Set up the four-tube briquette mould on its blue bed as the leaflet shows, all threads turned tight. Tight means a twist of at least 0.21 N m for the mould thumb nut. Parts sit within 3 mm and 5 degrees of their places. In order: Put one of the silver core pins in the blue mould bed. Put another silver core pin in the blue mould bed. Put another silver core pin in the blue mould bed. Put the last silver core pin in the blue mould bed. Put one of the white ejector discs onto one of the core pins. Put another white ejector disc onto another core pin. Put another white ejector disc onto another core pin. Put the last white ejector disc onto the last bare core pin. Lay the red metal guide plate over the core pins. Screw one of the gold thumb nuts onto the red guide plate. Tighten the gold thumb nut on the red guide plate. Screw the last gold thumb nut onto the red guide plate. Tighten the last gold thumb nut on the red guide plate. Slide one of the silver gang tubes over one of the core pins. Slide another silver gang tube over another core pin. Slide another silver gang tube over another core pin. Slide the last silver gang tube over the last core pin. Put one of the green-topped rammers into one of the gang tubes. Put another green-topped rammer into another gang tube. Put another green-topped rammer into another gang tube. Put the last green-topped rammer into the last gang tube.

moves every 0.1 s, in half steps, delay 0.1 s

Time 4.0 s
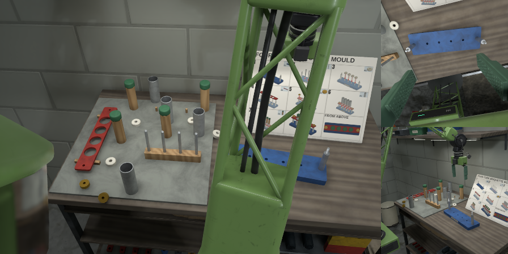C542 R566630435500600500599500489104e529507343

hold
R494504499
R482510496
R463522490
R443534487
R429544483
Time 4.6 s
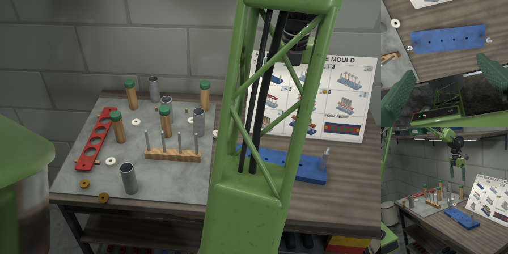C542 R560634434500600500599500489104e528507343

R422548480
R420548480
R420548480
R423548483
R425544483
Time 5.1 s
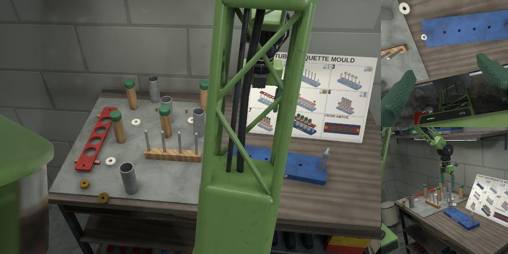C542 R539647428500600500599500489104e521506344

R439536486
R461524490
R480514494
hold
hold
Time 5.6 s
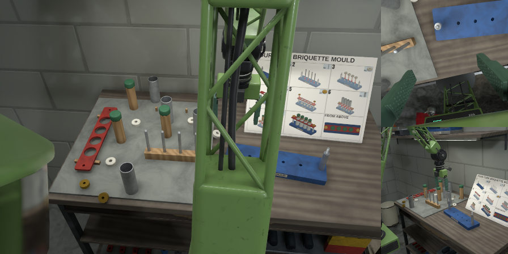C542 R527654425500600500599500489104e516507347

hold
hold
R500498500e499504494
Re497512486
Re496518480
Re496522478
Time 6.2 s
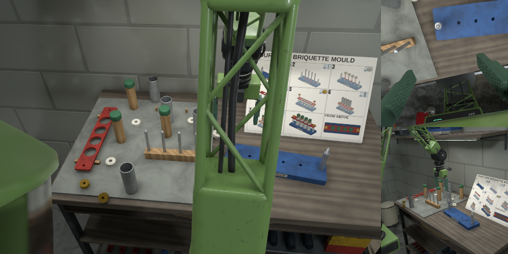C542 R527654425500600500599500489104e516508346

Re496524478
Re496522480
R500502500e497518486
hold
hold
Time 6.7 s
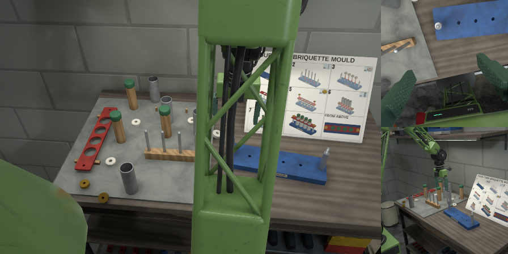C542 R527654425500600500599500489104e515514340

hold
hold
hold
R492498503500500500460
R479502508500498500460
R454518518500494500460
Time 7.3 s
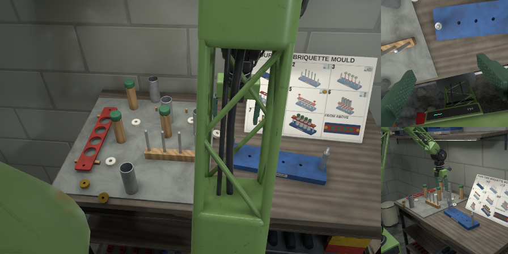C542 R527654426500600500599500489104e515514340

R431538528500492500460
R414550534500490500460
R412552534500490500460
R417552532500492500471
R429552529500492502500
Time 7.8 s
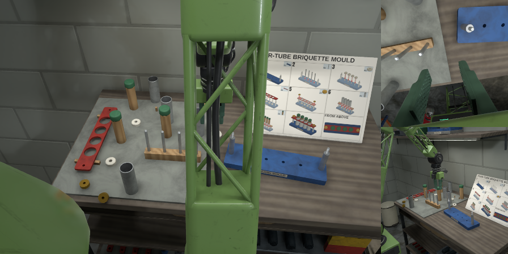C542 R508664433501600500600499496038e507518352

R456548518
R483540506
R498522500
hold
hold
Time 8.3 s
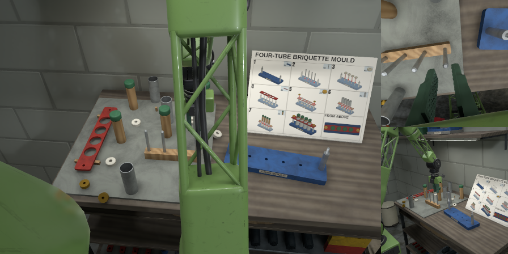C542 R498675437500600500600500500024e502523363

hold
R502516500
R502532500502500498500
R502546502
R500548500
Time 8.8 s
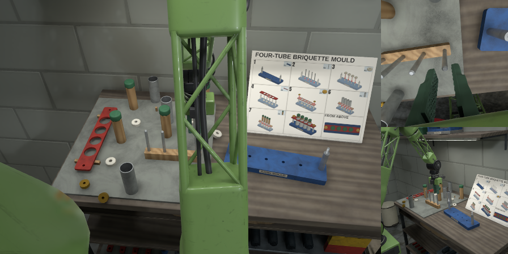C542 R499678437500600500600500499024e502524365

R500546500
R500538500
R500520500
hold
R500500498
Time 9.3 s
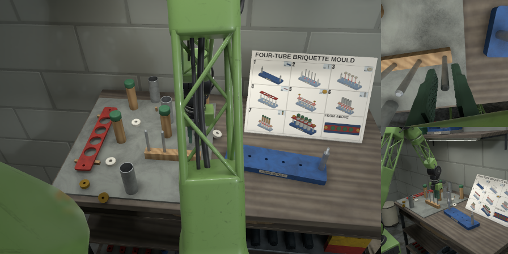C542 R499689437500600501600500499024e502528373

R500500498500500500476
hold
hold
hold
hold
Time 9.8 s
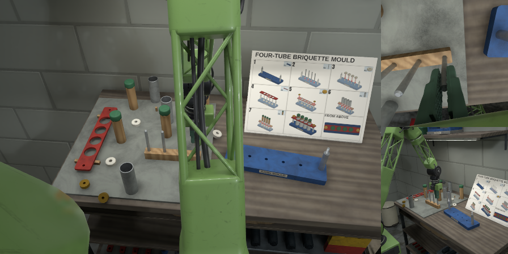C542 R498689437500600501600500499009e502528373

hold
hold
hold
R500486500
R500472500
R500452500
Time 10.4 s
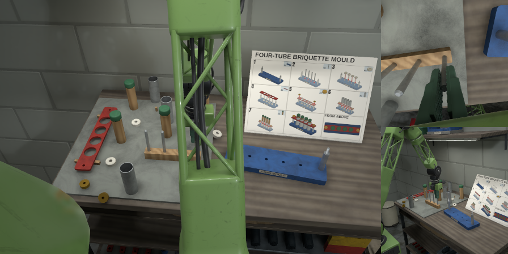C542 R498688437500600501600500499009e502528372

R496444498
R480456476
R462480454
R451498441
R451508441
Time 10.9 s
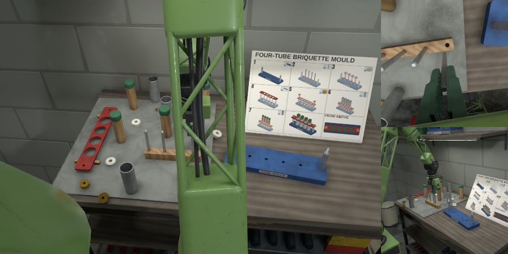C542 R494677432501600501600499499009e500522361

R464512456
R482514476
R493510491
hold
hold
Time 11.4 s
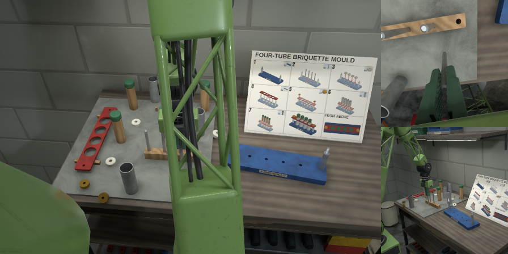C542 R487680422501600501600499499009e496521357

hold
B500498500
B500492500
B500484500
R502500500500500502500 B500474500
B500466500
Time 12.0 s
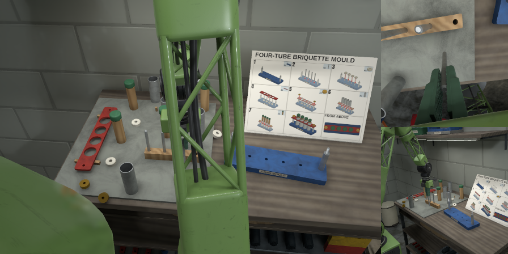C542 R490680422501600501600499499009e499521357

B500459500
B500452500
B500446500
B500442500
B500438500
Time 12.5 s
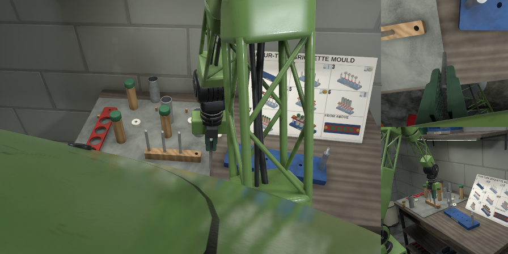C542 R513680419500600501600500500009e523521355

B500436499
B500434499
B500434500
B500435500
B500437500
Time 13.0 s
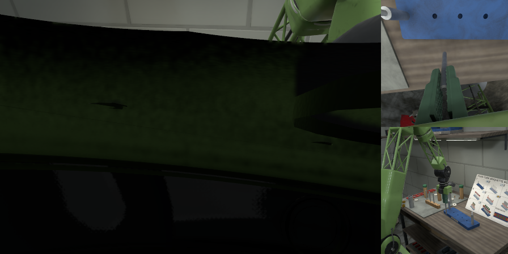C542 R548680415500600501600500499009e557521351

B500441500
B500445500
B500451500
B500457500
B500464500
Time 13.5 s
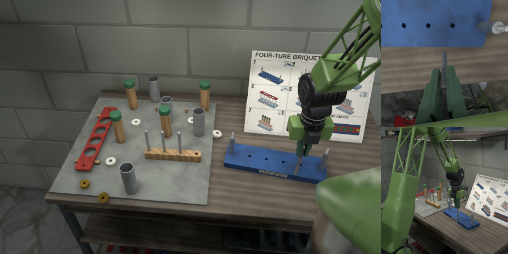C542 R579680411500600501600500499009e588521347

B500472500
B500481500
B500490500
hold
hold
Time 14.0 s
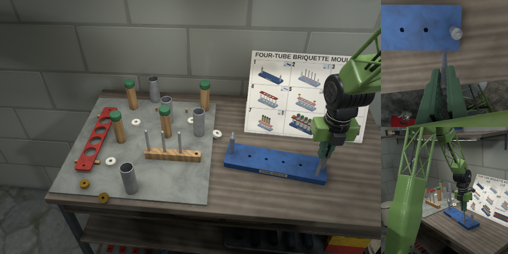C542 R592680410500600501600500499009e602521346

hold
hold
hold
R497494506
R493490515
R483494534
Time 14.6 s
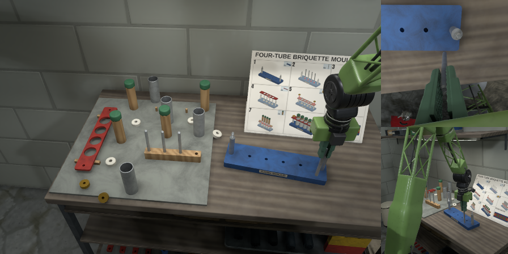C542 R592680410500600501600500499009e602521345

R475500552
R472504560
R475506554
R483514534
R493518515
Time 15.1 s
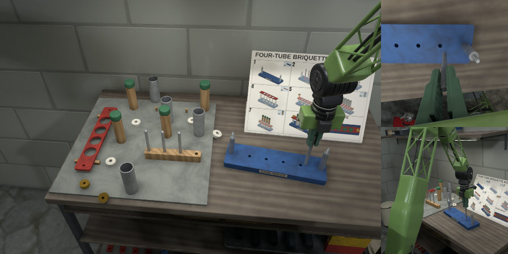C542 R586680423500600500600500499009e598525353

hold
R500504502
hold
hold
R500508500
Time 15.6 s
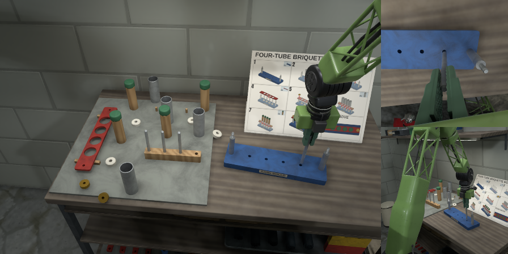C542 R585682425500600501600500499009e597526356

R500518500
R500524502
R500522500
R500522500
R500522500
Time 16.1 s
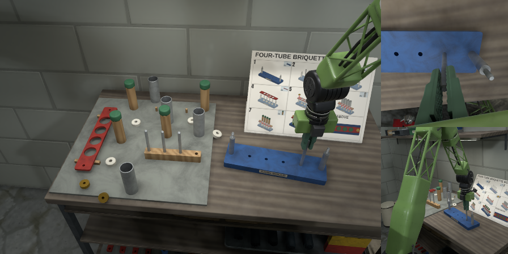C542 R585687425500600501600500499009e597528360

R500514500
hold
hold
R500500500
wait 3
R500500500500500500510
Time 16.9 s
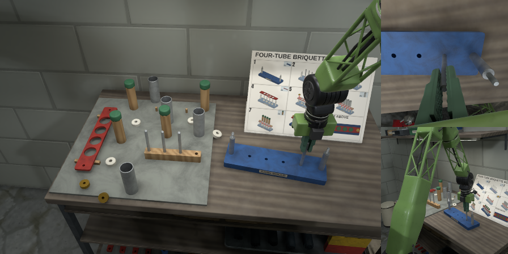C542 R585689425500600501600500499009e596530362

R500500500500500500509
hold
hold
hold
hold
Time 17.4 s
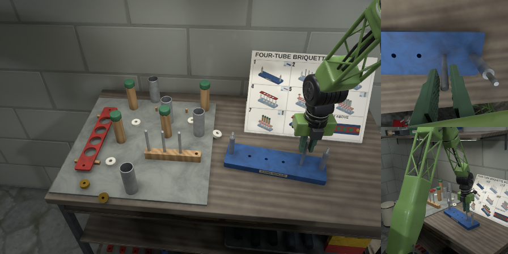C542 R585689425500600501600500499018e596530362

hold
R500486500
R500470500
R500448500
R500438504500500500506
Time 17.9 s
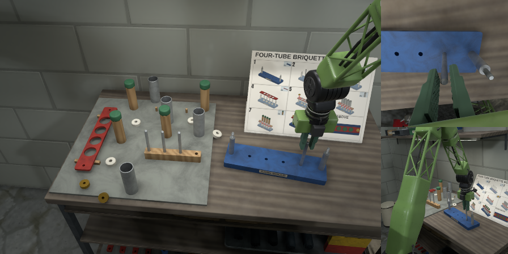C542 R585685425500600501600500499018e597528359

R500452520500504500500
R502480540500510500500
R505520555498514500500
R505544551500516500500
R502548538500512500500
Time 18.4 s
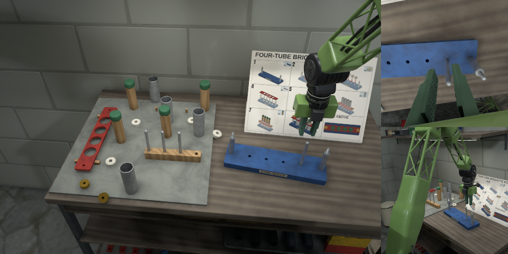C542 R585680434500600500600500491024e598527358

R500534520500506500500
R499516508
hold
hold
hold
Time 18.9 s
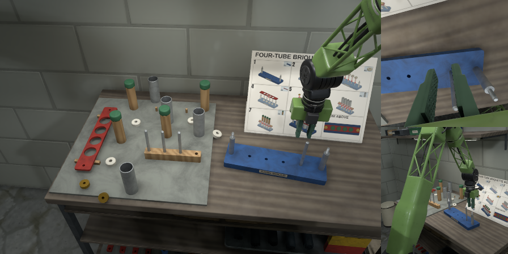C542 R585686438500600500599500487024e597532366

B500500501
B500500508
B500500521
B500500536
B500500549
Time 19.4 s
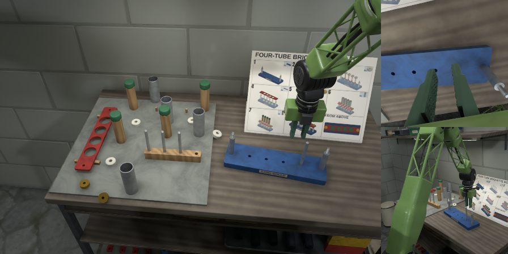C542 R578686437500600500600500491024e594532366

B500500559
B500500567
B500500572
B500500573
B500500570
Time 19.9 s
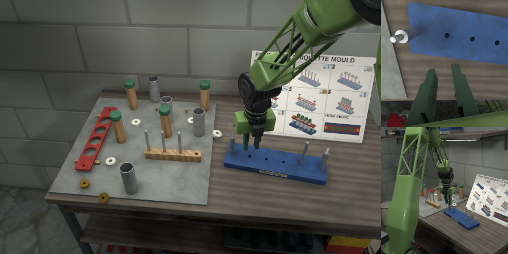C542 R537686424500600500599500515024e571532360

B500500564
B500500556
B500500544
B500500531
B500500516
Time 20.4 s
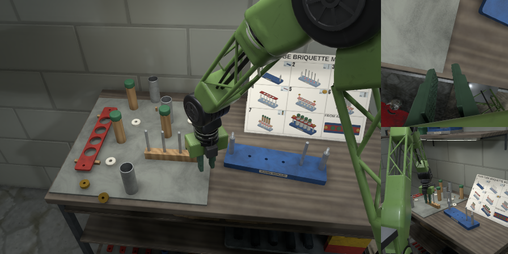C542 R504686405500600501593500536024e549532348

hold
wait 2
R500500500
hold
hold
R495490508
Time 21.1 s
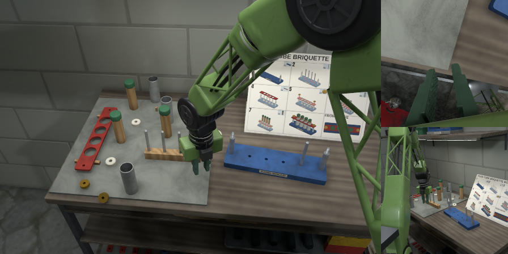C542 R502686403500600500593500537024e547532346

R490480521500502500500
R479472546500504500500
R467470569500508500500
R460466583500510500500
R460464587500510500500
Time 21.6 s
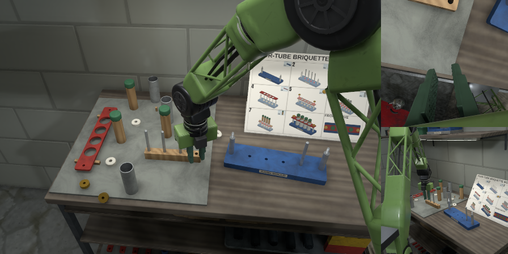C542 R497680413499600500594500534024e547534349

R459464589500508500500
R458468584500508500500
R465478569500508500500
R475492550
R487512527
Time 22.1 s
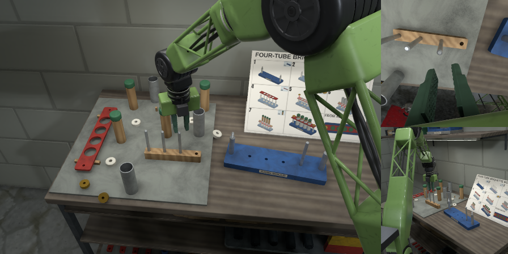C542 R486671434500600499596500526024e542541359

R495524512
R500520502
hold
hold
hold
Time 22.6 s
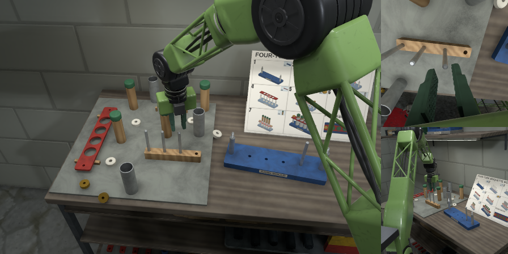C542 R485675438500600500597500526024e540544362

R500516500
R502532500
R502546500500502498500
R500548500
R498546500500500500500
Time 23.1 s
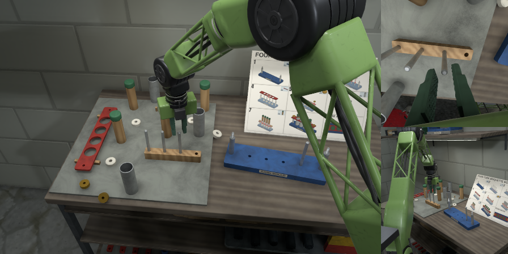C542 R485681438500600500597500525024e539547364

R500538500
R502518498
hold
R500500500
R498500502500500500476
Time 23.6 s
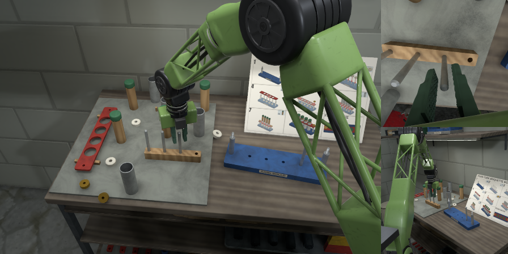C542 R485688438500600500597500525024e536550367

hold
R500500500
hold
hold
hold
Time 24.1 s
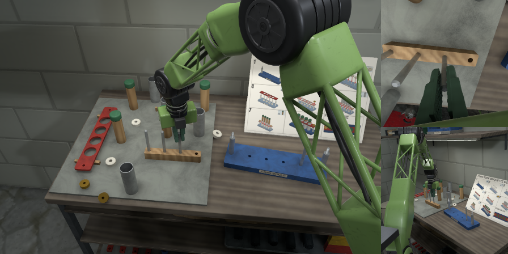C542 R485688438500600500597500525009e536550367

hold
hold
R500482500
R500462500
R500440500
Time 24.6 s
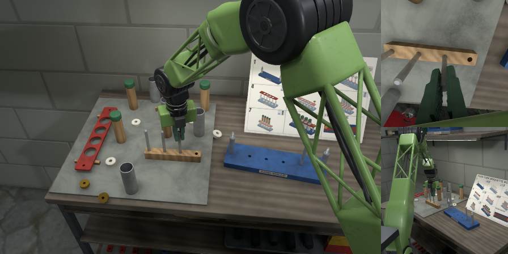C542 R485686438500600500597500525008e537549367

R510432499
R559450492
R610474486
R628494486
R618500485
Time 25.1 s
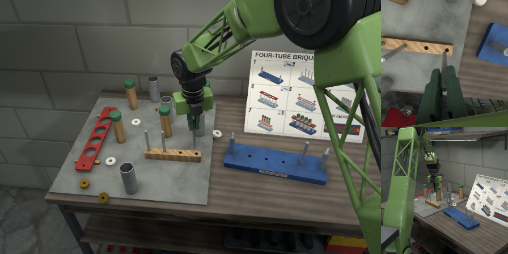C542 R501674436500600500597500525008e547540360

R612502487
R612502487
R612504487
R612504487
R612504485
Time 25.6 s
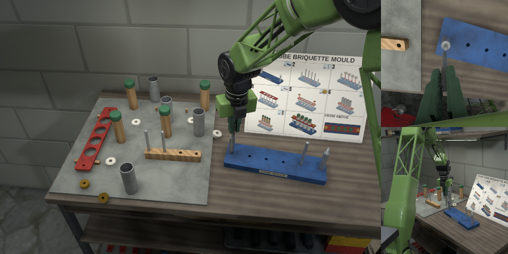C542 R531675433500600500597500525008e564532357

R612504485
R610504486
R610502488
R602508488
R585514490
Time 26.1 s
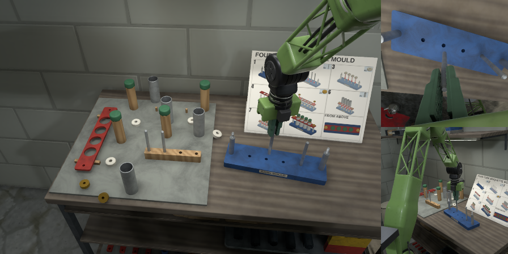C542 R561676430500600500597500525008e581528355

R553524493
R524530496
R506522501500500500500
hold
hold
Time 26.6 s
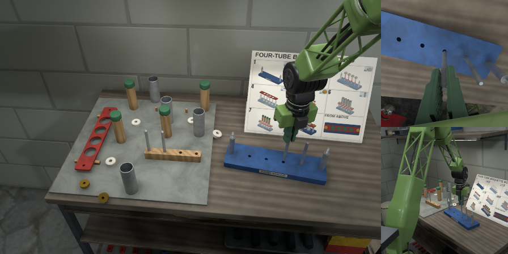C542 R571682429500600500597500525008e586528358

hold
R500510500
R500518500
R500524502
R500522500
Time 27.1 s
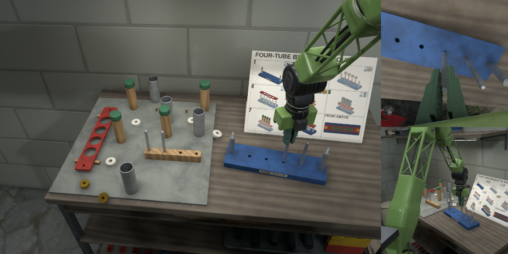C542 R571685429500600500597500525008e586529359

R500522500
R500520500
R500512500
hold
hold
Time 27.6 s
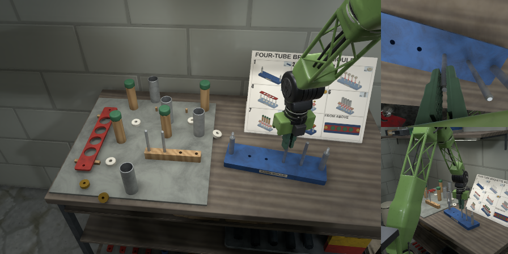C542 R571689429500600500597500525008e585532363

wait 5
R500500500500500500510
hold
hold
hold
hold
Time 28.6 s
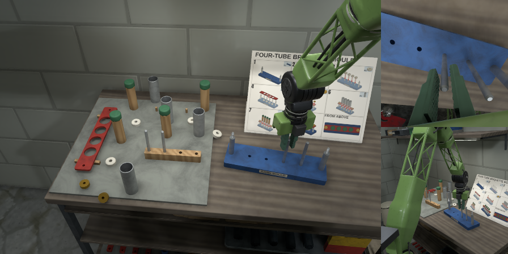C542 R571689429500600500597500525019e585532363

hold
hold
R500484500
R500466500
R494440499
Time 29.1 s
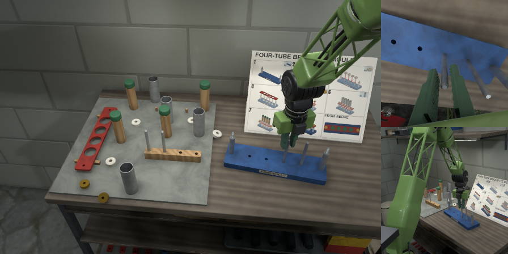C542 R571687429500600500597500525019e586531362

R484428504500500500505
R455442506
R425468511
R403488511
R394492512
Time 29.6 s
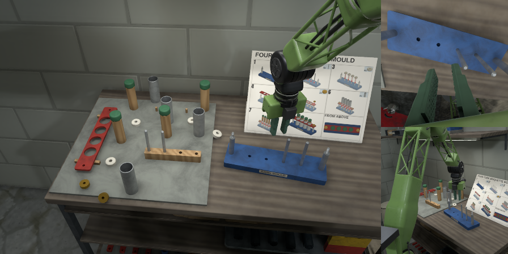C542 R559674430500600500597500525024e583526353

R392494514
R392494514
R392494512
R392494512
R392494514
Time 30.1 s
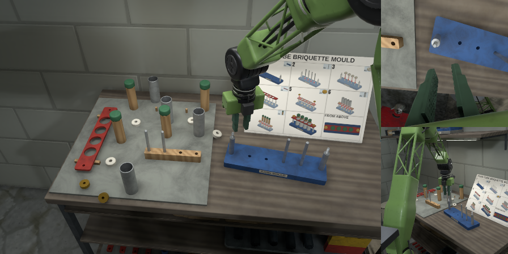C542 R530672433500600500597500525024e568530355

R392494514
R392494514
R392494512
R392494514
R392494514
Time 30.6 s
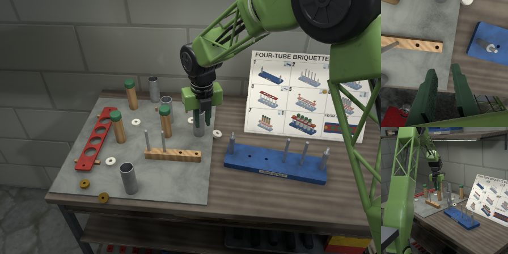C542 R501670436500600500597500525024e552537358

R392494512
R396496512
R410506512
R433516508
R463528505
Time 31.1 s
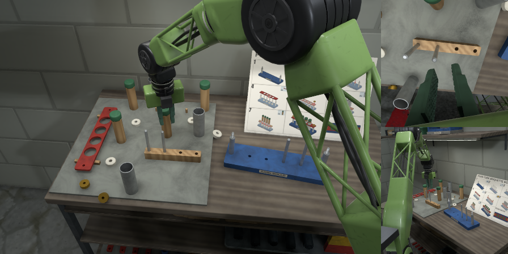C542 R474670439500600500597500525024e536546361

R488532501
R498522502
hold
hold
hold
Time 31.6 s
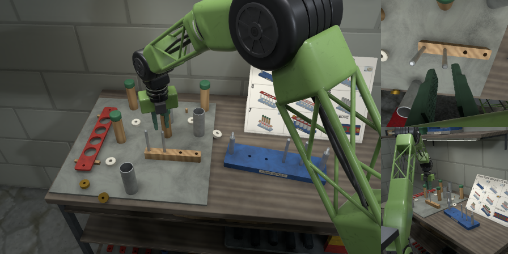C542 R471675440500600500597500525024e532550364

R500516498
R502532498
R500546500
R500550500
R500546500
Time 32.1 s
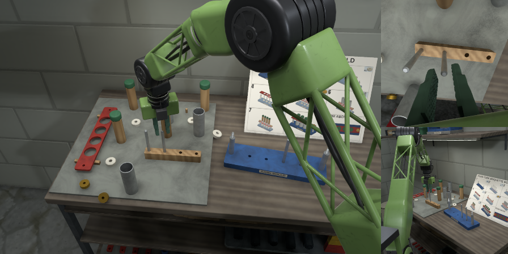C542 R471682440500600500597500525024e531552365

R500536500
R500520500
hold
hold
R500500500500500500476
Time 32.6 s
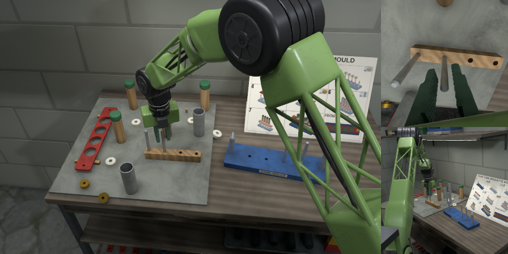C542 R471689440500600500597500525024e529555368

R500500500
hold
hold
hold
hold
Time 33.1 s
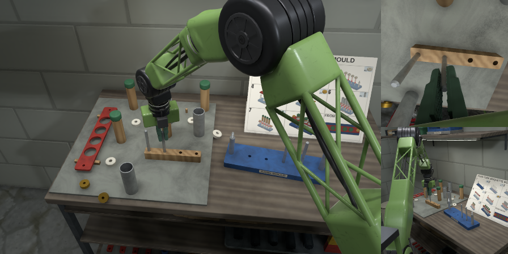C542 R471689440500600500597500525009e529555368

hold
hold
R500482500
R500464500
R500448500
R510444499
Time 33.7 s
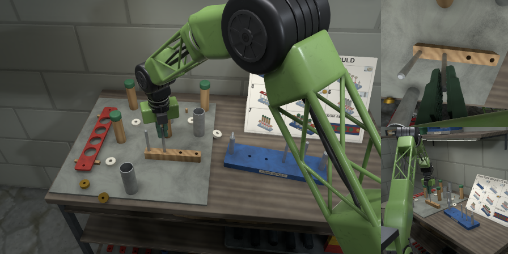C542 R471683440500600500597500525008e530553367

R559460492
R610484484
R626498482
R616498481
R610500482
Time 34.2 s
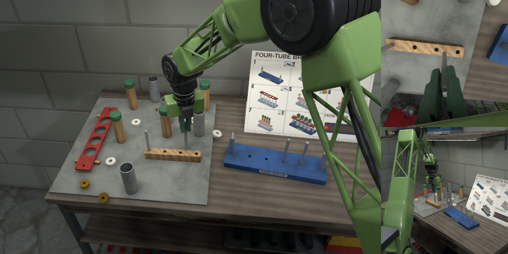C542 R493677437499600500597501525008e543543362

R610500484500500498500
R610502484
R610504484
R612506489
R611504491
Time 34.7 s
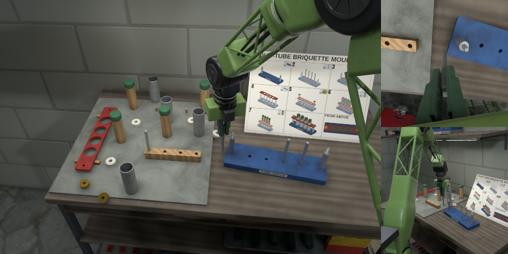C542 R523678433500600500597500525008e559535359

R611504495
R609504498
R602504500
R590506501
R558514500
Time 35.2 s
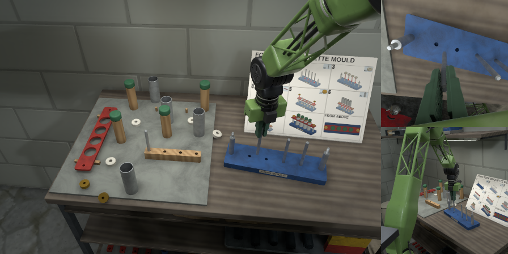C542 R552679432500600500597500525008e575530358

R528518501
R508514501
hold
hold
hold
R500510500
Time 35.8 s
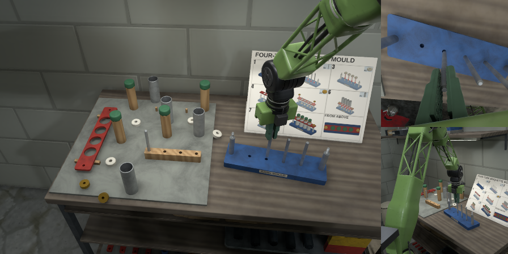C542 R558682432500600500597500525008e579531360

R500518500
R500524500
R500522498
R498522500
R500522500
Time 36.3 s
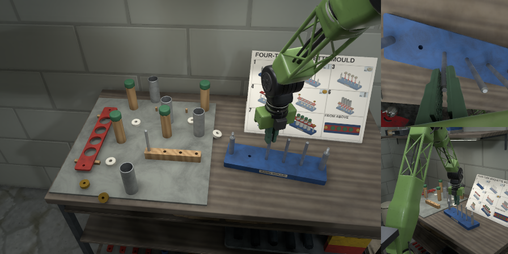C542 R558687432500600500597500525008e578533363

R500512500
hold
hold
hold
R500500500500500500510
hold
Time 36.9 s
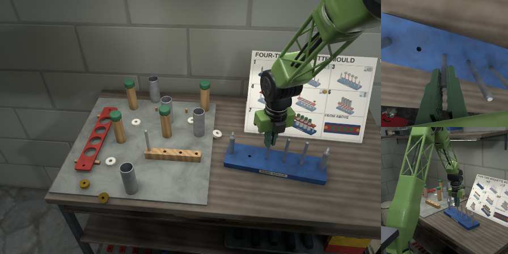C542 R558689432500600500597500525008e577534365

hold
hold
hold
hold
hold
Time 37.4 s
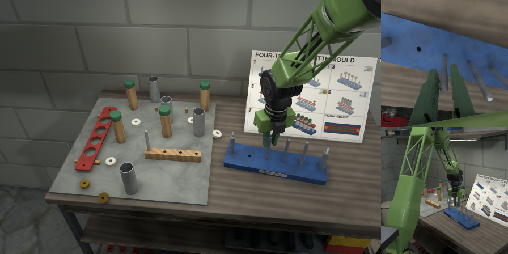C542 R558689432500600500597500525019e577534365

hold
hold
hold
hold
R500484500
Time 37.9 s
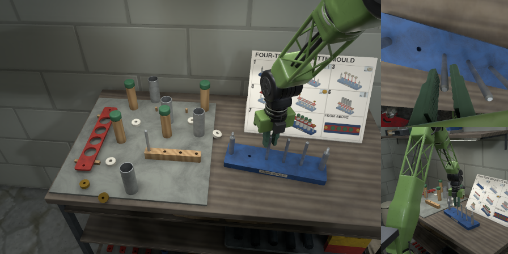C542 R558689432500600500597500525019e577534365

R498464500
R494440499
R484428502500500500505
R455442504
R425468507
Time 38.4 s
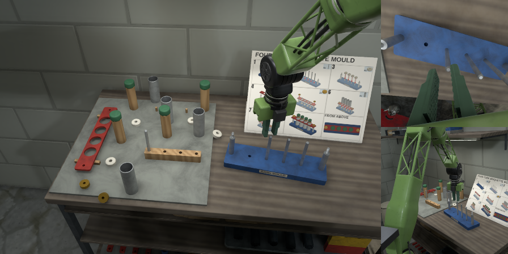C542 R555676432500600501597500525024e579529358

R403486511
R394490512
R392494512
R393496510
R393494510
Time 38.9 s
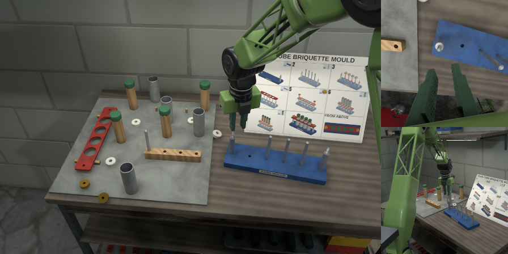C542 R528672435501600500597499525024e566531357

R392494512
R392494512
R392494512
R393492510
R392496512
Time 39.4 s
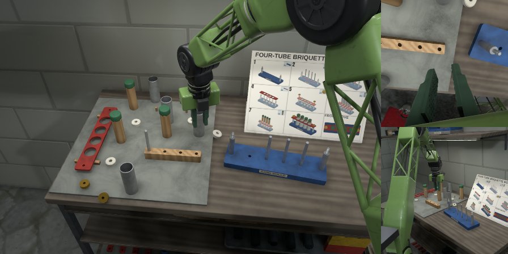C542 R499670437501600500597499525024e551538359

R390494512
R392494512
R393494510
R395496510
R411506510
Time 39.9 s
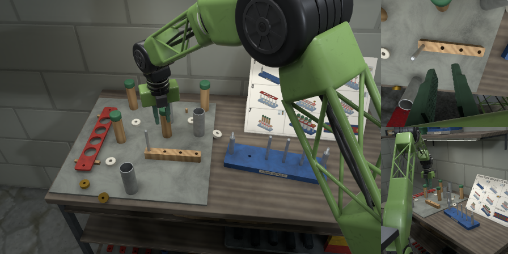C542 R470669440501600500597499525024e534547362

R433518508
R464528503
R486530501
R500522502
hold
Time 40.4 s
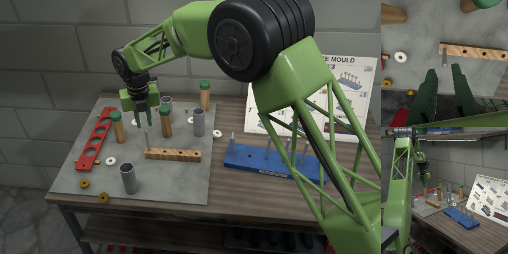C542 R457674441500600500597500525024e524555365

hold
hold
R500516500
R502532498
R500544500
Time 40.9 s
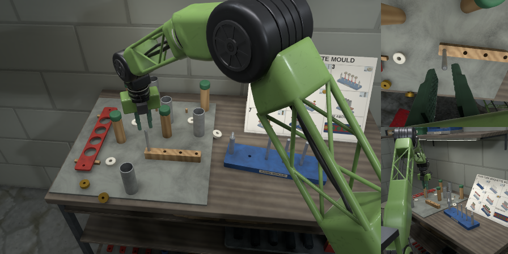C542 R458677441500600500597500525024e524556365

R500548500
R500546500
R500538500
R500518500
R500506500
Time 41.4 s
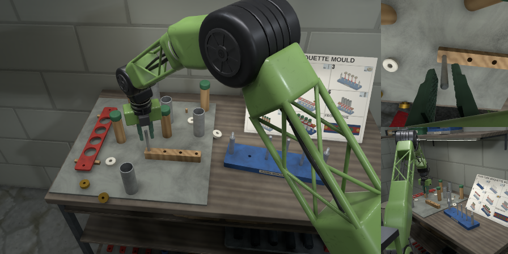C542 R458688441500600500597500525024e521560369

hold
R500500500500500500476
hold
hold
hold
hold
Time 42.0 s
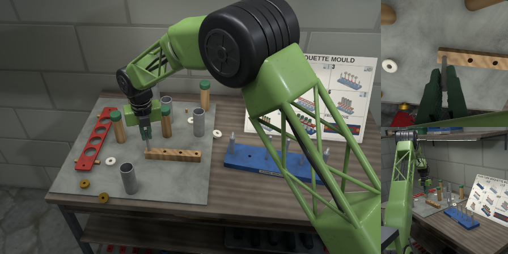C542 R458688441500600500597500525009e521561369

hold
hold
hold
R500482500
R500464500
R500446500
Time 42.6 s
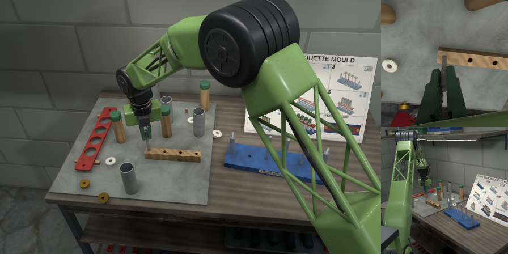C542 R458687441500600500597500525008e521560369

R510444499
R559462492
R612484485
R628494482
R618498483
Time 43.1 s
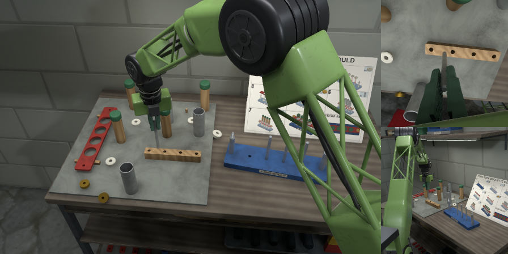C542 R470677440500600501597500525008e531551364

R610500482
R610500484
R610500484
R610502484
R610504482
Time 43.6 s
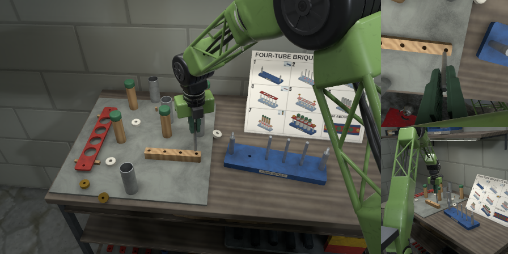C542 R501677436500600500597500525008e549539361

R612504485
R611506491
R609506498
R602506508
R589508517
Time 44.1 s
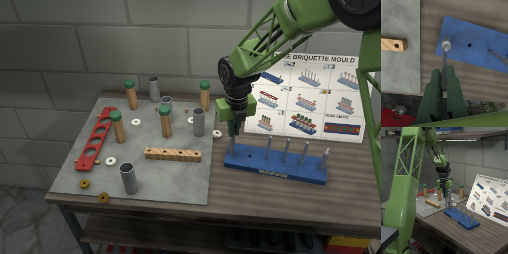C542 R531678433500600500597500525008e565533359

R557514515
R527520509
R508514503
hold
hold
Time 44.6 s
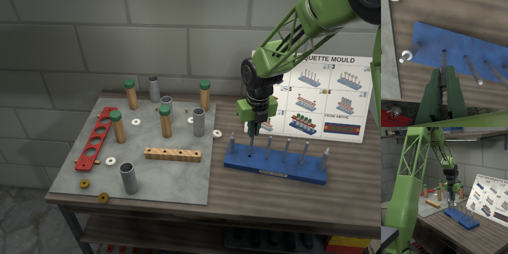C542 R544682436500600500597500525008e572534362

hold
R500510500
R500520500
R500524502
R500522500
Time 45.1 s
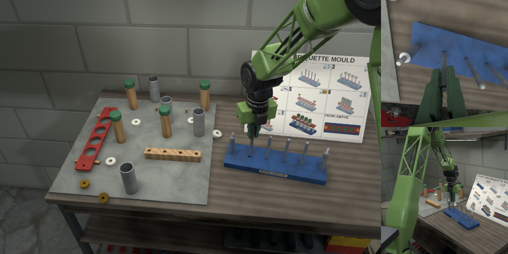C542 R544685436500600500597500525008e571534364

R498522500
R500522500
R500512500
hold
hold
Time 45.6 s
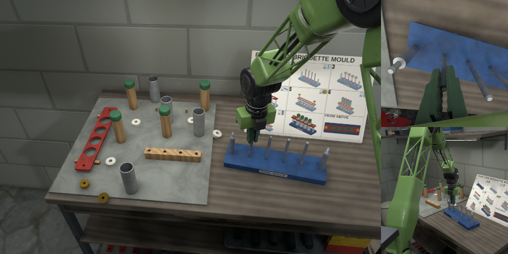C542 R544689436500600500597500525008e570537367

hold
R500502500500500500510
hold
hold
hold
hold
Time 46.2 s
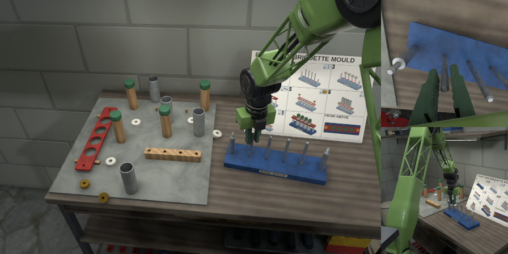C542 R544690436500600500597500525019e570537367

hold
R500482500
R500462500
R498442504
R493434509500502500531
R491448511496512500500
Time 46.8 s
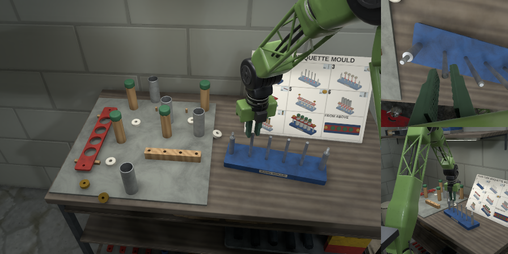C542 R544680437500600500597500525019e571534363

R486470517490526499500
R479490526482544498500
R473496530476558500500
R469502533474564503500
R466504537475566506500
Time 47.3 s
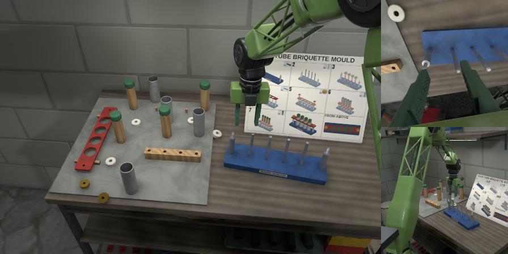C542 R538674443498599486599500488050e570536366

R464510537475566508500
R465516535477564512500
R465524535478564516500
R465528531480564518500
R469534533484566521500
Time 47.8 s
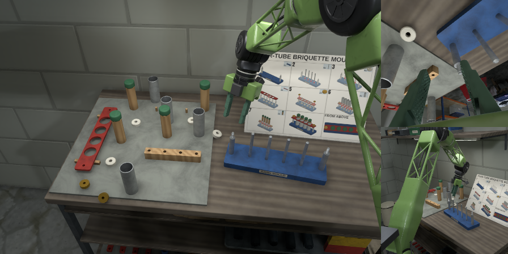C542 R528678452475593472575500433050e571547381

R469536531486566523500
R471536533490566523500
R470538535492564525500
R473532534496562526500
R478532536498560524500
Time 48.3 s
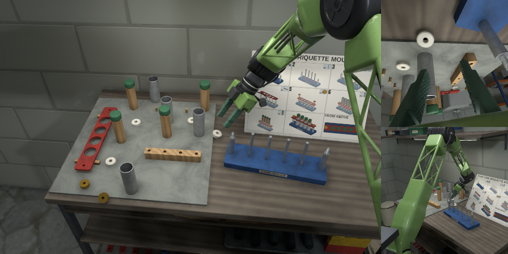C542 R520688461443581486523500403050e575554390

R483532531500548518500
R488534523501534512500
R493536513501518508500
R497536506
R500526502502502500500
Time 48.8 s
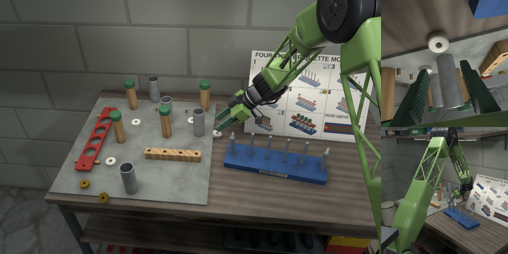C542 R516697467432573506491499400050e576558394

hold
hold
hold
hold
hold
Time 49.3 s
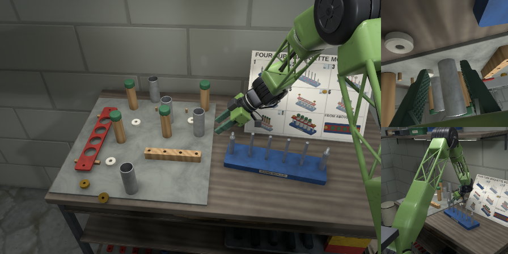C542 R516699467432573507490500400050e575560396

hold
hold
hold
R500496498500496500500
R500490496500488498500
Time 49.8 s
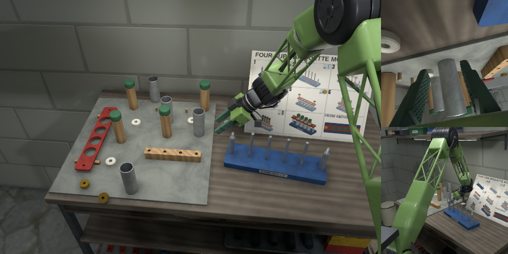C542 R516699467432573506491500400050e575560396

R501484492501474494500
R503480488501460492500
R505478486501450490500
R507476487501444488500
R507476485501442488500
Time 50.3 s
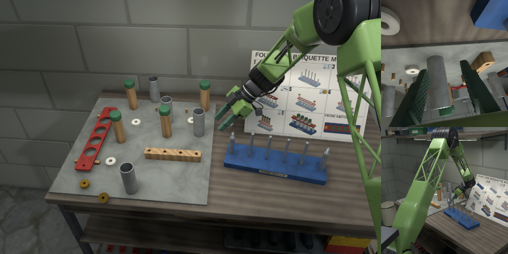C542 R517694464438578486524501403050e575560396

R509480487503440488500
R511488491505440490500
R513496495507442491500
R512502499507442491500
R512504501509442493500
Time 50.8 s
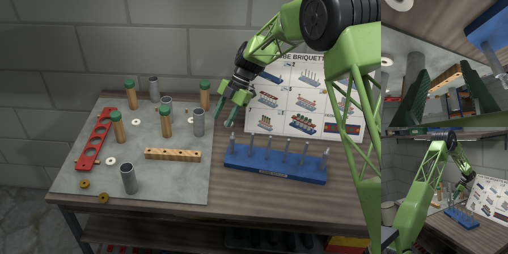C542 R520690462462584462571501430050e570564399

R514508503509442493500
R514508503509442493500
R511508507509448495500
R513508515508454497500
R518514540508462499500
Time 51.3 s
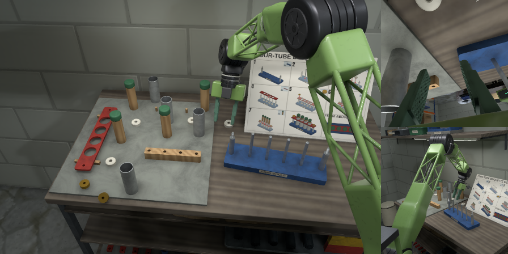C542 R524692464488589456597500474050e562569401

R524524563506470499500
R527528571504476498500
R522526560504478498500
R512528537
R505530515502496500500
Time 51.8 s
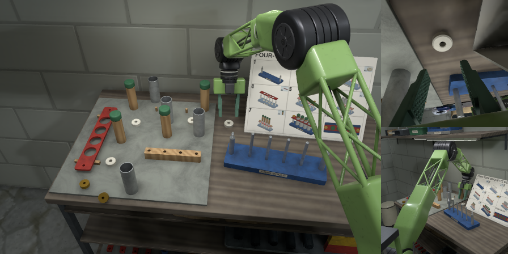C542 R529698479500591459600500499050e560581409

R502518502
hold
hold
hold
R502510502
R501520506
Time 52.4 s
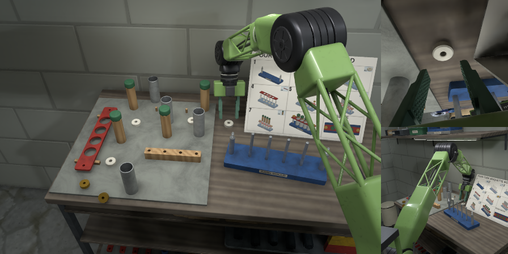C542 R530701480500591459600500500050e560583411

R503532508
R503536506
R502532502
R500524500
R500514500
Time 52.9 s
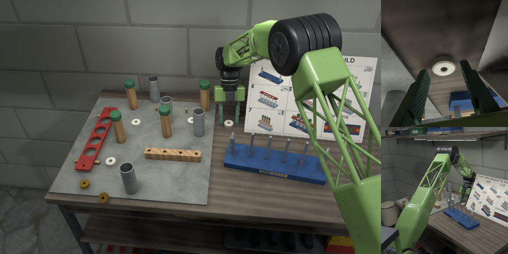C542 R530709481500591459600500500050e560588414

hold
hold
R500500500500500500460
R500500500500500500460
R500500500500500500460
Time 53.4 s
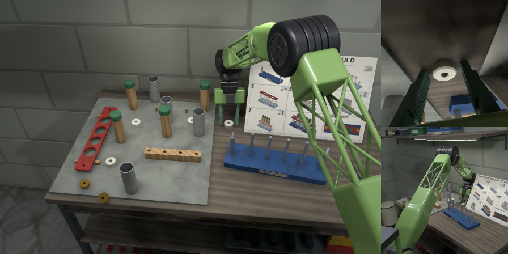C542 R530710481500591459600500500047e560589415

R500500500500500500464
hold
hold
hold
hold
R498482498
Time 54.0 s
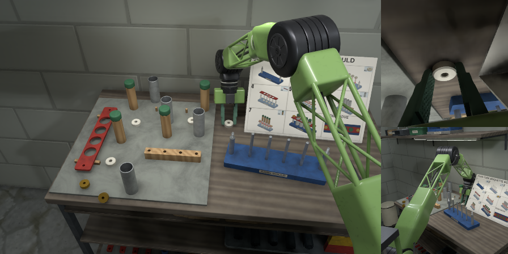C542 R530710481500591459600500500034e560589415

R497462494
R492434477500502500500
R489416463
R499406450500504500500
R516414441500504500500
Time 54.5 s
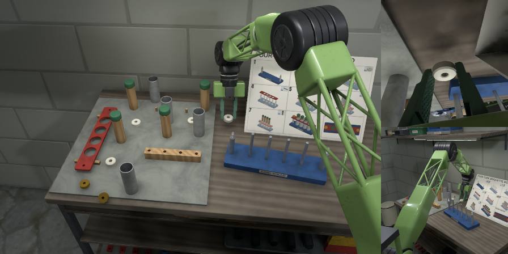C542 R529698476499591459600500499034e560580408

R543434434500506500500
R563452430500510500500
R577466429498512500500
R579470427498510500500
R579472429498510500500
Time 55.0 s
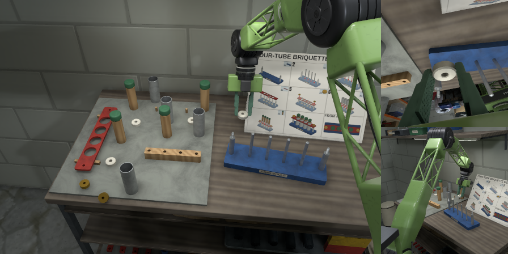C542 R541681459496592460600500491034e570558393

R579470429500510500500
R581472429500510500500
R581474429500510498500
R585484432498510498500
R585490432498510500500
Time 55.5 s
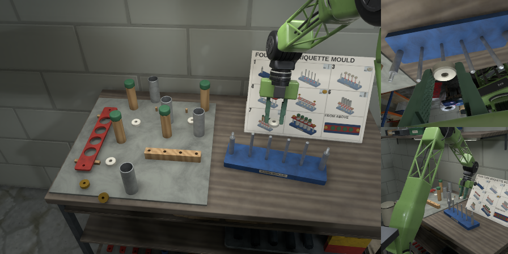C542 R563674440492592461598501482034e585542378

R582498438500510500500
R574502443500508498500
R550508463
R526510480498502500500
R511508493
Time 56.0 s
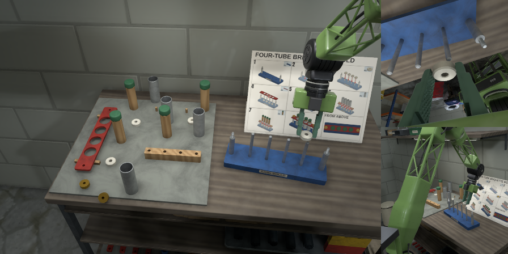C542 R583674424489592462597500474034e596533368

hold
hold
hold
R500510502
R500518502
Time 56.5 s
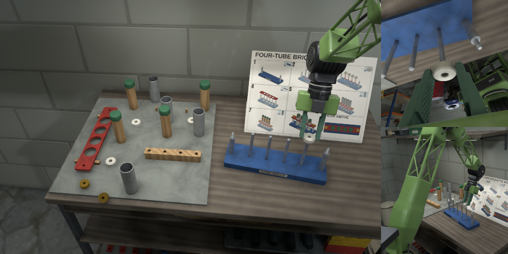C542 R584675423489591461596500474034e597534368

R500522502
R498522500
R498532502
R500546502
R502560500
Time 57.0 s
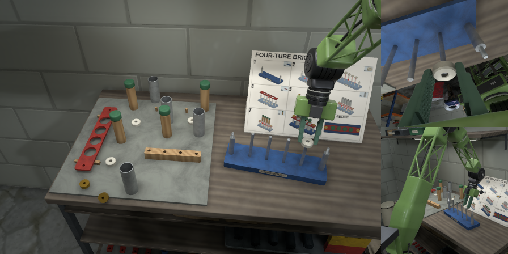C542 R584681424489591461596500474034e597536372

R500568500
R500568500
R500564500
R500548500
R500532500
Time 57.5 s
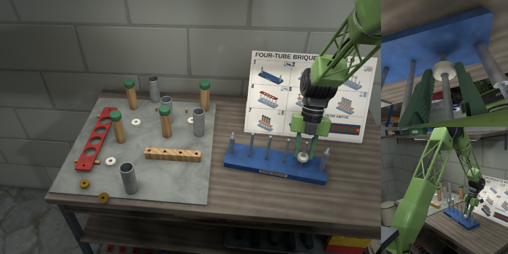C542 R584698424489591461596500474034e596545384

R500522500
R500520500
R500512500
hold
hold
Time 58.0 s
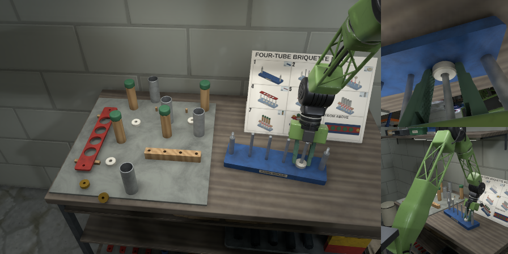C542 R584704424489591461596500474034e596549388

R500502500500500500510
hold
R500500500
hold
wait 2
R500484500
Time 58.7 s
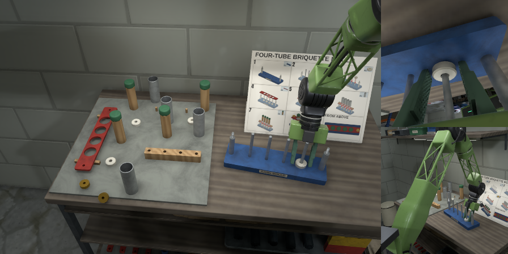C542 R584705424489591461596500474044e596549388

R500464500
R500436500
R500414500
R498398500
R492398503
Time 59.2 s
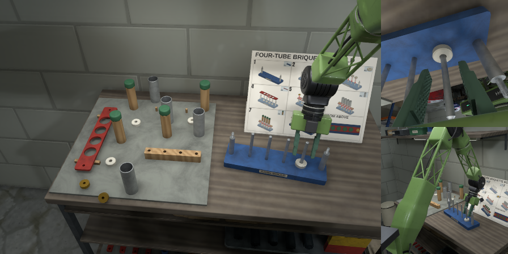C542 R584692424489591461596500473044e596542379

R472414517500498500500
R451434533500494500506
R431464548500488500500
R420490555498484500500
R414504560498482500500
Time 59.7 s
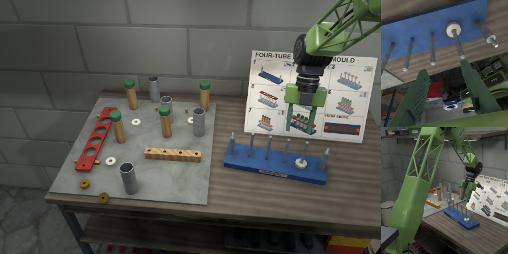C542 R575671430491592461598500478050e592535370

R412506560500480500500
R412504558500480500500
R414506558500480502500
R416508560500480502500
R414504560500482500500
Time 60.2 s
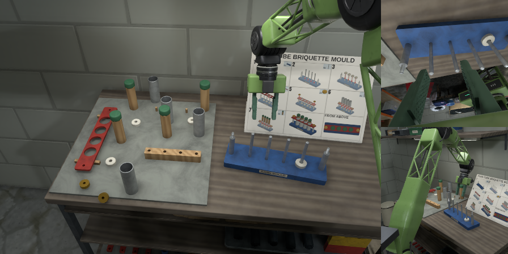C542 R551672446499591459600500496050e576546381

R414506560500482500500
R414506558502480500500
R416504558502480502500
R414504560500482502500
R416506560500482500500
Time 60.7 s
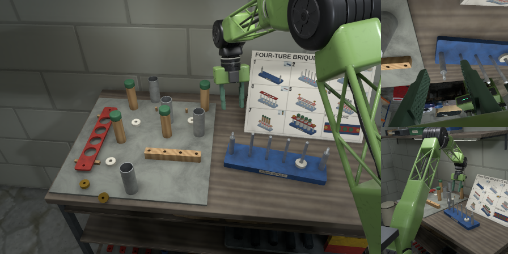C542 R528673462506591460599500515050e560560392

R414508558500480500500
R416510558500480500500
R420522559500482500500
R431546548502482500500
R446570537502482500500
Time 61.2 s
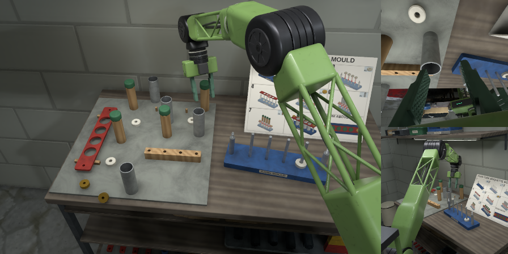C542 R505675478513591461595500532050e543581403

R463588527500486500500
R478592518
R491572509500498502500
R498546504
R500522500502500500500
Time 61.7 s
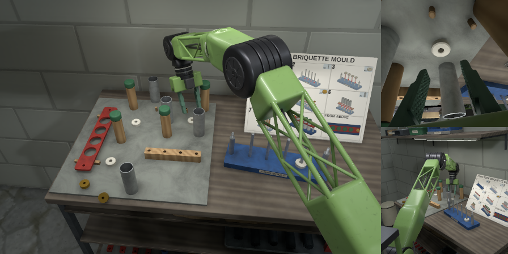C542 R495696484517591462591500541050e534599411

hold
hold
hold
R500510500
R500518500
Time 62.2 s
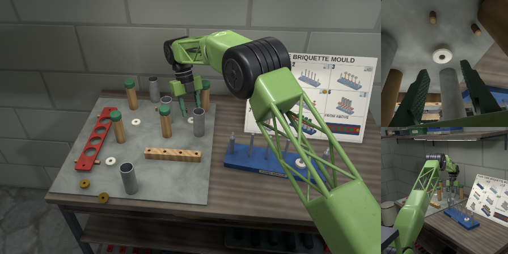C542 R495699484517591463591500541050e534600411

R500532500
R500538500
R500534500
R500524500
R500512500
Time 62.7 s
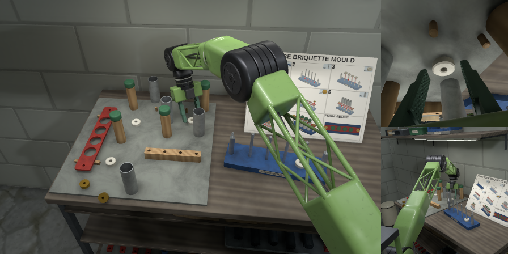C542 R495706484517591463591500541050e533604412

hold
hold
R500500500500498500460
R500500500500498500460
R500500500500500500460
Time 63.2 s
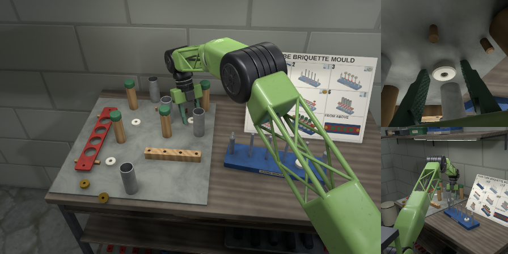C542 R495708484517591463591500542048e533605413

R500500500500500500463
hold
hold
hold
hold
R500482500
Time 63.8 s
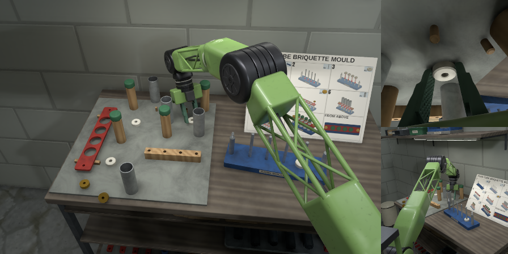C542 R495708484517591463591500542034e533605413

R500462500
R500430498
R502410496500502500500
R513396491500508500500
R526400482498514500500
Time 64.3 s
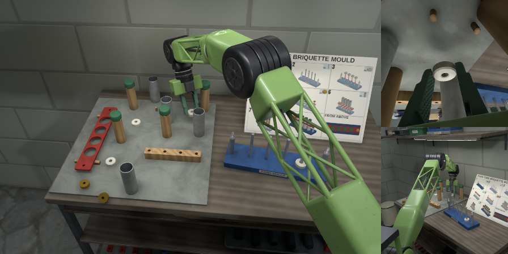C542 R495695484517592464591500542034e535598410

R546420464498518500500
R563442450500520500500
R576466441500522500500
R582486438498522500500
R585494434498522500500
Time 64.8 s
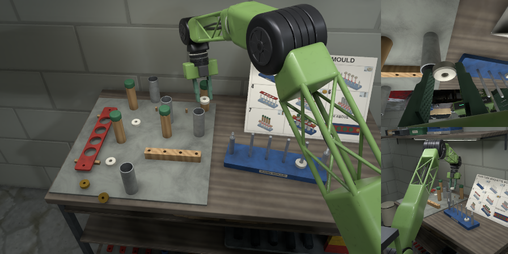C542 R509676473511592461597500526034e547575400

R585492434500522500500
R587492436500522500500
R587494436500522500500
R585492436500522500500
R585492436500520498500
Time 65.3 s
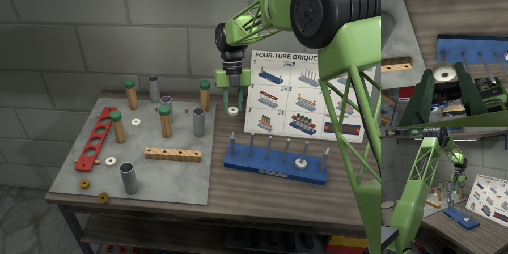C542 R533675456502591460600500505034e564556389

R585494436498520498500
R587494436498522500500
R586492438500522500500
R584492438500520500500
R578494441500518500500
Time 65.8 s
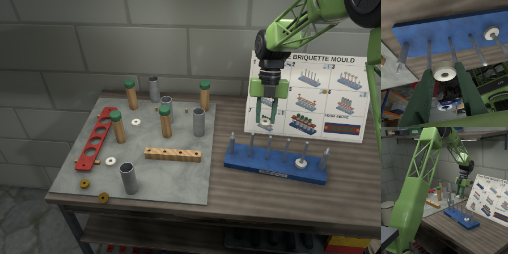C542 R556673439494591460599500485034e580542377

R567498450500516498500
R543508468498510498500
R520516484
R506514497
hold
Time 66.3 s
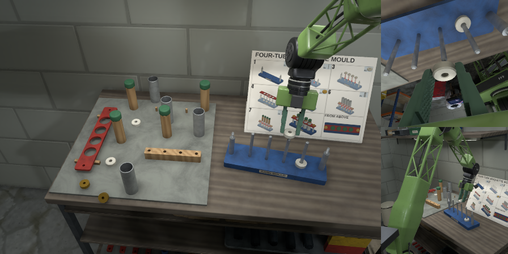C542 R570674428490591461596500474034e590536370

hold
R500500500
R500502500
R500508500502500500500
R502516500
R502520500
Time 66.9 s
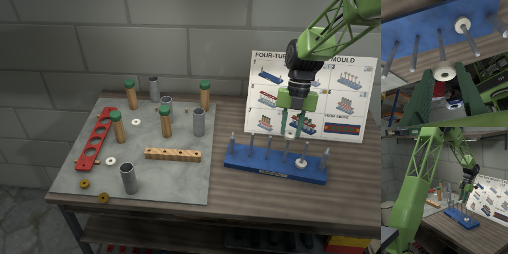C542 R571675428490591461596500474034e590536371

R500524500
R498534500
R500546500
R500558500
R500566500
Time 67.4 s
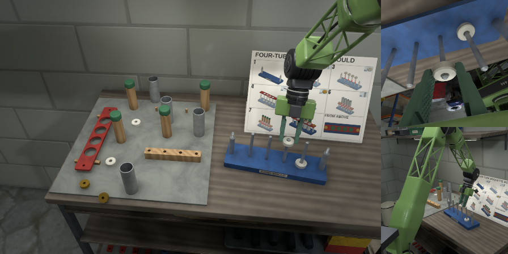C542 R571684428490592461596500474034e589540376

R500570500
R500566500
R500548500
R500534502
R500524500
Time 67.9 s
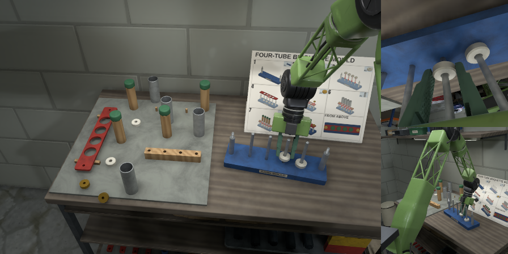C542 R571700428490592461596500474034e587548386

R500520500
hold
hold
hold
R500502500500500500510
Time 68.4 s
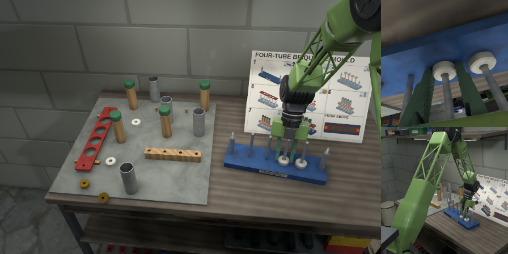C542 R571704428490592461596500474034e587550389

hold
hold
hold
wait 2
R500482500
R500460500
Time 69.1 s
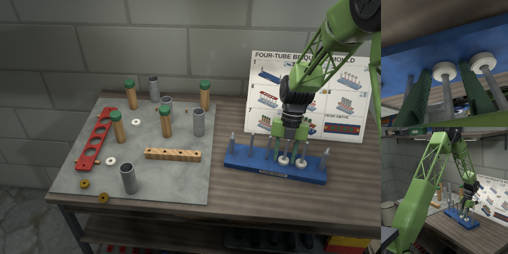C542 R571705428490592461596500474044e587550389

R500428500
R500406500
R500392500
R494394503498502500506
R469414513498504500500
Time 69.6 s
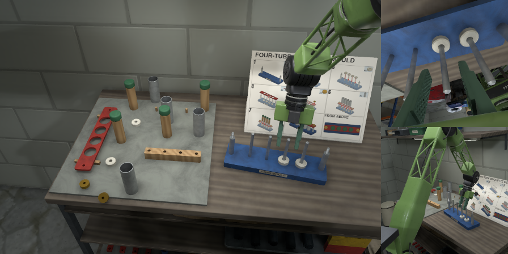C542 R571685428490592462596500474044e589540376

R441438525500506500500
R414468536500508500500
R399488543500510500500
R393498546498512502500
R395498546500512502500
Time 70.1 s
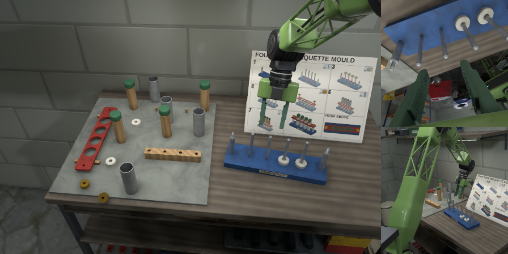C542 R554670435488592462595499468050e582538372

R395498544500512502500
R393498544500512502500
R395498546500512500500
R395498546500512500500
R393500546502512502500
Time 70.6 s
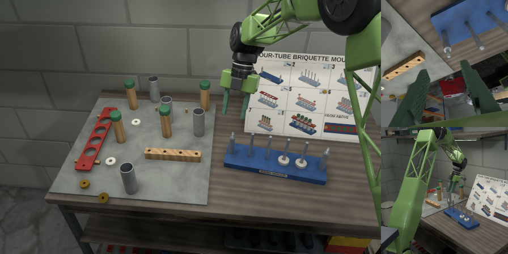C542 R525669447484591463591499458050e568547379

R395498546502512502500
R395498546500512502500
R395500548500512502500
R395500546500514502500
R395498544502514502500
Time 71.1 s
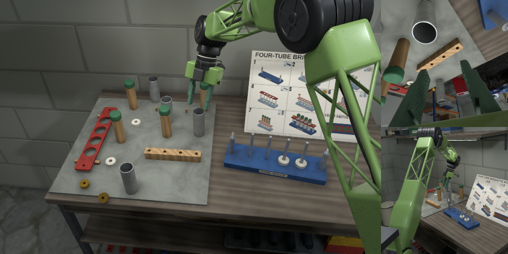C542 R497668459480591465585499448050e553558387

R395500546502512502500
R393502546500512502500
R395506546500512500500
R397514546502512500500
R401530545502512502500
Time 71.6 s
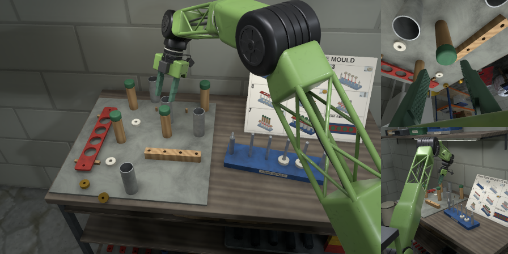C542 R469668471476591468579499439050e537575395

R405548543500512502500
R414566540500512502500
R424578535502512502500
R443590525502510502500
R462596518
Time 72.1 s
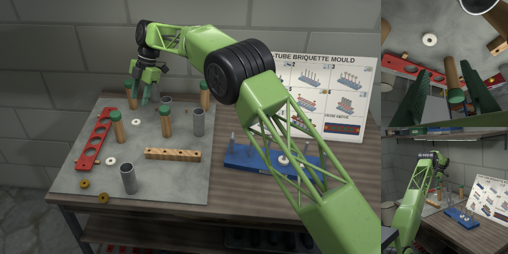C542 R444681481472592471572500431050e522600404

R481578510
R493552505
R500522500
hold
hold
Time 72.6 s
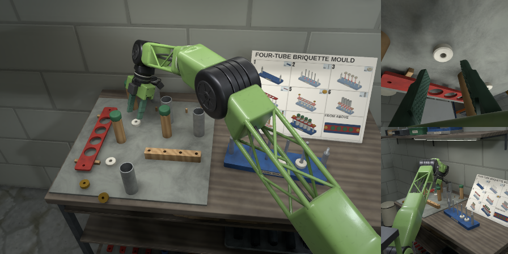C542 R439698484471591472571500429050e518611408

hold
R500510500
R502520498
R502534498
R500538498
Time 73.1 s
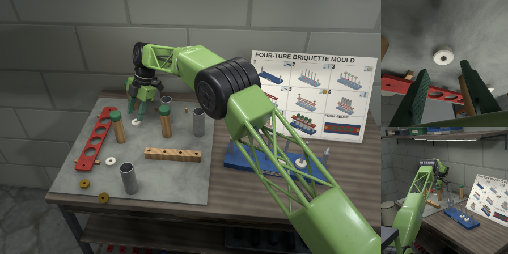C542 R439701483471591472571501429050e518612408

R500536500
R500526500
hold
R500504500
R500500500
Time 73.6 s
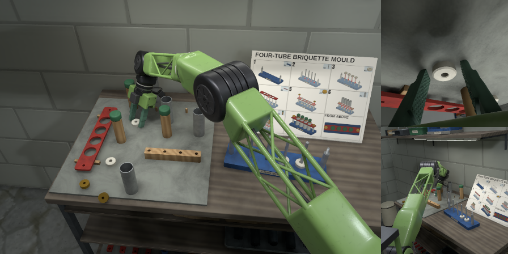C542 R439708483471591472571501429050e517615409

R500500500498502500460
R500500500498502500460
R500500500500500500460
R500498500500500500462
R500500500500500500500
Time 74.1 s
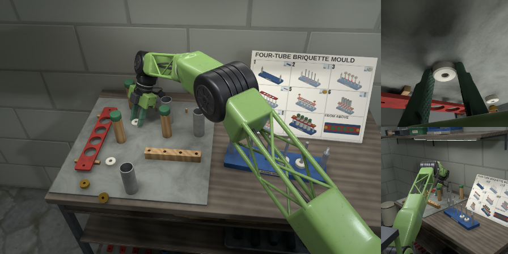C542 R439708483471591471570500429035e517615409

hold
hold
hold
R500484500
R500464500
R504432498
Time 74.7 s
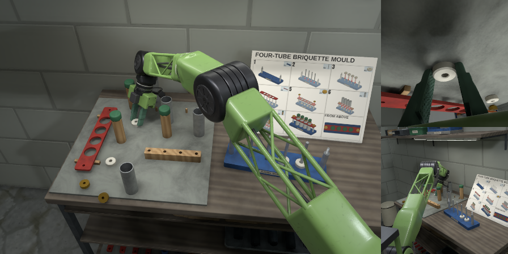C542 R439707483471591471570500429034e518615409

R513414495
R529404487500496500500
R544408480500492500500
R561418472500490500500
R572426467498488498500
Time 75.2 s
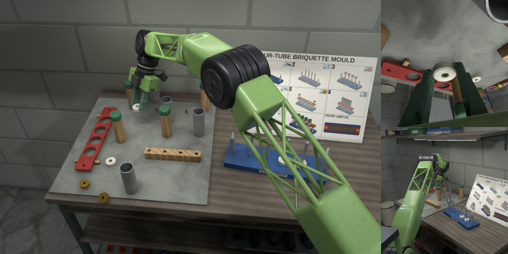C542 R445685481471591471572501431034e523600404

R572436467498488498500
R569452468500488500500
R578472465500488500500
R590490460498488500500
R597500457498488498500
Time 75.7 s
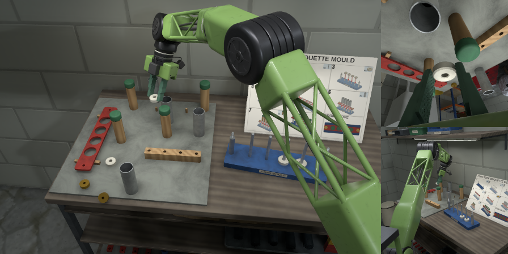C542 R465671472474591468579501439034e535578396

R599502455500488498500
R601500453500488498500
R601502455500488498500
R601502455498486500500
R599502455498486500500
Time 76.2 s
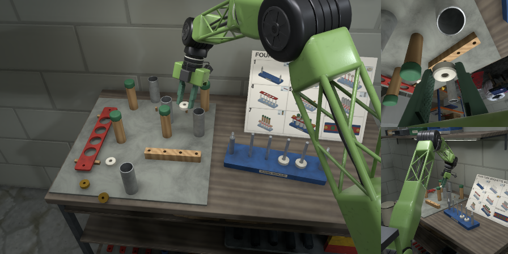C542 R491671460478591466585501447034e550561389

R601502457500488498500
R599500455500488498500
R601500455498486498500
R601502457498486498500
R601502457500488500500
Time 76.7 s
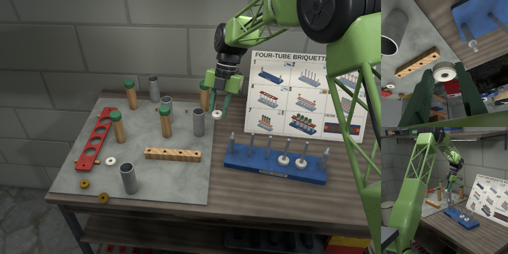C542 R518671448483591463591500458034e564550382

R599502455500488500500
R599502455500486498500
R599502457500486498500
R592500461498488498500
R579502467498490498500
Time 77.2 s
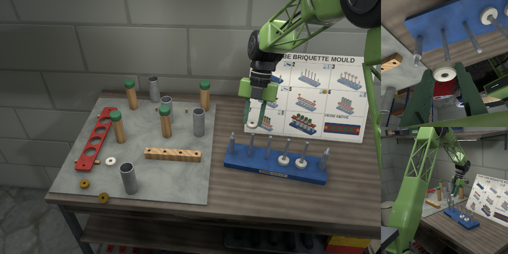C542 R545672436487591462595500469034e577541375

R550512479
R523518490500498500500
R506516499
R502506500
hold
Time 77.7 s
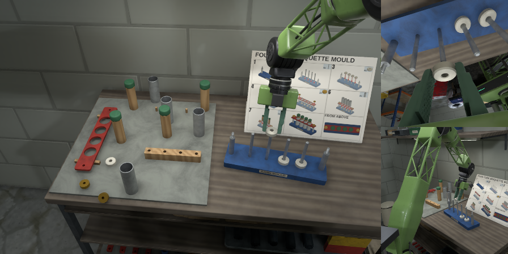C542 R557675431489591460596500474034e582539373

hold
R500510500
R500520500
R500526500
R500530498
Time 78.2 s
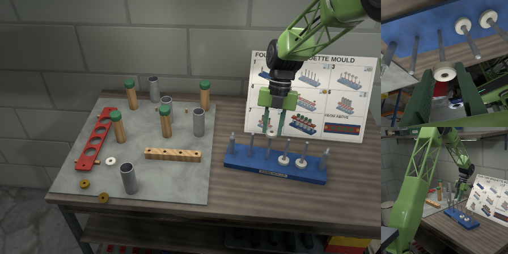C542 R557677431489591460596500474034e582540375

R500548500
R500568502
R500580500
R500578498502500498500
R500564500
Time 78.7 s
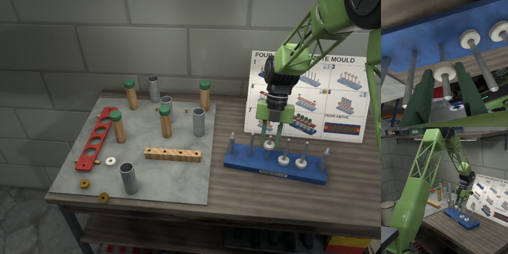C542 R557692431489591460596500474034e580546383

R500546502
R500532500
R500524498
R500514500
hold
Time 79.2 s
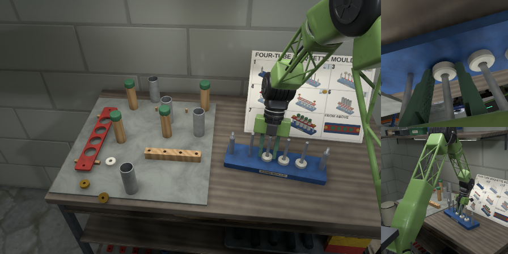C542 R557704431490592461596499474034e579553390

hold
hold
R500502500500500500510
hold
hold
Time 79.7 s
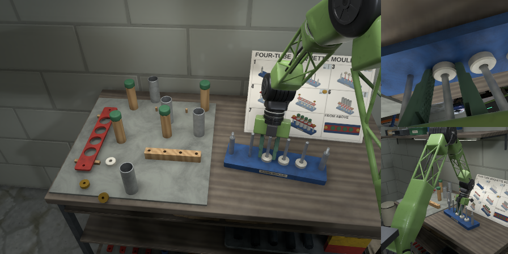C542 R557705431490591461597500474035e579553390

hold
hold
hold
R500484500
R500464500
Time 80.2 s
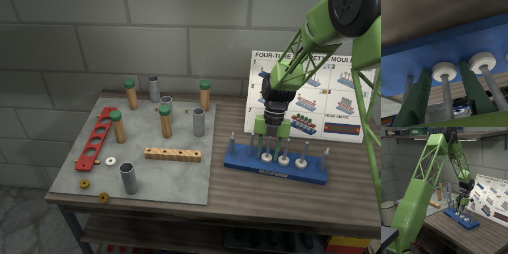C542 R557705431490591461596499474044e579553390

R500432500
R498410500
R496396500
R490396501
R464412501498506500500
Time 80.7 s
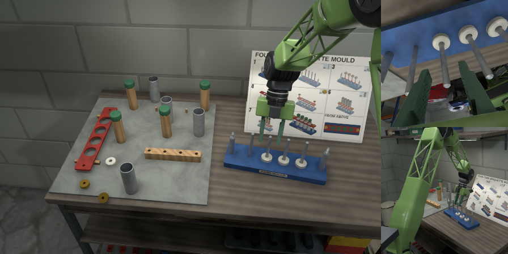C542 R557683431490592461596500474044e581543379

R434434502498510500506
R407466501500514500500
R395490502500518502500
R389504501500520502500
R389510503500520500500
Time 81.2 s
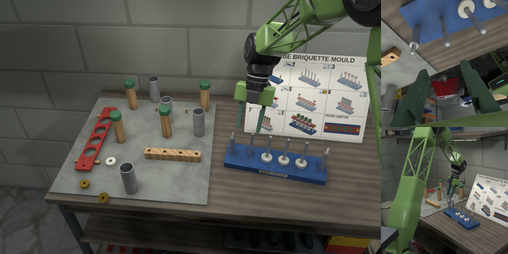C542 R536671431485591462593500462050e574538371

R387512501500520500500
R387516503500520502500
R389518503500520502500
R389518503500520502500
R389520503500520502500
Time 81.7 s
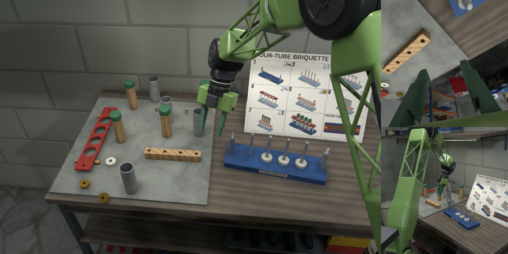C542 R506674432479591466584499446050e559543372

R389520503500520502500
R389516503502520500500
R389518503502520500500
R389518503502520502500
R389518503500522502500
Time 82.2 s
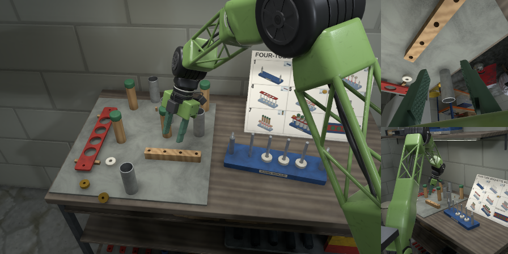C542 R476679432473592470573499432050e544550373

R389520503500522502500
R389518505502520502500
R389518505502520502500
R389518505500520500500
R389520503500520500500
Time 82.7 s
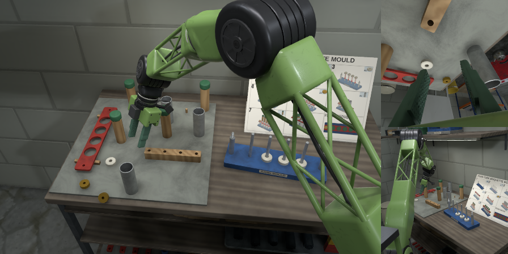C542 R446683433468591476559500419050e528559373

R393524504502518502500
R415544504502512502500
R440562502
R468562501
R488544501
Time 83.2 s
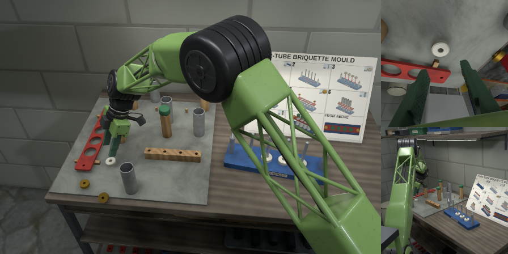C542 R424694433465592479550500413050e513572374

R500522502
hold
hold
hold
R500510500
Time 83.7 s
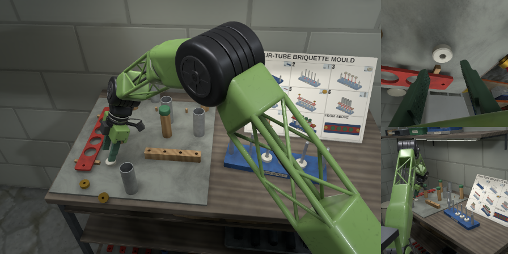C542 R423698433465591480550500413050e510575376

R500520500500502500500
R500532500
R500538500
R500534500
R500526500
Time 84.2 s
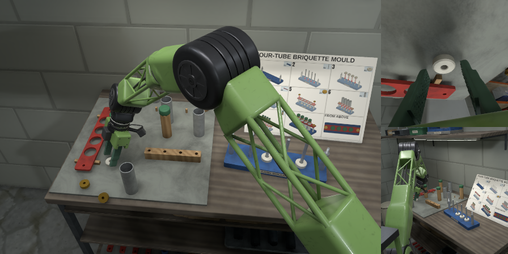C542 R423706433465591480549500413050e509578377

hold
hold
R502500500500500500460
R500500500500500500460
R500500500500500500460
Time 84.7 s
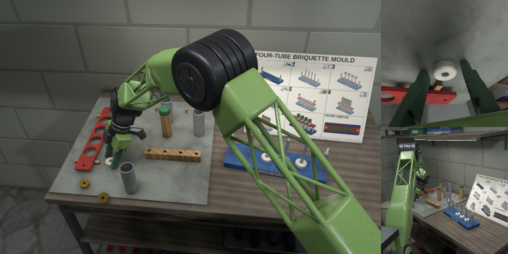C542 R423708433465591480549500413048e508580378

R500500498500500500460
R500500500500500500490
R500500500500500500490
R500500500500500500490
hold
hold
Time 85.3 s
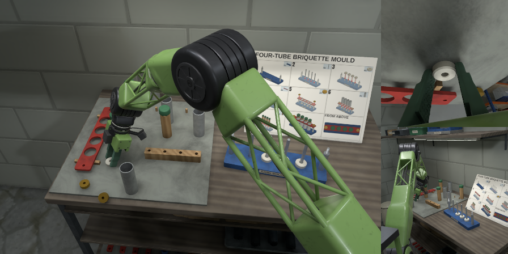C542 R423708433465591480549500413034e508580378

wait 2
R500484500
R502462500
R510432499
R524416500500498500500
R554420501500494500500
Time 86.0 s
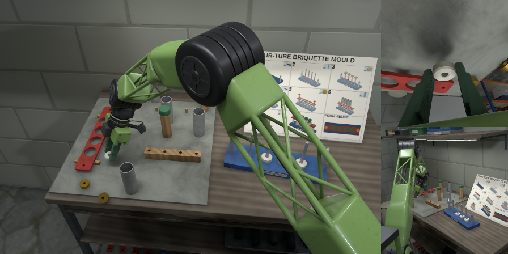C542 R425698433465591480549500413034e511576376

R582442500500490500500
R600464500498484500500
R608476500498478500500
R610486501498476498500
R611486499500478498500
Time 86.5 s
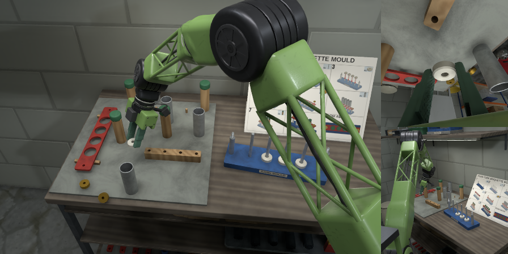C542 R449686434467591475561500421034e526562374

R611484499500478498500
R613484499498476498500
R612484501498476500500
R612484501500476500500
R612484501500478498500
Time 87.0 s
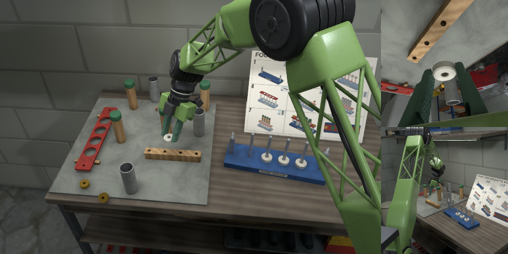C542 R479681434473591469576501435034e542553375

R610484501500478498500
R612486501500476498500
R612484501498476500500
R612484501498476498500
R612486503500476498500
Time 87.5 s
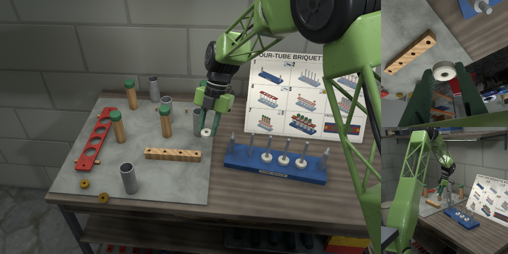C542 R509677434480591464588501452034e557546375

R612484501500478498500
R612484501500478500500
R602486502500478500500
R588490502500482498500
R556504501500490498500
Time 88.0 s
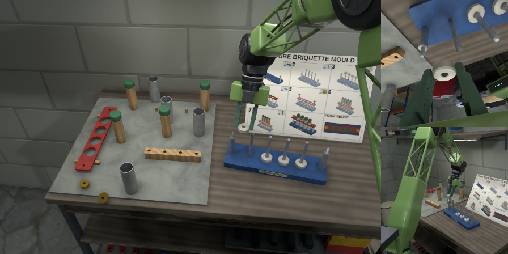C542 R538673434487591461596501471034e572541374

R528516501
R508514501
hold
hold
hold
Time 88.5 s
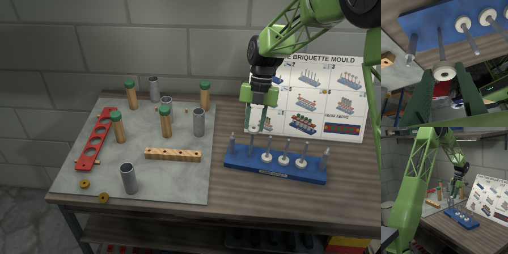C542 R544675434489592461596500473034e575541375

R500510502
R500520502
R500528502
R500530500
R500548500
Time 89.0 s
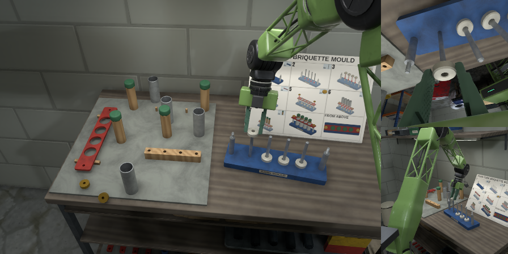C542 R544679435489591461596500473034e575543377

R500568500
R500580502
R500578500
R500564500
R500548500
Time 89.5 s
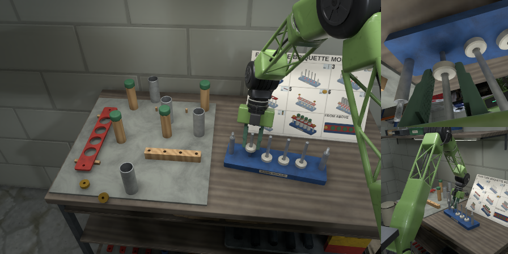C542 R544698435489591461596500473034e572551386

R500532500
R500524500
R500514500
hold
hold
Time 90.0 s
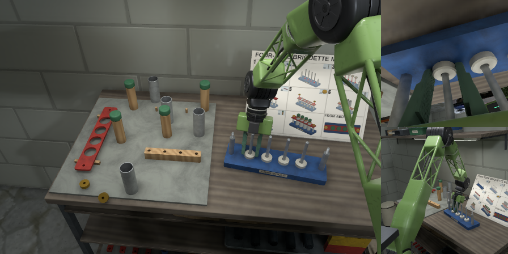C542 R544704435489591461596500473034e571556391

hold
R500502500500500500510
hold
hold
hold
hold
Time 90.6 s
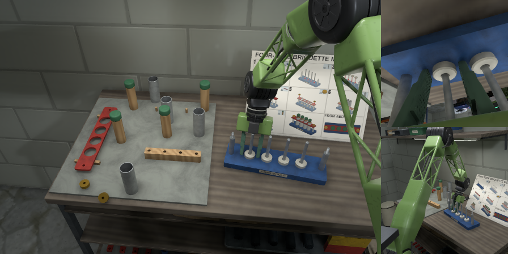C542 R544705435489591461596500473044e571556391

hold
R500484500
R500464500
R502434498
R500414500
R500398500
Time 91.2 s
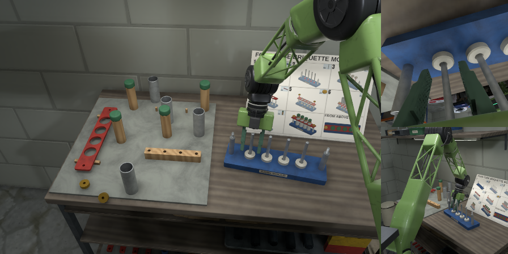C542 R544697435489591461596500473044e572552387

R494400501
R477418508502500498500
R452442518504500498526
R427472527506498497500
R410496534510498497500
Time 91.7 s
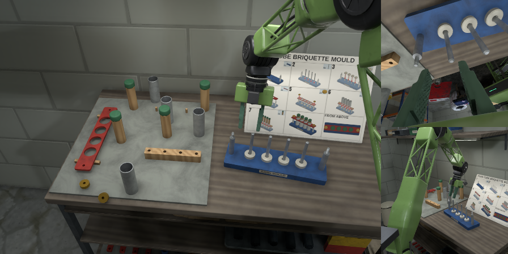C542 R539674436490592463596500473045e572542375

R400514535512500497500
R402526535512502497500
R410544534512500497500
R419560530510500497500
R427570527512500497500
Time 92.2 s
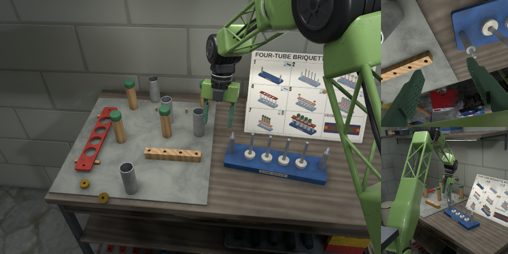C542 R514678445493596473597499474070e557549378

R437572524512500499500
R456556516
R477540510504500500500
R490518503
hold
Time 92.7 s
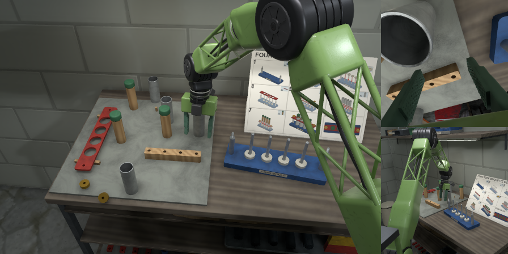C542 R500693450495598479597500474070e546559384

R502502500
hold
hold
hold
B500500505
B500500519
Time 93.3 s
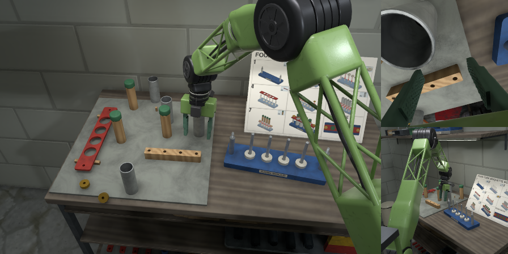C542 R499694450494598480597500474070e545559384

R498500500 B500500537
B500500548
B500500546
B500500533
B500500514
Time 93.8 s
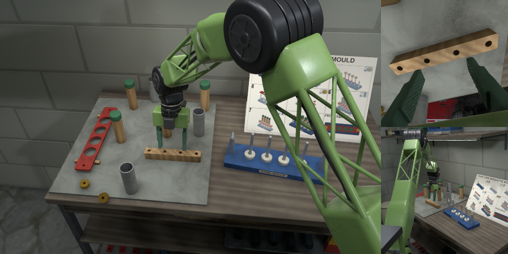C542 R476694435497598479599500487070e530559375

hold
hold
hold
hold
R490494503
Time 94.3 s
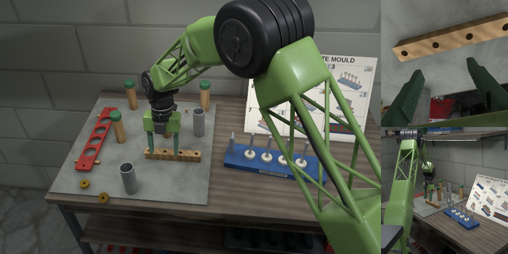C542 R472694431498598479599500489070e527559373

R475488508502500500500
R446488517504500498500
R417490528506500499500
R398494532508500499500
R396494532508500499500
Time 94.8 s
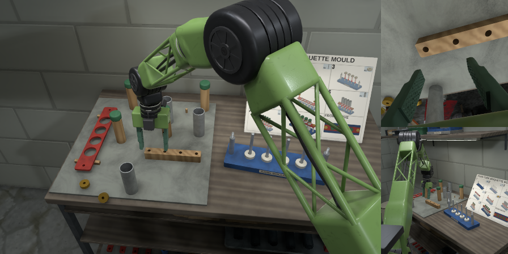C542 R461692435498598482599500489070e521563373

R394494534510500501500
R394496536510500501500
R394492534510500499500
R394494534510500499500
R392498534508500501500
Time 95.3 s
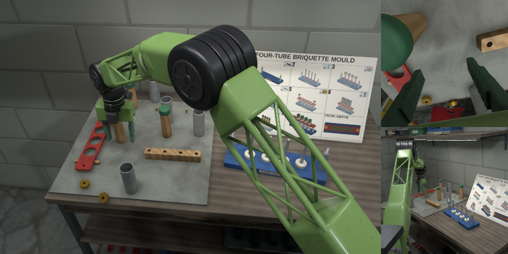C542 R432690444499599490599499489070e505578374

R396502536508500501500
R413512544508502501500
R439518552508500501500
R472524566508500501500
R494528568508500501500
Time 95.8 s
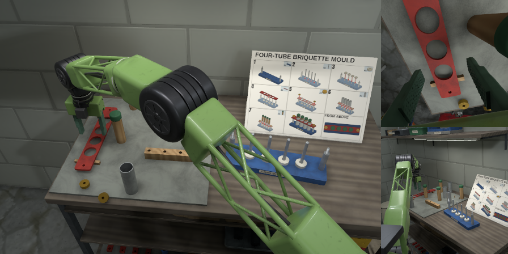C542 R408691455500600497599500489070e490602379

R504532547
R502534518
R500520502
hold
hold
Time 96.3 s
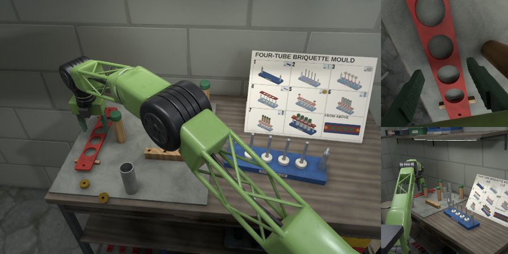C542 R407698464500600500599500489070e488613385

R500500500
R500502500
R500510500
R502520500
R502532502
R500536500
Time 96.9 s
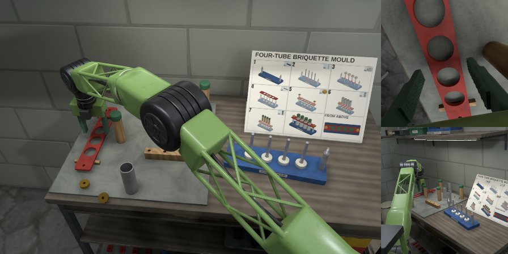C542 R407700464500600500599500489070e488613385

R500534500
R500524500
R500512500
hold
hold
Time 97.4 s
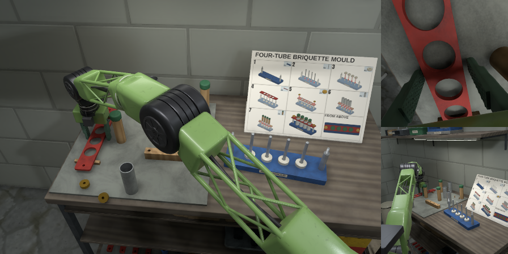C542 R407708464500600500599500489070e488616386

R500500500500500498460
R500500500500500498460
R500500500500500500460
R500500500500500500460
R500500500500500500490
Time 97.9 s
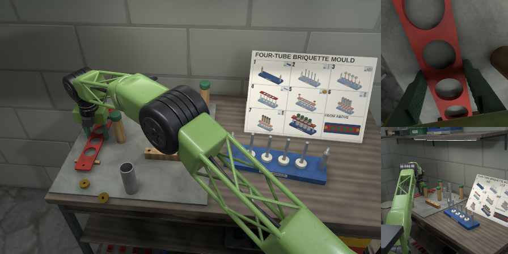C542 R407708464500600500599500489056e487616386

R500500500500500500490
R500500500500500500490
hold
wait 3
R500484500
R500462500
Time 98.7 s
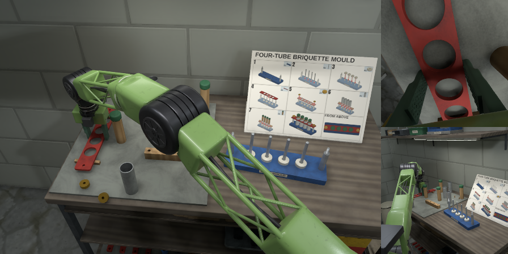C542 R407708464500600500599500489056e487616386

R502430500
R504406500500498500500
R508394499500488500500
R510394497500480500500
R518402496500478500500
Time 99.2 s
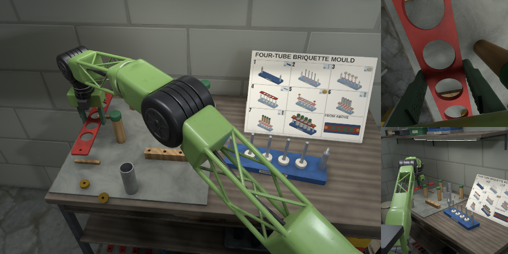C542 R409686464500600500600500495056e490609384

R531416493498480500500
R553446489498480500500
R576476483500480500500
R594492479500478500500
R603496476500476500500
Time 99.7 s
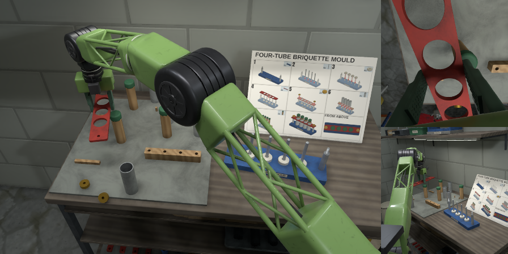C542 R422672461500600500599500515056e499590380

R605496476500476498500
R605496476500476498500
R605498476498476500500
R607498476498476500500
R607498476500476498500
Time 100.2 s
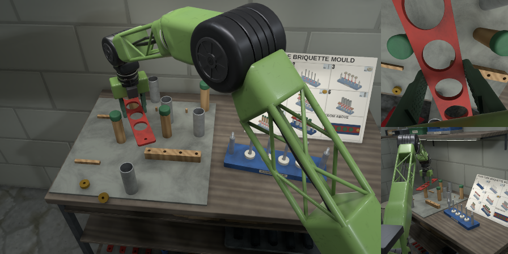C542 R451672455500600500593500538056e518566373

R605498476500476498500
R605498476498476500500
R605498476498476500500
R605500476500476498500
R605500476500476498500
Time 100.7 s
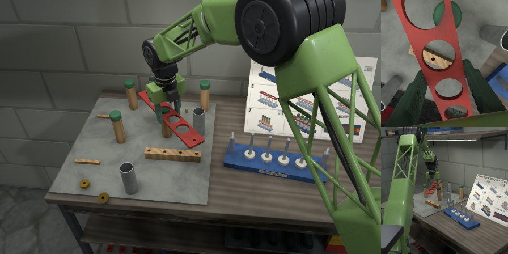C542 R479672449500600500581500558056e535551368

R605500476500476500500
R605500476500476500500
R605498476498476498500
R605500476498476498500
R605500476500476500500
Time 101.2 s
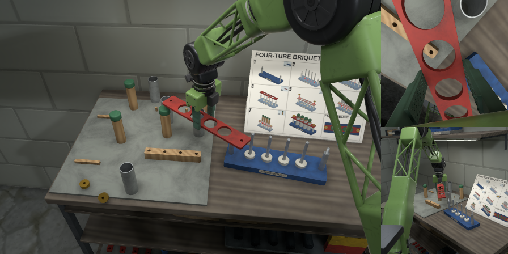C542 R508673443500600500565500576056e551540363

R605500476500476500500
R605500476500476498500
R605500476500476498500
R605498476500476498500
R605500478498476500500
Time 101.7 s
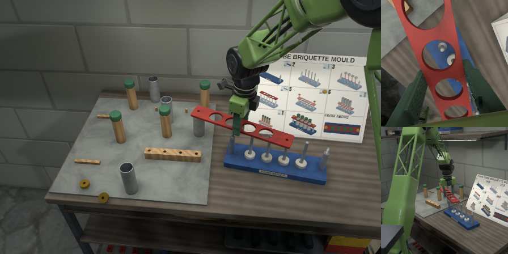C542 R536673436500600501546499589056e567532358

R605502476498476500500
R601502477500478498500
R582508480500484498500
R560520486500490500500
R533528493
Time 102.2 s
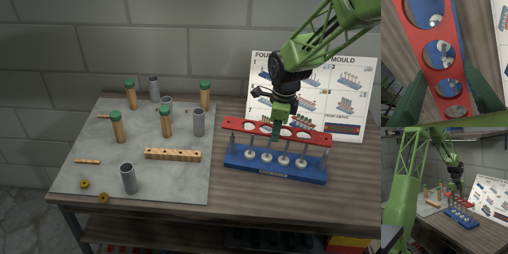C542 R562675431500600500528500596056e581527354

R510530497500498498500
R500520500
hold
hold
hold
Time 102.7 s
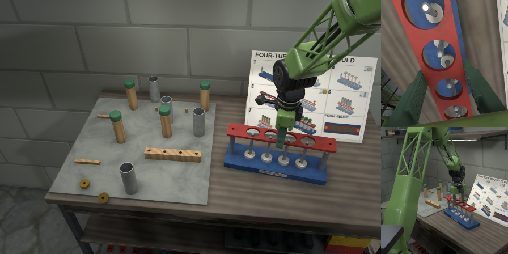C542 R565680430500600501526499596056e582529357

R500500500
R500504500
R500508502
R500510502
R502510500
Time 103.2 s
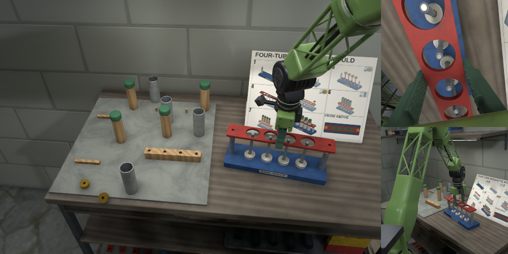C542 R564682431500600500526499596056e582529358

R502510500
R500510500
R498510500
R500510500
R500510500
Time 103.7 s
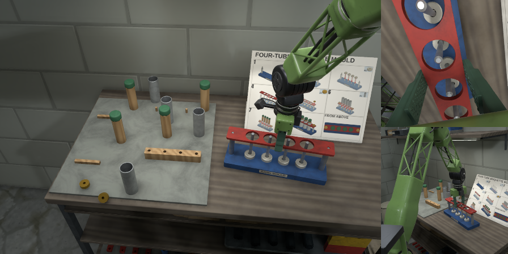C542 R564685431500600501526499596056e581531360

R500510500
R500510500
R500508500
R500506500
hold
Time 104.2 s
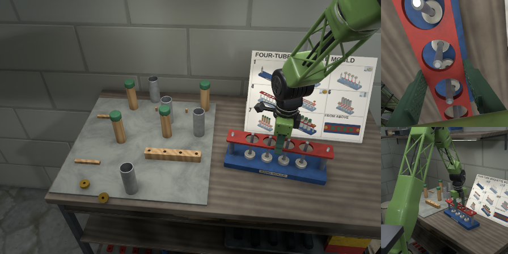C542 R565688431500600500526499596056e581532363

hold
hold
R500498500500500500510
R500500500500500500508
hold
hold
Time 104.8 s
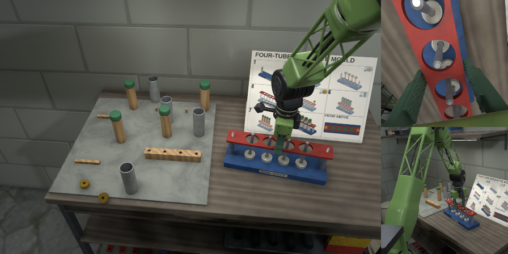C542 R565688431500600501526499596064e581532363

hold
hold
R500484500
R498468500
R488454499500498500500
R474452502498494498481
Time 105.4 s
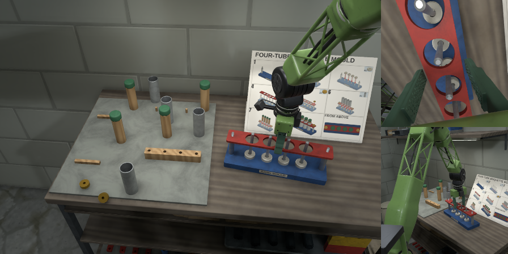C542 R564685430500600501526499596064e581531360

R454456502497484492500
R435464504497474486500
R423478505498470484500
R421486505498468482500
R419496506500468482500
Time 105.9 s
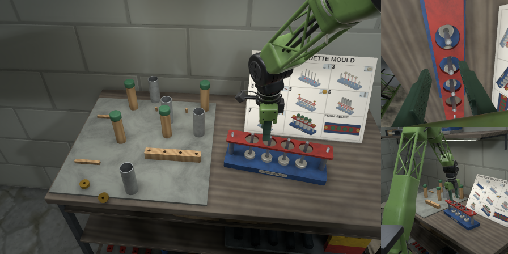C542 R551674431509600500509500600045e573529355

R415506506502470484500
R417512506502470484500
R419518506502468482500
R425530507504468482500
R435546508506468484500
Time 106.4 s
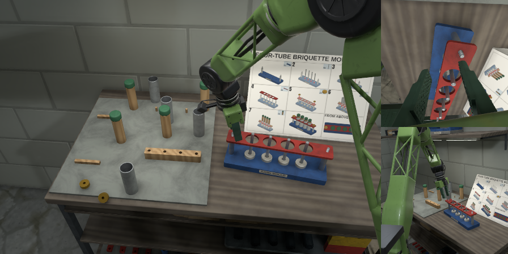C542 R529676432525597505480500598045e555535356

R453562508505470486500
R471568505505472486500
R484558504505482490500
R492538501502492496500
R498518500502496500500
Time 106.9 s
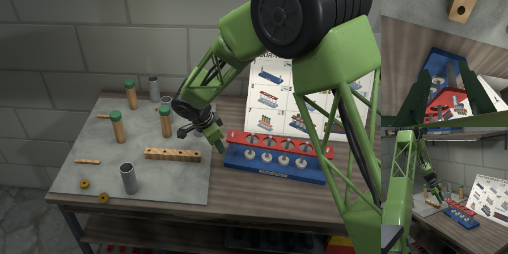C542 R517691434534592517456500590045e539545362

hold
R500498498500500500500
hold
hold
B500500501
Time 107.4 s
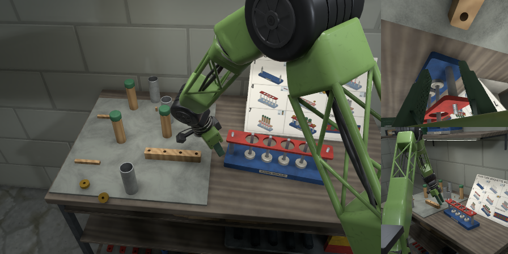C542 R517693434534592518454500589045e538546363

B500500510
B500500527
B500500545
B500500556
R500500500 B500500559
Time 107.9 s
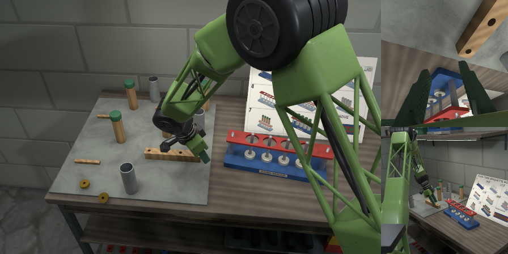C542 R501693424532592521446500584045e531546357

B500500553
B500500540
B500500522
hold
hold
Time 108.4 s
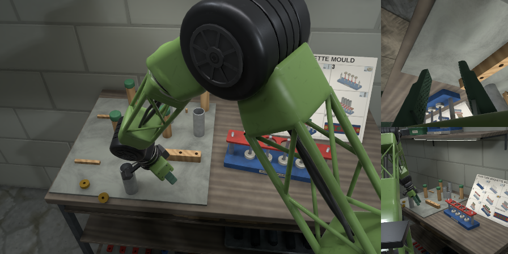C542 R477693406529592526434500575045e515546342

hold
hold
R498498500
R492486499500498498500
R482470498502494496500
R462450496507484495500
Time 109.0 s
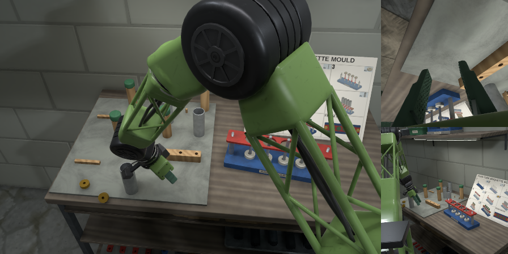C542 R477692407529592526434500575045e515545342

R440438494511472491500
R423440491513468487500
R413450490515466487500
R404468491515466489500
R399484488517466492500
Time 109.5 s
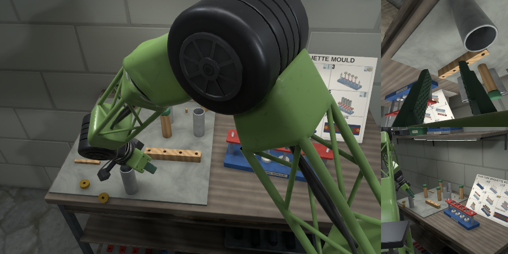C542 R461678405529586541418500558045e511543331

R394500490517466492500
R399508488517466492500
R410528491519468494500
R426554493518468496500
R448574495516470498500
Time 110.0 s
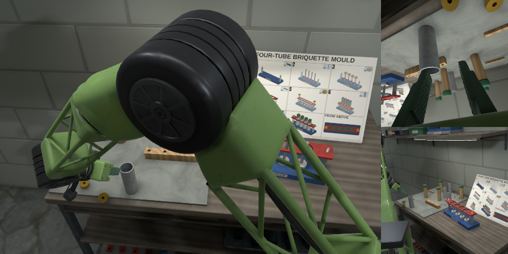C542 R434678401520576562405500530045e496550324

R466582499514474499500
R484570500508484499500
R496550500
R500524498
R500508500
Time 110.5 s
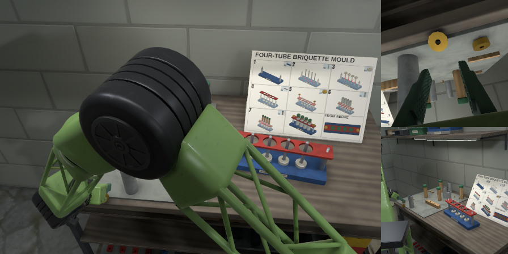C542 R426696401509569571401500512045e485561325

hold
hold
R500514500502498500500
R500526500504496500500
R500540502
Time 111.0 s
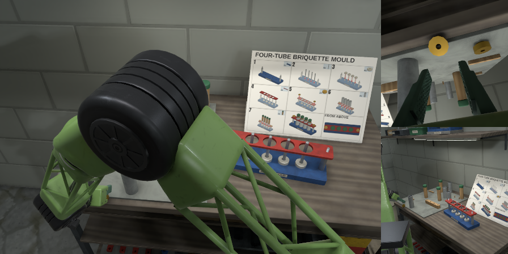C542 R426698401508569572401500512045e484562325

R502544500
R500542500
R500532500
R500516500
R500504500
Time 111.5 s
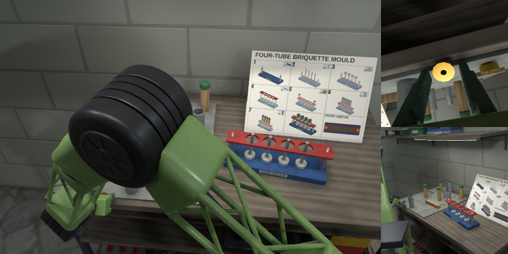C542 R426708401508568573401500510045e479569328

hold
R500500500500500500460
R500500500500500500460
R500500500500500500460
R500500500500500500462
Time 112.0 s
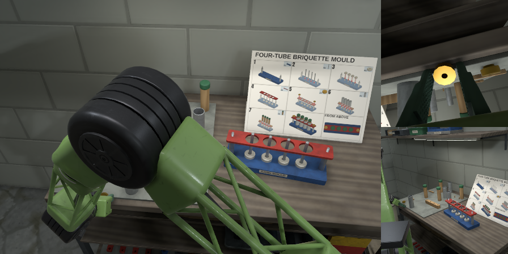C542 R426709401508568573401500510032e479569328

hold
hold
hold
hold
R500486500
R500468500
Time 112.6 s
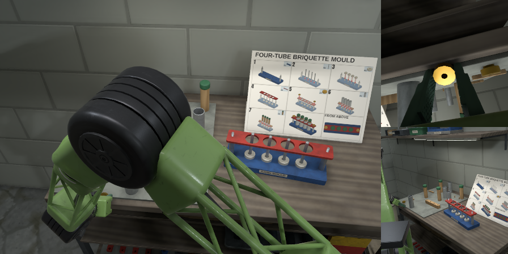C542 R426709401508568573401500510030e479569328

R500440500
R500418500
R500404500
R500402500
R500412500
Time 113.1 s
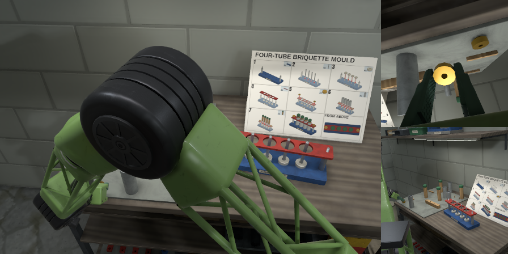C542 R426692401507568573401500510030e487558324

R500428500
R500458500
R500484500
hold
hold
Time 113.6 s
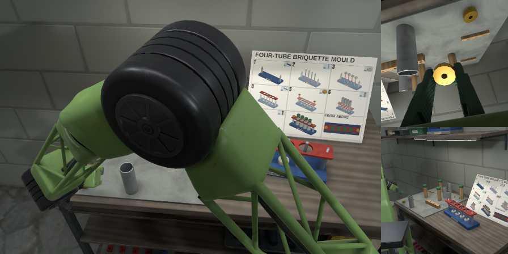C542 R426676401507568573401500510030e494550320

hold
B500500496
B500500485
B500500469
B500500453
B500500441
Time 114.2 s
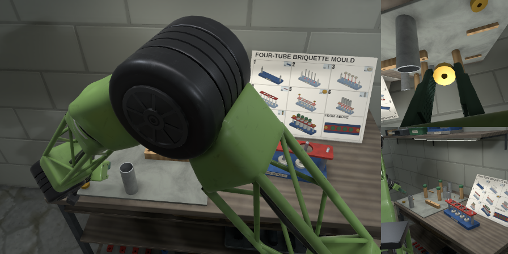C542 R432676409511568572401500515030e497551325

B500500434
B500500431
B500500432
B500500436
B500500446
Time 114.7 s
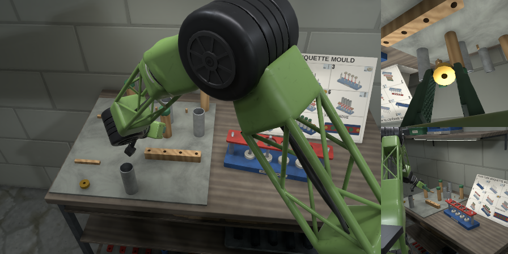C542 R474677447528568567408500538030e516550351

B500500459
B500500474
hold
hold
R500498498 B500500500
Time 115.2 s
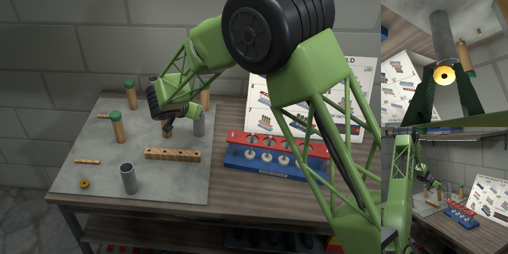C542 R500676464536568563413500550030e529550362

R510494497498500502500
R525488490496498504500
R552488479491496505500
R577492467485494509500
R594494461479494512500
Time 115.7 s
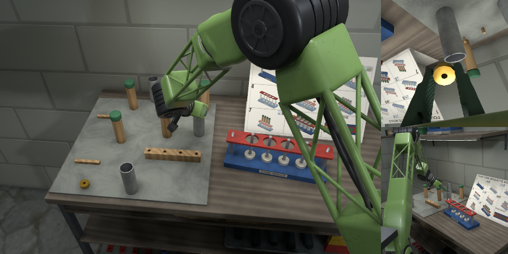C542 R506675462534571562413500549030e534546361

R599492455477494512500
R601494455477492512500
R601494455477492510500
R601494455477494510500
R599496455477494510500
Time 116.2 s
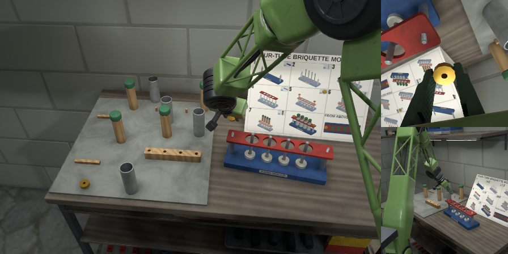C542 R532673451523585548409500543030e557533354

R601498455477492510500
R601500455477492510500
R599500455477494510500
R597500455477494508500
R599502455477492508500
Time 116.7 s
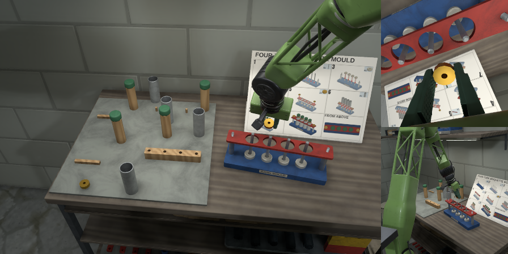C542 R559673439511594531407499537030e578525349

R601502455477492508500
R601504453475492508500
R599506453475492506500
R595510457477492506500
R586514460479494506500
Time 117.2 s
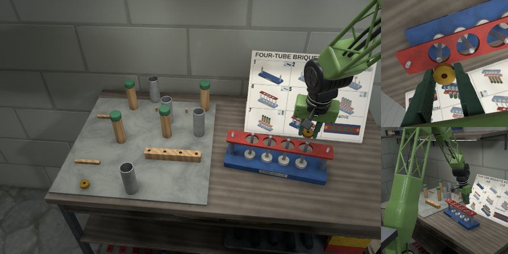C542 R586674427503599510405500530030e595522347

R559522473486496503500
R529526487
R508518497
hold
R500500500
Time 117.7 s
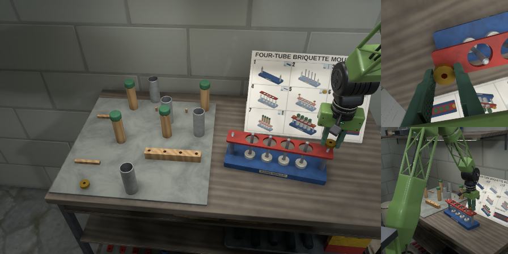C542 R600679421500600500404500527030e602523351

hold
hold
R500504500
R500508502
R500512502
R500510500
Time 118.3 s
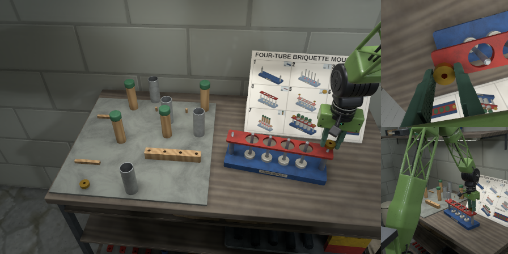C542 R600680421500600500404500527030e602524352

R500510500
R500510500
R500512500
R500512500
R500508500
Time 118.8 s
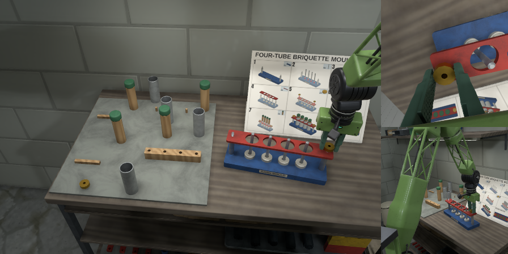C542 R600683421501600501404500527030e602525354

R500502500498500502500
hold
hold
R500502500500534500500
R500502500500566500500
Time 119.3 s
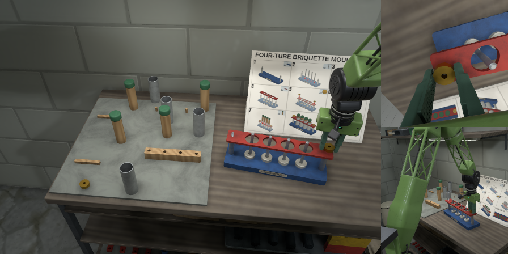C542 R600684421500600500404500530030e602526355

R498502500500580500500
R498504500500582500500
R500504500500582500500
R500504500500582500500
R498504500500582500500
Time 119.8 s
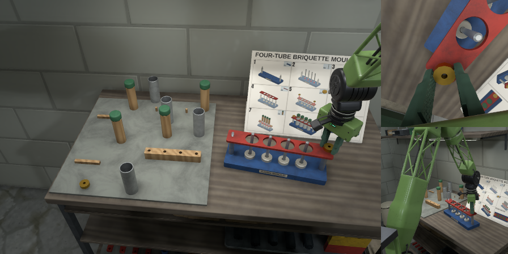C542 R600684421500600500449500586030e602525355

R498504500500582500500
R498504502500582500500
R498504502500582500500
R498504502500582500500
R498504502500582500500
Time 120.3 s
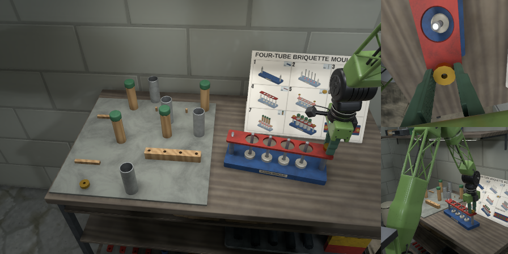C542 R600684421500600500523500597030e602525355

R498504502500582500500
R498504502500582500500
R498504502500582500500
R500504502500580500500
R500504502500580500500
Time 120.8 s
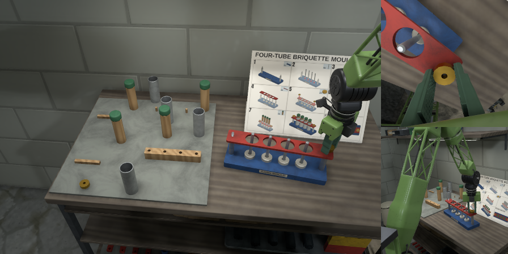C542 R600684421500600500584500555030e602525355

R500504502500582500500
R498504502500582500500
R500504502500582500500
R500504502500582500500
R500504502500582500500
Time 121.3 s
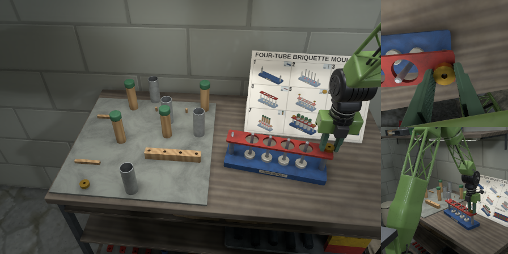C542 R600684421500600500599500483030e602525355

R500504502500582500500
R500504502500582500500
R500504502500582500500
R500504502500582500500
R500504502500582500500
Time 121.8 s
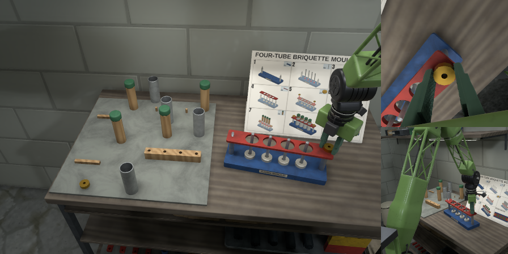C542 R600684421500600500560500420030e602526355

R500504502500582500500
R500504502500582500500
R502504502500582500500
R502504502500582500500
R500504502500582500500
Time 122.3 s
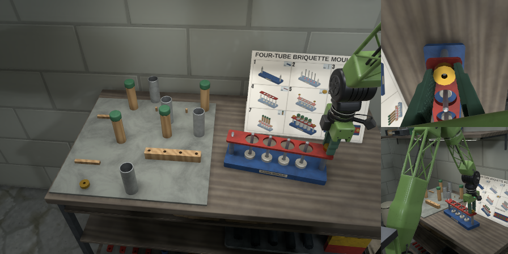C542 R600684421500600500488500401030e602526355

R500504500500582500500
R500504500500582500500
R500504500500582500500
R500504500500582500500
R500504500500582500500
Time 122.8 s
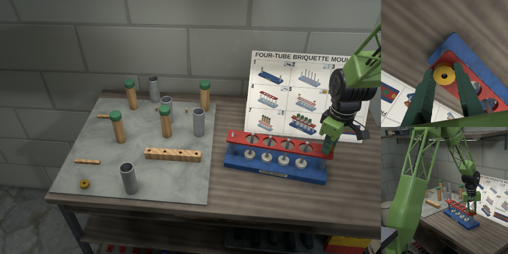C542 R600684421500600500423500436030e602526355

R500504500500562500510
R500504500500502500509
R500504500500446500500
R500500500500422500500
R500498500500418500500
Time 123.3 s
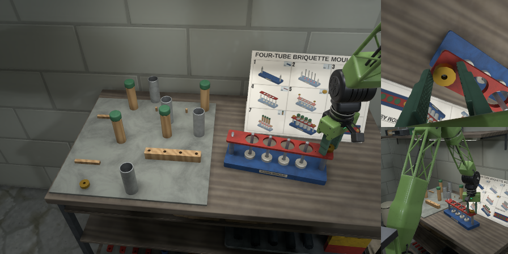C542 R600685421500600500419500441039e602526355

R500500500500418500500
R500500500500418500500
R500500500500420500500
R500500500500420500500
R500500500500420500500
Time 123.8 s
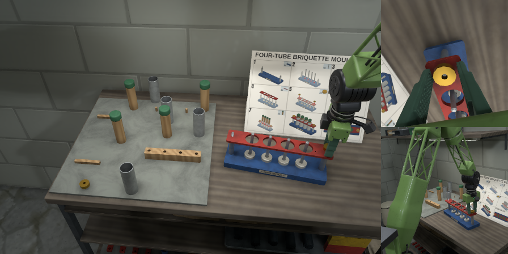C542 R600684421500600500482500402039e602526355

R500500500500418500500
R500500500500418500500
R500500500500420500500
R500500500500420500500
R500500500500420500500
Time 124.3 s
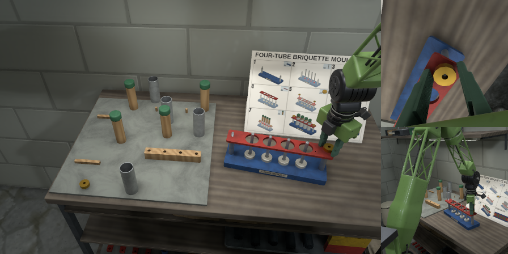C542 R600684421500600500555500416039e602526355

R500500500500420500500
R500500500500418500500
R500500500500418500500
R500502500500420500500
R500500500500420500500
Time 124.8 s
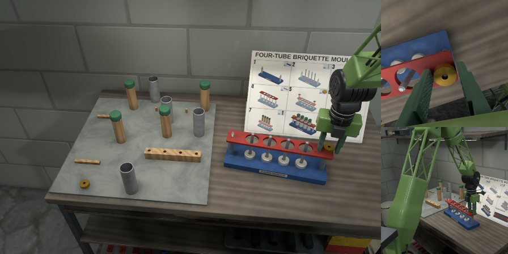C542 R600684421500600500597500478039e602526355

R500500500500418500500
R500500500500418500500
R500500500500420500500
R500500500500420500500
R500500500500420500500
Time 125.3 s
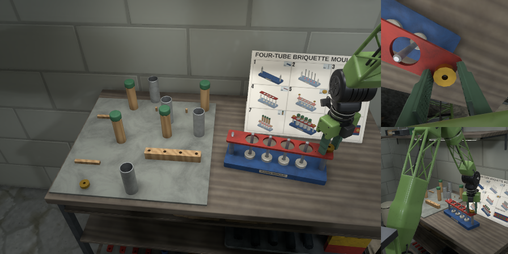C542 R600684421500600500586500551039e602526355

R502500500500420500500
R500500500500418500500
R500500500500418500500
R500500500500420500500
R500500500500420500500
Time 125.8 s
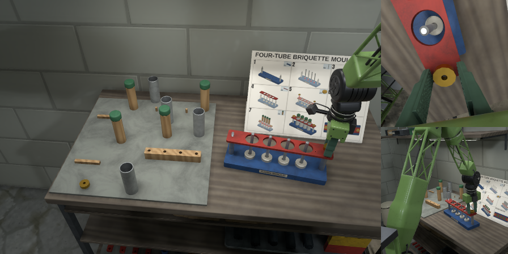C542 R600684421500600500527500596039e602526355

R500500500500418500500
R500500500502418500500
R500500500502420500500
R500500500500420500500
R500502502500420500500
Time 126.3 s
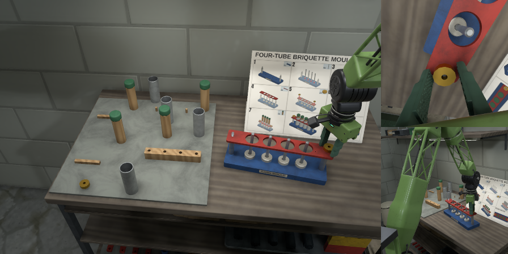C542 R600684421500600500453500588039e602526355

R500500500500420500500
R500500500500418500500
R500500500500418500500
R500500500500432500461
R500500500500460500500
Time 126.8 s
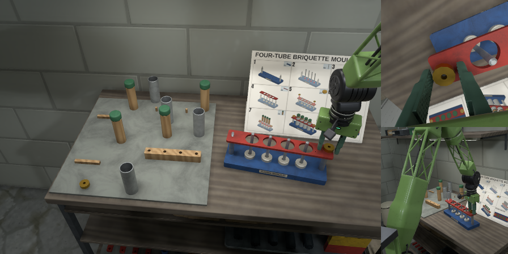C542 R600684421500600500405500532039e602526356

R500500500500484500500
hold
hold
hold
hold
R500500500500534500500
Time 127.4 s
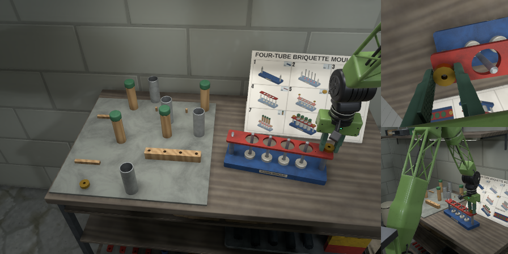C542 R600685421500600500402500520030e602526356

R500500500500568500500
R500500500500582500500
R500500500500582500500
R500500500500582500500
R498500500500582500500
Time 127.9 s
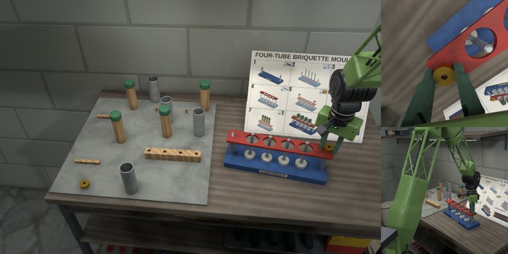C542 R600685421500600500428500569030e602526356

R498500500500582500500
R498498500500582500500
R500498502500582500500
R500498502500580500500
R498498502500580500500
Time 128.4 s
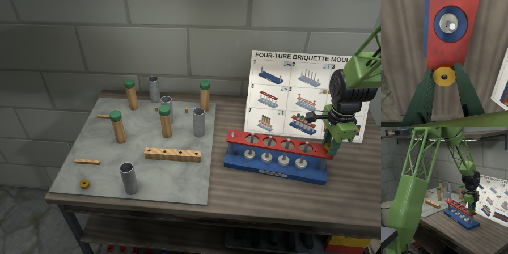C542 R600685421500600500496500600030e602526355

R498498502500582500500
R498498502500582500500
R500498502500582500500
R500498502500582500500
R498498502500582500500
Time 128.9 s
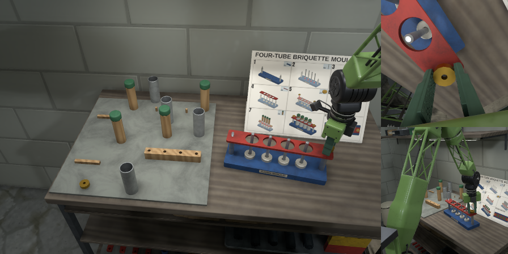C542 R600685421500600500566500575030e602526355

R498498502500582500500
R500498502500582500500
R500498502500582500500
R500498502500582500500
R500498502500582500500
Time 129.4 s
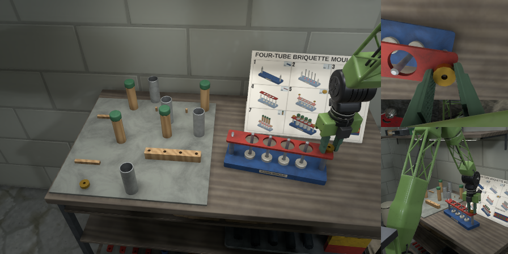C542 R600685421500600500600500507030e602526356

R500498502500582500500
R500498502502582500500
R500498502502580500500
R500498502500580500500
R500498502500582500500
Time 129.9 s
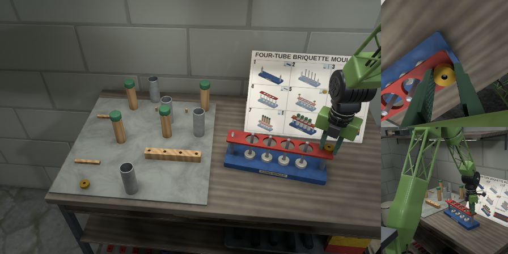C542 R600685421500600500577500436030e602526356

R500498502500582500500
R500498502500582500500
R500498502500582500500
R500498502500582500500
R500498502500582500500
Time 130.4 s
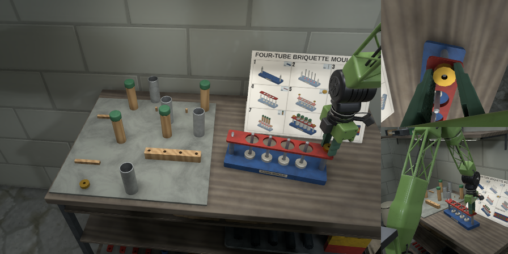C542 R600685421500600500511500401030e602526356

R500498502500582500500
R500498500500582500500
R500498500500582500500
R500498500500582500500
R500498500500582500500
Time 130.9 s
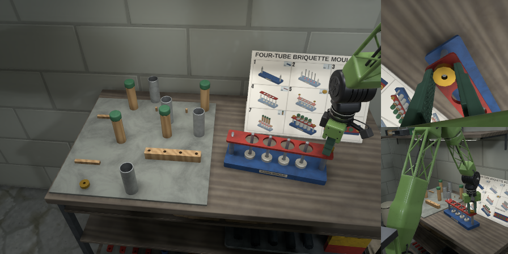C542 R600685421500600500439500421030e602526356

R500498500500582500500
R500498500500562500510
R500498500500500500509
R500498500500444500500
R500498500500422500500
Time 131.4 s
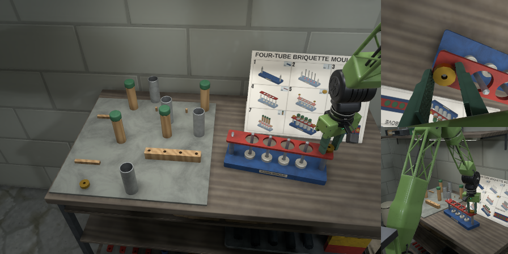C542 R600685421500600500408500460039e602526355

R500500500500418500500
R500500500500418500500
R500500500500420500500
R500500500500420500500
R500500500500418500500
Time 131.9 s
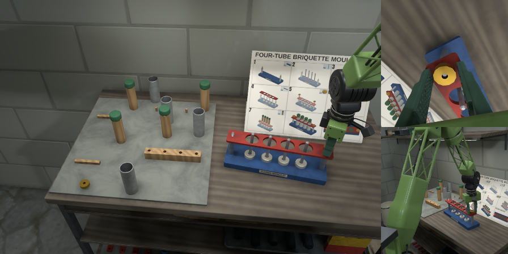C542 R600684421500600500460500409039e602526355

R500500500500418500500
R500500500500420500500
R500500500500420500500
R500500500500420500500
R500500500500418500500
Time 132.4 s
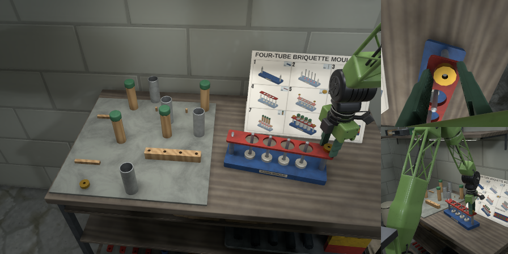C542 R600684421500600500534500406039e602526355

R500500500500418500500
R500500500500420500500
R500500500500420500500
R500500500500420500500
R500500500500418498500
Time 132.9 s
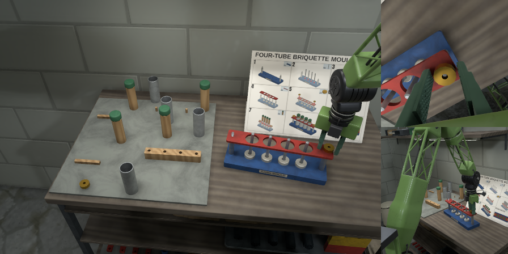C542 R600684421500600500590500455039e602526355

R500500500500418498500
R500500500500420500500
R500500500500420500500
R500500500500420500500
R500500500500420500500
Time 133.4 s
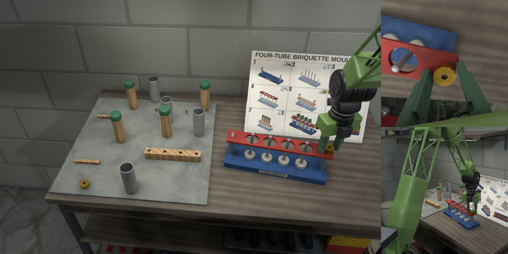C542 R600684421500600500596500530039e602526355

R500500500500418500500
R500500500500418500500
R500500500500420500500
R500500500500420500500
R500500500500418500500
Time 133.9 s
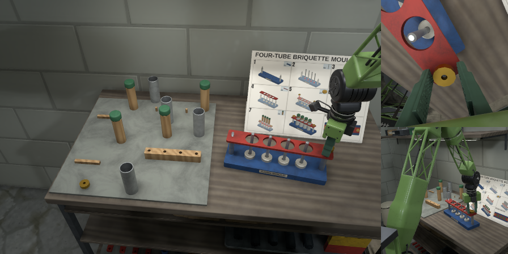C542 R600684421500600500549500587039e602526355

R500500500500418500500
R500500500500420500500
R500500500500420500500
R500500500500420500500
R500500500500420500500
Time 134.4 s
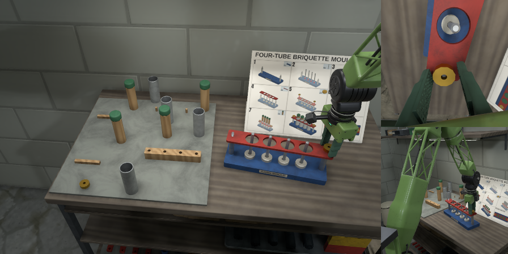C542 R600684421500600500475500597039e602526355

R500500500500418500500
R500500500500418500500
R500500500500420500500
R500500500500420500500
R500500500500432500461
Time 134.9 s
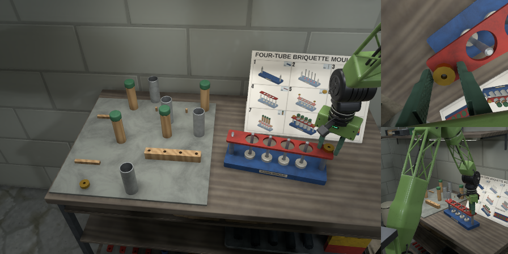C542 R600684421500600500415500553039e602526356

R500500500500460500500
R500500500500484500500
hold
hold
hold
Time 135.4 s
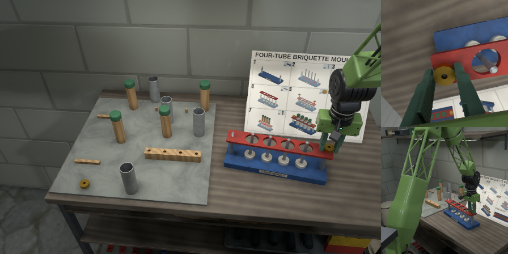C542 R600684421500600499402500521031e602526356

hold
R500500500502534500500
R500500500502568500500
R500500500500580500500
R500500500500582500500
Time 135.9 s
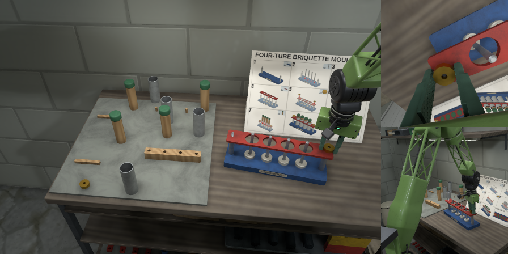C542 R600684421500600500414500551031e602526355

R500500500500582500500
R500500500500582500500
R500500502500582500500
R498500502500582500500
R500500502500580500500
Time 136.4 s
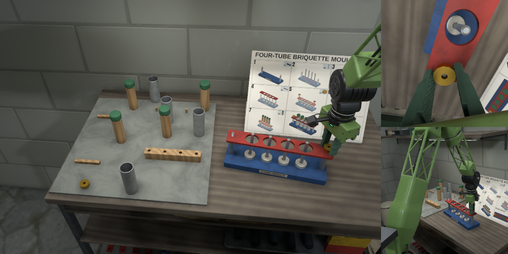C542 R600684421500600500474500597031e602526355

R500500502500580500500
R500500502500582500500
R500500502500582500500
R500500502500582500500
R500500502500582500500
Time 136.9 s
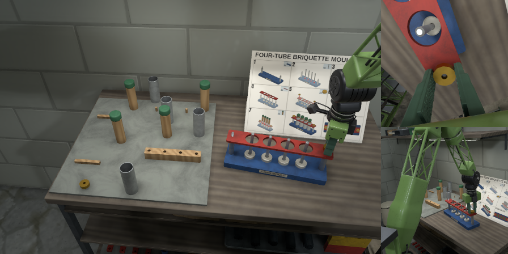C542 R600684421500600500548500588031e602526356

R500500502500582500500
R500500502500582500500
R500500502500580500500
R500500502500580500500
R500500502500582500500
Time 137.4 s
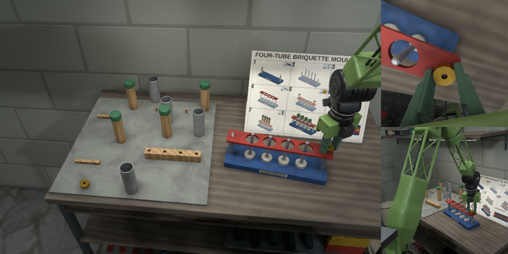C542 R600685421500600500595500530031e602526356

R500500502500582500500
R500500502500582500500
R500500502500582500500
R500500502500582500500
R500498502500582500500
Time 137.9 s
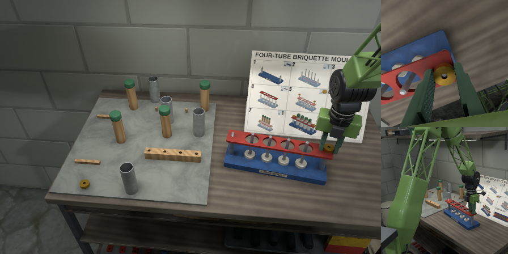C542 R600685421500600500589500455031e602526356

R500498502500580500500
R500498502500580500500
R500498502500582500500
R500498502500582500500
R500498502500582500500
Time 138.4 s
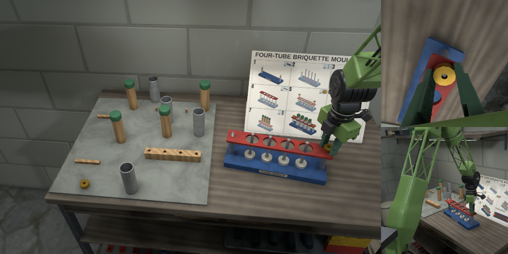C542 R600685421500600500533500406031e602526355

R500498502500582500500
R500498502500582500500
R500498502500582500500
R500498500500580500500
R500498500500580500500
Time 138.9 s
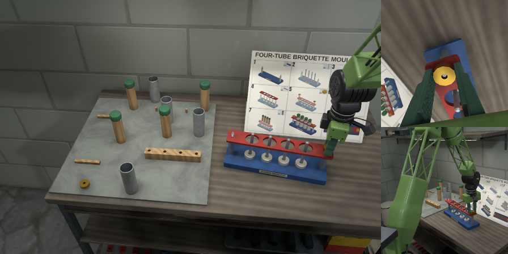C542 R600685421500600500459500409031e602526355

R500498500500582500500
R500498500498582500500
R500498500498582500500
R500498500500562500510
R500498500500500500508
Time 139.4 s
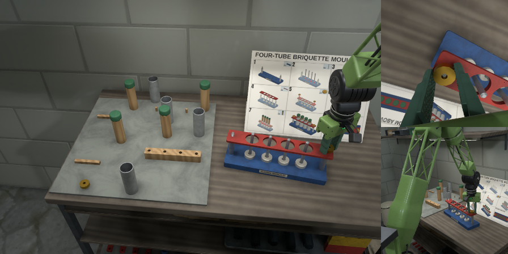C542 R600685421500600500408500462031e602526356

R500498500500444500500
R500500500500422500500
R500500500500418500500
R500500500500418500500
R500500500500420500500
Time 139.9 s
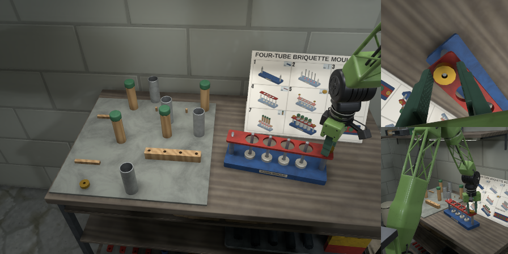C542 R600684421500600500441500420039e602526355

R500500500500420500500
R500500500500418500500
R500500500500418500500
R500500500500420500500
R500500500500420500500
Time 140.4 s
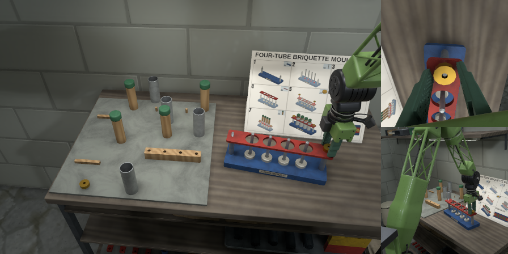C542 R600684421500600500512500401039e602526355

R500500500500420500500
R500500500500420500500
R500500500500418500500
R500500500500418500500
R500500500500420500500
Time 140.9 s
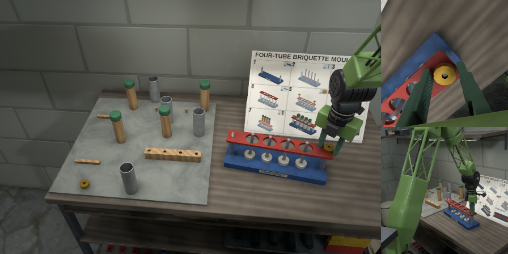C542 R600684421500600501578500437039e602526355

R500500500498420500500
R500500500498418500500
R500500500500418500500
R500500500502420500500
R500500500500420500500
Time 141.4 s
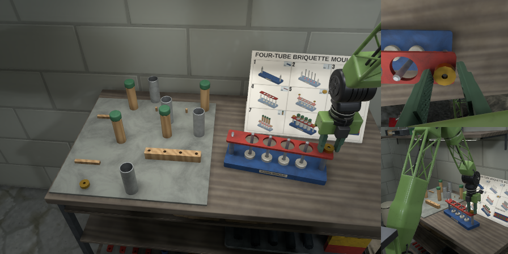C542 R600684421500600500600500508039e602526355

R500500500500420500500
R500500500500420500500
R500500500500418500500
R500502502500418500500
R500500500500420500500
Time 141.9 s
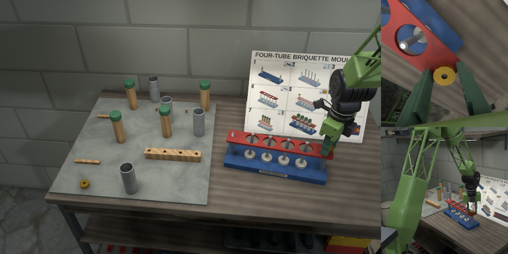C542 R600684421500600500567500575039e602526355

R500500500500420500500
R500500500500418500500
R500500500500418500500
R500500498500420500500
R500500500500420500500
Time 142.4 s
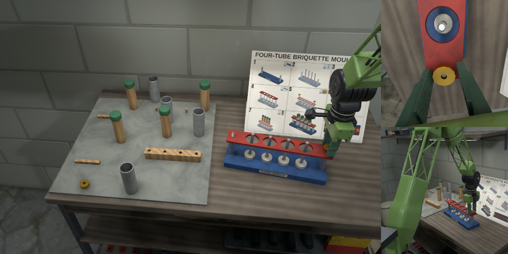C542 R600684421500600500497500600039e602526356

R500500500500420500500
R500500500500420500500
R500500500500418500500
R500500500500418500500
R500500500500420500500
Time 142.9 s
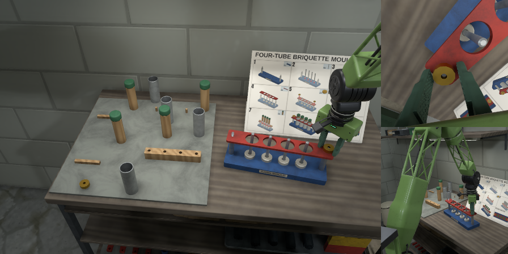C542 R600684421500600500429500570039e602526356

R500500500500420500500
R500500500500432500461
R500500500500460500500
R500500500500484500500
hold
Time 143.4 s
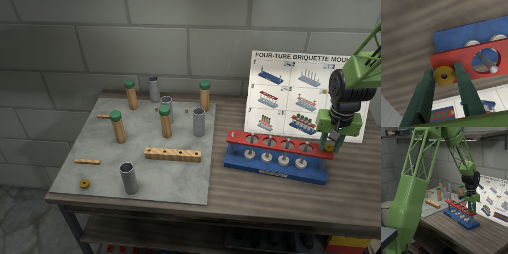C542 R600684421500600500402500522032e602526356

hold
hold
hold
R500500502500534500500
R500500502500568500500
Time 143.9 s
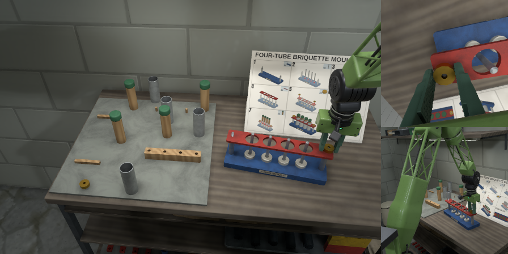C542 R600684421500600500403500524031e602526356

R500500502500582500500
R500500502502582500500
R500500502502582500500
R500500502500582500500
R500500502500582500500
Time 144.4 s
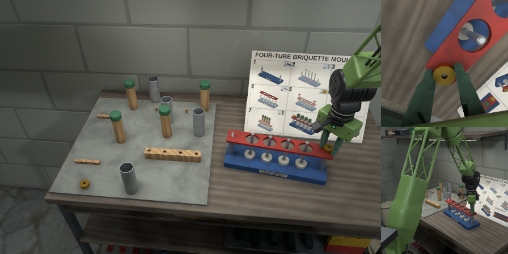C542 R600685421500600500445500583031e602526356

R500500502500582500500
R500500502500584500500
R500500502500584500500
R500500502500582500500
R500498502500582500500
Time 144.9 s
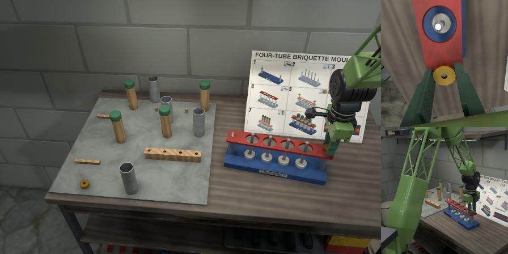C542 R600685421500600500519500598031e602526356

R500498502500582500500
R500498502500582500500
R500498502500582500500
R500498502500582500500
R500498502500584500500
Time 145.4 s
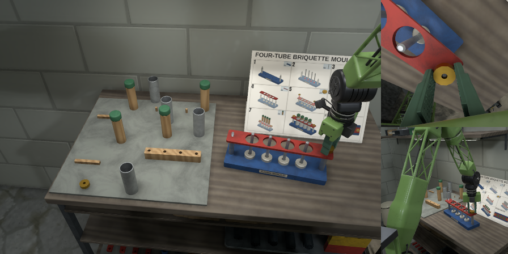C542 R600685421500600500581500558031e602526356

R500498502500584500500
R500498502500582500500
R500498502500582500500
R500498502500582500500
R500498502500582500500
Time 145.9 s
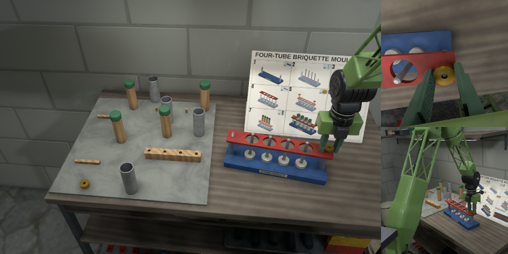C542 R600685421500600500599500485031e602526355

R500498502500582500500
R500498502500582500500
R500498502500582500500
R500498502500582500500
R500498502500584500500
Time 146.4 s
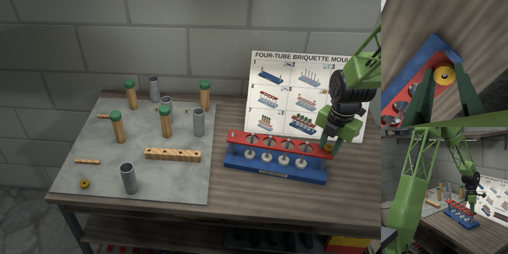C542 R600685421500600500561500421031e602526355

R500498502500584500500
R500498502500582500500
R500498502500582500500
R500498502500582500500
R500498502500582500500
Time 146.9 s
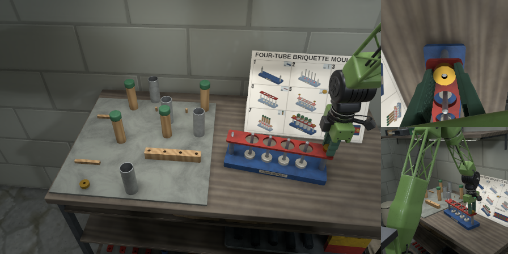C542 R600685421500600500489500401031e602526356

R500498500500582500500
R500498500500582500500
R500498500500582500500
R500498500500582500500
R500498500500582500500
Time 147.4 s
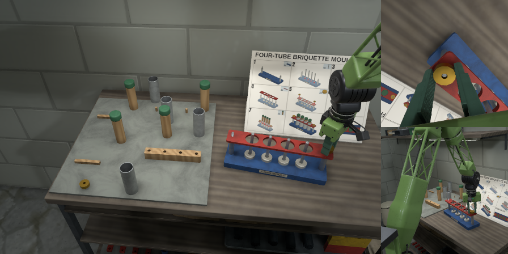C542 R600685421500600500423500436031e602526356

R500498500500562500510
R500498500500500500508
R500498500500444500500
R500500500500420500500
R500500500500416500500
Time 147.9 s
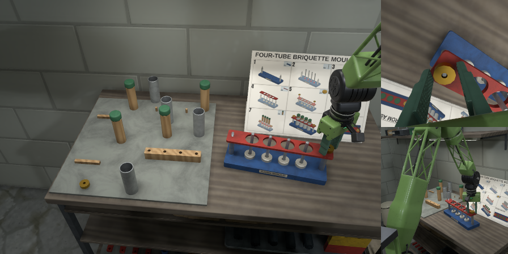C542 R600684421500600500419500441039e602526355

R500500500500416500500
R500500500500418500500
R500500500498418500500
R500500500498416500500
R500500500500416500500
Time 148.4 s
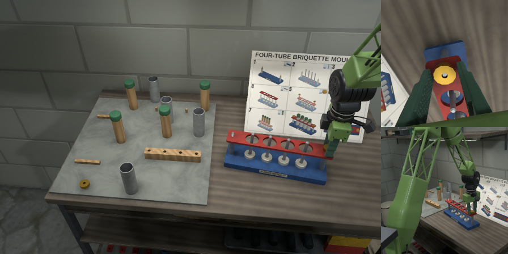C542 R600684421500600500485500401039e602526355

R500500500500418500500
R500500500500418500500
R500500500500418500500
R500500500500418500500
R500500500500418500500
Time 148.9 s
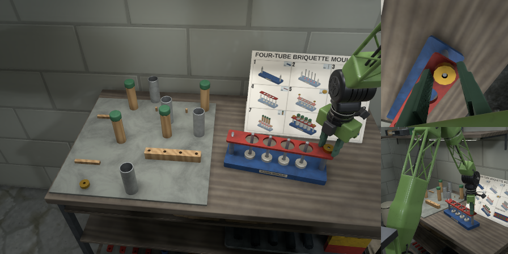C542 R600684421500600500558500419039e602526355

R500500500500418500500
R500498500500416500500
R500500500500416500500
R500502500500418500500
R500500500500418500500
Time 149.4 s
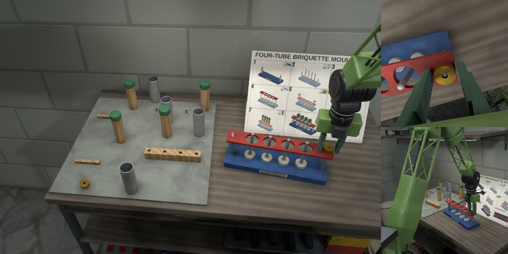C542 R600684421500600501599500484039e602526355

R500500502498418500500
R500500500498418500500
R500500500500418500500
R500500500500418500500
R500500500500416500500
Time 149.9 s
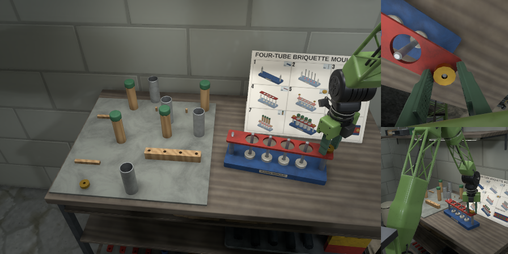C542 R600684421500600500582500557039e602526355

R500500500500416500500
R500498498500418500500
R500500500500418500500
R500502500500418500500
R500500500500418500500
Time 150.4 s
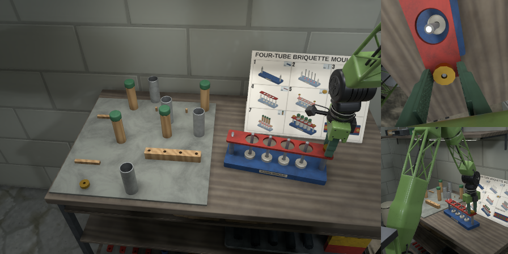C542 R600684421500600500518500598039e602526355

R500500500500426500461
R500500500500452500500
R500500500500480500500
R500500502500494500500
hold
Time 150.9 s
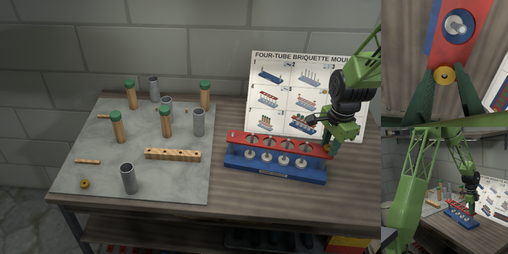C542 R600685421500600500473500596031e602526355

hold
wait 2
R500500502500534500500
R500500502500568500500
R500500502500582500500
R500500502500584500500
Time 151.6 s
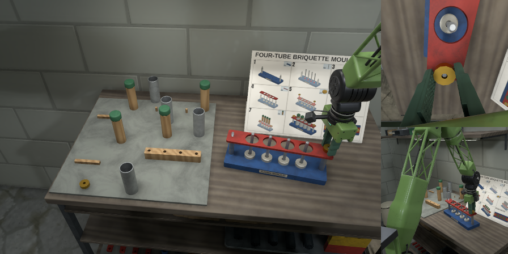C542 R600685421500600500496500600031e602526356

R500498502500584500500
R500498502500584500500
R500498502500584500500
R500498502500584500500
R500498502500584500500
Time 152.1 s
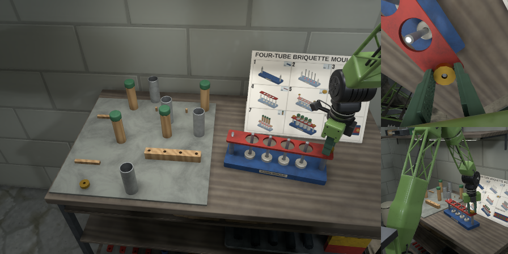C542 R600685421500600500566500575031e602526356

R500498500500584500500
R500498500500584500500
R500498500500582500500
R500498500500582500500
R500498500500582500500
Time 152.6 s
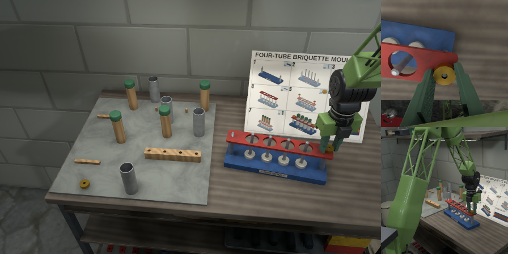C542 R600685421500600500600500507031e602526356

R500498500500582500500
R500498500500580500500
R500498500500566500500
R500498500500548500500
R500498500500538500500
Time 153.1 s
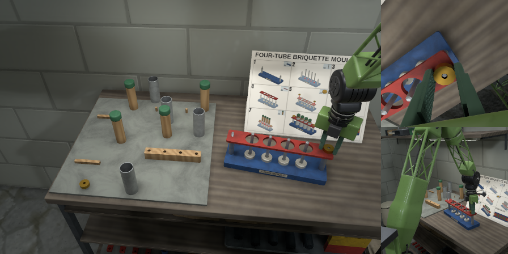C542 R600685421500600500580500439031e602526356

R500498500500536500500
R500498500500536500500
R500498500500536500500
R500498500500536500500
R500498500500538500500
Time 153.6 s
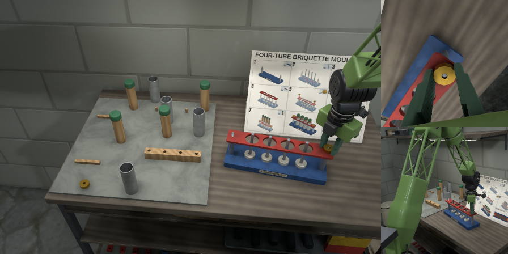C542 R600685421500600500555500416030e602526356

R500498502500538500500
R500498502500538500500
R500498500500538500500
R498498500500538500500
R498498502500538500500
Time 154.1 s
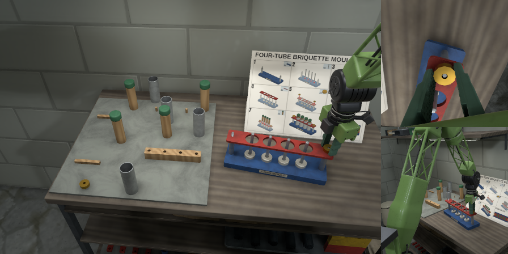C542 R600685421500600500524500403030e602526356

R500498502500538500500
R500498502500528500500
hold
hold
R500500502502516500500
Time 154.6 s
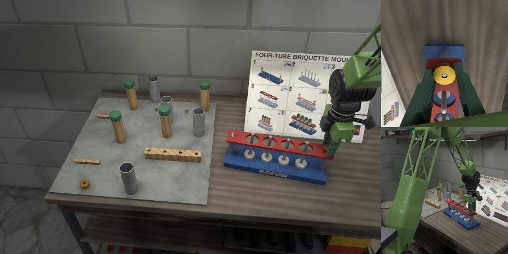C542 R600685421500600499500499400031e602526356

R500500502502528500500
R500500502500534500500
R500500502500534500500
R500500502500532500500
R500498502500532500500
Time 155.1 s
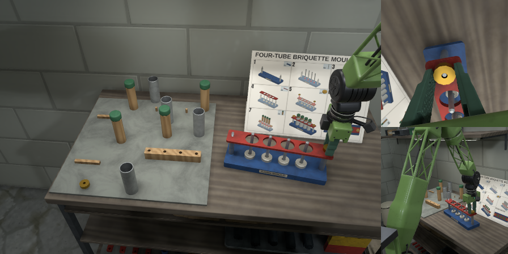C542 R600685421500600500477500403031e602526356

R500498502500534500500
R500500502500536500500
R500500500500536500500
R500500500502532500500
R500500500502520500500
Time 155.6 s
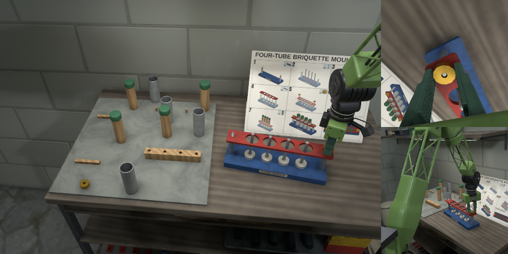C542 R600684421500600499450499413031e602526356

hold
hold
R500500500498514500500
R500500500498524500500
R500500500500528500500
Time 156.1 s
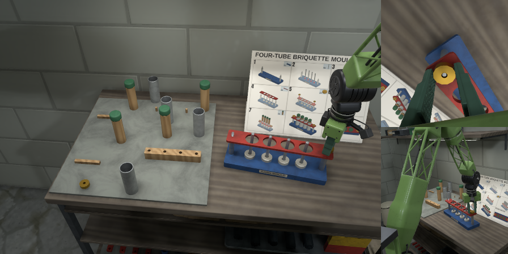C542 R600684421500600500440500420031e602526356

R500500500500528500500
R500500500500528500500
R500500500500524500500
R502500500500518500500
hold
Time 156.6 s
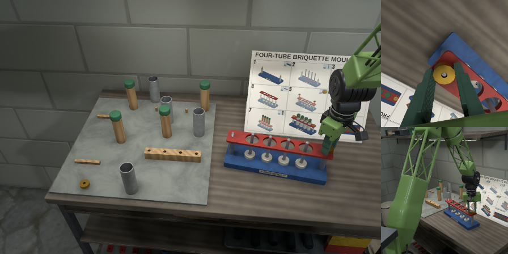C542 R600685421500600500424500436030e602526356

hold
R500500500500470500510
R500500500500436500509
R500500500500420500500
R500500500500418500500
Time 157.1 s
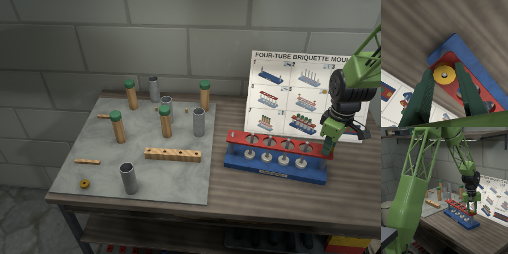C542 R600685421500600500438500422039e602526356

R500500500500420500500
R500500500500420500500
R500500500500420500500
R500500500500420500500
R500500500500420500500
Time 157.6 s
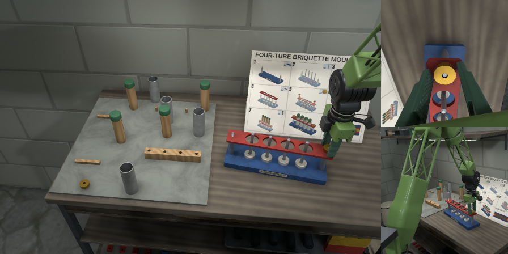C542 R600685421500600500509500400039e602526356

R500500500500420500500
R500500500500418500500
R500500500500418500500
R500500500500420500500
R500500500500420500500
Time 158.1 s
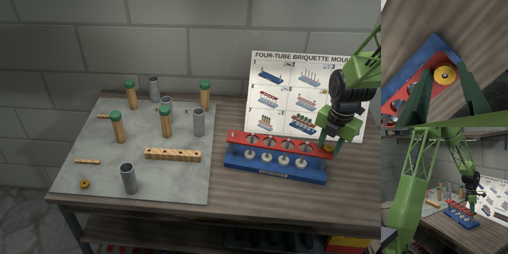C542 R600685421500600500576500434039e602526355

R500500500500420500500
R500500500500422500461
R500500500500444500500
R500500500500472500500
R500500500500500500500
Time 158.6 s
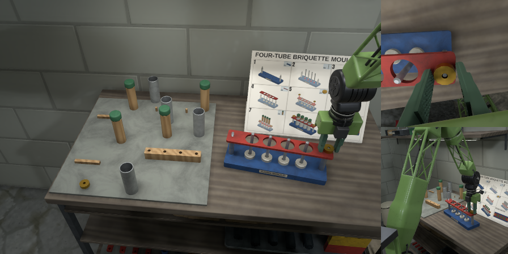C542 R600685421500600500600500497032e602526355

R500498500500520500500
R500498500500530500500
R500498500500534500500
R500500500500534500500
R500500500500534500500
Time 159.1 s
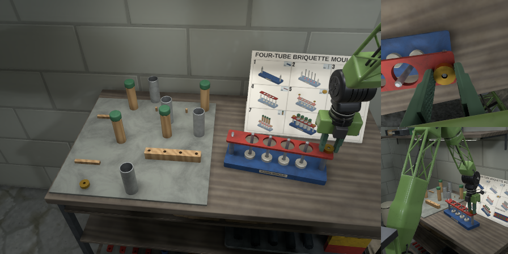C542 R600685421500600500598500482031e602526355

R500500500500532500500
R500500500500534500500
R500500500500536500500
R500500500500536500500
R500500500500524500500
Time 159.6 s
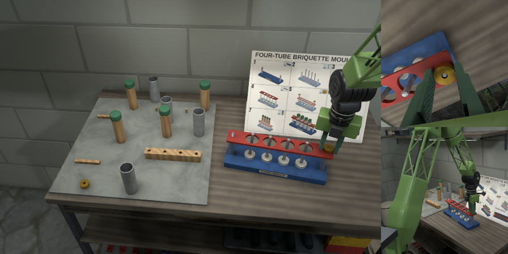C542 R600685421500600500589500454031e602526355

hold
R500500500500504500500
hold
R500500500500502500510
R500500500500502500508
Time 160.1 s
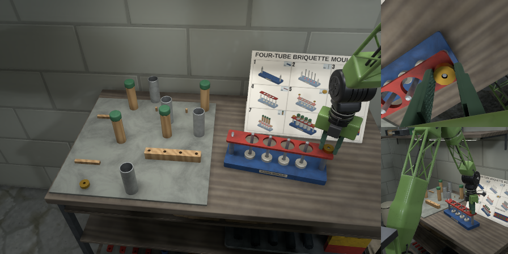C542 R600685421500600500584500446031e602526355

hold
hold
hold
hold
R500482500
R498466502500500500506
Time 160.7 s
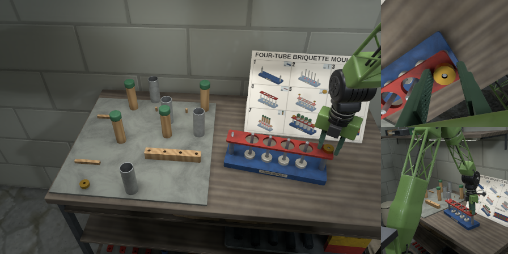C542 R600684421500600500583500445039e602526355

R486456503500496500500
R469458505500490500500
R443470513500484500500
R418490518500480500500
R401502523500476500500
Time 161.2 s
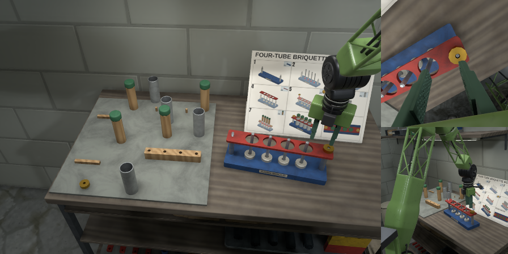C542 R591675423500600500588500452045e599522349

R395500522500474500500
R393500522500474502500
R393502524500474502500
R396500520500474500500
R393500522500472500500
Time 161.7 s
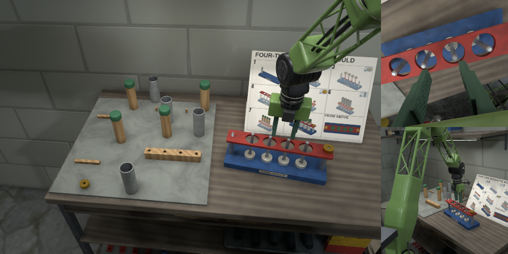C542 R563675429500600500597500475045e585526353

R393500522500474502500
R395500522500474502500
R395504524500474502500
R393506522500474502500
R393510522502474500500
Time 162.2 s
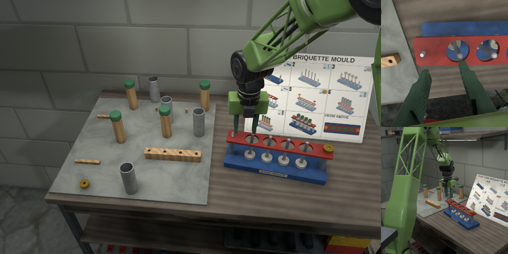C542 R534675434500600500600500500045e569531358

R395514522502474500500
R395520522500474502500
R397524524500474502500
R397526522500474500500
R397524522500474500500
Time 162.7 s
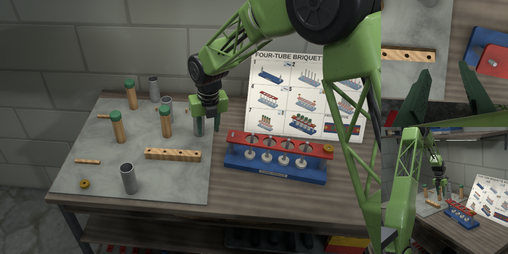C542 R505680440500600500597500524045e552540364

R397526522500474502500
R397528522502474502500
R397528522502474502500
R399528524500474500500
R399526528500474500500
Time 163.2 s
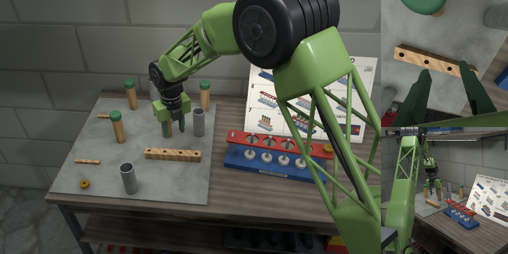C542 R478687446500600500588500547045e535553371

R399526528500474502500
R403526527502474502500
R413526526502476502500
R438524518500484500500
R465520513500492500500
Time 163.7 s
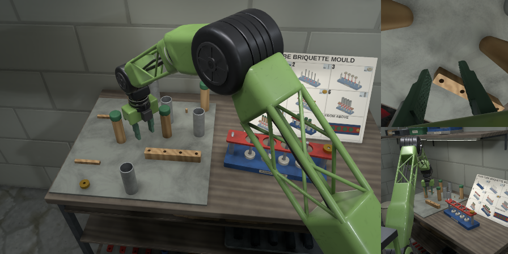C542 R452694453500600500575500566045e518570377

R485510505
hold
hold
hold
B500500501
R500500500 B500500511
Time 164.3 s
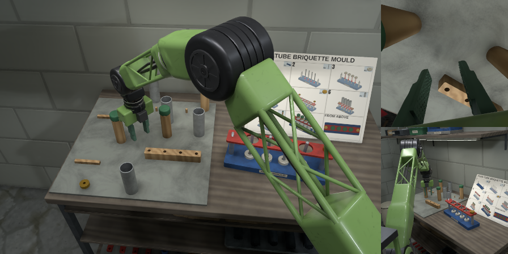C542 R449696454500600500574500568045e515574378

B500500528
B501500545
B501500556
B500500559
B499500553
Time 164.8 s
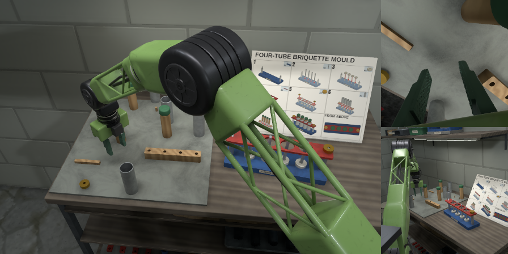C542 R427696433500600500565500576045e501574366

B500500540
B500500522
hold
hold
hold
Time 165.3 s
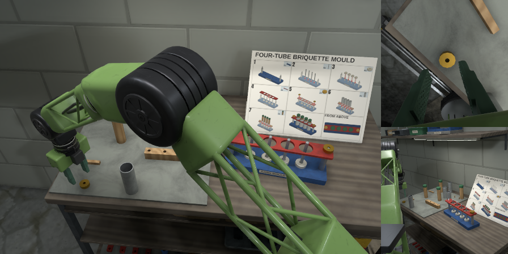C542 R407696409500600500555500583045e489574351

hold
hold
R500494500500496500500
R502490500500488500500
R502492502500472500500
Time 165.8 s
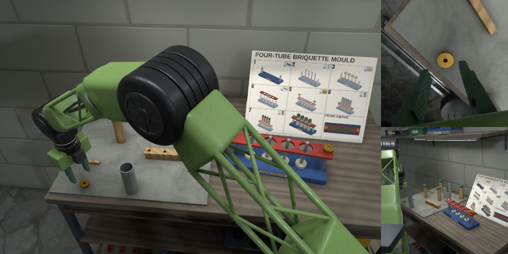C542 R408696409500600500554500584045e489574352

R500498502500456500500
R500500500500444500500
R500498500500436500500
R500498502500434500500
R502500502500434500500
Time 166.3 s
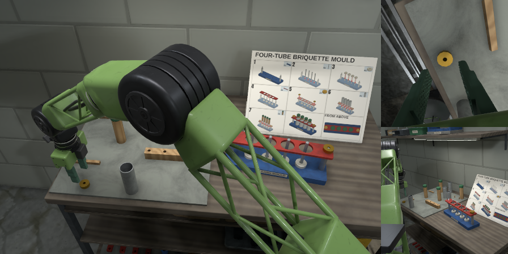C542 R408694410500600500515500599045e489574352

R502500500500436500500
R500500500500442500500
R500506500500456500500
R500512500500472500500
R500522500500486500500
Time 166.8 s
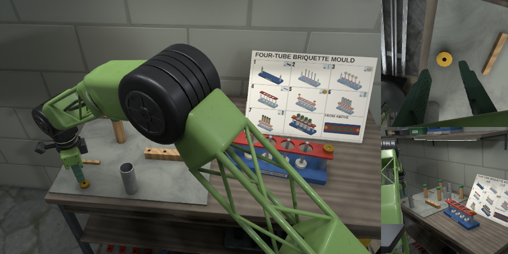C542 R408695410500600500461500592045e489574352

R500528500
R500522500
hold
hold
hold
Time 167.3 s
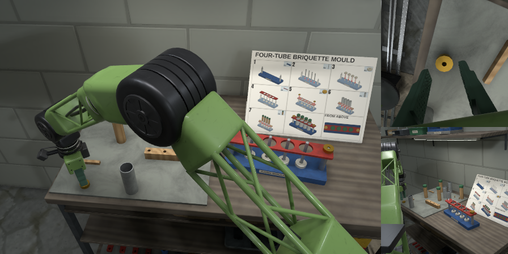C542 R408700410500600500456500590045e488576353

R500510500
R500520500
R500532500
R502536498
R500534500
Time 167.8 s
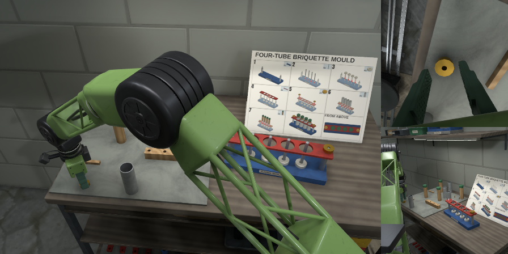C542 R408705410500600500456500590045e487578353

R500526500
R500514500
hold
hold
R500500500500500502460
R500500500500500500460
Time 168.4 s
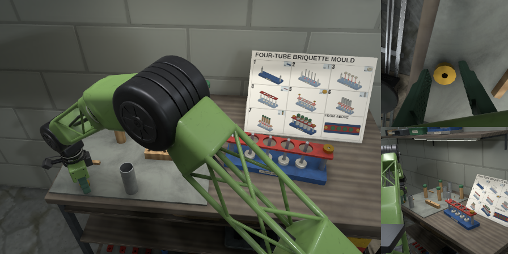C542 R408709410500600500456500590045e486580355

R500498500500500500460
R498500500500500500462
R500500500
hold
hold
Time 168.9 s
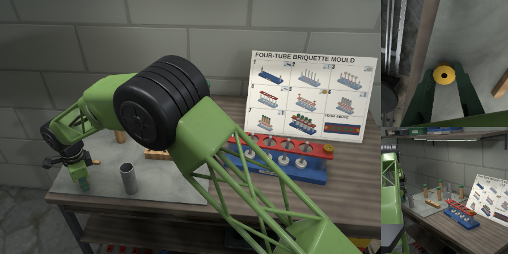C542 R408709410500600500456500590030e486580355

hold
R500484500
R504466500
R522442506500496500500
R543430510500490500500
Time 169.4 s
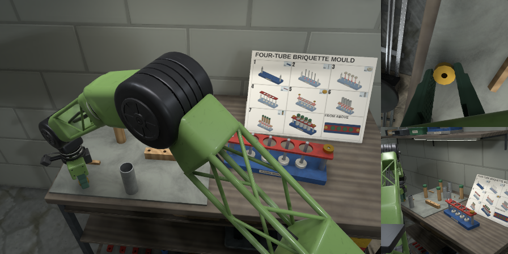C542 R409704410500600500455500589030e487578354

R563424516500482500500
R575432517498474500500
R584440522498470500500
R588444521500470500500
R592452523500472498500
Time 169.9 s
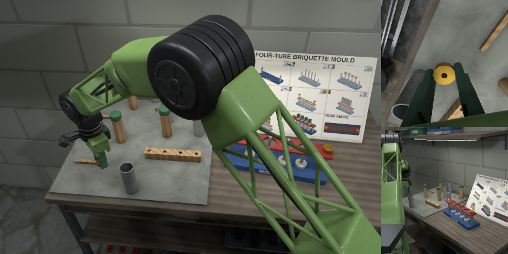C542 R428686415499600500438499578030e502563353

R594464523500472498500
R598474523500472498500
R600480524500472500500
R600488526500470500500
R602494526500470498500
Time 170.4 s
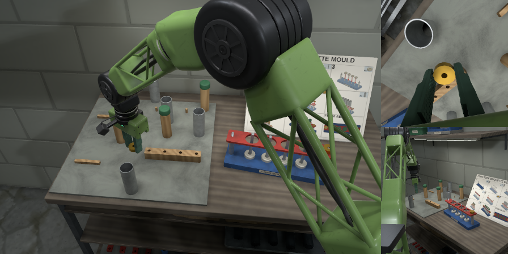C542 R454678421499600500419499559030e519550354

R602496526500472498500
R602498524500472500500
R602496524500472500500
R602494524500472498500
R602498526500472498500
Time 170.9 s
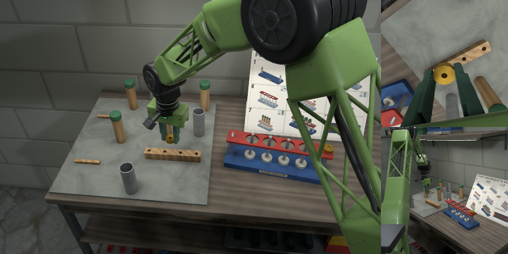C542 R482677428499600500406499535030e535543356

R602498526500470500500
R602496524500470500500
R602496526500472498500
R600496526500472498500
R600496524500472500500
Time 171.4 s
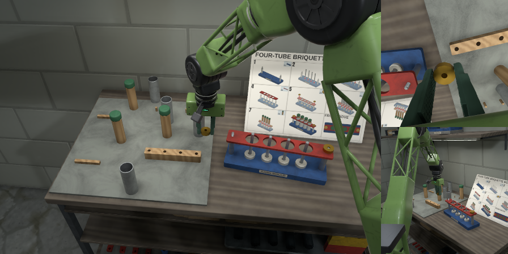C542 R509677436500600500400500508030e551538359

R592498521500474500500
R578500520500478498500
R549510513500488498500
R524516506
R506512503
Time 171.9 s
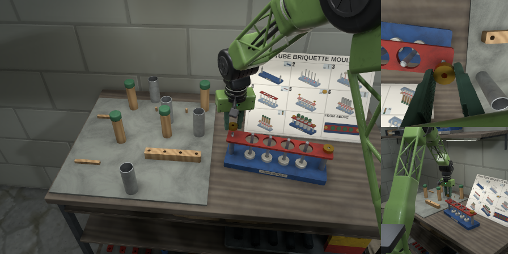C542 R529678441500600500401500490030e562536362

R500504500
hold
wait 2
R500504500
R498510498
R498512498
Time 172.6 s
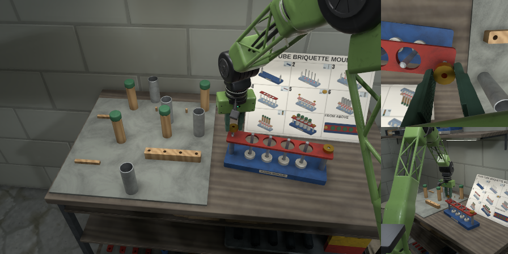C542 R529679441500600500401500490030e562537363

R500510500
R500510500
R500512500
R500512500
R500512500
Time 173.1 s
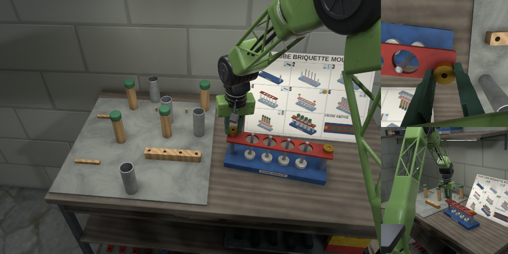C542 R529682440500600500401500490030e561538365

hold
hold
R500504500500534500500
R500504500500566500500
R500504500500580500500
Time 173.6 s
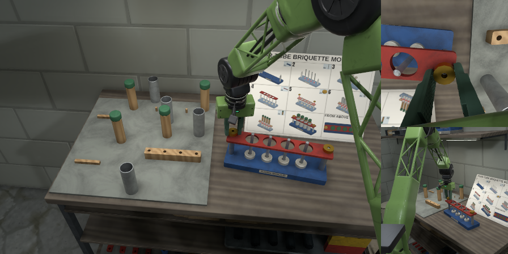C542 R529683440500600500400500499030e561538365

R500504500500582500500
R500504500500582500500
R500504500500582500500
R500504500500582500500
R500504500500582500500
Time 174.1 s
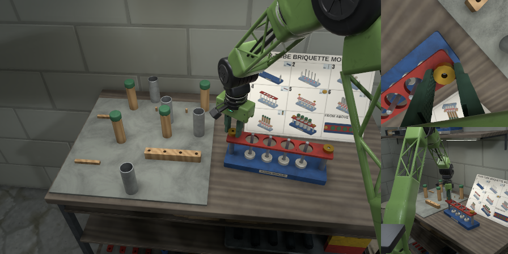C542 R529683440500600500426500568030e561538365

R498504500500582500500
R498504500500582500500
R498504500500582500500
R500504502500582500500
R500504502500582500500
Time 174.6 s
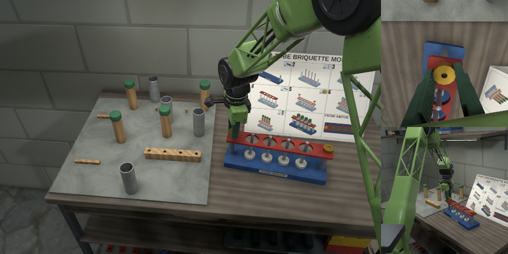C542 R529683440500600500493500600030e561538365

R498504502500582500500
R498504502500582500500
R498504502500582500500
R500504502500582500500
R500504502500582500500
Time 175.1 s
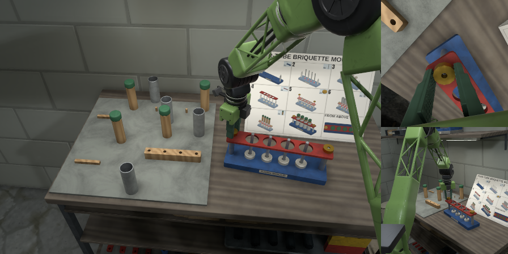C542 R529684440500600500564500577030e561538365

R500504502500582500500
R500504502500582500500
R500504502500582500500
R500504502500582500500
R500504502500582500500
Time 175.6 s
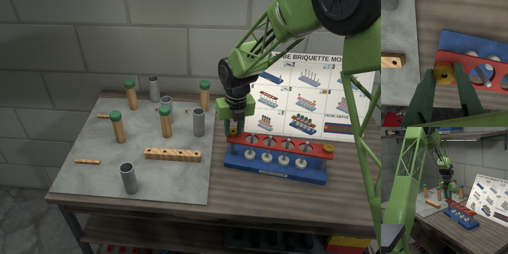C542 R529684440500600500599500512030e561538365

R500504502500582500500
R500504502500582500500
R500504502500582500500
R502504502500582500500
R502504502500582500500
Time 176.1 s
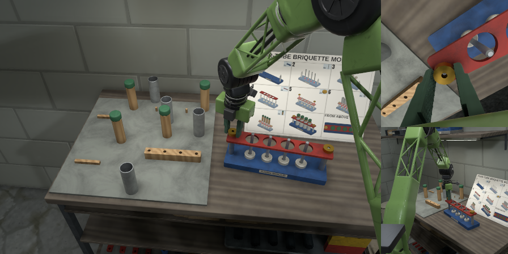C542 R528684440500600500580500441030e561538365

R502504502500582498500
R502504502500582498500
R502504502500582500500
R502504502500582500500
R502504502500582500500
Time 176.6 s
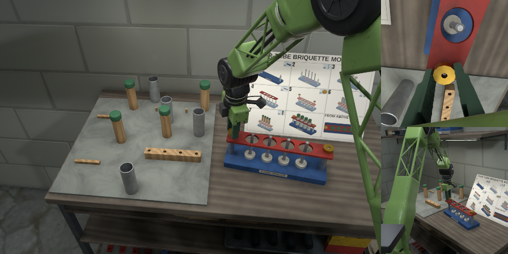C542 R528684440500600500518500402030e561538365

R502504500500582500500
R502504500500582500500
R502504500500582500500
R502504500500582500500
R502504500500560500510
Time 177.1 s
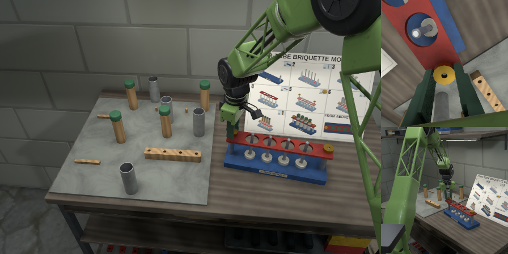C542 R528684440500600500445500416030e561538366

R502504500500500500509
R502504500500446500500
R500500500500424500500
R500500500500420500500
R500500500500418500500
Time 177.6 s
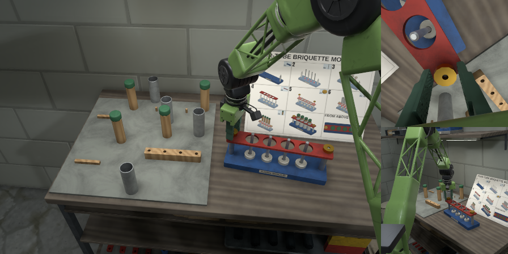C542 R529684440500600500453500412039e561539366

R500500500500418500500
R500500500500420500500
R500500500500420500500
R500500500500418500500
R500500500500418500500
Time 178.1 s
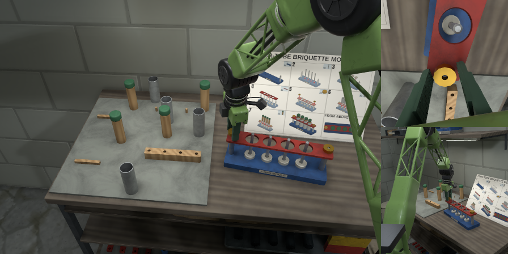C542 R529684440500600500527500404039e561539366

R498500500500420500500
R500500500500420500500
R500500500500420500500
R500500500500418500500
R500500500500418500500
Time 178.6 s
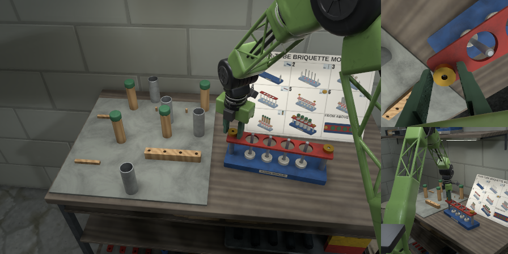C542 R529684440500600500586500449039e561539366

R500500500500420500500
R500500502500420500500
R500500500500420500500
R500500500500420500500
R500500500500418500500
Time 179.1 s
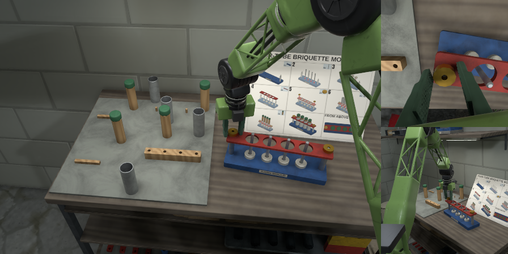C542 R529684440500600500597500522039e561539366

R500500500500418500500
R500500500500420500500
R500500500500420500500
R500500500500418500500
R500500500500418500500
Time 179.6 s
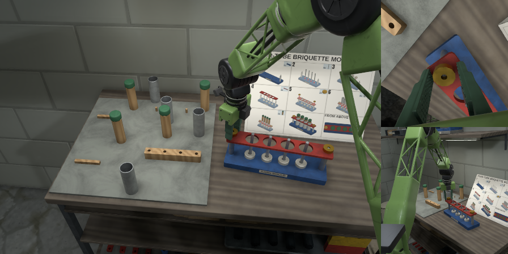C542 R529684440500600500555500584039e561539366

R500500500500420500500
R500500500500420500500
R500500500500420500500
R500500500500420500500
R500500500500418500500
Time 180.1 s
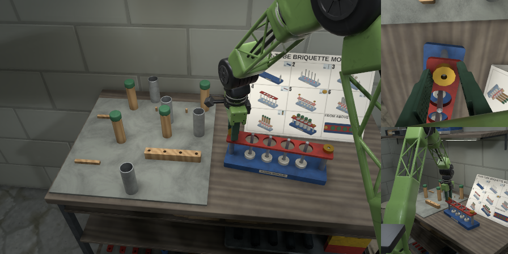C542 R529684440500600500482500598039e561539366

R500500500500418500500
R500500500500420500500
R500500500500420500500
R500500500500418500500
R500500500500418500500
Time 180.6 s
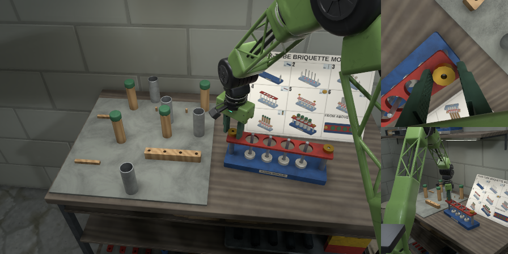C542 R529684440500600500419500559039e561539366

R500500500500420500500
R500500498500420500500
R500500500500432500461
R500500500500460500500
R500500500500484500500
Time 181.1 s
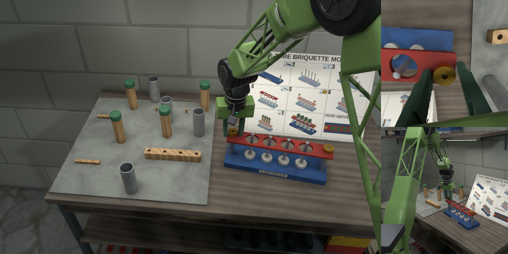C542 R529684440500600500400500490038e561539366

hold
hold
hold
hold
R500500500500534500500
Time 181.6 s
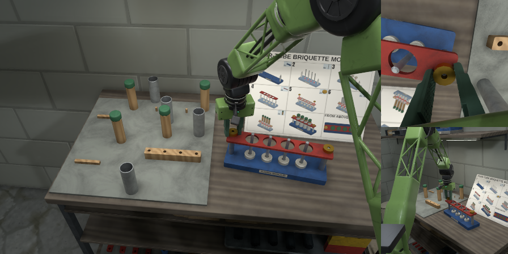C542 R529684440500600500401500483030e561539366

R500500500500568500500
R500500500500580500500
R500500500500582500500
R500500500500582500500
R500500500500582500500
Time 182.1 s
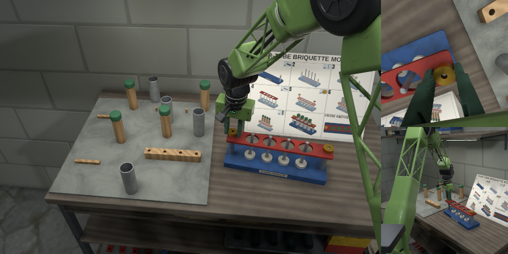C542 R529684440500600499410500544030e561539366

R500500500500582500500
R498500500500582500500
R498500500500582500500
R498500500502582500500
R498500500500580500500
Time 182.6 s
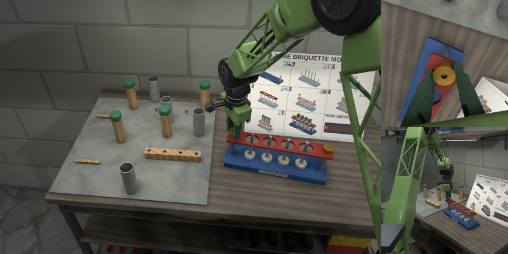C542 R529684440500600500467500594030e561539366

R498500502500580500500
R498500502500582500500
R498500502500582500500
R498500502500582500500
R498500502500582500500
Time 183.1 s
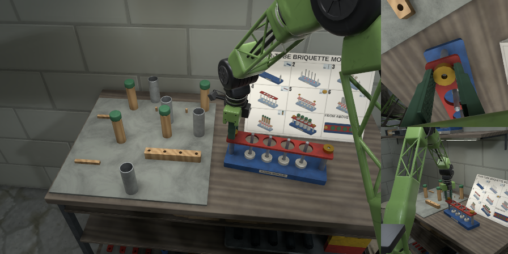C542 R529684440500600500541500591030e561539366

R498500502502582500500
R500500502502582500500
R500500502500582500500
R500500502500582500500
R500500502500580500500
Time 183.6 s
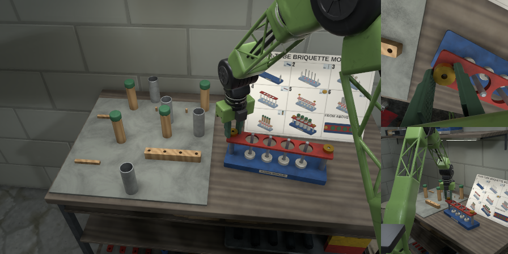C542 R529684440500600500593500537030e561539366

R500500502500580500500
R500500502500582500500
R500502502500582500500
R500502502500582498500
R500502502500582498500
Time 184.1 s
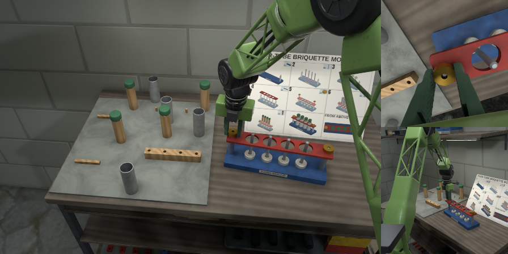C542 R529684440500600500593500462030e561539366

R502502502500582500500
R502502502500582500500
R502502502500582498500
R502502502500582498500
R502502502500580500500
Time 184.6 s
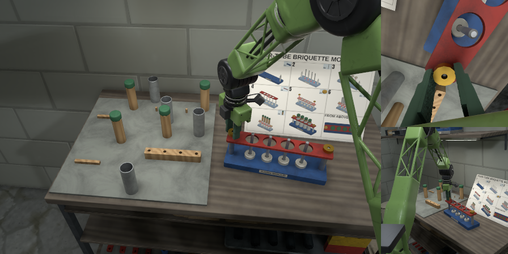C542 R528684440500600500540500408030e561539366

R502502502500580500500
R502502502500582500500
R502502500500582500500
R502502500500582500500
R502502500500582500500
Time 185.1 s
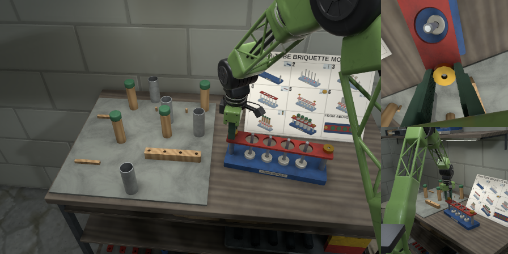C542 R528684440500600500466500406030e561539366

R502502500500582500500
R502502500500562500510
R502502500500500500509
R500500500500444500500
R500498500500422500500
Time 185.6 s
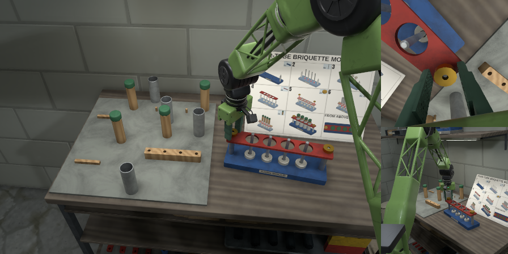C542 R529685440500600500434500425039e561539366

R500500500500418500500
R500500500500418500500
R500500500500420500500
R500500500500420500500
R500500500500418500500
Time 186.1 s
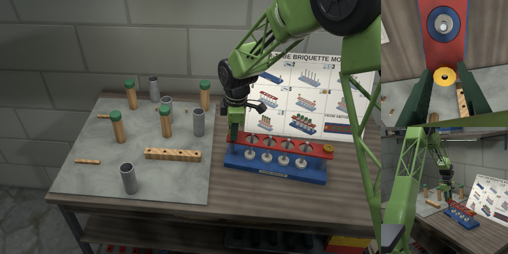C542 R529685440500600500504500400039e561539366

R500500500500418500500
R500500500500420500500
R500500500500420500500
R500500500500418500500
R500500500500418500500
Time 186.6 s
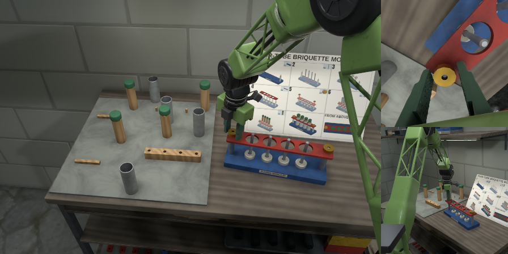C542 R529685440500600500572500431039e561539366

R500500502500420500500
R500500500500420500500
R500500500500420500500
R500500500500420500500
R500500500500418500500
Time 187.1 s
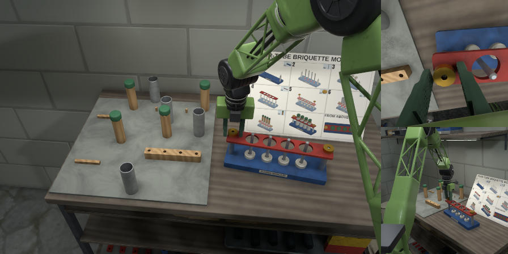C542 R529685440500600500600500499039e561539366

R500500500500418500500
R500500500500420500500
R500500500500420500500
R500500500500420500500
R500500500500418500500
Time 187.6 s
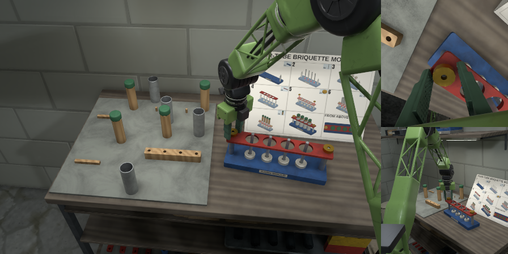C542 R529685440500600500573500569039e561539366

R500500500500418500500
R500500500500420500500
R500500500500420500500
R500500500500420500500
R500500500500420500500
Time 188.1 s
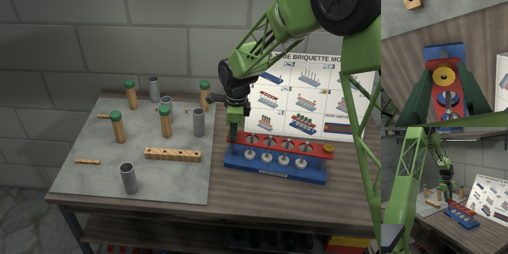C542 R529685440500600500505500600039e561539366

R500500500500418500500
R500500500500418500500
R500500500500420500500
R500500500500420500500
R500500500500418500500
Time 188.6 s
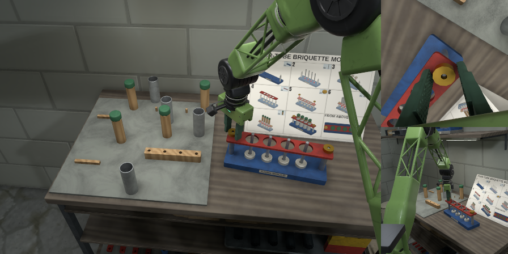C542 R529685440500600500435500576039e561539366

R500500500500418500500
R500500500500420500500
R500500500500420500500
R500500500500420500500
R500500500500432500461
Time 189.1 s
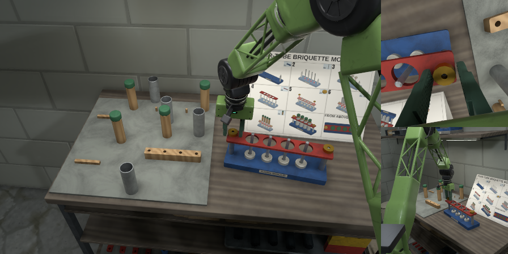C542 R529685440500600500400500510039e561539366

R500500500500460500500
R500500500500484500500
hold
R500500498
R500500498500500500500
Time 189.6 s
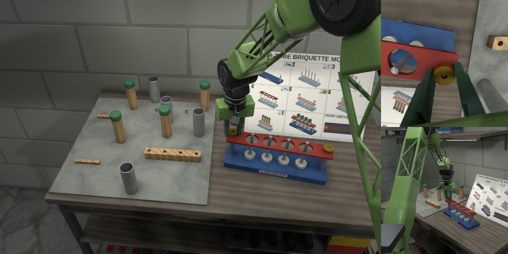C542 R529685441500600500401500483031e561539366

hold
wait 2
R500500498500534500500
R500500498500568500500
R500500498500582500500
R500500500500584500500
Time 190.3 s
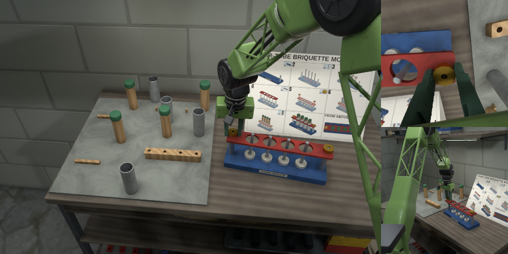C542 R529685441500600500401500515031e561539366

R500500500500584500500
R500500500500582500500
R498500500500582500500
R498500500500582500500
R498500500500582500500
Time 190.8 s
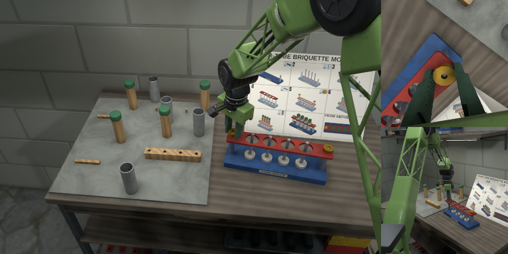C542 R529685440500600500440500580031e561539366

R498500500502582500500
R498500500502582500500
R498500502500580500500
R498500502500580500500
R498500502500582500500
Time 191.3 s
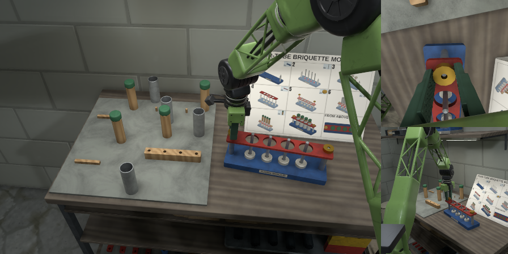C542 R529685440500600500511500599031e561539366

R498500502500582500500
R498500502502582500500
R498500502502582500500
R498500502500582500500
R498500504500582500500
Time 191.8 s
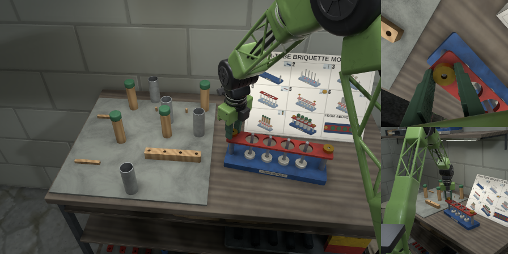C542 R529685440500600500577500563031e561539366

R500498504502582500500
R500498504502580500500
R500498504500580500500
R500498504500582500500
R500498504502582498500
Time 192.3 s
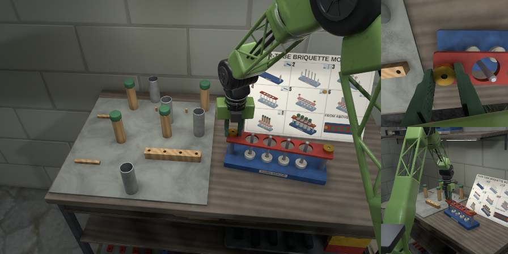C542 R529685440500600500600500492031e561539366

R500498504502582498500
R500498504500582500500
R502498502500582500500
R502498502500582500500
R502498502500582498500
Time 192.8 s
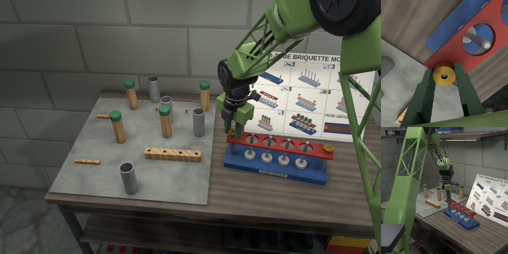C542 R528685440500600500566500425031e561539366

R502498502500580498500
R502498502500580500500
R502498502500582500500
R502498502500582500500
R502498500500582498500
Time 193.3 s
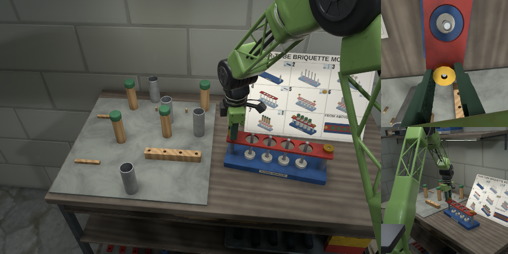C542 R528685440500600500496500400031e561539366

R502498500500582498500
R502498500500582500500
R502498500500582500500
R502498500500562500510
R502498500500500500508
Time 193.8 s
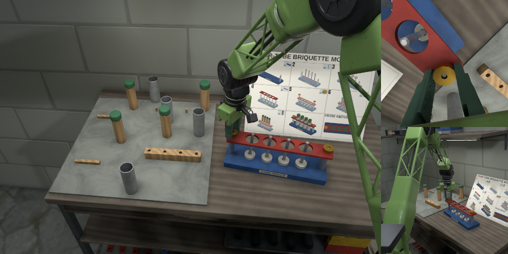C542 R528685440500600500429500430031e561539366

R502498500500444500500
R500500500500422500500
R500500500500418500500
R500500500500418500500
R500500500500418500500
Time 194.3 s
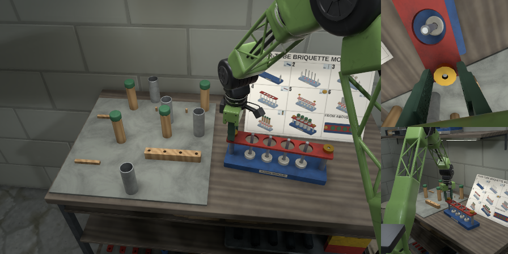C542 R529685440500600500475500403039e561539366

R500500500500420500500
R500500500500420500500
R500500500500418500500
R500500500500418500500
R500500500500420500500
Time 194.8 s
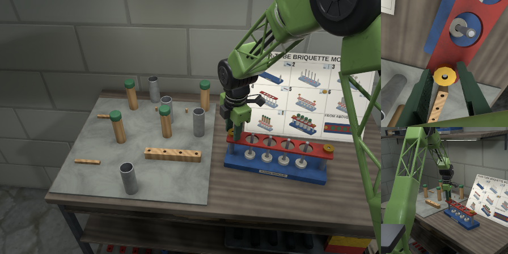C542 R529685440500600500549500413039e561539366

R500500500500420500500
R500500500500420500500
R500500500500420500500
R500500500500418500500
R500500500500418500500
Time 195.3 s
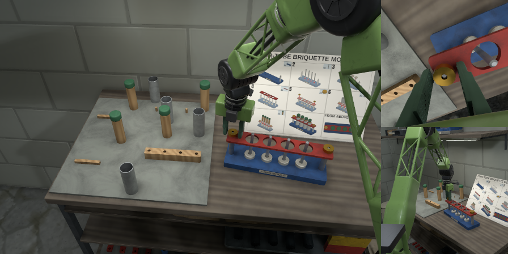C542 R529685440500600500595500470039e561539366

R500500500500420500500
R500500500500420500500
R500500500500420500500
R500500500500418500500
R500500500500418500500
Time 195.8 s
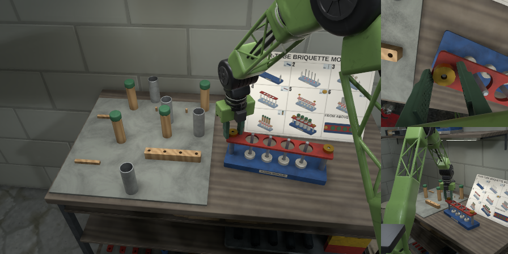C542 R529685440500600500590500544039e561539366

R498500500500420500500
R498500502500420500500
R500500500500420500500
R502500500500418500500
R500500500500418500500
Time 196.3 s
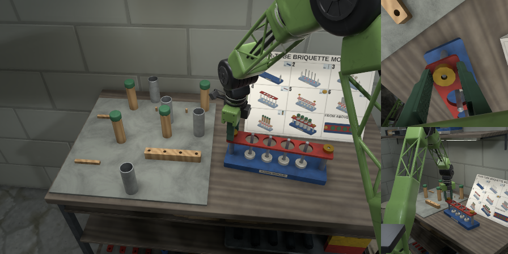C542 R529685440500600500535500594039e561539366

R500500500500420500500
R500500500500420500500
R500500500500420500500
R500500500500418500500
R500500500500418500500
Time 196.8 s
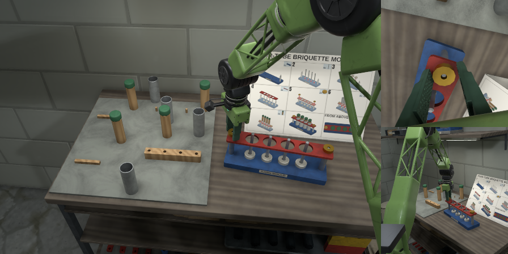C542 R529685440500600500460500592039e561539366

R500500500500420500500
R500500500500420500500
R500500500500420500500
R500500500500418500500
R500500500500418500500
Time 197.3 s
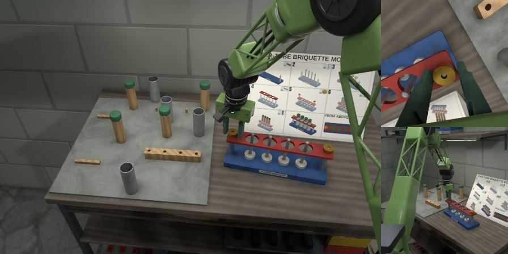C542 R529685440500600500408500539039e561539366

R500500498500420500500
R500500500500434500461
R500500500500460500500
R500500500500482500500
hold
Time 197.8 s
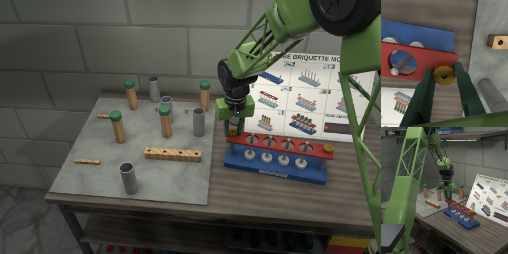C542 R529685440500600500401500484032e561539366

hold
hold
hold
R500500500500536500500
R500500500500570500500
R500500500500580500500
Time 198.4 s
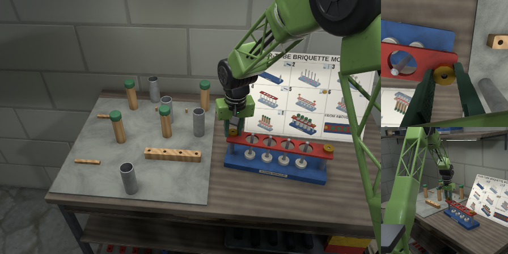C542 R529685440500600500400500493031e561539366

R500500500500580500500
R500500500500582500500
R500500500500582500500
R500498500500582500500
R498498500500582500500
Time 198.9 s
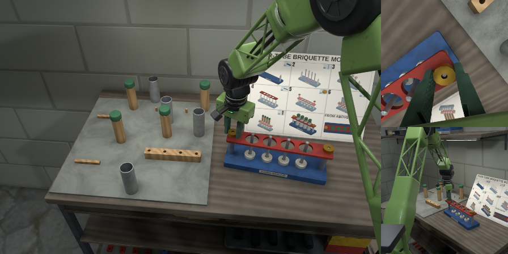C542 R529685440500600500423500564031e561539366

R498498500500582500500
R498498500500582500500
R498498500500582500500
R498498502500582500500
R498498502500582500500
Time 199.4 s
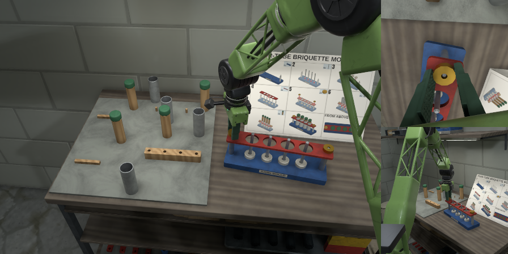C542 R529685440500600500489500599031e561539366

R498498502500580500500
R498498502500580500500
R498498502500582500500
R498498502500582500500
R498498502500582500500
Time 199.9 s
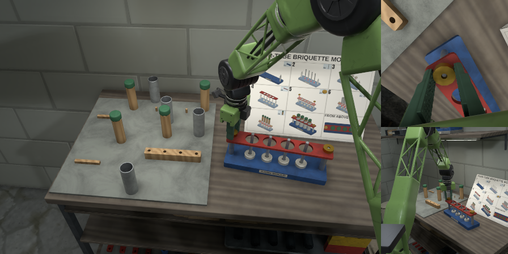C542 R529685440500600500561500579031e561539366

R498498502500582500500
R500498502500582500500
R500498504500582500500
R500498504500582500500
R500498504500582500500
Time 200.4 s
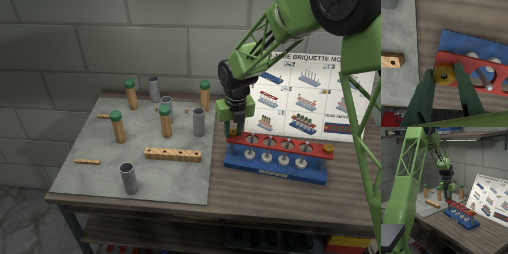C542 R529685440500600500599500514031e561539366

R500498502500582500500
R500498502500582500500
R500498502500582498500
R502498502500580498500
R502498502500580500500
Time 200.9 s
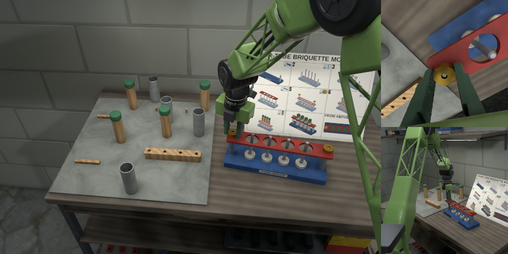C542 R528685440500600500581500441031e561539366

R502498502500582500500
R502498502500582498500
R502498502500582498500
R502498502500582500500
R502498502500582500500
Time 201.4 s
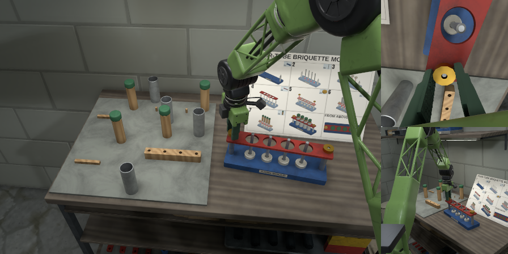C542 R528685440500600500518500402031e561539366

R502498500500582500500
R502498500500582498500
R502498500500582498500
R502498500500582500500
R502498500500562500510
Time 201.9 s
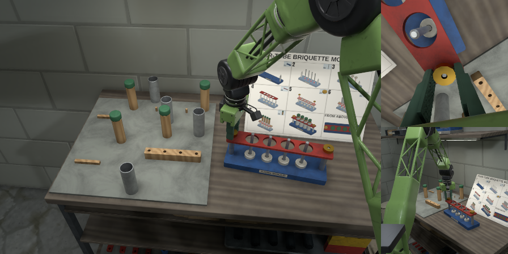C542 R528685440500600500444500417031e561539366

R502498500500500500508
R500498500500442500500
R500500500500420500500
R500500500500416500500
R500500500500416500500
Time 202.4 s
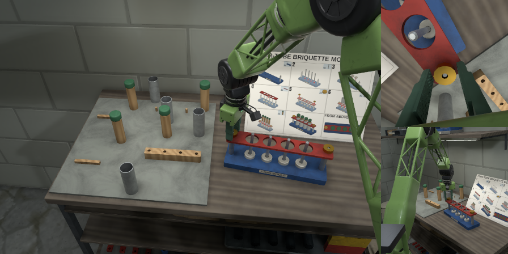C542 R529685440500600500453500412039e561539366

R500500500500418500500
R500500500500418500500
R500500500500418500500
R500500500500418500500
R500500500500418500500
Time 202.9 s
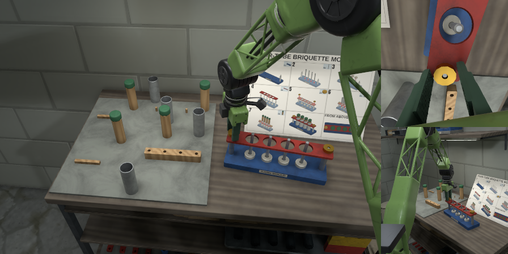C542 R529685440500600500528500404039e561539366

R500500500500416500500
R500500500500416500500
R500500500500418500500
R500498500500418500500
R500498500500418500500
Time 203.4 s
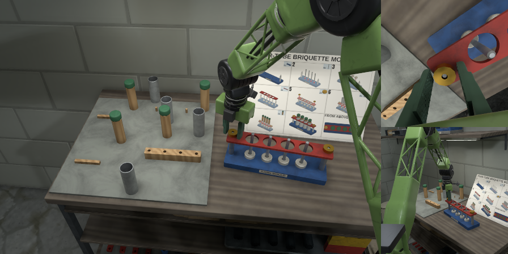C542 R529685440500600500588500452039e561539366

R500500500500418500500
R500502500500418500500
R500500500500418500500
R500500500500418500500
R500500500500418500500
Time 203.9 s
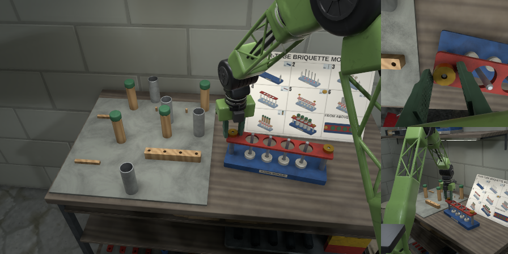C542 R529685440500600500596500527039e561539366

R500500500500416500500
R500500500500416500500
R500500500500418500500
R500500500500418500500
R500500500500418500500
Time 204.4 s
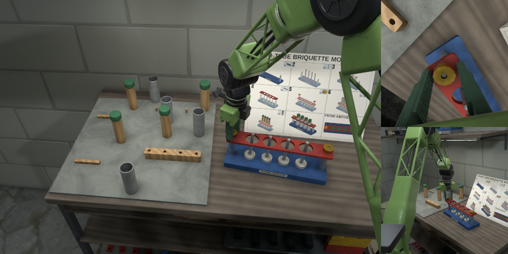C542 R529685440500600500550500587039e561539366

R500500502500418500500
R500500500500418500500
R500500500500418500500
R500500500500418500500
R500500500500426500461
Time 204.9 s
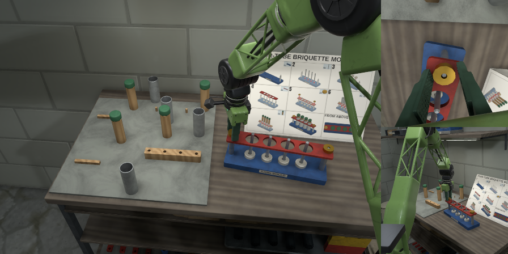C542 R529685440500600500475500597039e561539366

R500500500500452500500
R500500500500480500500
R500500500500494500500
hold
hold
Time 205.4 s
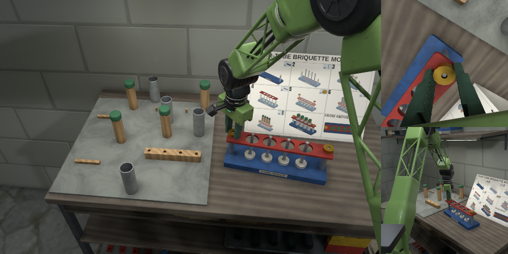C542 R529685440500600500440500580031e561539366

hold
hold
R500500500500534500500
R500500500500568500500
R500500500500582500500
R500500502500582500500
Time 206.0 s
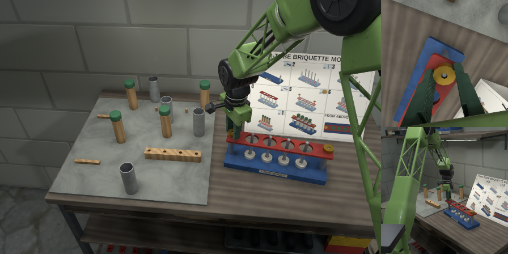C542 R529685440500600500462500592030e561539366

R500500502500580500500
R500500502500580500500
R500500502500582500500
R500500502500582498500
R500498502500580498500
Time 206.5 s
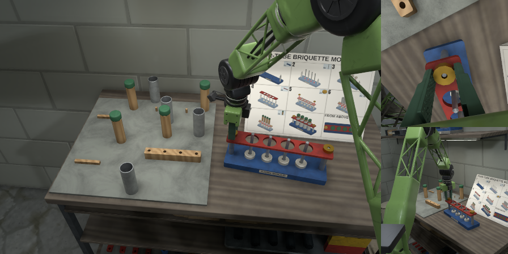C542 R529685440499600500537500593030e561539366

R500498502500580500500
R500498502502582500500
R500498502502582500500
R500498502502582500500
R500498502500582500500
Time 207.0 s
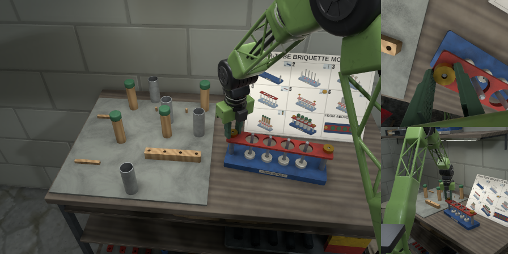C542 R529685440500600500591500542030e561539366

R500498502500580500500
R500498502500580500500
R500498502502566500500
R500498502502548500500
R500498502500538500500
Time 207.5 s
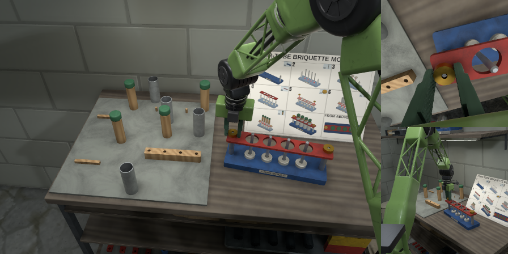C542 R529685440500600500596500472030e561539366

R500498502500536500500
R500498502500536500500
R500498502500536500500
R500498502500536500500
R500498502500536500500
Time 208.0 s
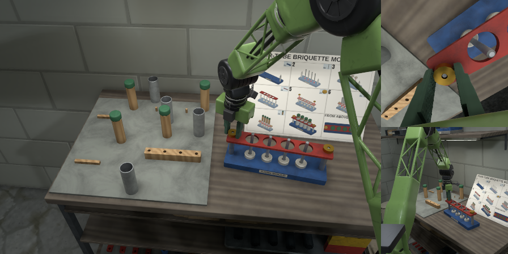C542 R529685440500600500581500441030e561539366

R500498502500538498500
R500498500500538498500
R500498500502538500500
R500498500500538500500
R500498500500540500500
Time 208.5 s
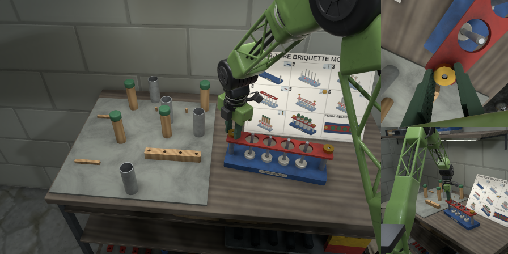C542 R529685440500600500557500418030e561539366

R500498500500538500500
R498498500500526500500
R500500500500512500500
hold
hold
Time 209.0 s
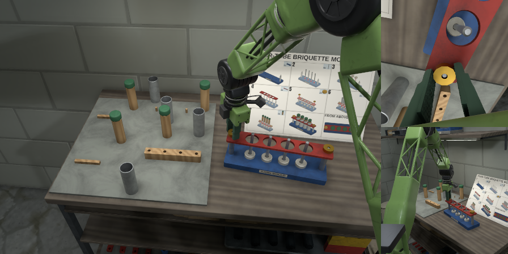C542 R529685440500600500536500407031e561539366

hold
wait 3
R502500502500514500500
R502500502500524500500
R500500500500528500500
R500500500502528500500
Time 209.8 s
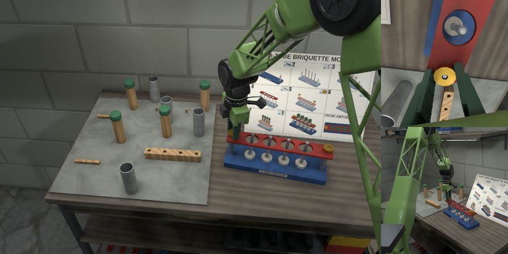C542 R529685440500600500525500403031e561539366

R500500502500528500500
R500498502500526500500
R498498502500516500500
hold
hold
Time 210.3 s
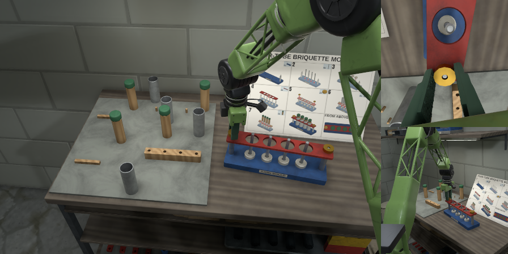C542 R529685440500600500507500400030e561539366

R500500500500500500500
hold
hold
hold
R500500500500500500510
R500500500500500500509
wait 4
R500484502500502500500
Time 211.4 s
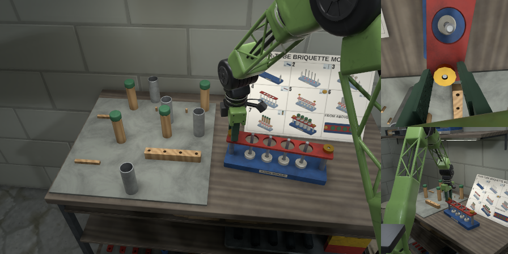C542 R529685440500600500507500400039e561539366

R495466506500502500517
R482458520502498498500
R464466541500492496500
R446480561501482492500
R436490576501474488500
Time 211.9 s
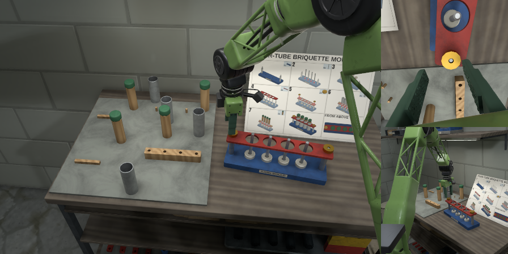C542 R525677445502600500508500400056e560538365

R432494582503472486500
R432496584503470486500
R432496584505470488500
R430498584505470488500
R432496584507470487500
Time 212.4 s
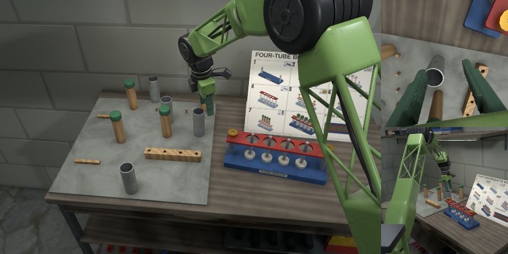C542 R507675466513599504534499406056e546552376

R430496586507470487500
R430496586509470489500
R430496586509470489500
R430494586509470489500
R427498587511470491500
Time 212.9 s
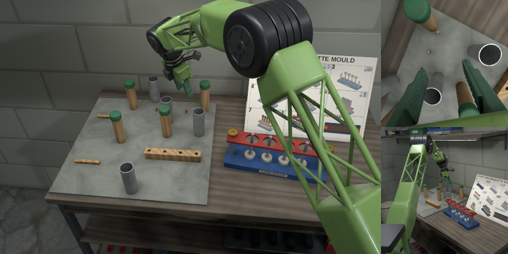C542 R488673489521597515559499419056e531571387

R429496588511470491500
R428494585511468491500
R425498587513468491500
R430496586513472493500
R441502575511478495500
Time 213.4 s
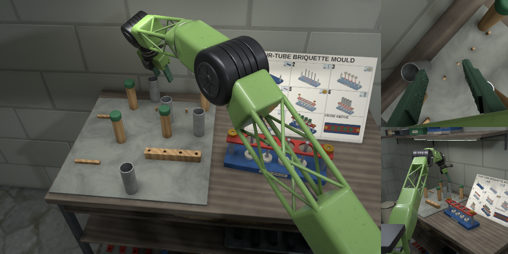C542 R468672511523593529579499439056e517596398

R452510560509482495500
R471520533
R489530513
R500520504
hold
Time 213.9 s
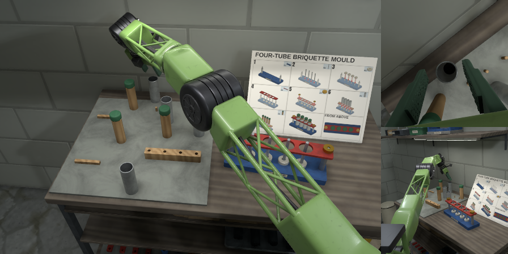C542 R457675524523590537586499449056e509619405

hold
hold
hold
hold
R500510498
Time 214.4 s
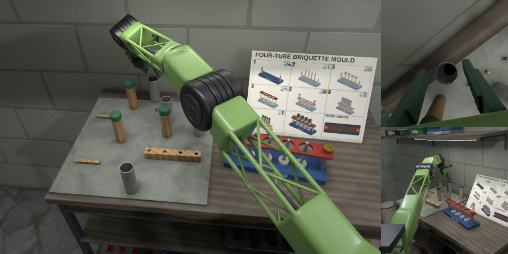C542 R457676524522590537586500449056e509619405

R500524498
R498536500
R498542500
R500536500
R500526498
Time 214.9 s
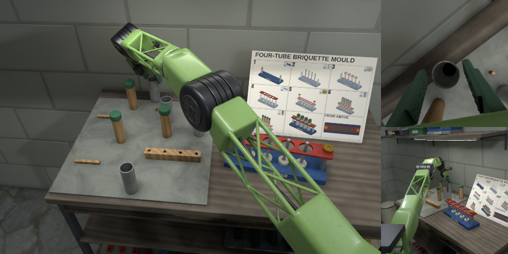C542 R457684524523590537586500449056e509619405

R500514500
R500506500
hold
R500500500500498500460
R500500500500498500460
R500498500500500500460
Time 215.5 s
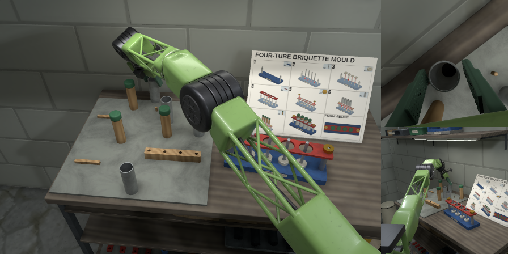C542 R457687524522590538586500450056e509619405

hold
hold
hold
R500500500500500500460
R500500500500500500490
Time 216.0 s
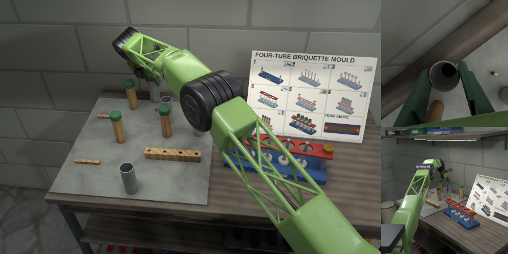C542 R457687524522590538586500450042e509619405

R500500500500500500490
R500500500500500500490
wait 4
R500484498
R504466496
R526452480
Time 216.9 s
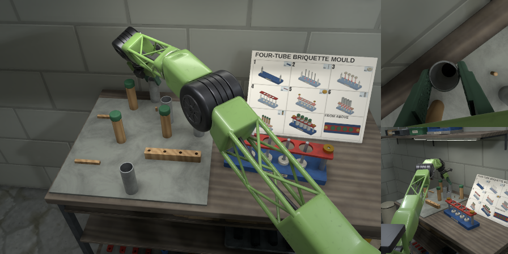C542 R457686524522590538586500450041e509619405

R548450464500504500500
R565454448500506502500
R574470441500508502500
R585478436500510500500
R587476434498512500500
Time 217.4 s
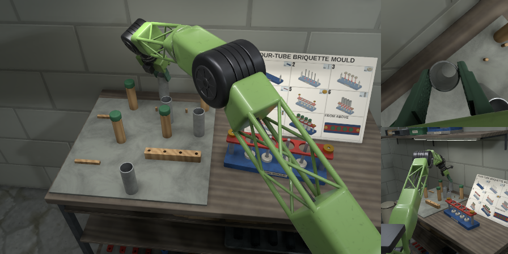C542 R470676514523590537584501446041e519592397

R587476434498512500500
R587476432498512498500
R587476432498512498500
R587476434500510500500
R589476434500510500500
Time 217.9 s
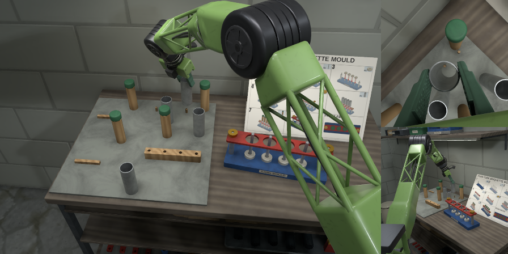C542 R494670496527590535578500438041e533566384

R587476432498512500500
R585478434498512500500
R587476434498512500500
R589476432500510500500
R587478434500510498500
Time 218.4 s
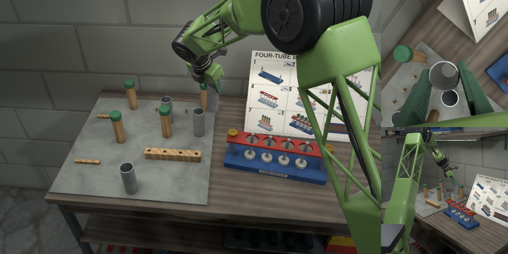C542 R518664478530590532572501431041e547548371

R587476434498512498500
R587476434498512500500
R587476434500512500500
R587476434500512500500
R585478434498510500500
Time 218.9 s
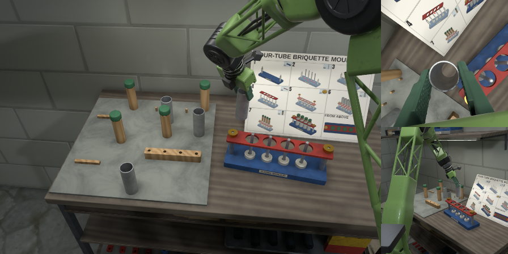C542 R542658460533590529565501424041e561533357

R587478434498510500500
R587478434498512498500
R587480434500512498500
R587482432500510500500
R589484432500510500500
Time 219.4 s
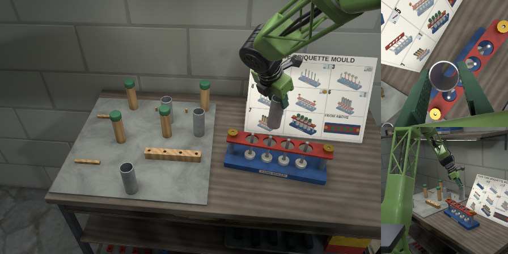C542 R566653442536590525557500418041e575523343

R582486438498510500500
R572490445498510500500
R550502463
R524514482500504498500
R509514495
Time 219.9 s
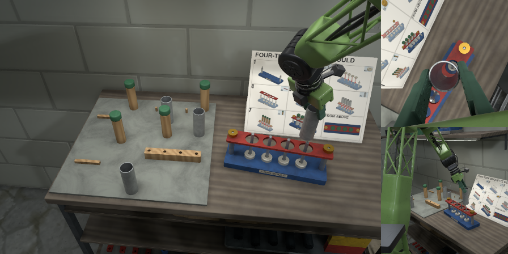C542 R586651427537590522550501414041e585516331

hold
hold
hold
hold
hold
R498508500
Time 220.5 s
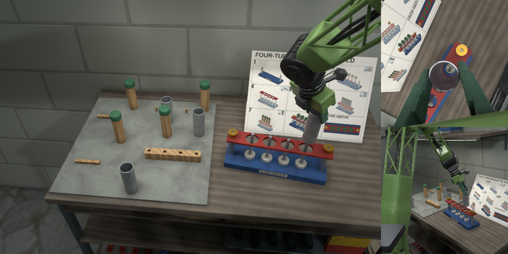C542 R587653426538590522549500413041e585517332

R498518500
R500526500
R500526500
R500524500
R498520500
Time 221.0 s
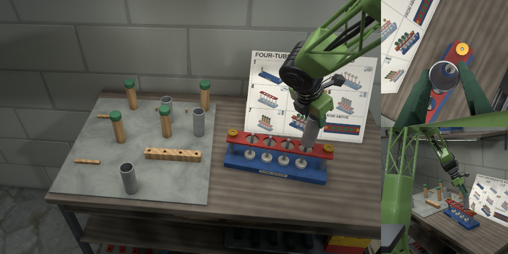C542 R587658426538590522549500413041e584518335

hold
R500502500
hold
hold
hold
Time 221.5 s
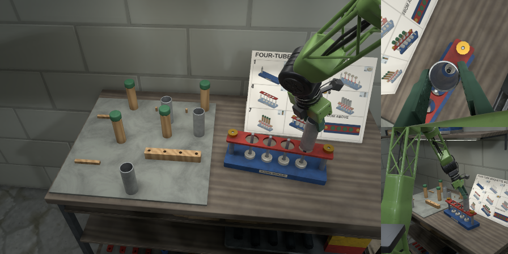C542 R587661426538590522549500413041e584519337

R498500500
R498502500
R500504500
R500506500
R500506500
R500506498
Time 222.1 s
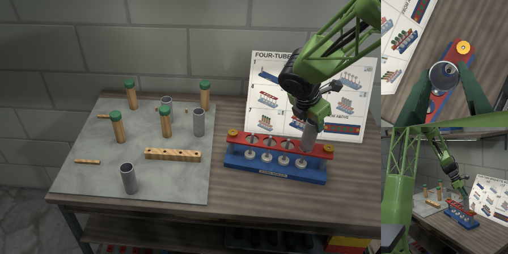C542 R587662426538590522549500413041e583519338

R500506500
R500506500
R500504500
R500502500502500500500
hold
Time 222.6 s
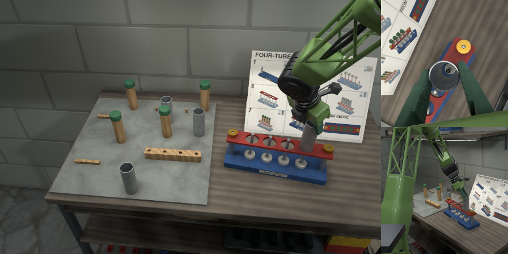C542 R587664426538590522549500413041e583520339

R500500500
hold
hold
R500516500
R500534500
R500554502
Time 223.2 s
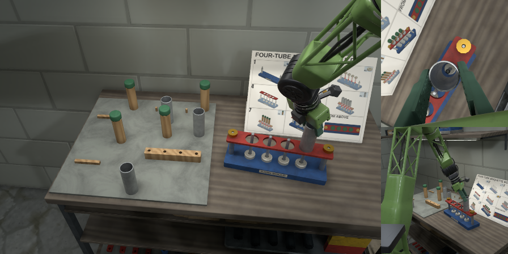C542 R587667426538590522549501413041e583521341

R500562500
R500554500
R500538500
R500526498
R500526500
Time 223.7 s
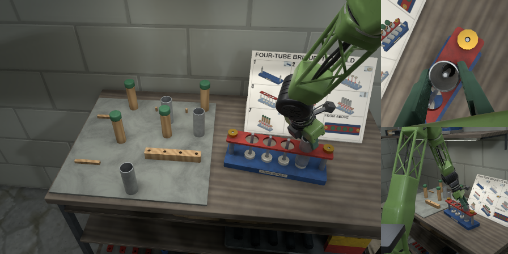C542 R587680426538590522549501413041e580526351

R500514500
hold
hold
hold
R500502500500500500510
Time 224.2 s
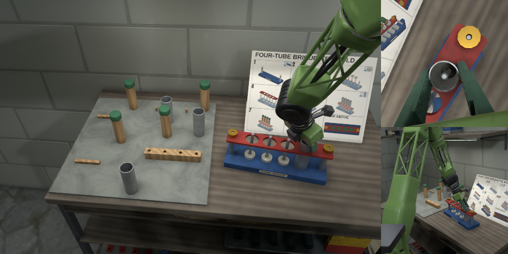C542 R587683426538590522549501413041e579528354

R500502500500500500509
hold
hold
hold
hold
R500482500
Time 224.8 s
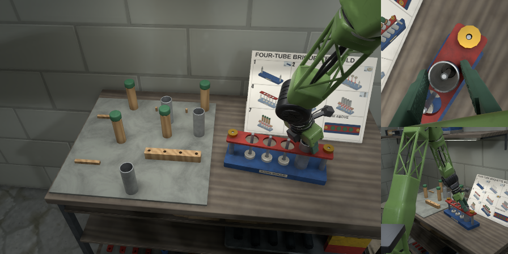C542 R587683426538590522549501413050e579528354

R498464502
R485444507
R468438517500500500505
R441454530498500504500
R415478544495500506500
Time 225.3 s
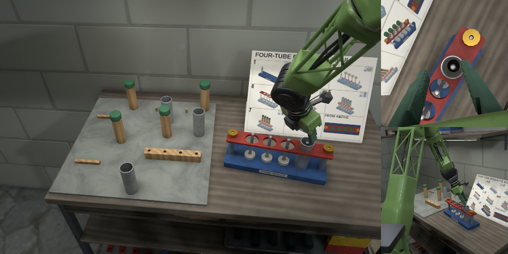C542 R582671429538590522549501413055e579524347

R404496553495500506500
R403498551495498508500
R403500551495498508500
R401500553497500508500
R401500551497500508500
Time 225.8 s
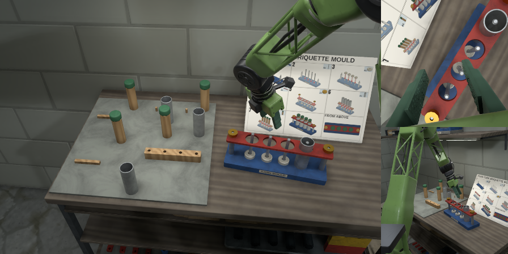C542 R556670442532593518550500413055e569529353

R405500549497500510500
R403500551497500510500
R403500553495500508500
R401500553495500508500
R403500551497500508500
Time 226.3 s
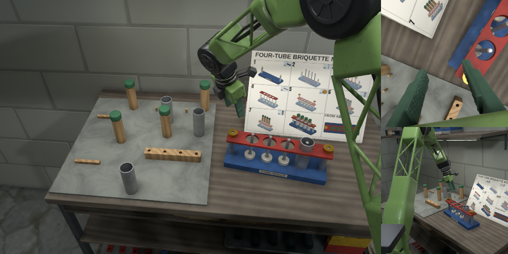C542 R529669456525596514549500413055e556538363

R403498549497500508500
R405502549497498508500
R421516545497498506500
R441526532500500504500
R466534519
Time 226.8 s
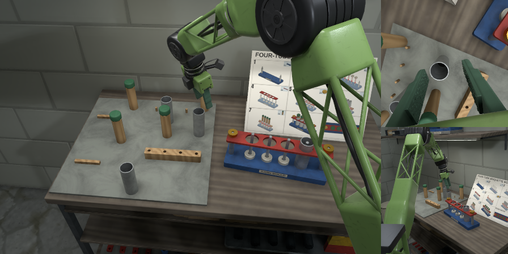C542 R505671468520597511550500413055e544551373

R487536507500500502500
R500522500
hold
hold
hold
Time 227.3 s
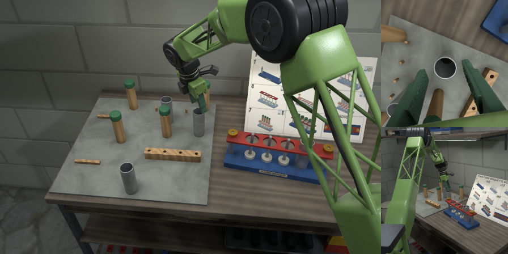C542 R502677469519598511549500413055e540555377

R500512500
R500524500
R500536502
R502540500
R502536500
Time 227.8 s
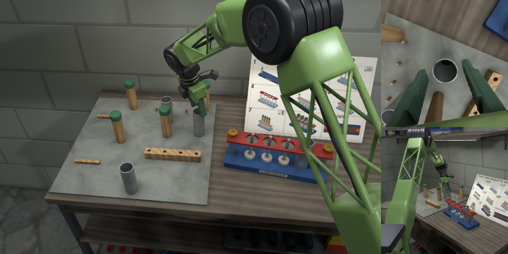C542 R502682470519598511550500413055e539557379

R500528500
R500516500
hold
hold
R498500500500500500460
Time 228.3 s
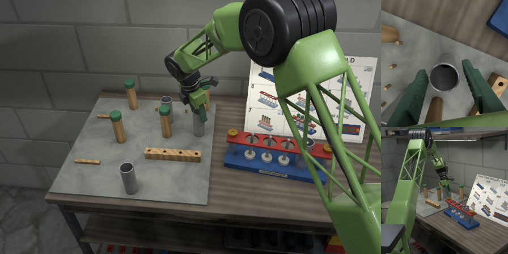C542 R502687469519598511549500413055e538560381

R498500500500500500460
R500500500500500500460
R502498500500500500460
R500500500500500500490
R500500500500500500490
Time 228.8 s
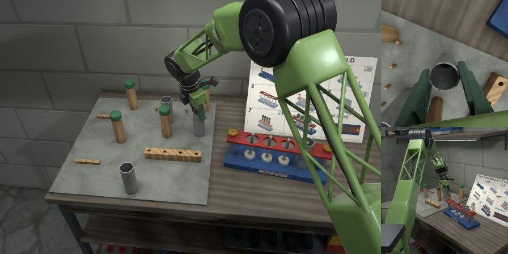C542 R502687469519598511549500413041e538560381

R500500500500500500490
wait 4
R500484500
R504464498
R521438488500502500500
R540424476500504500500
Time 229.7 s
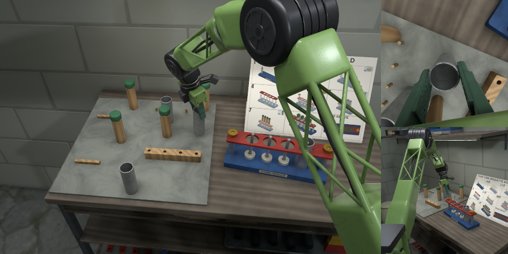C542 R503684469519598511550500413041e539558379

R558420465500506500500
R568428458500508500500
R572434457500510500500
R575432455500510498500
R579438453500510498500
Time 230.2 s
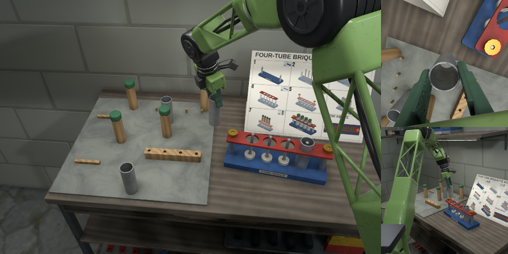C542 R518665460519598510544501410041e552542367

R581446452500510500500
R587462448498510500500
R590478446498510500500
R592488444500510498500
R594490445500510498500
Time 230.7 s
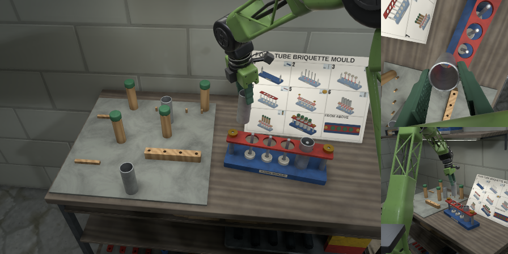C542 R541653447520598508536501407041e567529353

R594492445498510500500
R592494446498510500500
R585494450500508500500
R572496457500506498500
R547506472500504498500
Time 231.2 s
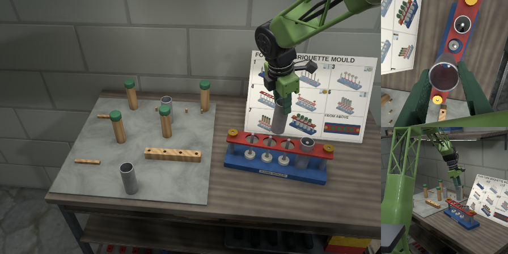C542 R566652433521598506527501404041e580521340

R521516486
hold
R500502500
hold
hold
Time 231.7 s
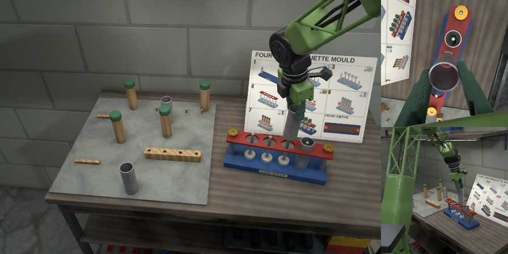C542 R572654429522597506526500403041e583520338

R500514500
R500530500
R500538500
R500534498498500502500
R500528500
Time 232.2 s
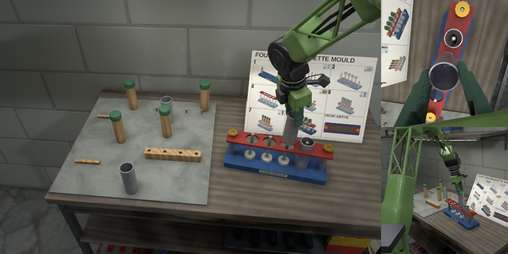C542 R572660429521597506526500403041e582521342

R500526502500500500500
R498534500
R500550498
R500562500
R500560500
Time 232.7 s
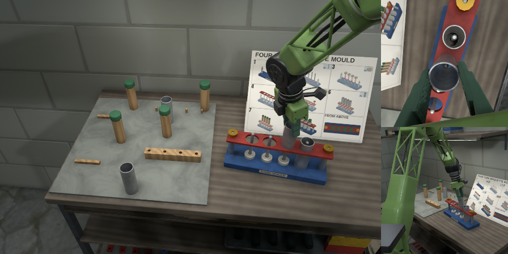C542 R572671429521598506526500403041e580524348

R500548500
R500534500
R500526498
R500524498
R500512500
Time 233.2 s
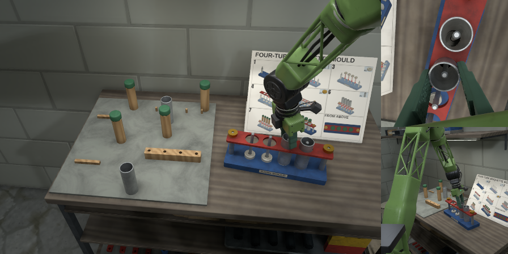C542 R572683429521598506526500403041e578529357

hold
hold
hold
R500502500500500500510
R500502500500500500509
R500500500
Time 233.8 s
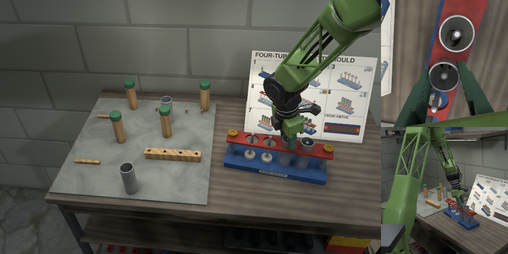C542 R572684429521598506526500403044e578530358

hold
hold
hold
R500484500
R498464502
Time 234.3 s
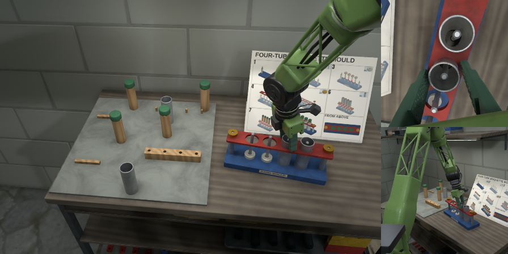C542 R572684429521598505526500403050e578530358

R485444509
R468438519500500500506
R440454536500500502500
R417478548500500504500
R406496557497500506500
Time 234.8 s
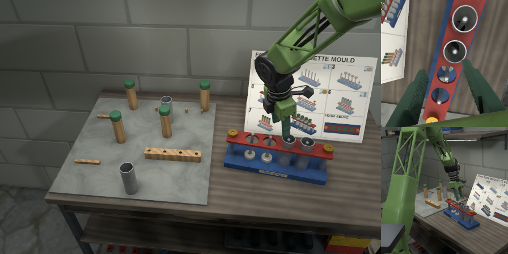C542 R563671435520598506526500403056e576527352

R404498557497500508500
R404498557499500508500
R402500557499500506500
R404500557499500506500
R404502559499500508500
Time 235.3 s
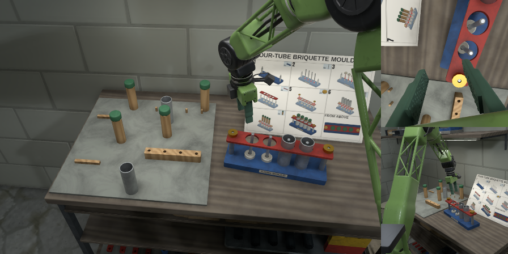C542 R536670450515599503525500403056e564535362

R404500557499500508500
R404498557499500506500
R404498557499500506500
R404500557499500508500
R404500557499500508500
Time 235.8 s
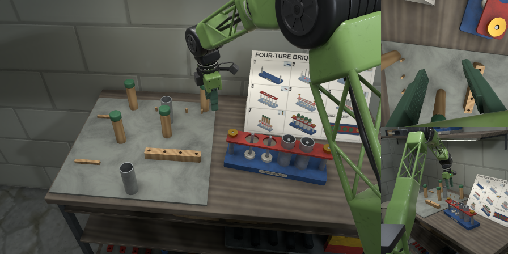C542 R510669465509600502525500403056e551547373

R404500557499500508500
R404500557499500508500
R406500559499500506500
R406500557499500506500
R411504552499500506500
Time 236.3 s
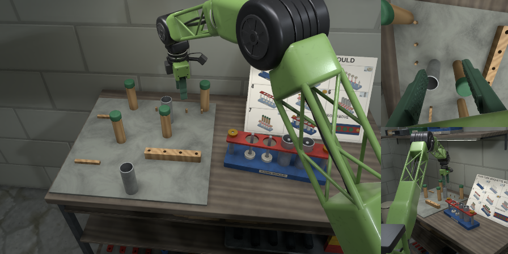C542 R484669480503600500525499403056e538564385

R434516540499500506500
R460532524
R483538512
R494538503
R500522500
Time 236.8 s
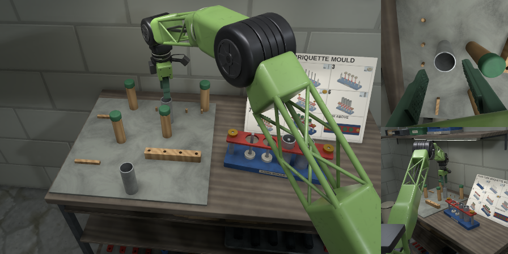C542 R471675487501600500525499403056e529578393

hold
R502500500
hold
R500502500
R500512500
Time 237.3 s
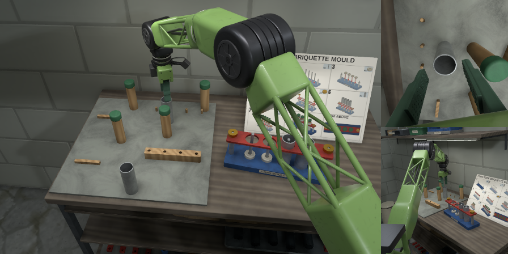C542 R471677487500600500525500403056e528579393

R500524498
R500536498
R500538500
R500536500
R502528500
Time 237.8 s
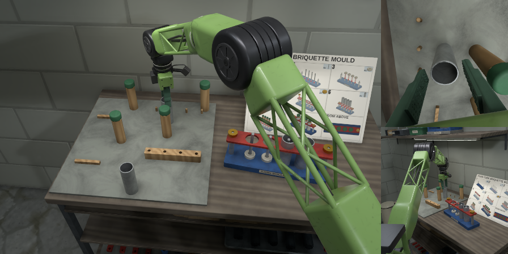C542 R471685487500600500525500403056e527581394

R500514500
hold
hold
R500500500500500502460
R500500500500500502460
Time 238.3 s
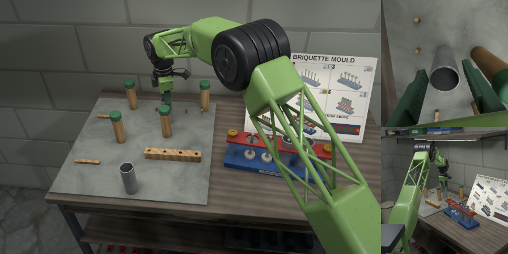C542 R471688487500600500525500403056e527583395

R500500500500500500460
R500500500500500500460
R500500500500500500490
R500500500500500500490
R500500500500500500490
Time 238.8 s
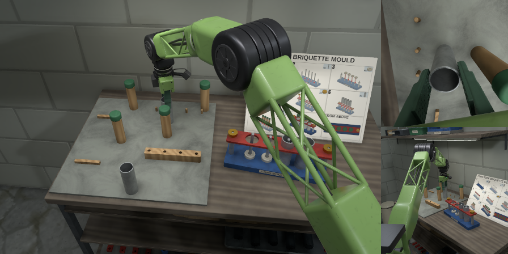C542 R471688487500600500525500403041e527582395

hold
hold
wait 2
R500484500
R502466498
R509450493
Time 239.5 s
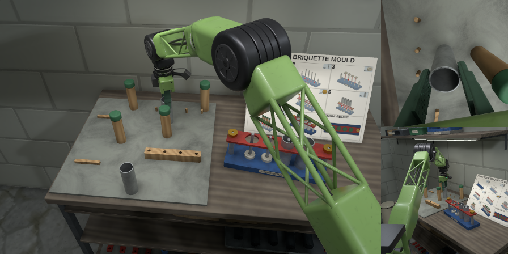C542 R471687487500600500525500403041e528582395

R519446488
R545450472
R569458454
R584458446
R586460446
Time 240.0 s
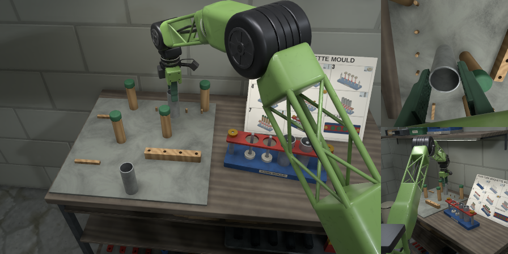C542 R481675481499600500525500403041e535569388

R586460444
R584460444
R586460444
R586462446
R586460444
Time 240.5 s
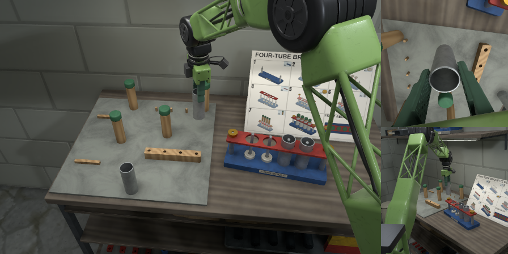C542 R504665467499600500525500403041e550549374

R586460444
R586464444
R588468444
R590474444
R590480442
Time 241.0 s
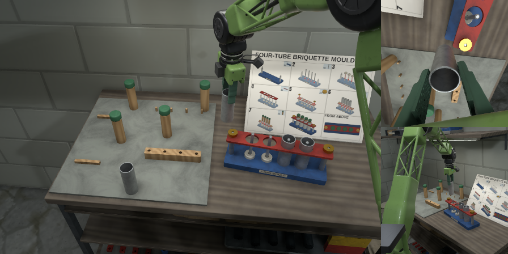C542 R527656452499600500525500403041e566533359

R590488442
R588490442
R581492448
R571494455
R547506470
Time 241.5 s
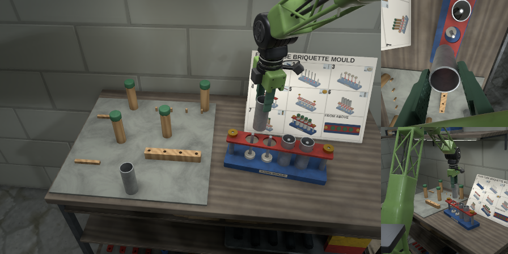C542 R551653436499600500525500403041e579523346

R521514486
R506514497
hold
hold
hold
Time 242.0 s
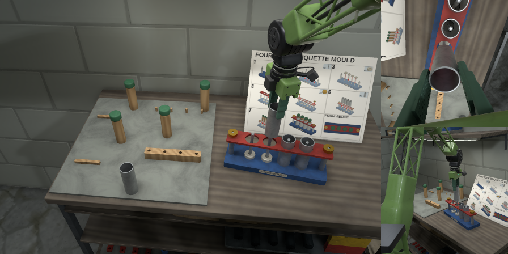C542 R558655432500600500525500403041e582522343

hold
hold
R498498500
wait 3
R500514500
R500528500
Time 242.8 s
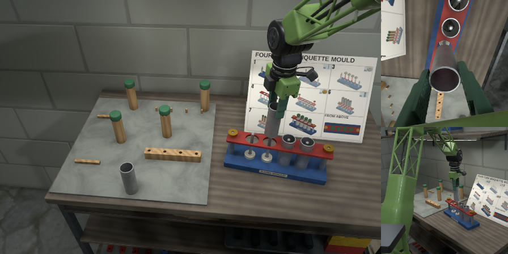C542 R557655432499600500525500403041e582522343

R500536500
R500534498
R500530500
R500526500
R500534500502500500500
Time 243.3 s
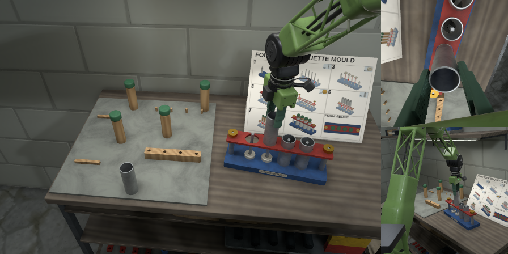C542 R557664432500600500525500403041e581524348

R500550500
R500560500
R500560500
R500548498
R500536500
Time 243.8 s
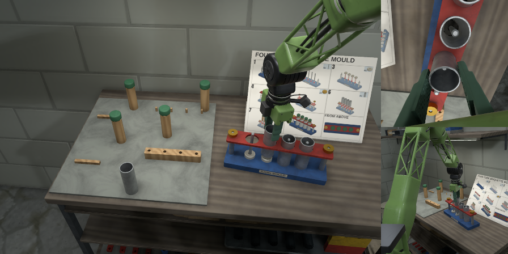C542 R557679432500600501525501403041e579529356

R500526498
R500522500
R500512500
R500502500
hold
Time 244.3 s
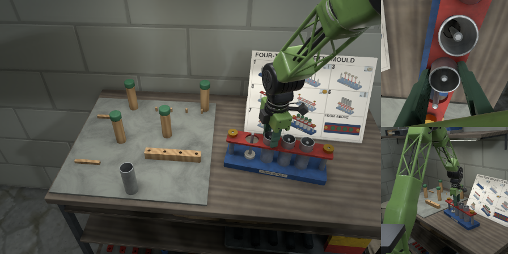C542 R558684432499600501525501403041e577532361

hold
R500502500500500500510
R500502500500500500509
hold
hold
hold
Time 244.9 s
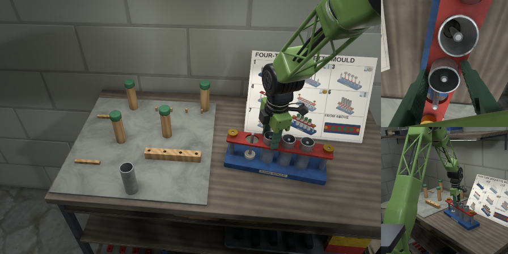C542 R558685432499600501525501403050e577532361

hold
R500484500
R496466500
R484450494
R467450491500500500506
R437464484
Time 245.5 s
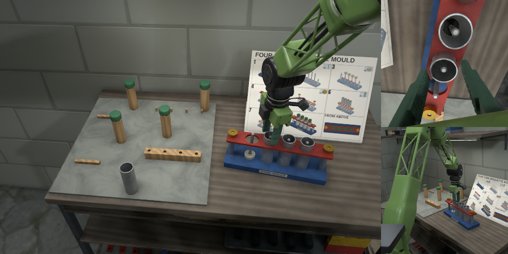C542 R556678432499600501525501403050e578529357

R412486479
R398498478
R396498476
R396498476
R396500476
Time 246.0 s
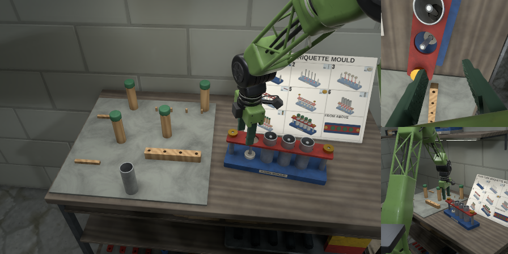C542 R533673426500600501525501403056e567528351

R398498476
R398498476
R396498476500500500500
R396500474
R396500476
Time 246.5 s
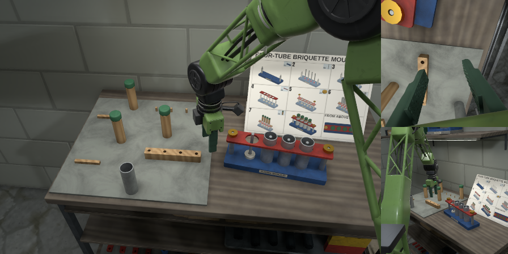C542 R506673420500600501525501403056e552531348

R398498476
R398498476
R398498476
R396500476
R396498474
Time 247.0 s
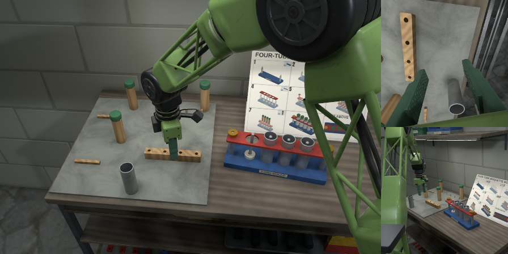C542 R478673413500600501525501403056e537536345

R396500476
R400500478
R416504480
R435512484
R465522493
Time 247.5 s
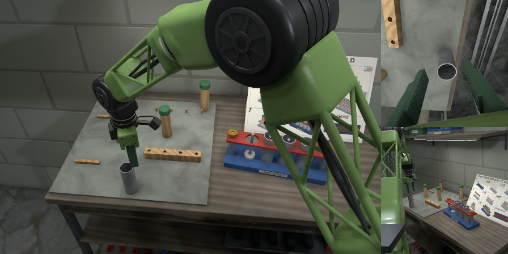C542 R451673406500600501525500403056e522542343

R486528497
R498520500
hold
hold
hold
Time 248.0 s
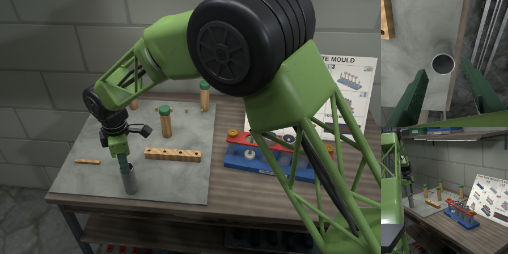C542 R446677405500600501525501403056e517546344

R502512502
R502524504
R500536504
R500540500
R500538500
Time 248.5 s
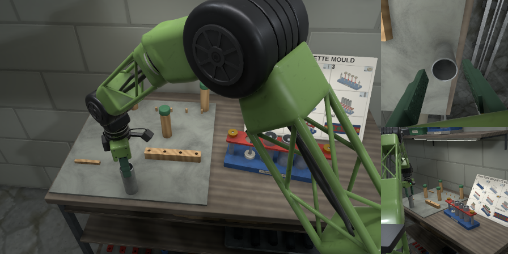C542 R446683405500600501525501403056e516547346

R500528500
R500514500
hold
hold
R500500500498500500460
R500500500498500500460
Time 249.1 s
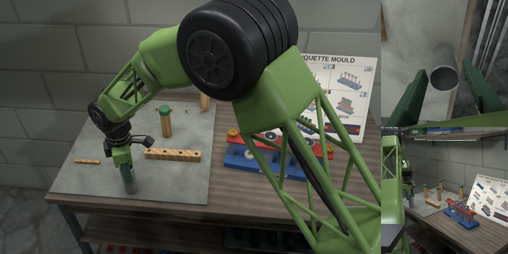C542 R446688405500600501525501403056e514550348

R500502500500500500460
R500500498500500500460
R500500500500500500490
R500500500500500500490
R500500500500500500490
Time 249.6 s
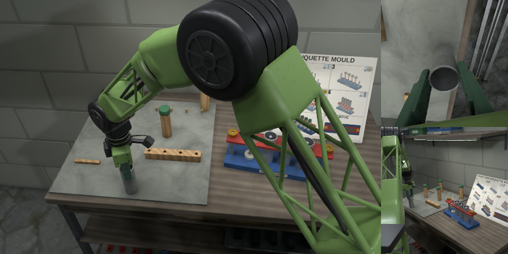C542 R446688405500600500525500403041e514550348

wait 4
R502486500
R506468503
R524450506
R547442515
R572448521
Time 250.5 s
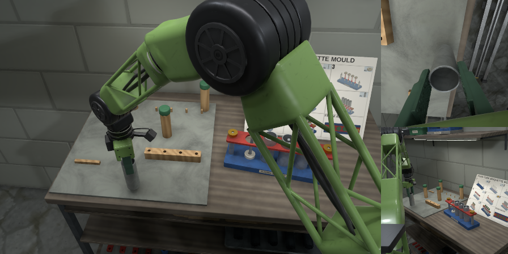C542 R450681406500600500525500403041e517547346

R588462527
R594468529
R596468529
R596468529
R594468529
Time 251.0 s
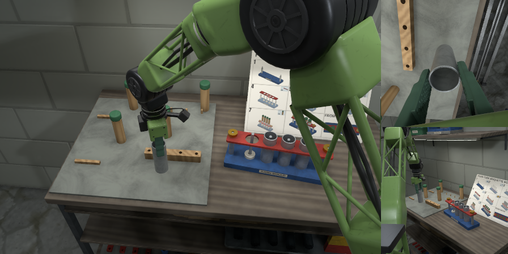C542 R474671414500600500525500403041e533538346

R594468527
R596466527
R596468529
R596468529
R594470529
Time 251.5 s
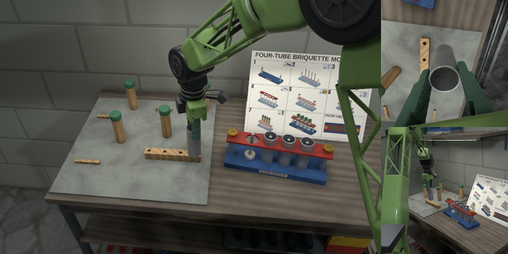C542 R500663422500600500525500403041e550530346

R594468529
R596472529
R596474529
R598476527
R596478527
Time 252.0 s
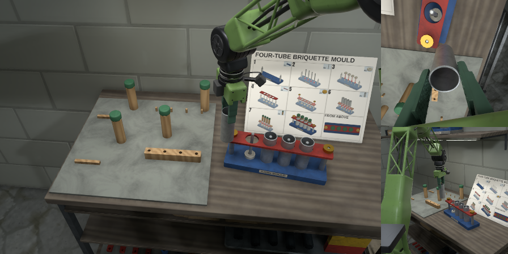C542 R525655430500600500525500403041e565526345

R586484526
R570488523
R545502514
R522512506
R506512503
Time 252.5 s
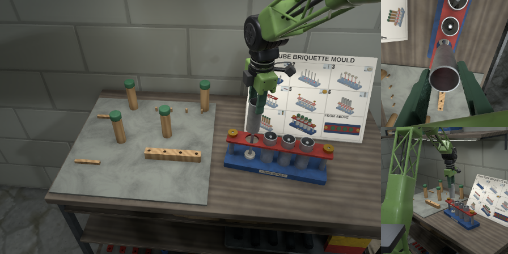C542 R544653436500600500525500403041e575524346

hold
hold
hold
R500514500
R500530500
R500536500
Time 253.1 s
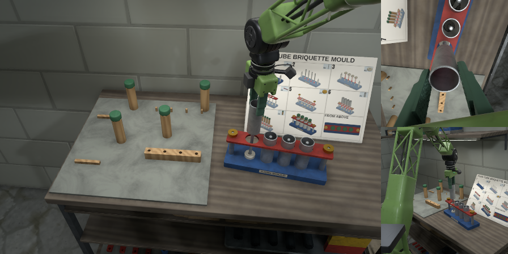C542 R544656436500600500525500403041e575525347

R500534498
R500528498
R500526500
R500534500
R500550500
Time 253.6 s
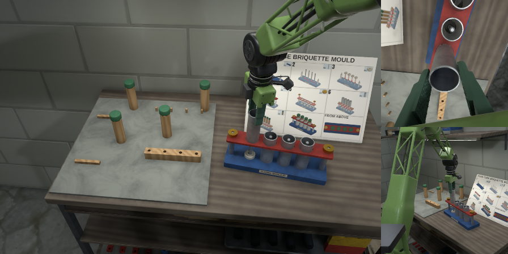C542 R544665436500600500525500403041e574527352

R500560500
R500560500
R500550500
R500536500
R500524498
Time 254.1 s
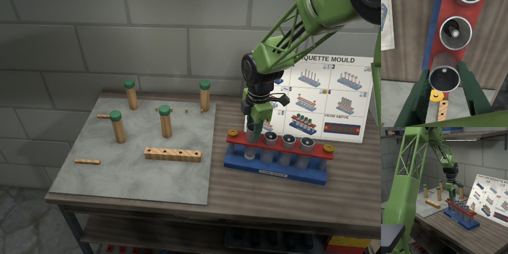C542 R544680436500600500525500403041e571533360

R500522498
R500514500
hold
hold
R500500500500500500510
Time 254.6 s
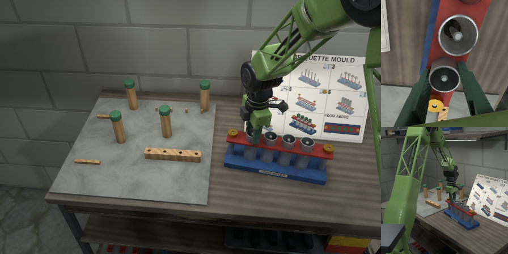C542 R544684436500600500525500403041e570535363

R500500500500500500509
hold
hold
hold
hold
R500484500
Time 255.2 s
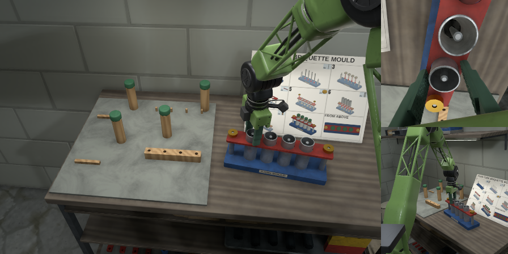C542 R544684436500600500525500403050e570535363

R498464502
R485442509
R468436521500498498504
R442450539503490494500
R422474555503480492500
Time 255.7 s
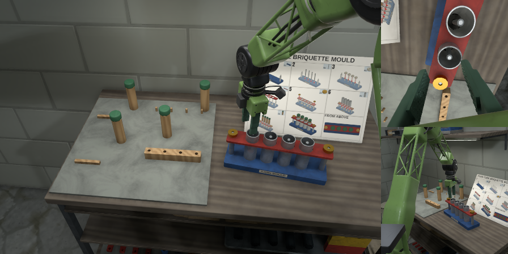C542 R539672439501600501526500404054e570532358

R412492564503474490500
R412494564503472488500
R410494562505472488500
R410496564507474491500
R410494564507474491500
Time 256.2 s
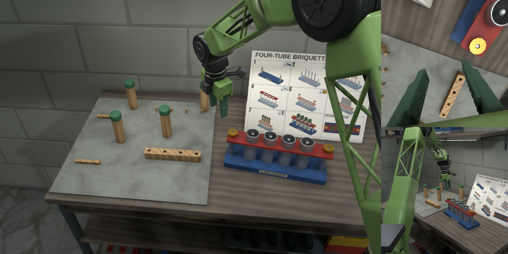C542 R515669455510599505549500413054e555541366

R410494564507472491500
R409494566509472491500
R409492566509472491500
R409494566509474493500
R409496566509474493500
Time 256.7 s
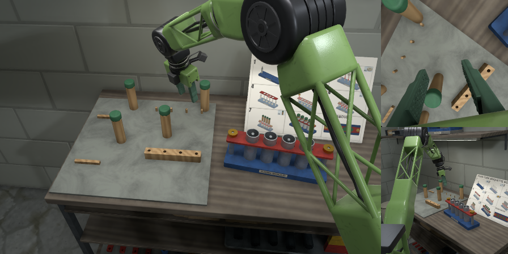C542 R491667473516598515569499428054e538554374

R407494565511472493500
R407494565511472493500
R407492565511472493500
R407494565511472495500
R407494565513472495500
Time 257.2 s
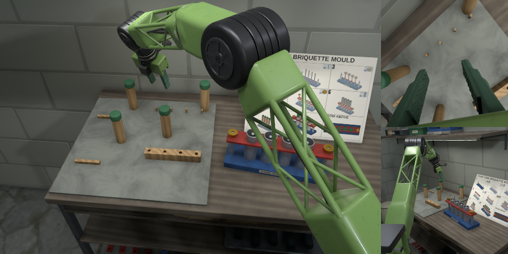C542 R465665490517595527585499448054e522572382

R407494567513474495500
R405494567513474495500
R407496567512474497500
R420506555510480499500
R440522542506488499500
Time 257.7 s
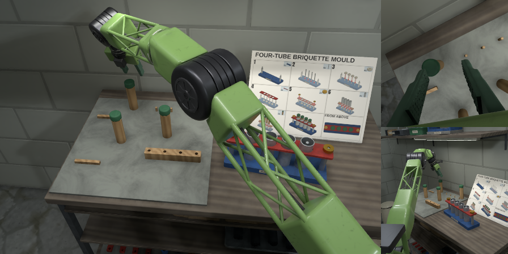C542 R440663507513591540595500469054e506597391

R467534527504494500500
R489538511
R502520502
hold
hold
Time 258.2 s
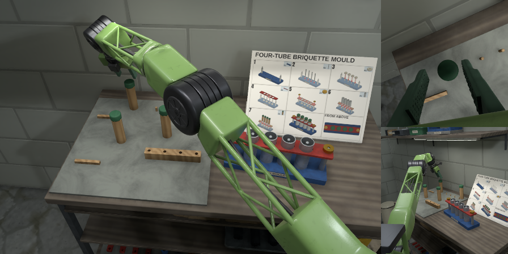C542 R434670511511590542596500473054e500612395

hold
R502512500
R504526500
R504536502
R504542500
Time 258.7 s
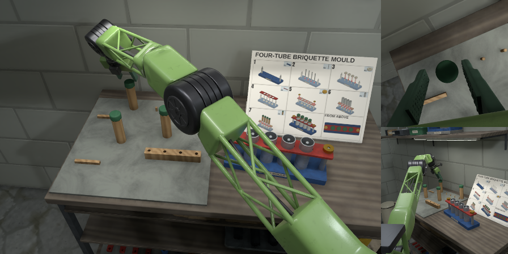C542 R435674511511590542596500473054e501611395

R502540500500498498500
R500530500
R498516500500500500500
hold
hold
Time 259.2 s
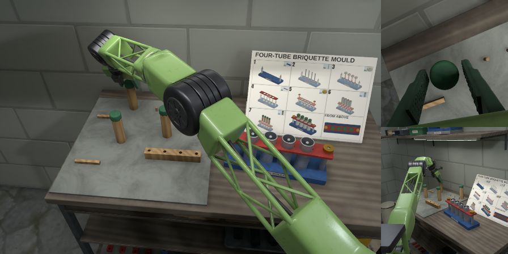C542 R435681511512590542596500474054e500613396

R500502500500500500460
R500502500500500500460
R500500500500500500460
R500500500500500500460
R500500500500500500490
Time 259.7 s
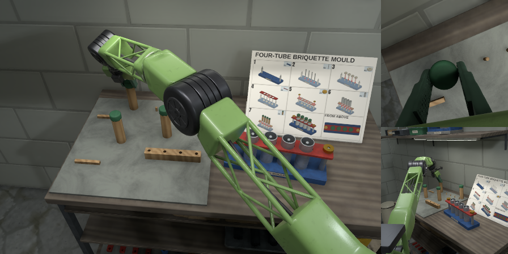C542 R435681511512590542596500474039e500612396

R500500500500500500490
R500500500500500500490
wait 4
R502482500
R506466497
R528452485500502500500
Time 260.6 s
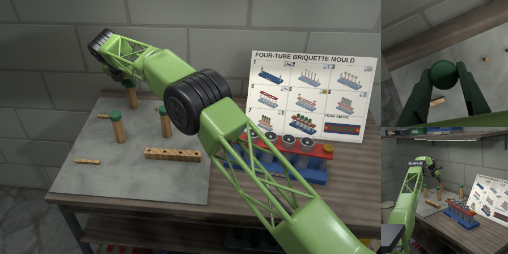C542 R435679511512590542596500474038e501612396

R551450471
R572454457500506500500
R585468450498508500500
R592476446498510500500
R594472445498510500500
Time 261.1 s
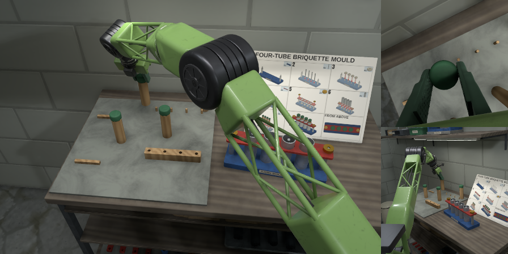C542 R452669502514590542595500469038e511587388

R594472445498510500500
R596476447498512500500
R596476445498512500500
R594474445498510500500
R594474447500510500500
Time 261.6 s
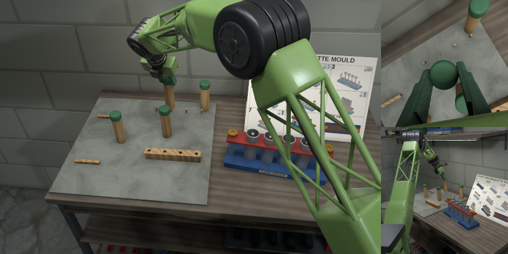C542 R478662487517590540592500460038e527562376

R596474447500510500500
R594474445498510498500
R594474445498510498500
R594476447498510500500
R596474447498510500500
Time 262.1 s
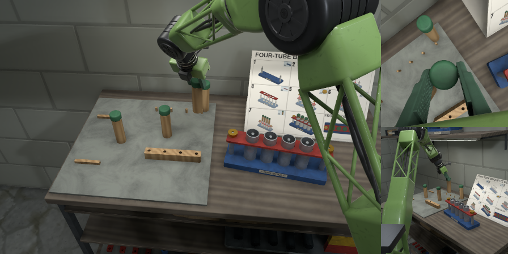C542 R504656473521590539588500452038e543544364

R596474447500510500500
R594476447500512500500
R594476445498512500500
R594478447498510498500
R594480445500510498500
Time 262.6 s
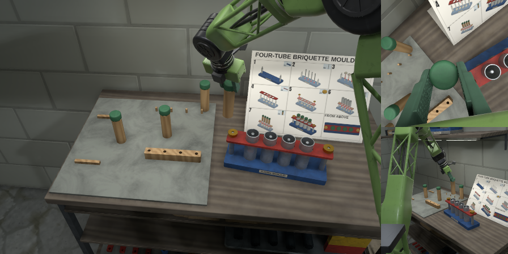C542 R530650458524590536583501444038e559531351

R596482445500510500500
R596486445498510500500
R596488445498510500500
R596492447500510500500
R598494445500510500500
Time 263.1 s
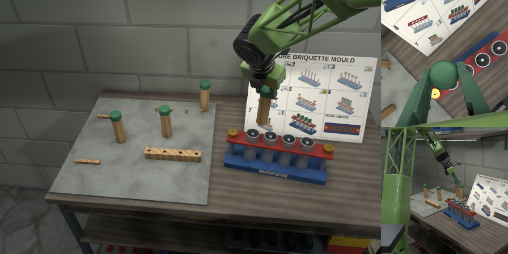C542 R556646444527590534578501437038e573521338

R596496445500510498500
R596496445498510498500
R589496448498510500500
R579498455500510500500
R551508469
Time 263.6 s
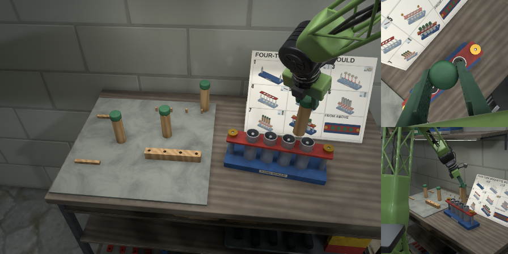C542 R581645430530590531572501430038e586514325

R524516484
R506516497
hold
hold
hold
R500506502
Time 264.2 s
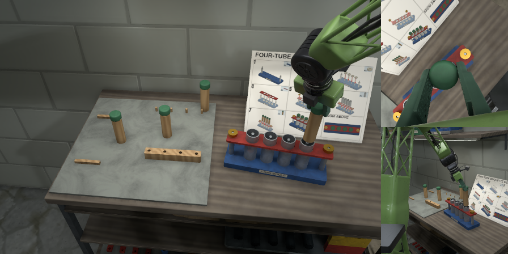C542 R586647426531590531570500429038e588514323

R500510502
R500508502
R500502500
hold
hold
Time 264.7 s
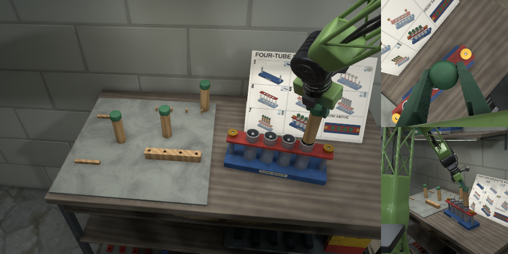C542 R586649427531590531571500429038e588514325

R500500500
R500502500
R500504500
R500506500
R500508500
R500508500
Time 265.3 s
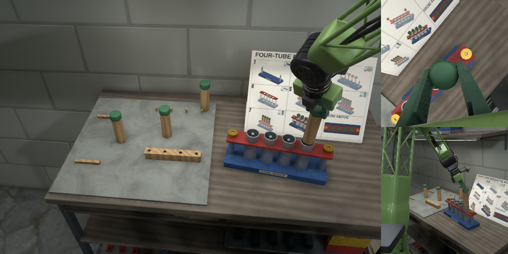C542 R586650427531590531571500429038e588514325

R500506500
R500506498
R500506500
R500506500
R500504500
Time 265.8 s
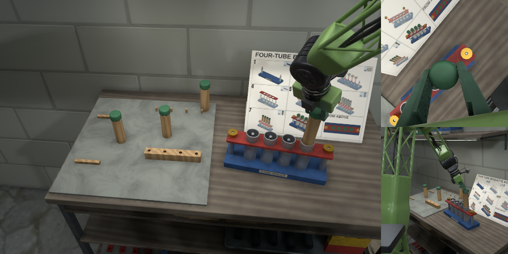C542 R586652427531590531570500429038e588515326

hold
hold
R500512500
R500528500
R500546500
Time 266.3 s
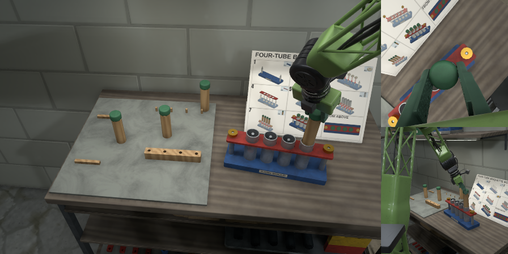C542 R586654427531590531570500429038e587515327

R500558500
R500564500
R500560500
R500544500
R500530500
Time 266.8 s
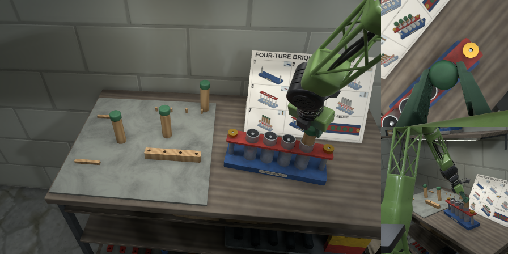C542 R586669427531590531570500429038e584520339

R500522500
R500518500
R500510500
hold
hold
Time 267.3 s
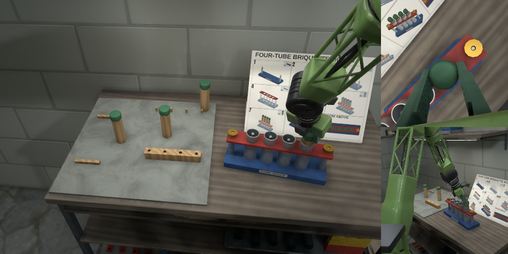C542 R586674427531590531570500429038e583522344

R500500500500500500510
hold
hold
hold
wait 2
R500484500
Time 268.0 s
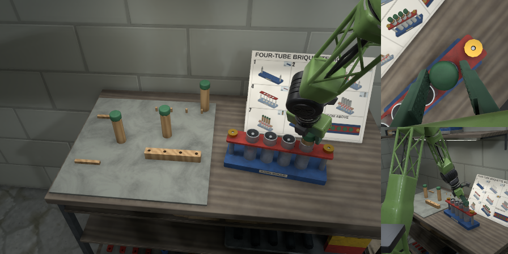C542 R586674427531590531570500429048e583522344

R498466498
R485460485498500502500
R464466474498500502506
R435478482496500504500
R414490496495500506500
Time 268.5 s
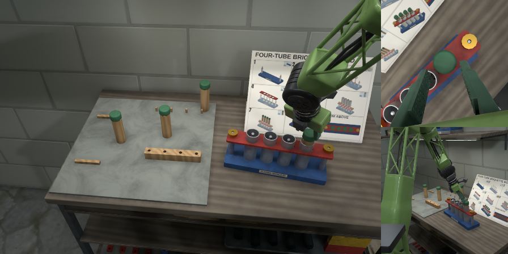C542 R581666423530591530570500429051e583519336

R400502517493500505500
R393502526493500505500
R392504532493500505500
R392504532493500507500
R392502532495500508500
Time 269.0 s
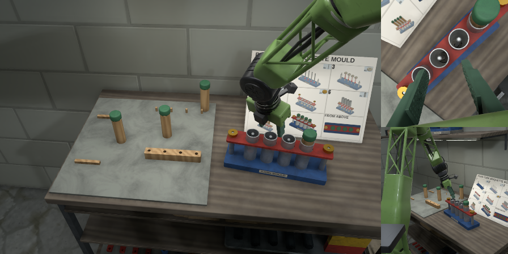C542 R553666428526593525570499429054e572522340

R394504534495500508500
R399502545495500506500
R410502560495500506500
R434502580495500506500
R457502596
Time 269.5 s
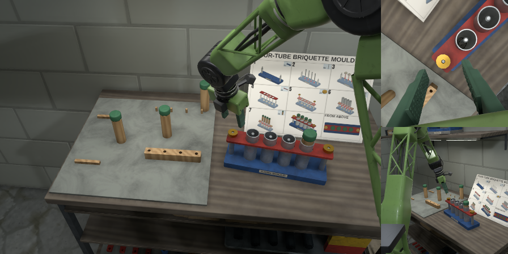C542 R527666440521596520570499429054e558530350

R470504606498500504500
R472502606
R476502608500500504500
R475502610
R475502610500500502500
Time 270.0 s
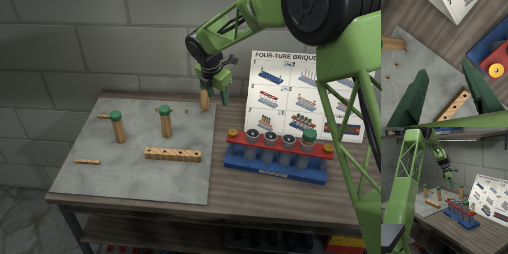C542 R518667469518597517570500428054e552543368

R474502608498500502500
R476502608
R476502606500500502500
R477502592500498504500
R483506575
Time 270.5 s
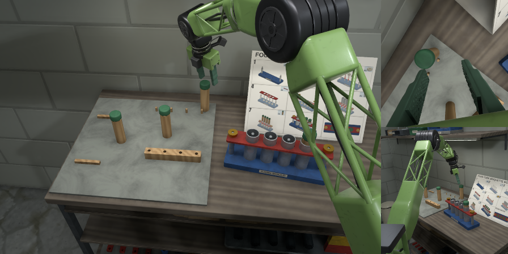C542 R511667497516598515570499428054e547562388

R492514543
R496524518
R500518504
hold
hold
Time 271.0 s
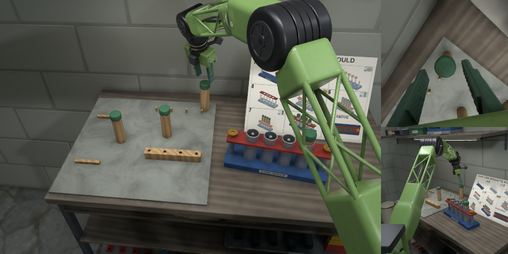C542 R509671505515598515570500429054e545572396

hold
R500512502
R502524502
R502538500
R500542498
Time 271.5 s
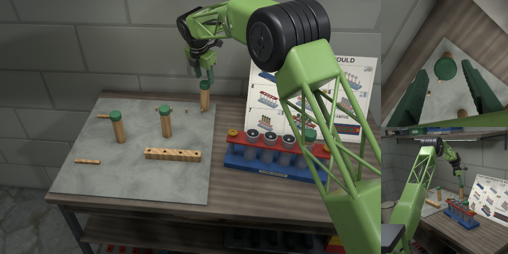C542 R509674506515598515570500429054e544573397

R500538500
R500530502
R500516500
hold
hold
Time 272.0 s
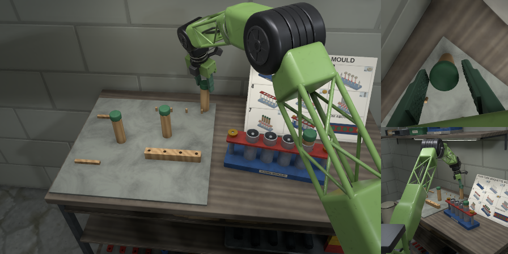C542 R509682505515598515570500429054e544576399

R500500500500502500460
R500500500500502500460
R500500500500500500460
R500500500500498500460
R500500500500500500490
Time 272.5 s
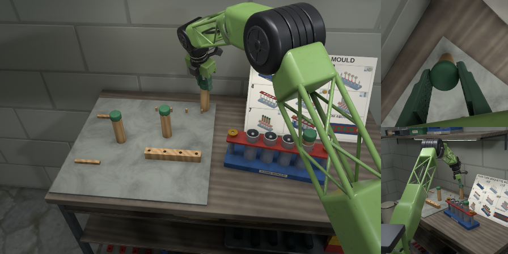C542 R509682505516598515570500429039e543576399

R500500500500500500490
R500500500500500500490
hold
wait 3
R502482500
R505464494
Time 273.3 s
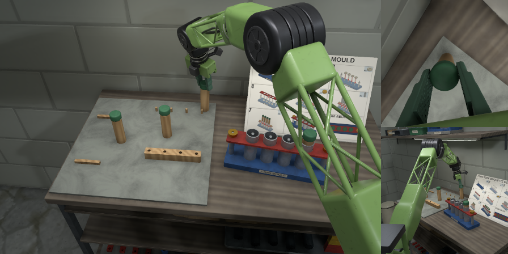C542 R509682505516598515570500429038e544576399

R518446476500502500500
R534438457500506500500
R552442437500510500500
R564456424500514500500
R566464418498518500500
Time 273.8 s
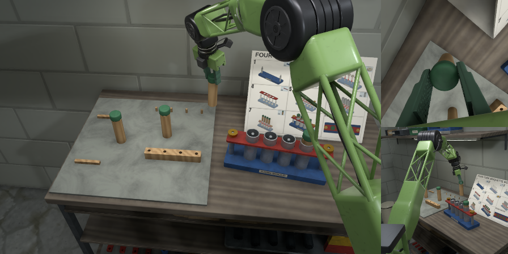C542 R518668495516598515566501425038e549563390

R566462416498518500500
R566464418498518500500
R568462418498518500500
R566464418498516500500
R566462418498516498500
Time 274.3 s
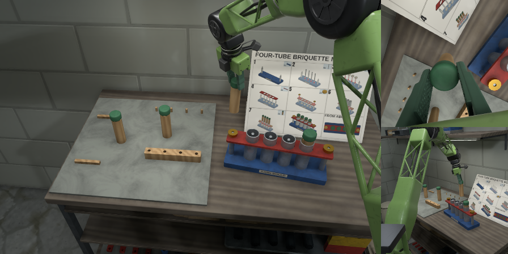C542 R536658473518598512553500415038e561544373

R566464418498518498500
R568464418498518500500
R568466416500518500500
R568470416500518500500
R568476416498518500500
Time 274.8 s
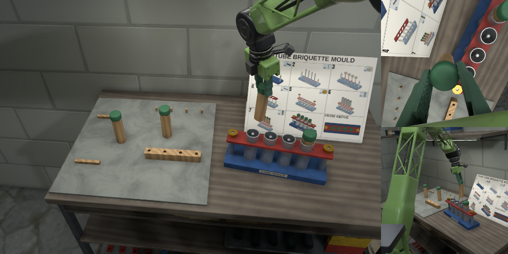C542 R554649451520598509539501408038e573528354

R568480416498516500500
R562486422498514500500
R555492433498514498500
R536506457498510498500
R516514479
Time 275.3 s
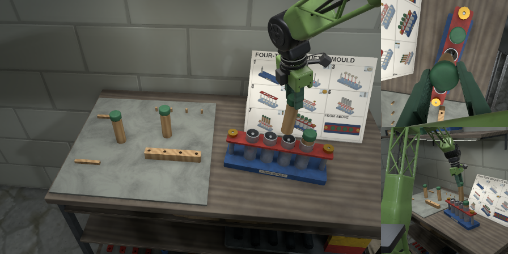C542 R571646431521598505526500403038e583519336

R505514494
hold
hold
hold
R500510500
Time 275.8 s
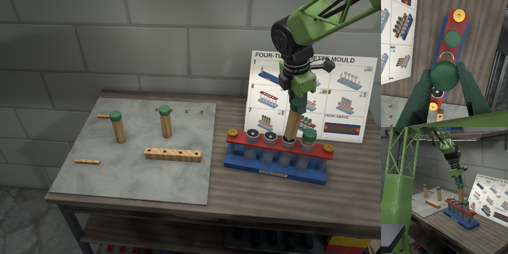C542 R572648429521598505525499403038e584518336

R500520500500500502500
R500524500
R502524500
R500540500
R500558500
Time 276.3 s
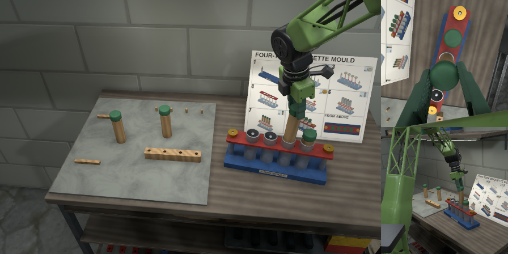C542 R572654429520598505525499403038e584519338

R500570500
R500572500
R500558502
R500542500
R500528500
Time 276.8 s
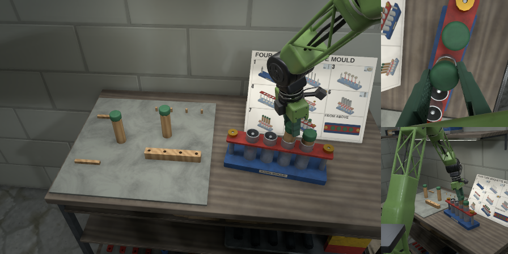C542 R572671429521598504525499403038e581525349

R500524500
hold
hold
hold
R500502500
R500500500500500500510
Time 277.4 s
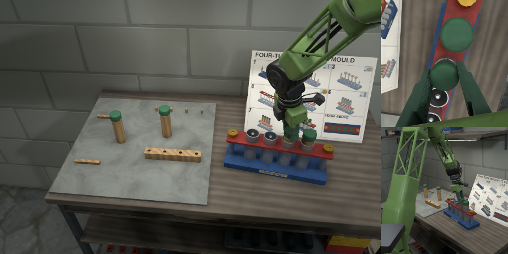C542 R572675429520598505525499403038e580526352

hold
hold
hold
hold
hold
R500484500
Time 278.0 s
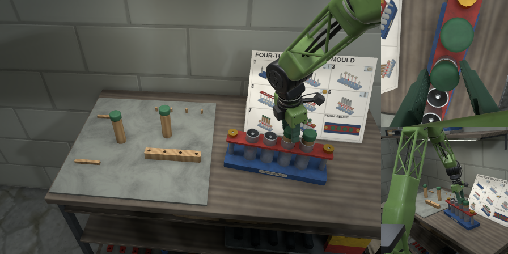C542 R572675429520598505525499403048e580526352

R498464500
R485444505
R467436513500500500506
R437454524500500502500
R412480534500500504500
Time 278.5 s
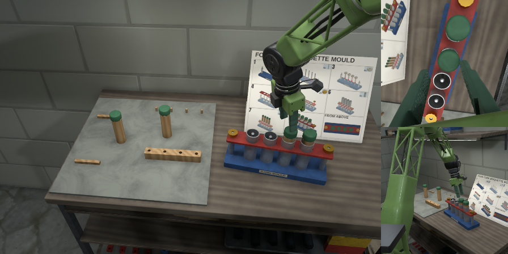C542 R567662431520598505525500403053e580523346

R397500542497500506500
R396502540497500508500
R396504540499500508500
R395504542499500508500
R395504542499500508500
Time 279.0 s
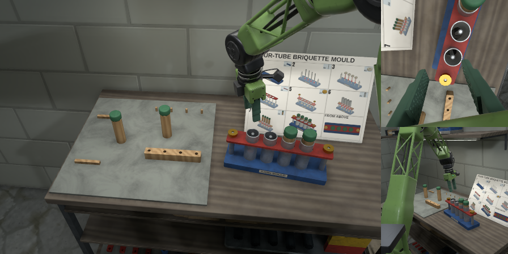C542 R540662441515599503525499403054e568529353

R396504540499500508500
R396504540499500508500
R396502540499500508500
R395504542499500508500
R396504540499498508500
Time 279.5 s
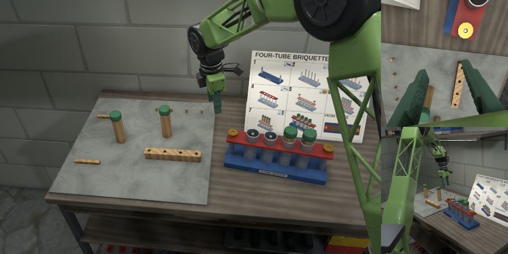C542 R512662452508600502525500403054e554539363

R396504540499500508500
R396504540499500508500
R395504542499500508500
R400506541499500506500
R414516534499500506500
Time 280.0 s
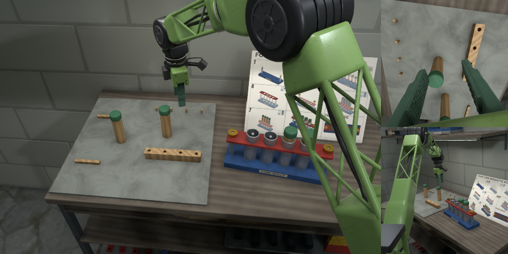C542 R483663463502600500525500403054e540552372

R433530526
R464536515
R487536505
R500520500
R500508500
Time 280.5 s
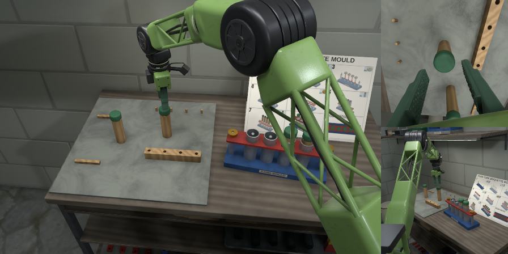C542 R471671467500600500525500403054e530562379

hold
hold
R500512500
R500526500
R500538500
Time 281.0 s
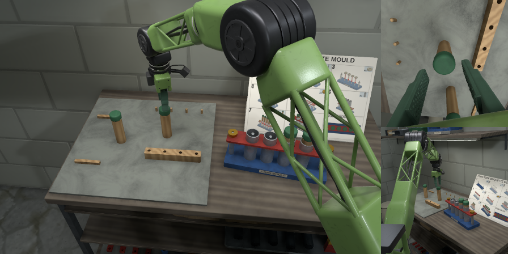C542 R471673467500600500525500403054e530563379

R502542500
R502538500
R500532500
R498516500
R500506500
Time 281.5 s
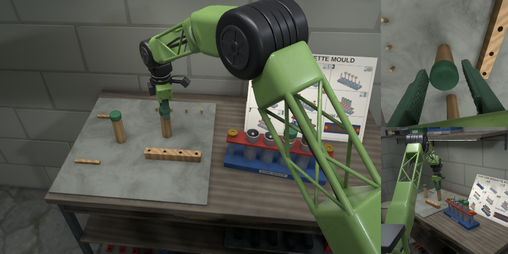C542 R471683467500600500525500403054e529566382

hold
R500500500500500500460
R500500500500500500460
R500500500500500500460
R500500500500500500460
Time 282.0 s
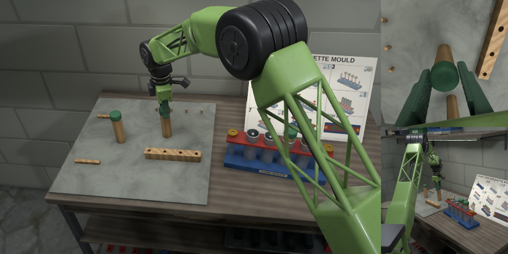C542 R471683467500600500525500403039e528566382

hold
hold
hold
hold
R500482500
R506464499
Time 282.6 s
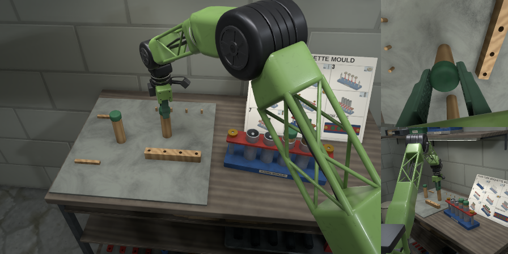C542 R471683467500600500525500403038e528566382

R529444489
R554436479
R575436469
R586446464
R592452461
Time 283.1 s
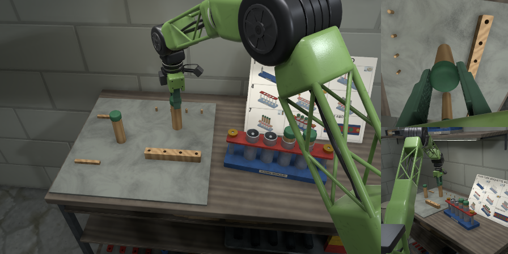C542 R484668462500600501525501403038e537555375

R594450459
R592452461
R592454463
R594454461498500500500
R594456461
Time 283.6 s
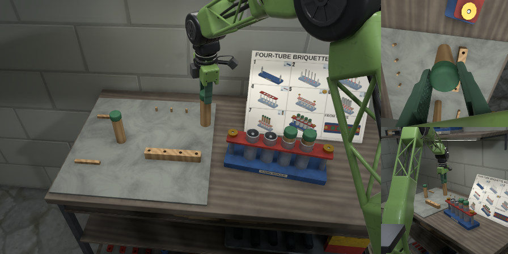C542 R509655452500600500525501403038e554539362

R596458461
R596462461
R598462459
R596466459
R596468459
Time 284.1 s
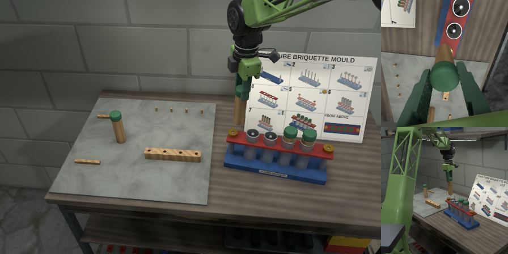C542 R536645441499600500525500403038e571526349

R596474461
R581498468
R561526476
R533540487
R515536493
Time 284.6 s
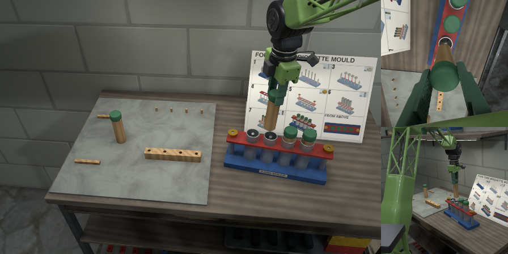C542 R557645433499600500525500403038e583520339

R504522498
R500508502
hold
hold
R500510498
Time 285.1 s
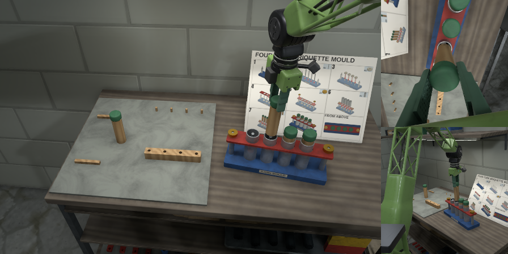C542 R558649433500600500525500403038e583520340

R498518498
R498524500
R500526500
R500540500
R500556500
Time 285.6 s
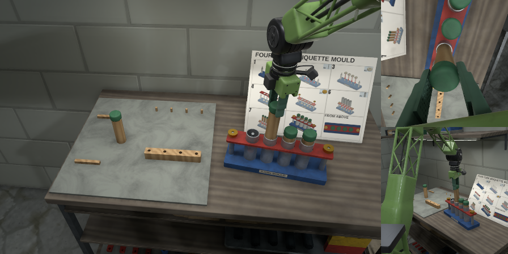C542 R557655432500600500525500403038e582522343

R500570500
R500572500
R500558500
R500542500
R500530500
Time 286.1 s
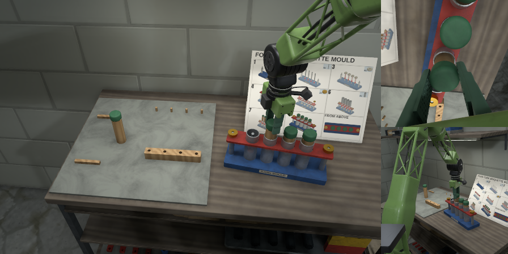C542 R557672432500600500525500403038e580527353

R500522500
R500512500
hold
hold
R500500500500500498510
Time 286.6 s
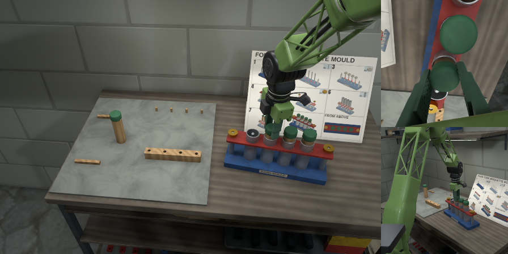C542 R557676432500600500525500403038e579529356

hold
R500500500500500500500
hold
hold
hold
R500484500
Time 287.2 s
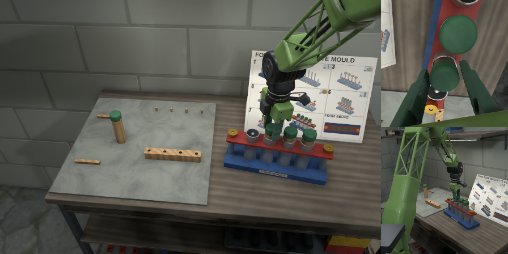C542 R557676432500600500525500403048e579529356

R498464500
R484442502
R465434509500500500506
R434452516
R408480521
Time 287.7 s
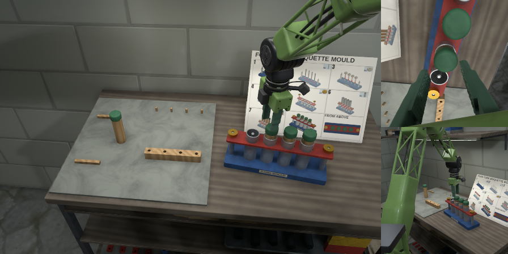C542 R554665433500600500525500403051e579525350

R393500526
R393500524
R393500524
R391504526
R391504526
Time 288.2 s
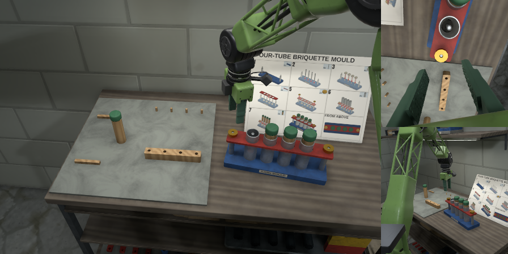C542 R527662439501600500525499403054e565531354

R391502526
R393502526
R393502526
R391502526
R391502524
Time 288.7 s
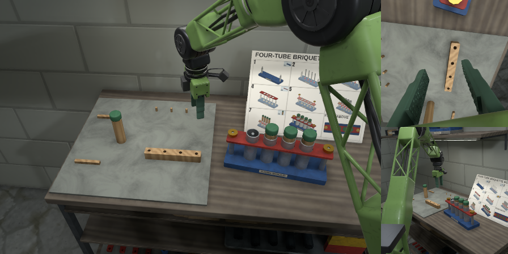C542 R497663446501600500525499403054e548540361

R393502526
R393502526
R391502526
R391504526
R391504526
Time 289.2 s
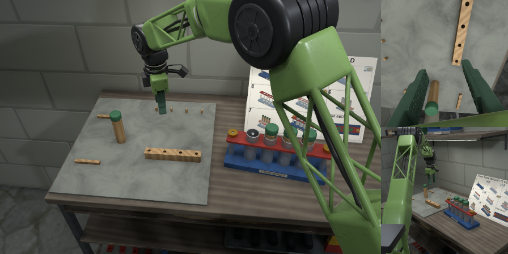C542 R468663452501600500525499403054e531553368

R393502524
R393502524
R395506524
R410518521
R432528518
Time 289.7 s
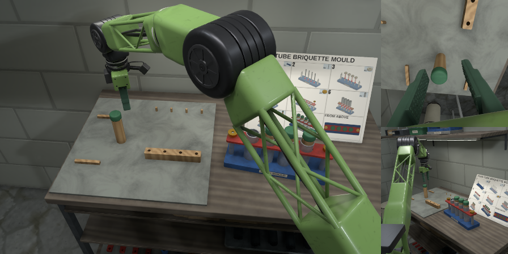C542 R439663459501600499525499403054e512572375

R463536511502500502500
R485536505
R498522500
R500508500
hold
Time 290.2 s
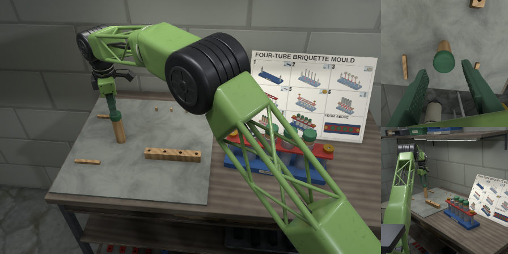C542 R429671461500600500525500403054e505582378

hold
R502512502
R502526502
R500538502
R500542500
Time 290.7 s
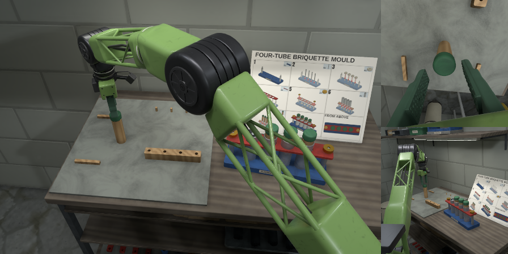C542 R429674461500600500525500403054e505582378

R500540500
R500532500
R500516500
hold
hold
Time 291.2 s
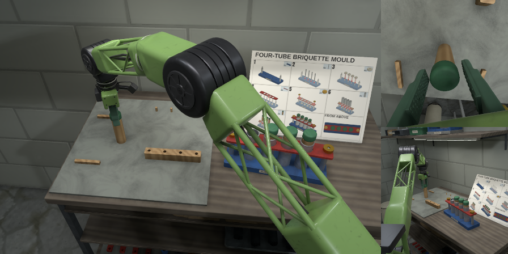C542 R429683461500600500525500403054e504585380

R500500500500500500460
R500500500500500500460
R500500500500500500460
R500500500500500500460
hold
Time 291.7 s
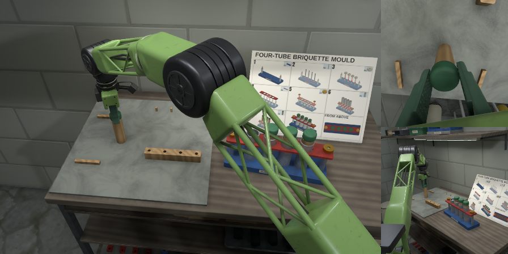C542 R429683461500600500525500403039e504585380

hold
hold
hold
R500482500
R506464499
R531450493
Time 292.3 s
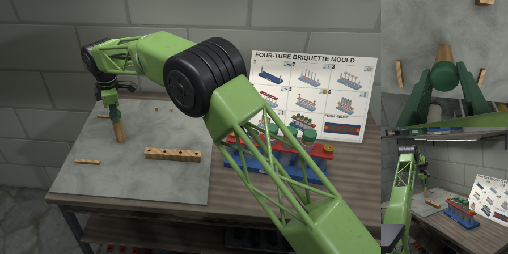C542 R429680461500600500525500403038e504585379

R557446487
R582450480
R595460477
R601468476
R603468476
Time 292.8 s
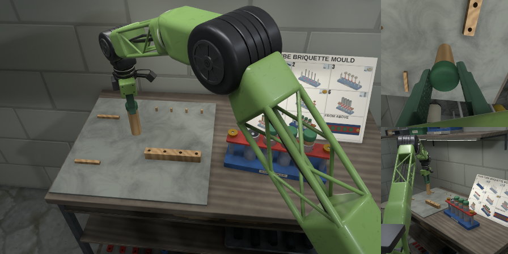C542 R448668457499600501525501403038e516568374

R603466476
R603466478
R603466476
R603468476
R603468476
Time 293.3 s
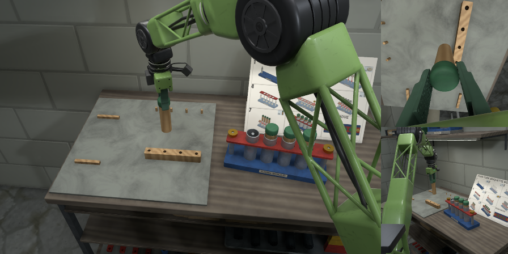C542 R476660451499600501525501403038e535549366

R601468477
R603466478
R603466476
R603468476
R601468477
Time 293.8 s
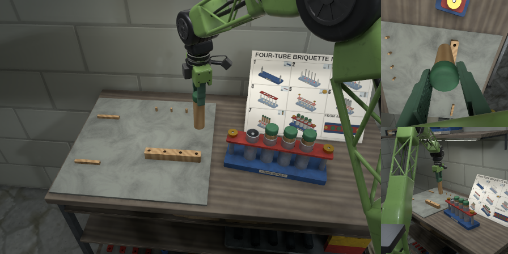C542 R504651445499600500525501403038e553535356

R601468477
R603468476
R603468476
R599472477
R584492480
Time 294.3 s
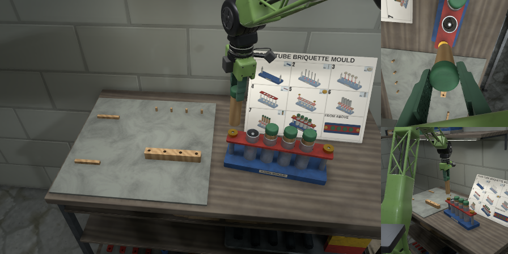C542 R532643439499600501525501403038e570525346

R566516484
R539532494
R514534497
R502522500
hold
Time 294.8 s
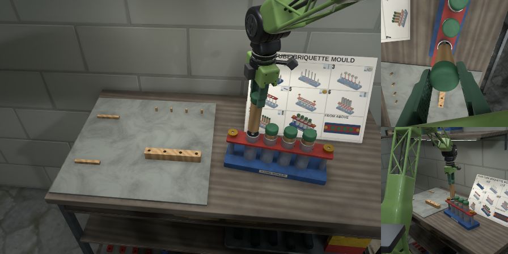C542 R544648436500600500525500403038e577523343

hold
hold
R500510498
R500520498
R500524500
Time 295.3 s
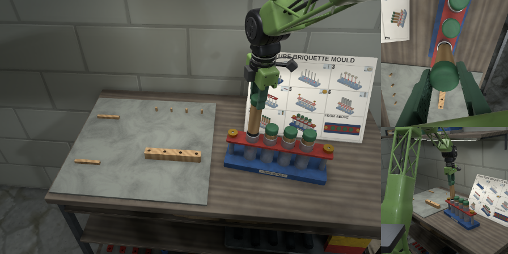C542 R544650436500600500525500403038e576523344

R500526500
R502540500
R500556500502500500500
R500570500
R500572498
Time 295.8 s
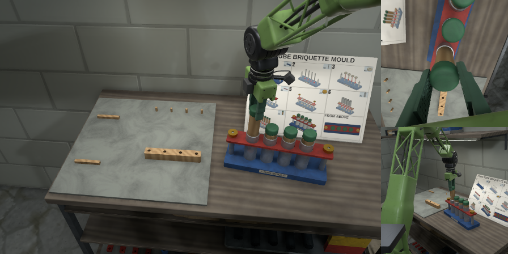C542 R544661436500600501525501403038e575526349

R500560500
R500542500
R500528500
R500522500
R500512498
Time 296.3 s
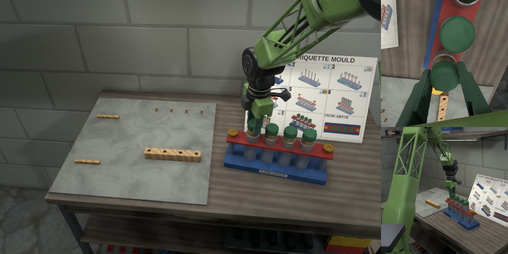C542 R544674436500600501525501403038e572530357

hold
hold
hold
R500500502500500500510
hold
R500500500
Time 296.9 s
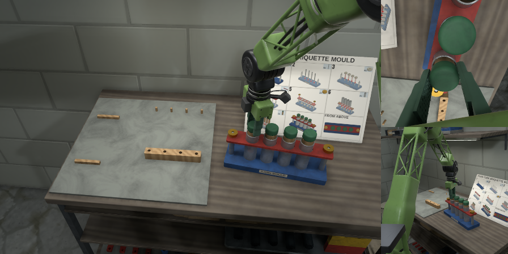C542 R544675436500600501525501403039e572531358

hold
hold
hold
R500486500
R500468498
R505446486
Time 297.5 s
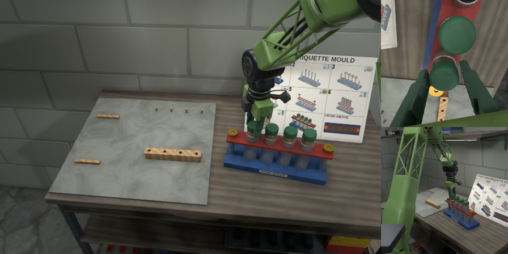C542 R544675436500600501525501403048e572531357

R511434473500500500540
R519438446500500500540
R528452422498500500540
R533462411498500500540
R533464411500500500536
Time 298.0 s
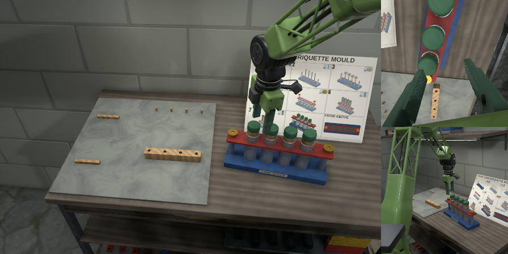C542 R548660425500600501525501403068e577522341

R530468415
R527472424
R519488450
R511500473
R505504490
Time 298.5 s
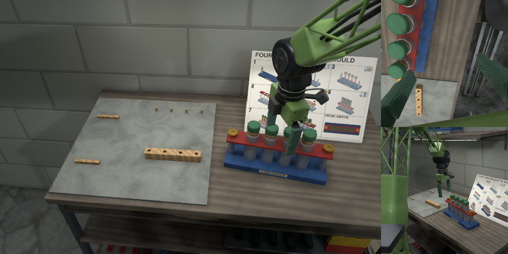C542 R556652404500600502525502403104e585513321

hold
R500500500
hold
hold
hold
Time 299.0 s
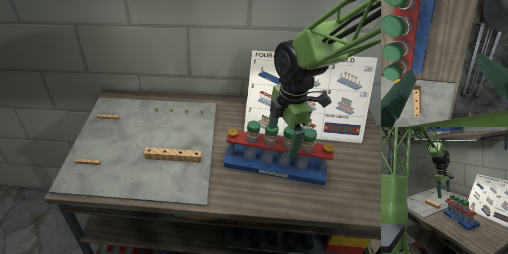C542 R556653403500600501525501403104e585513321

hold
hold
hold
hold
hold
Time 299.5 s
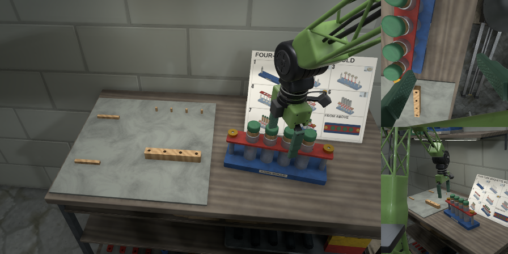C542 R556653403500600501525501403104e585513321

done
